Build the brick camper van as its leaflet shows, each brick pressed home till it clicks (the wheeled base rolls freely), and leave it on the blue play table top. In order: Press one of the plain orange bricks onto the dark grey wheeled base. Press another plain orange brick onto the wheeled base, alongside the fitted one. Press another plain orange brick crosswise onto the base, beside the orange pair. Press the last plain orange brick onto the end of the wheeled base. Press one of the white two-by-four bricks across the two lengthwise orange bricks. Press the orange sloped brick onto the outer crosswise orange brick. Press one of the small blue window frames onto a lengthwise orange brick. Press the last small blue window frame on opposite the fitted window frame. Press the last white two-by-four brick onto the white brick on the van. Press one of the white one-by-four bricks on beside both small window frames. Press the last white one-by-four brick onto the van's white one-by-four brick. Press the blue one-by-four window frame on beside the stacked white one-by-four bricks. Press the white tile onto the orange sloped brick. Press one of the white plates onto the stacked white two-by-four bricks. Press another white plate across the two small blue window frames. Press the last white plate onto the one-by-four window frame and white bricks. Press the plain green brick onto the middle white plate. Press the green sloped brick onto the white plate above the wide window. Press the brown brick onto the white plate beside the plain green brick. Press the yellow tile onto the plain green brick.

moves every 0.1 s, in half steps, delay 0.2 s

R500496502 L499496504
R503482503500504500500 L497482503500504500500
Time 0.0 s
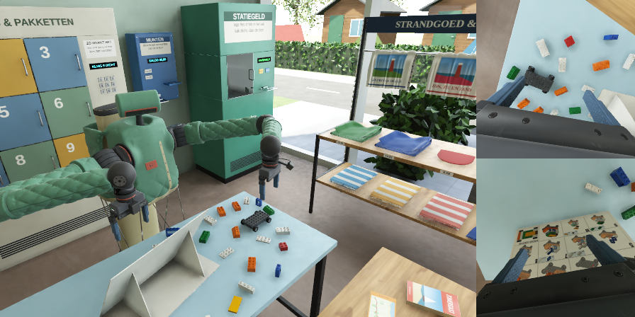C525 R400669464500600500556500583110e277639453 L527672527500600500445500417110e532633653

R509462506500512500500 L497462503500508500500
R531446509500518500500 L495436503500512500500
R563440511500522500500 L493412504500516500500
R587452514500524500500e590412486 L490400508500516500500
R599468515498524500500e599412490 L483398510500516500500e481432492
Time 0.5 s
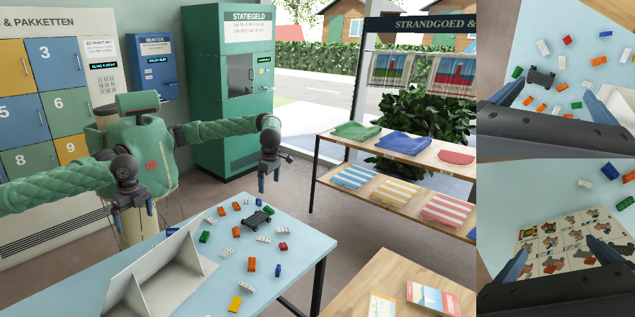C525 R408659465500600500565500576110e285630452 L526659528500600500437500422110e531627652

R603482516498524500500e604422494 L476398513498516500500e476420496
R603490516500524498500e608432497 L467398517498516500500e476430496
R607496517500524498500e611440499 L456406522500516500500e473426502
R607496517498524500500e615446502 L447414526500516500500e477434503
R605498516498524500500e616454505 L435424530500516500500e475438509
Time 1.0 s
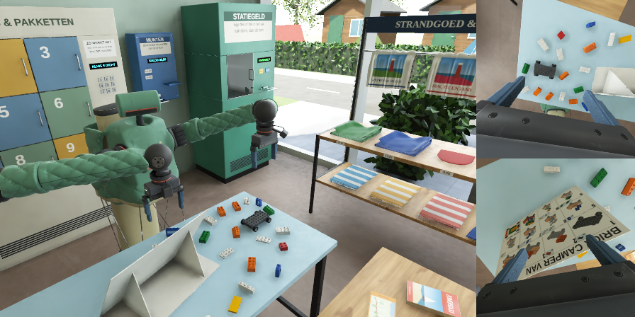C525 R436655468500600500581500558110e312609450 L518632531500600500426500433110e525606654

R609498517500524498500e617458509 L426434534500516500500e472438514
R605498516500524498500e614466514 L419450539500516500500e482460514
R604496514499524498500e615472517 L410462541500516502500e491482510
R599500515499522498500e611480518 L408478540500516502500e496490507
R597504515499524498500e608486521 L404488541500516500500e499494506
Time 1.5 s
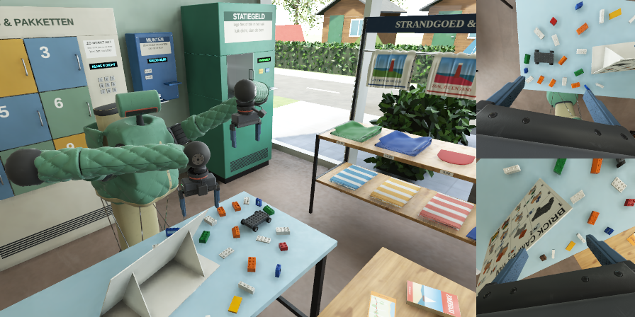C525 R466655472499600500592501538110e341597454 L498617540500600500416500445110e519592661

R573512511499522498500e585494516 L404494541500516500500e497496503
R543518508500520500500 L402496543501516502500e497496503
R518514504500514498500 L401496545501516502500e498496501
R504504501 L404496541500516500500e498496500
L404498543500516500500e497494497
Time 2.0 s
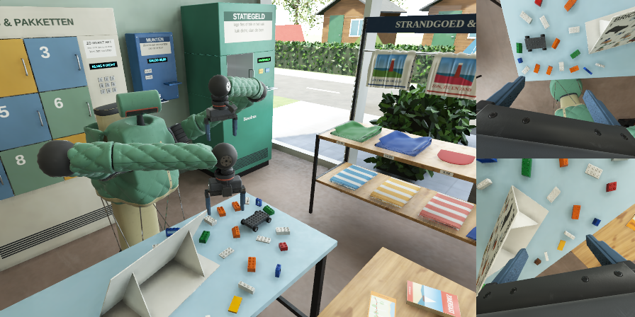C525 R483659474500600500598500520110e357594457 L472615551500600500409500459110e517588665

L406498544500516502500e497496495
L410500541500516502500e498498491
L415506538500516502500e497498487
L435512530501516502500e501504486
L461518519501514502500
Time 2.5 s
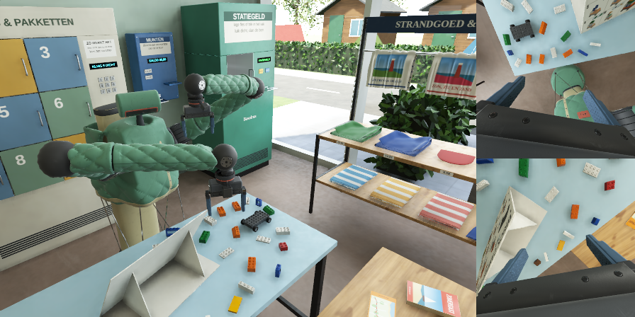C525 R483659474500600500598500520110e357594457 L447616562501600500404501473110e514583665

L481516510500510502500
L495506505
L497498503500500500500
hold
hold
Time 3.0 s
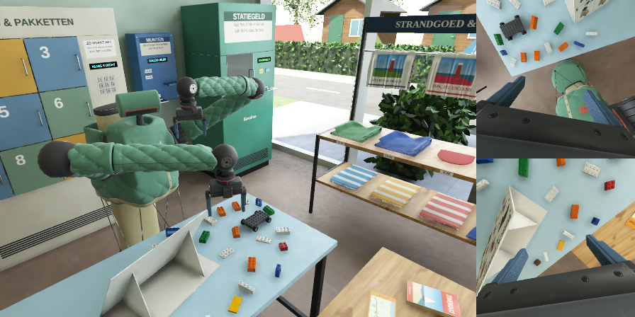C525 R483659474500600500598500520110e357594457 L441619564500600500402500481110e515584664

R499496504
L501498504
R501494506 L501496506
R499492506
hold
R499496504
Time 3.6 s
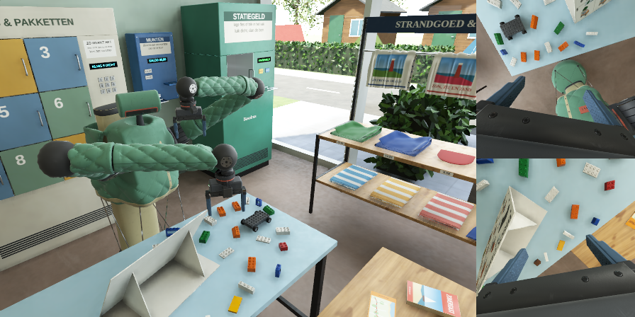C525 R483659474500600500598500520110e358594457 L441619565500600500402500480110e515584664

hold
hold
R500494502 L499494504
R499486504e514494501 L499486504e505498495
R497476503e515484499 L499478504e505488495
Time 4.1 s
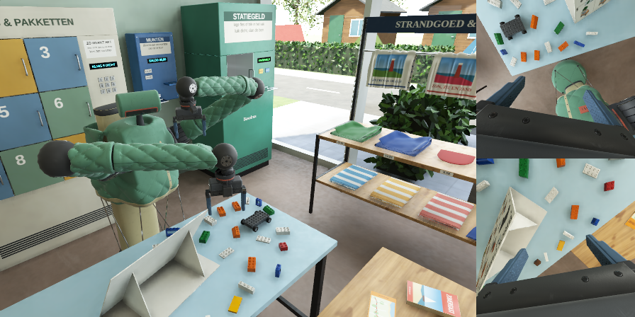C525 R483659474500600500598500520110e358594458 L441619565500600500402500480110e515584664

R497468503e515476499 L499470504e505478495
R499462504e516470500 L499462504e505474495
R500452502e516466500 L500454502e505468495
R500448502e516464502 L499450504e503466495
R500450502e516464502 L499450504e503468495
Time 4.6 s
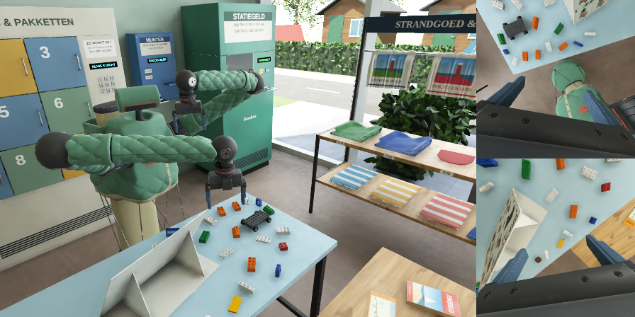C525 R483649474500600500598500520110e357585458 L441610565500600500402500480110e515575664

R499454504e516466500 L499454504e505470495
R499458504e516468500 L500458502e506470493
R499458504e516466500 L500458502e505470495
R500454502e516464500 L499456504e505468495
R499454504e516464500 L499456504e505468495
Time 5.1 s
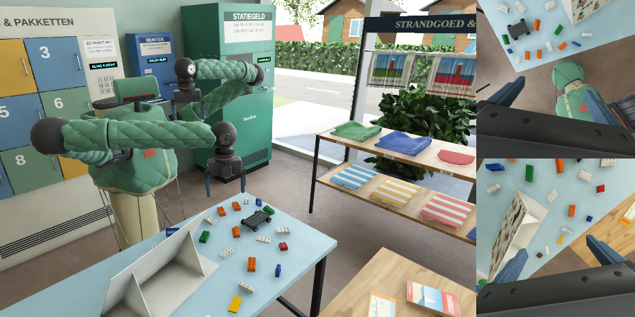C525 R483638474500600500598500520110e357574458 L441598565500600500402500480110e514564664

R499456504e516466500 L499458504e505468495
R499456504e516466500 L499458504e505470495
R500458502e516468500 L499458504e506470493
R500454502e516466500 L499456504e506468493
R497454503e516464500 L497454503e505466495
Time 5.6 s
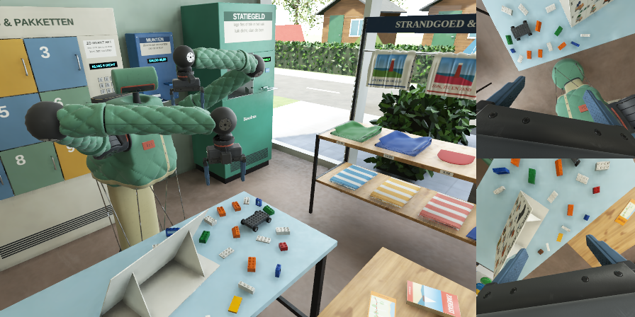C525 R483627474500600500598500520110e357565458 L441587565500600500402500480110e515555664

R497458503e516464500 L497458503e505468495
R499456504e516464500 L499458504e505470495
R499454504e518466500 L499456504e505470495
R499456504e516468500 L499456504e505472495
R499460504e516468500 L499460504e506472493
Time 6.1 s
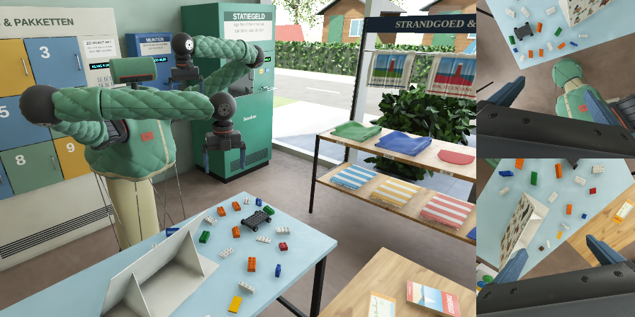C525 R483614474500600500598500520110e357551458 L441575565500600500402500480110e514541664

R499458504e518466500 L499460504e506470493
R499456504e518466500 L499458504e505468495
R499456504e516466500 L499456504e505468495
R499458504e516468500 L499458504e506472493
R500458502e518468500 L499460504e506472493
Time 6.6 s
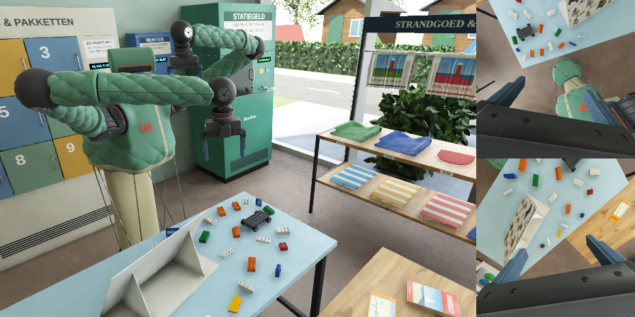C525 R483603474500600500598500520110e357540458 L441564565500600500402500480110e514530664

R500460502e518468500 L499460504e508472494
R499464504e518468500 L499464504e508472494
R497472503e519474498 L499474504e507478496
R497482503e518488500 L499484504e507492496
R499492504
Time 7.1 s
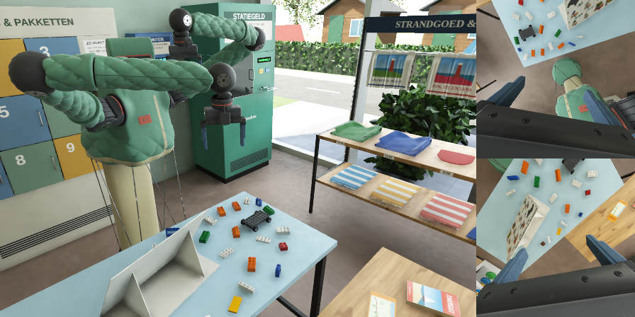C525 R483595474500600500598500520110e357531458 L441555565500600500402500480110e515521664

hold
hold
hold
hold
R503516507498502500460
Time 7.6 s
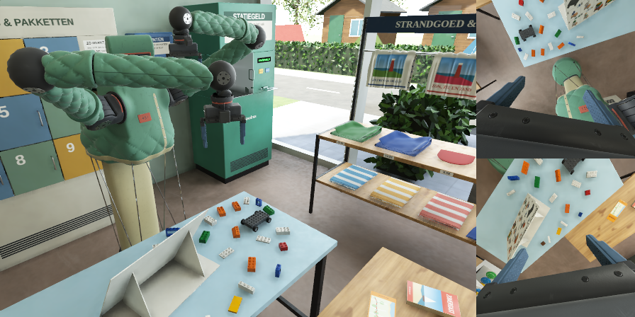C525 R483594474500600500598500520110e357529458 L441554564500600500402500480110e515519664

R508544508496504499460
R516574510496506501460
R520594511496506501460e550530497
R522600511494506499477e552530498
R520598513494506499500e552534498
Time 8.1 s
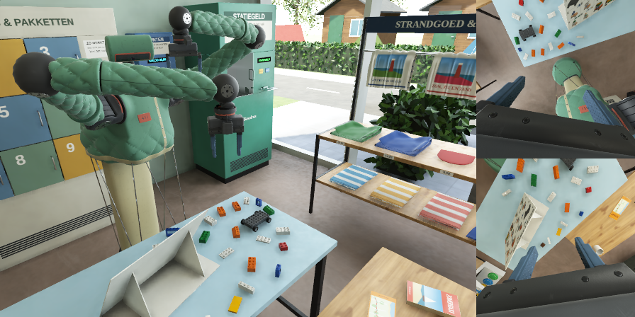C525 R486610476500600497599501516051e363533457 L441554565500600500402500480110e515519664

R519598515494506499500e556538499
R520600513494506499500e560544500
R520598513497506497500e555562492
R520602513497508497500e554580488
R520600511494506499500
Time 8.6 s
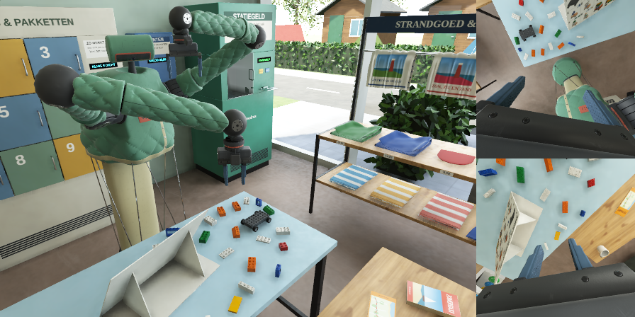C525 R492635478500600493599501511048e372539456 L441554565500600500402500480110e515519664

R520600511494506499500
R520598513494506499500
R519602515494506499500e567554514
R520598513494506499500e558574507
R520598513496506499500e549596501
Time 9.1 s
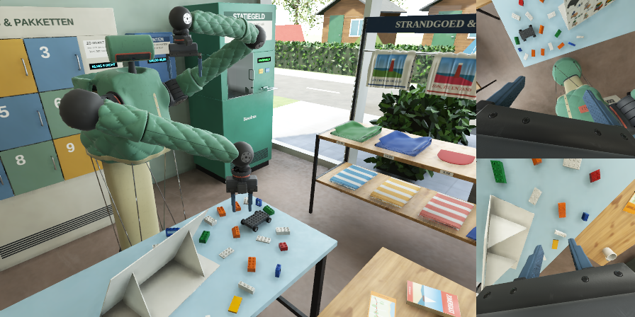C525 R498668481500599488600500504048e388557456 L441554565500600500402500480110e515519664

R518600510496506499500e555584511
R519602508494506499500
R518600510494506499500
R516600512494506499500
R512592509494506499500
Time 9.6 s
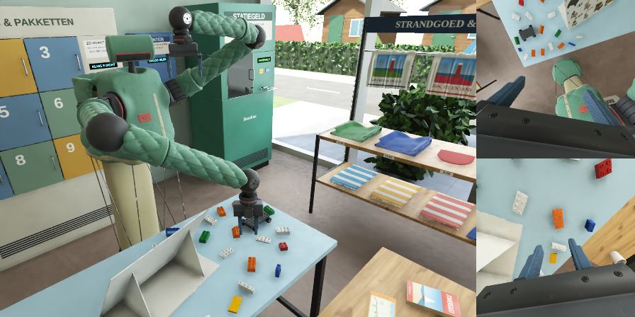C525 R504697483499599484600501498048e400577458 L441554564500600500402500480110e515519664

R507584506494506501500e534590514
R503564505496506501500e520582511 Le507512496
R500542502496504499500
R500516500
R498502501
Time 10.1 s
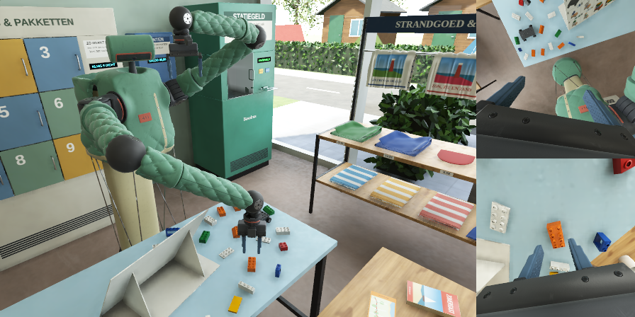C525 R506717484498598479600501492048e407593461 L441554565500600500402500480110e515518664

R500496502500502500500
hold
R500500502
R499514498
R499528494
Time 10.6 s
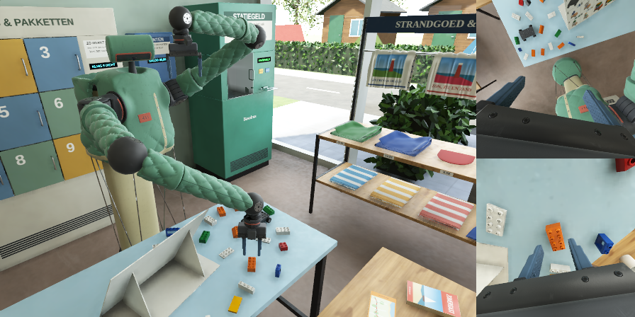C525 R506718484498598479600500491048e407593461 L441554565500600500402500480110e515518664

R499536494
R497536493
R497526495500500498500
R499516496
hold
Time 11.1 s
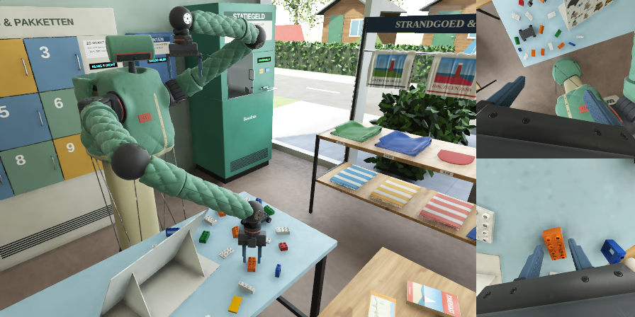C525 R506728482498598480600500492048e408600462 L441554565500600500402500480110e515519664

R498500501
hold
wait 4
R498496500
hold
hold
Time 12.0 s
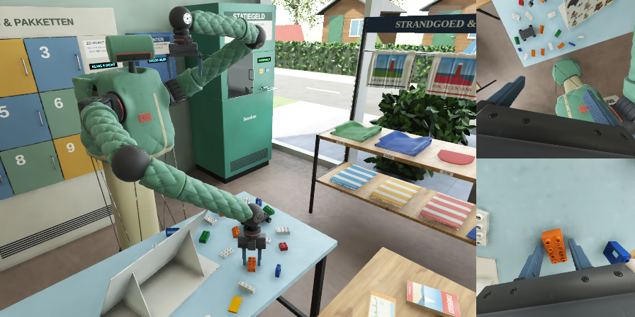C525 R506729482498598480600500492048e408601462 L441554565500600500402500480110e515519664

hold
R500498502500500500460
R500498502500500500460
R498496501498500500460
hold
R500496502500500500469
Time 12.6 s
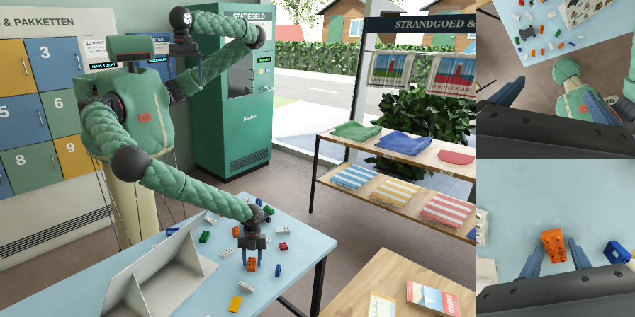C525 R506729481498598479600500491031e408601462 L441554565500600500402500480110e515519664

hold
R500486502
R497466503
R501444515500504500500
R503428538500510500500e518466510
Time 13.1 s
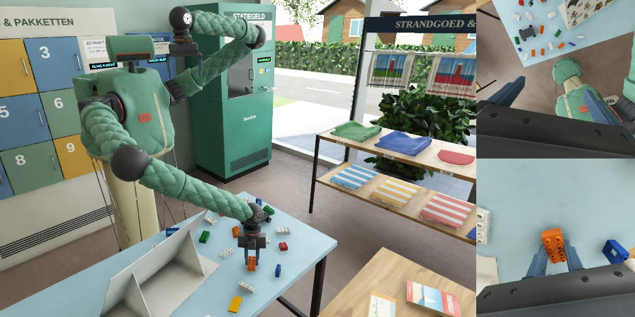C525 R506727482498598479600500492031e408600462 L441554565500600500402500480110e515519664

R508432563500516500500e532472520
R509454584500520502500
R509478593500522502500
R514484598500522500500
R512492599500522500500
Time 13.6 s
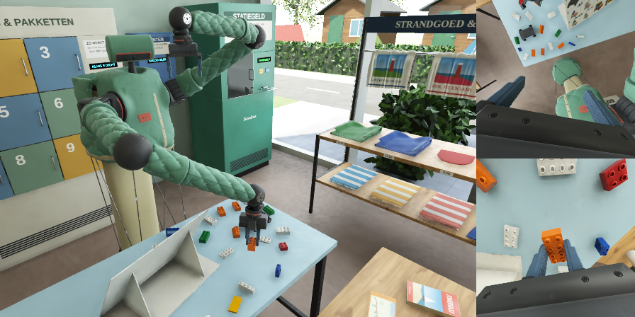C525 R508712499495598480597500476031e413591465 L441554565500600500402500480110e515518664

R512496599500522500500
R512496599500522500500e555518548
R512498599500522500500e558518553
R512496599500520500500
R512498599500520500500
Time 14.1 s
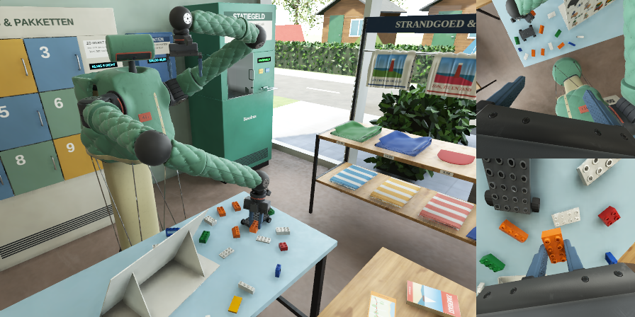C525 R512712526491598481590500456031e426593477 L441554565500600500402500480110e515518664

R512496597500522500500
R510498597502522500500
R509502594502522500500
R509510586500522500500
R506518561500520498500e534528547
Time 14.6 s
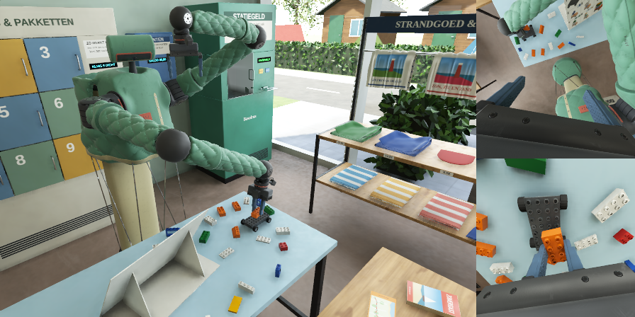C525 R516712553486598484579501438031e439598490 L442554565500600500402500480110e515518664

R502526533500518498500e521530532
R498520508500512498500e506530512
R496508501
hold
R498496500500500500500
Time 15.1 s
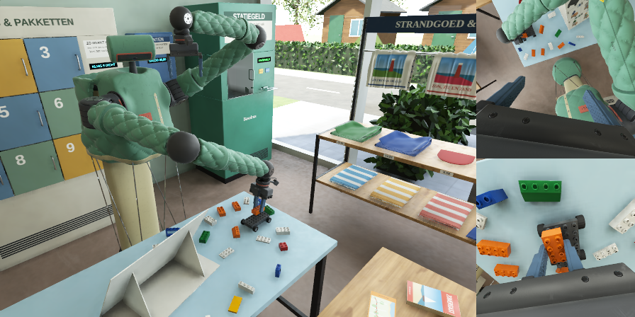C525 R517718562485598486570500428031e443602496 L442554565500600500402500480110e514518664

hold
R498500501
R498506500
R498506500
R498504500
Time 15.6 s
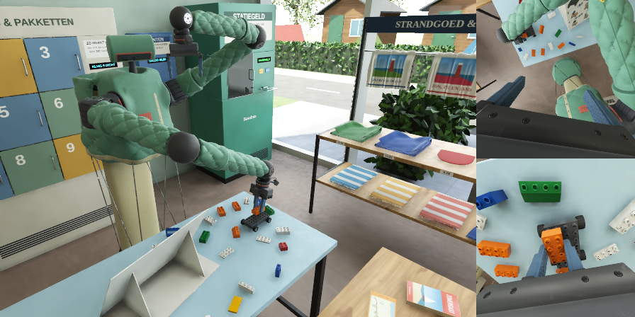C525 R517718562485598486570500428031e443603496 L442554565500600500402500480110e515518664

R496502499
hold
hold
hold
hold
hold
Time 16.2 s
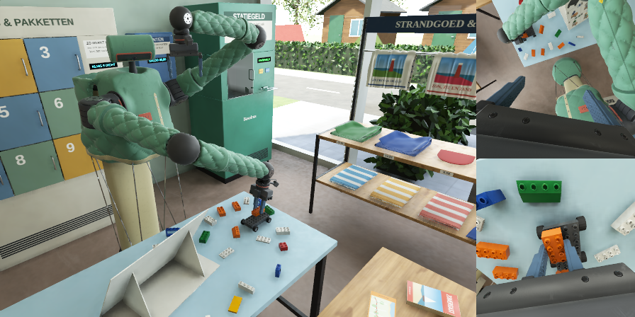C525 R517720562485598486570500428031e443603496 L442554565500600500402500480110e515518664

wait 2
R497498497500498500500
hold
R498500500
R498502500
R498506500
R496512499
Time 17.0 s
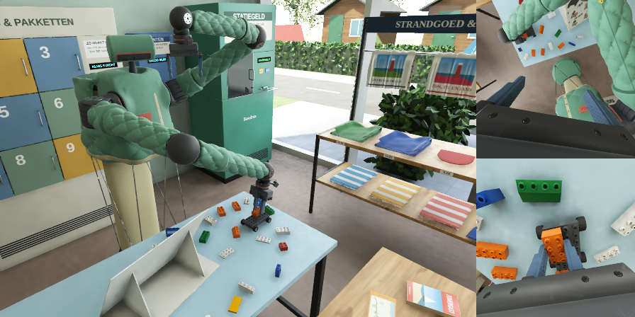C525 R517720562485598486570500429031e443604496 L442554565500600500402500480110e515518664

R496518499
R497522497500500498500
R495522497
R495516497
R496508499
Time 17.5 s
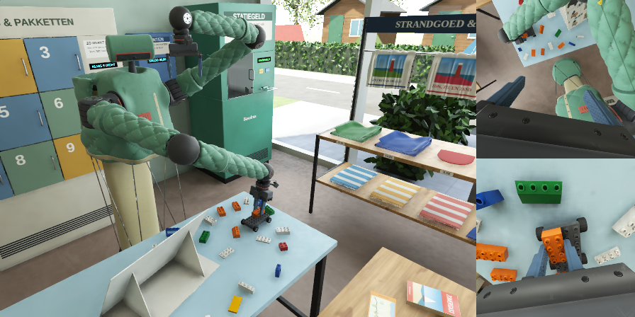C525 R517721562485598485570500429031e443605497 L441554565500600500402500480110e515519664

R496502499500500500500
R496500499
hold
hold
hold
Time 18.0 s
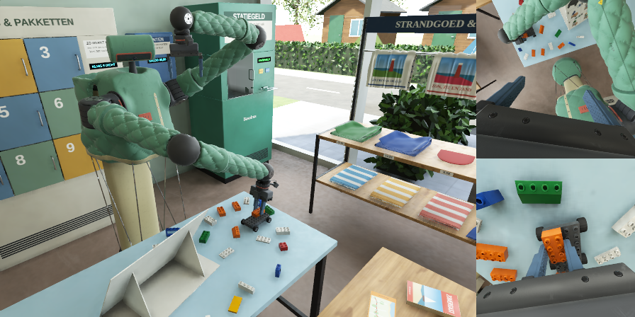C525 R517721562485598485570500429031e443604497 L442554565500600500402500480110e515519664

hold
hold
R496500499500500500540
R496500499500500500540
R498500500500500500540
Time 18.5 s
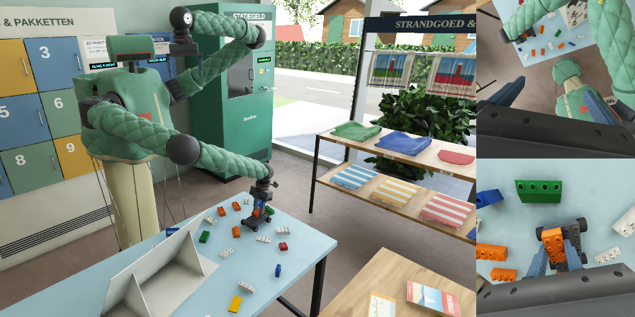C525 R517721562485598485570500429031e443604496 L442554565500600500402500480110e515519664

R498500500500500500540
R496498499500500500527
R496498499
hold
hold
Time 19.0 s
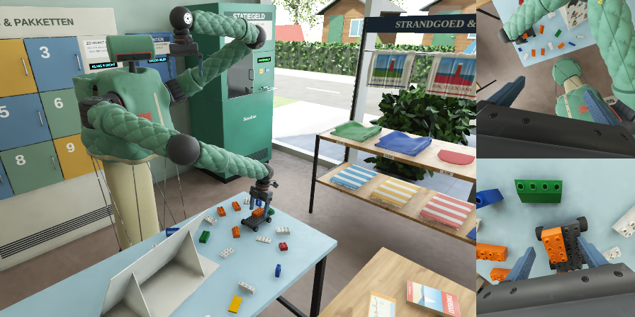C525 R517721562485598485570500429080e443604496 L442554565500600500402500480110e515519664

R498494500
R498480500
R495462497500502500500
R483450486503510497500
R468448472503520495500
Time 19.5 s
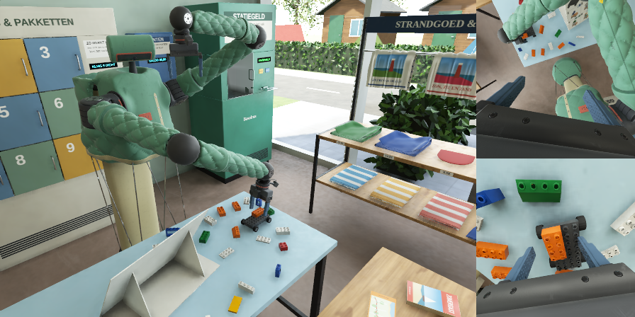C525 R517718561485598485570500429080e443602495 L442554565500600500402500480110e515518664

R453462454506526493500
R442482447506528493500
R441494443506530493500e442498439
R441498443506532493500
R441502443506532493500
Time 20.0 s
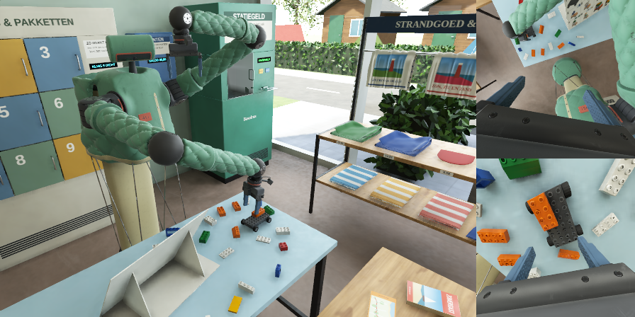C525 R505710549489599493551500414080e428596478 L441554565500600500402500480110e515518664

R441508445504530491500
R448516451502530490500
R456526459502532492500
R473528475504528493500
R490524489502522492500e484522490
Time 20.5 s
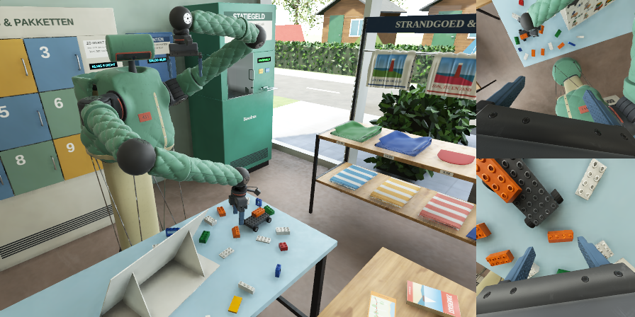C525 R490714535496600499523500403080e409598463 L441554565500600500402500480110e515518664

R496514499501512496500
R500502502500504500500
hold
hold
hold
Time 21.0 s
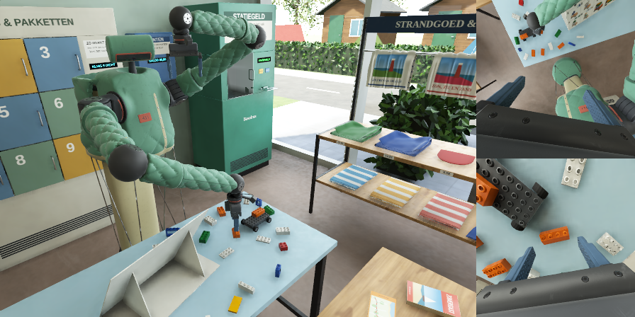C525 R489718534499600500512501401080e406600461 L441554565500600500402500480110e515519664

hold
R499498504
hold
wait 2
R496476507
R490458518
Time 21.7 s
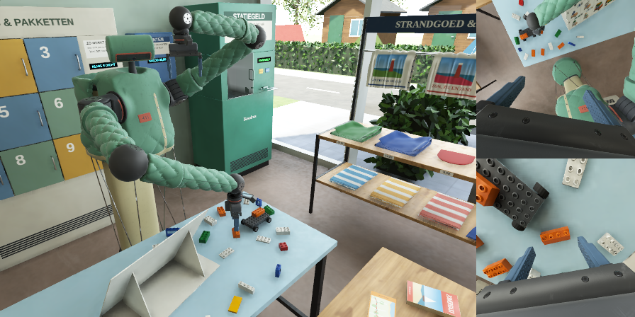C525 R489718534499600500512500401080e407600462 L441554565500600500402500480110e515519664

R476460550500496500500
R463472580500494500500e525494516
R458486593500492500500e537498525
R457494597500490500500e539510528
R454500598500488500500e542522532
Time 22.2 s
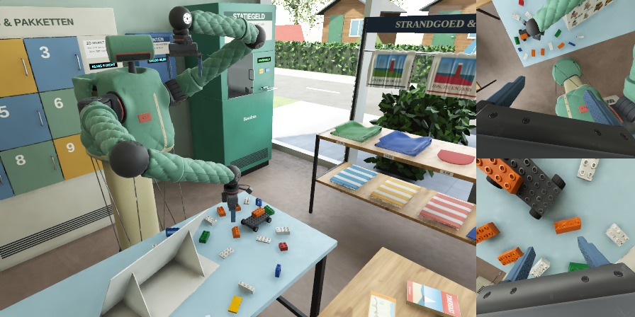C525 R483710547500600500515501401080e411596464 L441554565500600500402500480110e515519664

R456504592500488500500e543520535
R457514586500490500500
R465522572500490500500
R474530547500490500500
R489528522500492500500
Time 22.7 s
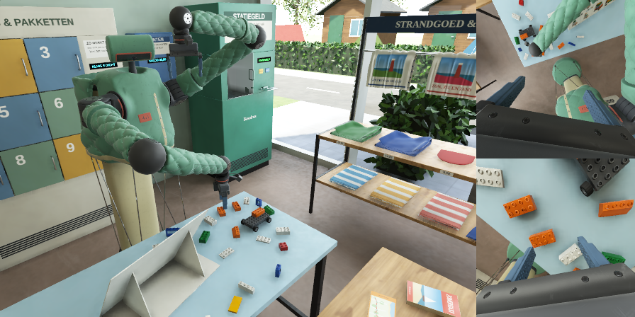C525 R472712572500600500526500403080e422601473 L441554565500600500402500480110e515519664

R494518509
hold
hold
hold
hold
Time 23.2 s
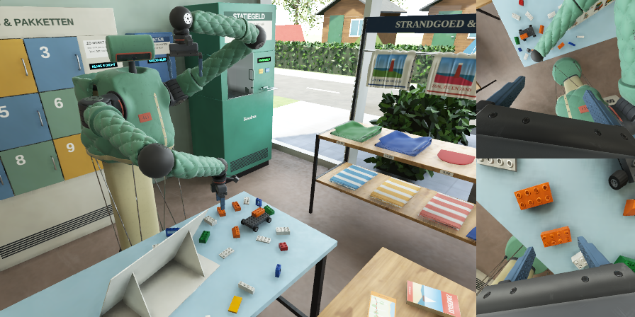C525 R470718577500600500530500405080e424605475 L441554565500600500402500480110e515519664

R500514500500498500500
R502534499500496500500e504522507
R500542498e506526510
R500540500
R498530501
R498518500
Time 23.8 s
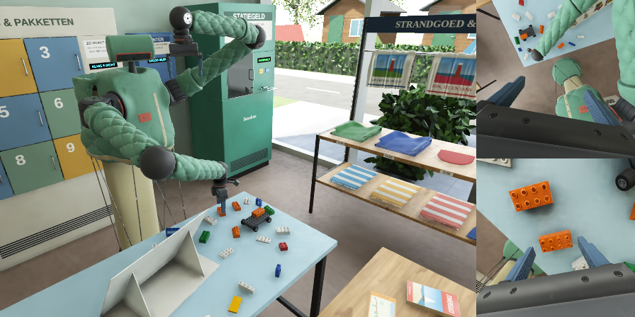C525 R470725576499600500532500405080e425610477 L442554565500600500402500480110e515519664

R498508500
hold
hold
R498498501500500500460
R498498500500500500460
R498498500500500500460
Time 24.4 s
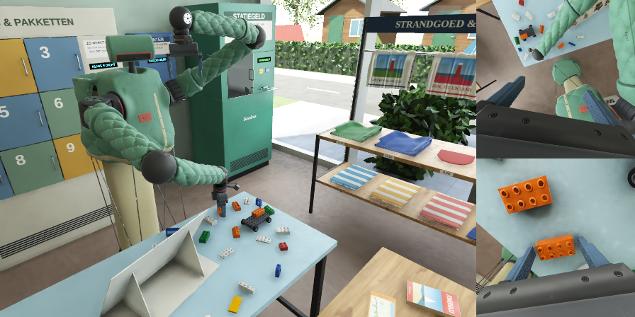C525 R470729576500600500532500405080e425612477 L441554565500600500402500480110e515519664

R498496500500500498460
R498494501500500498490
R498482501500500500490
R500464500500502500490
R509446496500510500500e499466494
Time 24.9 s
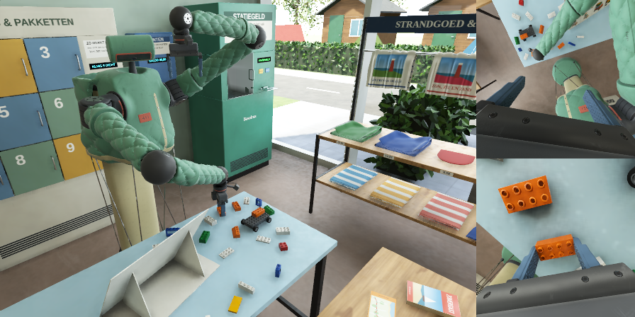C525 R470729576500600500532500405063e425612477 L442554565500600500402500480110e515519664

R518432492500520500500e496462491
R532434487500528500500
R543444483500534500500
R554458480500534502500
R563470476500534500500
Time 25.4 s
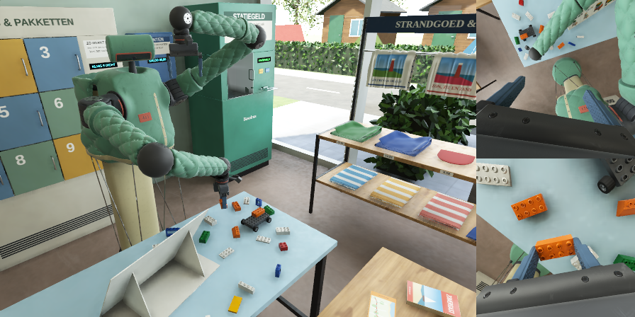C525 R475715575500600500518500402063e423604475 L441554565500600500402500480110e515519664

R568480475500534500500e508502508
R570488475498534500500e510502509
R570492475499534498500e513510513
R570496473500534498500e515514516
R566498474500534500500
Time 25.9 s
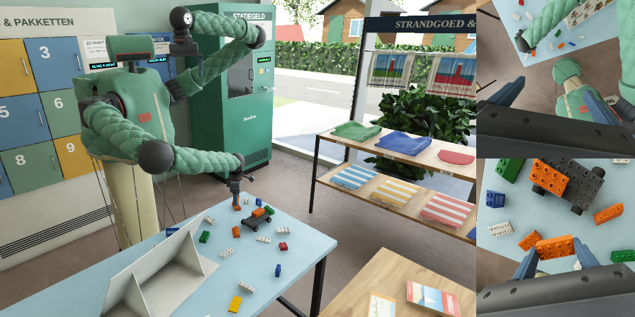C525 R494708567499600500482500402063e425602476 L442554565500600500402500480110e515519664

R566496474500534500500
R570498473500534498500
R568502475499534498500
R561508477498534500500
R552516479500534498500
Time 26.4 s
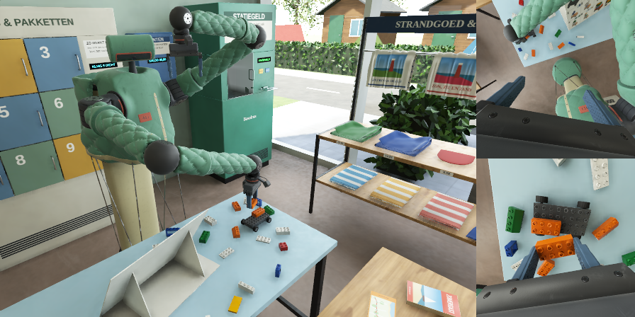C525 R514708560499600501451500413063e429605480 L442554565500600500402500480110e515518664

R529522488500530498500
R507522496500524500500
R499510498498514500500
R496500499499504498500
hold
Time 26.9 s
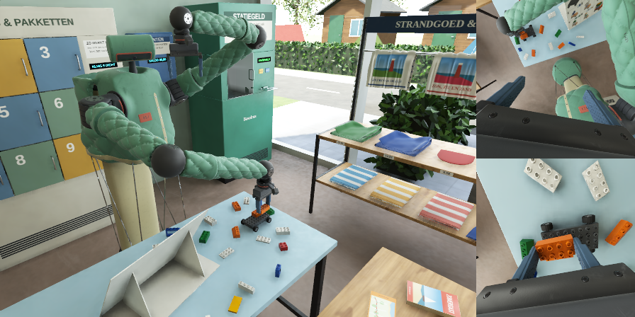C525 R523713556499600501430500429063e432610484 L442554565500600500402500480110e515518664

hold
hold
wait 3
R496496499
hold
hold
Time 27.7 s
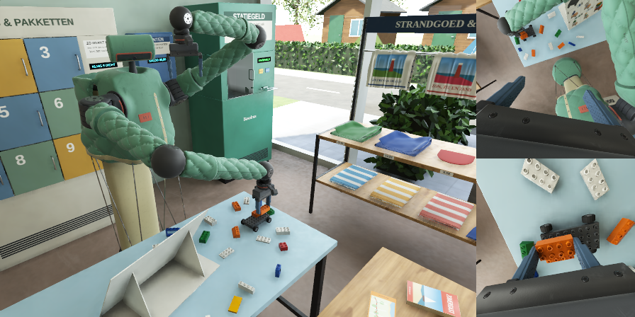C525 R523714556500600500429500430063e432610483 L442554565500600500402500480110e515518664

hold
R500508498e508510510
R500518498
R498522500
R498520501
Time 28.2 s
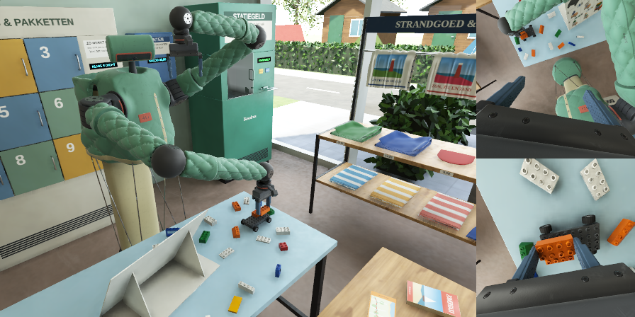C525 R523716556500600500429500430063e432610484 L442554565500600500402500480110e515519664

R498514501
hold
R498500500
hold
hold
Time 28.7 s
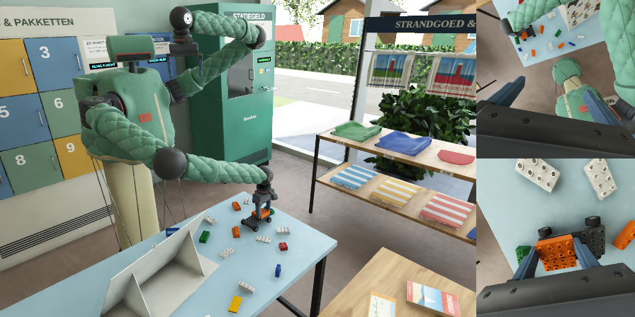C525 R523720556500600500429500430063e432612485 L442554565500600500402500480110e515519664

hold
R496496501
hold
R498498500
R498502500502500500500
R498508500
R498510500500500500500
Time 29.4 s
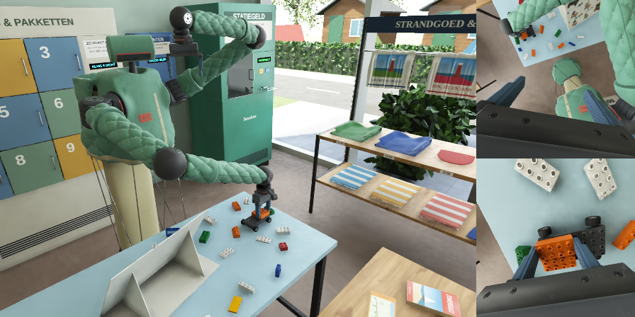C525 R523720556500600500429500430063e432613485 L442554565500600500402500480110e515519664

R498516500
R496522499
R497522497
R497518497
R497508497
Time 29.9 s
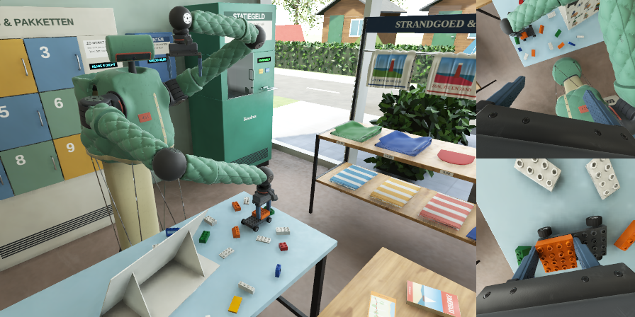C525 R523721556500600501429501430063e432614485 L441554565500600500402500480110e515519664

R497500497
R497498497
hold
R496498499
hold
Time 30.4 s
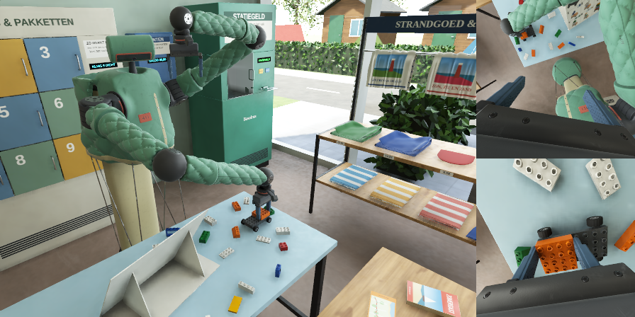C525 R523721556500600501429501430063e432614485 L442554565500600500402500480110e515519664

hold
hold
R498498500500500500517
hold
hold
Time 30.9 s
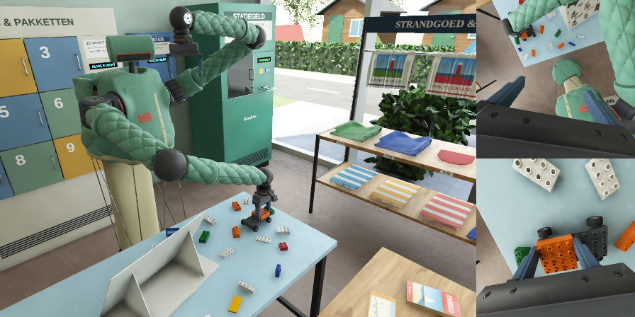C525 R523721556500600501429501430063e432614485 L442554565500600500402500480110e515519664

hold
R498494501
R498482501
R496470501500498500500
R491458504500490500500
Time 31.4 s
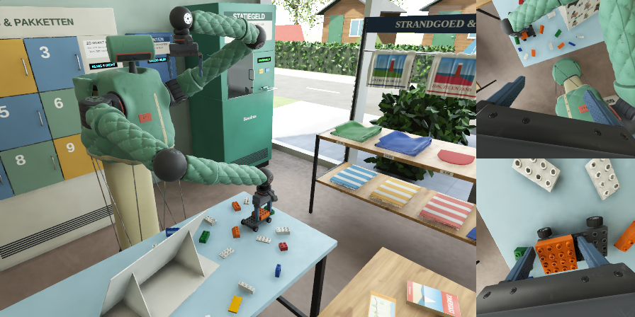C525 R523721556500600501429500430080e432613485 L442554565500600500402500480110e515519664

R485450513500478500500
R472460524500472500500
R461476534500468500500
R456488539500466500500e503494503
R454492540500466500500e508494508
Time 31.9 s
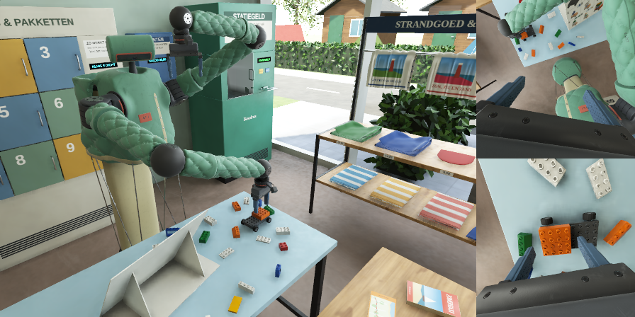C525 R519711560500600500442500419080e431607483 L441554565500600500402500480110e515519664

R454496540500468500500
R454498540500466500500
R454498540500466500500
R453496542500466500500
R453498542500466500500
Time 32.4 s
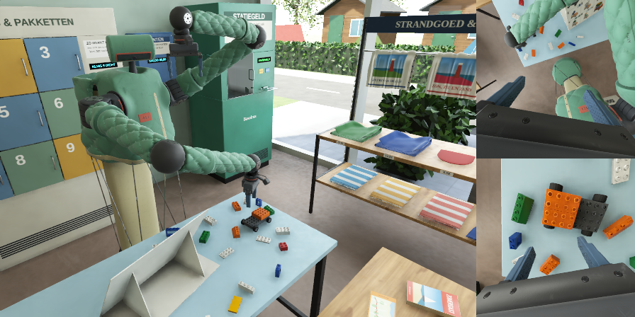C525 R507710571500600500471500404080e432605483 L442554565500600500402500480110e515518664

R453500542500466500500
R454504540500466502500
R456510539500466502500e513508515
R461520534502466500500e511512515
R469524526502468500500
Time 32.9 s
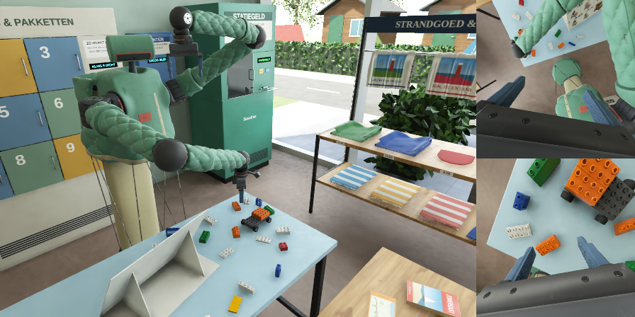C525 R496711582500600500500500400080e434604485 L442554565500600500402500480110e515519664

R480524516500470500500
R490520508500474500500
R496508501
R496500499500496500500
hold
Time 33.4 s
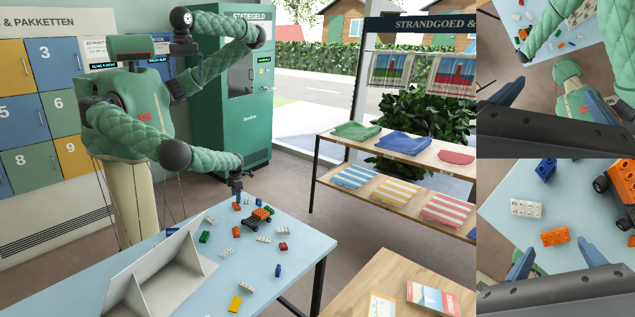C525 R489718588499600500531500405080e437607489 L442554565500600500402500480110e515518664

hold
R498516500
R498534500500500498500
R498540500
R500538498
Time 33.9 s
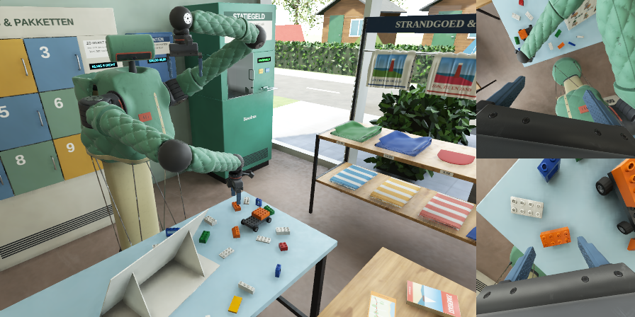C525 R489720588499600500532500405080e437610489 L441554565500600500402500480110e515518664

R498530500e504520509
R496518501e503516507
R498506501e501512504
R498500500
hold
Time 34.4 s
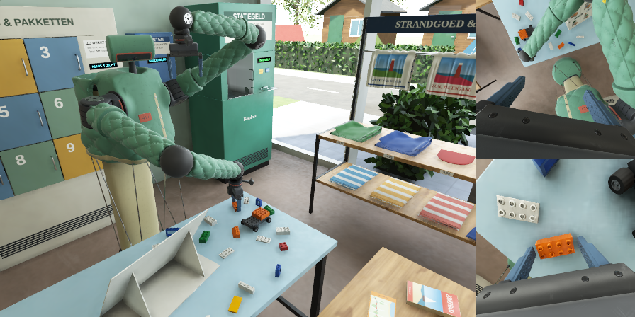C525 R489729588500600500532500405080e437614491 L442554565500600500402500480110e515519664

hold
R498498500500500500460
R498498500500500500460
R498498500500500500460
R498496500500500500460
R498494501500500500490
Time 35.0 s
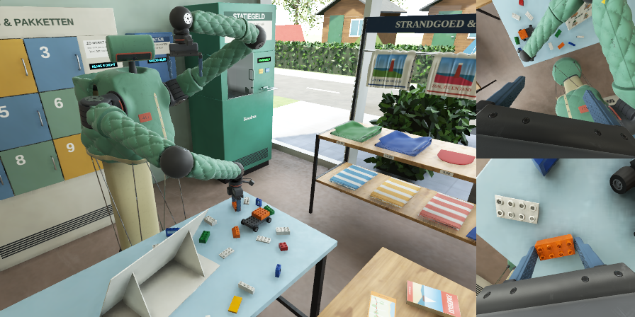C525 R490729588500600500532500405063e437614491 L442554565500600500402500480110e515519664

R498476500500500500490
R499454498500498500490
R503430488500494500500
R512418476500488500500
R525426455500482500500e484450474
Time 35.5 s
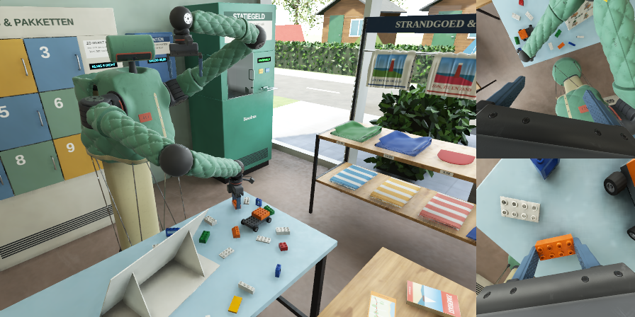C525 R490724588500600500532500405063e437611490 L442554565500600500402500480110e515519664

R535446438500480500500e478458470
R544466426500478500500e479474475
R545484420500478500500e479492477
R549494415500480500500e477502476
R549498415500480500500e482502481
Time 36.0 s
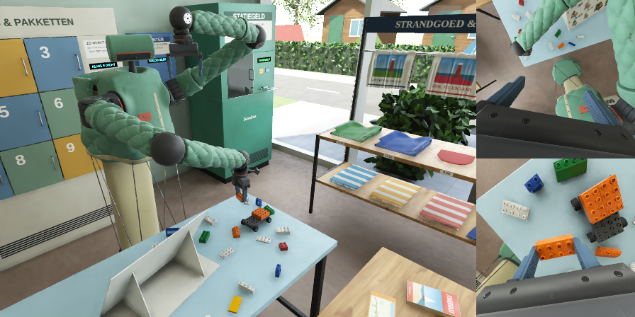C525 R499708572500600500550500413063e431597481 L441554565500600500402500480110e515519664

R543506424500478500500
R536514433499478498500
R522520460499482498500
R508524483500484500500
R500514498
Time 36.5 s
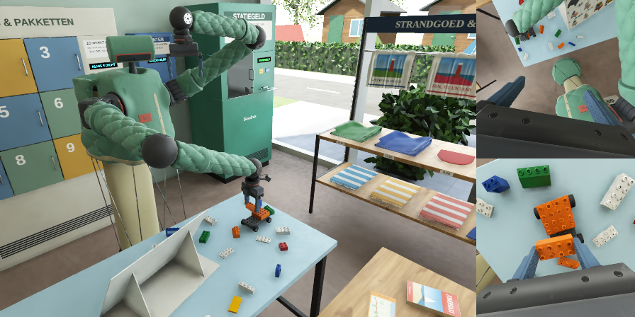C525 R511710551500600500566500425063e427598477 L442554565500600500402500480110e514519664

R498504501
hold
hold
R498508500
R496520499499498498500
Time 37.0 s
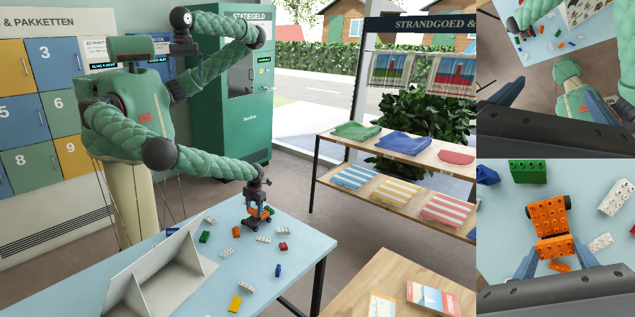C525 R512713551499600500570501428063e427600477 L441554565500600500402500480110e514519664

R498524501
R500520502
R498512500
R498506500
hold
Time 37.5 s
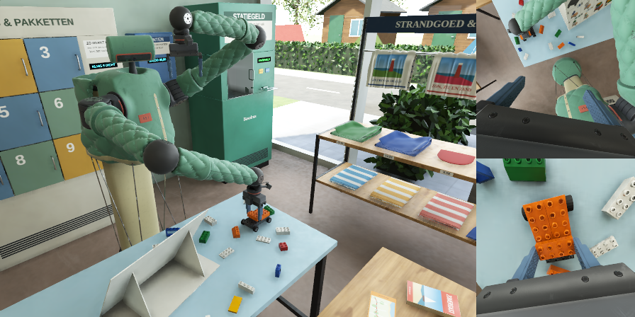C525 R512719551500600500570499429063e428603478 L442554565500600500402500480110e514519664

hold
hold
R496498501502500500500
hold
R498500500
R498502500
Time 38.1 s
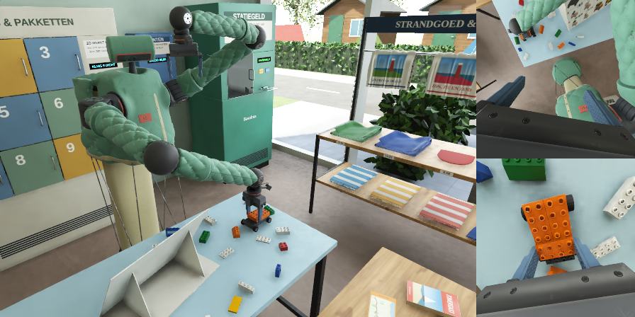C525 R512720551500600500570500429063e427604478 L442554565500600500402500480110e514519664

R498508501
R498512501
R498518500
R496522499
hold
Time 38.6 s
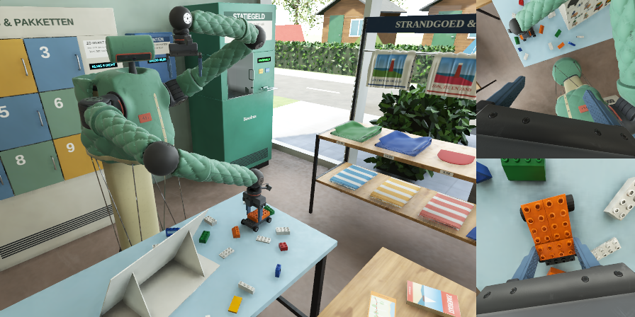C525 R512721551500600500570500429063e428605478 L441554565500600500402500480110e514519664

hold
R496508499
R496500499
R496498499
hold
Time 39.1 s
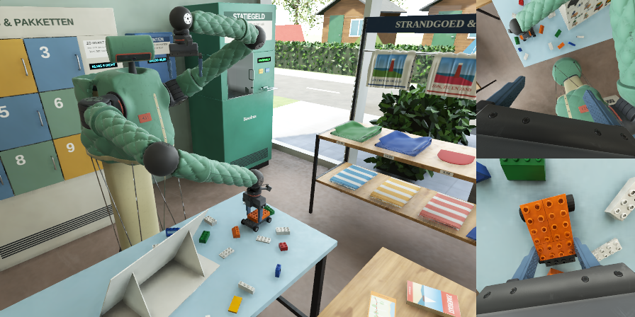C525 R512721551501600500570500429063e427605478 L442554565500600500402500480110e515519664

hold
hold
hold
hold
hold
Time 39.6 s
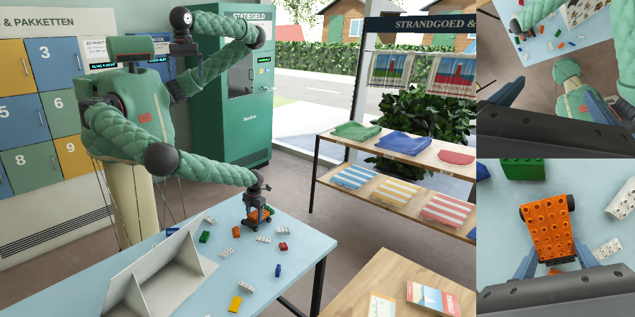C525 R512721551501600500570500429063e427605478 L441554565500600500402500480110e514519664

R498498500500500502517
hold
hold
hold
R498486501
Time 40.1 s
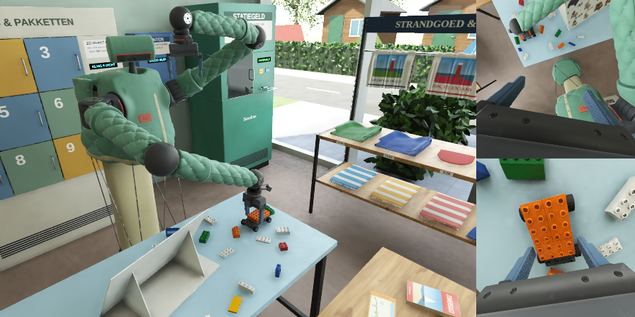C525 R512722551500600500570500429080e428605479 L442554565500600500402500480110e514519664

R498468501
R484452498500506500500e492474490
R458448496500518500500
R433454495500530500500
R415476494500534500500
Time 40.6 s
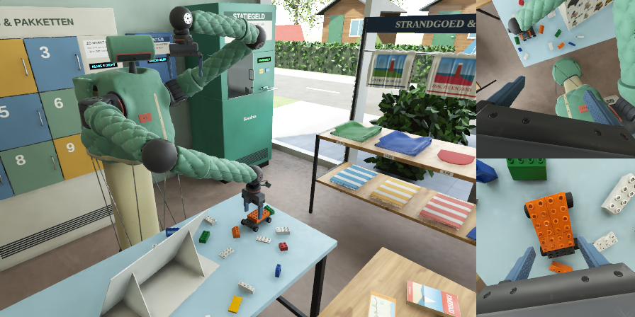C525 R508713550500600500566500425080e425598475 L442554565500600500402500480110e515518664

R409490493500536500500
R405498494500538500500
R409498495500538500500e454504467
R407498495500538502500e452502466
R407498495501538502500e447510465
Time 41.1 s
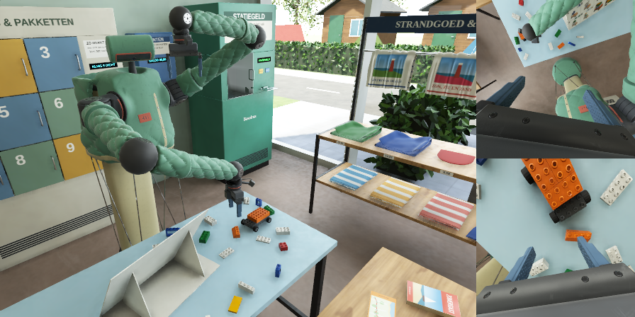C525 R484710549501600500536500407080e411596464 L441554565500600500402500480110e515519664

R407500495502538500500e444514466
R405498494500538500500
R406496496500538502500
R408500497500538502500
R409502495500538502500
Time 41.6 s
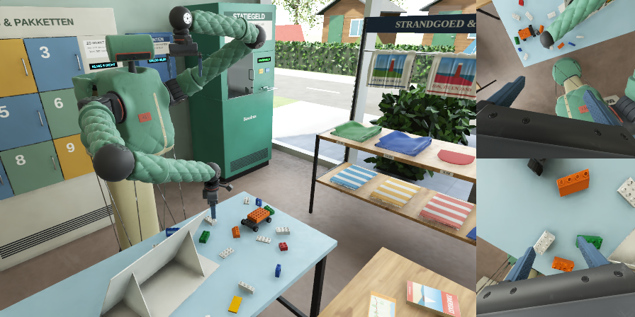C525 R458710547500600501500501400080e394598454 L441554565500600500402500480110e515518664

R413512496500538502500e442526476
R423522496500538500500e447530481
R441528498500536500500e458536488
R467528500500532500500
R489520502500520502500
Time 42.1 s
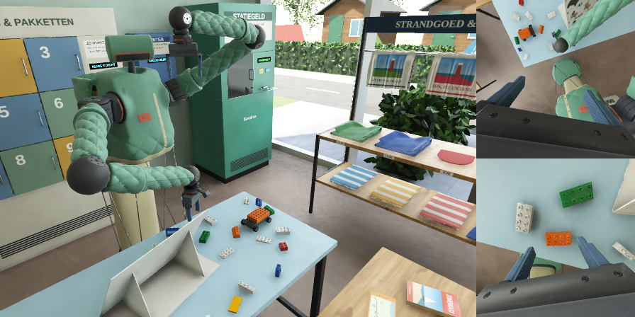C525 R437715546500600501464501407080e378606448 L441554565500600500402500480110e515519664

R498508501500508502500
hold
hold
hold
hold
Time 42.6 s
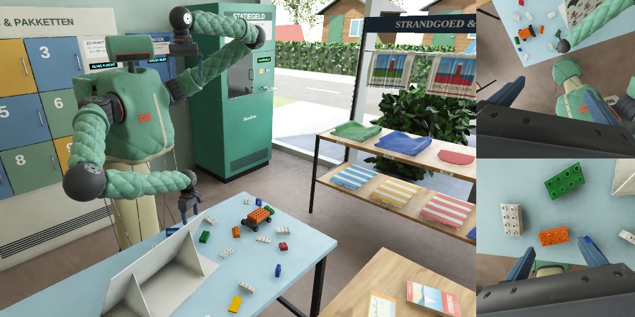C525 R435718545500600501456500410080e377609448 L441554565500600500402500480110e515519664

hold
R501498504
hold
hold
hold
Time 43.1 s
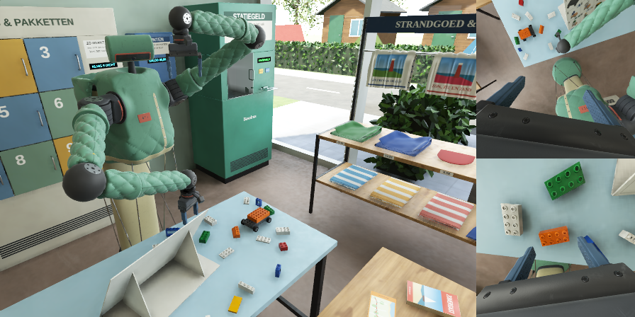C525 R436718546500600501456500410080e377609448 L441554565500600500402500480110e515519664

hold
R501516502498502500500
R503534503
R503540503e510528509
R501540504500500498500e509522506
R499532504
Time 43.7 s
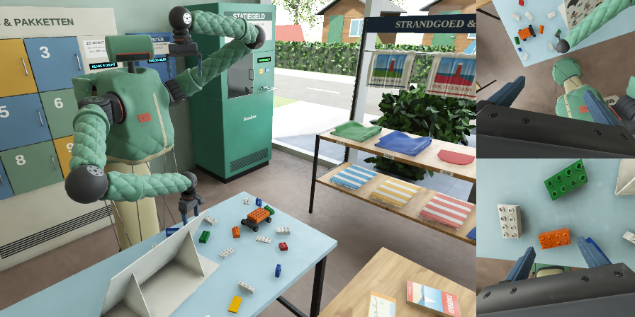C525 R436723546500600500455500411080e378614449 L441554565500600500402500480110e515519664

R500518502
R500508502
hold
hold
hold
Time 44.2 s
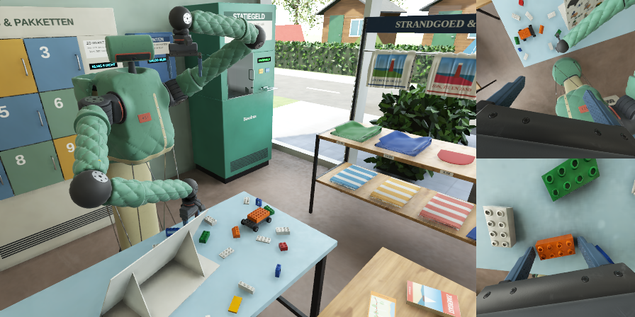C525 R436729546500600500455500411080e379617450 L441554565500600500402500480110e515519664

R500498502500500500460
R500498502500500500460
R500498502500500500460
R500496502500500500460
R500496502500500500490
R500498502500500500490
R500488502500500500490
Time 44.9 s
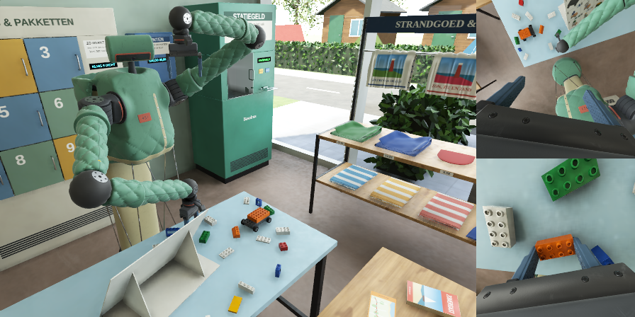C525 R436729546500600501455501411063e379617450 L441554565500600500402500480110e515519664

R500470502
R500450502e501470496
R499428504e503456497
R514422503498494501500e509452496
R538432503500482502500e526454504
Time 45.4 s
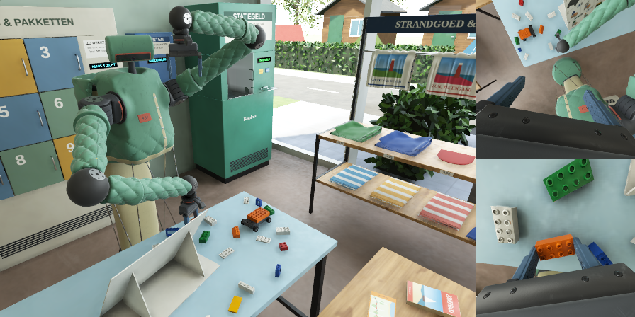C525 R436722546501600501455501411063e378610449 L441554565500600500402500480110e515519664

R561452502500472500500e542458512
R573470503500466500500e552464516
R580484502500464500500e560472524
R584492501500462500500
R584494501500460500500
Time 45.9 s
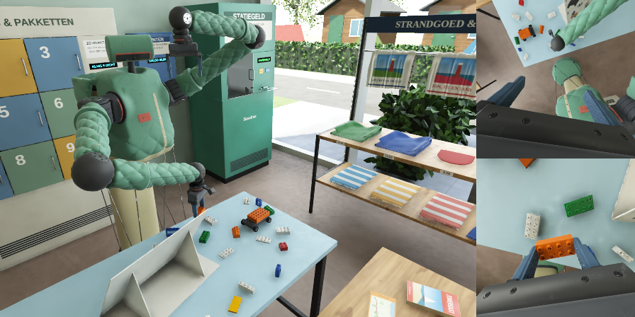C525 R451708546500600501476501403063e389599452 L441554565500600500402500480110e515519664

R580496502500462498500
R580496502499464498500
R582498501499462498500e558492534
R582498501500462500500
R584496501500462500500
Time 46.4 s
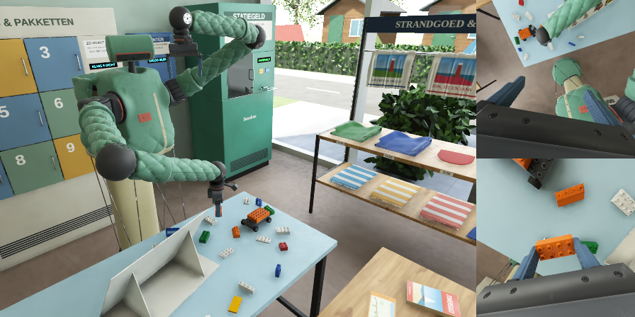C525 R474708546500600500513500401063e404596460 L441554565500600500402500480110e515518664

R582498503500462498500
R582498501500462498500
R578504502500462500500
R570512500498462500500
R549518499499464498500e536520531
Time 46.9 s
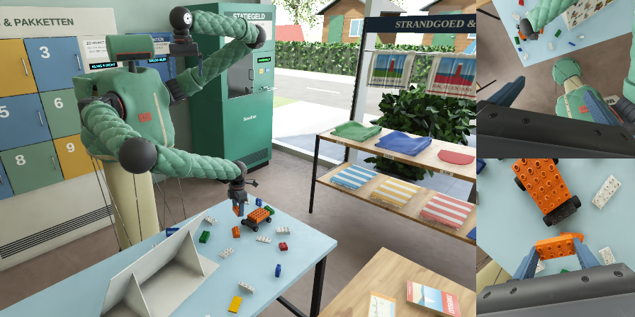C525 R497708545499600501548501412063e417596469 L441554565500600500402500480110e515518664

R522522501500468498500e522518520
R504518501500478498500
R498508500
R498498500500498500500
hold
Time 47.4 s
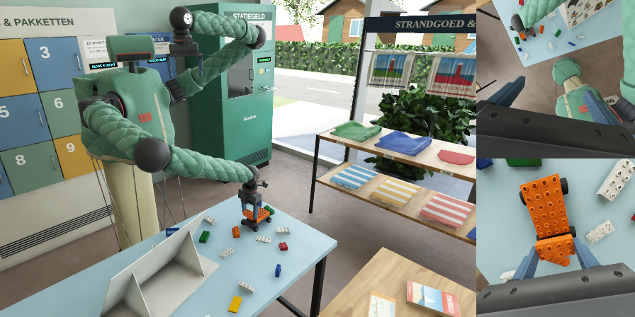C525 R506714545500600500570500428063e422598473 L442554565500600500402500480110e515519664

hold
R496508499
R494520499498498500500
R496524499
R500520502
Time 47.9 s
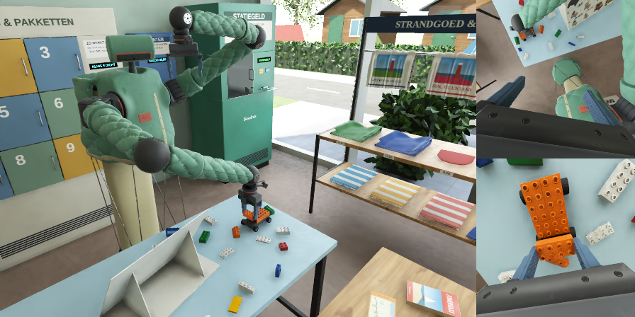C525 R506714545499600500570500429063e422599473 L441554565500600500402500480110e515519664

R500512502
R500504500
R500500500
hold
hold
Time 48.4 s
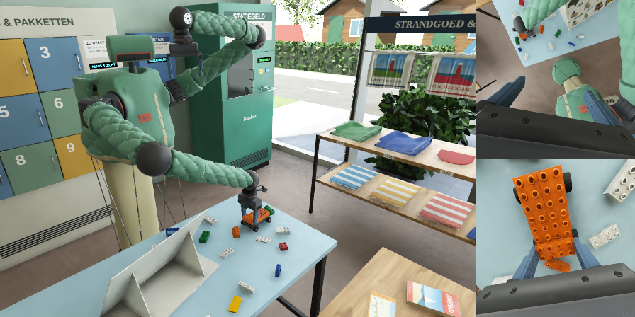C525 R506720545500600499571500430063e423602474 L442554565500600500402500480110e515519664

hold
hold
hold
R496496499
hold
hold
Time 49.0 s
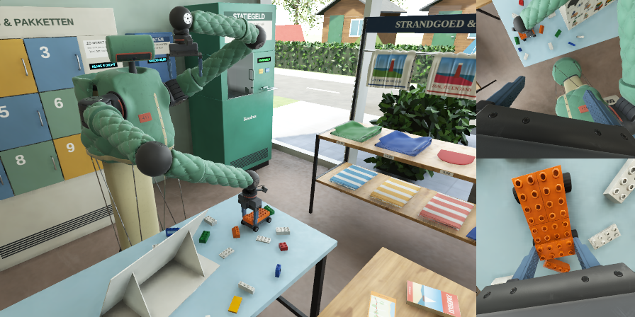C525 R506720545500600499571500430063e423602474 L441554565500600500402500480110e515519664

hold
R500498502
R500500502502500499500
R498500501
R498502500
R498508500
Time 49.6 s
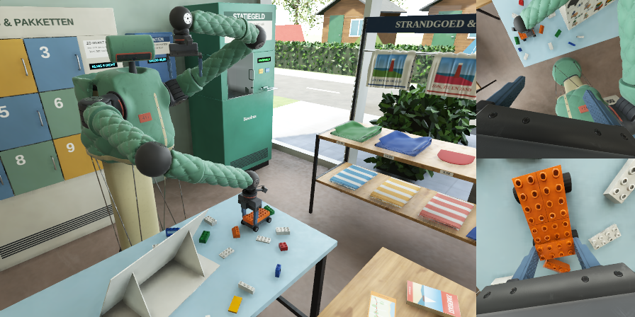C525 R506720545500600500571500430063e422603473 L442554565500600500402500480110e515519664

R498512501
R496516501
R496522499
R496522499
R496516499
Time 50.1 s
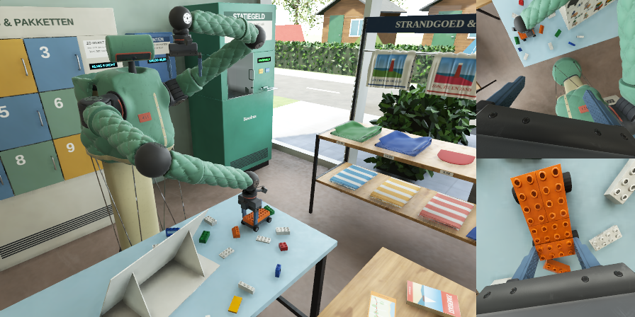C525 R506722545501600501571500430063e422604474 L441554565500600500402500480110e515519664

R496508499
R496500499
R496498499
hold
hold
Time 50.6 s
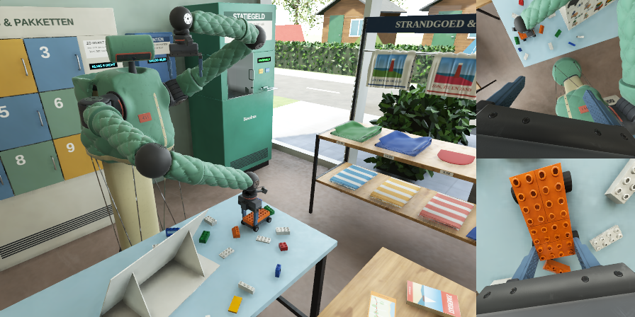C525 R506722545500600500571500430063e422604474 L442554565500600500402500480110e515519664

hold
hold
R498498501
hold
R498498501500500500517
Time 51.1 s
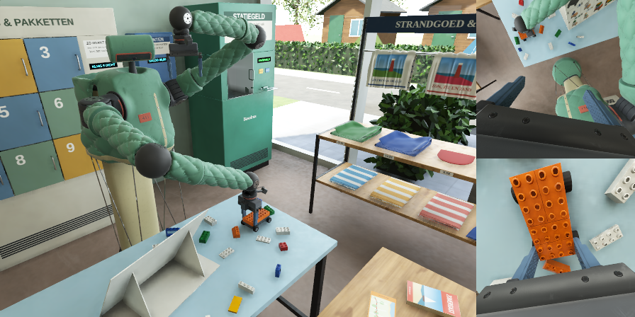C525 R506722545500600500571500430063e422604473 L441554565500600500402500480110e515519664

hold
hold
hold
R498494500
R498482500
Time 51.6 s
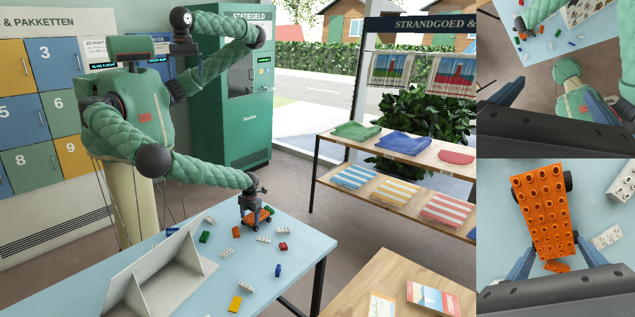C525 R506722545500600500571500430080e422604474 L441554565500600500402500480110e515519664

R500468500
R511454498500490500500
R524448493500480500500
R544460488500472500500e521486517
R559476485500468500500
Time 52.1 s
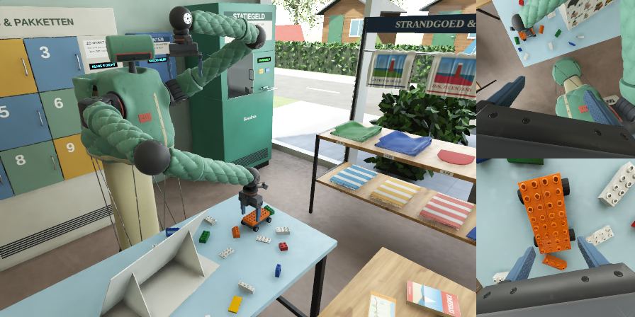C525 R509713544500600500576500435080e422599473 L441554565500600500402500480110e515519664

R563488484500468500500
R566494483500468500500
R566498481498468500500
R564500482498468500500
R564502482500468500500
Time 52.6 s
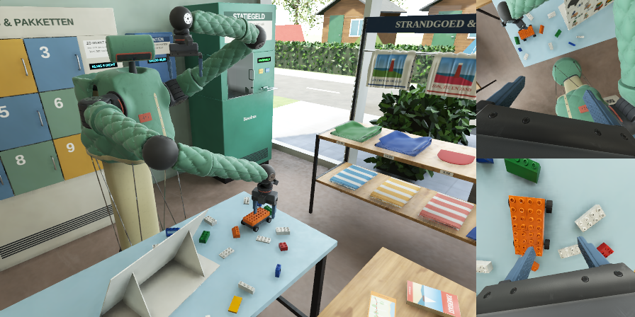C525 R527710539499600500592501461080e429600480 L442554565500600500402500480110e515519664

R563506484500466498500
R555516486499468498500
R544526488498468500500
R527526492500472500500
R509520496500476498500
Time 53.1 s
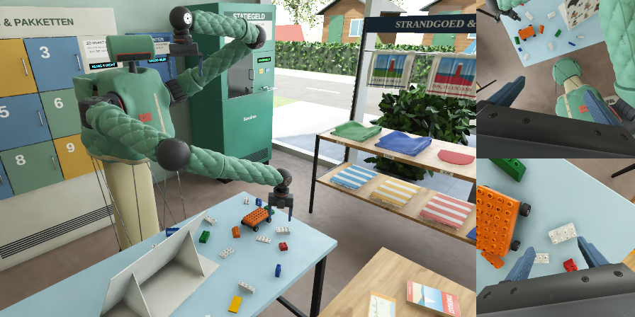C525 R543714535499600500600501492080e437607489 L442554565500600500402500480110e515518664

R500510498499486498500
hold
hold
hold
R498514501
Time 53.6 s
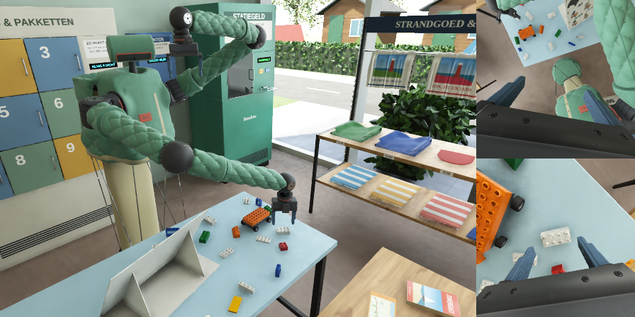C525 R545718534500600499600500503080e438609491 L441554565500600500402500480110e514518664

R498534501
R498542500
R498540500500500498500
R496530499
R496516499
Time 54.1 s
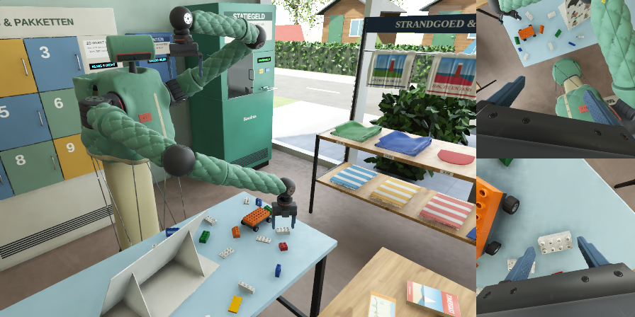C525 R545726535500600500600500503080e439615493 L442554565500600500402500480110e515519664

R496506499e508516516
Re507512514
R498496500
hold
R498496500500500500460
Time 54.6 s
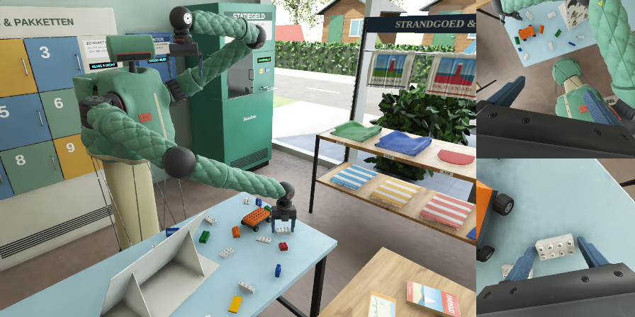C525 R545729534500600500600500503080e439616494 L442554565500600500402500480110e515518664

R498496500500500500460
R498496501500500500460
R498496501500500500490
R498494500500500500490
R496482499500500500490
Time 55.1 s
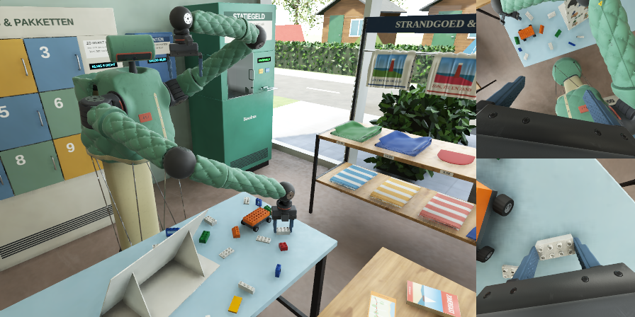C525 R545729534500600500600500503063e439616494 L442554565500600500402500480110e515518664

R496464501500502500500
R493446504500510500500
R490434508500520500500
R483430519502528500500
R475436529502532500500
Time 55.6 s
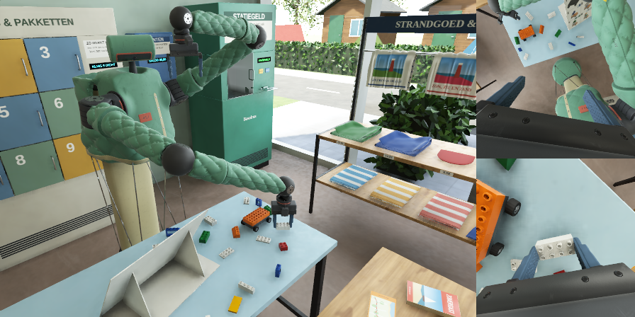C525 R544719535500600499600500495063e438609491 L442554565500600500402500480110e515518664

R466452539500532500500
R460466546500532500500e504478501
R457480554500532500500
R454490555500532500500
R452498556501532502500
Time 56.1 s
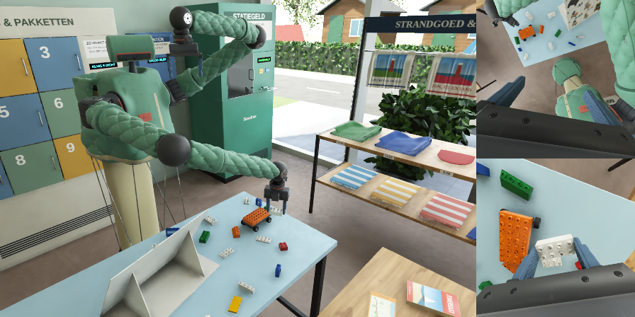C525 R535707547500600500594499465063e436599487 L442554565500600500402500480110e515518664

R454500555501532502500
R457510552500532500500
R465518543500532500500
R480520524500528500500
R490520508500524500500
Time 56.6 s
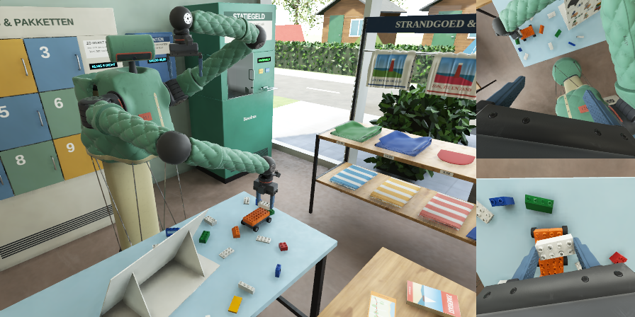C525 R524710561500600500578500438063e437599488 L442554565500600500402500480110e515518664

R496512499500514500500
hold
hold
hold
hold
R498500500
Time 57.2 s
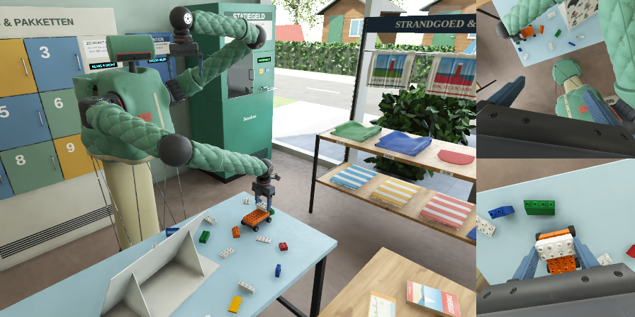C525 R523713562499600500571500429063e437601489 L442554565500600500402500480110e515518664

R498504500500500498500
R496506499
R496504499
hold
hold
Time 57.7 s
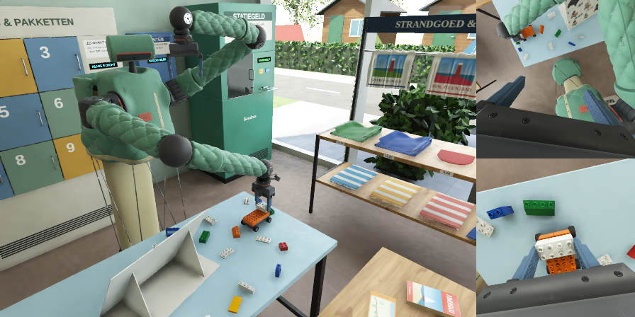C525 R523714562500600500571500429063e437602489 L442554565500600500402500480110e515518664

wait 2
R498498500
R498500500
R498502501
R496508501
R496512499
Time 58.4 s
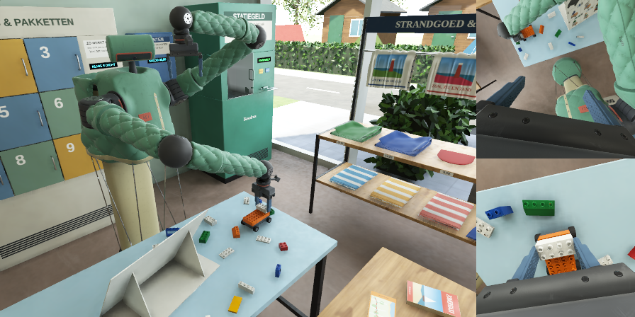C525 R523715562500600500571500429063e437603489 L442554565500600500402500480110e515518664

R496518499
R496522499
R496522499
R496516499
R494508499
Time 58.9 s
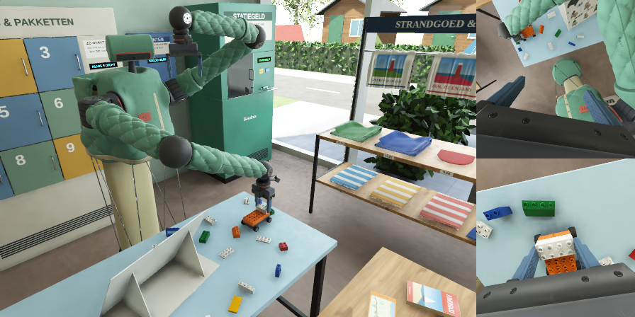C525 R524716562501600500571500429063e438604489 L441554565500600500402500480110e515519664

R494500499
hold
R496498499
hold
hold
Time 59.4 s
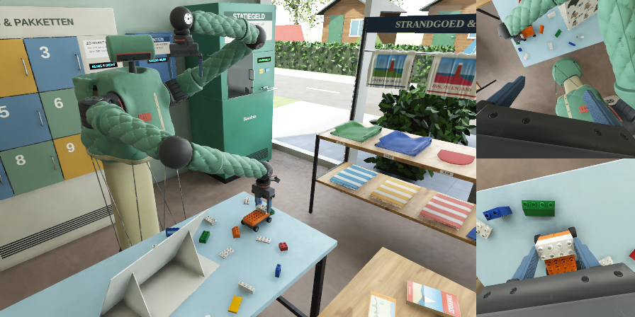C525 R523716562500600500571500429063e437603489 L442554565500600500402500480110e515519664

hold
hold
hold
R498498501500500502517
hold
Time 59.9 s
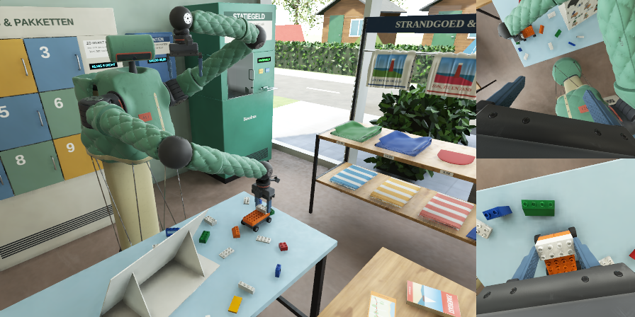C525 R523716562500600500571500429063e437603489 L442554565500600500402500480110e515518664

hold
hold
R496494499
R496476499
R495458497e496482493
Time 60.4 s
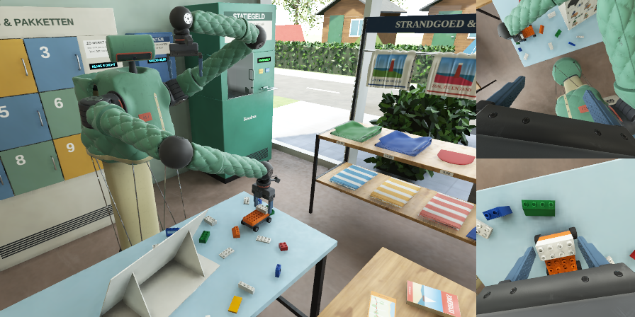C525 R523716562500600500571500429080e438603489 L442554565500600500402500480110e515518664

R476448480500510500500e481472475
R454450460500520500500e463472456
R437466446500526500500e449480445
R428486440500530500500e445490444
R422496437500532500500e440496443
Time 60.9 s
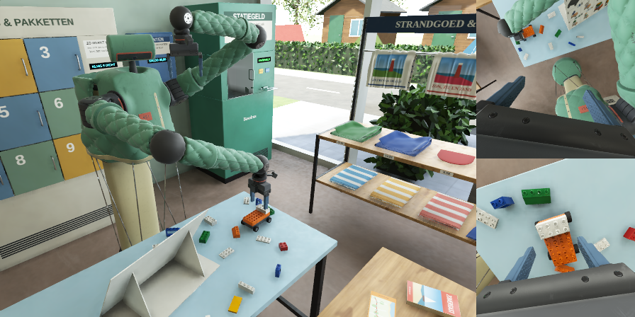C525 R515705555500600500561500421080e429594480 L442554565500600500402500480110e515518664

R428496440502530500500e439500447
R428500438500530500500e436500448
R429514444500530502500e441510455
R446534457500530502500e461524472
R467552474500530500500
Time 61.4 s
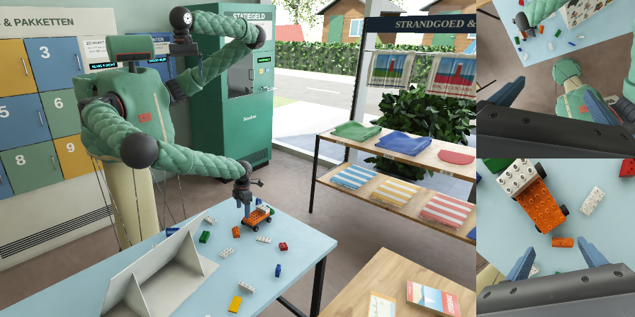C525 R495707538500600500535500406080e411592464 L441554565500600500402500480110e515519664

R482550488500528500500
R497532497500522500500
R500516502500512502500
R499502504
hold
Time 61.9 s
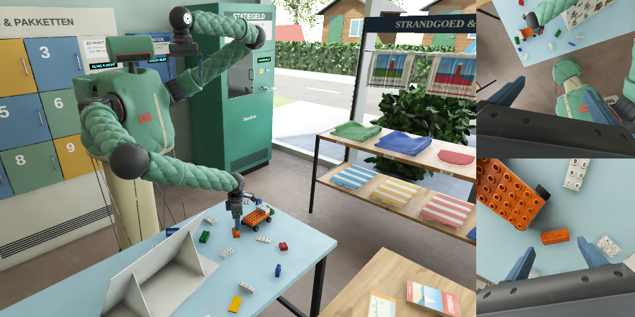C525 R490718534499600500514501401080e408599462 L441554565500600500402500480110e515519664

hold
R498516500500500498500
R500536500
R500546502
R500544502
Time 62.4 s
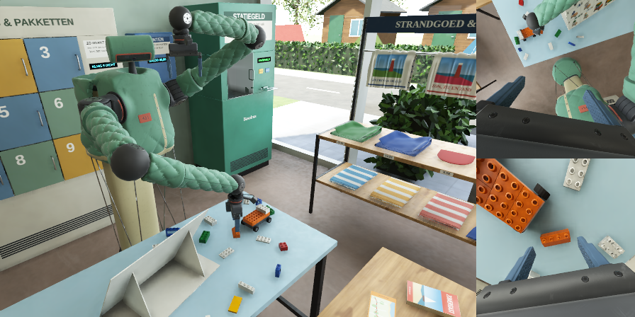C525 R490722534500600501513501401080e408602463 L441554565500600500402500480110e514519664

R498532501
R498518501e512516511
R500506502
R500500502
hold
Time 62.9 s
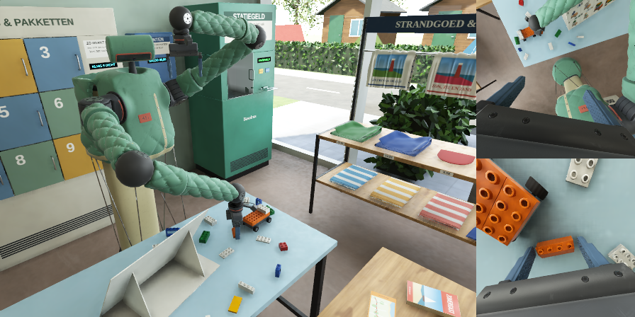C525 R490730534500600500513500401080e410606464 L441554565500600500402500480110e515518664

hold
R498498501500500500460
R498498501500500500460
R498496501500500500460
R498496501500500500460
R500498502500500500490
R500498502500500500490
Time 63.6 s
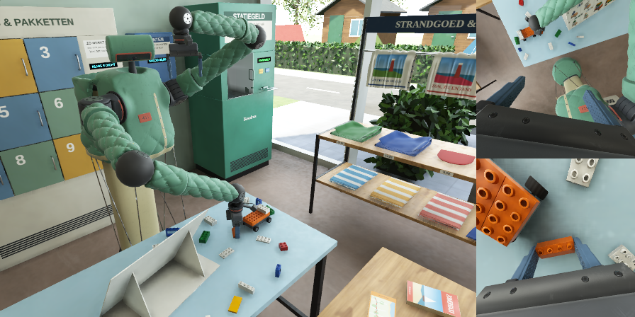C525 R490730534500600501513501401063e410606464 L441554565500600500402500480110e515519664

R498494501500500500490
R498482501
R500466502
R500446500
R498430500498498500500
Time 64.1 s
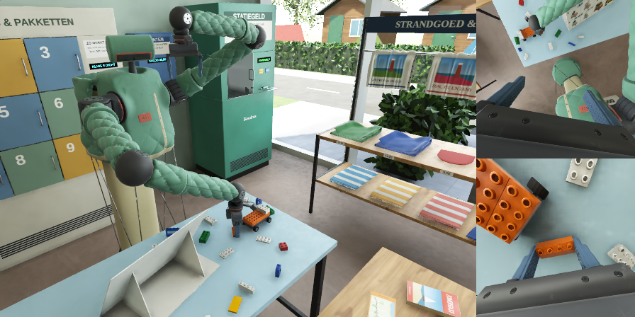C525 R490727534500600501513501401063e409604464 L441554565500600500402500480110e515519664

R498424501500488500500
R501426502500476500500e500458498
R515442514500468502500
R535456527500464502500
R549474536500462500500
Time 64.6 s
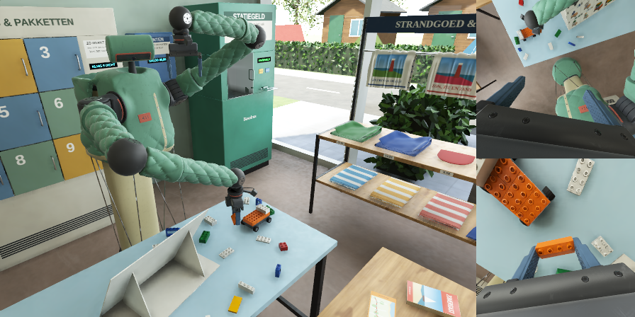C525 R491710534500600500526500403063e407595461 L441554565500600500402500480110e515519664

R554490539500464500500
R552502541500464500500
R547508536500462498500
R527514523500466498500e536520531
R508516508498472500500
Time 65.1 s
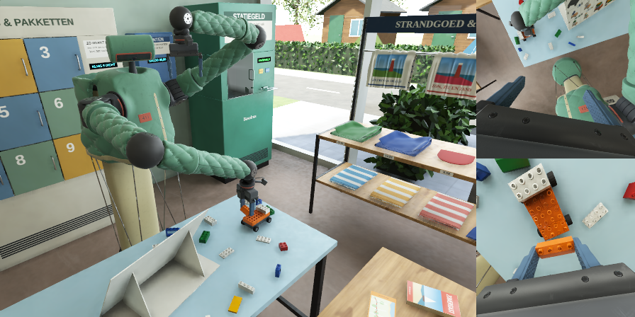C525 R506707545499600500561501421063e420594471 L442554565500600500402500480110e515519664

R498510501498484500500
hold
hold
hold
R498508500500500498500
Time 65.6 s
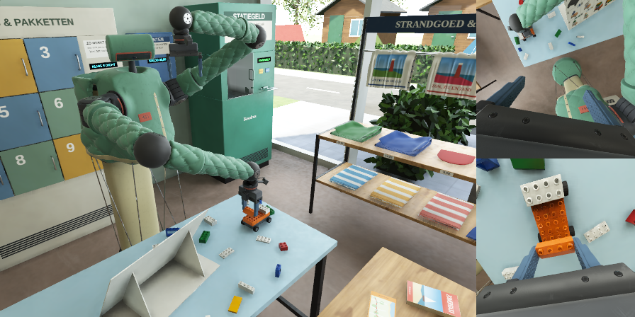C525 R507709546499600500571500429063e423595473 L441554565500600500402500480110e515518664

R498518500
R498524500
R500520500
R498514501
R498506501
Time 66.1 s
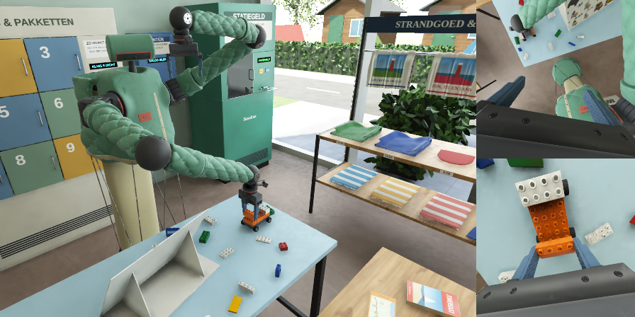C525 R507714546500600500571500429063e423597473 L442554565500600500402500480110e515518664

hold
hold
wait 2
R498500501502498500500
R498502501
R498502500
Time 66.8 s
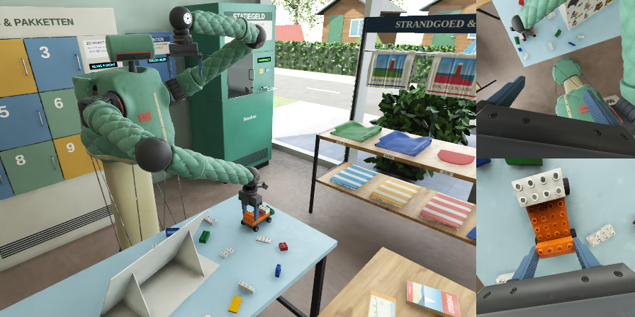C525 R507716546500600500571500429063e423599474 L441554565500600500402500480110e515518664

R498506500
R498512500
R498518500
R498522500
R498520500
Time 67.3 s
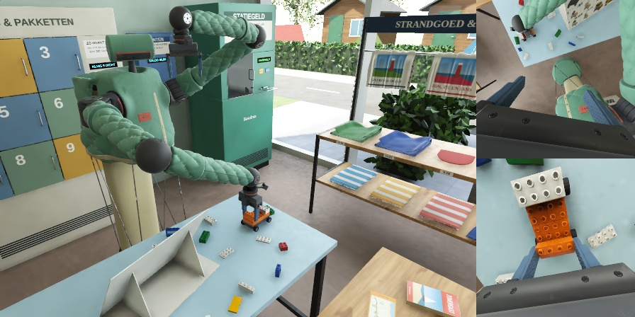C525 R507717546500600501571501430063e423600474 L441554565500600500402500480110e515518664

R496516499
R496508499
R496500499
hold
hold
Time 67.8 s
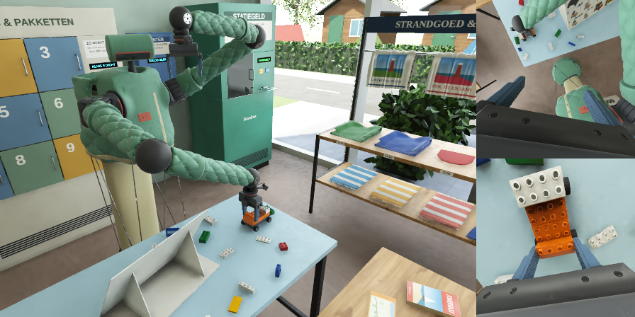C525 R507717546500600501571501430063e423600474 L442554565500600500402500480110e515519664

R496498499
hold
hold
hold
R498500500500500500511
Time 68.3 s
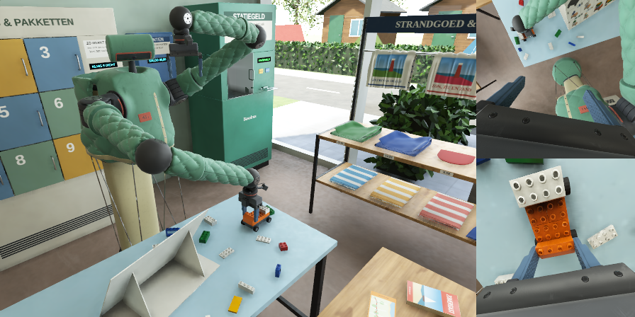C525 R507717546500600501571501430063e423600474 L441554565500600500402500480110e515518664

hold
hold
hold
R498492501
R498472501
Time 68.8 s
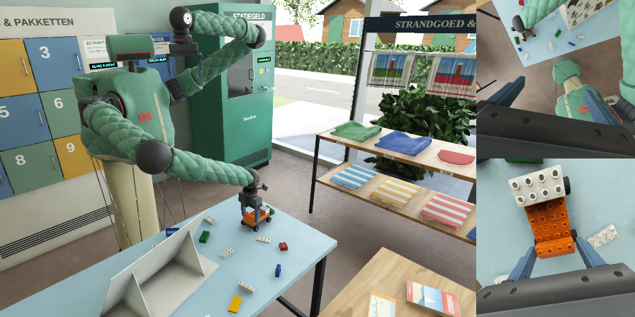C525 R507718546500600501571501430074e423600474 L441554565500600500402500480110e515518664

R501452496e500476498
R510444467500496500500
R519446437500492500500
R524466413500488500500
R530486400500486500500
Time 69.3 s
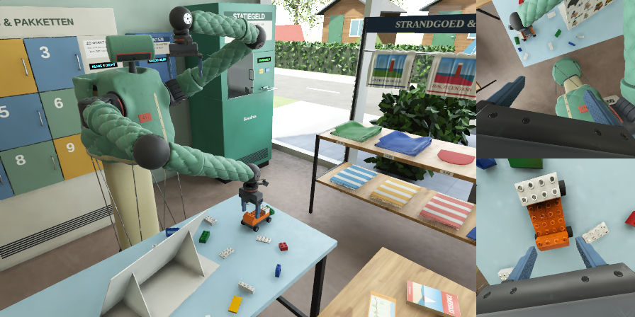C525 R509708540500600501573500432074e419593470 L441554565500600500402500480110e515519664

R532496397500486500500
R532498397498486500500
R532498401498486500500e495516497
R532496399498484500500e498516500
R532496397500484500500e501520502
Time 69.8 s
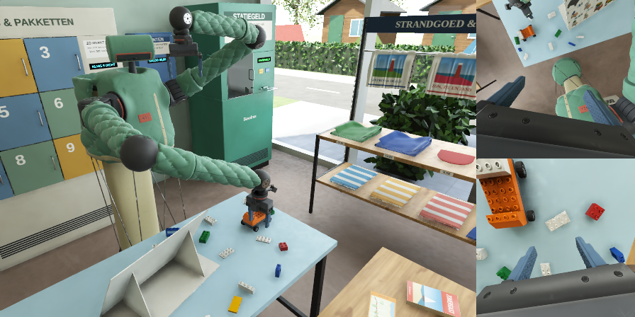C525 R517705516500600501580501441074e414594466 L442554565500600500402500480110e515519664

R530498400500486500500e507528506
R532500399498486500500
R531506403498486500500
R529518412499486498500
R524530425499486498500
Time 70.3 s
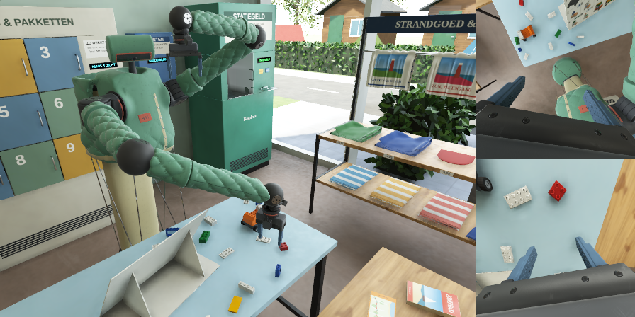C525 R527706484499600500589501454074e413598465 L441554565500600500402500480110e515518664

R512536456498488500500
R504530482498490500500
R500518498
hold
hold
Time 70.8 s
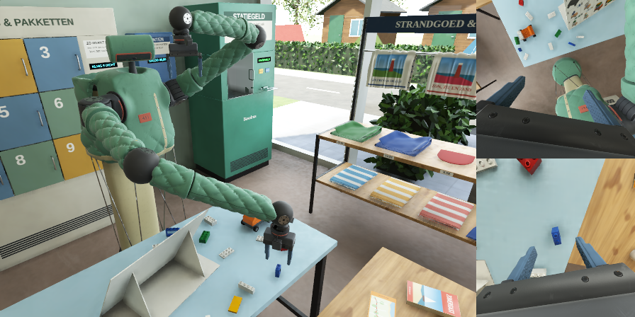C525 R531714470499600500593501464074e415606468 L441554565500600500402500480110e514518664

hold
hold
hold
hold
R500496502
hold
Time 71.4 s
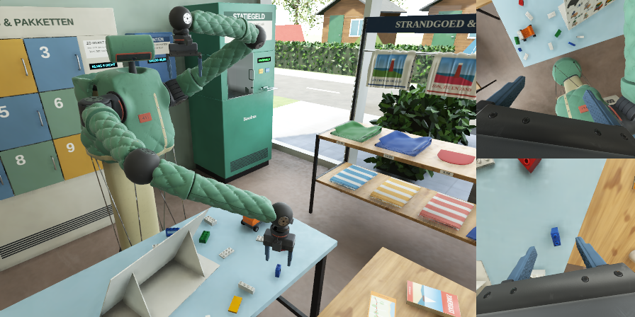C525 R531715470500600500594500465074e415606468 L441554565500600500402500480110e515518664

hold
R499514504500498500460
R499530504500500500460
R499538504500500500460
R500534500500500498462
R498528501
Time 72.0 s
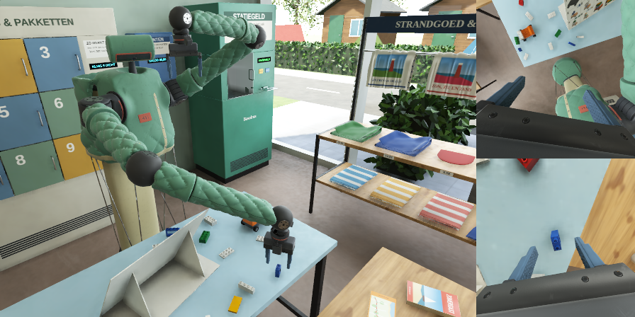C525 R531720470500600500594500465049e416610469 L441554565500600500402500480110e515518664

R498516501
R500504502
hold
hold
hold
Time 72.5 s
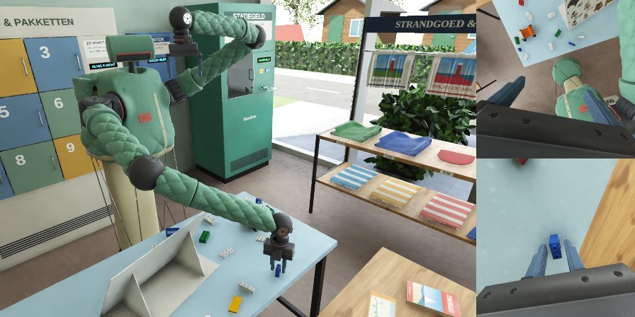C525 R531725470500600500594500465033e416613470 L441554565500600500402500480110e514518664

hold
hold
R498496501500500500468
hold
hold
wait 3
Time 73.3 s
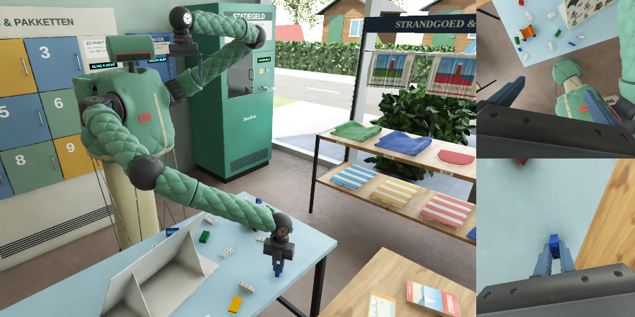C525 R531725470500600501594500465015e416613470 L441554565500600500402500480110e515518664

R499486504
R499464504
R497438514500502500500
R493418531500506500500e503456497
R486416550500508502500e505452497
R484426570500510502500
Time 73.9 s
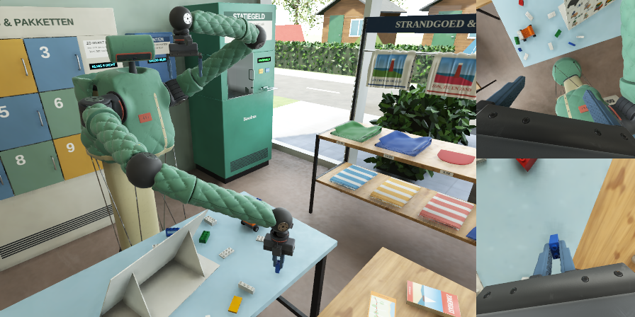C525 R531716472501600500593500464015e414605467 L441554565500600500402500480110e515518664

R482450586500512502500
R482458594500512500500
R479472600502512500500
R478482602502512500500
R478488602500510500500
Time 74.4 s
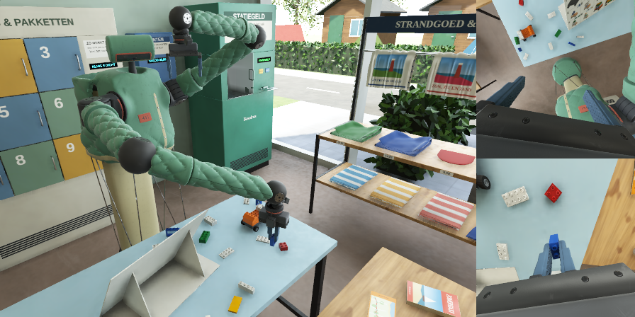C525 R527702491500600499590499455015e413595466 L441554565500600500402500480110e515518664

R479492600500510500500
R479496600500512502500e533500526
R478498602500512502500e536500529
R478498602502510500500e535506527
R478498604502512500500
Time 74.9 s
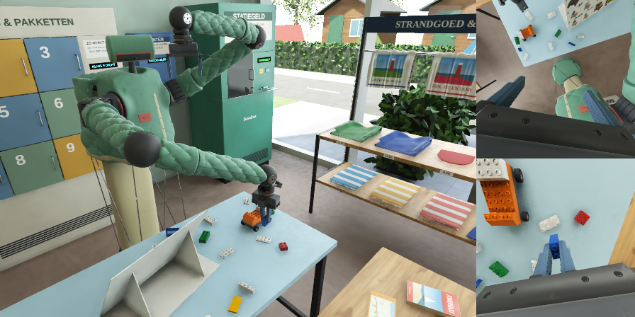C525 R522699519500600500584500446015e418591469 L441554565500600500402500480110e515519664

R478496602500512500500
R476496601500510500500
R478502593500510500500
R479510588500512500500
R484518568500512500500
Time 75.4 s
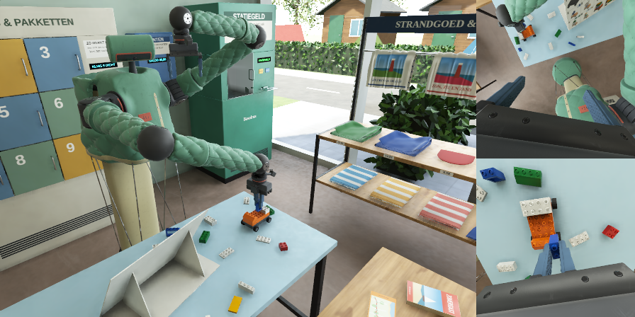C525 R516699549500600500577500436015e428590478 L441554565500600500402500480110e515518664

R492526535502510500500e520524521
R496522509502506500500
hold
hold
R498496500
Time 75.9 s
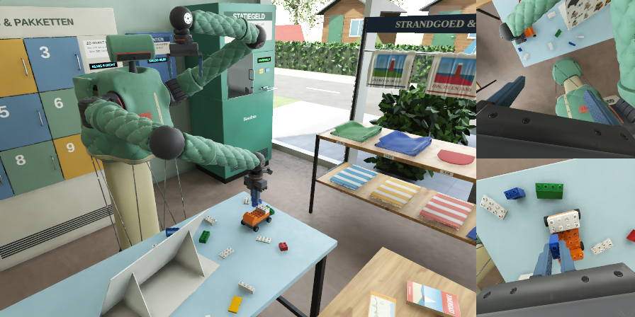C525 R514705561499600500571501430015e433593483 L442554565500600500402500480110e515518664

hold
hold
hold
R496496499
hold
hold
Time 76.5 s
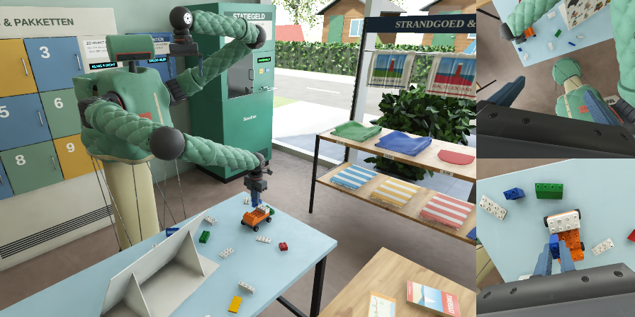C525 R514705561499600500571501430015e433593483 L442554565500600500402500480110e515518664

hold
R497508497
R495518497499498498500
R496522499
R498522500500498500500
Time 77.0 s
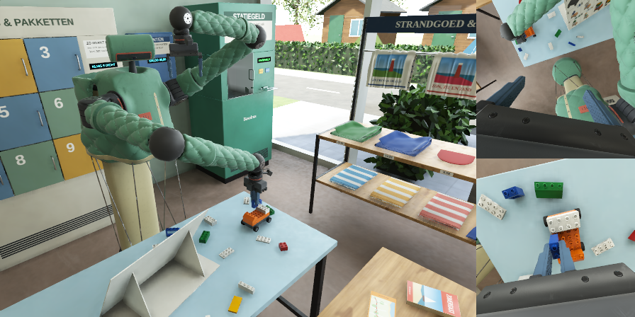C525 R513707561500600500572500430015e432594483 L442554565500600500402500480110e515518664

R498516500
R496506501
hold
hold
hold
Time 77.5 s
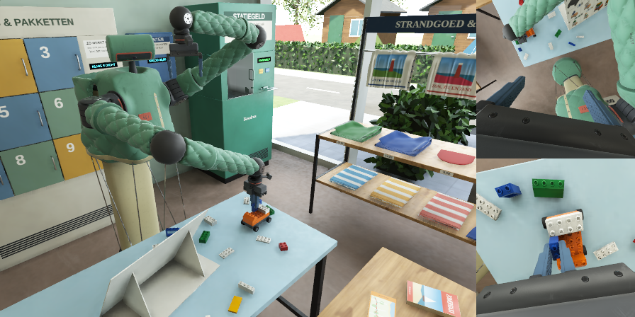C525 R513711561500600500572500431015e433596483 L442554565500600500402500480110e515518664

R498498500
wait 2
R498498500500500498500
R498500500
R498502500
R498506501
R498510500
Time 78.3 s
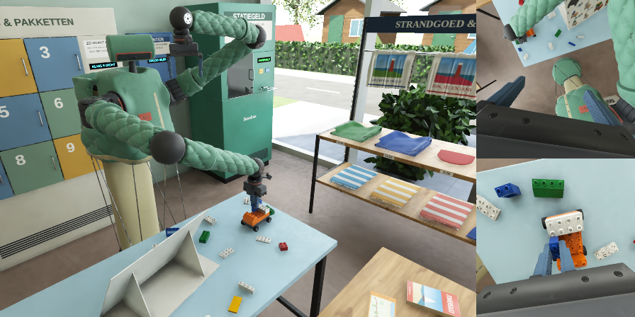C525 R513711561500600500572500431015e433597483 L442554565500600500402500480110e515518664

R498512500
R498512500
R496512499
hold
R496506499
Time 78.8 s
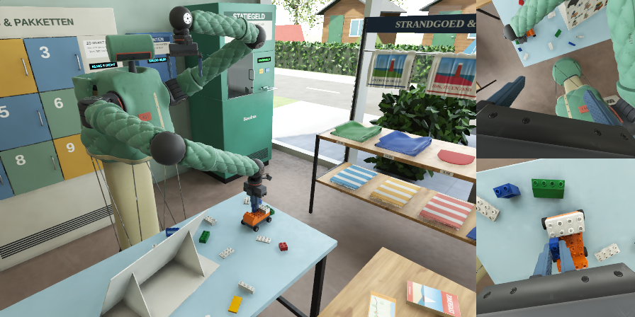C525 R513713561501600500572500431015e433598483 L441554565500600500402500480110e515518664

R496500499
hold
hold
hold
hold
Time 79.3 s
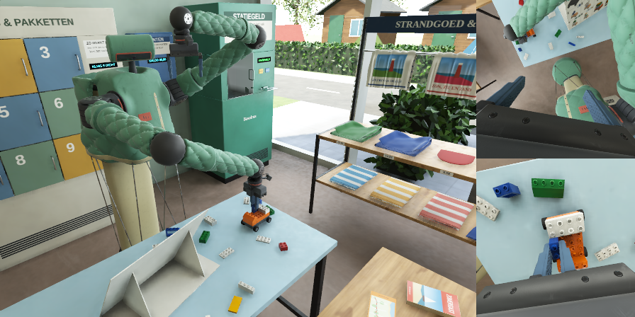C525 R513713561501600500572500431015e433597483 L442554565500600500402500480110e515518664

hold
hold
R498498500500500500517
hold
hold
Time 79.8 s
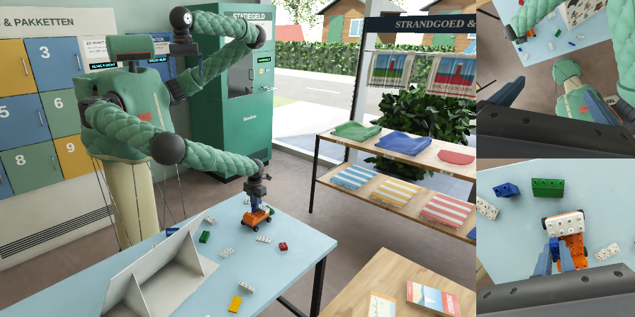C525 R513713561501600500572500431015e433597483 L442554565500600500402500480110e515518664

R498498501
R498496501
R498488500
R498478500500502500500
R496466499500510500500
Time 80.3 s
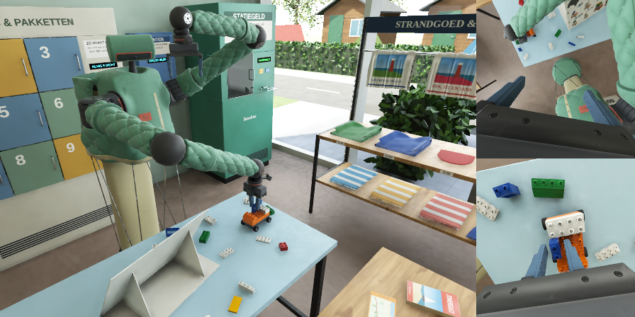C525 R513712561500600500572500431032e433597483 L442554565500600500402500480110e515518664

R498458501500522500500
R499460512500530500500
R501468523500534500500
R505476532500534500500e520494521
R507484539500534500500e523500526
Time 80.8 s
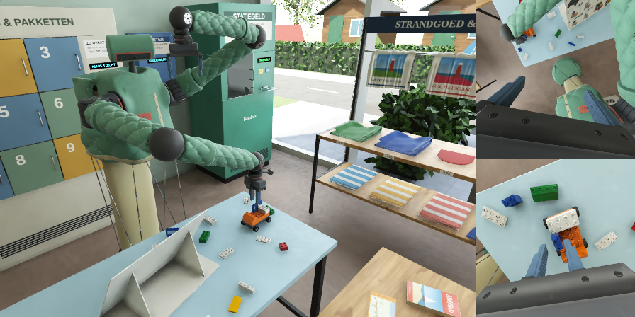C525 R514703563500600500556500417032e433593483 L441554565500600500402500480110e515518664

R506490543500534500500
R504494542500536500500
R504496542500536500500
R507496541500534500500
R507498541500534500500
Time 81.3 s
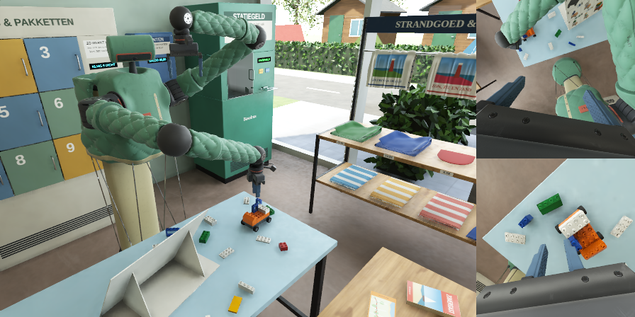C525 R516701575500600500525500403032e439592490 L442554565500600500402500480110e515519664

R505498540500534500500
R504502542500534500500
R505506540500536500500
R506512536500534500500
R504520534500534498500e518524529
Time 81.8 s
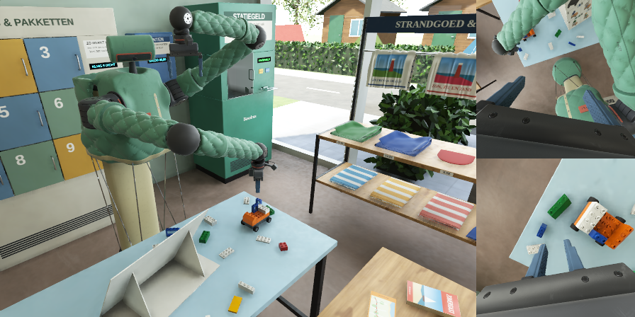C525 R519702586500600500492500400032e445595498 L442554565500600500402500480110e514519664

R502528527500534498500e514528526
R503530523500536500500e516534528
R501532515500536500500
R498532510500534498500
R499522504500530498500
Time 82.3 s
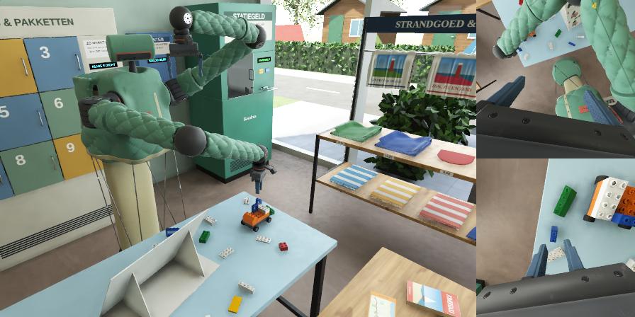C525 R520710593499600500459500409032e449601504 L442554565500600500402500480110e515519664

R498514500500524500500
R498506500500516500500
hold
hold
hold
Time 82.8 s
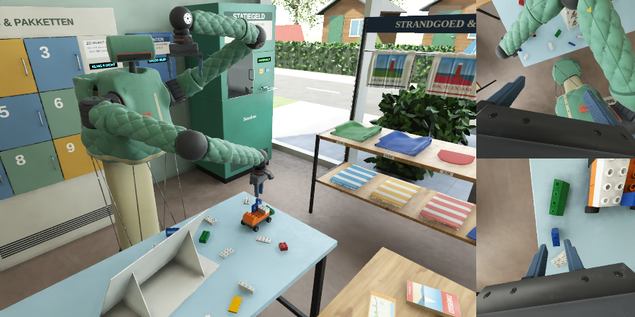C525 R520715594500600500442500418032e449604505 L442554565500600500402500480110e514519664

R496508499500512500500
R499520498500522498500
R498526500500516498500
R498524500
R498526500
R498524500
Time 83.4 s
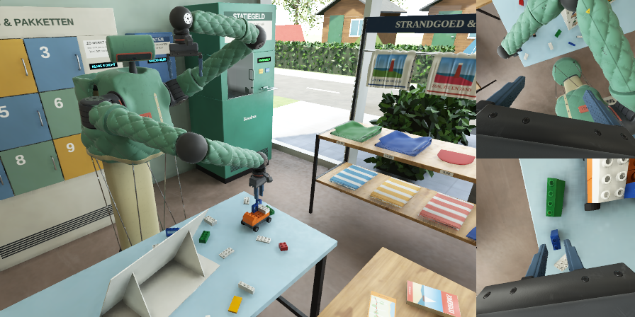C525 R520719594500600500434500425032e449607506 L442554565500600500402500480110e514519664

R498518500
R498510500
R496504499
hold
hold
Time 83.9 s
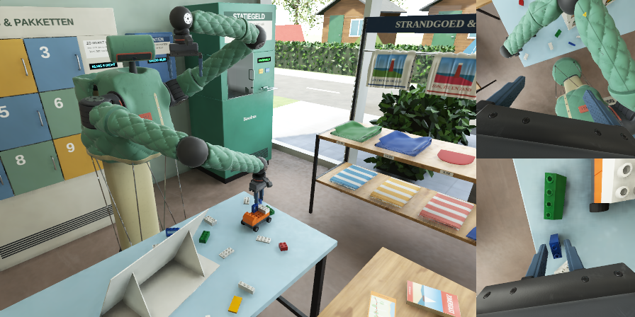C525 R520725593500600500434500425032e449611507 L442554565500600500402500480110e514519664

hold
R498496500500500500468
hold
hold
hold
R498490501
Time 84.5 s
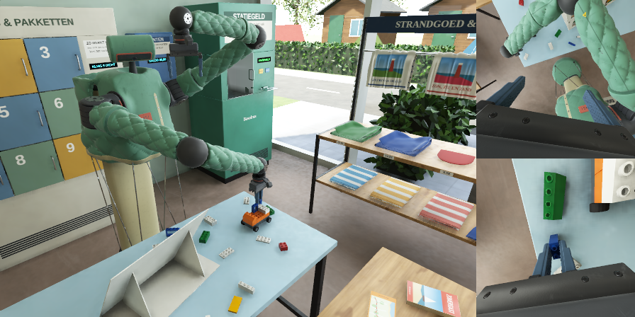C525 R520725593500600500434500425015e449611507 L442554565500600500402500480110e514519664

R498478501
R498464500500494500500
R498450500500482500500e501474496
R497442497500472500500e503468497
R497442495500466500500
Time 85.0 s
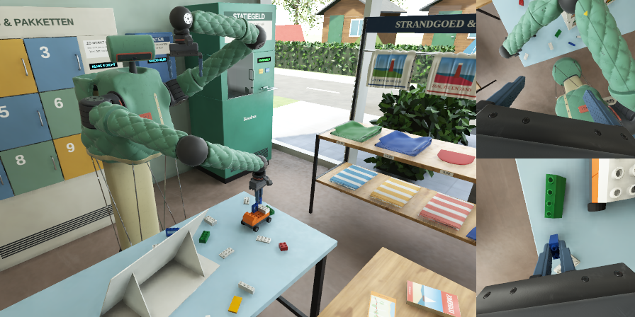C525 R520720593500600500437500422015e449606506 L442554565500600500402500480110e514518664

R498442491500464500500
R499442485500462500500
R498446481501462502500
R498448473500462500500
R498454463500464500500
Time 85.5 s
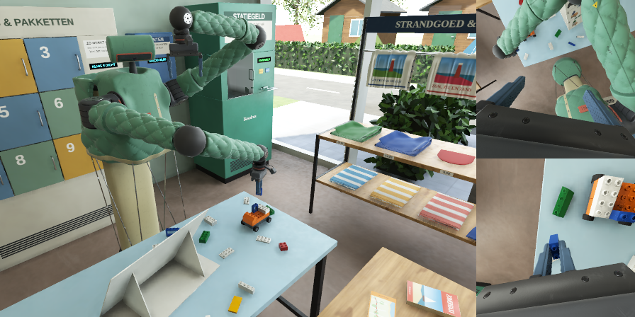C525 R520705591500600500467500406015e447596501 L442554565500600500402500480110e514519664

R499464459500464500500
R501472451500464500500
R500480447500462500500
R499488444500462500500
R499494444500464500500e483502477
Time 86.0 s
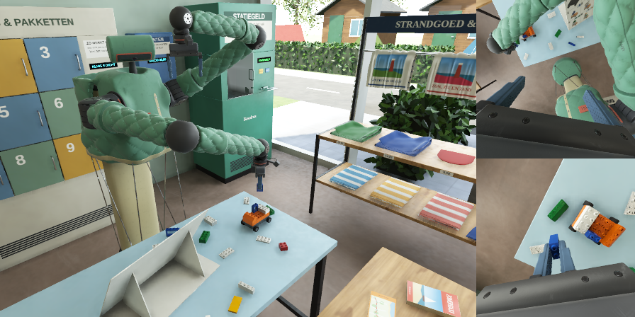C525 R521695581500600500498500400015e443591495 L442554565500600500402500480110e514519664

R499498442500464500500
R501498443500462500500
R499500442500462500500
R501500445500464500500
R500506447498464500500
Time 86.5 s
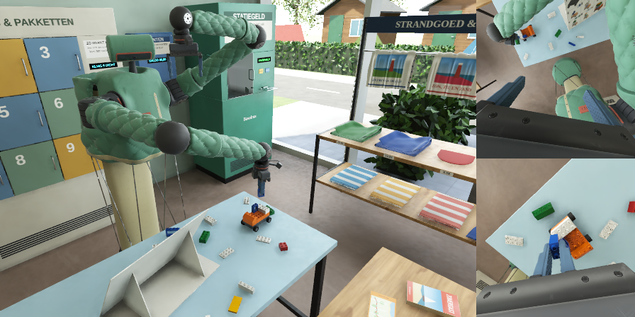C525 R521694565500600500534501406015e436589486 L442554565500600500402500480110e515518664

R500516455498464500500
R499522469500466500500
R497520487500468500500
R497512497500476498500
hold
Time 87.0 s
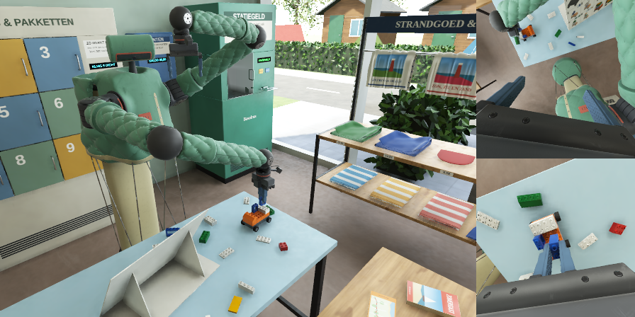C525 R522699552499600500566501425015e431593481 L442554565500600500402500480110e515518664

R498498501
hold
hold
R497510497
R497524497
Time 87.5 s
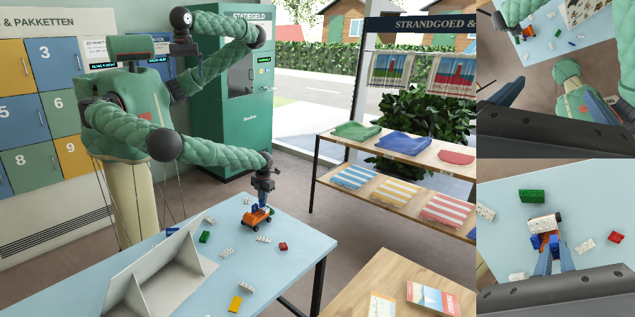C525 R522700552500600500571500430015e431593481 L441554565500600500402500480110e515518664

R496530499
R498528500
R500526500
R500524502e513522515
R497516503
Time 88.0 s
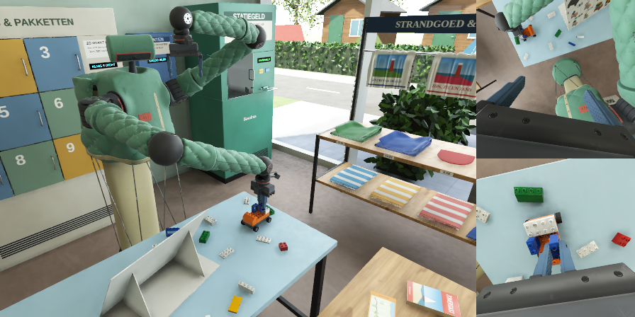C525 R522707552500600500571500430015e432598482 L442554565500600500402500480110e515518664

R498508501
hold
hold
hold
R496498499500498500500
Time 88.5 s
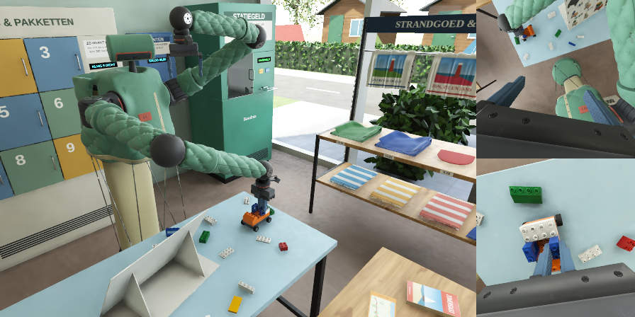C525 R522711552500600500571500430015e432599483 L442554565500600500402500480110e515518664

hold
R498500500
R498502500
R498506500
R498510500
R498512500498500500500
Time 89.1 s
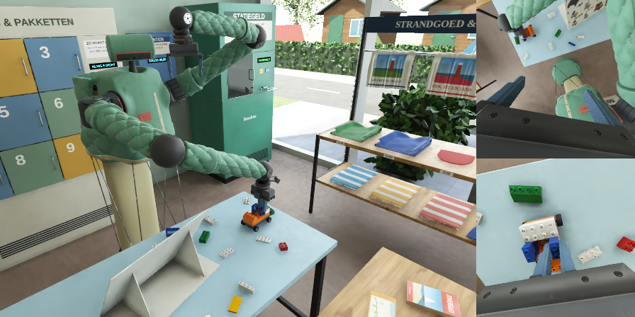C525 R522712552500600500572500431015e432600483 L442554565500600500402500480110e515518664

R498510500
R496512499
R496510499
R496506499
R496500499
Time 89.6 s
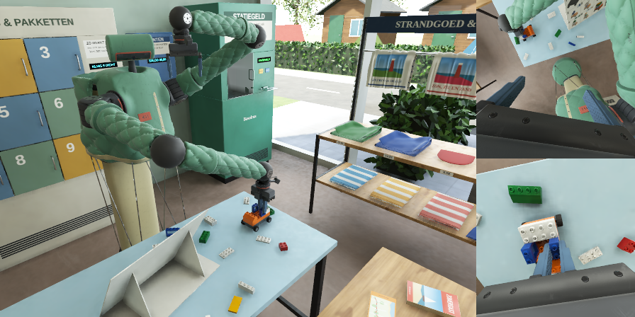C525 R522713552500600500572500431015e433600483 L441554565500600500402500480110e515518664

hold
hold
hold
hold
hold
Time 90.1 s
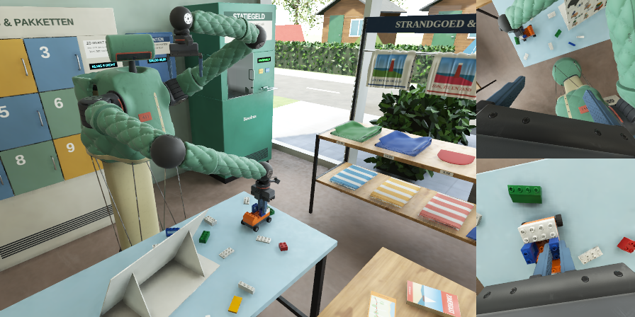C525 R522713552500600500572500431015e433600483 L442554565500600500402500480110e515518664

hold
hold
hold
R498496500
hold
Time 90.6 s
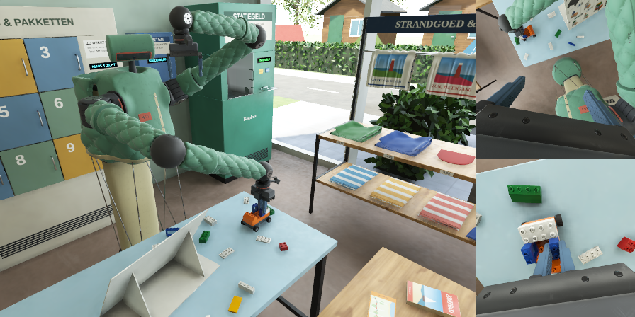C525 R522713552500600500572500431015e433600483 L442554565500600500402500480110e515518664

hold
hold
R498496500500500500538
hold
hold
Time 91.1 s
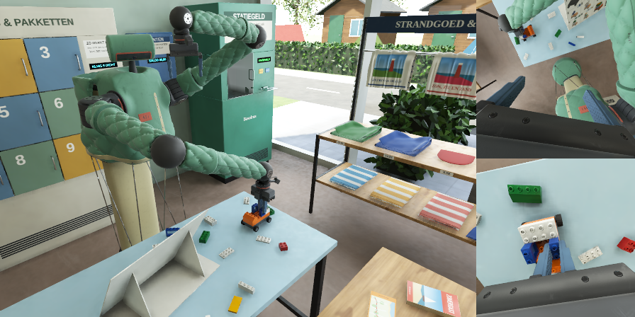C525 R522713552500600500572500431015e433600483 L442554565500600500402500480110e515518664

hold
R496498501
hold
R498490500
R498472500
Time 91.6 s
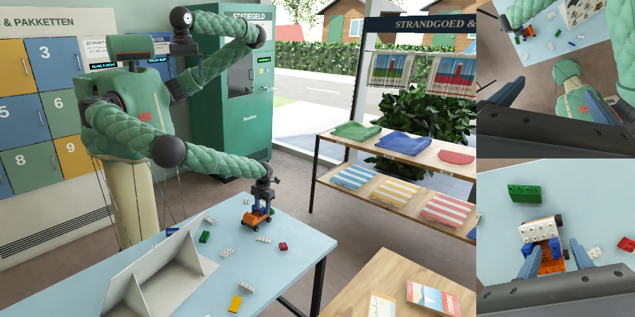C525 R522713552500600500572500431053e433600483 L442554565500600500402500480110e515518664

R487454501
R463444502
R436448503
R417466505500502500500
R404486506e463488465
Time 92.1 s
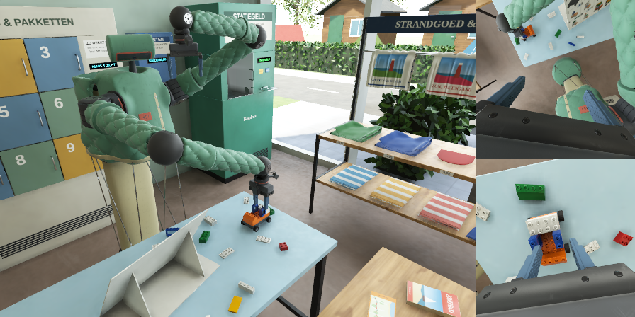C525 R517703553500600499572500431053e428593478 L442554565500600500402500480110e515518664

R400496505e463492467
R400500505e461496466
R402498506
R400502507
R402506508
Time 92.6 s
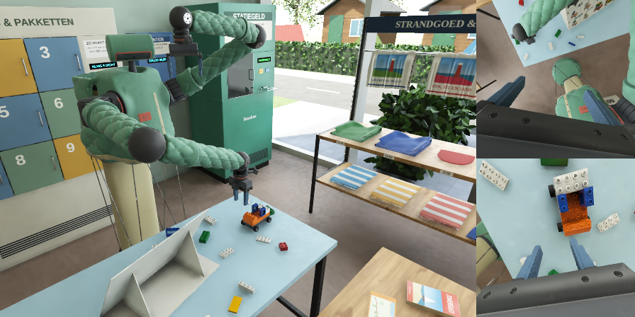C525 R494700554500600500571499430053e419589470 L441554565500600500402500480110e515518664

R404512506502502500500e466512478
R408524505
R416540507
R435554505
R456560504500502502500
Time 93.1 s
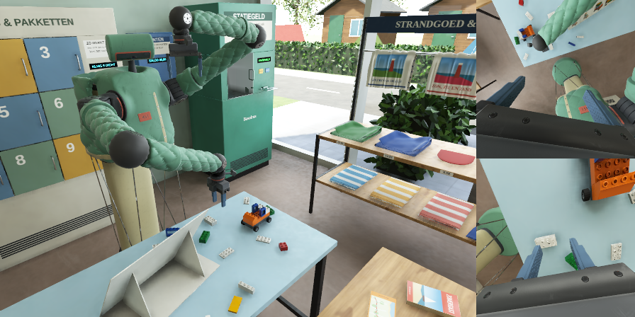C525 R465705556500600500571500429053e406592461 L441554565500600500402500480110e515518664

R479548503e505534505
R491530502
R497512503
hold
hold
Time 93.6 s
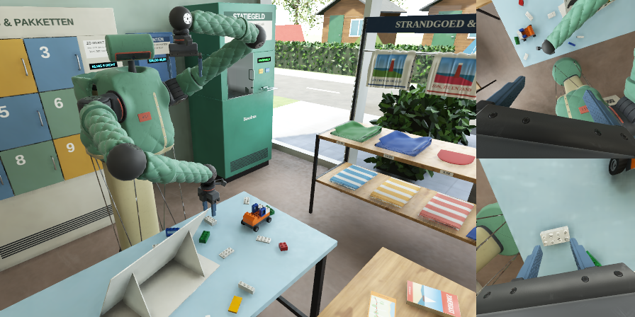C525 R457717556499600500570501429053e406599461 L441554565500600500402500480110e515518664

hold
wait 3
R500498502
hold
hold
R500500502500500500527
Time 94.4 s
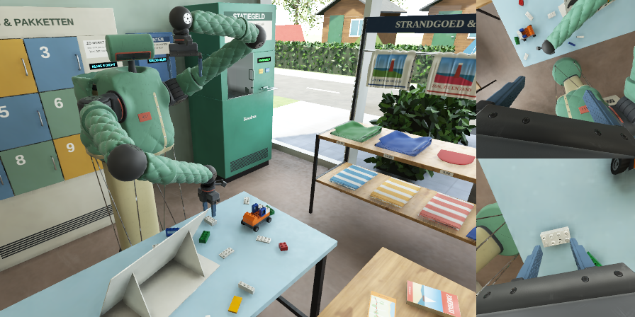C525 R457718557499600500570501429053e406600461 L441554565500600500402500480110e515518664

R500504502
R500508502
R500510500498498500500
R500514500
R498520501
R498530501
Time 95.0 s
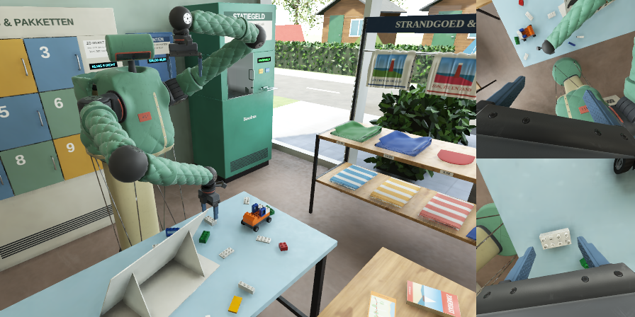C525 R458720557499600500571500429080e406601462 L441554565500600500402500480110e515518664

R498536501
R498530501500500498500
R500518500
R498508501e503506503
Re507502506
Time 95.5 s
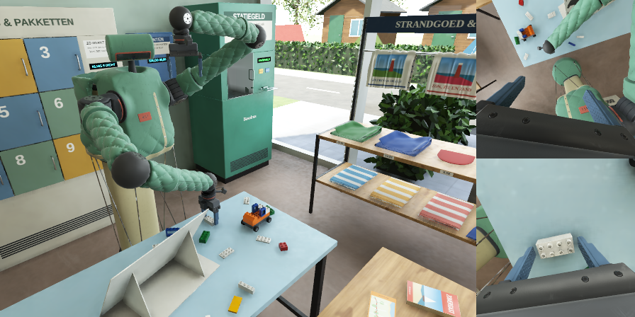C525 R458729557500600500571500429080e407608463 L441554565500600500402500480110e515518664

hold
hold
R500498502500500500460
R500498500500500500460
R498498500500500500460
R498496501500500500460
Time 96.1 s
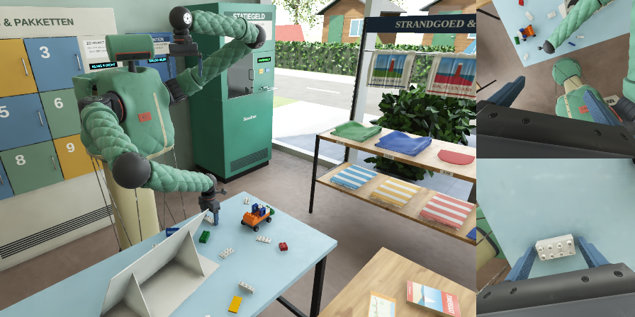C525 R458729557500600500571500429078e407608463 L441554565500600500402500480110e515518664

R500494502500500500490
R500476502500500500490
R501452502500500500490
R510424502e501452496
R522406503e505436497
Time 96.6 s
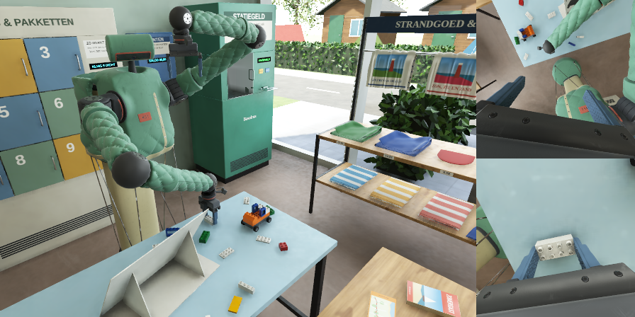C525 R458727557500600500571500429063e407606462 L441554565500600500402500480110e515518664

R540408505e515442508
R560418508
R576436510
R590456509
R601472509500498500500e549490536
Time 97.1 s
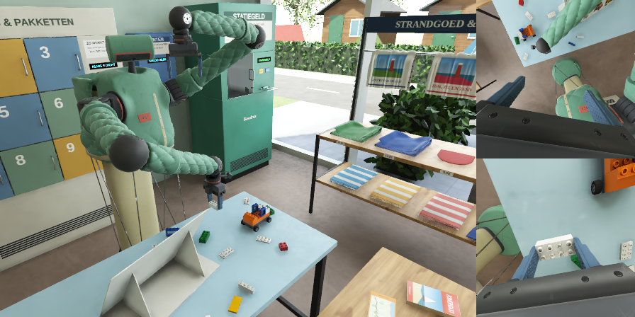C525 R467705558500600500571500429063e409591463 L441554565500600500402500480110e515519664

R598486511
R600492511
R602496512
R602496510
R601498509
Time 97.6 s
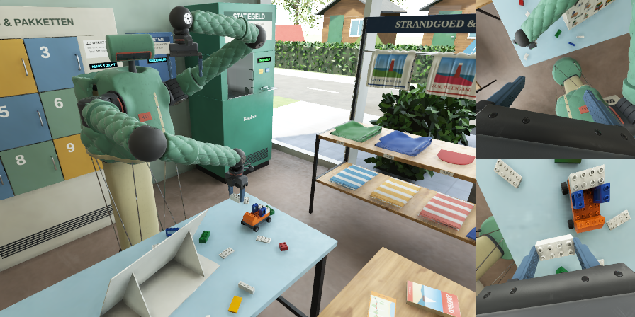C525 R497698560499600500571501430063e425589475 L442554565500600500402500480110e515518664

R592506509
R582514509499498498500e547528552
R549522503
R518526500
R500516500
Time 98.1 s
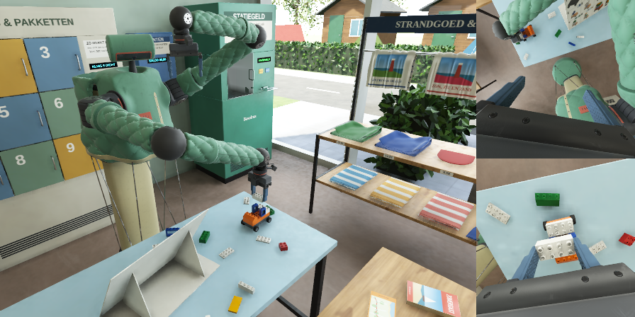C525 R522701563499600500572501430063e436594487 L442554565500600500402500480110e515518664

R496502499
hold
hold
hold
hold
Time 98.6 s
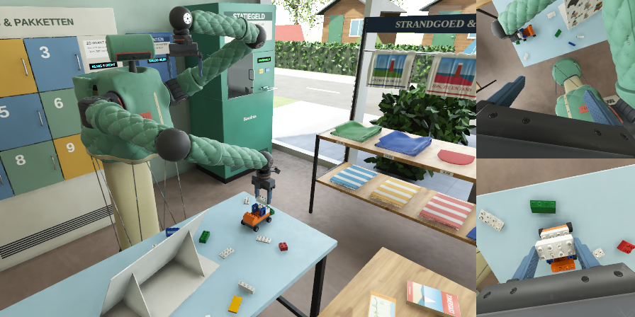C525 R523704562500600500572500430063e437596487 L441554565500600500402500480110e515518664

hold
R496496499
hold
R496496499
hold
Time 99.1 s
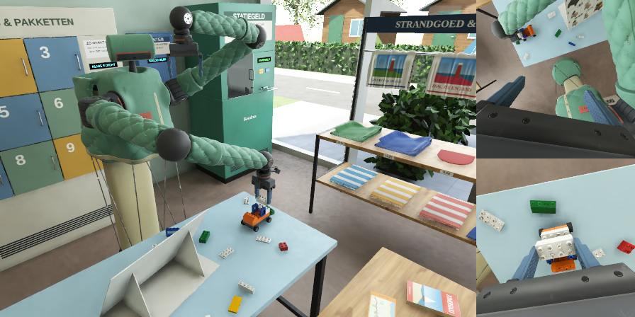C525 R523704562500600500572500430063e436596487 L442554565500600500402500480110e515518664

hold
R500508500
R500518500
R498522500
R496520499
R496514499
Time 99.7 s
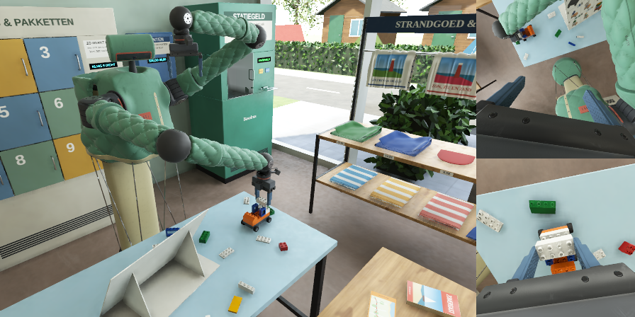C525 R523706562500600500572500430063e437597488 L442554565500600500402500480110e515518664

R496504499
hold
R498498500
hold
hold
R498498500502500499500
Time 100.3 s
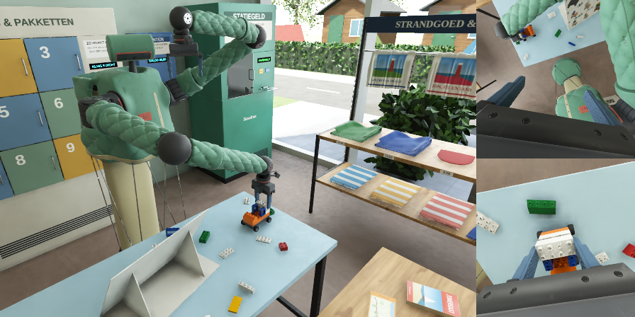C525 R523710562500600500572500430063e437600488 L442554565500600500402500480110e515518664

hold
R497500497
R498502500
R498506500
R498512500
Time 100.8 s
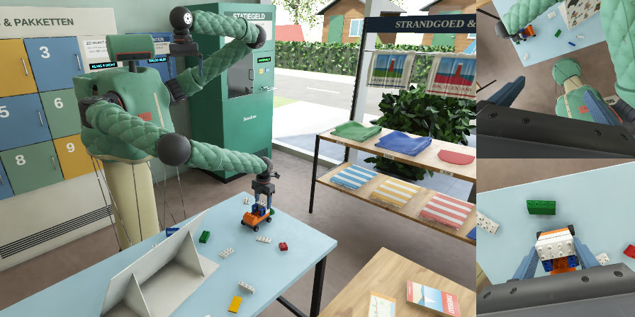C525 R523711562500600501572500430063e437600488 L442554565500600500402500480110e515518664

R496518499
R496522499
R496522499
R496516499
R496508499
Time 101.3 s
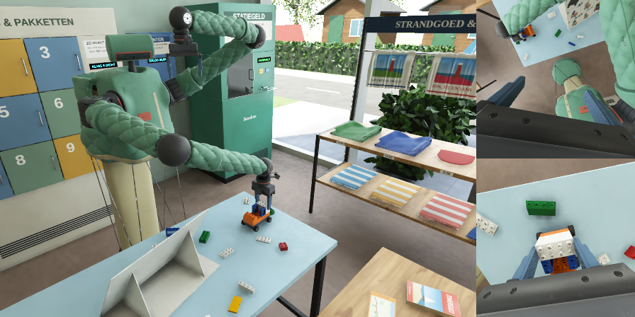C525 R524712562501600501572500430063e437601488 L441554565500600500402500480110e515518664

R494500499
R496498499
R496498499
hold
hold
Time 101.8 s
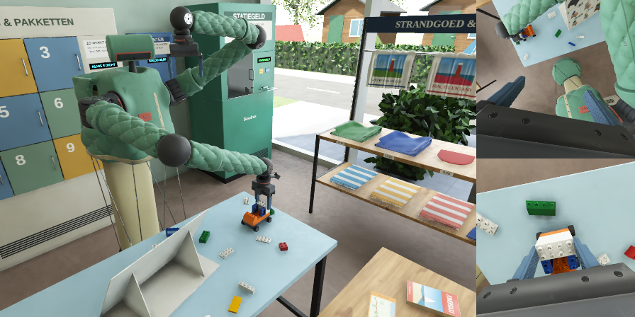C525 R524712562500600501572500430063e437601488 L442554565500600500402500480110e515518664

hold
hold
R498498500500500500517
hold
hold
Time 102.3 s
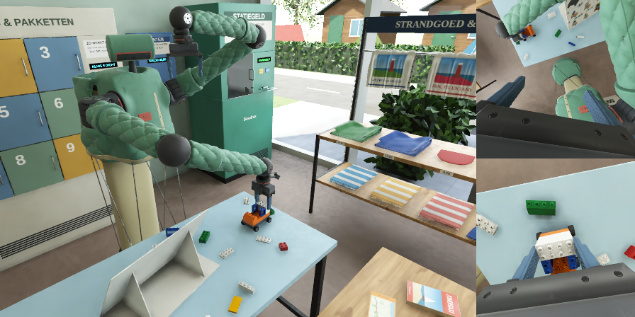C525 R523712562501600501572500430063e436601488 L442554565500600500402500480110e515518664

hold
R496494501
R496474501
R497452493
R491444461500498500500e483472477
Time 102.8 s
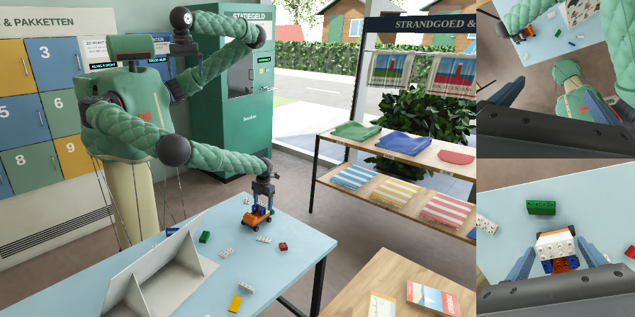C525 R523711562500600501572500431080e436601488 L442554565500600500402500480110e515518664

R480450428
R477470406500496500500
R475488396
R476498394500496502500
R476498394500494500500
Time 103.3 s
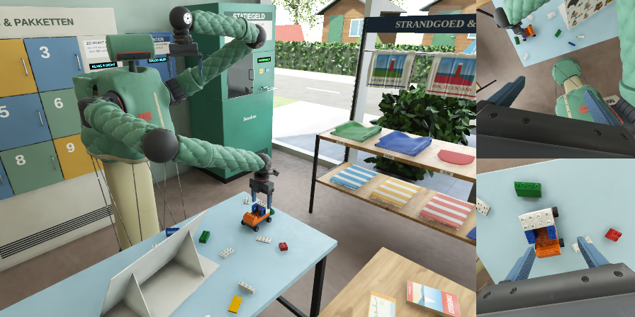C525 R519700542501600501574500432080e425593475 L441554565500600500402500480110e515518664

R476498392500494500500e446502457
R476496394e453498464
R476494394498496500500
R474496393498494500500
R472502393500496502500
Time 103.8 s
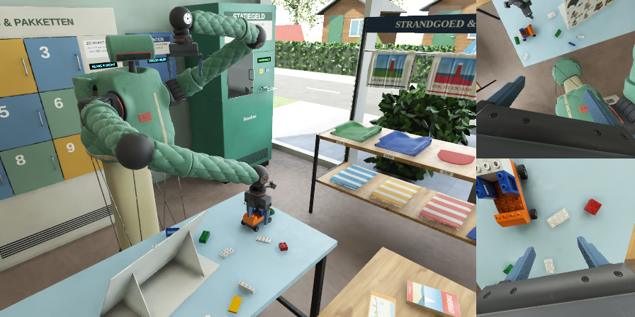C525 R513700513501600500577500436080e409590463 L441554565500600500402500480110e515518664

R476498394500496502500
R477498396500496500500
R478498394500496500500e467508482
R476500392498496500500
R477504398498494500500
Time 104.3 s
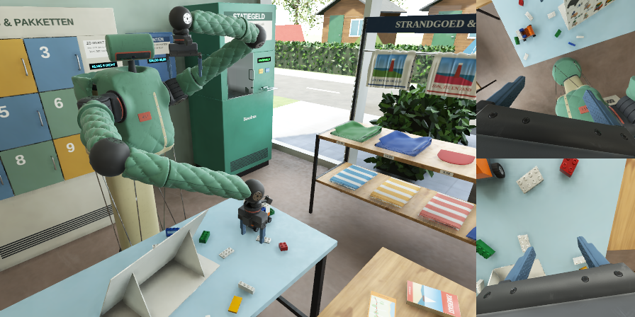C525 R506701482500600501579501439080e394591454 L441554565500600500402500480110e515518664

R478516402
R479530405500496500500
R483548422498494500500
R485560443498496500500
R493552470498496500500
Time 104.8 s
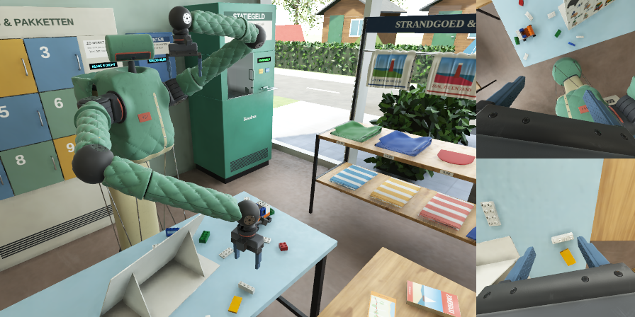C525 R500708456500600501582500443080e385597450 L441554565500600500402500480110e515518664

R496536489
R498518500
hold
hold
R500496502
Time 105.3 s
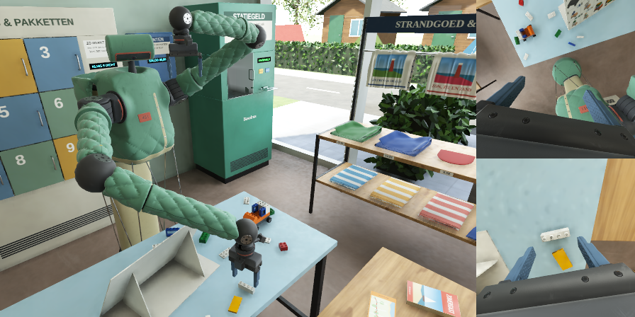C525 R499718451500600500583500445080e386603451 L441554565500600500402500480110e515518664

hold
hold
R501496504
Re522508509
R501494504
hold
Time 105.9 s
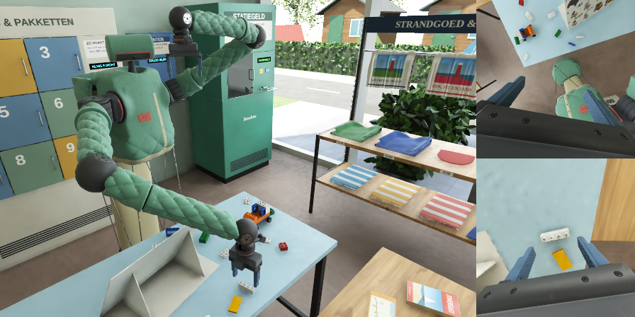C525 R499718451500600500583500445080e387602451 L441554565500600500402500480110e515518664

R499496504
hold
R500506502
R500524502500498500500
R499536504
R499540504500500500500
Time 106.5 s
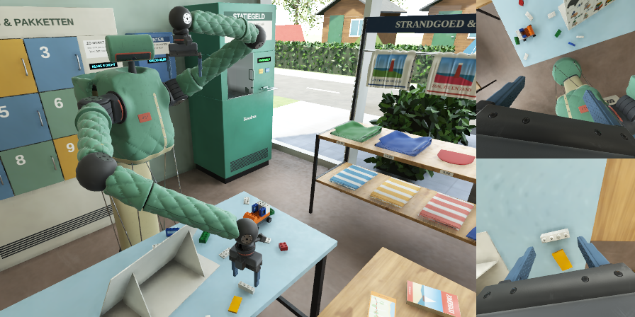C525 R499719451500600500583500445080e387604452 L441554565500600500402500480110e515518664

R500534502
R499524504
R499510504
hold
hold
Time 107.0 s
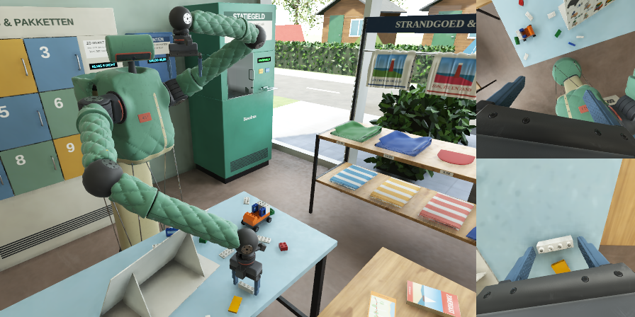C525 R500729452500600500584500445080e389609453 L441554565500600500402500480110e515518664

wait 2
R500496502500500500460
R500496502500500500460
R500496502500500500460
R498496501500500500460
R498496501500500500490
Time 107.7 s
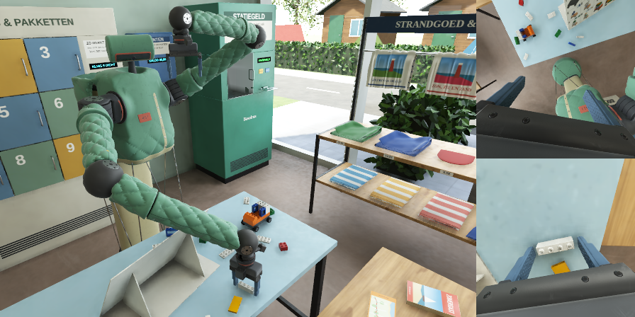C525 R499729452500600500584500445072e389609453 L441554565500600500402500480110e515518664

R500496502500500500490
R500484502498500500490
R499464504
R500436510
R503412523500502500500e507462497
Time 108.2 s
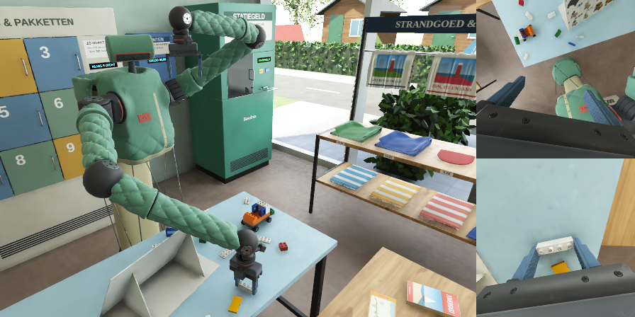C525 R499727451500600500584500445063e388607452 L441554565500600500402500480110e515518664

R505406540501504502500e510458500
R507418559501504502500e513464505
R510432578500506500500
R512448589500506500500
R510466599500504502500
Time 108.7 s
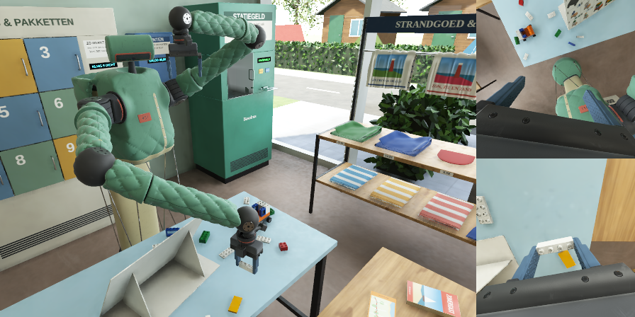C525 R501706462500600500582500443063e387593451 L441553565500600500402500480110e515517664

R511472601500504500500
R513480602500504500500e548496522
R513486604500504500500e552498524
R512492606500506500500e555506529
R513492602500506500500e555510529
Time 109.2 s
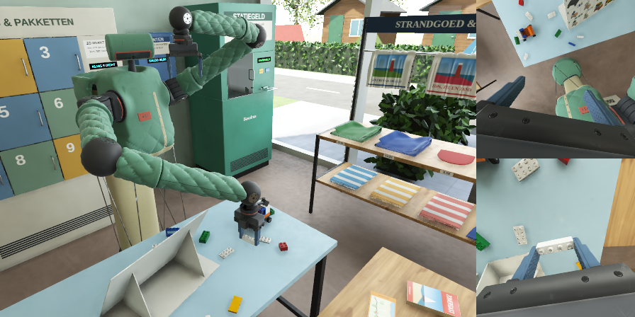C525 R505699489500600500579500439063e396589455 L441554565500600500402500480110e515518664

R512496606502504500500e558514532
R513498604502504500500e557510536
R513498604500504500500
R512498606500504500500
R510498605500504500500
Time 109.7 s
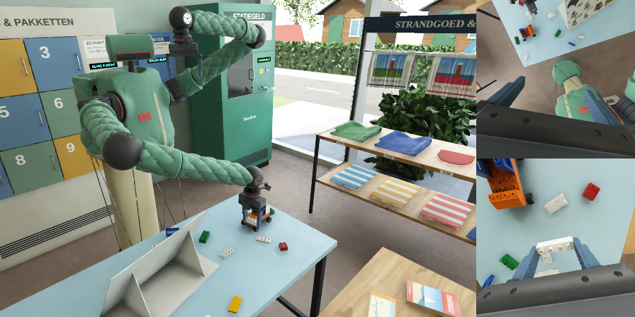C525 R508698517500600500576500436063e409589463 L441554565500600500402500480110e515518664

R512498606500506500500
R512500597e560512549
R509508593500504500500
R507518567500504500500
R502526535500504498500
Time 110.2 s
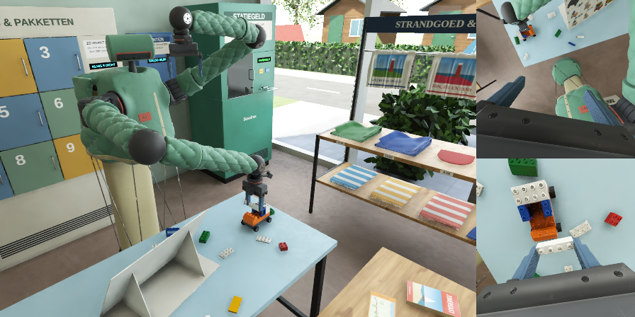C525 R512699545499600500574500432063e424590475 L441554565500600500402500480110e515518664

R500522510500504498500
R498508501
hold
hold
hold
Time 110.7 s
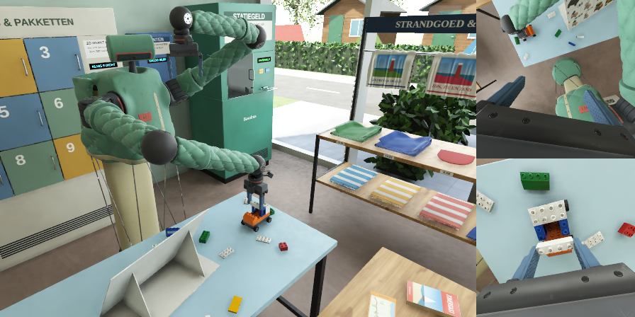C525 R513704552500600500572500430063e427594477 L442554565500600500402500480110e515518664

hold
R498498500
R497498497
hold
hold
hold
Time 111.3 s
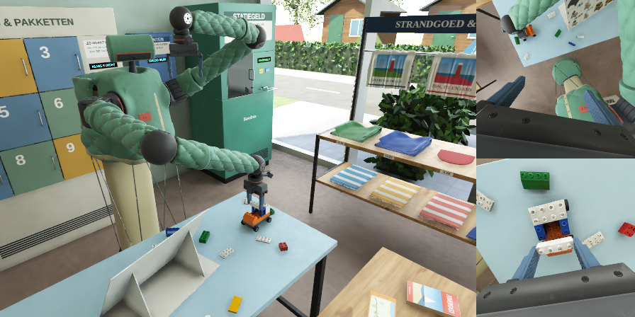C525 R513704552500600500572500430063e427594477 L442554565500600500402500480110e515518664

R496510499
R496524499500498500500
R496530499
R498528501
R500526502
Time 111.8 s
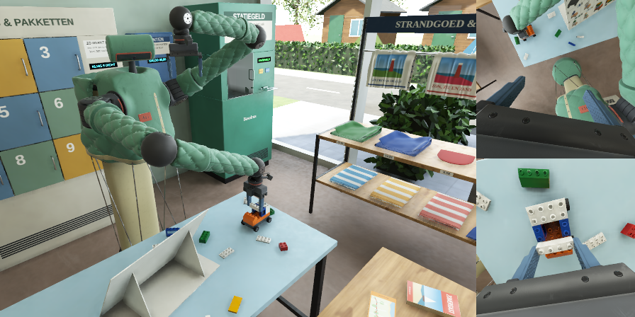C525 R513709551500600500572500431063e427597477 L442554565500600500402500480110e515518664

R500524500
R498516500
R498506501
R498500501
hold
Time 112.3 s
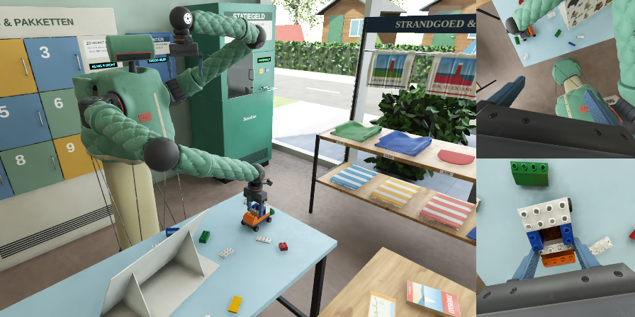C525 R513715551500600500572500431063e428601479 L442554565500600500402500480110e515518664

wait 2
R498498500
R498500500
R498502500
R498506500
R498512500
R496514499
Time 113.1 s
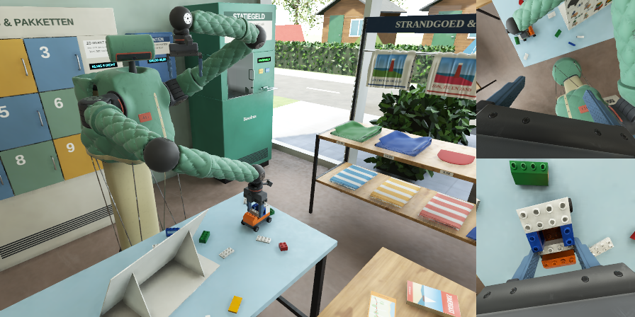C525 R513716551500600500572500431063e428601479 L442554565500600500402500480110e515518664

R496514499
R496512499
R496510499
R496506499
R496500499500500500500
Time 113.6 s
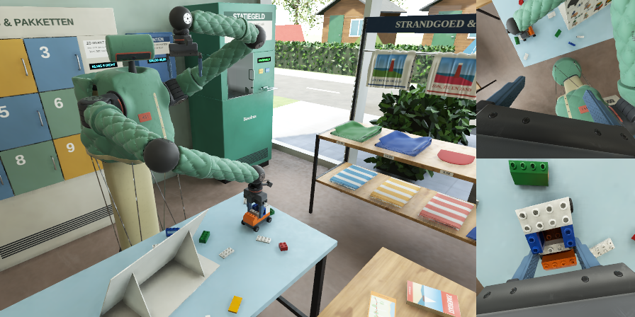C525 R513716552500600500572500431063e428602479 L441554565500600500402500480110e515519664

hold
hold
hold
hold
hold
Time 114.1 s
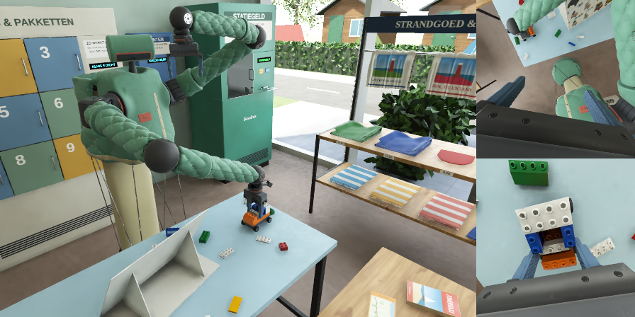C525 R513716551500600500572500431063e428602479 L442554565500600500402500480110e515518664

hold
hold
R498498500500500500517
hold
hold
hold
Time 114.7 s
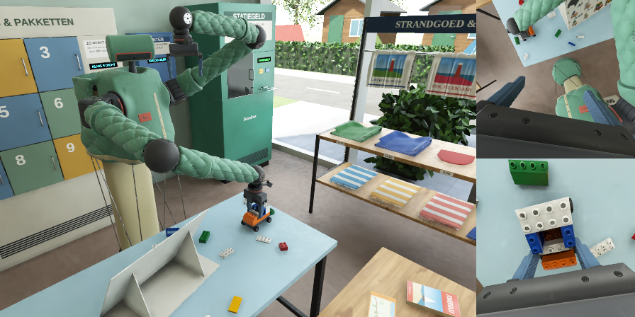C525 R513716551500600500572500431063e428602479 L442554565500600500402500480110e515518664

hold
hold
R498486501
R498464501e502482500
R488440497500496500500
R474422490500486500500
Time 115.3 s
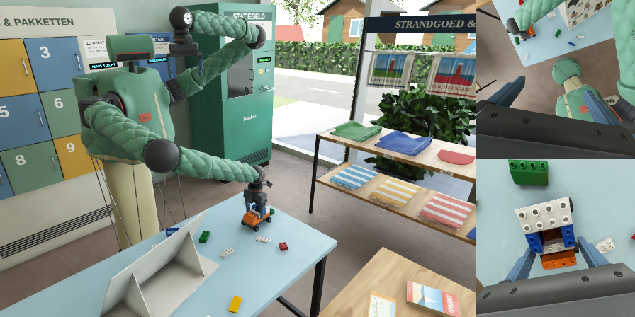C525 R513716551500600500572500431080e428602479 L442554565500600500402500480110e515518664

R447434481500480500500
R421462469500476500500
R404486463500474500500
R399494460500472500500
R399498460500472502500e433490453
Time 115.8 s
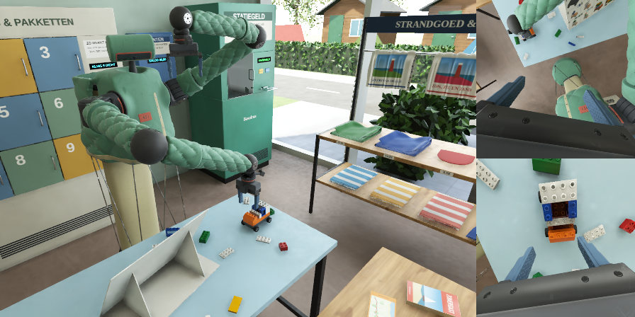C525 R500701546501600500583499444080e415589467 L441554565500600500402500480110e515518664

R400500462500474502500e434488458
R398498464500474502500e426494456
R400498464501474502500e425494460
R400498462500472502500
R404498463500474500500
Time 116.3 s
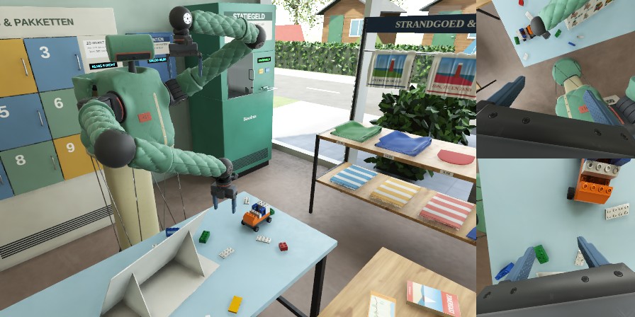C525 R472700536500600500594500467080e393585454 L441554565500600500402500480110e515518664

R400498464500474502500
R401498465500474502500e403510465
R400498464500472502500e389528466
R401498465500474502500e389522472
R400502464500474500500e376534477
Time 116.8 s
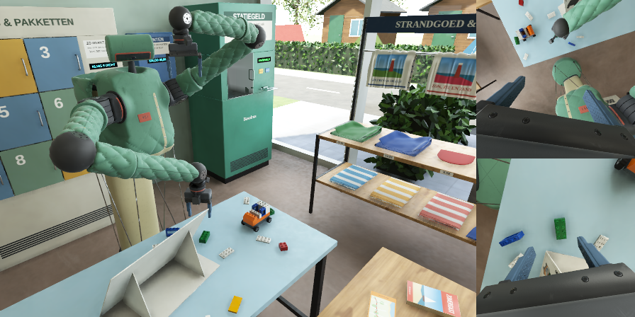C525 R445700525500600500600500492080e365586444 L441554565500600500402500480110e515518664

R403506465500474500500e377536483
R403514465500472502500e369542490
R407524468498472501500e377544498
R419540471498474500500e396546506
R438558477500474500500e429538506
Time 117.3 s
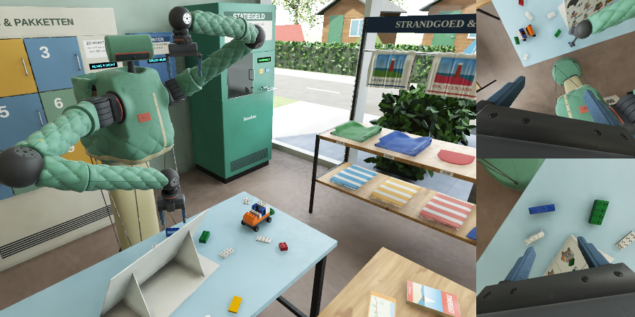C525 R420702516500600500599500516080e335593440 L441554565500600500402500480110e515519664

R458560486500474500500
R481544493498478500500
R494526501500486500500
R497512503500494502500
hold
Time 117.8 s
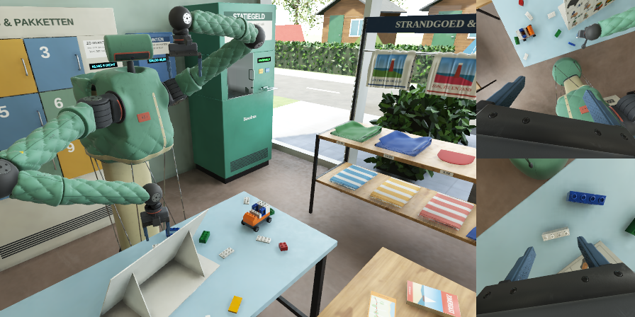C525 R405716510500600500592500540080e318602441 L441554565500600500402500480110e515519665

hold
hold
hold
hold
R503496503
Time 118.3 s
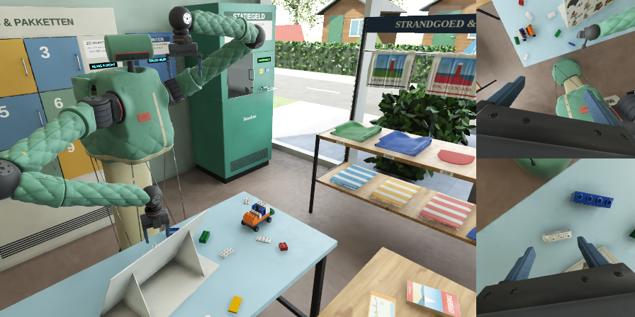C525 R405718510500600500591501542080e319603441 L441554565500600500402500480110e515519664

hold
hold
hold
R499516504500502498500
R501534504
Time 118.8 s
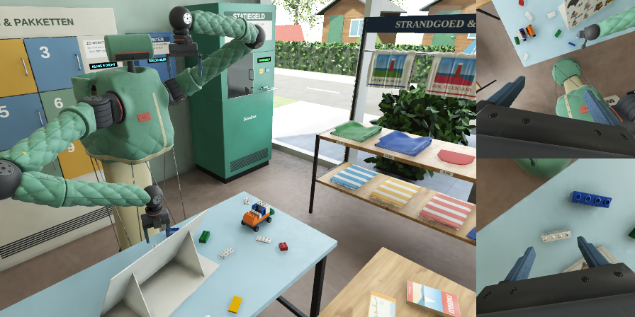C525 R405718510500600500591501542080e319603441 L441554565500600500402500480110e515519664

R501540504500502500500e518530502
R501538504500502500500e507538504
R500532502e503530503
R500518502e506516501
R498506501
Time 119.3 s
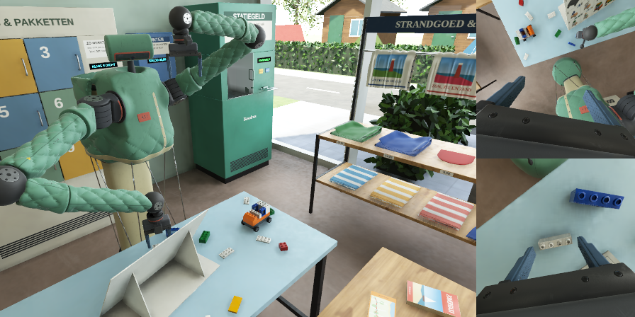C525 R406726510500600500592500540080e321609442 L441554565500600500402500480110e515519664

hold
hold
hold
R501498502500500500460
R500498502500500500460
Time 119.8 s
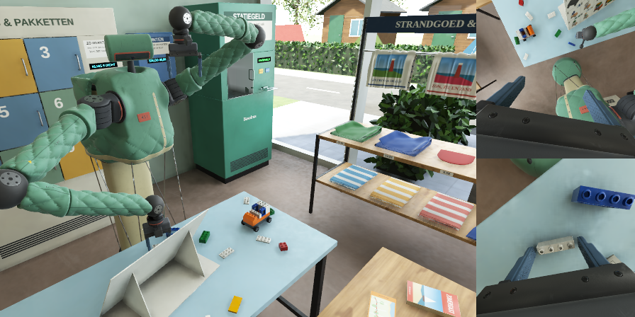C525 R405729510500600500592500540080e321611442 L441554565500600500402500480110e515519664

R500496502500500500460
R499496504498500500490
R499494504498500500490
R501476502500500500490
R505452503500502500500
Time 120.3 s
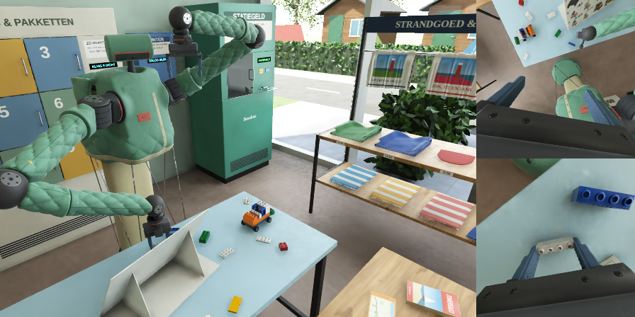C525 R405729510500600500592500540063e321611442 L441554565500600500402500480110e515519664

R516426510500508500500
R529412517500516500500e514472495
R550412522500522500500e545472494
R567428528500526502500
R581442533500528502500
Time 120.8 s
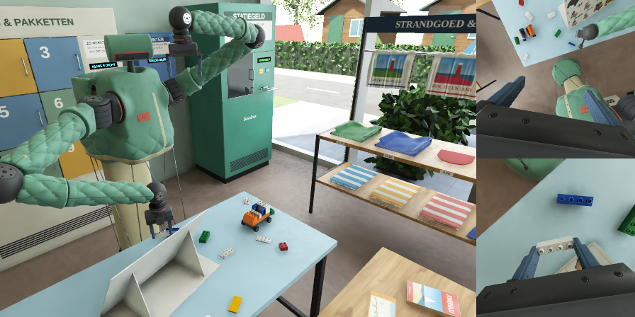C525 R412710513501600500595499530063e323604441 L441554565500600500402500480110e515519665

R588456537500526500500
R592468538500526500500e606502504
R593476540500526500500e613502510
R593482540500526498500e609510517
R595488541500526498500e606512521
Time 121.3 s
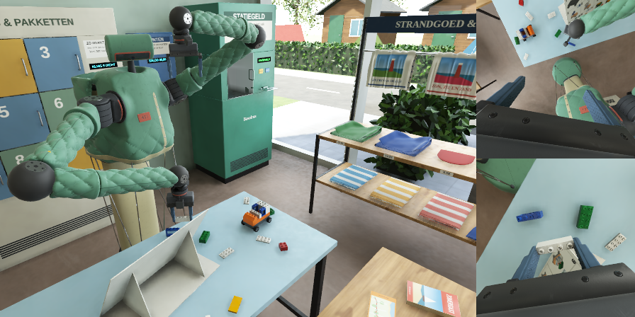C525 R437699522499600500600501504063e350604441 L441554564500600500402500480110e515518664

R597492541500526500500
R598494539498526500500
R598498539500528498500
R594498538500526498500
R593498540500526498500e593512540
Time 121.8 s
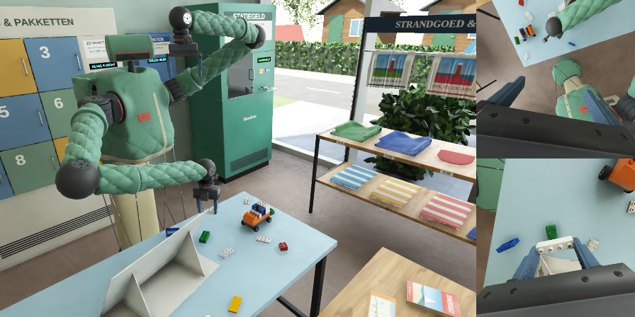C525 R464698532499600500598501478063e378607448 L441554565500600500402500480110e515518664

R595496541499526498500e592512544
R596496539498526500500e588518547
R595498541500526500500e585520551
R597496541500526498500
R594500538499526498500
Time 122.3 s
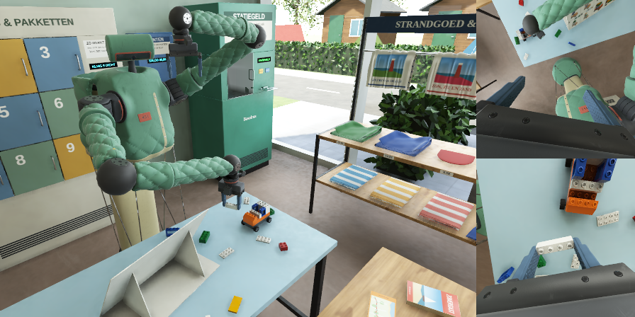C525 R491698543499600500589501455063e402610460 L441554565500600500402500480110e515518664

R586506535499526498500
R573512530500526498500
R545522519500524498500
R519526508500520498500
R502516500
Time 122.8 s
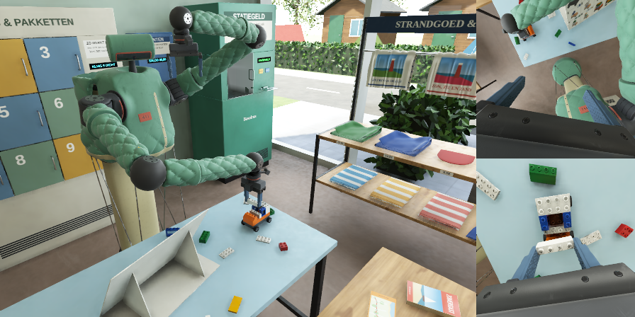C525 R513701551499600500575501434063e418616473 L442554565500600500402500480110e515518664

R496504499500504500500
hold
hold
hold
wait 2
R496496499
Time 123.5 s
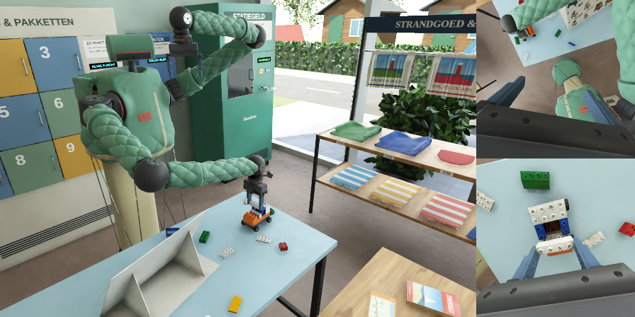C525 R513704551500600500571501430063e419618473 L442554565500600500402500480110e515518664

hold
hold
hold
R496508499498498500500
R496520499
R498524500
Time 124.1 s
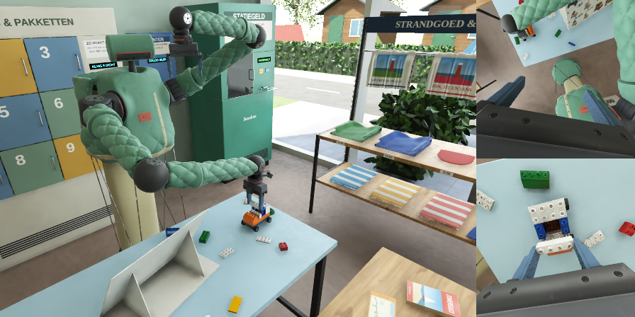C525 R513704551500600500572500430063e419617473 L441554565500600500402500480110e515518664

R500520500
R500514502
R498506501500500498500
hold
R498498501
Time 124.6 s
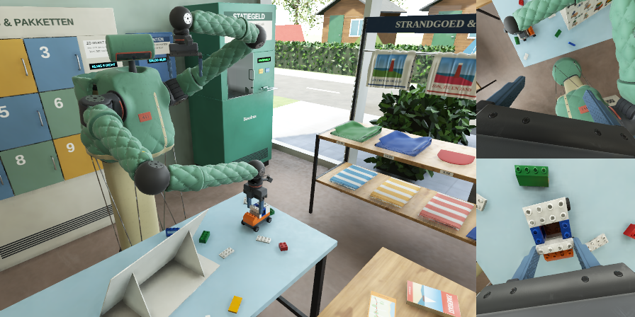C525 R513710551500600500572500431063e419621474 L442554565500600500402500480110e515518664

R498498501
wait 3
R498498501
R498500501
R498504501
R498508500
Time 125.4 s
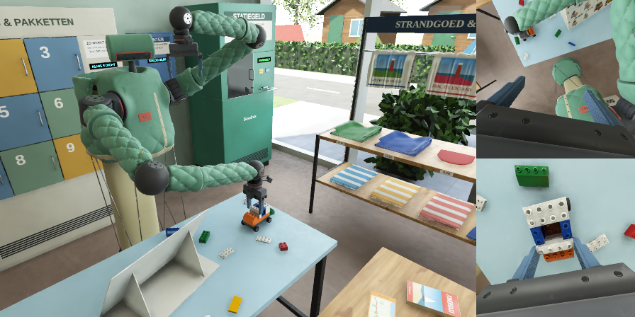C525 R513711551500600500572500431063e419621474 L441554565500600500402500480110e515518664

R498512500
R498514500
R498512500
R496512499
hold
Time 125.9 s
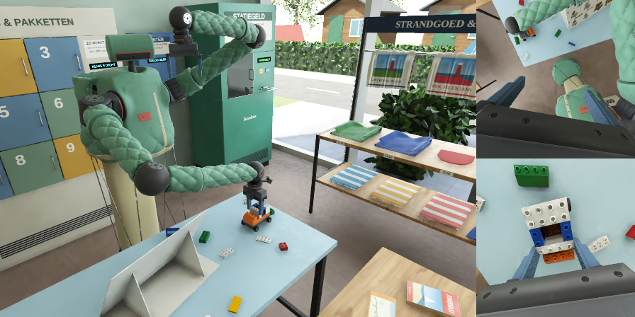C525 R513712551500600500572500431063e419622475 L441554565500600500402500480110e515518664

R496506499
R498502500
R498500500
hold
hold
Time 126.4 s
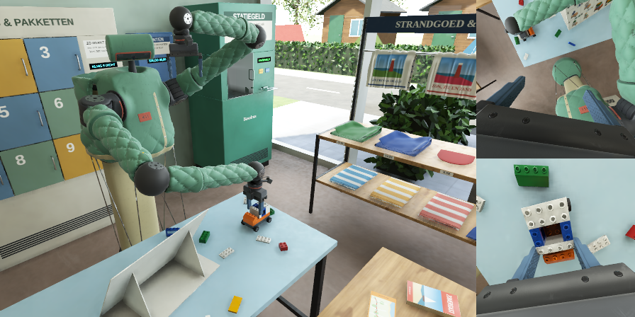C525 R513712551500600500572500431063e419622475 L442554565500600500402500480110e515518664

hold
R498496501
hold
hold
hold
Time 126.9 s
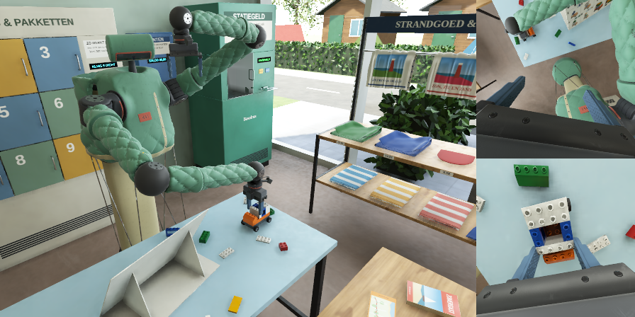C525 R513712551500600500572500431063e419622474 L442554565500600500402500480110e515518664

R498496500500500500517
hold
hold
hold
hold
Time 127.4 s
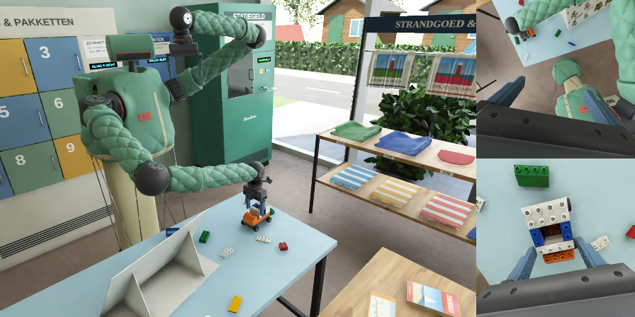C525 R513712551500600500572500431080e419622475 L441554565500600500402500480110e515518664

R498482500
R496462499500498500500
R473450494500494500500
R437450489500488500500
R412462481500482500500
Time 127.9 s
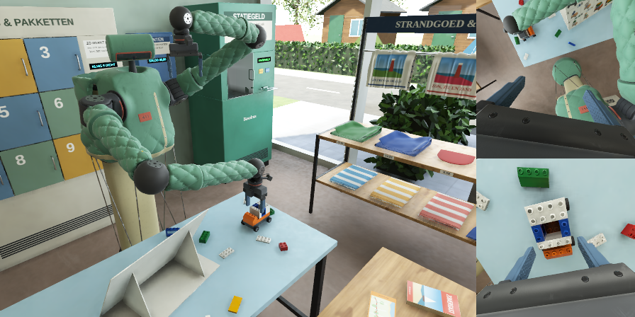C525 R511705551500600500574500432080e417618472 L442554565500600500402500480110e515518664

R398480478500480500500
R392496477501478502500
R392500477501478502500
R394500477500478502500
R396498480500478502500e433488464
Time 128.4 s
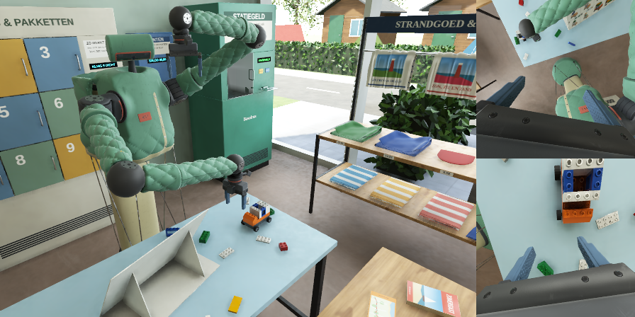C525 R484700545500600500585500447080e398614458 L441554565500600500402500480110e515518664

R392498479500476502500
R392498479500476500500
R393498481500478500500
R396498480500478502500
R394500479500478502500e418486475
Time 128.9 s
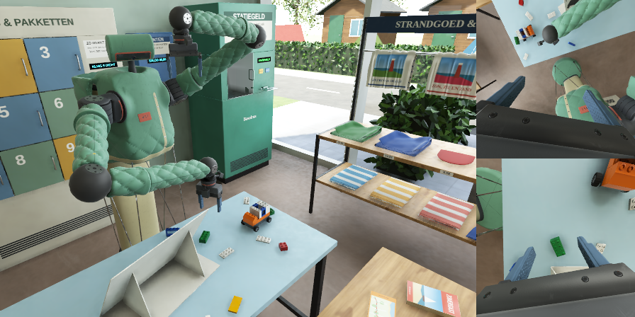C525 R455700539501600500594499467080e375611448 L441554565500600500402500480110e515518664

R394502479500478502500
R398508480500478502500
R397518482500478502500
R411532485500478500500
R427550487500478500500
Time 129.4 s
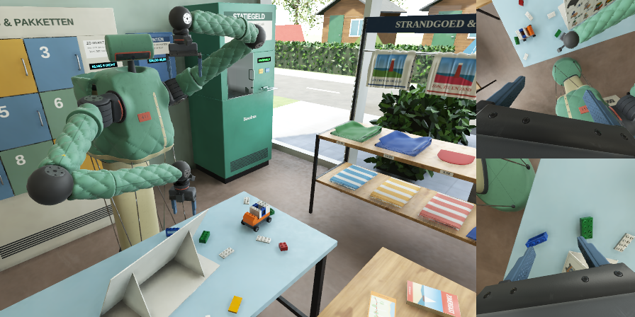C525 R426703533500600500599500488080e350609442 L441554565500600500402500480110e515518664

R452552493500480502500e471514499
R478542497500482502500
R496522501500488502500
hold
hold
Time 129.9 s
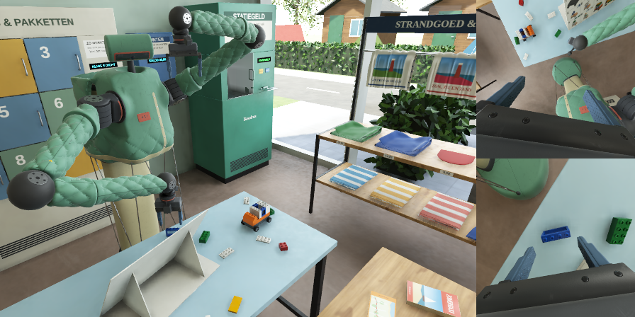C525 R415714531499600500600501506080e341612442 L441554565500600500402500480110e515519664

hold
R498498501
hold
R501498504
R501498504
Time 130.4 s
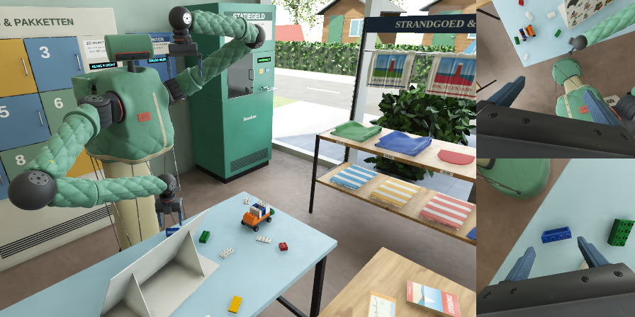C525 R415714531499600500600501506080e341612442 L441554565500600500402500480110e515518664

hold
hold
hold
R499514504499502498500
R501532504
R501538502
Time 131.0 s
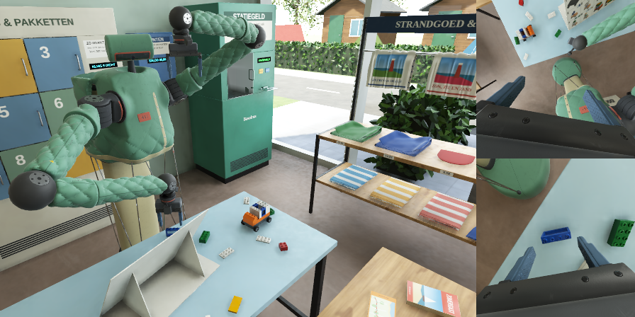C525 R415715531500600500600500505080e341613442 L441554565500600500402500480110e515518664

R500536500
R500528502
R500518502e512506503
R499506504
hold
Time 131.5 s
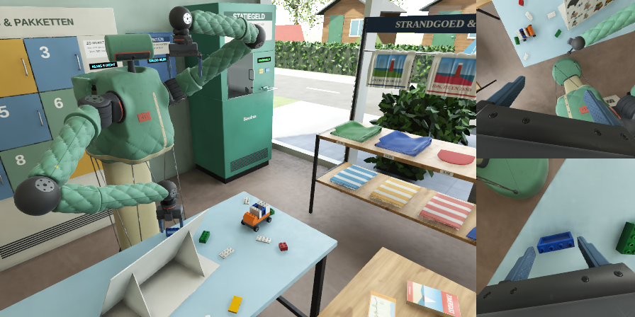C525 R416725531500600500600500505080e343618443 L441554565500600500402500480110e515518664

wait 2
R500498502
R500498502500502500460
R500498502500502500460
R500498502500500500460
R500498502500500500460
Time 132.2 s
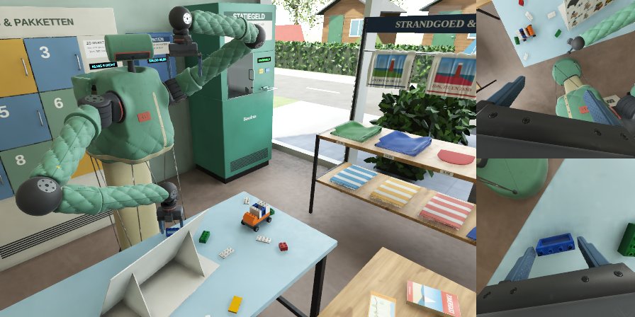C525 R416725531500600500600500504080e344618443 L441554565500600500402500480110e515518664

R497498503500500500490
R497498503500500500490
R500484502500500500490
R501462502
R511436505500504500500
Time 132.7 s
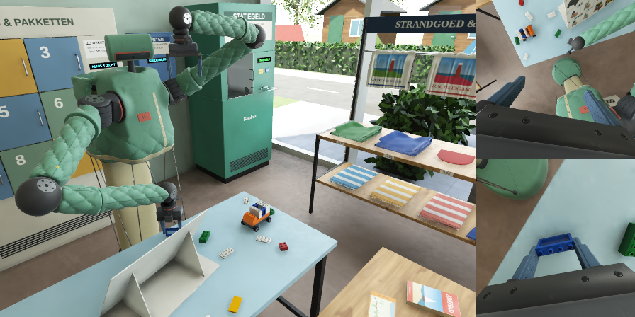C525 R415725531500600500600500504063e343618443 L441554565500600500402500480110e515518664

R525412506500510500500e514460495
R543406510500516502500e534458496
R564416515500520502500e557468501
R580434519500522500500e572478507
R592450520498522500500
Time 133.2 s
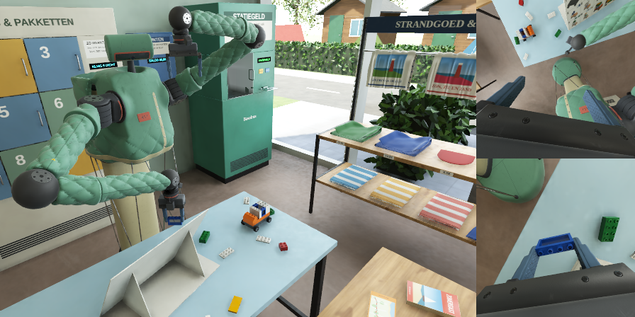C525 R423705532500600500600500495063e349608442 L441554565500600500402500480110e515519664

R600464521500522500500
R606474523500522500500
R606484523500522498500
R604492522499522498500e590506529
R606496523498522500500e593506534
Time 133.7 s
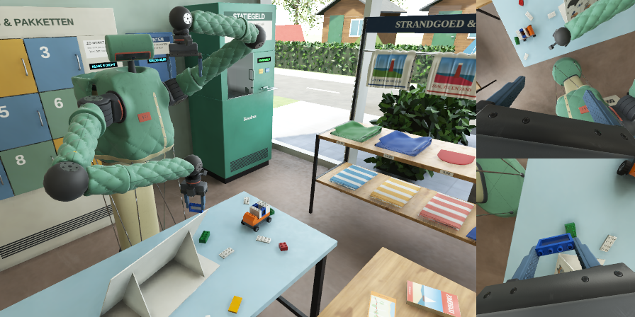C525 R450695537499600500596501474063e373607447 L441554565500600500402500480110e515518664

R608496523500522500500e588510537
R606498523500522498500e583512540
R604498522499520498500
R606496523499522498500
R606498523500522498500
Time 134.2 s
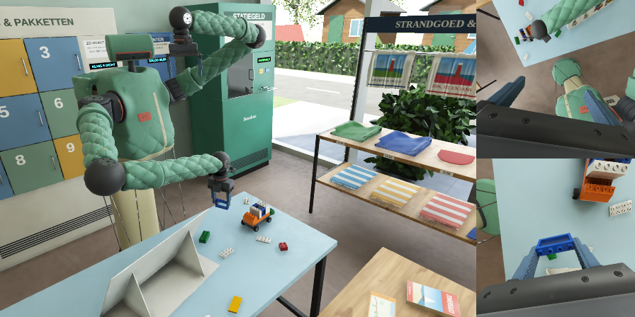C525 R480695543499600500589501454063e397609457 L441554565500600500402500480110e515518664

R600502521500522498500
R594508520500522500500
R569518514498520500500
R533526508499518498500
R510524502500514498500
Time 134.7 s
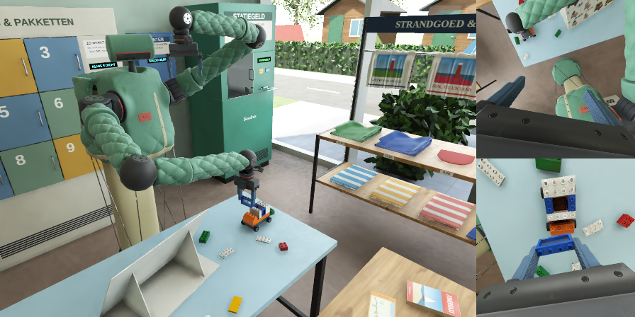C525 R507696548499600500577501436063e415613469 L442554565500600500402500480110e515518664

hold
hold
hold
hold
R496508499
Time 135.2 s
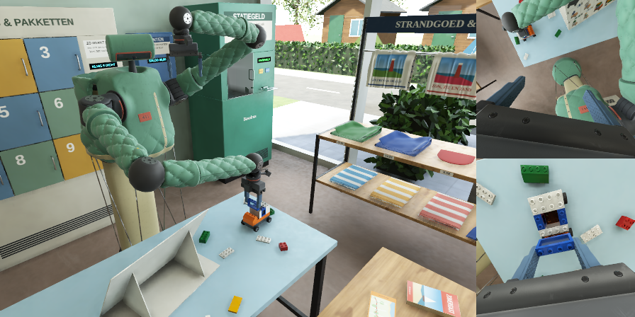C525 R510700549499600500572501430063e416615470 L441554565500600500402500480110e515518664

R496516499499500498500
R498520500
R498520501
R498520501
R498516501
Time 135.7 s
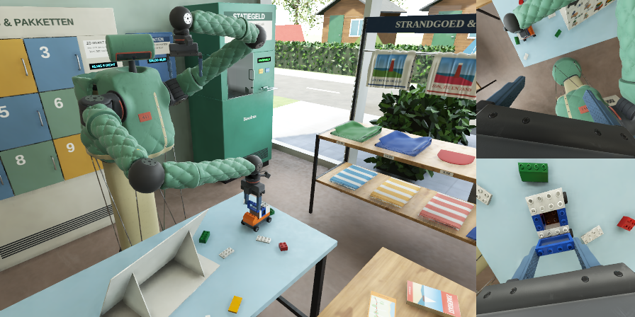C525 R510704549500600500572500430063e416618471 L442554565500600500402500480110e515518664

R498518501
R498520501
R498516501
R498506500
R498502500
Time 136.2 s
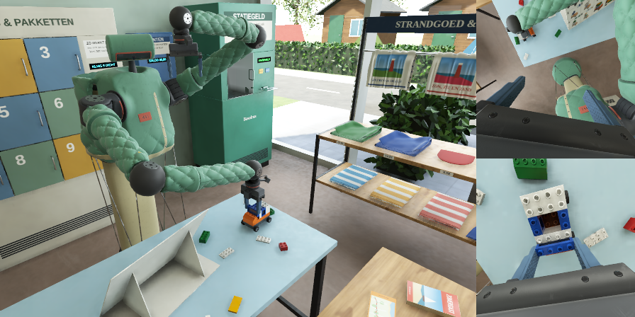C525 R510710549500600500572500430063e416620472 L441554565500600500402500480110e515518664

R498502500
hold
hold
hold
hold
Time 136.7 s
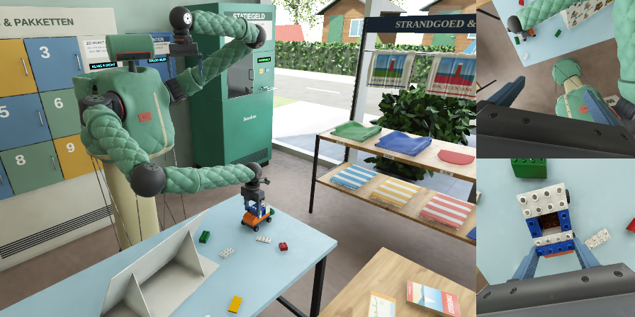C525 R510711549500600500572500430063e416621472 L441554565500600500402500480110e515518664

hold
hold
R498496500
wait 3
R498498501500500502500
hold
R500500502e507502506
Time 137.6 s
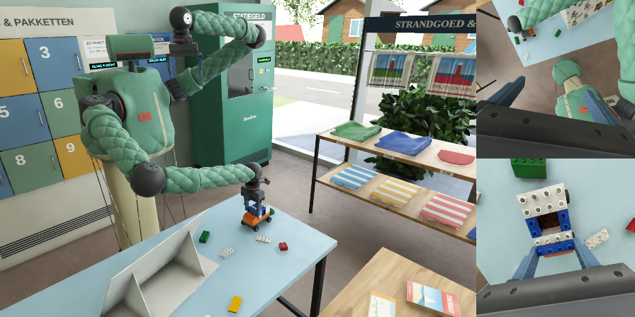C525 R510711548500600500572500430063e416621472 L441554565500600500402500480110e515518664

R500502500e507502506
R498506500
R496510499
R496514499
R496516499
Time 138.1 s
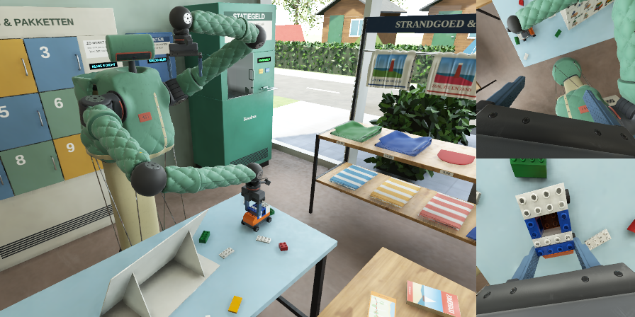C525 R510712549500600500572500430063e417621472 L441554565500600500402500480110e515518664

hold
hold
R498506500
R498500500
hold
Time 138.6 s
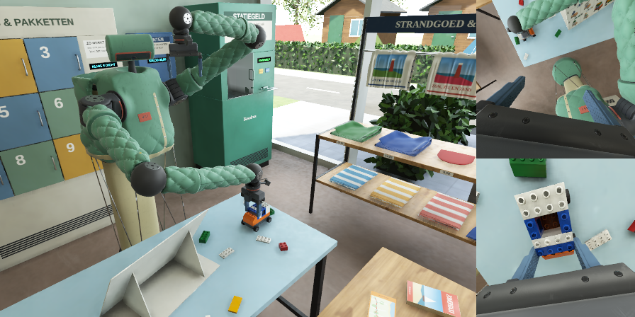C525 R510713549500600500572500430063e417621473 L441554565500600500402500480110e515518664

hold
hold
R498496501500500500500
hold
hold
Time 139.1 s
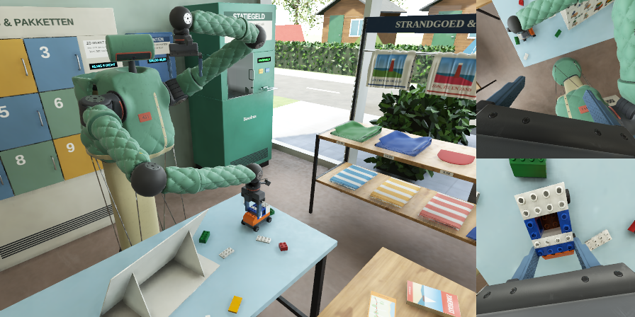C525 R510713549500600500572500430063e416621472 L441554565500600500402500480110e515518664

hold
R498496500500500500517
hold
hold
hold
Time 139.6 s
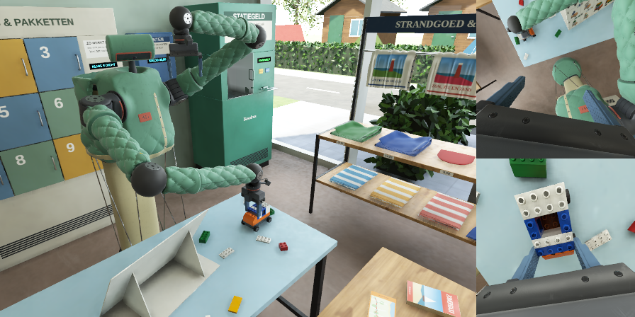C525 R510713549499600500572500430073e417621472 L441554565500600500402500480110e515518664

R498496501
R496480501
R496456499
R497426497500504500500
R497402495500508500500
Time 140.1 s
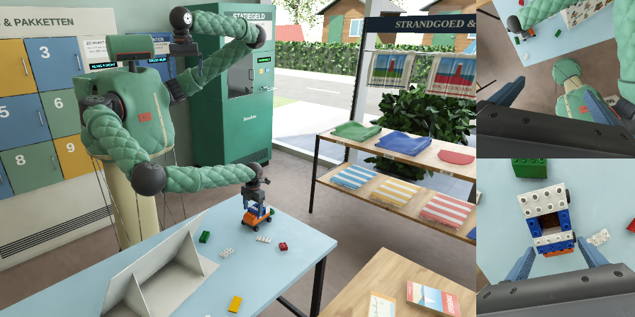C525 R510708548499600500572500430080e416619471 L442554565500600500402500480110e515518664

R494388488500510500500
R490390479500510500500
R487394466500512500500
R484398455500512500500e475448476
R480410444500512502500
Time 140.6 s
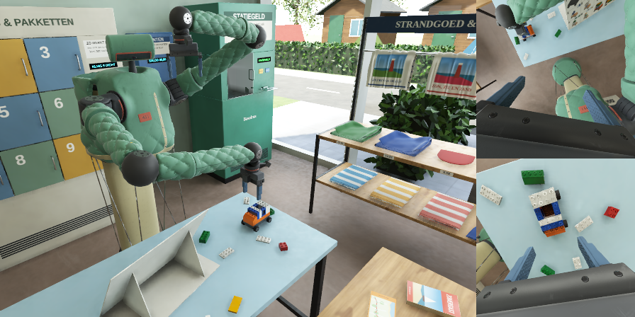C525 R509683545500600500566500425080e413608467 L441554565500600500402500480110e515518664

R477416433500512502500
R473430424500512500500
R469438413500512500500
R468452410500510500500
R467462404500512500500
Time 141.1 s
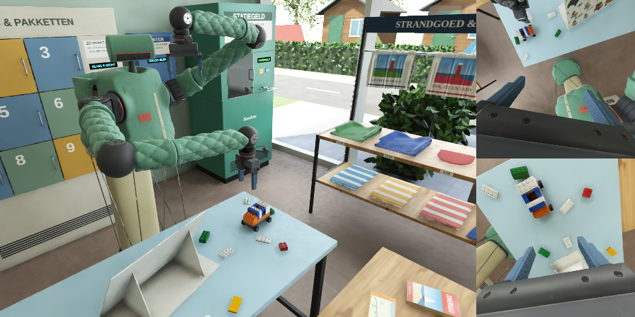C525 R502659524500600500556500417080e396593455 L441554565500600500402500480110e515518664

R466472400500512502500e437490469
R466480400500512502500e440492476
R466484400500512500500e440498478
R466490402500512500500e443504480
R466494400498512500500e444506483
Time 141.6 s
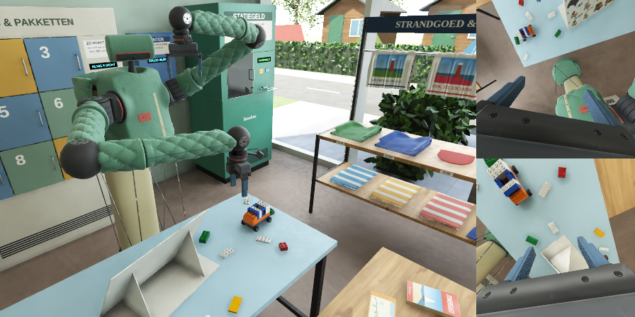C525 R493653498499600500547501412080e380590448 L441554565500600500402500480110e515518664

R467496398498512500500e450504486
R466496402500512500500e456506488
R465496397500512500500e455504491
R466498402500510500500
R466496400498512501500
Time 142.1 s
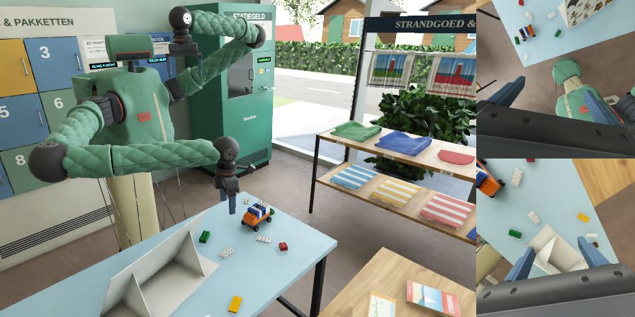C525 R483652466500600501535501406080e358589442 L441554565500600500402500480110e515518664

R468496400498512501500
R465496397498512500500
R464496399500512500500
R466496400500512500500e484502496
R467500404498512500500e490502498
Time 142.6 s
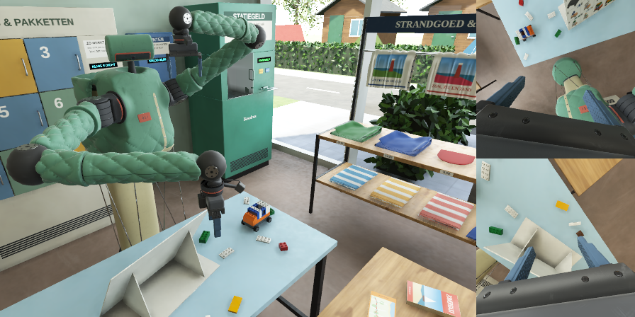C525 R473652438500600501525501403080e346590440 L441554565500600500402500480110e515519664

R469504415498512500500e497506497
R479512440498510500500e508510500
R488516464498508500500
R495512486498506500500
R497502497
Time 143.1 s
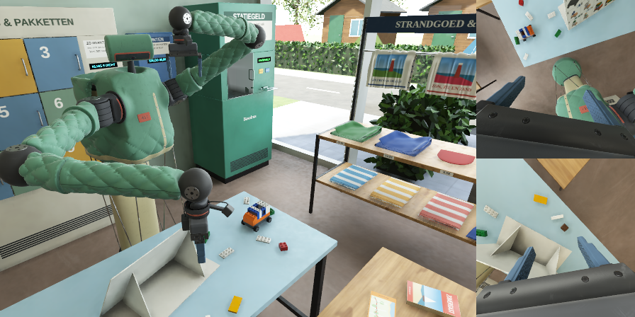C525 R467654418500600501515501401080e342590440 L441554565500600500402500480110e515519665

hold
hold
hold
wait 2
R501496506
hold
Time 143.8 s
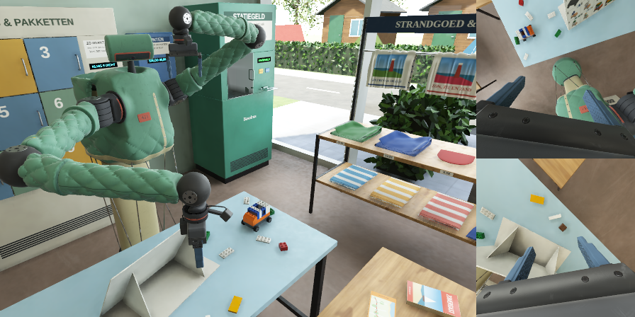C525 R466656416500600500513500401080e341591440 L441554565500600500402500480110e515519665

hold
hold
hold
Re524480502
Re526462502
Re528448503
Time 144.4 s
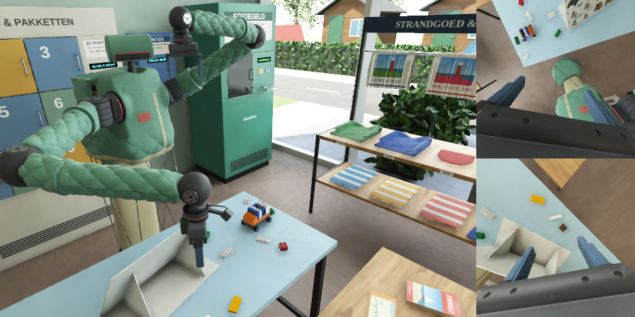C525 R466656417500600500513500401080e341591440 L441554565500600500402500480110e515519665

R501496504500500500500e530432505 Le505510489
Re536412506
R498490500e531430507
Re529454507
Re531462507
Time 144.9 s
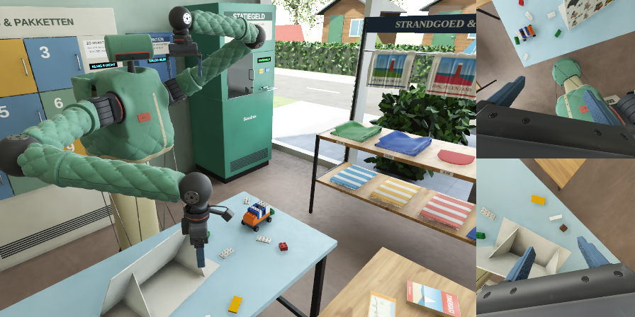C525 R466656417500600500513500401080e343576441 L441554565500600500402500480110e515519665

Re529462509
Re533462510
Re535464510
Re531472509
hold
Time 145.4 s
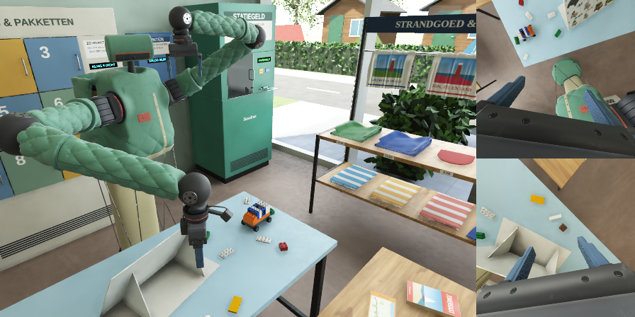C525 R466656416500600500513500401080e347564443 L441554564500600500402500480110e515519664

hold
hold
R498518501e519530496
R497542503e518552492
R499568504
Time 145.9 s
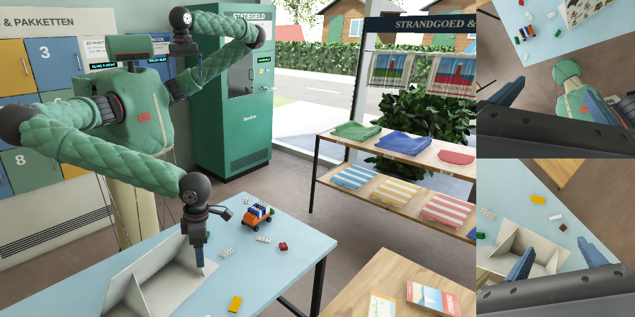C525 R466656417500600500513500401080e347562444 L441554565500600500402500480110e515519664

R500584502
R499596504
R499596504
R500594502
R500592502e535570500
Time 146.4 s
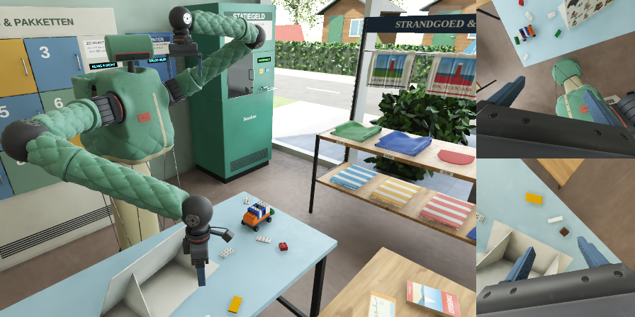C525 R466679417499600500513500401080e351576442 L441554565500600500402500480110e515519665

R497594503e533572501
R497592503
R500584502
R500576502
R499560504
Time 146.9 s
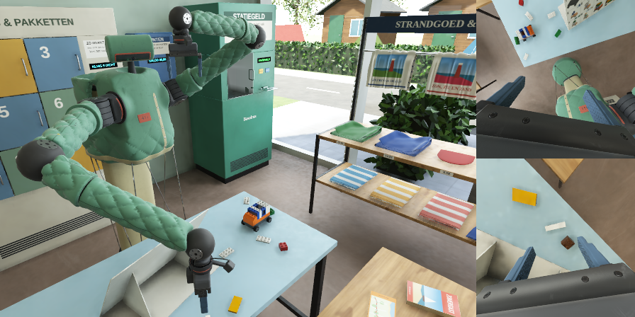C525 R466706416499600500513501401080e357591442 L441554564500600500402500480110e515519664

R499536504
R500512502
R498500501
hold
hold
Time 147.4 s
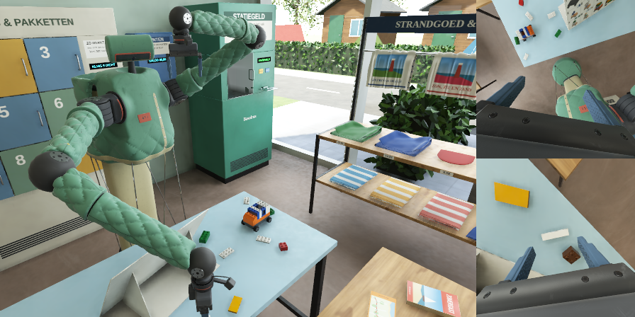C525 R466718417500600500513500401080e360597442 L441554565500600500402500480110e515519665

R501514504500498500500
R501534504
R501544504
R500542502e537536511
R500530502e528526511
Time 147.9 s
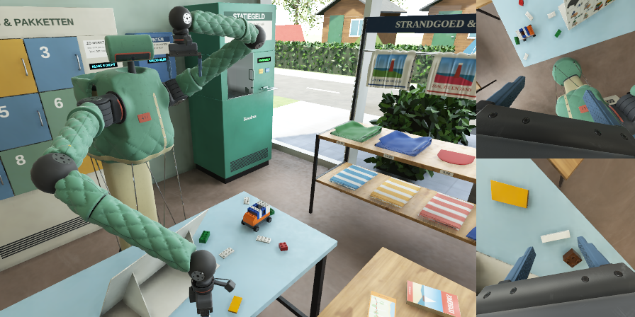C525 R466723417500600500514501401080e362601443 L441554565500600500402500480110e515519664

R499516504
R497506503
hold
hold
hold
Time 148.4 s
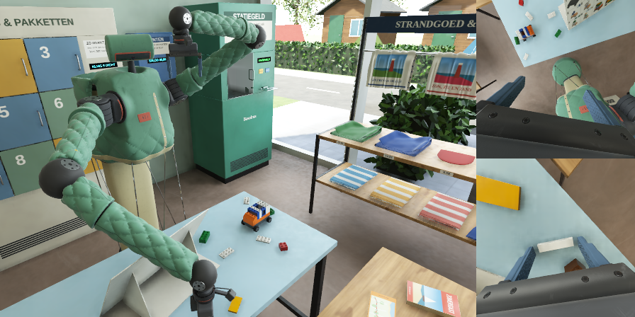C525 R466730417500600500514500401080e364603444 L441554565500600500402500480110e515518664

R500496502498500500460
R500496502498500500460
R500496502500500500460
R500496502500500500490
R500492502500500500490
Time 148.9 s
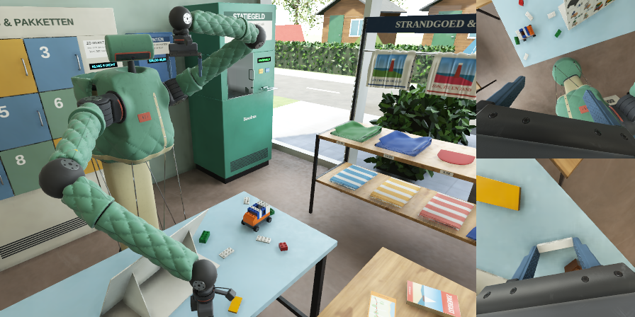C525 R466730417500600500514500401063e364603444 L441554565500600500402500480110e515519664

R500472502500500500490
R499448504
R501422513500496500500
R505406524500492500500
R510410544500488500500e502462499
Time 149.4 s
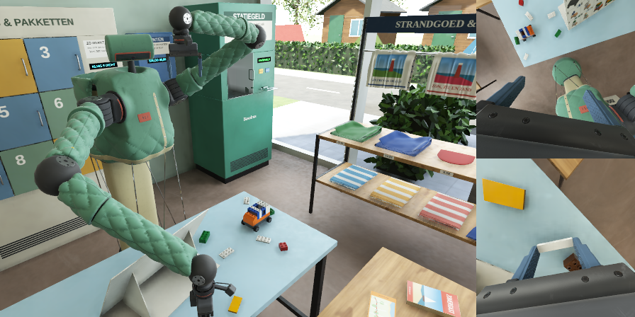C525 R467721418500600500515500401063e361598443 L441554564500600500402500480110e515518664

R519420566500486500500e512464501
R524440582500488502500e521476505
R528456591501488502500e531484507
R529470597502488500500e539488509
R530478601500488500500
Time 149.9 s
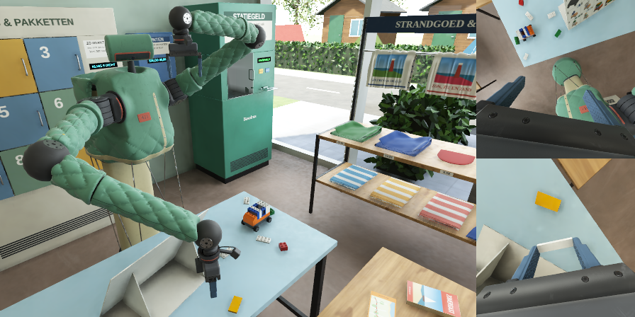C525 R471703433500600499526499403063e359588442 L441554565500600500402500480110e515519665

R530486601500488500500
R532488602500486500500
R530496601502486500500
R530498601502488500500e565502519
R530498601500488500500e567502520
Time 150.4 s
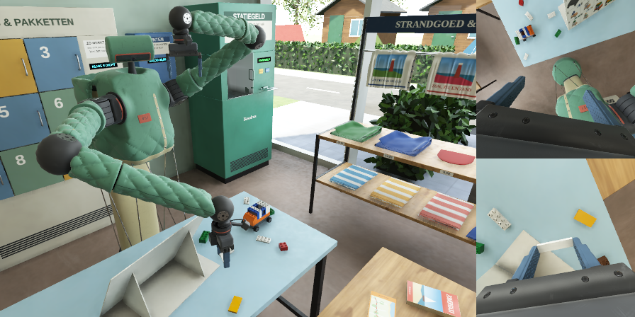C525 R481699463500600500539500408063e370584445 L441554565500600500402500480110e515519664

R530496601500488500500e563508521
R529498603500488500500e566512524
R529498603500486500500e571510529
R532492600500486498500
R530498601500488500500
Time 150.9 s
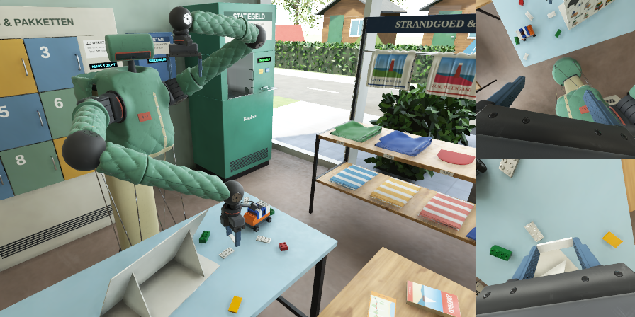C525 R490699490500600500549500413063e386583451 L441554565500600500402500480110e515518664

R532494602500488500500
R530498600500488500500e571514537
R530498601500486500500e574512542
R530496601500486500500e575514546
R529498603500488500500e571514547
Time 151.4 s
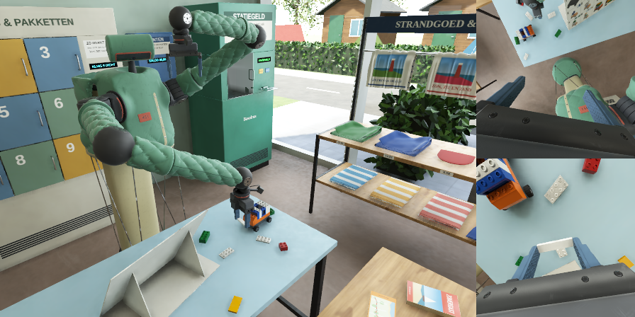C525 R499699518500600500560500420063e404583460 L441554565500600500402500480110e515518664

R530498600500488498500e569514549
R528504593500488500500
R522512579500488500500
R512524552500488500500
R504526519500490498500
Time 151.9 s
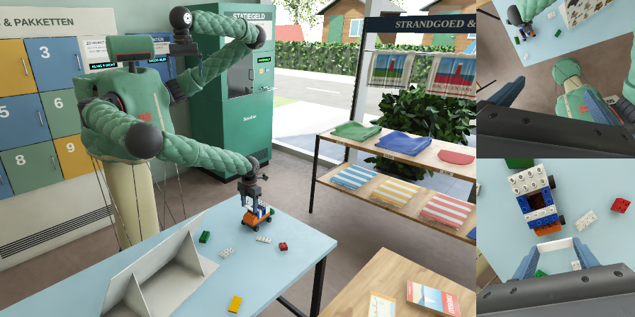C525 R507701543499600500569500427063e421586472 L441554565500600500402500480110e515519664

R499516504
hold
hold
hold
R498498501
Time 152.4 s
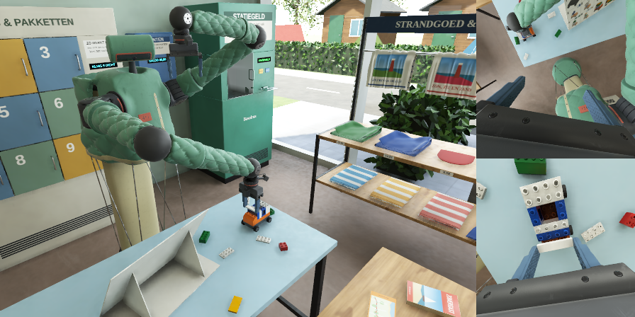C525 R508705546500600500572500431063e423589474 L441554565500600500402500480110e515519664

hold
R496498499
R497498497
hold
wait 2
R496508501
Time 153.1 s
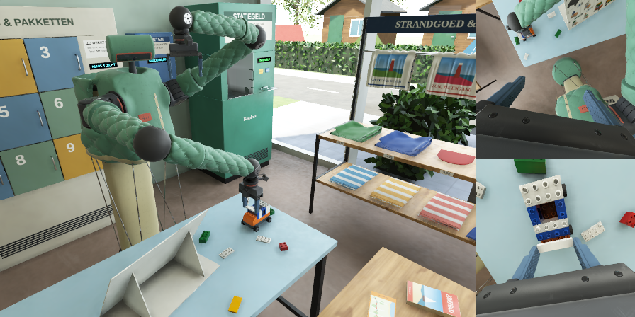C525 R508705546500600500572500431063e423589474 L441554565500600500402500480110e515519664

R496518501500498502500
R498524501
R500522502500500500500
R500514502
R498504500
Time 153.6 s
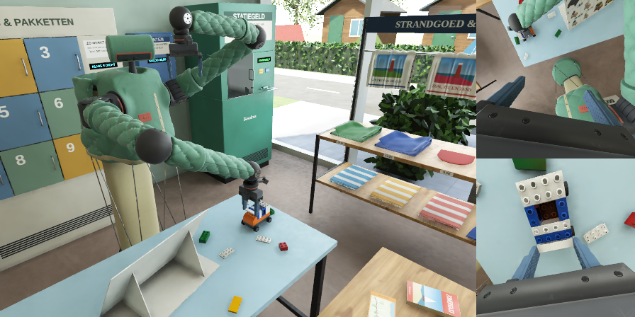C525 R507710546499600500572500431063e424592474 L442554565500600500402500480110e515519664

R498500500
R498498501
hold
hold
hold
hold
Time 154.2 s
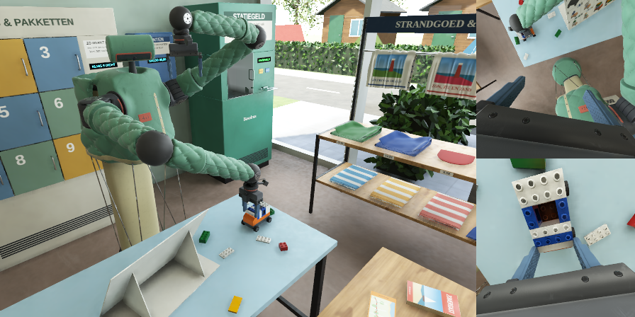C525 R508712546499600500572500431063e424593475 L441554565500600500402500480110e515519664

hold
R498498500500500498500
R498500500
R498502501
R498508501
R498512500
R498514500e508514508
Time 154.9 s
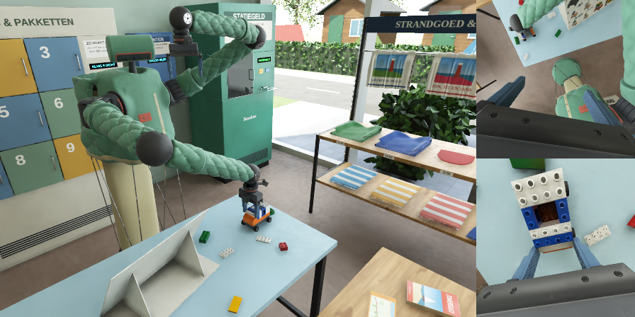C525 R508712546500600500572500431063e424594474 L441554565500600500402500480110e515519664

R498514500
hold
R496512499
R496506499
R496502499
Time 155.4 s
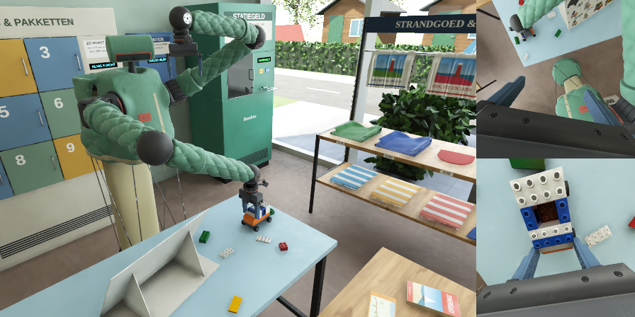C525 R508713546500600500572500431063e425594475 L441554565500600500402500480110e515519664

R496500499
hold
hold
R498496501
hold
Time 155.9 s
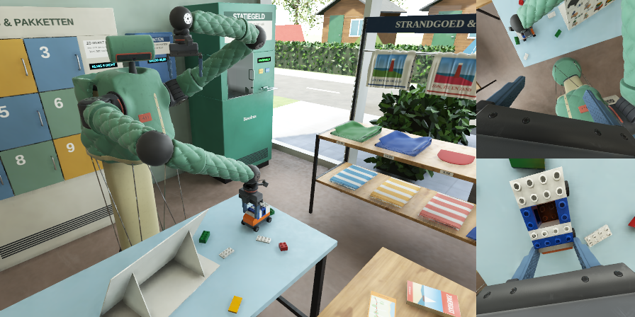C525 R508713546500600500572500431063e424593475 L442554565500600500402500480110e515519664

hold
hold
R498496500500500500517
hold
hold
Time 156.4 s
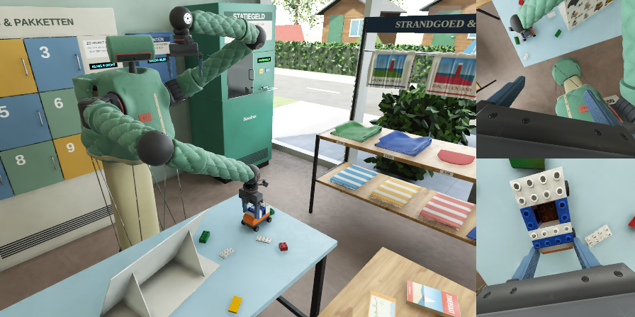C525 R508713546500600500572500431064e425593475 L442554565500600500402500480110e515519664

R498498501
R498496501
R498484501
R499466498
R508452481500494500500
R519450461500486500500
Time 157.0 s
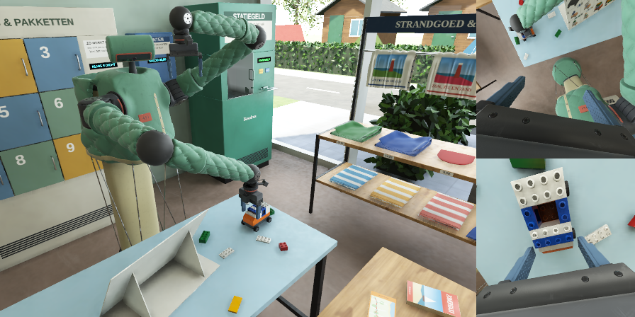C525 R508711546500600500572500431080e424591474 L442554565500600500402500480110e515519664

R530464443500482500500
R537484429500480500500
R540510427500478500500
R539528431500476500500e507534506
R526546451498478500500
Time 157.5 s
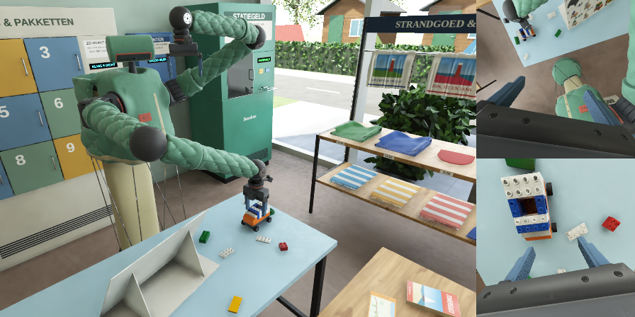C525 R515703532500600500582500443080e420590471 L441554565500600500402500480110e515519664

R515558471498478500500
R505554489500478500500
R501536496500482498500
R498518500499490498500
hold
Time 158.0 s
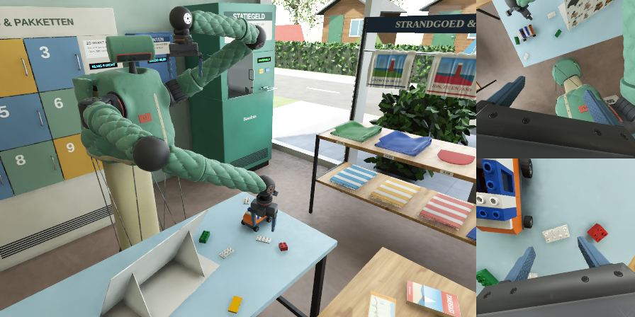C525 R521716522499600500592501462080e422599473 L442554565500600500402500480110e514519664

hold
R498498500500500500500
hold
hold
R500512502
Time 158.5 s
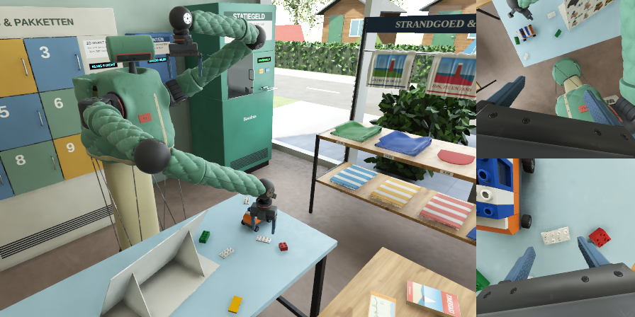C525 R521718522500600500593500464080e422600473 L441554565500600500402500480110e515519664

R500530502
R498544501
R498544500
R498534501
R500522502
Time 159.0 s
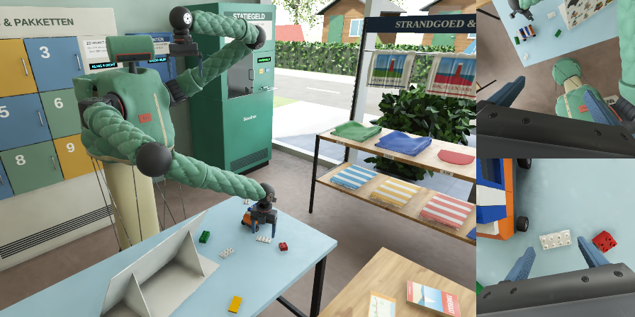C525 R521726521500600500593500464080e423606475 L441554565500600500402500480110e515519664

R500508500
hold
hold
hold
hold
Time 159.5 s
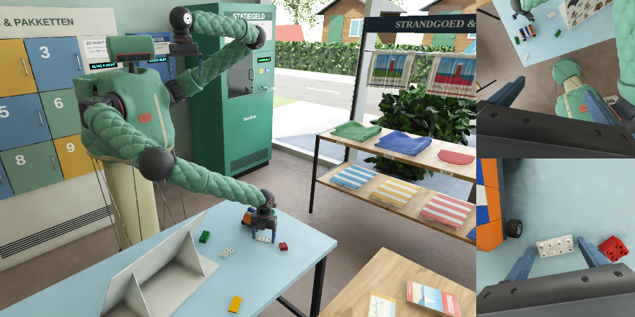C525 R521730521500600500593500464080e424608475 L441554565500600500402500480110e514519664

hold
R498496501500498500460
R498496501500498500460
R498496501500500500460
R498498500500500500490
R498490500500500500490
R498470501500500500490
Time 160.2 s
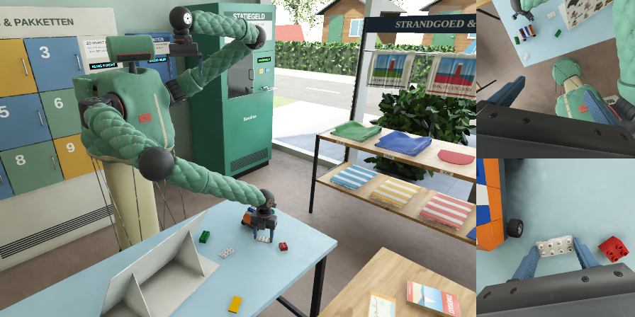C525 R521730522500600500594500465063e424608475 L441554565500600500402500480110e515519664

R500446502e500478498
R500420500e501460496
R498404501e497452493
R497400503
R498412518500504500500
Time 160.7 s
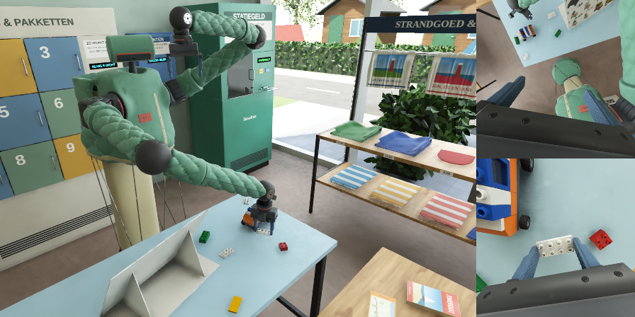C525 R521714522500600500594500465063e422597472 L441554565500600500402500480110e515519664

R501432549500510500500
R502456579500516500500
R504478596500520500500
R504492596500522500500e549502546
R503498599500524500500e552508551
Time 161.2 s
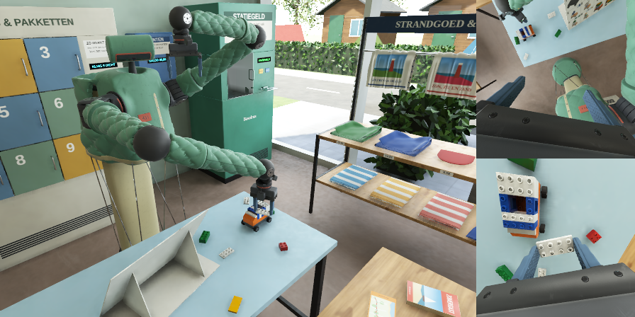C525 R522699536500600500589500455063e425588476 L441554565500600500402500480110e515519664

R503500593500524500500e546518548
R500508588500522500500e546522550
R500516568500522500500
R499524539502520500500
R497522512502514499500
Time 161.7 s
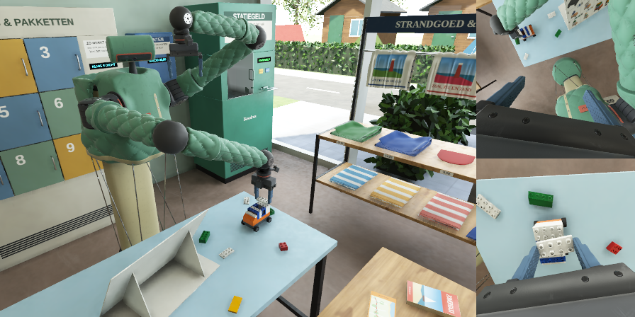C525 R523702561500600499577500436063e437589488 L442554565500600500402500480110e514519664

R498510500500508498500
hold
hold
hold
hold
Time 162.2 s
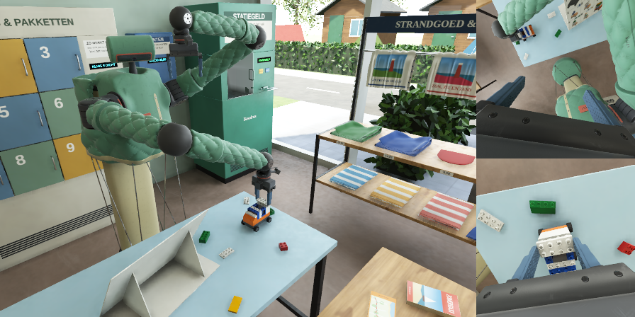C525 R523705562500600500572500431063e438591489 L442554565500600500402500480110e514519664

hold
R496496499
hold
hold
hold
R498500500
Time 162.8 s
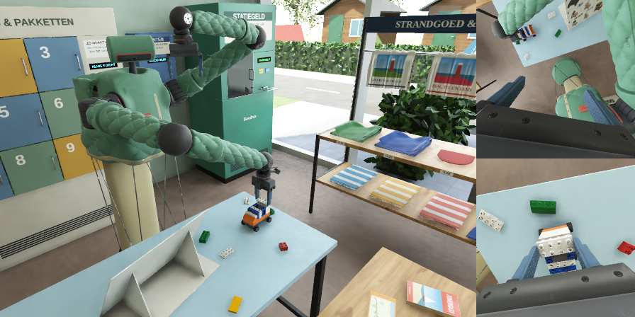C525 R523705562500600500572500431063e438591489 L442554565500600500402500480110e514519664

R498504500
R498506500500498500500
R498504500
R496500499500500500500
hold
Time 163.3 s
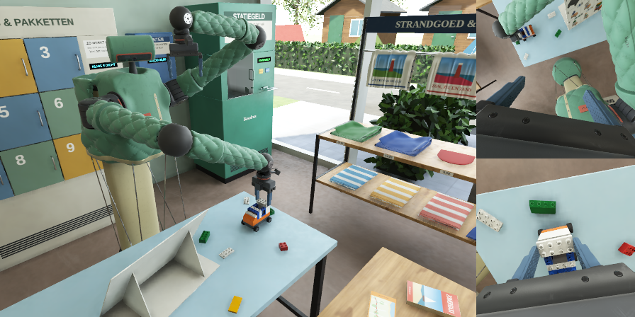C525 R524706562500600500573500431063e438592489 L442554565500600500402500480110e514519664

hold
R498496500
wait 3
R498500501
R498502501
R498508500
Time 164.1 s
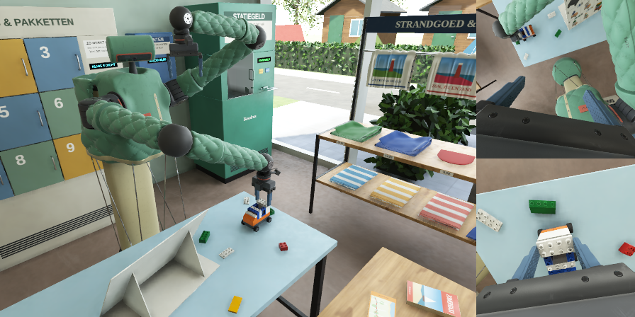C525 R523707562500600500573500431063e438593489 L442554565500600500402500480110e514519664

R498510500
R497518497
R497522497
R496518499
hold
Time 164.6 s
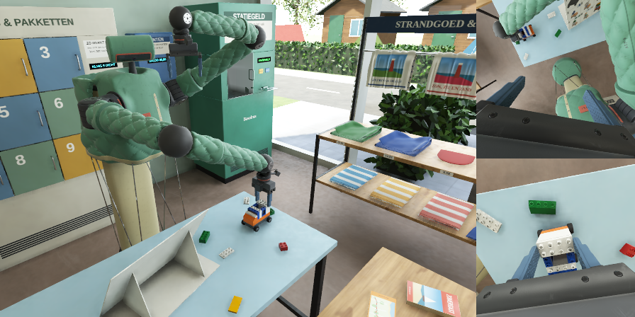C525 R524708562500600500573500431063e439594490 L441554565500600500402500480110e515519664

R497506497
R497500497
R496498499
hold
hold
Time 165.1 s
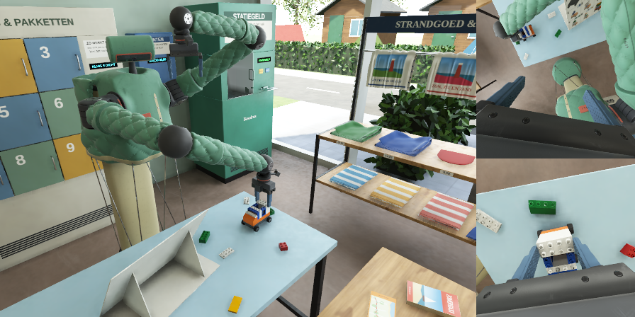C525 R523708562500600500573500431063e438594489 L442554565500600500402500480110e515519664

hold
hold
R498498500
hold
hold
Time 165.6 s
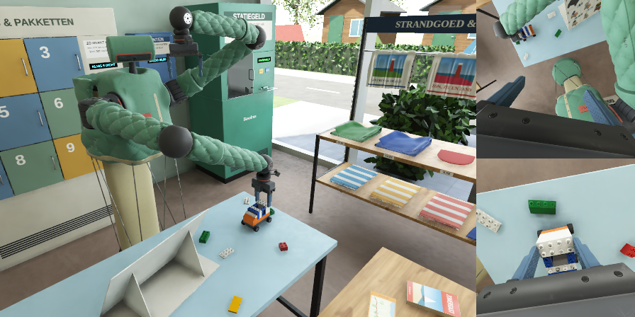C525 R523708562500600500573500431063e438594489 L442554565500600500402500480110e514519664

R498504500
R498510500
R497514497502500499500
R497518497503500497500
R497518497503500497500
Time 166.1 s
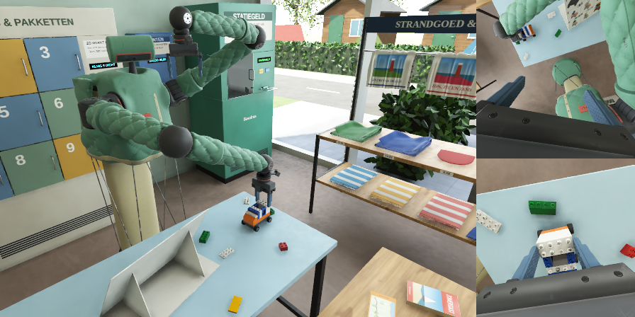C525 R524708562501600501573500431063e438594489 L441554565500600500402500480110e515519664

hold
R497518497495500503500
R497518497492500508500
R496518499492500506500
R497516497
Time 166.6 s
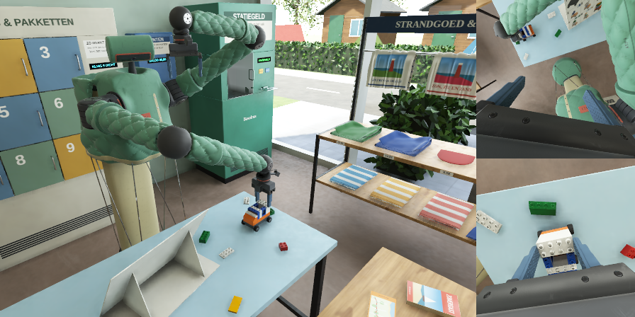C525 R524708563499600500573500431063e439594490 L441554565500600500402500480110e515519664

R497506497500500498500
R495498497503500495500
R497496497
hold
hold
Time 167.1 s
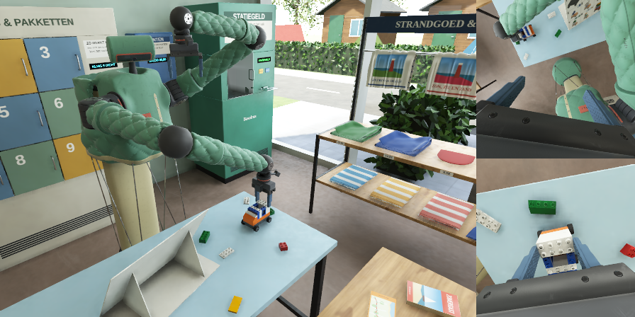C525 R524708562500600500573500431063e438594489 L442554565500600500402500480110e515519664

hold
hold
hold
R496496499
R496496499500500500517
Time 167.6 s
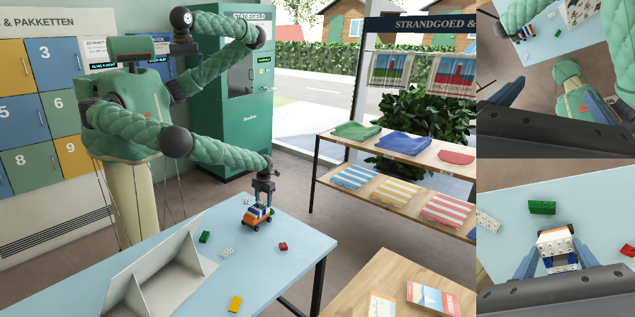C525 R524708562500600500573500431063e438594489 L442554565500600500402500480110e514519664

hold
hold
hold
R498494500
R498480500
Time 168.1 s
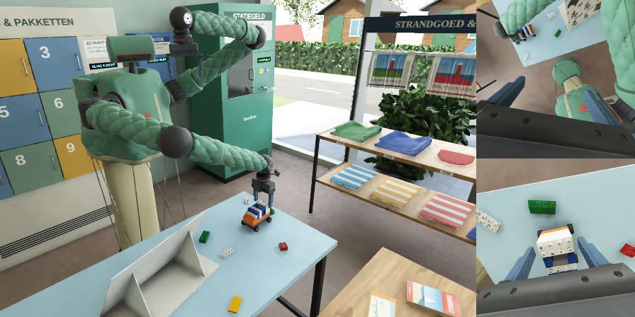C525 R523708562500600500573500431080e438594489 L442554565500600500402500480110e514519664

R495464505500502500500e503484503
R483458529500512500500
R471462555500522500500
R465476572500530500500
R463486578500536500500
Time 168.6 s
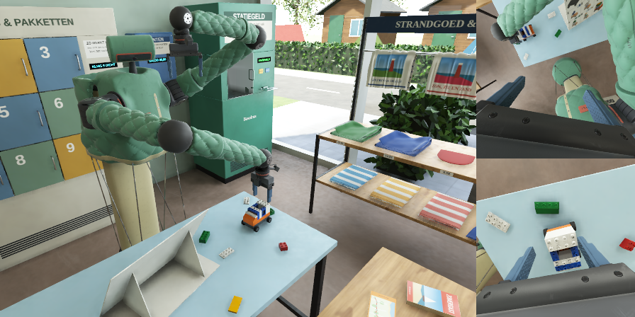C525 R521701567500600500568500427080e438589489 L442554565500600500402500480110e515519664

R461496577500536500500
R461500577500536500500
R461506577502536500500
R462514575502536500500e526520537
R464528567500536500500e527526541 Le507512497
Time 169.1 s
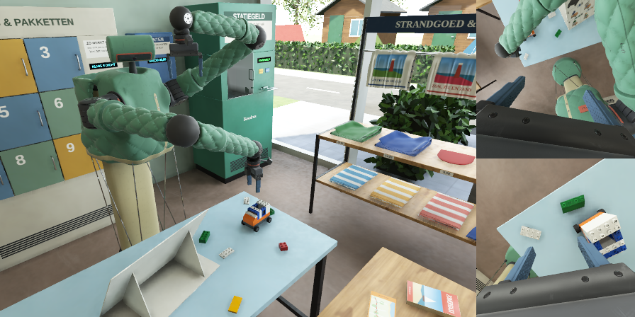C525 R511700590500600500537500407080e445587498 L442554565500600500402500480110e515519664

R470544559500536500500e525540541 Le506518499
R476560542500536500500
R486556523500536500500
R491550510500532500500
R495532505500526500500
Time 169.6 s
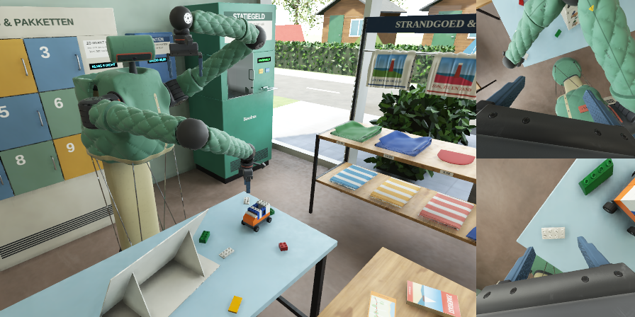C525 R504713604500600500503500400080e451596508 L442554565500600500402500480110e514519663

R498512500500514498500
R496502499
R496498499500500500500
hold
R498500500
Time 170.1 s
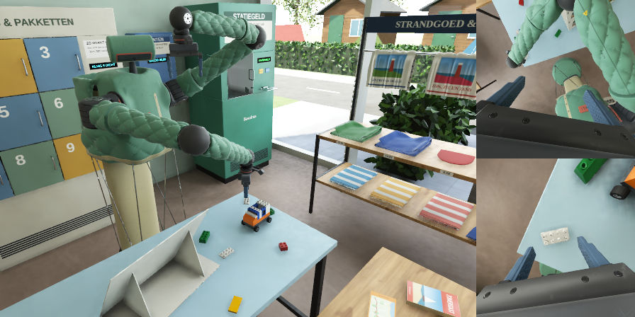C525 R504718604500600500491500400080e451600508 L442554565500600500402500480110e514519664

R498516500
R498534500
R498544501
R498542500
R496532499e500530508
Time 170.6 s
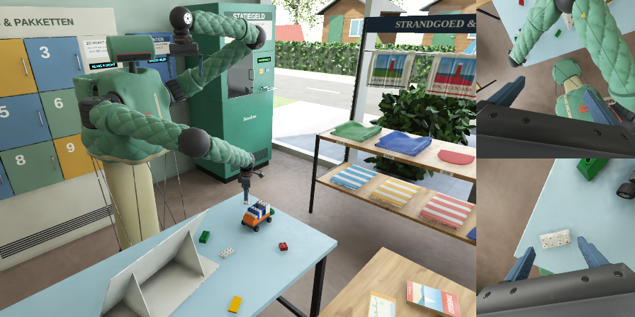C525 R504725604500600500491500400080e451605510 L442554565500600500402500480110e514519664

R496518499e502518509
R498508501e501510504
hold
R498496500
hold
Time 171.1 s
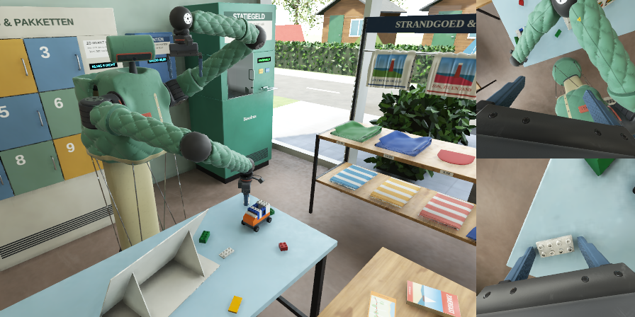C525 R504731604500600500491500400080e452608511 L442554565500600500402500480110e515519664

R498496500500500500460
R498496500500500500460
R498498500500500500460
R498498500500500498460
R498494500500500498490
R498476500500500500490
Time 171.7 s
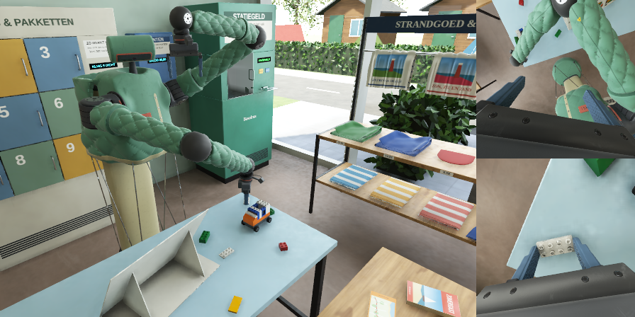C525 R504730604500600500491500400063e452608511 L442554565500600500402500480110e514519664

R499452498500498500490
R500424492500488500500
R502406484500478500500
R504402472500470500500
R510408459500466502500e482444465
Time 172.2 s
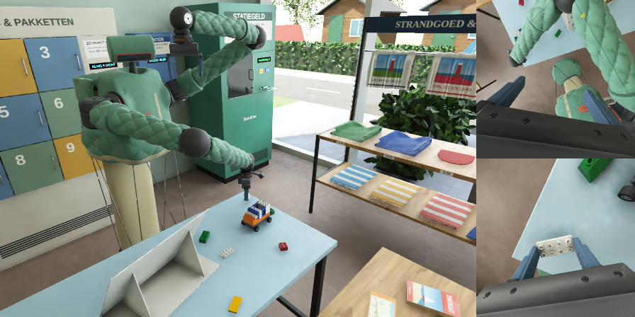C525 R505718603500600500498500400063e450598507 L442554565500600500402500480110e514519663

R517424438500464502500e473454459 Le509508498
R523446421500464500500e466468451
R523470409500466500500
R524484405500466500500
R528492400500464500500
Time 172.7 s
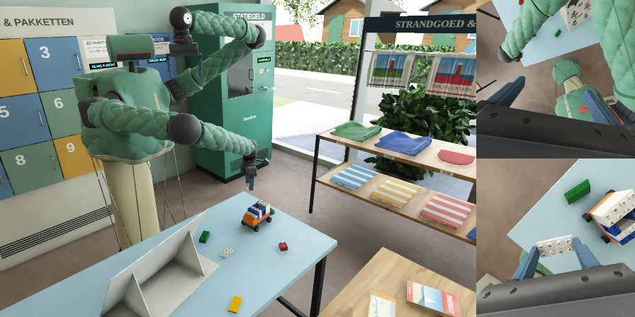C525 R509699589500600500527500404063e444586497 L441554565500600500402500480110e515519664

R527500402500464500500
R525506411500466500500
R520514425498466500500
R511522451498468500500e492524490
R503526480500474500500e502526500
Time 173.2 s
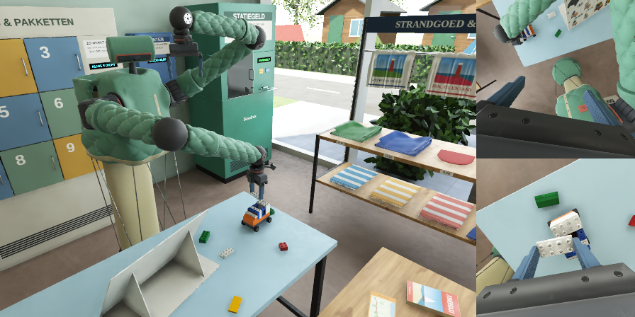C525 R517699561499600500560501420063e433587484 L442554565500600500402500480110e514519664

R501516496500484498500e503522503
Re505516505
R498498501
hold
hold
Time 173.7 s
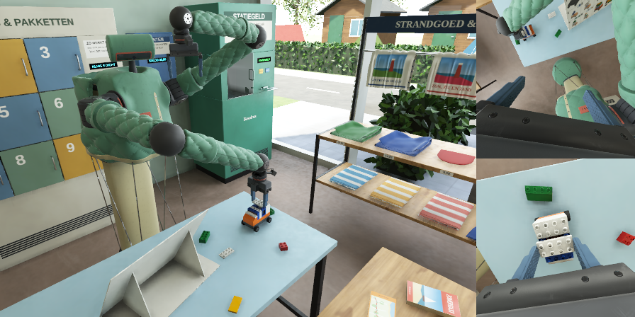C525 R518704556500600500572500431063e433589483 L442554565500600500402500480110e515518664

R496504499
R496512499
R496512499
hold
R498500500
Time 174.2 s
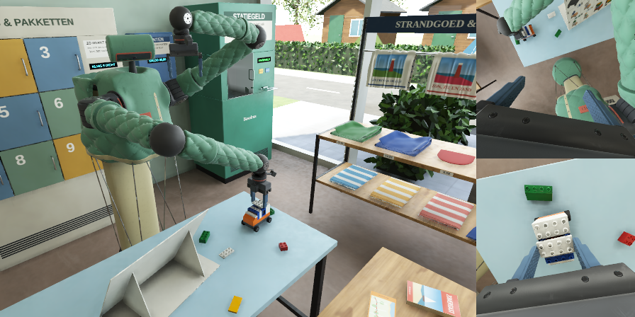C525 R518706556500600500572500431063e433590483 L442554565500600500402500480110e515518664

hold
R496498501
hold
hold
hold
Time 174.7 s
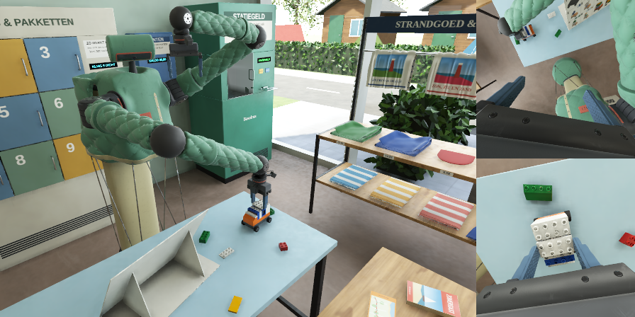C525 R518706556500600500572500431063e433591483 L442554565500600500402500480110e515518664

hold
R500498500
R500500500
R498502501
R496508501
R498510500
R496514499
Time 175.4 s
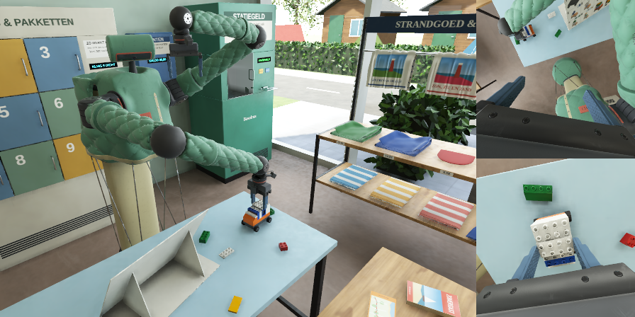C525 R518707556500600500572500431063e434591484 L442554565500600500402500480110e515518664

R496514499
R496512499
R496510499
R497506497
R496500499
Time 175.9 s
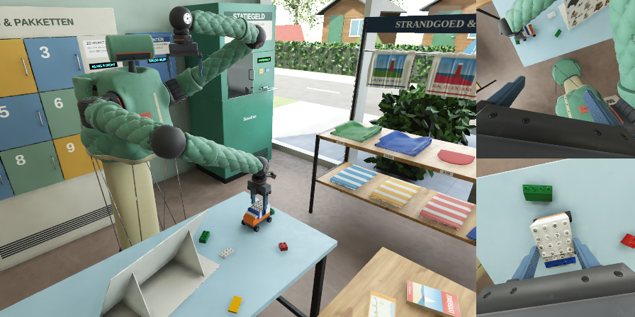C525 R518708557500600500572500431063e434592484 L441554565500600500402500480110e515519664

R496498499
hold
hold
R498498500500500500511 L494498501500500500470
hold
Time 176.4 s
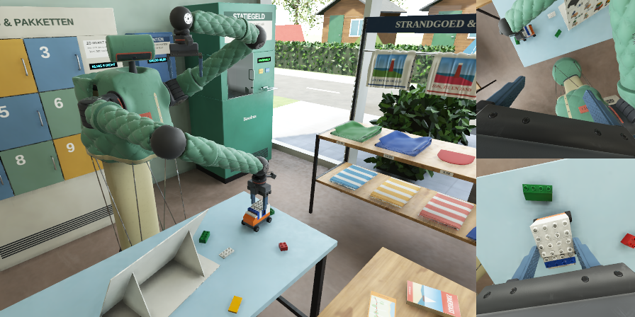C525 R518708556500600500572500431063e434592484 L442554565500600500402500480110e515518664

hold
hold
hold
hold
R496492499
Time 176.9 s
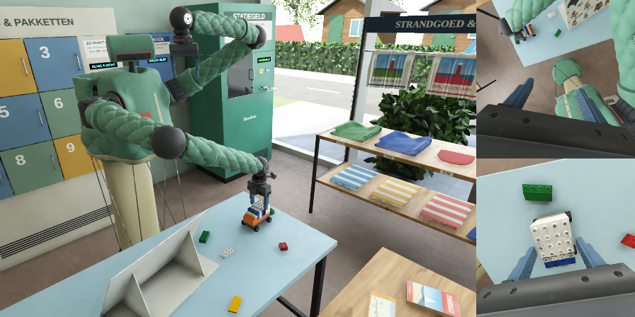C525 R518708556500600500572500431074e434592484 L442554565500600500402500480080e515519664

R496474499
R496450499
R494420499
R489398493e486448489
R483390486e477442482
R475392484e469446476
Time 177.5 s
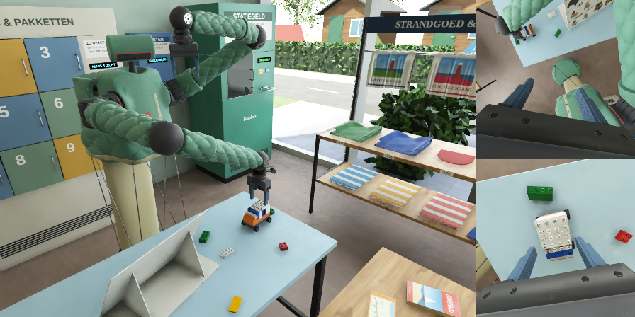C525 R518698556500600500572500431074e432586482 L442554565500600500402500480080e515519664

R467398476e463452473 L496496499
R458404468500500502500e452452466
R449412461e445458462
R441420455e438464459 L499500498
R432432449e429470454 L506516491502496500500
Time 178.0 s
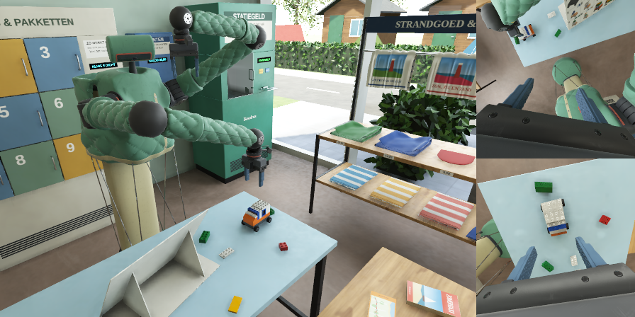C525 R509667549500600500572500431074e417565472 L441554565500600500402500480080e515519664

R425442441e421476453 L519536482502492500500
R422456439e417486452 L534558469504490501500
R420466438e412490453 L546574461504488501500
R417476435 L549580458504488501500
R415482435 L548580460504488501500e525552473
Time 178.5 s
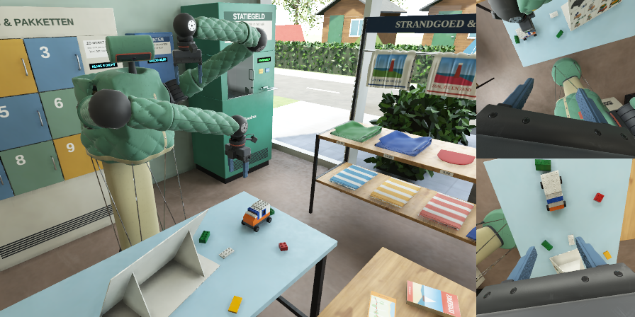C525 R489651534500600500572500431074e392556458 L447564560499600502403500474080e518525661

R414488437 L548580462504488501500e520548474
R414492437 L548580464502488500500e520552474
R414494437 L548580462502486500500e519554472
R414496437 L550582460502486500500e518554469
R416498437 L550580462502488500500e516556467
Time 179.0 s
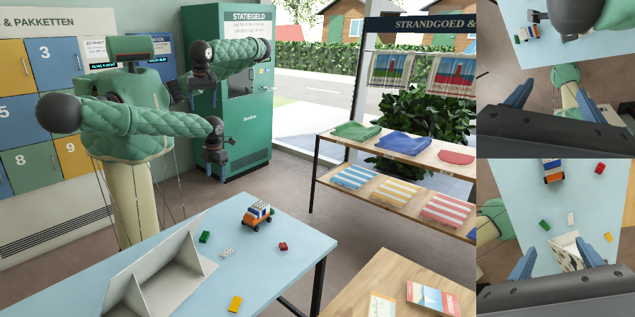C525 R468648517500600500572500431074e368556449 L460585549497600506407499464080e522535656

R417498435 L550580462504488501500e515556464
R416498437 L550582462504488501500e513554464
R414498437 L550584460502488500500e511556463
R416498437 L544580461502488500500e507554461
R414498437 L540586462501488502500e506558456
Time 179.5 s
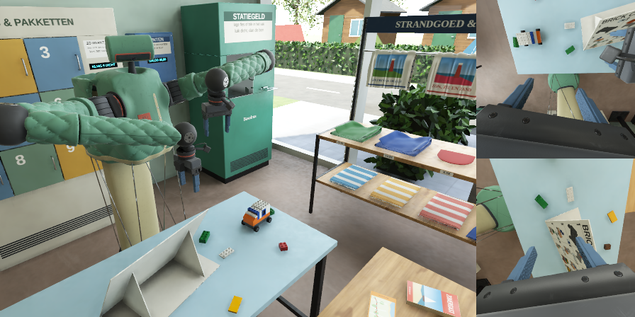C525 R444648499500600500572500431074e335562443 L474609537495599510412500453080e526548648

R417496435 L533588463501488502500e504558456
R416496437 L527592463502488500500
R419502442 L517596463504488501500
R432506449 L506594464503488503500
R451512462 L500600465501486502500e492562445
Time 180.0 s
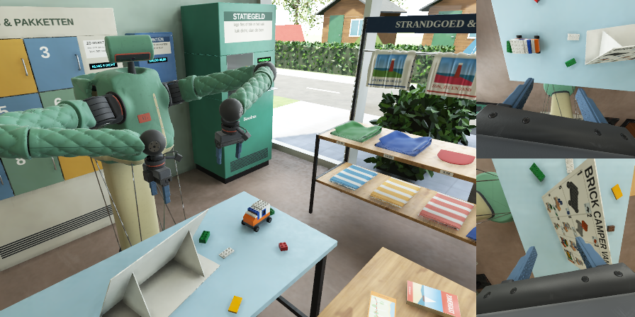C525 R419648479500600500572500431074e295576446 L485637524491599512419500442080e528565636

R472516479 L497598469501486502500
R489510493 L493600468501488502500
R498502501 L493598468501488502500
L491598467501490502500e482566446
L489598467502490500500
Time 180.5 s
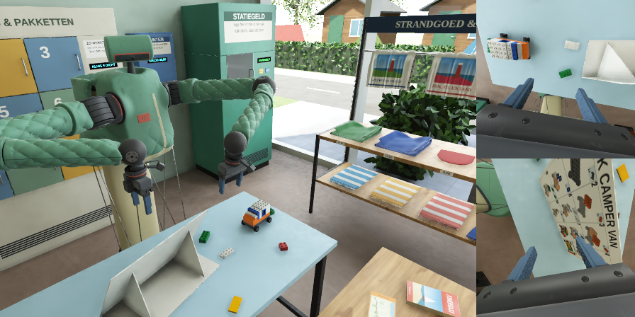C525 R409652471500600500572500431074e286581449 L484665514487598514426500432080e525582624

L491594467
L491600469
L493596470
L494602474e468572451
L495596478e467566455
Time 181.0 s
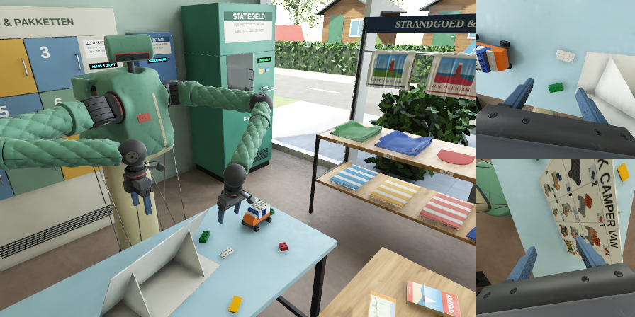C525 R409652471500600500572500431074e286581449 L482693504485598515430501428080e520599611

L497586485498500500500
L497562493
L498540500
L498518501
hold
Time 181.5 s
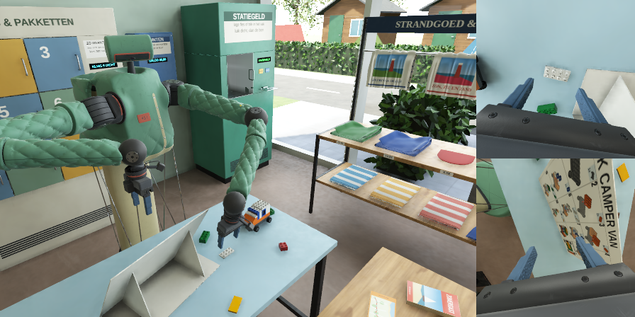C525 R409652471500600500572500431074e286581449 L481716499485598515431500428080e514612605

hold
hold
L500498502
R501496504
R503496507
hold
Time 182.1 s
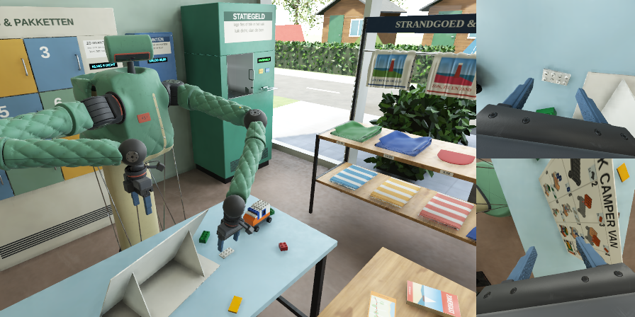C525 R409652471500600500572500431074e286581449 L481718499485598515430500428080e514613605

hold
L500496502
hold
L497506503
L494524507
L494538509
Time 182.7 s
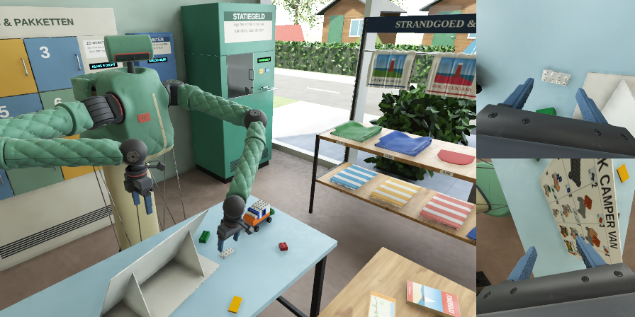C525 R409652472500600500572500431074e286581449 L481719499485598515430500428080e514613605

L494542509
L494538509
L494524507
L497512505
hold
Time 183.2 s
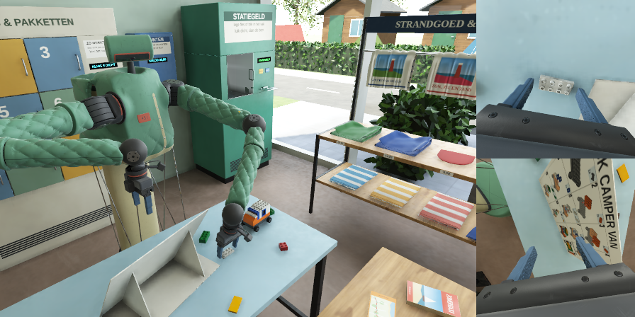C525 R410652472500600500572500431074e287581449 L480729500485598515430500428080e513619605

hold
L500496502
hold
L500496502500500500460
L500496502500500500460
L500496502500500500460
L500496502498500500460
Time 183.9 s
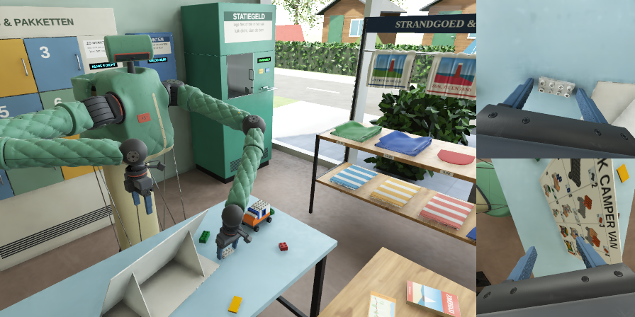C525 R410652472500600500572500431074e287581449 L479730501485598515430500428080e512620605

L499498504498500500490
L499498504500500500490
L499490504500500500490
L501478504
L508464508500494500500
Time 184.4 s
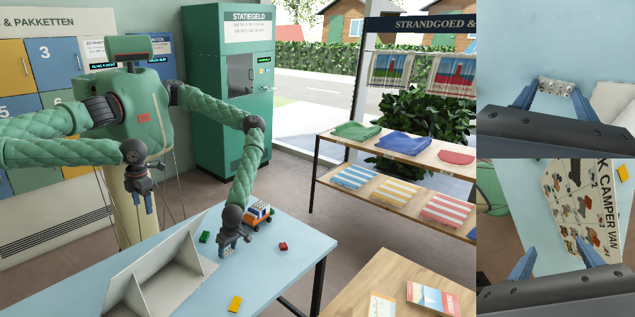C525 R410652472500600500572500431074e287581449 L479730501485598515430500428063e513620605

L517452516500484502500
L527448525500474502500e521474525
L532452530500466500500e523474532
L532456532500464500500
L533458533500466500500
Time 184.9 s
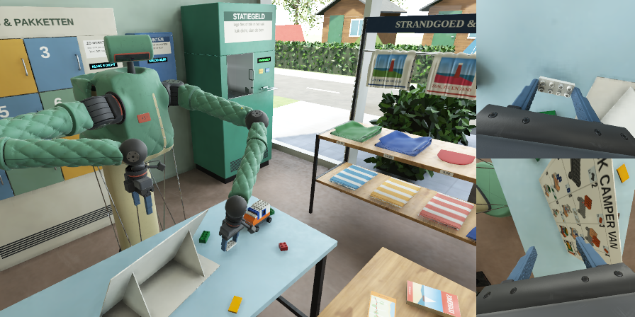C525 R410652472500600500572500431074e287581449 L483720504483598512439500421063e517613610

L532456532500466500500
L528450531500464500500
L523448532500464500500
L518450535500466500500
L518454539500466502500
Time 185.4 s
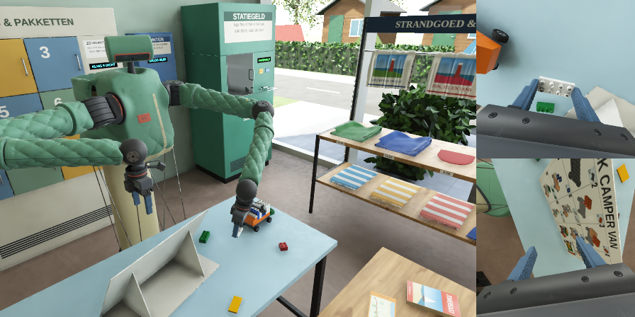C525 R410652472500600500572500431074e286581449 L493707513480598505473500404063e527604627

L520462546501464502500
L523474553502464500500e515484549
L524484555500466500500e515482551
Re511494496 L526490555500464500500e513492557
L526494555500464500500e512500554
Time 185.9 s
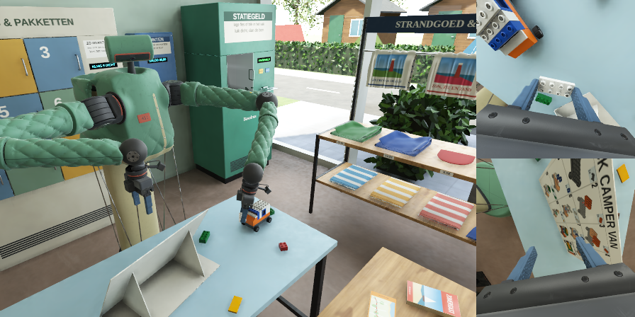C525 R410652472500600500572500431074e286581449 L499698525479598499507500400063e532596643

L528494556500466500500
L527500560500466500500
L526498557500464500500
L526500557500466500500
L525506553500466500500
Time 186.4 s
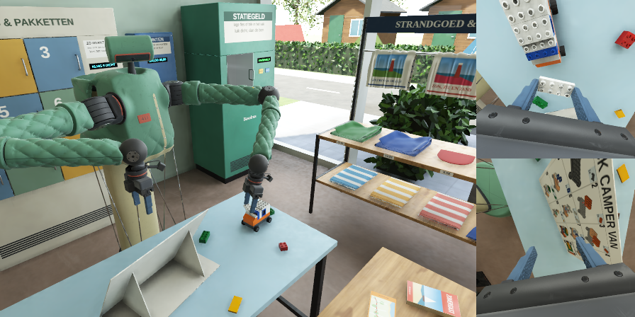C525 R410652472500600500572500431074e286581449 L506697540481598492540500408063e536594662

L522516546500464500500e502504535
L515522532500466500500
L509520514500470500500
L503516505500480500500
L500506502500490500500
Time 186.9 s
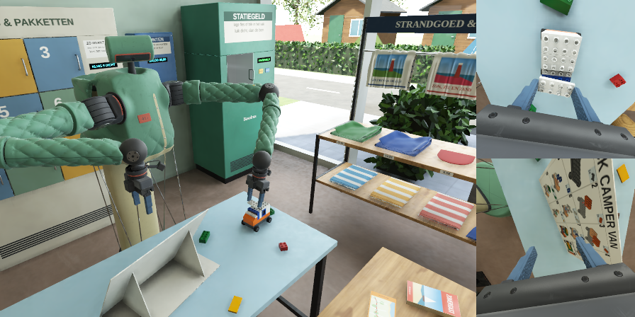C525 R409652472500600500572500431074e286581449 L512701551485598486567500426063e536594673

hold
hold
hold
L497506503500502500500
L498514501
L500514502
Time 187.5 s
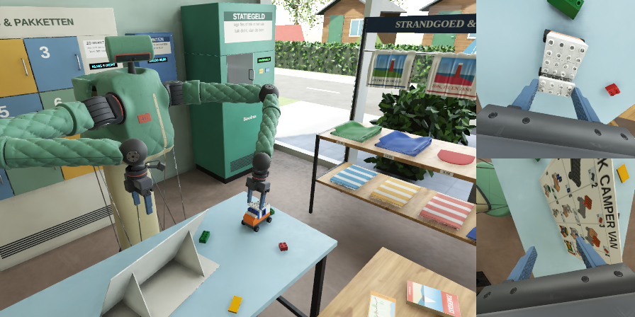C525 R410652472500600500572500431074e286581449 L512703551486598485572500431063e536595673

L500506502498500500500
hold
hold
hold
hold
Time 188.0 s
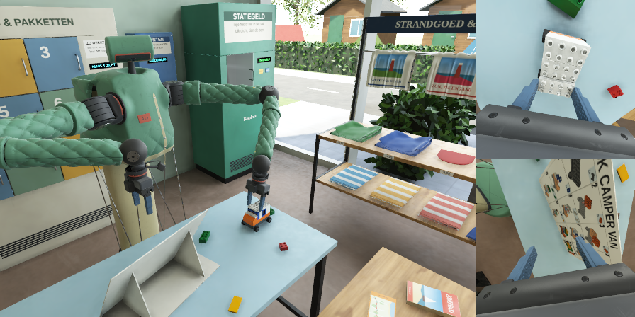C525 R410652472500600500572500431074e286581449 L512706551485598485572500431063e536597672

L501498502
hold
L499500504
L499502504
L500508502
L500512502500500498500
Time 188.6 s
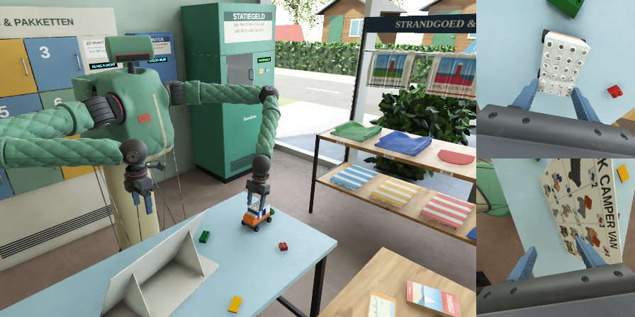C525 R410652472500600500572500431074e286581449 L512706551485598485572500431063e536597672

L500516502
L500522502502500499500
hold
hold
L501506504500500500500
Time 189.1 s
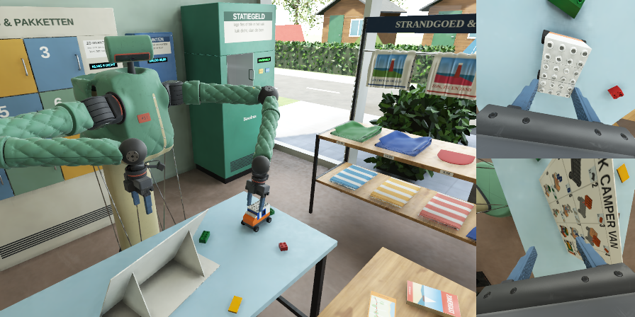C525 R409652472500600500572500431074e287581449 L512708550486598486572500431063e536598671

L501500504498500500500
L500498502
hold
hold
hold
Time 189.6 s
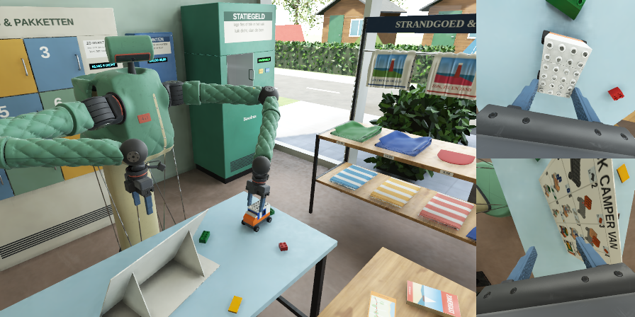C525 R410652472500600500572500431074e286581449 L512708551486598486572500431063e536598672

hold
hold
L500504502
L500510502
L500514502497500503500
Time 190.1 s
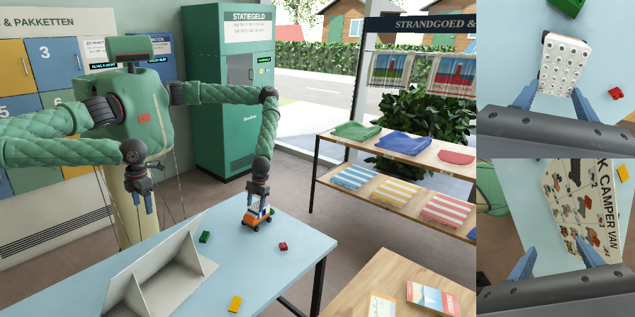C525 R410652472500600500572500431074e286581449 L512708551486598486572500431063e536598672

L499518504495500505500
L501518504
L501518504500500500500
L500518502505500495500e499500469
L498518501508500492500
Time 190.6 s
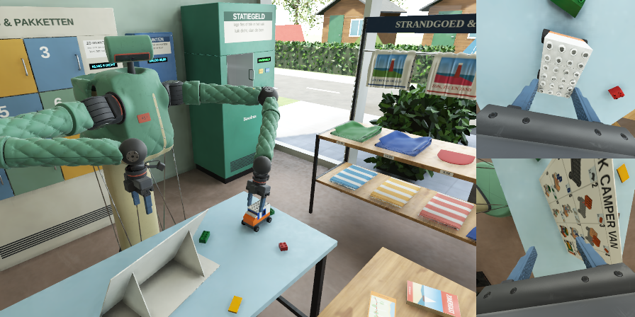C525 R409652472500600500572500431074e287581449 L512708551484597483572500431063e536599673

L498518501506500493500
L499516504
L501506504498500500500
L501498504498500501500
L498496501495500503500
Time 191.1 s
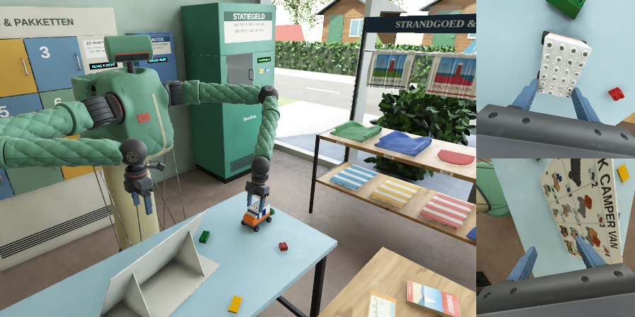C525 R409652471500600500572500431074e287581449 L512708550487598487572500431063e536597670

hold
L498494501
hold
hold
L499496504500500498517
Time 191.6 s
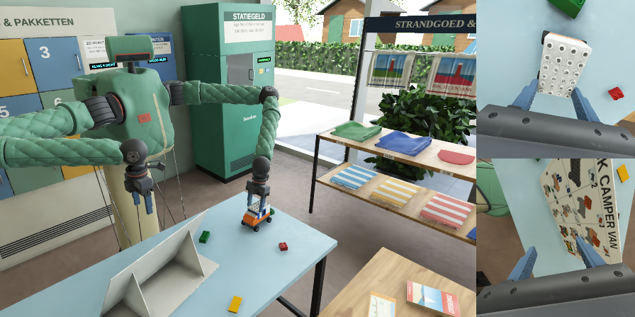C525 R410652472500600500572500431074e286581449 L512708551486598485572500431063e536597672

hold
L500496502500500500500
hold
L500496502
L498480501
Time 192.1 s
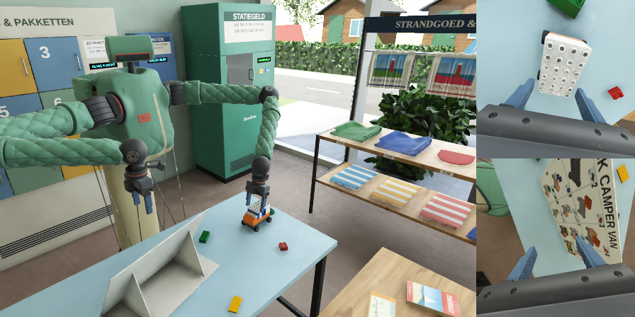C525 R410652472500600500572500431074e286581449 L512707551486598485572500431080e536597672

L490462500500502500500
L461458491502512499500
L428466483503522497500
L411480477505528495500e496486429
L409492475505532495500
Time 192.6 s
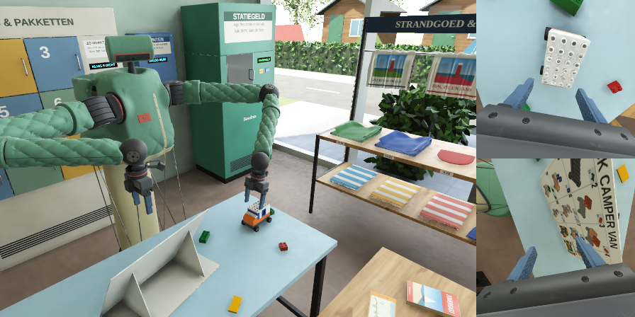C525 R410652472500600500572500431074e286581449 L506700549486598487568500426080e536593668

L411496475503534495500
L409498477503534495500
L411500477503532495500
L409502477503534495500e480502409
L411510475502534492500e477504406
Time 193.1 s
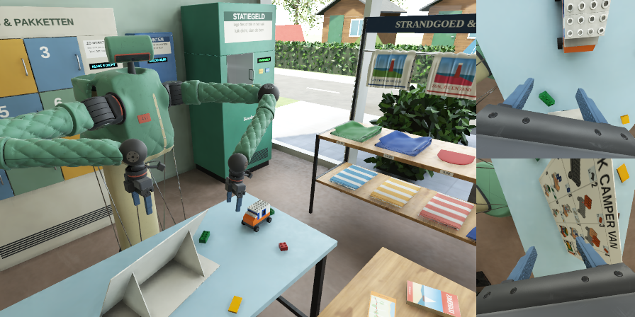C525 R410652471500600500572500431074e286581449 L484699542488599494545500411080e534591652

L414518472502534492500e473510403
L422530465501534494500
L435540460499532494500
L452552460499534494500
L469556466499534494500
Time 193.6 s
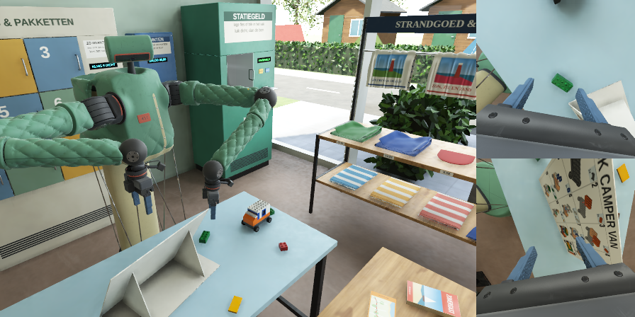C525 R409652471500600500572500431074e287581449 L459705533494600500511500401080e526594623

L482546479499530494500
L493532494499524494500
L500514502499514496500
hold
L500498502
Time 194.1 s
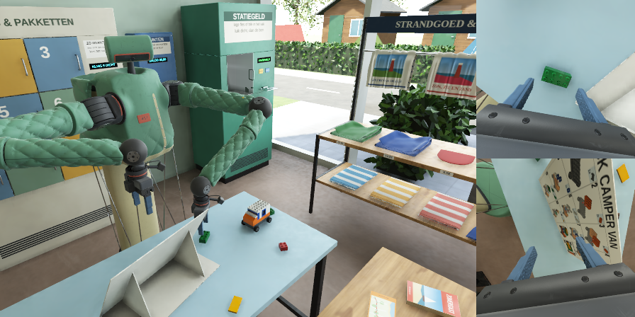C525 R410652472500600500572500431074e287581449 L453718526500600501484501401080e520600613

hold
L500500502
L500516500498506500500
L502532500498510500500
L501540502500508500500e491530488
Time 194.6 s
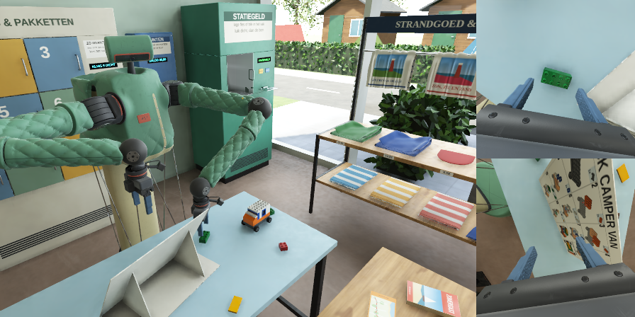C525 R409652472500600500572500431074e287581449 L453718526500600500482500402080e520601612

L501540502e491528488
L500530502
L500520502
L500508502
hold
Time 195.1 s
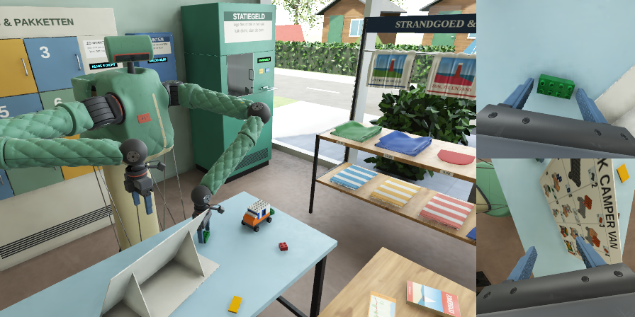C525 R410652472500600500572500431074e287581449 L453729526500600500477500403080e519606610

hold
L499496504500500500460
L499498504500500500460
L500498502500500500460
L500498502500500500460
L500496502498500500490
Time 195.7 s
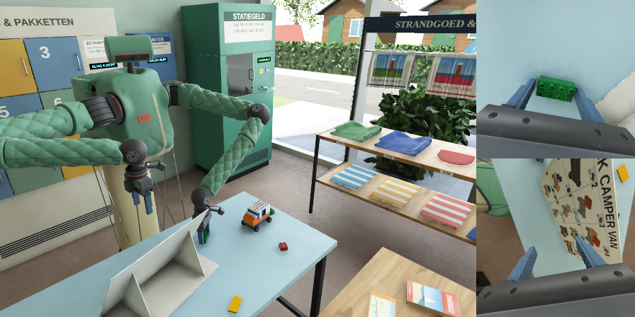C525 R410652472500600500572500431074e287581449 L453730526500600500477500403063e519607610

L500496502498500500490
L499494504500500500490
L501476504
L502454509
L509432525500490500500
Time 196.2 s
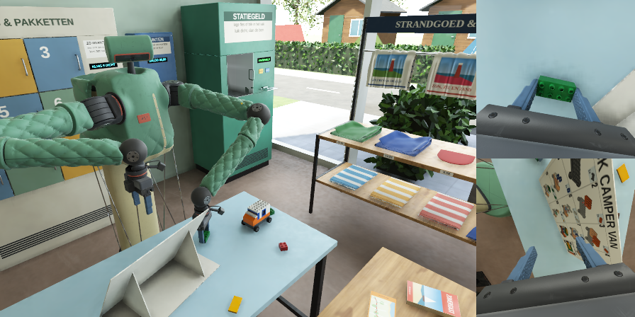C525 R410652472500600500572500431074e287581449 L453728526500600500477500403063e519605611

L516420539500480500500
L527414541500474502500e525448549
L540418540500470500500
L555426536500468500500
L566440532502468500500
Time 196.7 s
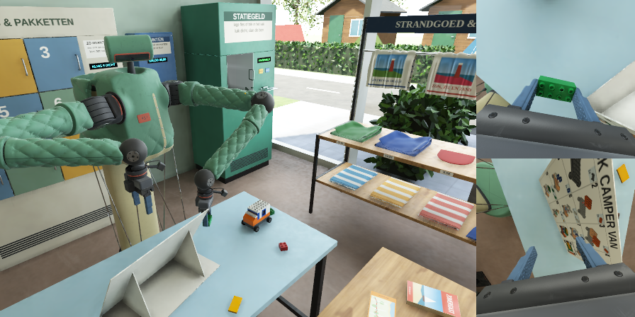C525 R410652472500600500572500431074e287580449 L460707535500600499496499400063e526591624

L579454531502468500500
L585470532500468500500
L592482536500468500500e517490566
L592490538500468500500e513494559
L590496538500470500500
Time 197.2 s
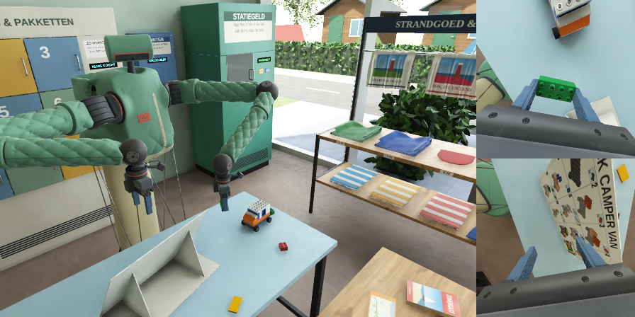C525 R410652472500600500572500431074e287580449 L482696543500600500527500404062e532584644

L592498538500468500500
L590498536500468498500
L592500538500468498500
L584506534500468500500e505508540
L573514530500468500500
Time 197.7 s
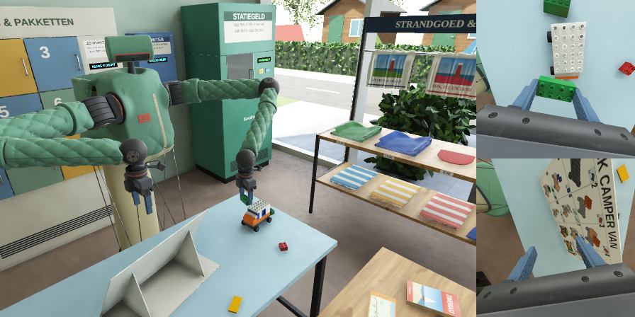C525 R410652472500600500572500431074e286581449 L504696551500600500552500414062e535584659

L545522519500472498500
L517526508500478498500
L503516503498488500500
L500502502498496500500
hold
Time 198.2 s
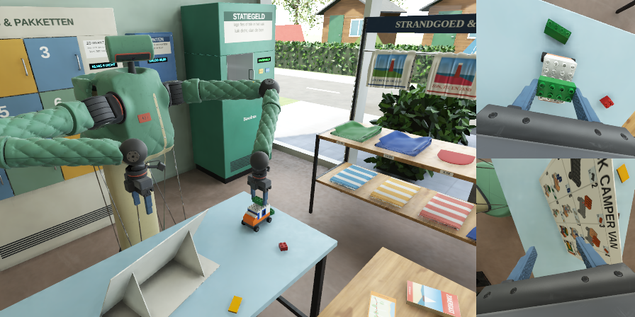C525 R410652471500600500572500431074e286581449 L518702556500600500572500431063e536587667

hold
L498502501
L498506501
L500506502
L500504502
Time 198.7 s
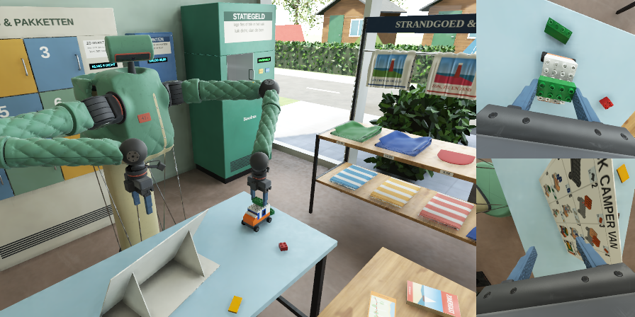C525 R410652472500600500572500431074e286581449 L518703556500600500572500431063e536588667

hold
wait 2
L499500504
hold
L500502502
L500502502
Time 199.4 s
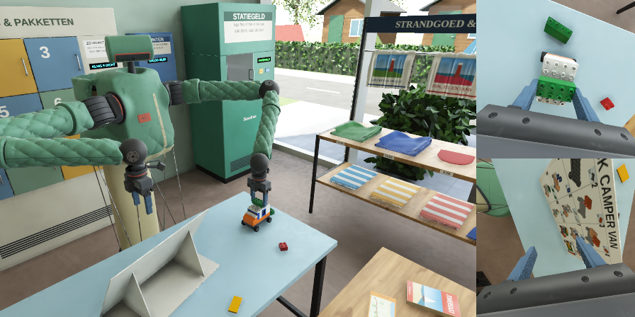C525 R410652472500600500572500431074e286581449 L518704556500600500572500431063e536588667

L500508502
L500512502
L499518504
L501522504500502500500
L501522504
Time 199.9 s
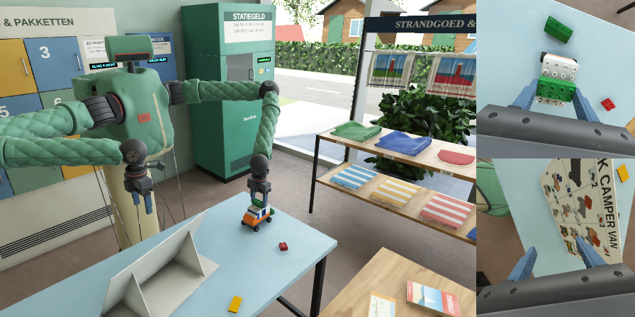C525 R409652472500600500572500431074e286581449 L517705556500600500572500431063e536589666

hold
L499508504
L499500504
hold
L499498504
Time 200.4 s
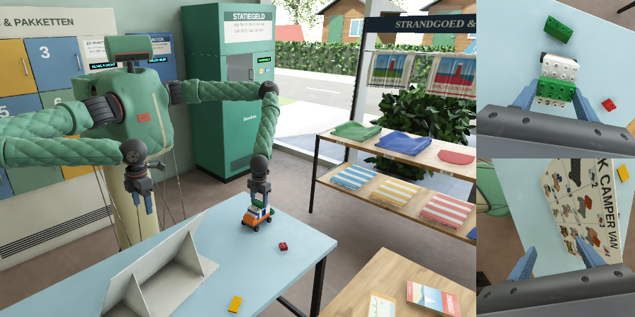C525 R410652472500600500572500431074e287581449 L518706556500600500572500431063e536590666

hold
hold
hold
L500498502500500500517
hold
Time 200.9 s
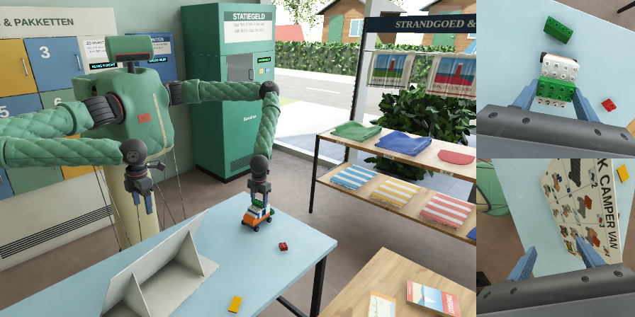C525 R410652472500600500572500431074e286581449 L518706556500600500572500431063e536590666

hold
hold
L500494502
L500476502e499488494
L503456507e500480502
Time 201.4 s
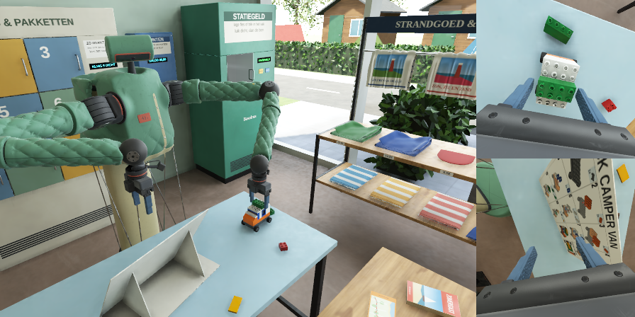C525 R410652472500600500572500431074e286581449 L518706556500600500572500431080e536590666

L517452531498504501500e500478533
L536456558497510503500
L550476575497514503500
L554502578497514503500
R500498502 L548534569497516505500
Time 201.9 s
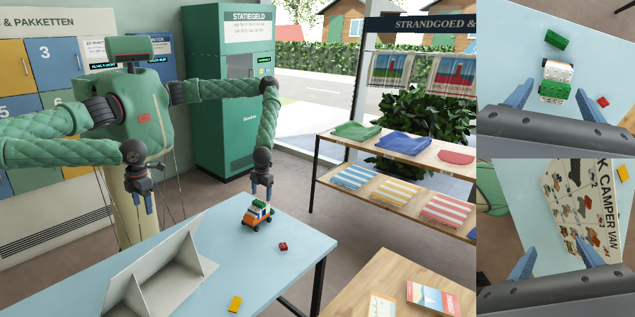C525 R409652472500600500572500431074e286581449 L523696564499600499568500427080e536583681

L535562551497516505500e499542531
L523578534497516505500e503544507
L510576517495514505500
L502560509497512503500
L499538506498512501500
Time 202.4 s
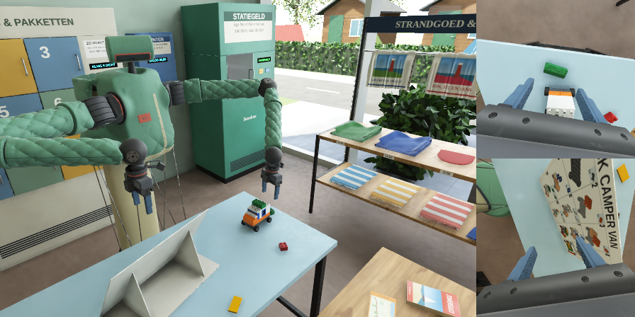C525 R409652471500600500572500431074e286581449 L534710578493600496556501417080e536593691

L500516502
hold
hold
hold
L498516501500500502500
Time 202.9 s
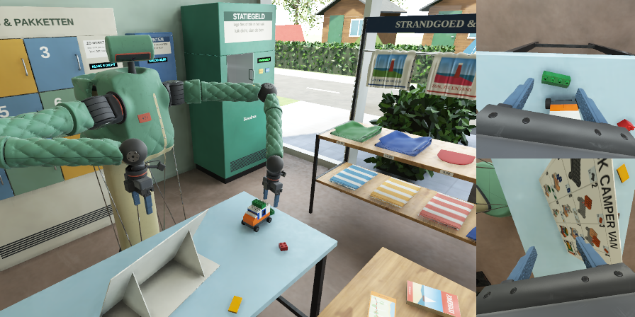C525 R410652472500600500572500431074e286581449 L534718579491600495551500414080e536597690

L496536499
L494544499
L496542499
L498530500e500522473
L496520501e501512480
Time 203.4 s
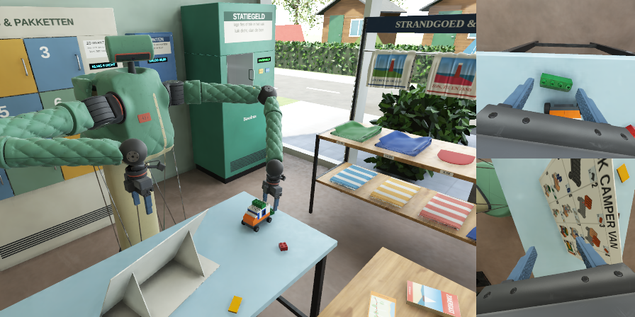C525 R410652472500600500572500431074e286581449 L533726578490599495551501414080e536602687

L498508501
hold
hold
hold
L499498504500500500460
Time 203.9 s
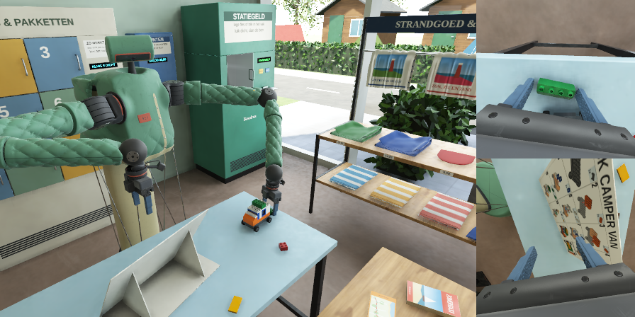C525 R409652472500600500572500431074e286581449 L533730578491599495551500414080e536603686

L500498502500500500460
L500498502500500500460
L500498502500500500460
L500498502500500500490
L500498502500500500490
L499494504498500500490
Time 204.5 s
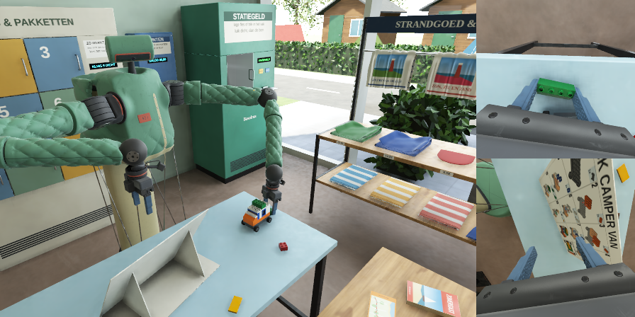C525 R409652472500600500572500431074e286581449 L533730578491599495551501414063e536603685

L499476504
L500454502
L498430501
L498412501
Re514494495 L500402502e500452510
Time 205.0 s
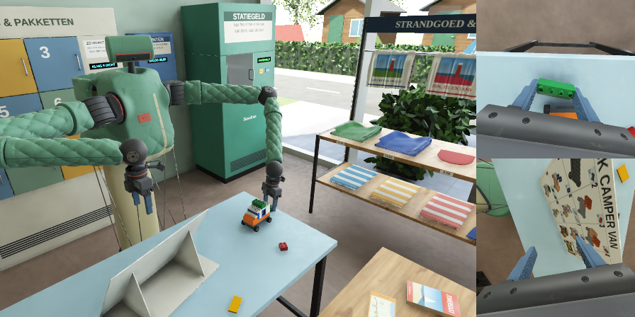C525 R410652472500600500572500431074e286581449 L533721578491599494551500414063e536599689

L498404501502498500500
L492408492502494500500
L484420480500492500500
L467444457500488500500
L451470437500486500500e506488430
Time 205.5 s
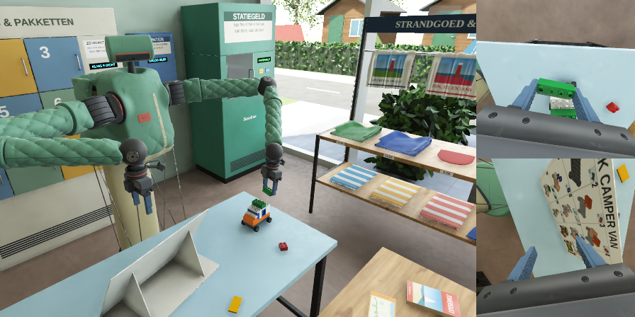C525 R409652472500600500572500431074e286581449 L531696576491599494554500416063e535586693

L443488427500484500500e506496413
L444496425500484500500e504502413
L446506432500486500500
L454512442498486500500
L471520466498486500500
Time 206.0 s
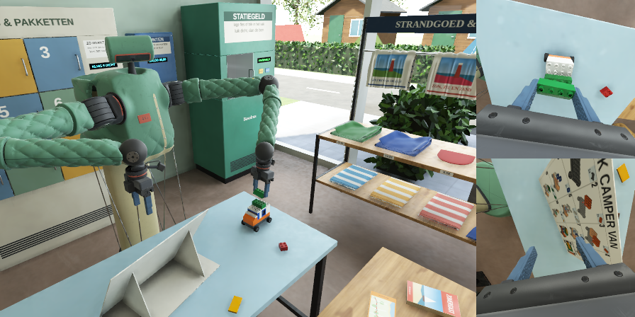C525 R410652471500600500572500431074e286581449 L517693556492600494566501425063e536584674

L490524489498488500500
L498514500
L500502502
L500498502500500500500
hold
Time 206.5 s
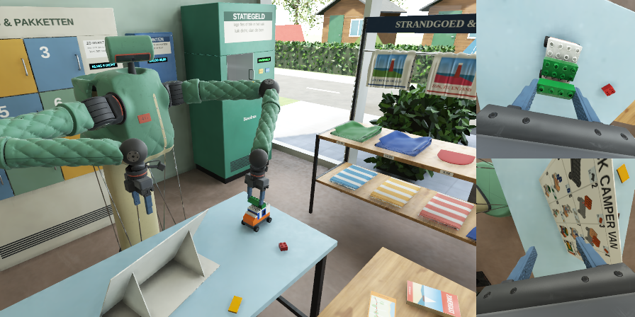C525 R410652472500600500572500431074e286581449 L513698551493599492572500430063e536587668

L500498502
L498508501
L498518501
L500524502
L499522504
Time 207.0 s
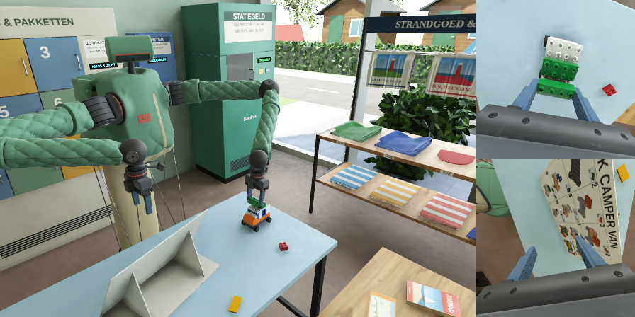C525 R409652472500600500572500431074e286581449 L513700551493599493572500430063e536588667

L499514504
L500504502
L500500502500502500500
hold
hold
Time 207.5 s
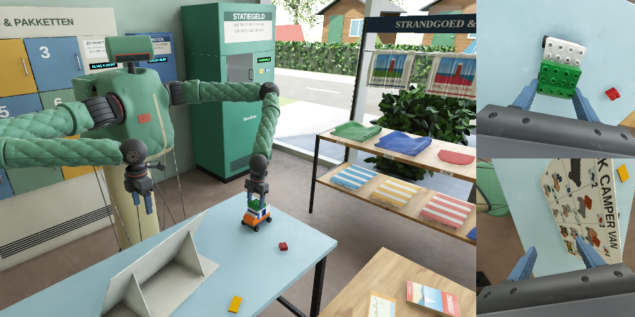C525 R409652472500600500572500431074e286581449 L513704551493599493571500430063e536591666

L501498504502500499500
L501498504505500495500
L500500502e499498479
L500502502e498504481
L499508504e501512488
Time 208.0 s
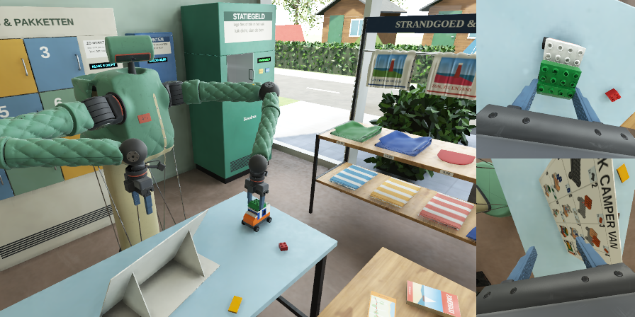C525 R410652472500600500572500431074e286581449 L513705551495600495571500430063e536590664

L499512504e499514487
L499518504
L499522504
L501522504502500499500
L501518504
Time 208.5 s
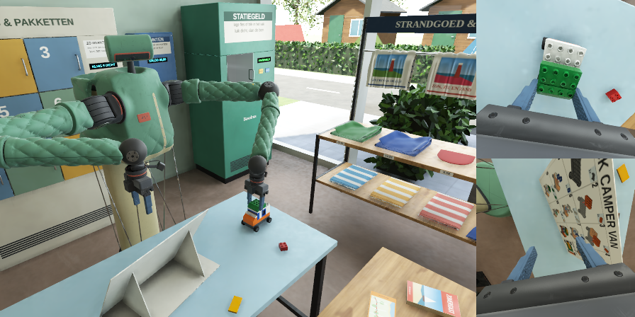C525 R409652472500600500572500431074e286580449 L513706551495600495571500430063e536590664

L501510504500500500500
L501502504
L499500504
hold
hold
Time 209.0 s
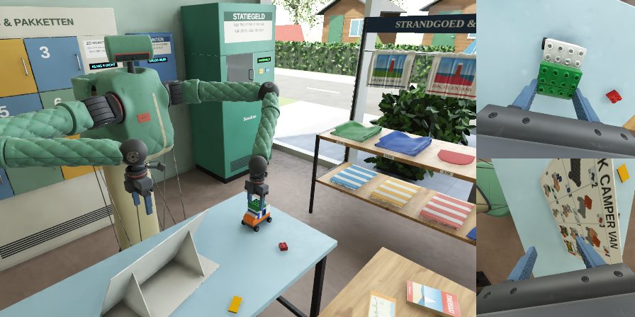C525 R410652471500600500572500431074e287580449 L513706551495600495571501430063e536590664

hold
hold
hold
hold
L499506504
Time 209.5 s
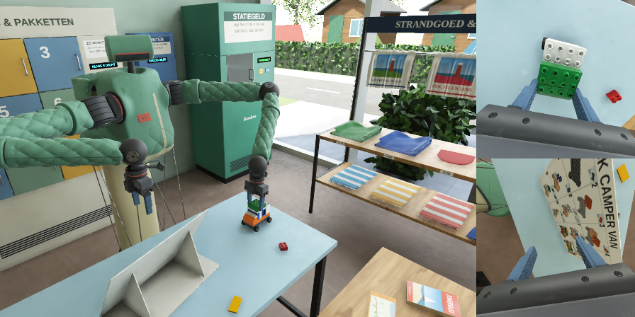C525 R409652472500600500572500431074e286581449 L513706551495600495571500430063e536590664

L499512504
L499516504498500501500
L499520504495500503500
L501522504
hold
L499520504503500497500
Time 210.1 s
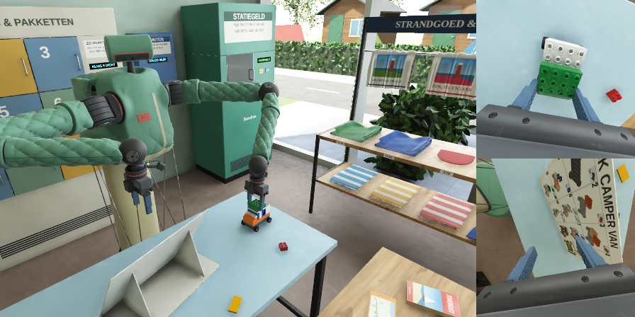C525 R409652472500600500572500431074e286580449 L513706551493600493571500430063e536592665

L499520504508500492500
hold
L501516504
L501508504498500500500
L501498504498500501500
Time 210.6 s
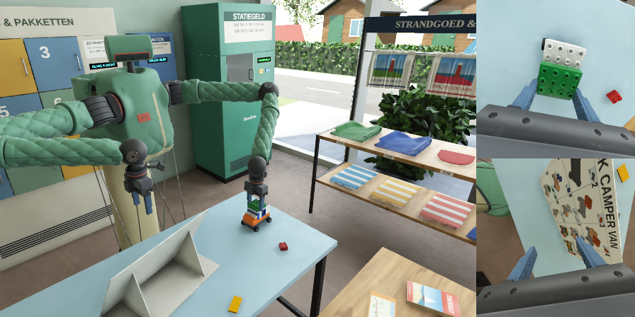C525 R409652471500600500572500431074e287580449 L513706551496600496571500430063e536591663

L499496504497500503500
hold
hold
hold
hold
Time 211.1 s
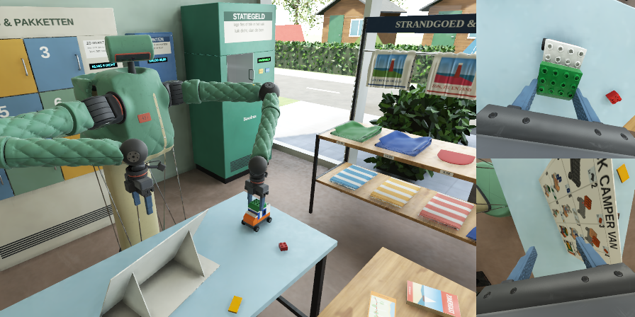C525 R410652472500600500572500431074e286581449 L513706551495600496571500430063e536591664

hold
hold
hold
hold
R499498504500500500474 L500498502500500500511
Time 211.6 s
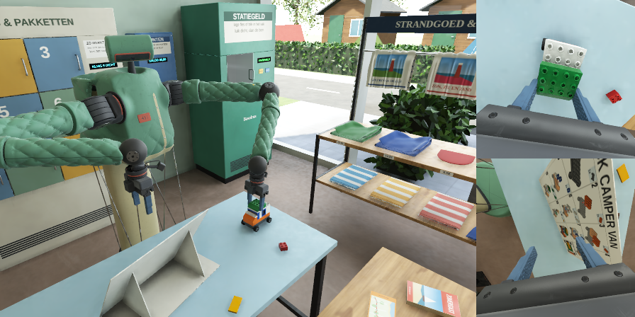C525 R410652472500600500572500431074e286581449 L513706551495600495571500430063e536591664

hold
R500496502
hold
R502496499 L499492504
R514498483 L499474504
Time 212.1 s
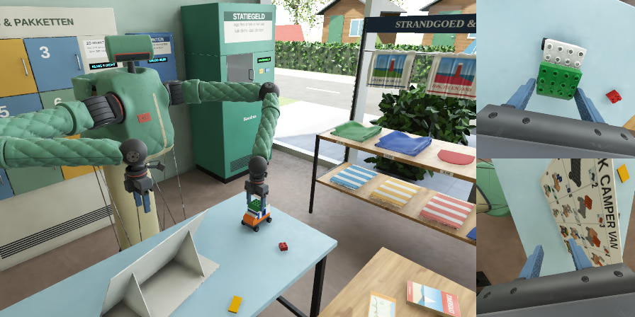C525 R410652472500600500572500431048e286581449 L513706551495600495571500430074e536591664

R529498464498502501500 L500448502e500476502
R545496441495502503500e562474482 L499420504e496458507
R557496425495502503500e574464480 L498402508e497452514
R562494420495502503500e580466482 L503394515e497448520
R562498418495502503500e584478483 L500396525502500499500
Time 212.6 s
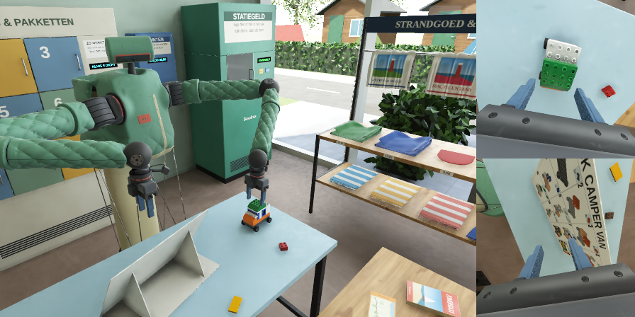C525 R418652461498600498572500430048e296576446 L513693552495600495571500430074e536581668

R561496422495502503500e581474486 L503398531
R562498420495502503500 L504400542
R562504418495502503500 L505408557
R562512420495502503500 L507416567502500499500
R556532427495502503500e593498491 L508430578e488472569
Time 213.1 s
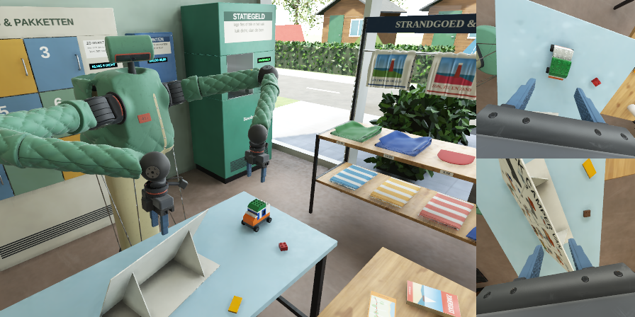C525 R435653437494600495570501429048e315571443 L514665560496600496571500430074e534567683

R551552432496502501500e592506493 L510442589e485480581
R542568442496502501500e590518494 L510458599e482494592
R533580454495502503500e583528497 L511474603502500499500e481504590
R528592461493502503500e583536497 L512484608e476510593
R521598470495502503500e578542500 L512490608e472516592
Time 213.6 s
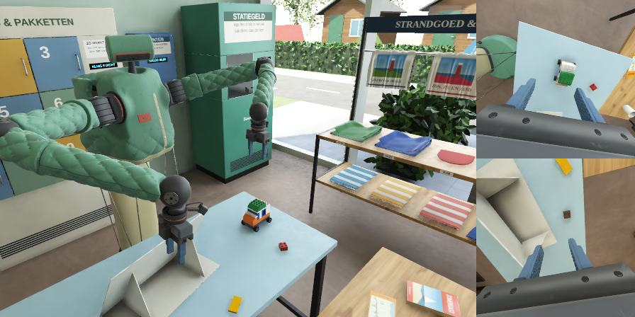C525 R449666418491599493568501427048e335573441 L517650583497600497571500430074e529562710

R515600479495502503500e572546500 L512496608502500499500e470524594
R512602484495502503500e565556503 L511498609e465530597
R507602489495502503500e553576502 L511498609e459530595
R503602495 L512498606502500500500e456532590
R499598496496502501500 L512498608502500499500e451534587
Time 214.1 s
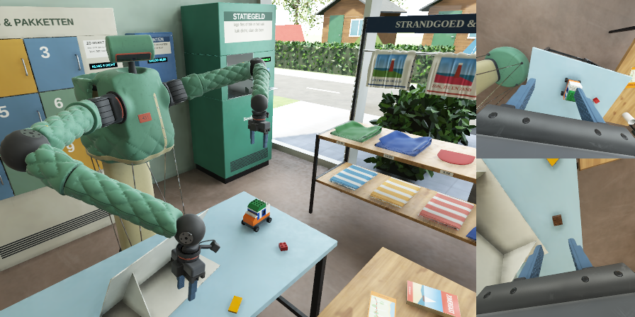C525 R454693411487599490567501426048e349586441 L521648612499600498571499430074e518568741

R500584498495502503500 L511500603502500499500e448534580
R498564500 L510504599
R498540500498500501500 L509508586502500499500
R498516500 L507514559
L503516531
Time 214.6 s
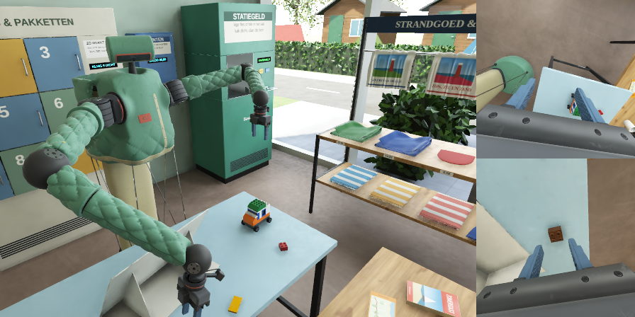C525 R455716409485598487566501425048e357597442 L524649640499600499571500430074e501580767

L501510513
L498502501
hold
hold
hold
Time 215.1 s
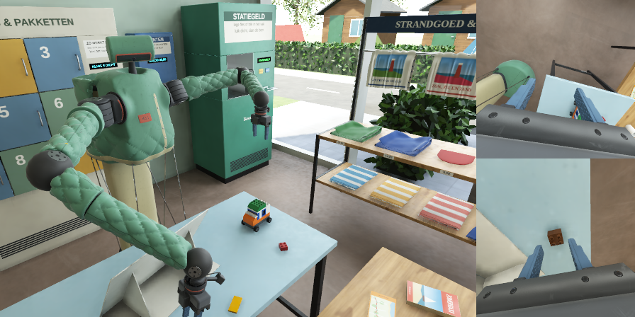C525 R455718410484598487566500425048e358597442 L525652646500600499571500430074e498583770

hold
R496496499 L496496499
hold
R496498499
hold
hold
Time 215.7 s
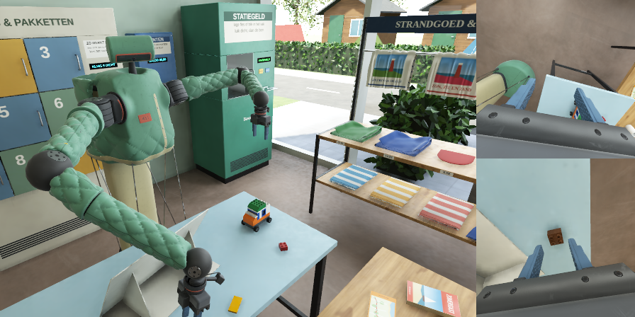C525 R455718409484598487566500425048e357597442 L525652646500600500571500430074e498582770

R498500501
R496514499
R495530497498500500500
R493536496
R491536494
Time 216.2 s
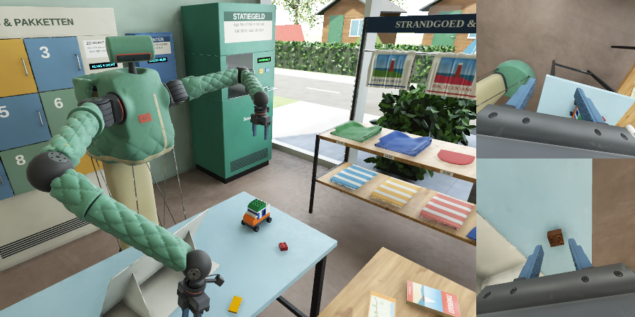C525 R454722409484598486566500425048e358599442 L525652646500600499571500430074e498582770

R493528496
R496518499
R498506500
hold
hold
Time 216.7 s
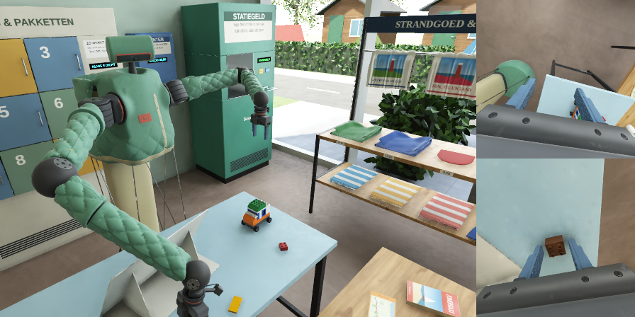C525 R453729408484598486566500425048e359603443 L525652646500600500571500430074e498582770

R498498501500500500460
R498498500500500500460
R498498500500500500460
R498496501500500500465
R498494501
R498474501
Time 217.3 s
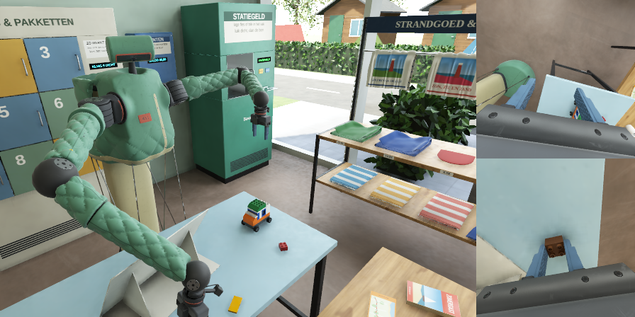C525 R453729408484598486566500425031e360603443 L525652646500600500571500430074e498582770

R499452504
R505424514e500464498
R508408527
R517406541500498500500
R524416557
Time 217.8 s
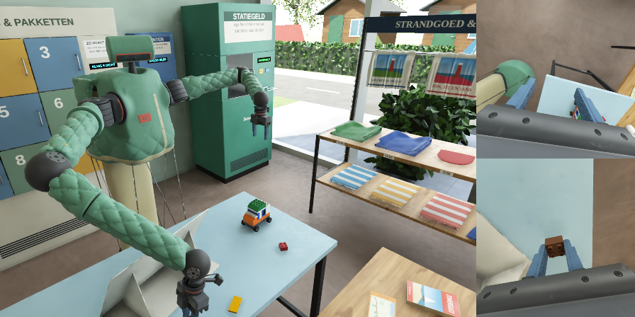C525 R454714411485598486566499425031e355594442 L525652646500600499571500430074e498582770

R529430570
R535442580e536476506
R538456585502498500500e547480509
R539466589
R538472593
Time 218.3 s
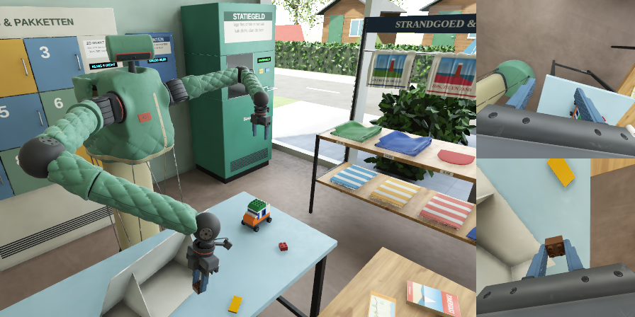C525 R462697428485598485567499426031e356586442 L525652646500600499571500430074e499582770

R540476594500498500500
R540484594e564494517
R541490596 Le511490486
R540492594
R540494594502498500500
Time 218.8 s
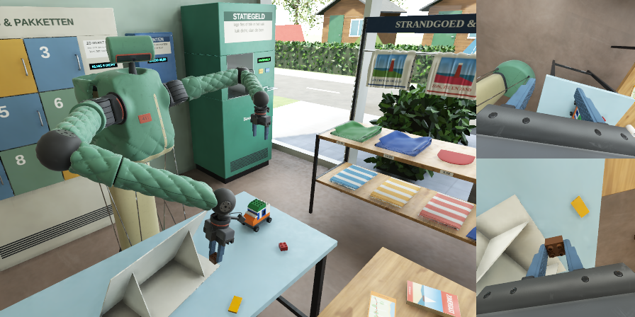C525 R474692454485598485568499427031e367582444 L525652646500600500571500430074e498583770

R538500593
R540498594
R541498596
R540498594500498500500 L496496499
R539498595e581506540
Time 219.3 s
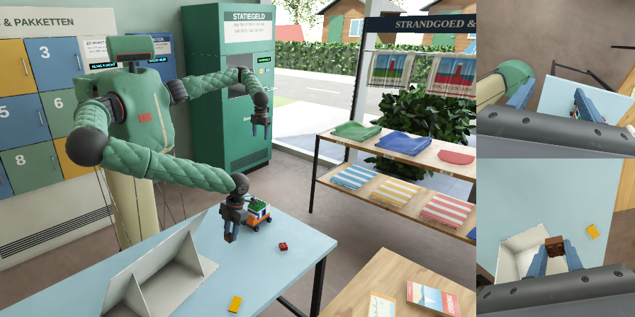C525 R487691483484598486569500427031e388582451 L525652646500600499571500430074e499582770

R539496595500498498500
R540496594
R540498594
R541496596500498500500
R539498595e579512556
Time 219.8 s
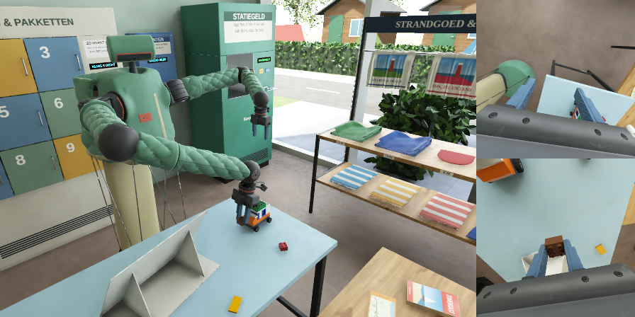C525 R499691509485598485570500428031e406583461 L525652646500600499571500430074e499581769

R540498594
R540496592500498498500
R539498595
R540496594
R539496595500498500500e571516572
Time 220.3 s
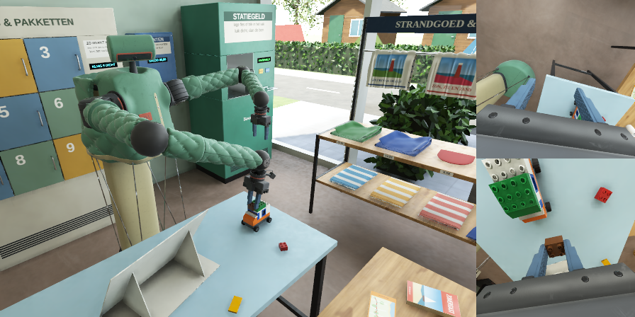C525 R511691535485598485571500429031e425586475 L525652646500600499571500430074e499581769

R540500594e567516573
R537506587
R532512575500498498500
R516522545
R506526518
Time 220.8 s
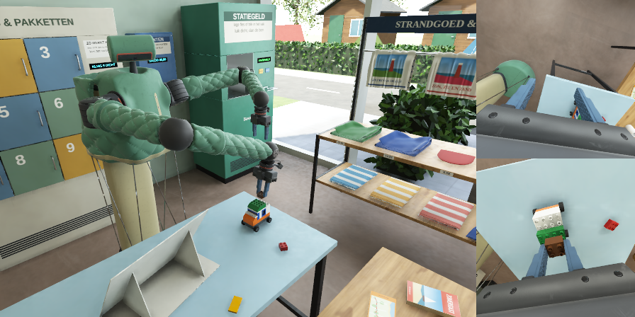C525 R523693560485598485572500430031e441589493 L525652646500600499571500430074e499581769

R500516502
hold
hold
hold
R498508501
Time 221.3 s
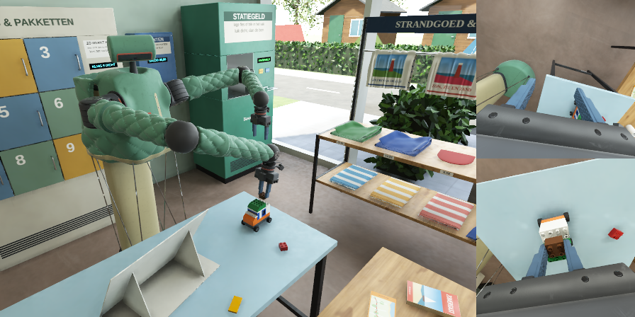C525 R524697562486598485572500431031e443592495 L525652646500600500571500430074e499581769

R498518501502500500500
R496522499
R497520497500500500500
R497514497
R496506499
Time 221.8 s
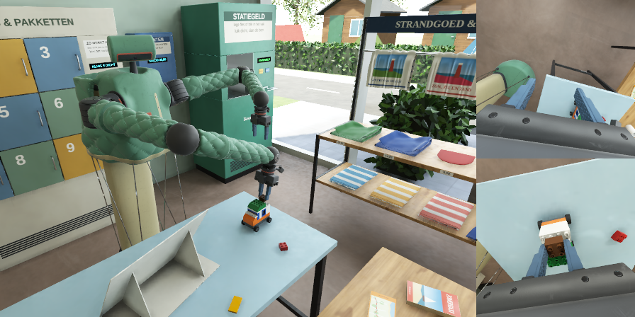C525 R524702562485598485572500431031e443595495 L525652646500600499571500430074e499581769

hold
hold
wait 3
R499498498
hold
hold
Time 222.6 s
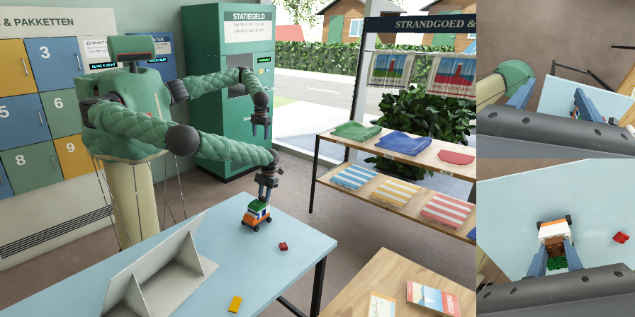C525 R523703562485598485572500431031e443596495 L525652646500600499571500430074e499581769

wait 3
R498500500
R498502500
R498506500
R498510500
R496512499500500498500
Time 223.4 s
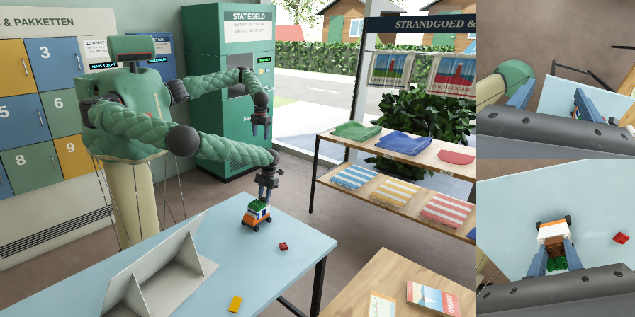C525 R524704562485598485572500431031e443597496 L525652646500600499571500430074e499581769

R496514499
hold
R496508499
R496504499
R496498499500500500500
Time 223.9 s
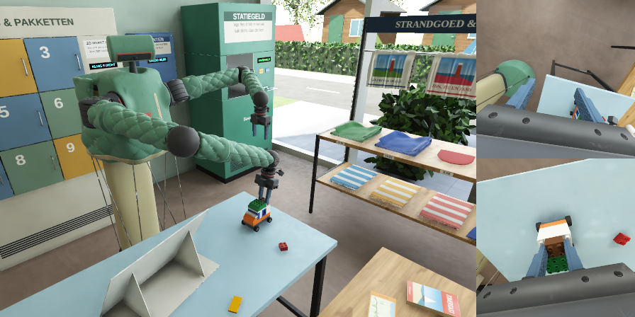C525 R524705562486598485572500430031e443597496 L525652646500600499571500430074e499581769

hold
hold
hold
hold
hold
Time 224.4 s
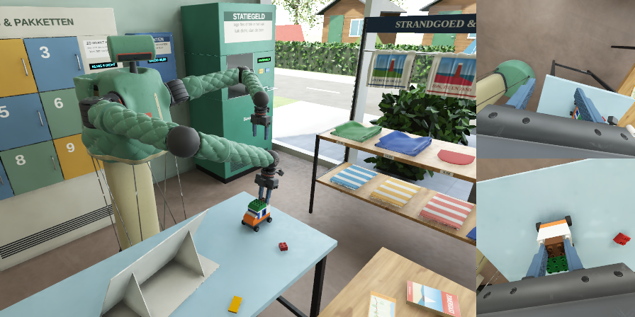C525 R524705562486598485572500430031e443597496 L525652646500600499571500430074e499581769

hold
hold
R496498499500500500517
hold
hold
hold
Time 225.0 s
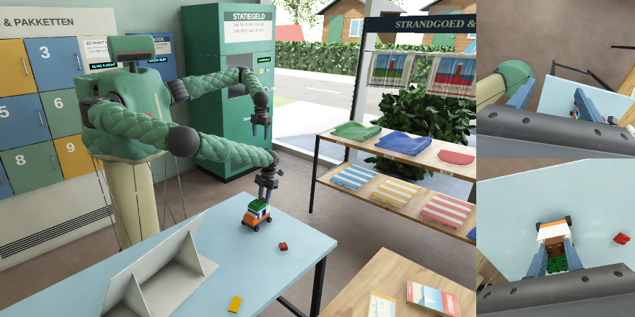C525 R524705562486598485572500430034e443597496 L525652646500600499571500430074e499581769

R498496500
hold
R498484500
R498462500
R491448477500498500500
R481450440500494500500
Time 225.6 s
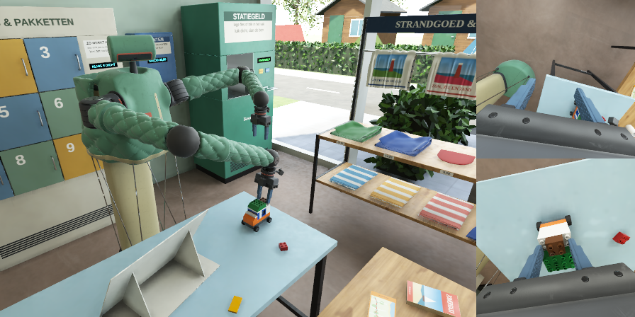C525 R524703562486598485572500430048e443597495 L525652646500600499571500430074e499581769

R474464410500492500500e462478452
R471482397500492500500e457488449
R469496396500492500500e458496453
R470498392500490500500
R473496397500490500500
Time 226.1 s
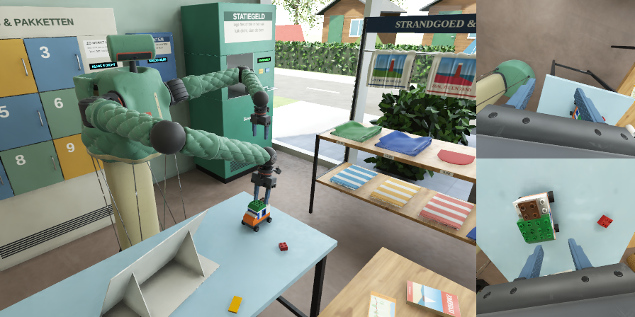C525 R518694542487598484576500435048e433588483 L525652646500600499571500430074e499580769

R471496395500490502500
R467498394500490502500
R469498394500490500500
R471498395500490500500e456502467
R469496394500490500500e456498469
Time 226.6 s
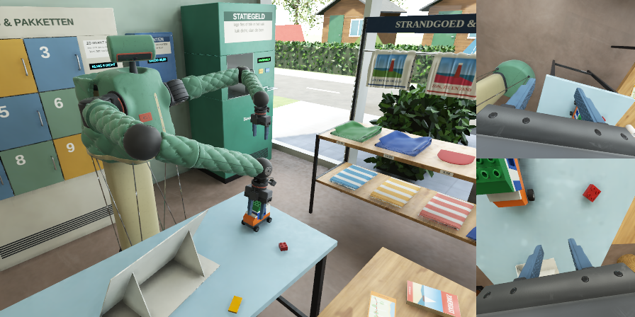C525 R510694510488598483583500444048e413586466 L525652646500600499571500430074e499581769

R471496395500490500500e457502472
R470498392500490500500
R469500394498492500500
R471502395498492500500
R471510397500490500500
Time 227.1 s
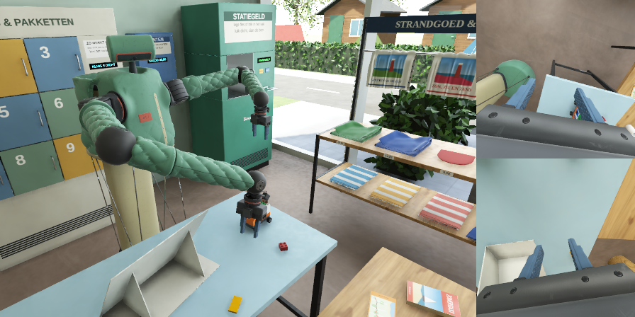C525 R503694483489598482587501451048e401585458 L525652646500600499571500430074e499581769

R469518396500490500500e471516485
R472530401500490500500
R474542408500490498500
R477558423499490498500
R482570444498490500500
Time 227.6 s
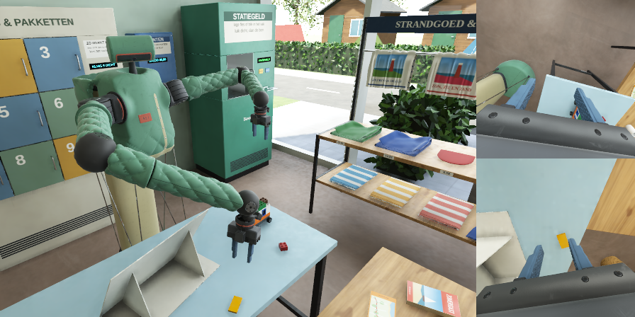C525 R495702452491598482592500460048e386589450 L525652646500600499571500430074e499582770

R489568467500490500500
R495552485500492500500
R497530495498494500500
hold
hold
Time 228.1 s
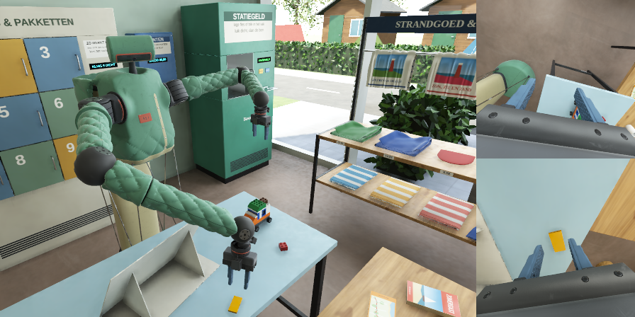C525 R492718444493598480595501468048e386598451 L525652646500600499571500430074e499582770

hold
hold
R497518495
R496536493e526530512
R494546490e523534514
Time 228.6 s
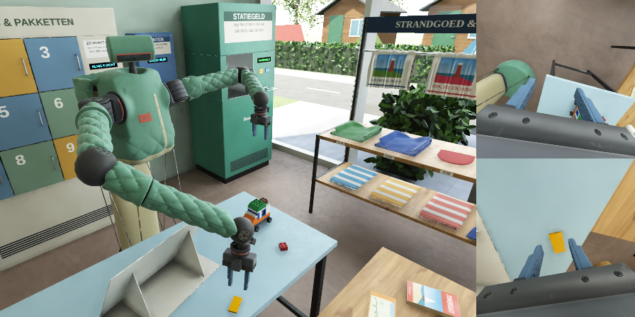C525 R492719443493598480595500468048e387599451 L525652646500600499571500430074e499582770

R496542491e523538514
R495532495e520530513
R497520497
R497506497
hold
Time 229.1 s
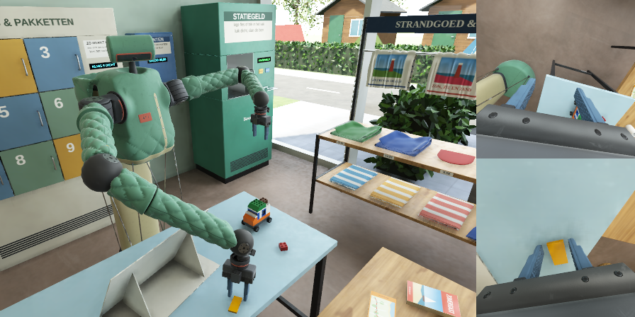C525 R492730442493598480595500468048e389605452 L525652646500600499571500430074e499582770

hold
hold
R498498500500500498460
R498498500500500498460
R498498500500500500460
R498496501500500500460
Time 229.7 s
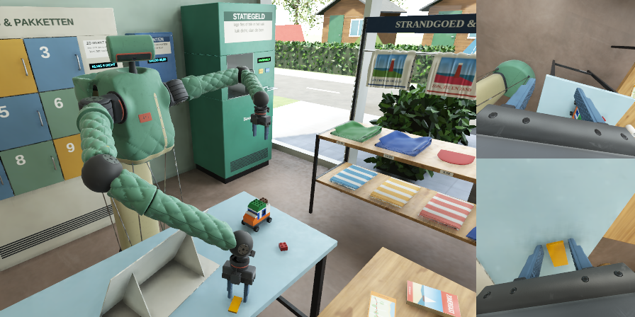C525 R492730441494598480595500468044e389605452 L525652646500600499571500430074e499582770

R498496501500500500490
R498496500500500500490
R498486500500500500490
R498464501
R500436508500502500500
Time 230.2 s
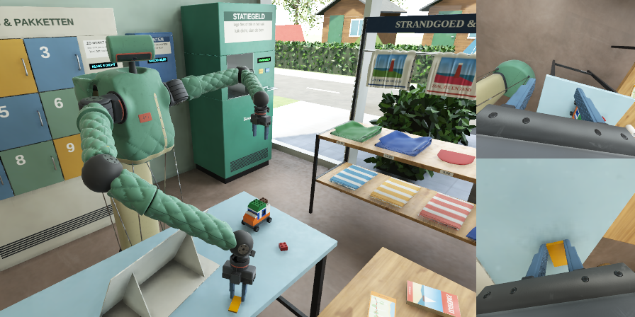C525 R492729441493598480595500468031e389604452 L525652646500600499571500430074e499582770

R502414519500504500500
R504406534500506500500
R509408549502508500500e513458505 Le511494488
R514420565502510500500
R517434576500510502500
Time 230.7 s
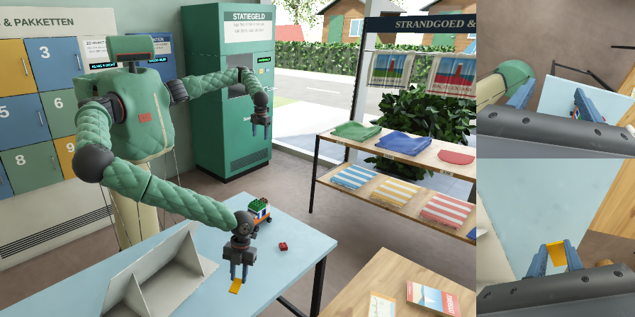C525 R493710447493598480594499465031e385595450 L525652646500600499571500430074e498582770

R519448585500510502500
R522458591500510500500
R522468598500508500500e553488527
R522476600502508500500e557492530
R524484600502510500500
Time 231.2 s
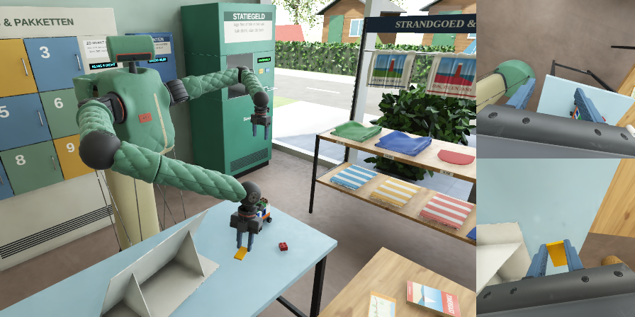C525 R500694473491598481590500456031e394584454 L525652646500600500571500430074e499581769

R521490602500510500500
R521492602500510500500
R524496600500508500500
R523498602500508500500e566512544
R521498602500510498500e569508549
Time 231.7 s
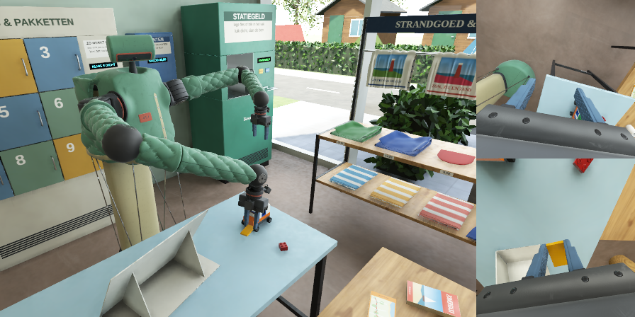C525 R507692501489598482585500448031e408584462 L525652646500600499571500430074e499581769

R523496602502510499500
R522496600502508500500
R522496600500508500500
R524496600500510500500
R524498600500510500500
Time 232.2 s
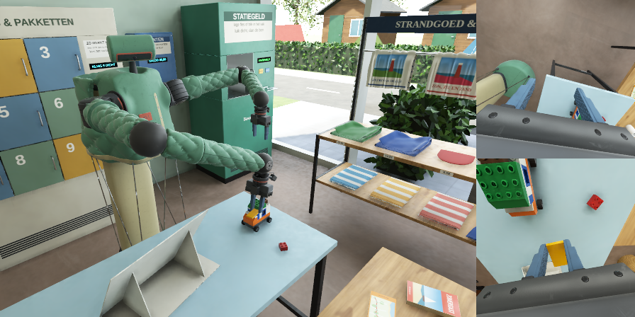C525 R514692529487598483580500440031e424585474 L525652646500600499571500430074e499581769

R522498600500508498500
R522502598500508498500e559518565
R519508587500510500500e556520567 Le509500490
R514518565500510500500
R506528536500508498500
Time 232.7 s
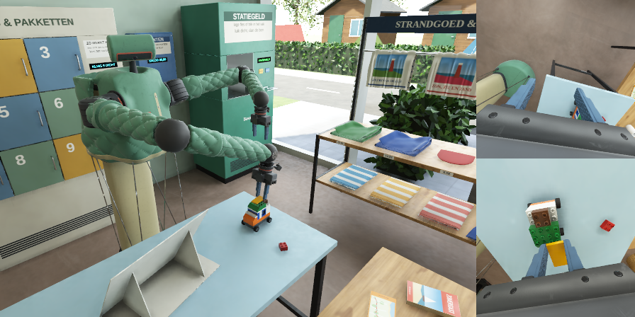C525 R521693556486598484575500433031e439588490 L525652646500600499571500430074e499581769

R500520510500504498500
R496510501
hold
hold
hold
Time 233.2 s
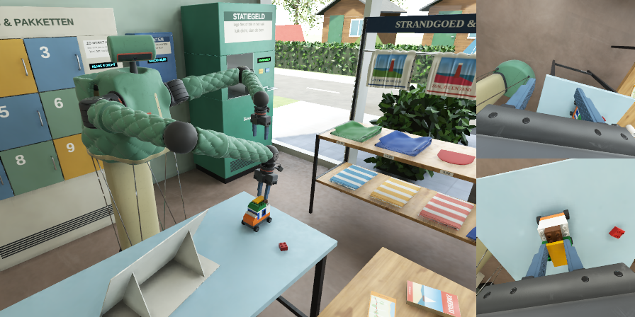C525 R522698561486598485572500431031e442592493 L525652646500600500571500430074e499581769

hold
R498500500500502500500
R499504498
R499504498500502500500
R498502500
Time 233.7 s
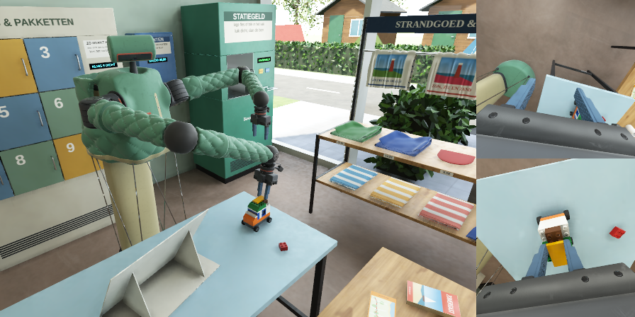C525 R522699561485598485571500430031e442593494 L525652646500600499571500430074e499581769

hold
hold
hold
R496498499
R496500499
R498500500
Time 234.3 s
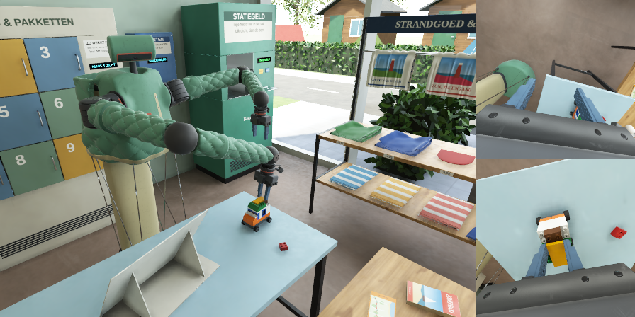C525 R522699561485598485571500430031e442593494 L525652646500600499571500430074e499581769

R498502500
R498506500
R496510499
R496512499
hold
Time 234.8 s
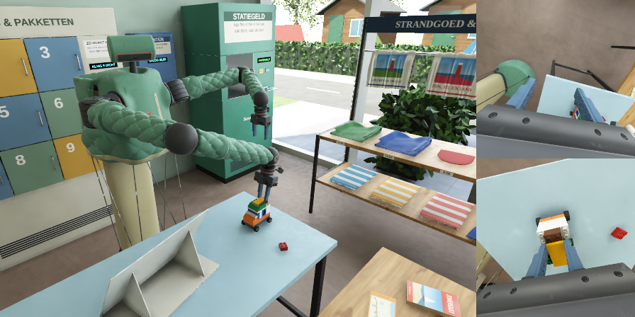C525 R523700561485598485571500429031e442594494 L525652646500600499571500430074e499581769

hold
hold
R496510499
R495506497
hold
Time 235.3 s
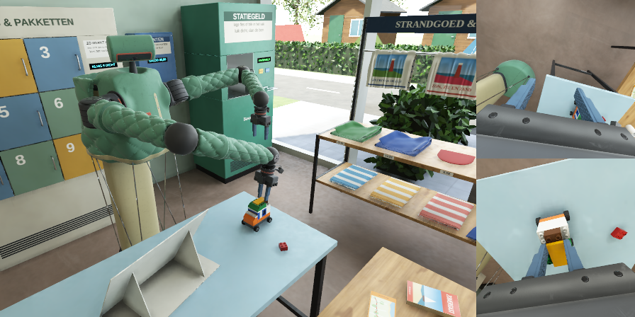C525 R523700561485598485571500430031e442594494 L525652646500600499571500430074e499581769

hold
R496504499
hold
hold
R496494499
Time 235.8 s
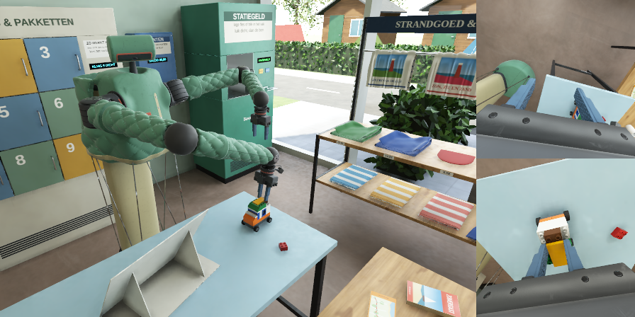C525 R523700561485598485571500429031e442594494 L525652646500600499571500430074e499581769

R496486499
R496486499
hold
R496498499
R498502500
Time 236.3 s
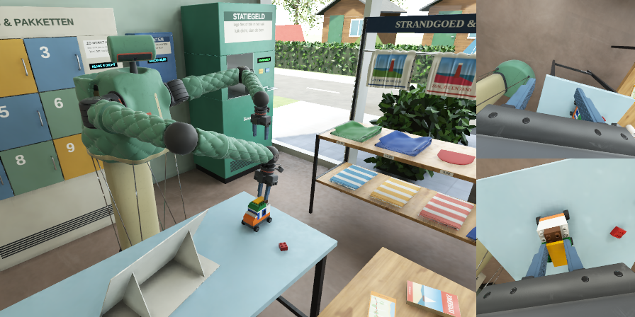C525 R522699561485598485571500430031e442593493 L525652646500600499571500430074e499581769

hold
hold
hold
R496498499
R496500499
R498502500
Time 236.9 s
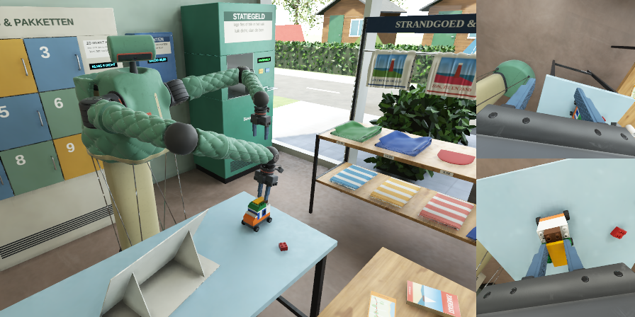C525 R522699561485598485571500430031e442593494 L525652646500600499571500430074e499581769

R498504500
R498508500
R496512499
R496514499498500500500
hold
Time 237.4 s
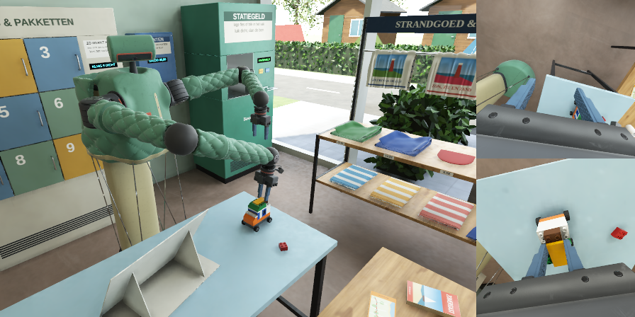C525 R523700561485598485571500429031e442594494 L525652646500600499571500430074e499581769

hold
hold
R494510499
R494508499
R494506499
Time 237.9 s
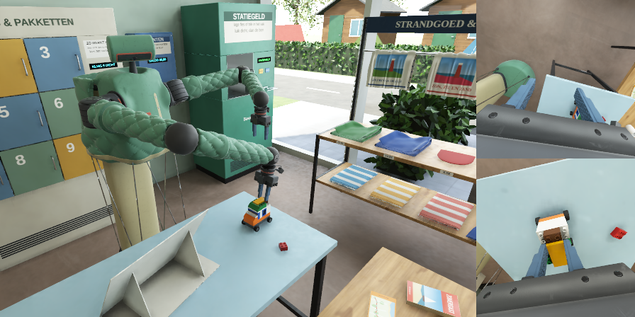C525 R523700561485598484571500429031e443594495 L525652646500600499571500430074e499581769

hold
hold
hold
R494496499
R494486499
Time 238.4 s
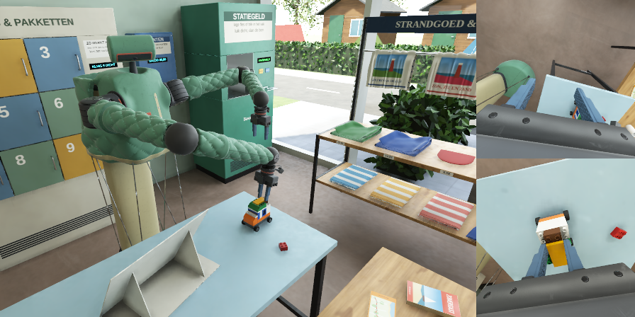C525 R523700561485598484571499429031e442594494 L525652646500600499571500430074e499581769

hold
hold
R498500500
R498502500
hold
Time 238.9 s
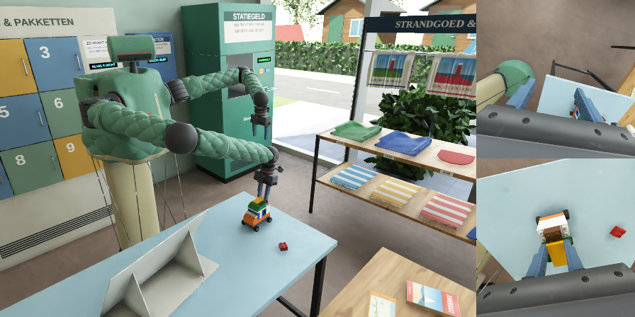C525 R522699561485598484571500429031e442593494 L525652646500600499571500430074e499581769

hold
hold
R496500499
hold
R498502500
R498504500
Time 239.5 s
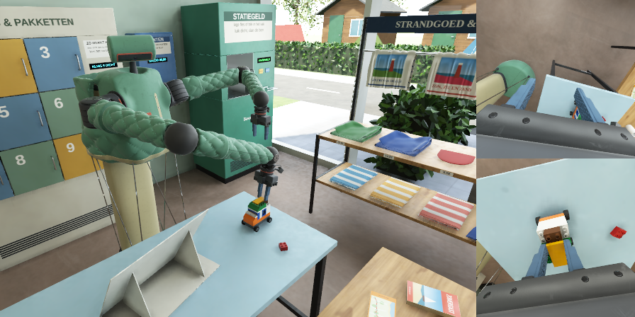C525 R522700560485598484571500429031e442594494 L525652646500600499571500430074e499581769

R496508501
R496514499
R496516499
hold
hold
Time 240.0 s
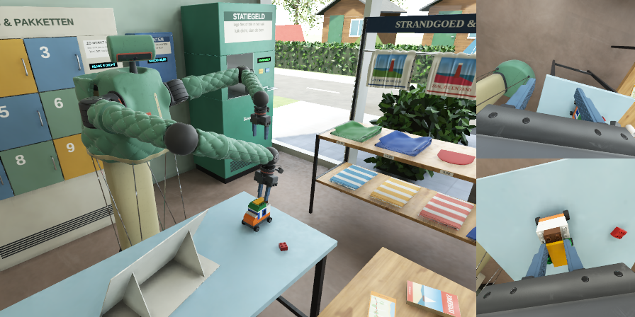C525 R523700561485598484571500429031e442594494 L525652646500600499571500430074e499581769

hold
R494512499
R494510499
R494508499
hold
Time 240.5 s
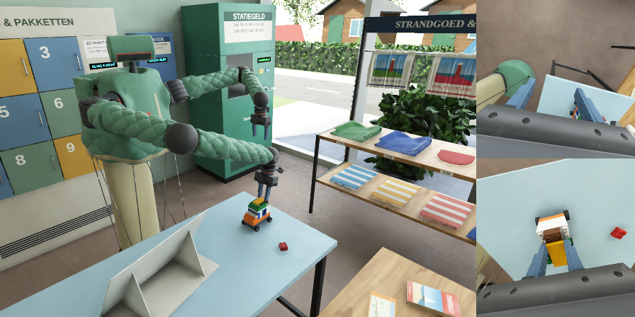C525 R523700561485598484571500430031e442594495 L525652646500600499571500430074e499581769

hold
hold
R494498499
R494488499
hold
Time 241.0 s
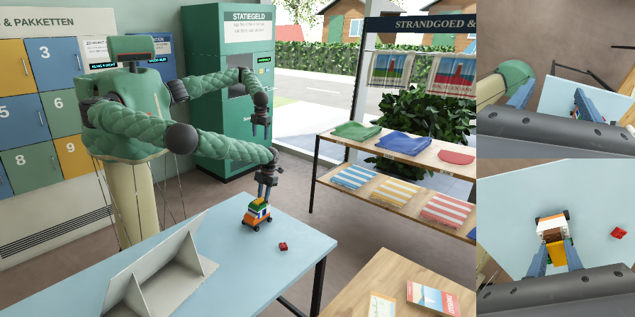C525 R523700561485598484571500430031e442594494 L525652646500600499571500430074e499581769

hold
R496500499
R498502500
hold
hold
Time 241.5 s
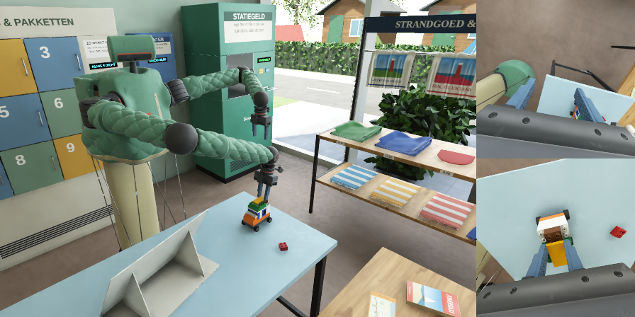C525 R522700560485598484571500429031e442594494 L525652646500600499571500430074e499581769

hold
R496498499
R497498497
R497500497500502500500
R496504499
R496508501
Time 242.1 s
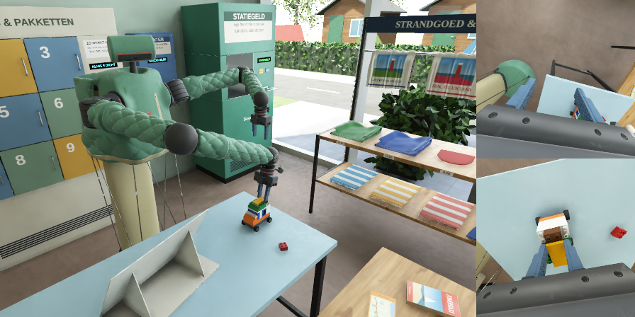C525 R522700560485598484571500429031e442594494 L525652646500600499571500430074e499581769

R496514501
R496516499
hold
hold
hold
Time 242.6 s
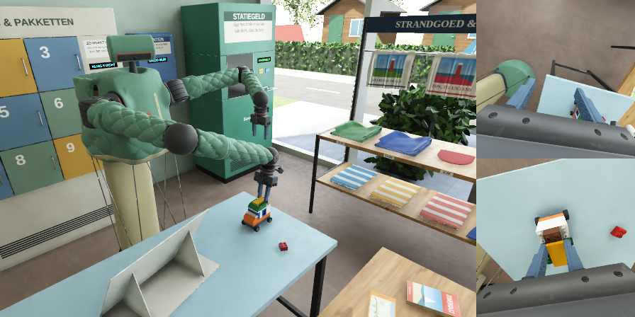C525 R522700560485598484570499429031e442594494 L525652646500600499571500430074e499581769

R494512499
R494508499
hold
hold
hold
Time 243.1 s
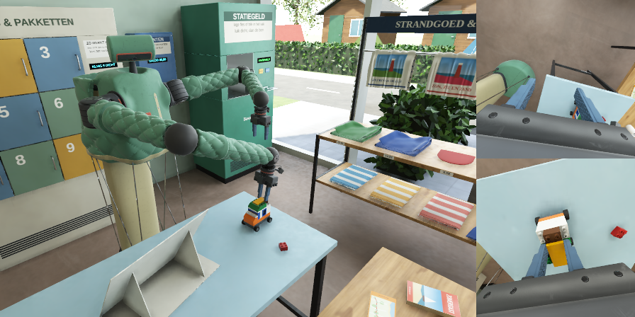C525 R523700560485598484570499429031e442594494 L525652646500600499571500430074e499581769

hold
hold
R494498499
R494488499
hold
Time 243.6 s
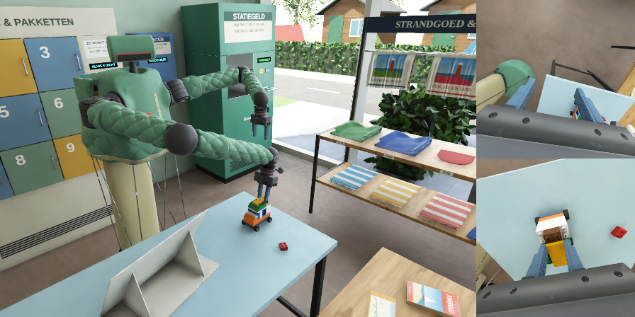C525 R522700560485598484570499429031e442594494 L525652646500600499571500430074e499581769

hold
R496498499
R498502500
hold
hold
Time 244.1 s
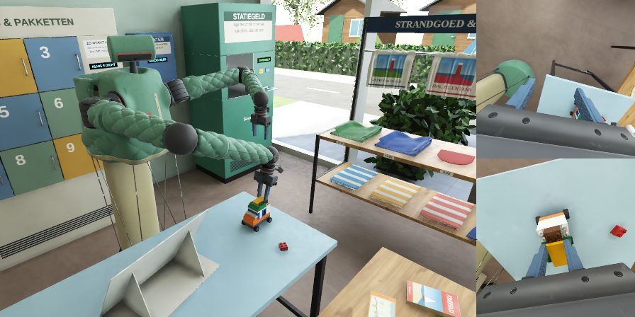C525 R522699560485598485570500429031e442594494 L525652646500600499571500430074e499581769

hold
hold
R498498501500498502500
R498498501498498501500
hold
R498498500
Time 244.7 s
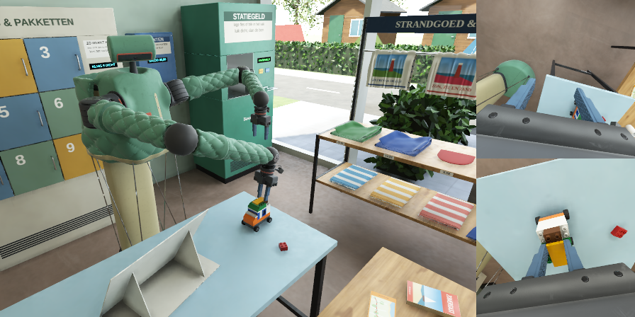C525 R522700561484597484571500429031e442594494 L525652646500600499571500430074e499581769

R498500500
R498502500
R498508500
R496512499500500500500
R496512499
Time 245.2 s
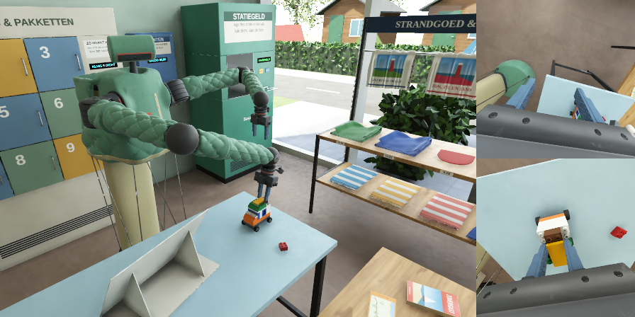C525 R522701561484597483571500430031e443594495 L525652646500600499571500430074e499581769

R496512499
hold
hold
R496506499
R496502499
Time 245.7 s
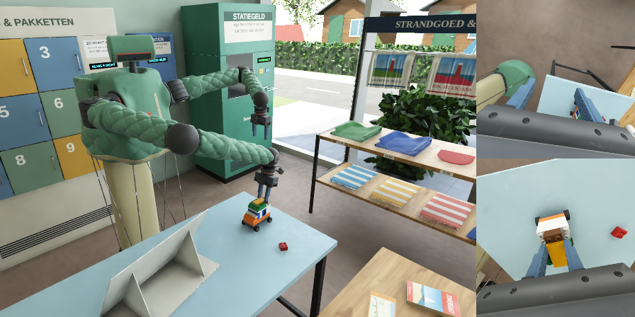C525 R523701561484597483571499430031e443595496 L525652646500600499571500430074e499581769

hold
hold
hold
R496496499500500500500
hold
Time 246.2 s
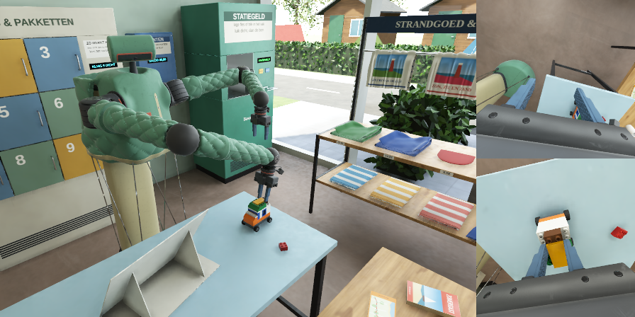C525 R523701561484597483571500430031e443595495 L525652646500600499571500430074e499581769

hold
hold
R498496500500500500511
hold
hold
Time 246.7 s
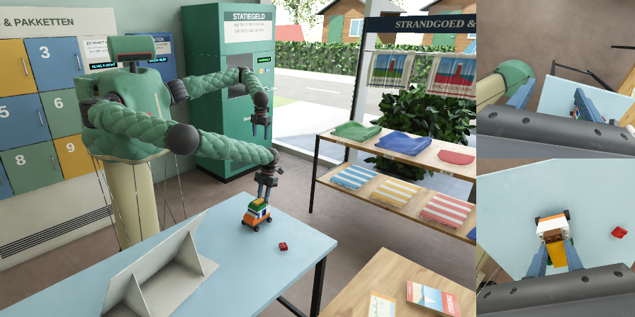C525 R522701561483597483571500430031e443595495 L525652646500600499571500430074e499581769

hold
R498494500
R496488499
R496484499502500499500
R498482500
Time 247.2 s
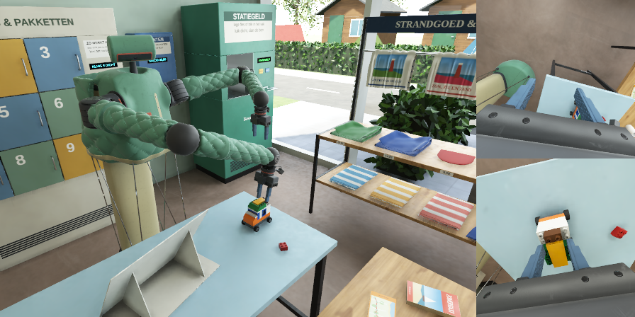C525 R522700561483597483571500430042e443594495 L525652646500600499571500430074e499581769

R496484499
hold
R498496500
hold
hold
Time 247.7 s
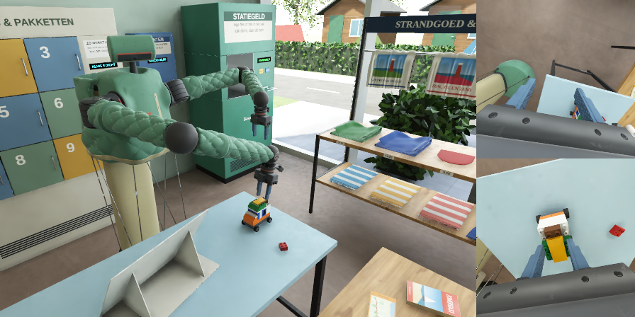C525 R522698561484597484571500430042e442593494 L525652646500600499571500430074e499581769

R491498494505500495460
R486498489511500488460
R485496486514500485460
R484496488516500483477
R486498489516500485500
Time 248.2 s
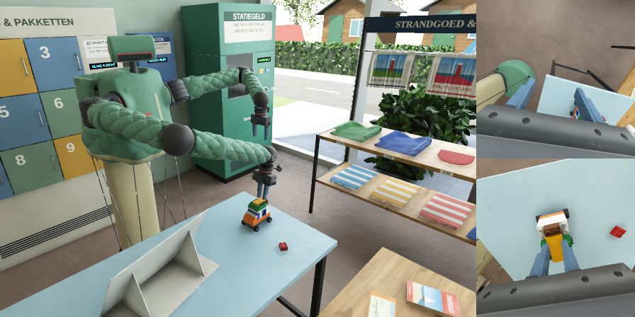C525 R521698559491599490571500430001e437593487 L525652646500600499571500430074e499581769

R486500489513500489500
R491506494508500494500
R496512499
R498514500
R498514500
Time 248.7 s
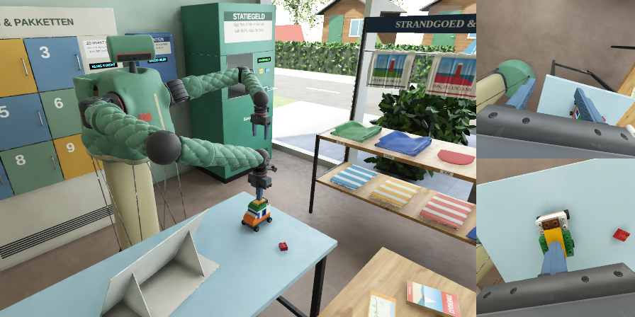C525 R518700557500600500571500430000e430596480 L525652646500600499571500430074e499581769

R497518497
R497522497
hold
hold
R497508497
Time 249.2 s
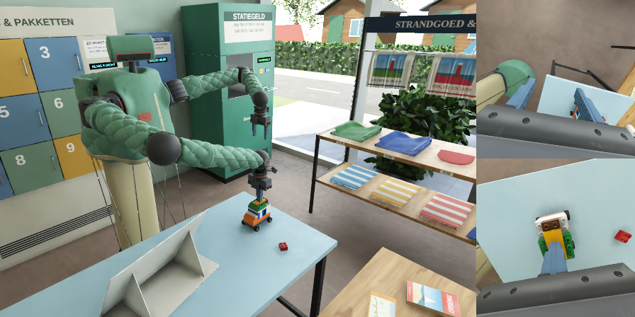C525 R519700557500600500571500430000e430598480 L525652646500600499571500430074e499581769

R495496497500500500500
R497484497
R496472499
R496476501
hold
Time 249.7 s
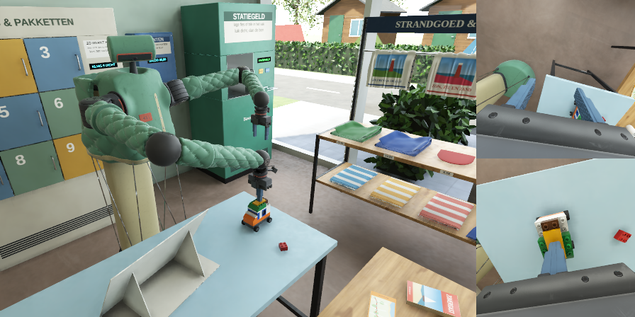C525 R519699556500600500571500430000e429597479 L525652646500600500571500430074e499581769

hold
hold
hold
hold
R496476499500500500540
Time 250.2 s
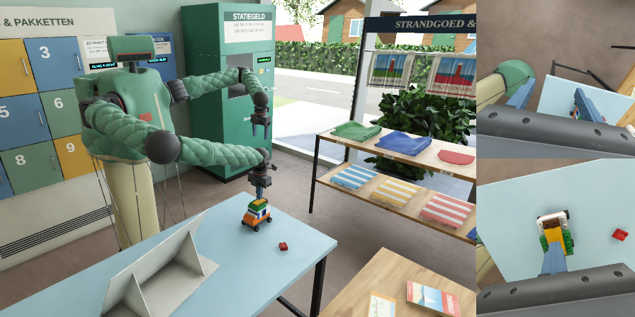C525 R518697557500600500571500430000e429596479 L525652646500600499571500430074e499581769

R496452499500500500540e503478503
R498432501500500500540e501466502 Le509496490
R495416503500500500540e501460502
R497408503500500500540
R497404505500500500540
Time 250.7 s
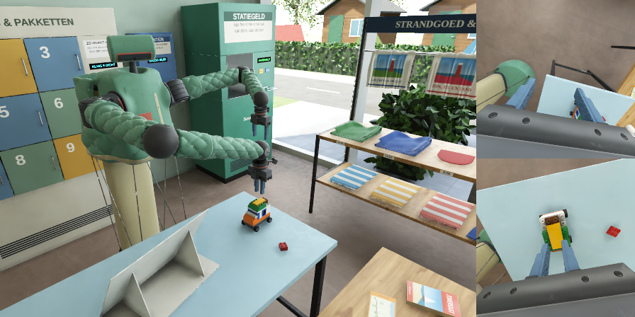C525 R518684557500600500571500430041e428587478 L525652646500600499571500430074e499581769

R496406509500500500540
R494414515500500500529
R492432533
R489456549
R492484543
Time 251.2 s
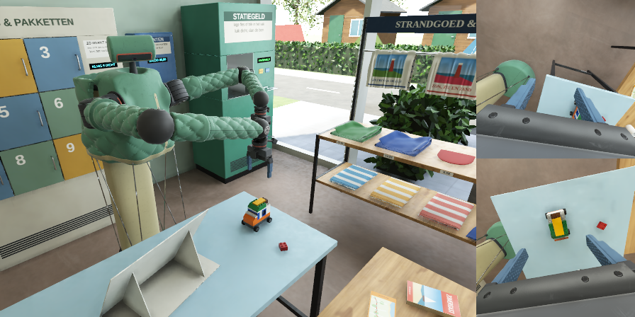C525 R518661561500600500571500430110e427575478 L525652646500600500571500430074e499581769

R493500531
R495504513
R495500503
hold
hold
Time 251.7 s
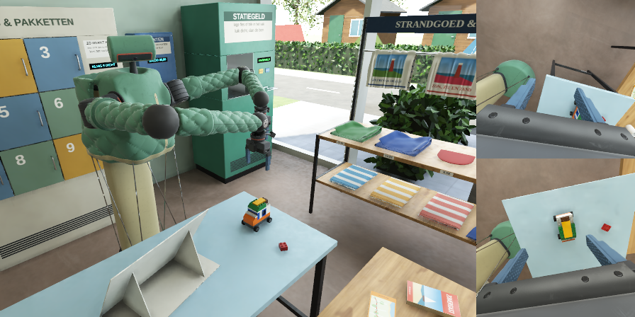C525 R517659569500600500571500430110e429574481 L525652646500600499571500430074e499581769

hold
hold
hold
hold
hold
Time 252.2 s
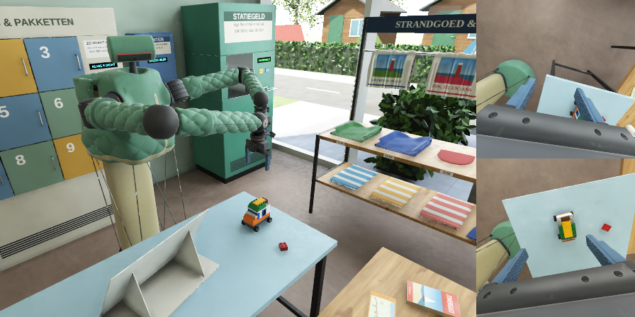C525 R517659569500600500571500430110e430574481 L525652646500600499571500430074e499581769

hold
hold
hold
hold
hold
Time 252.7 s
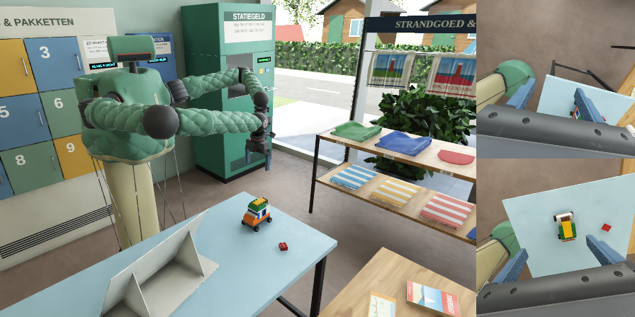C525 R517659569500600500571500430110e429574481 L525652646500600499571500430074e499581769

hold
hold
hold
hold
hold
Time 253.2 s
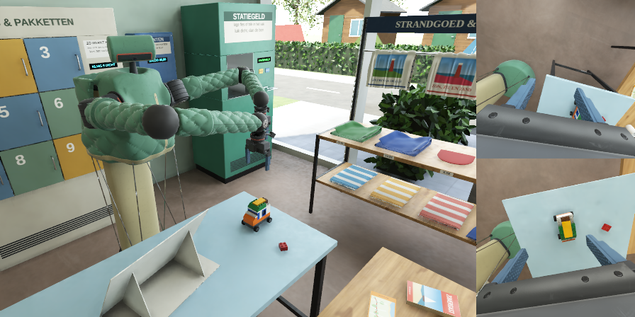C525 R517659569500600500571500430110e429574481 L525652646500600499571500430074e499581769

done
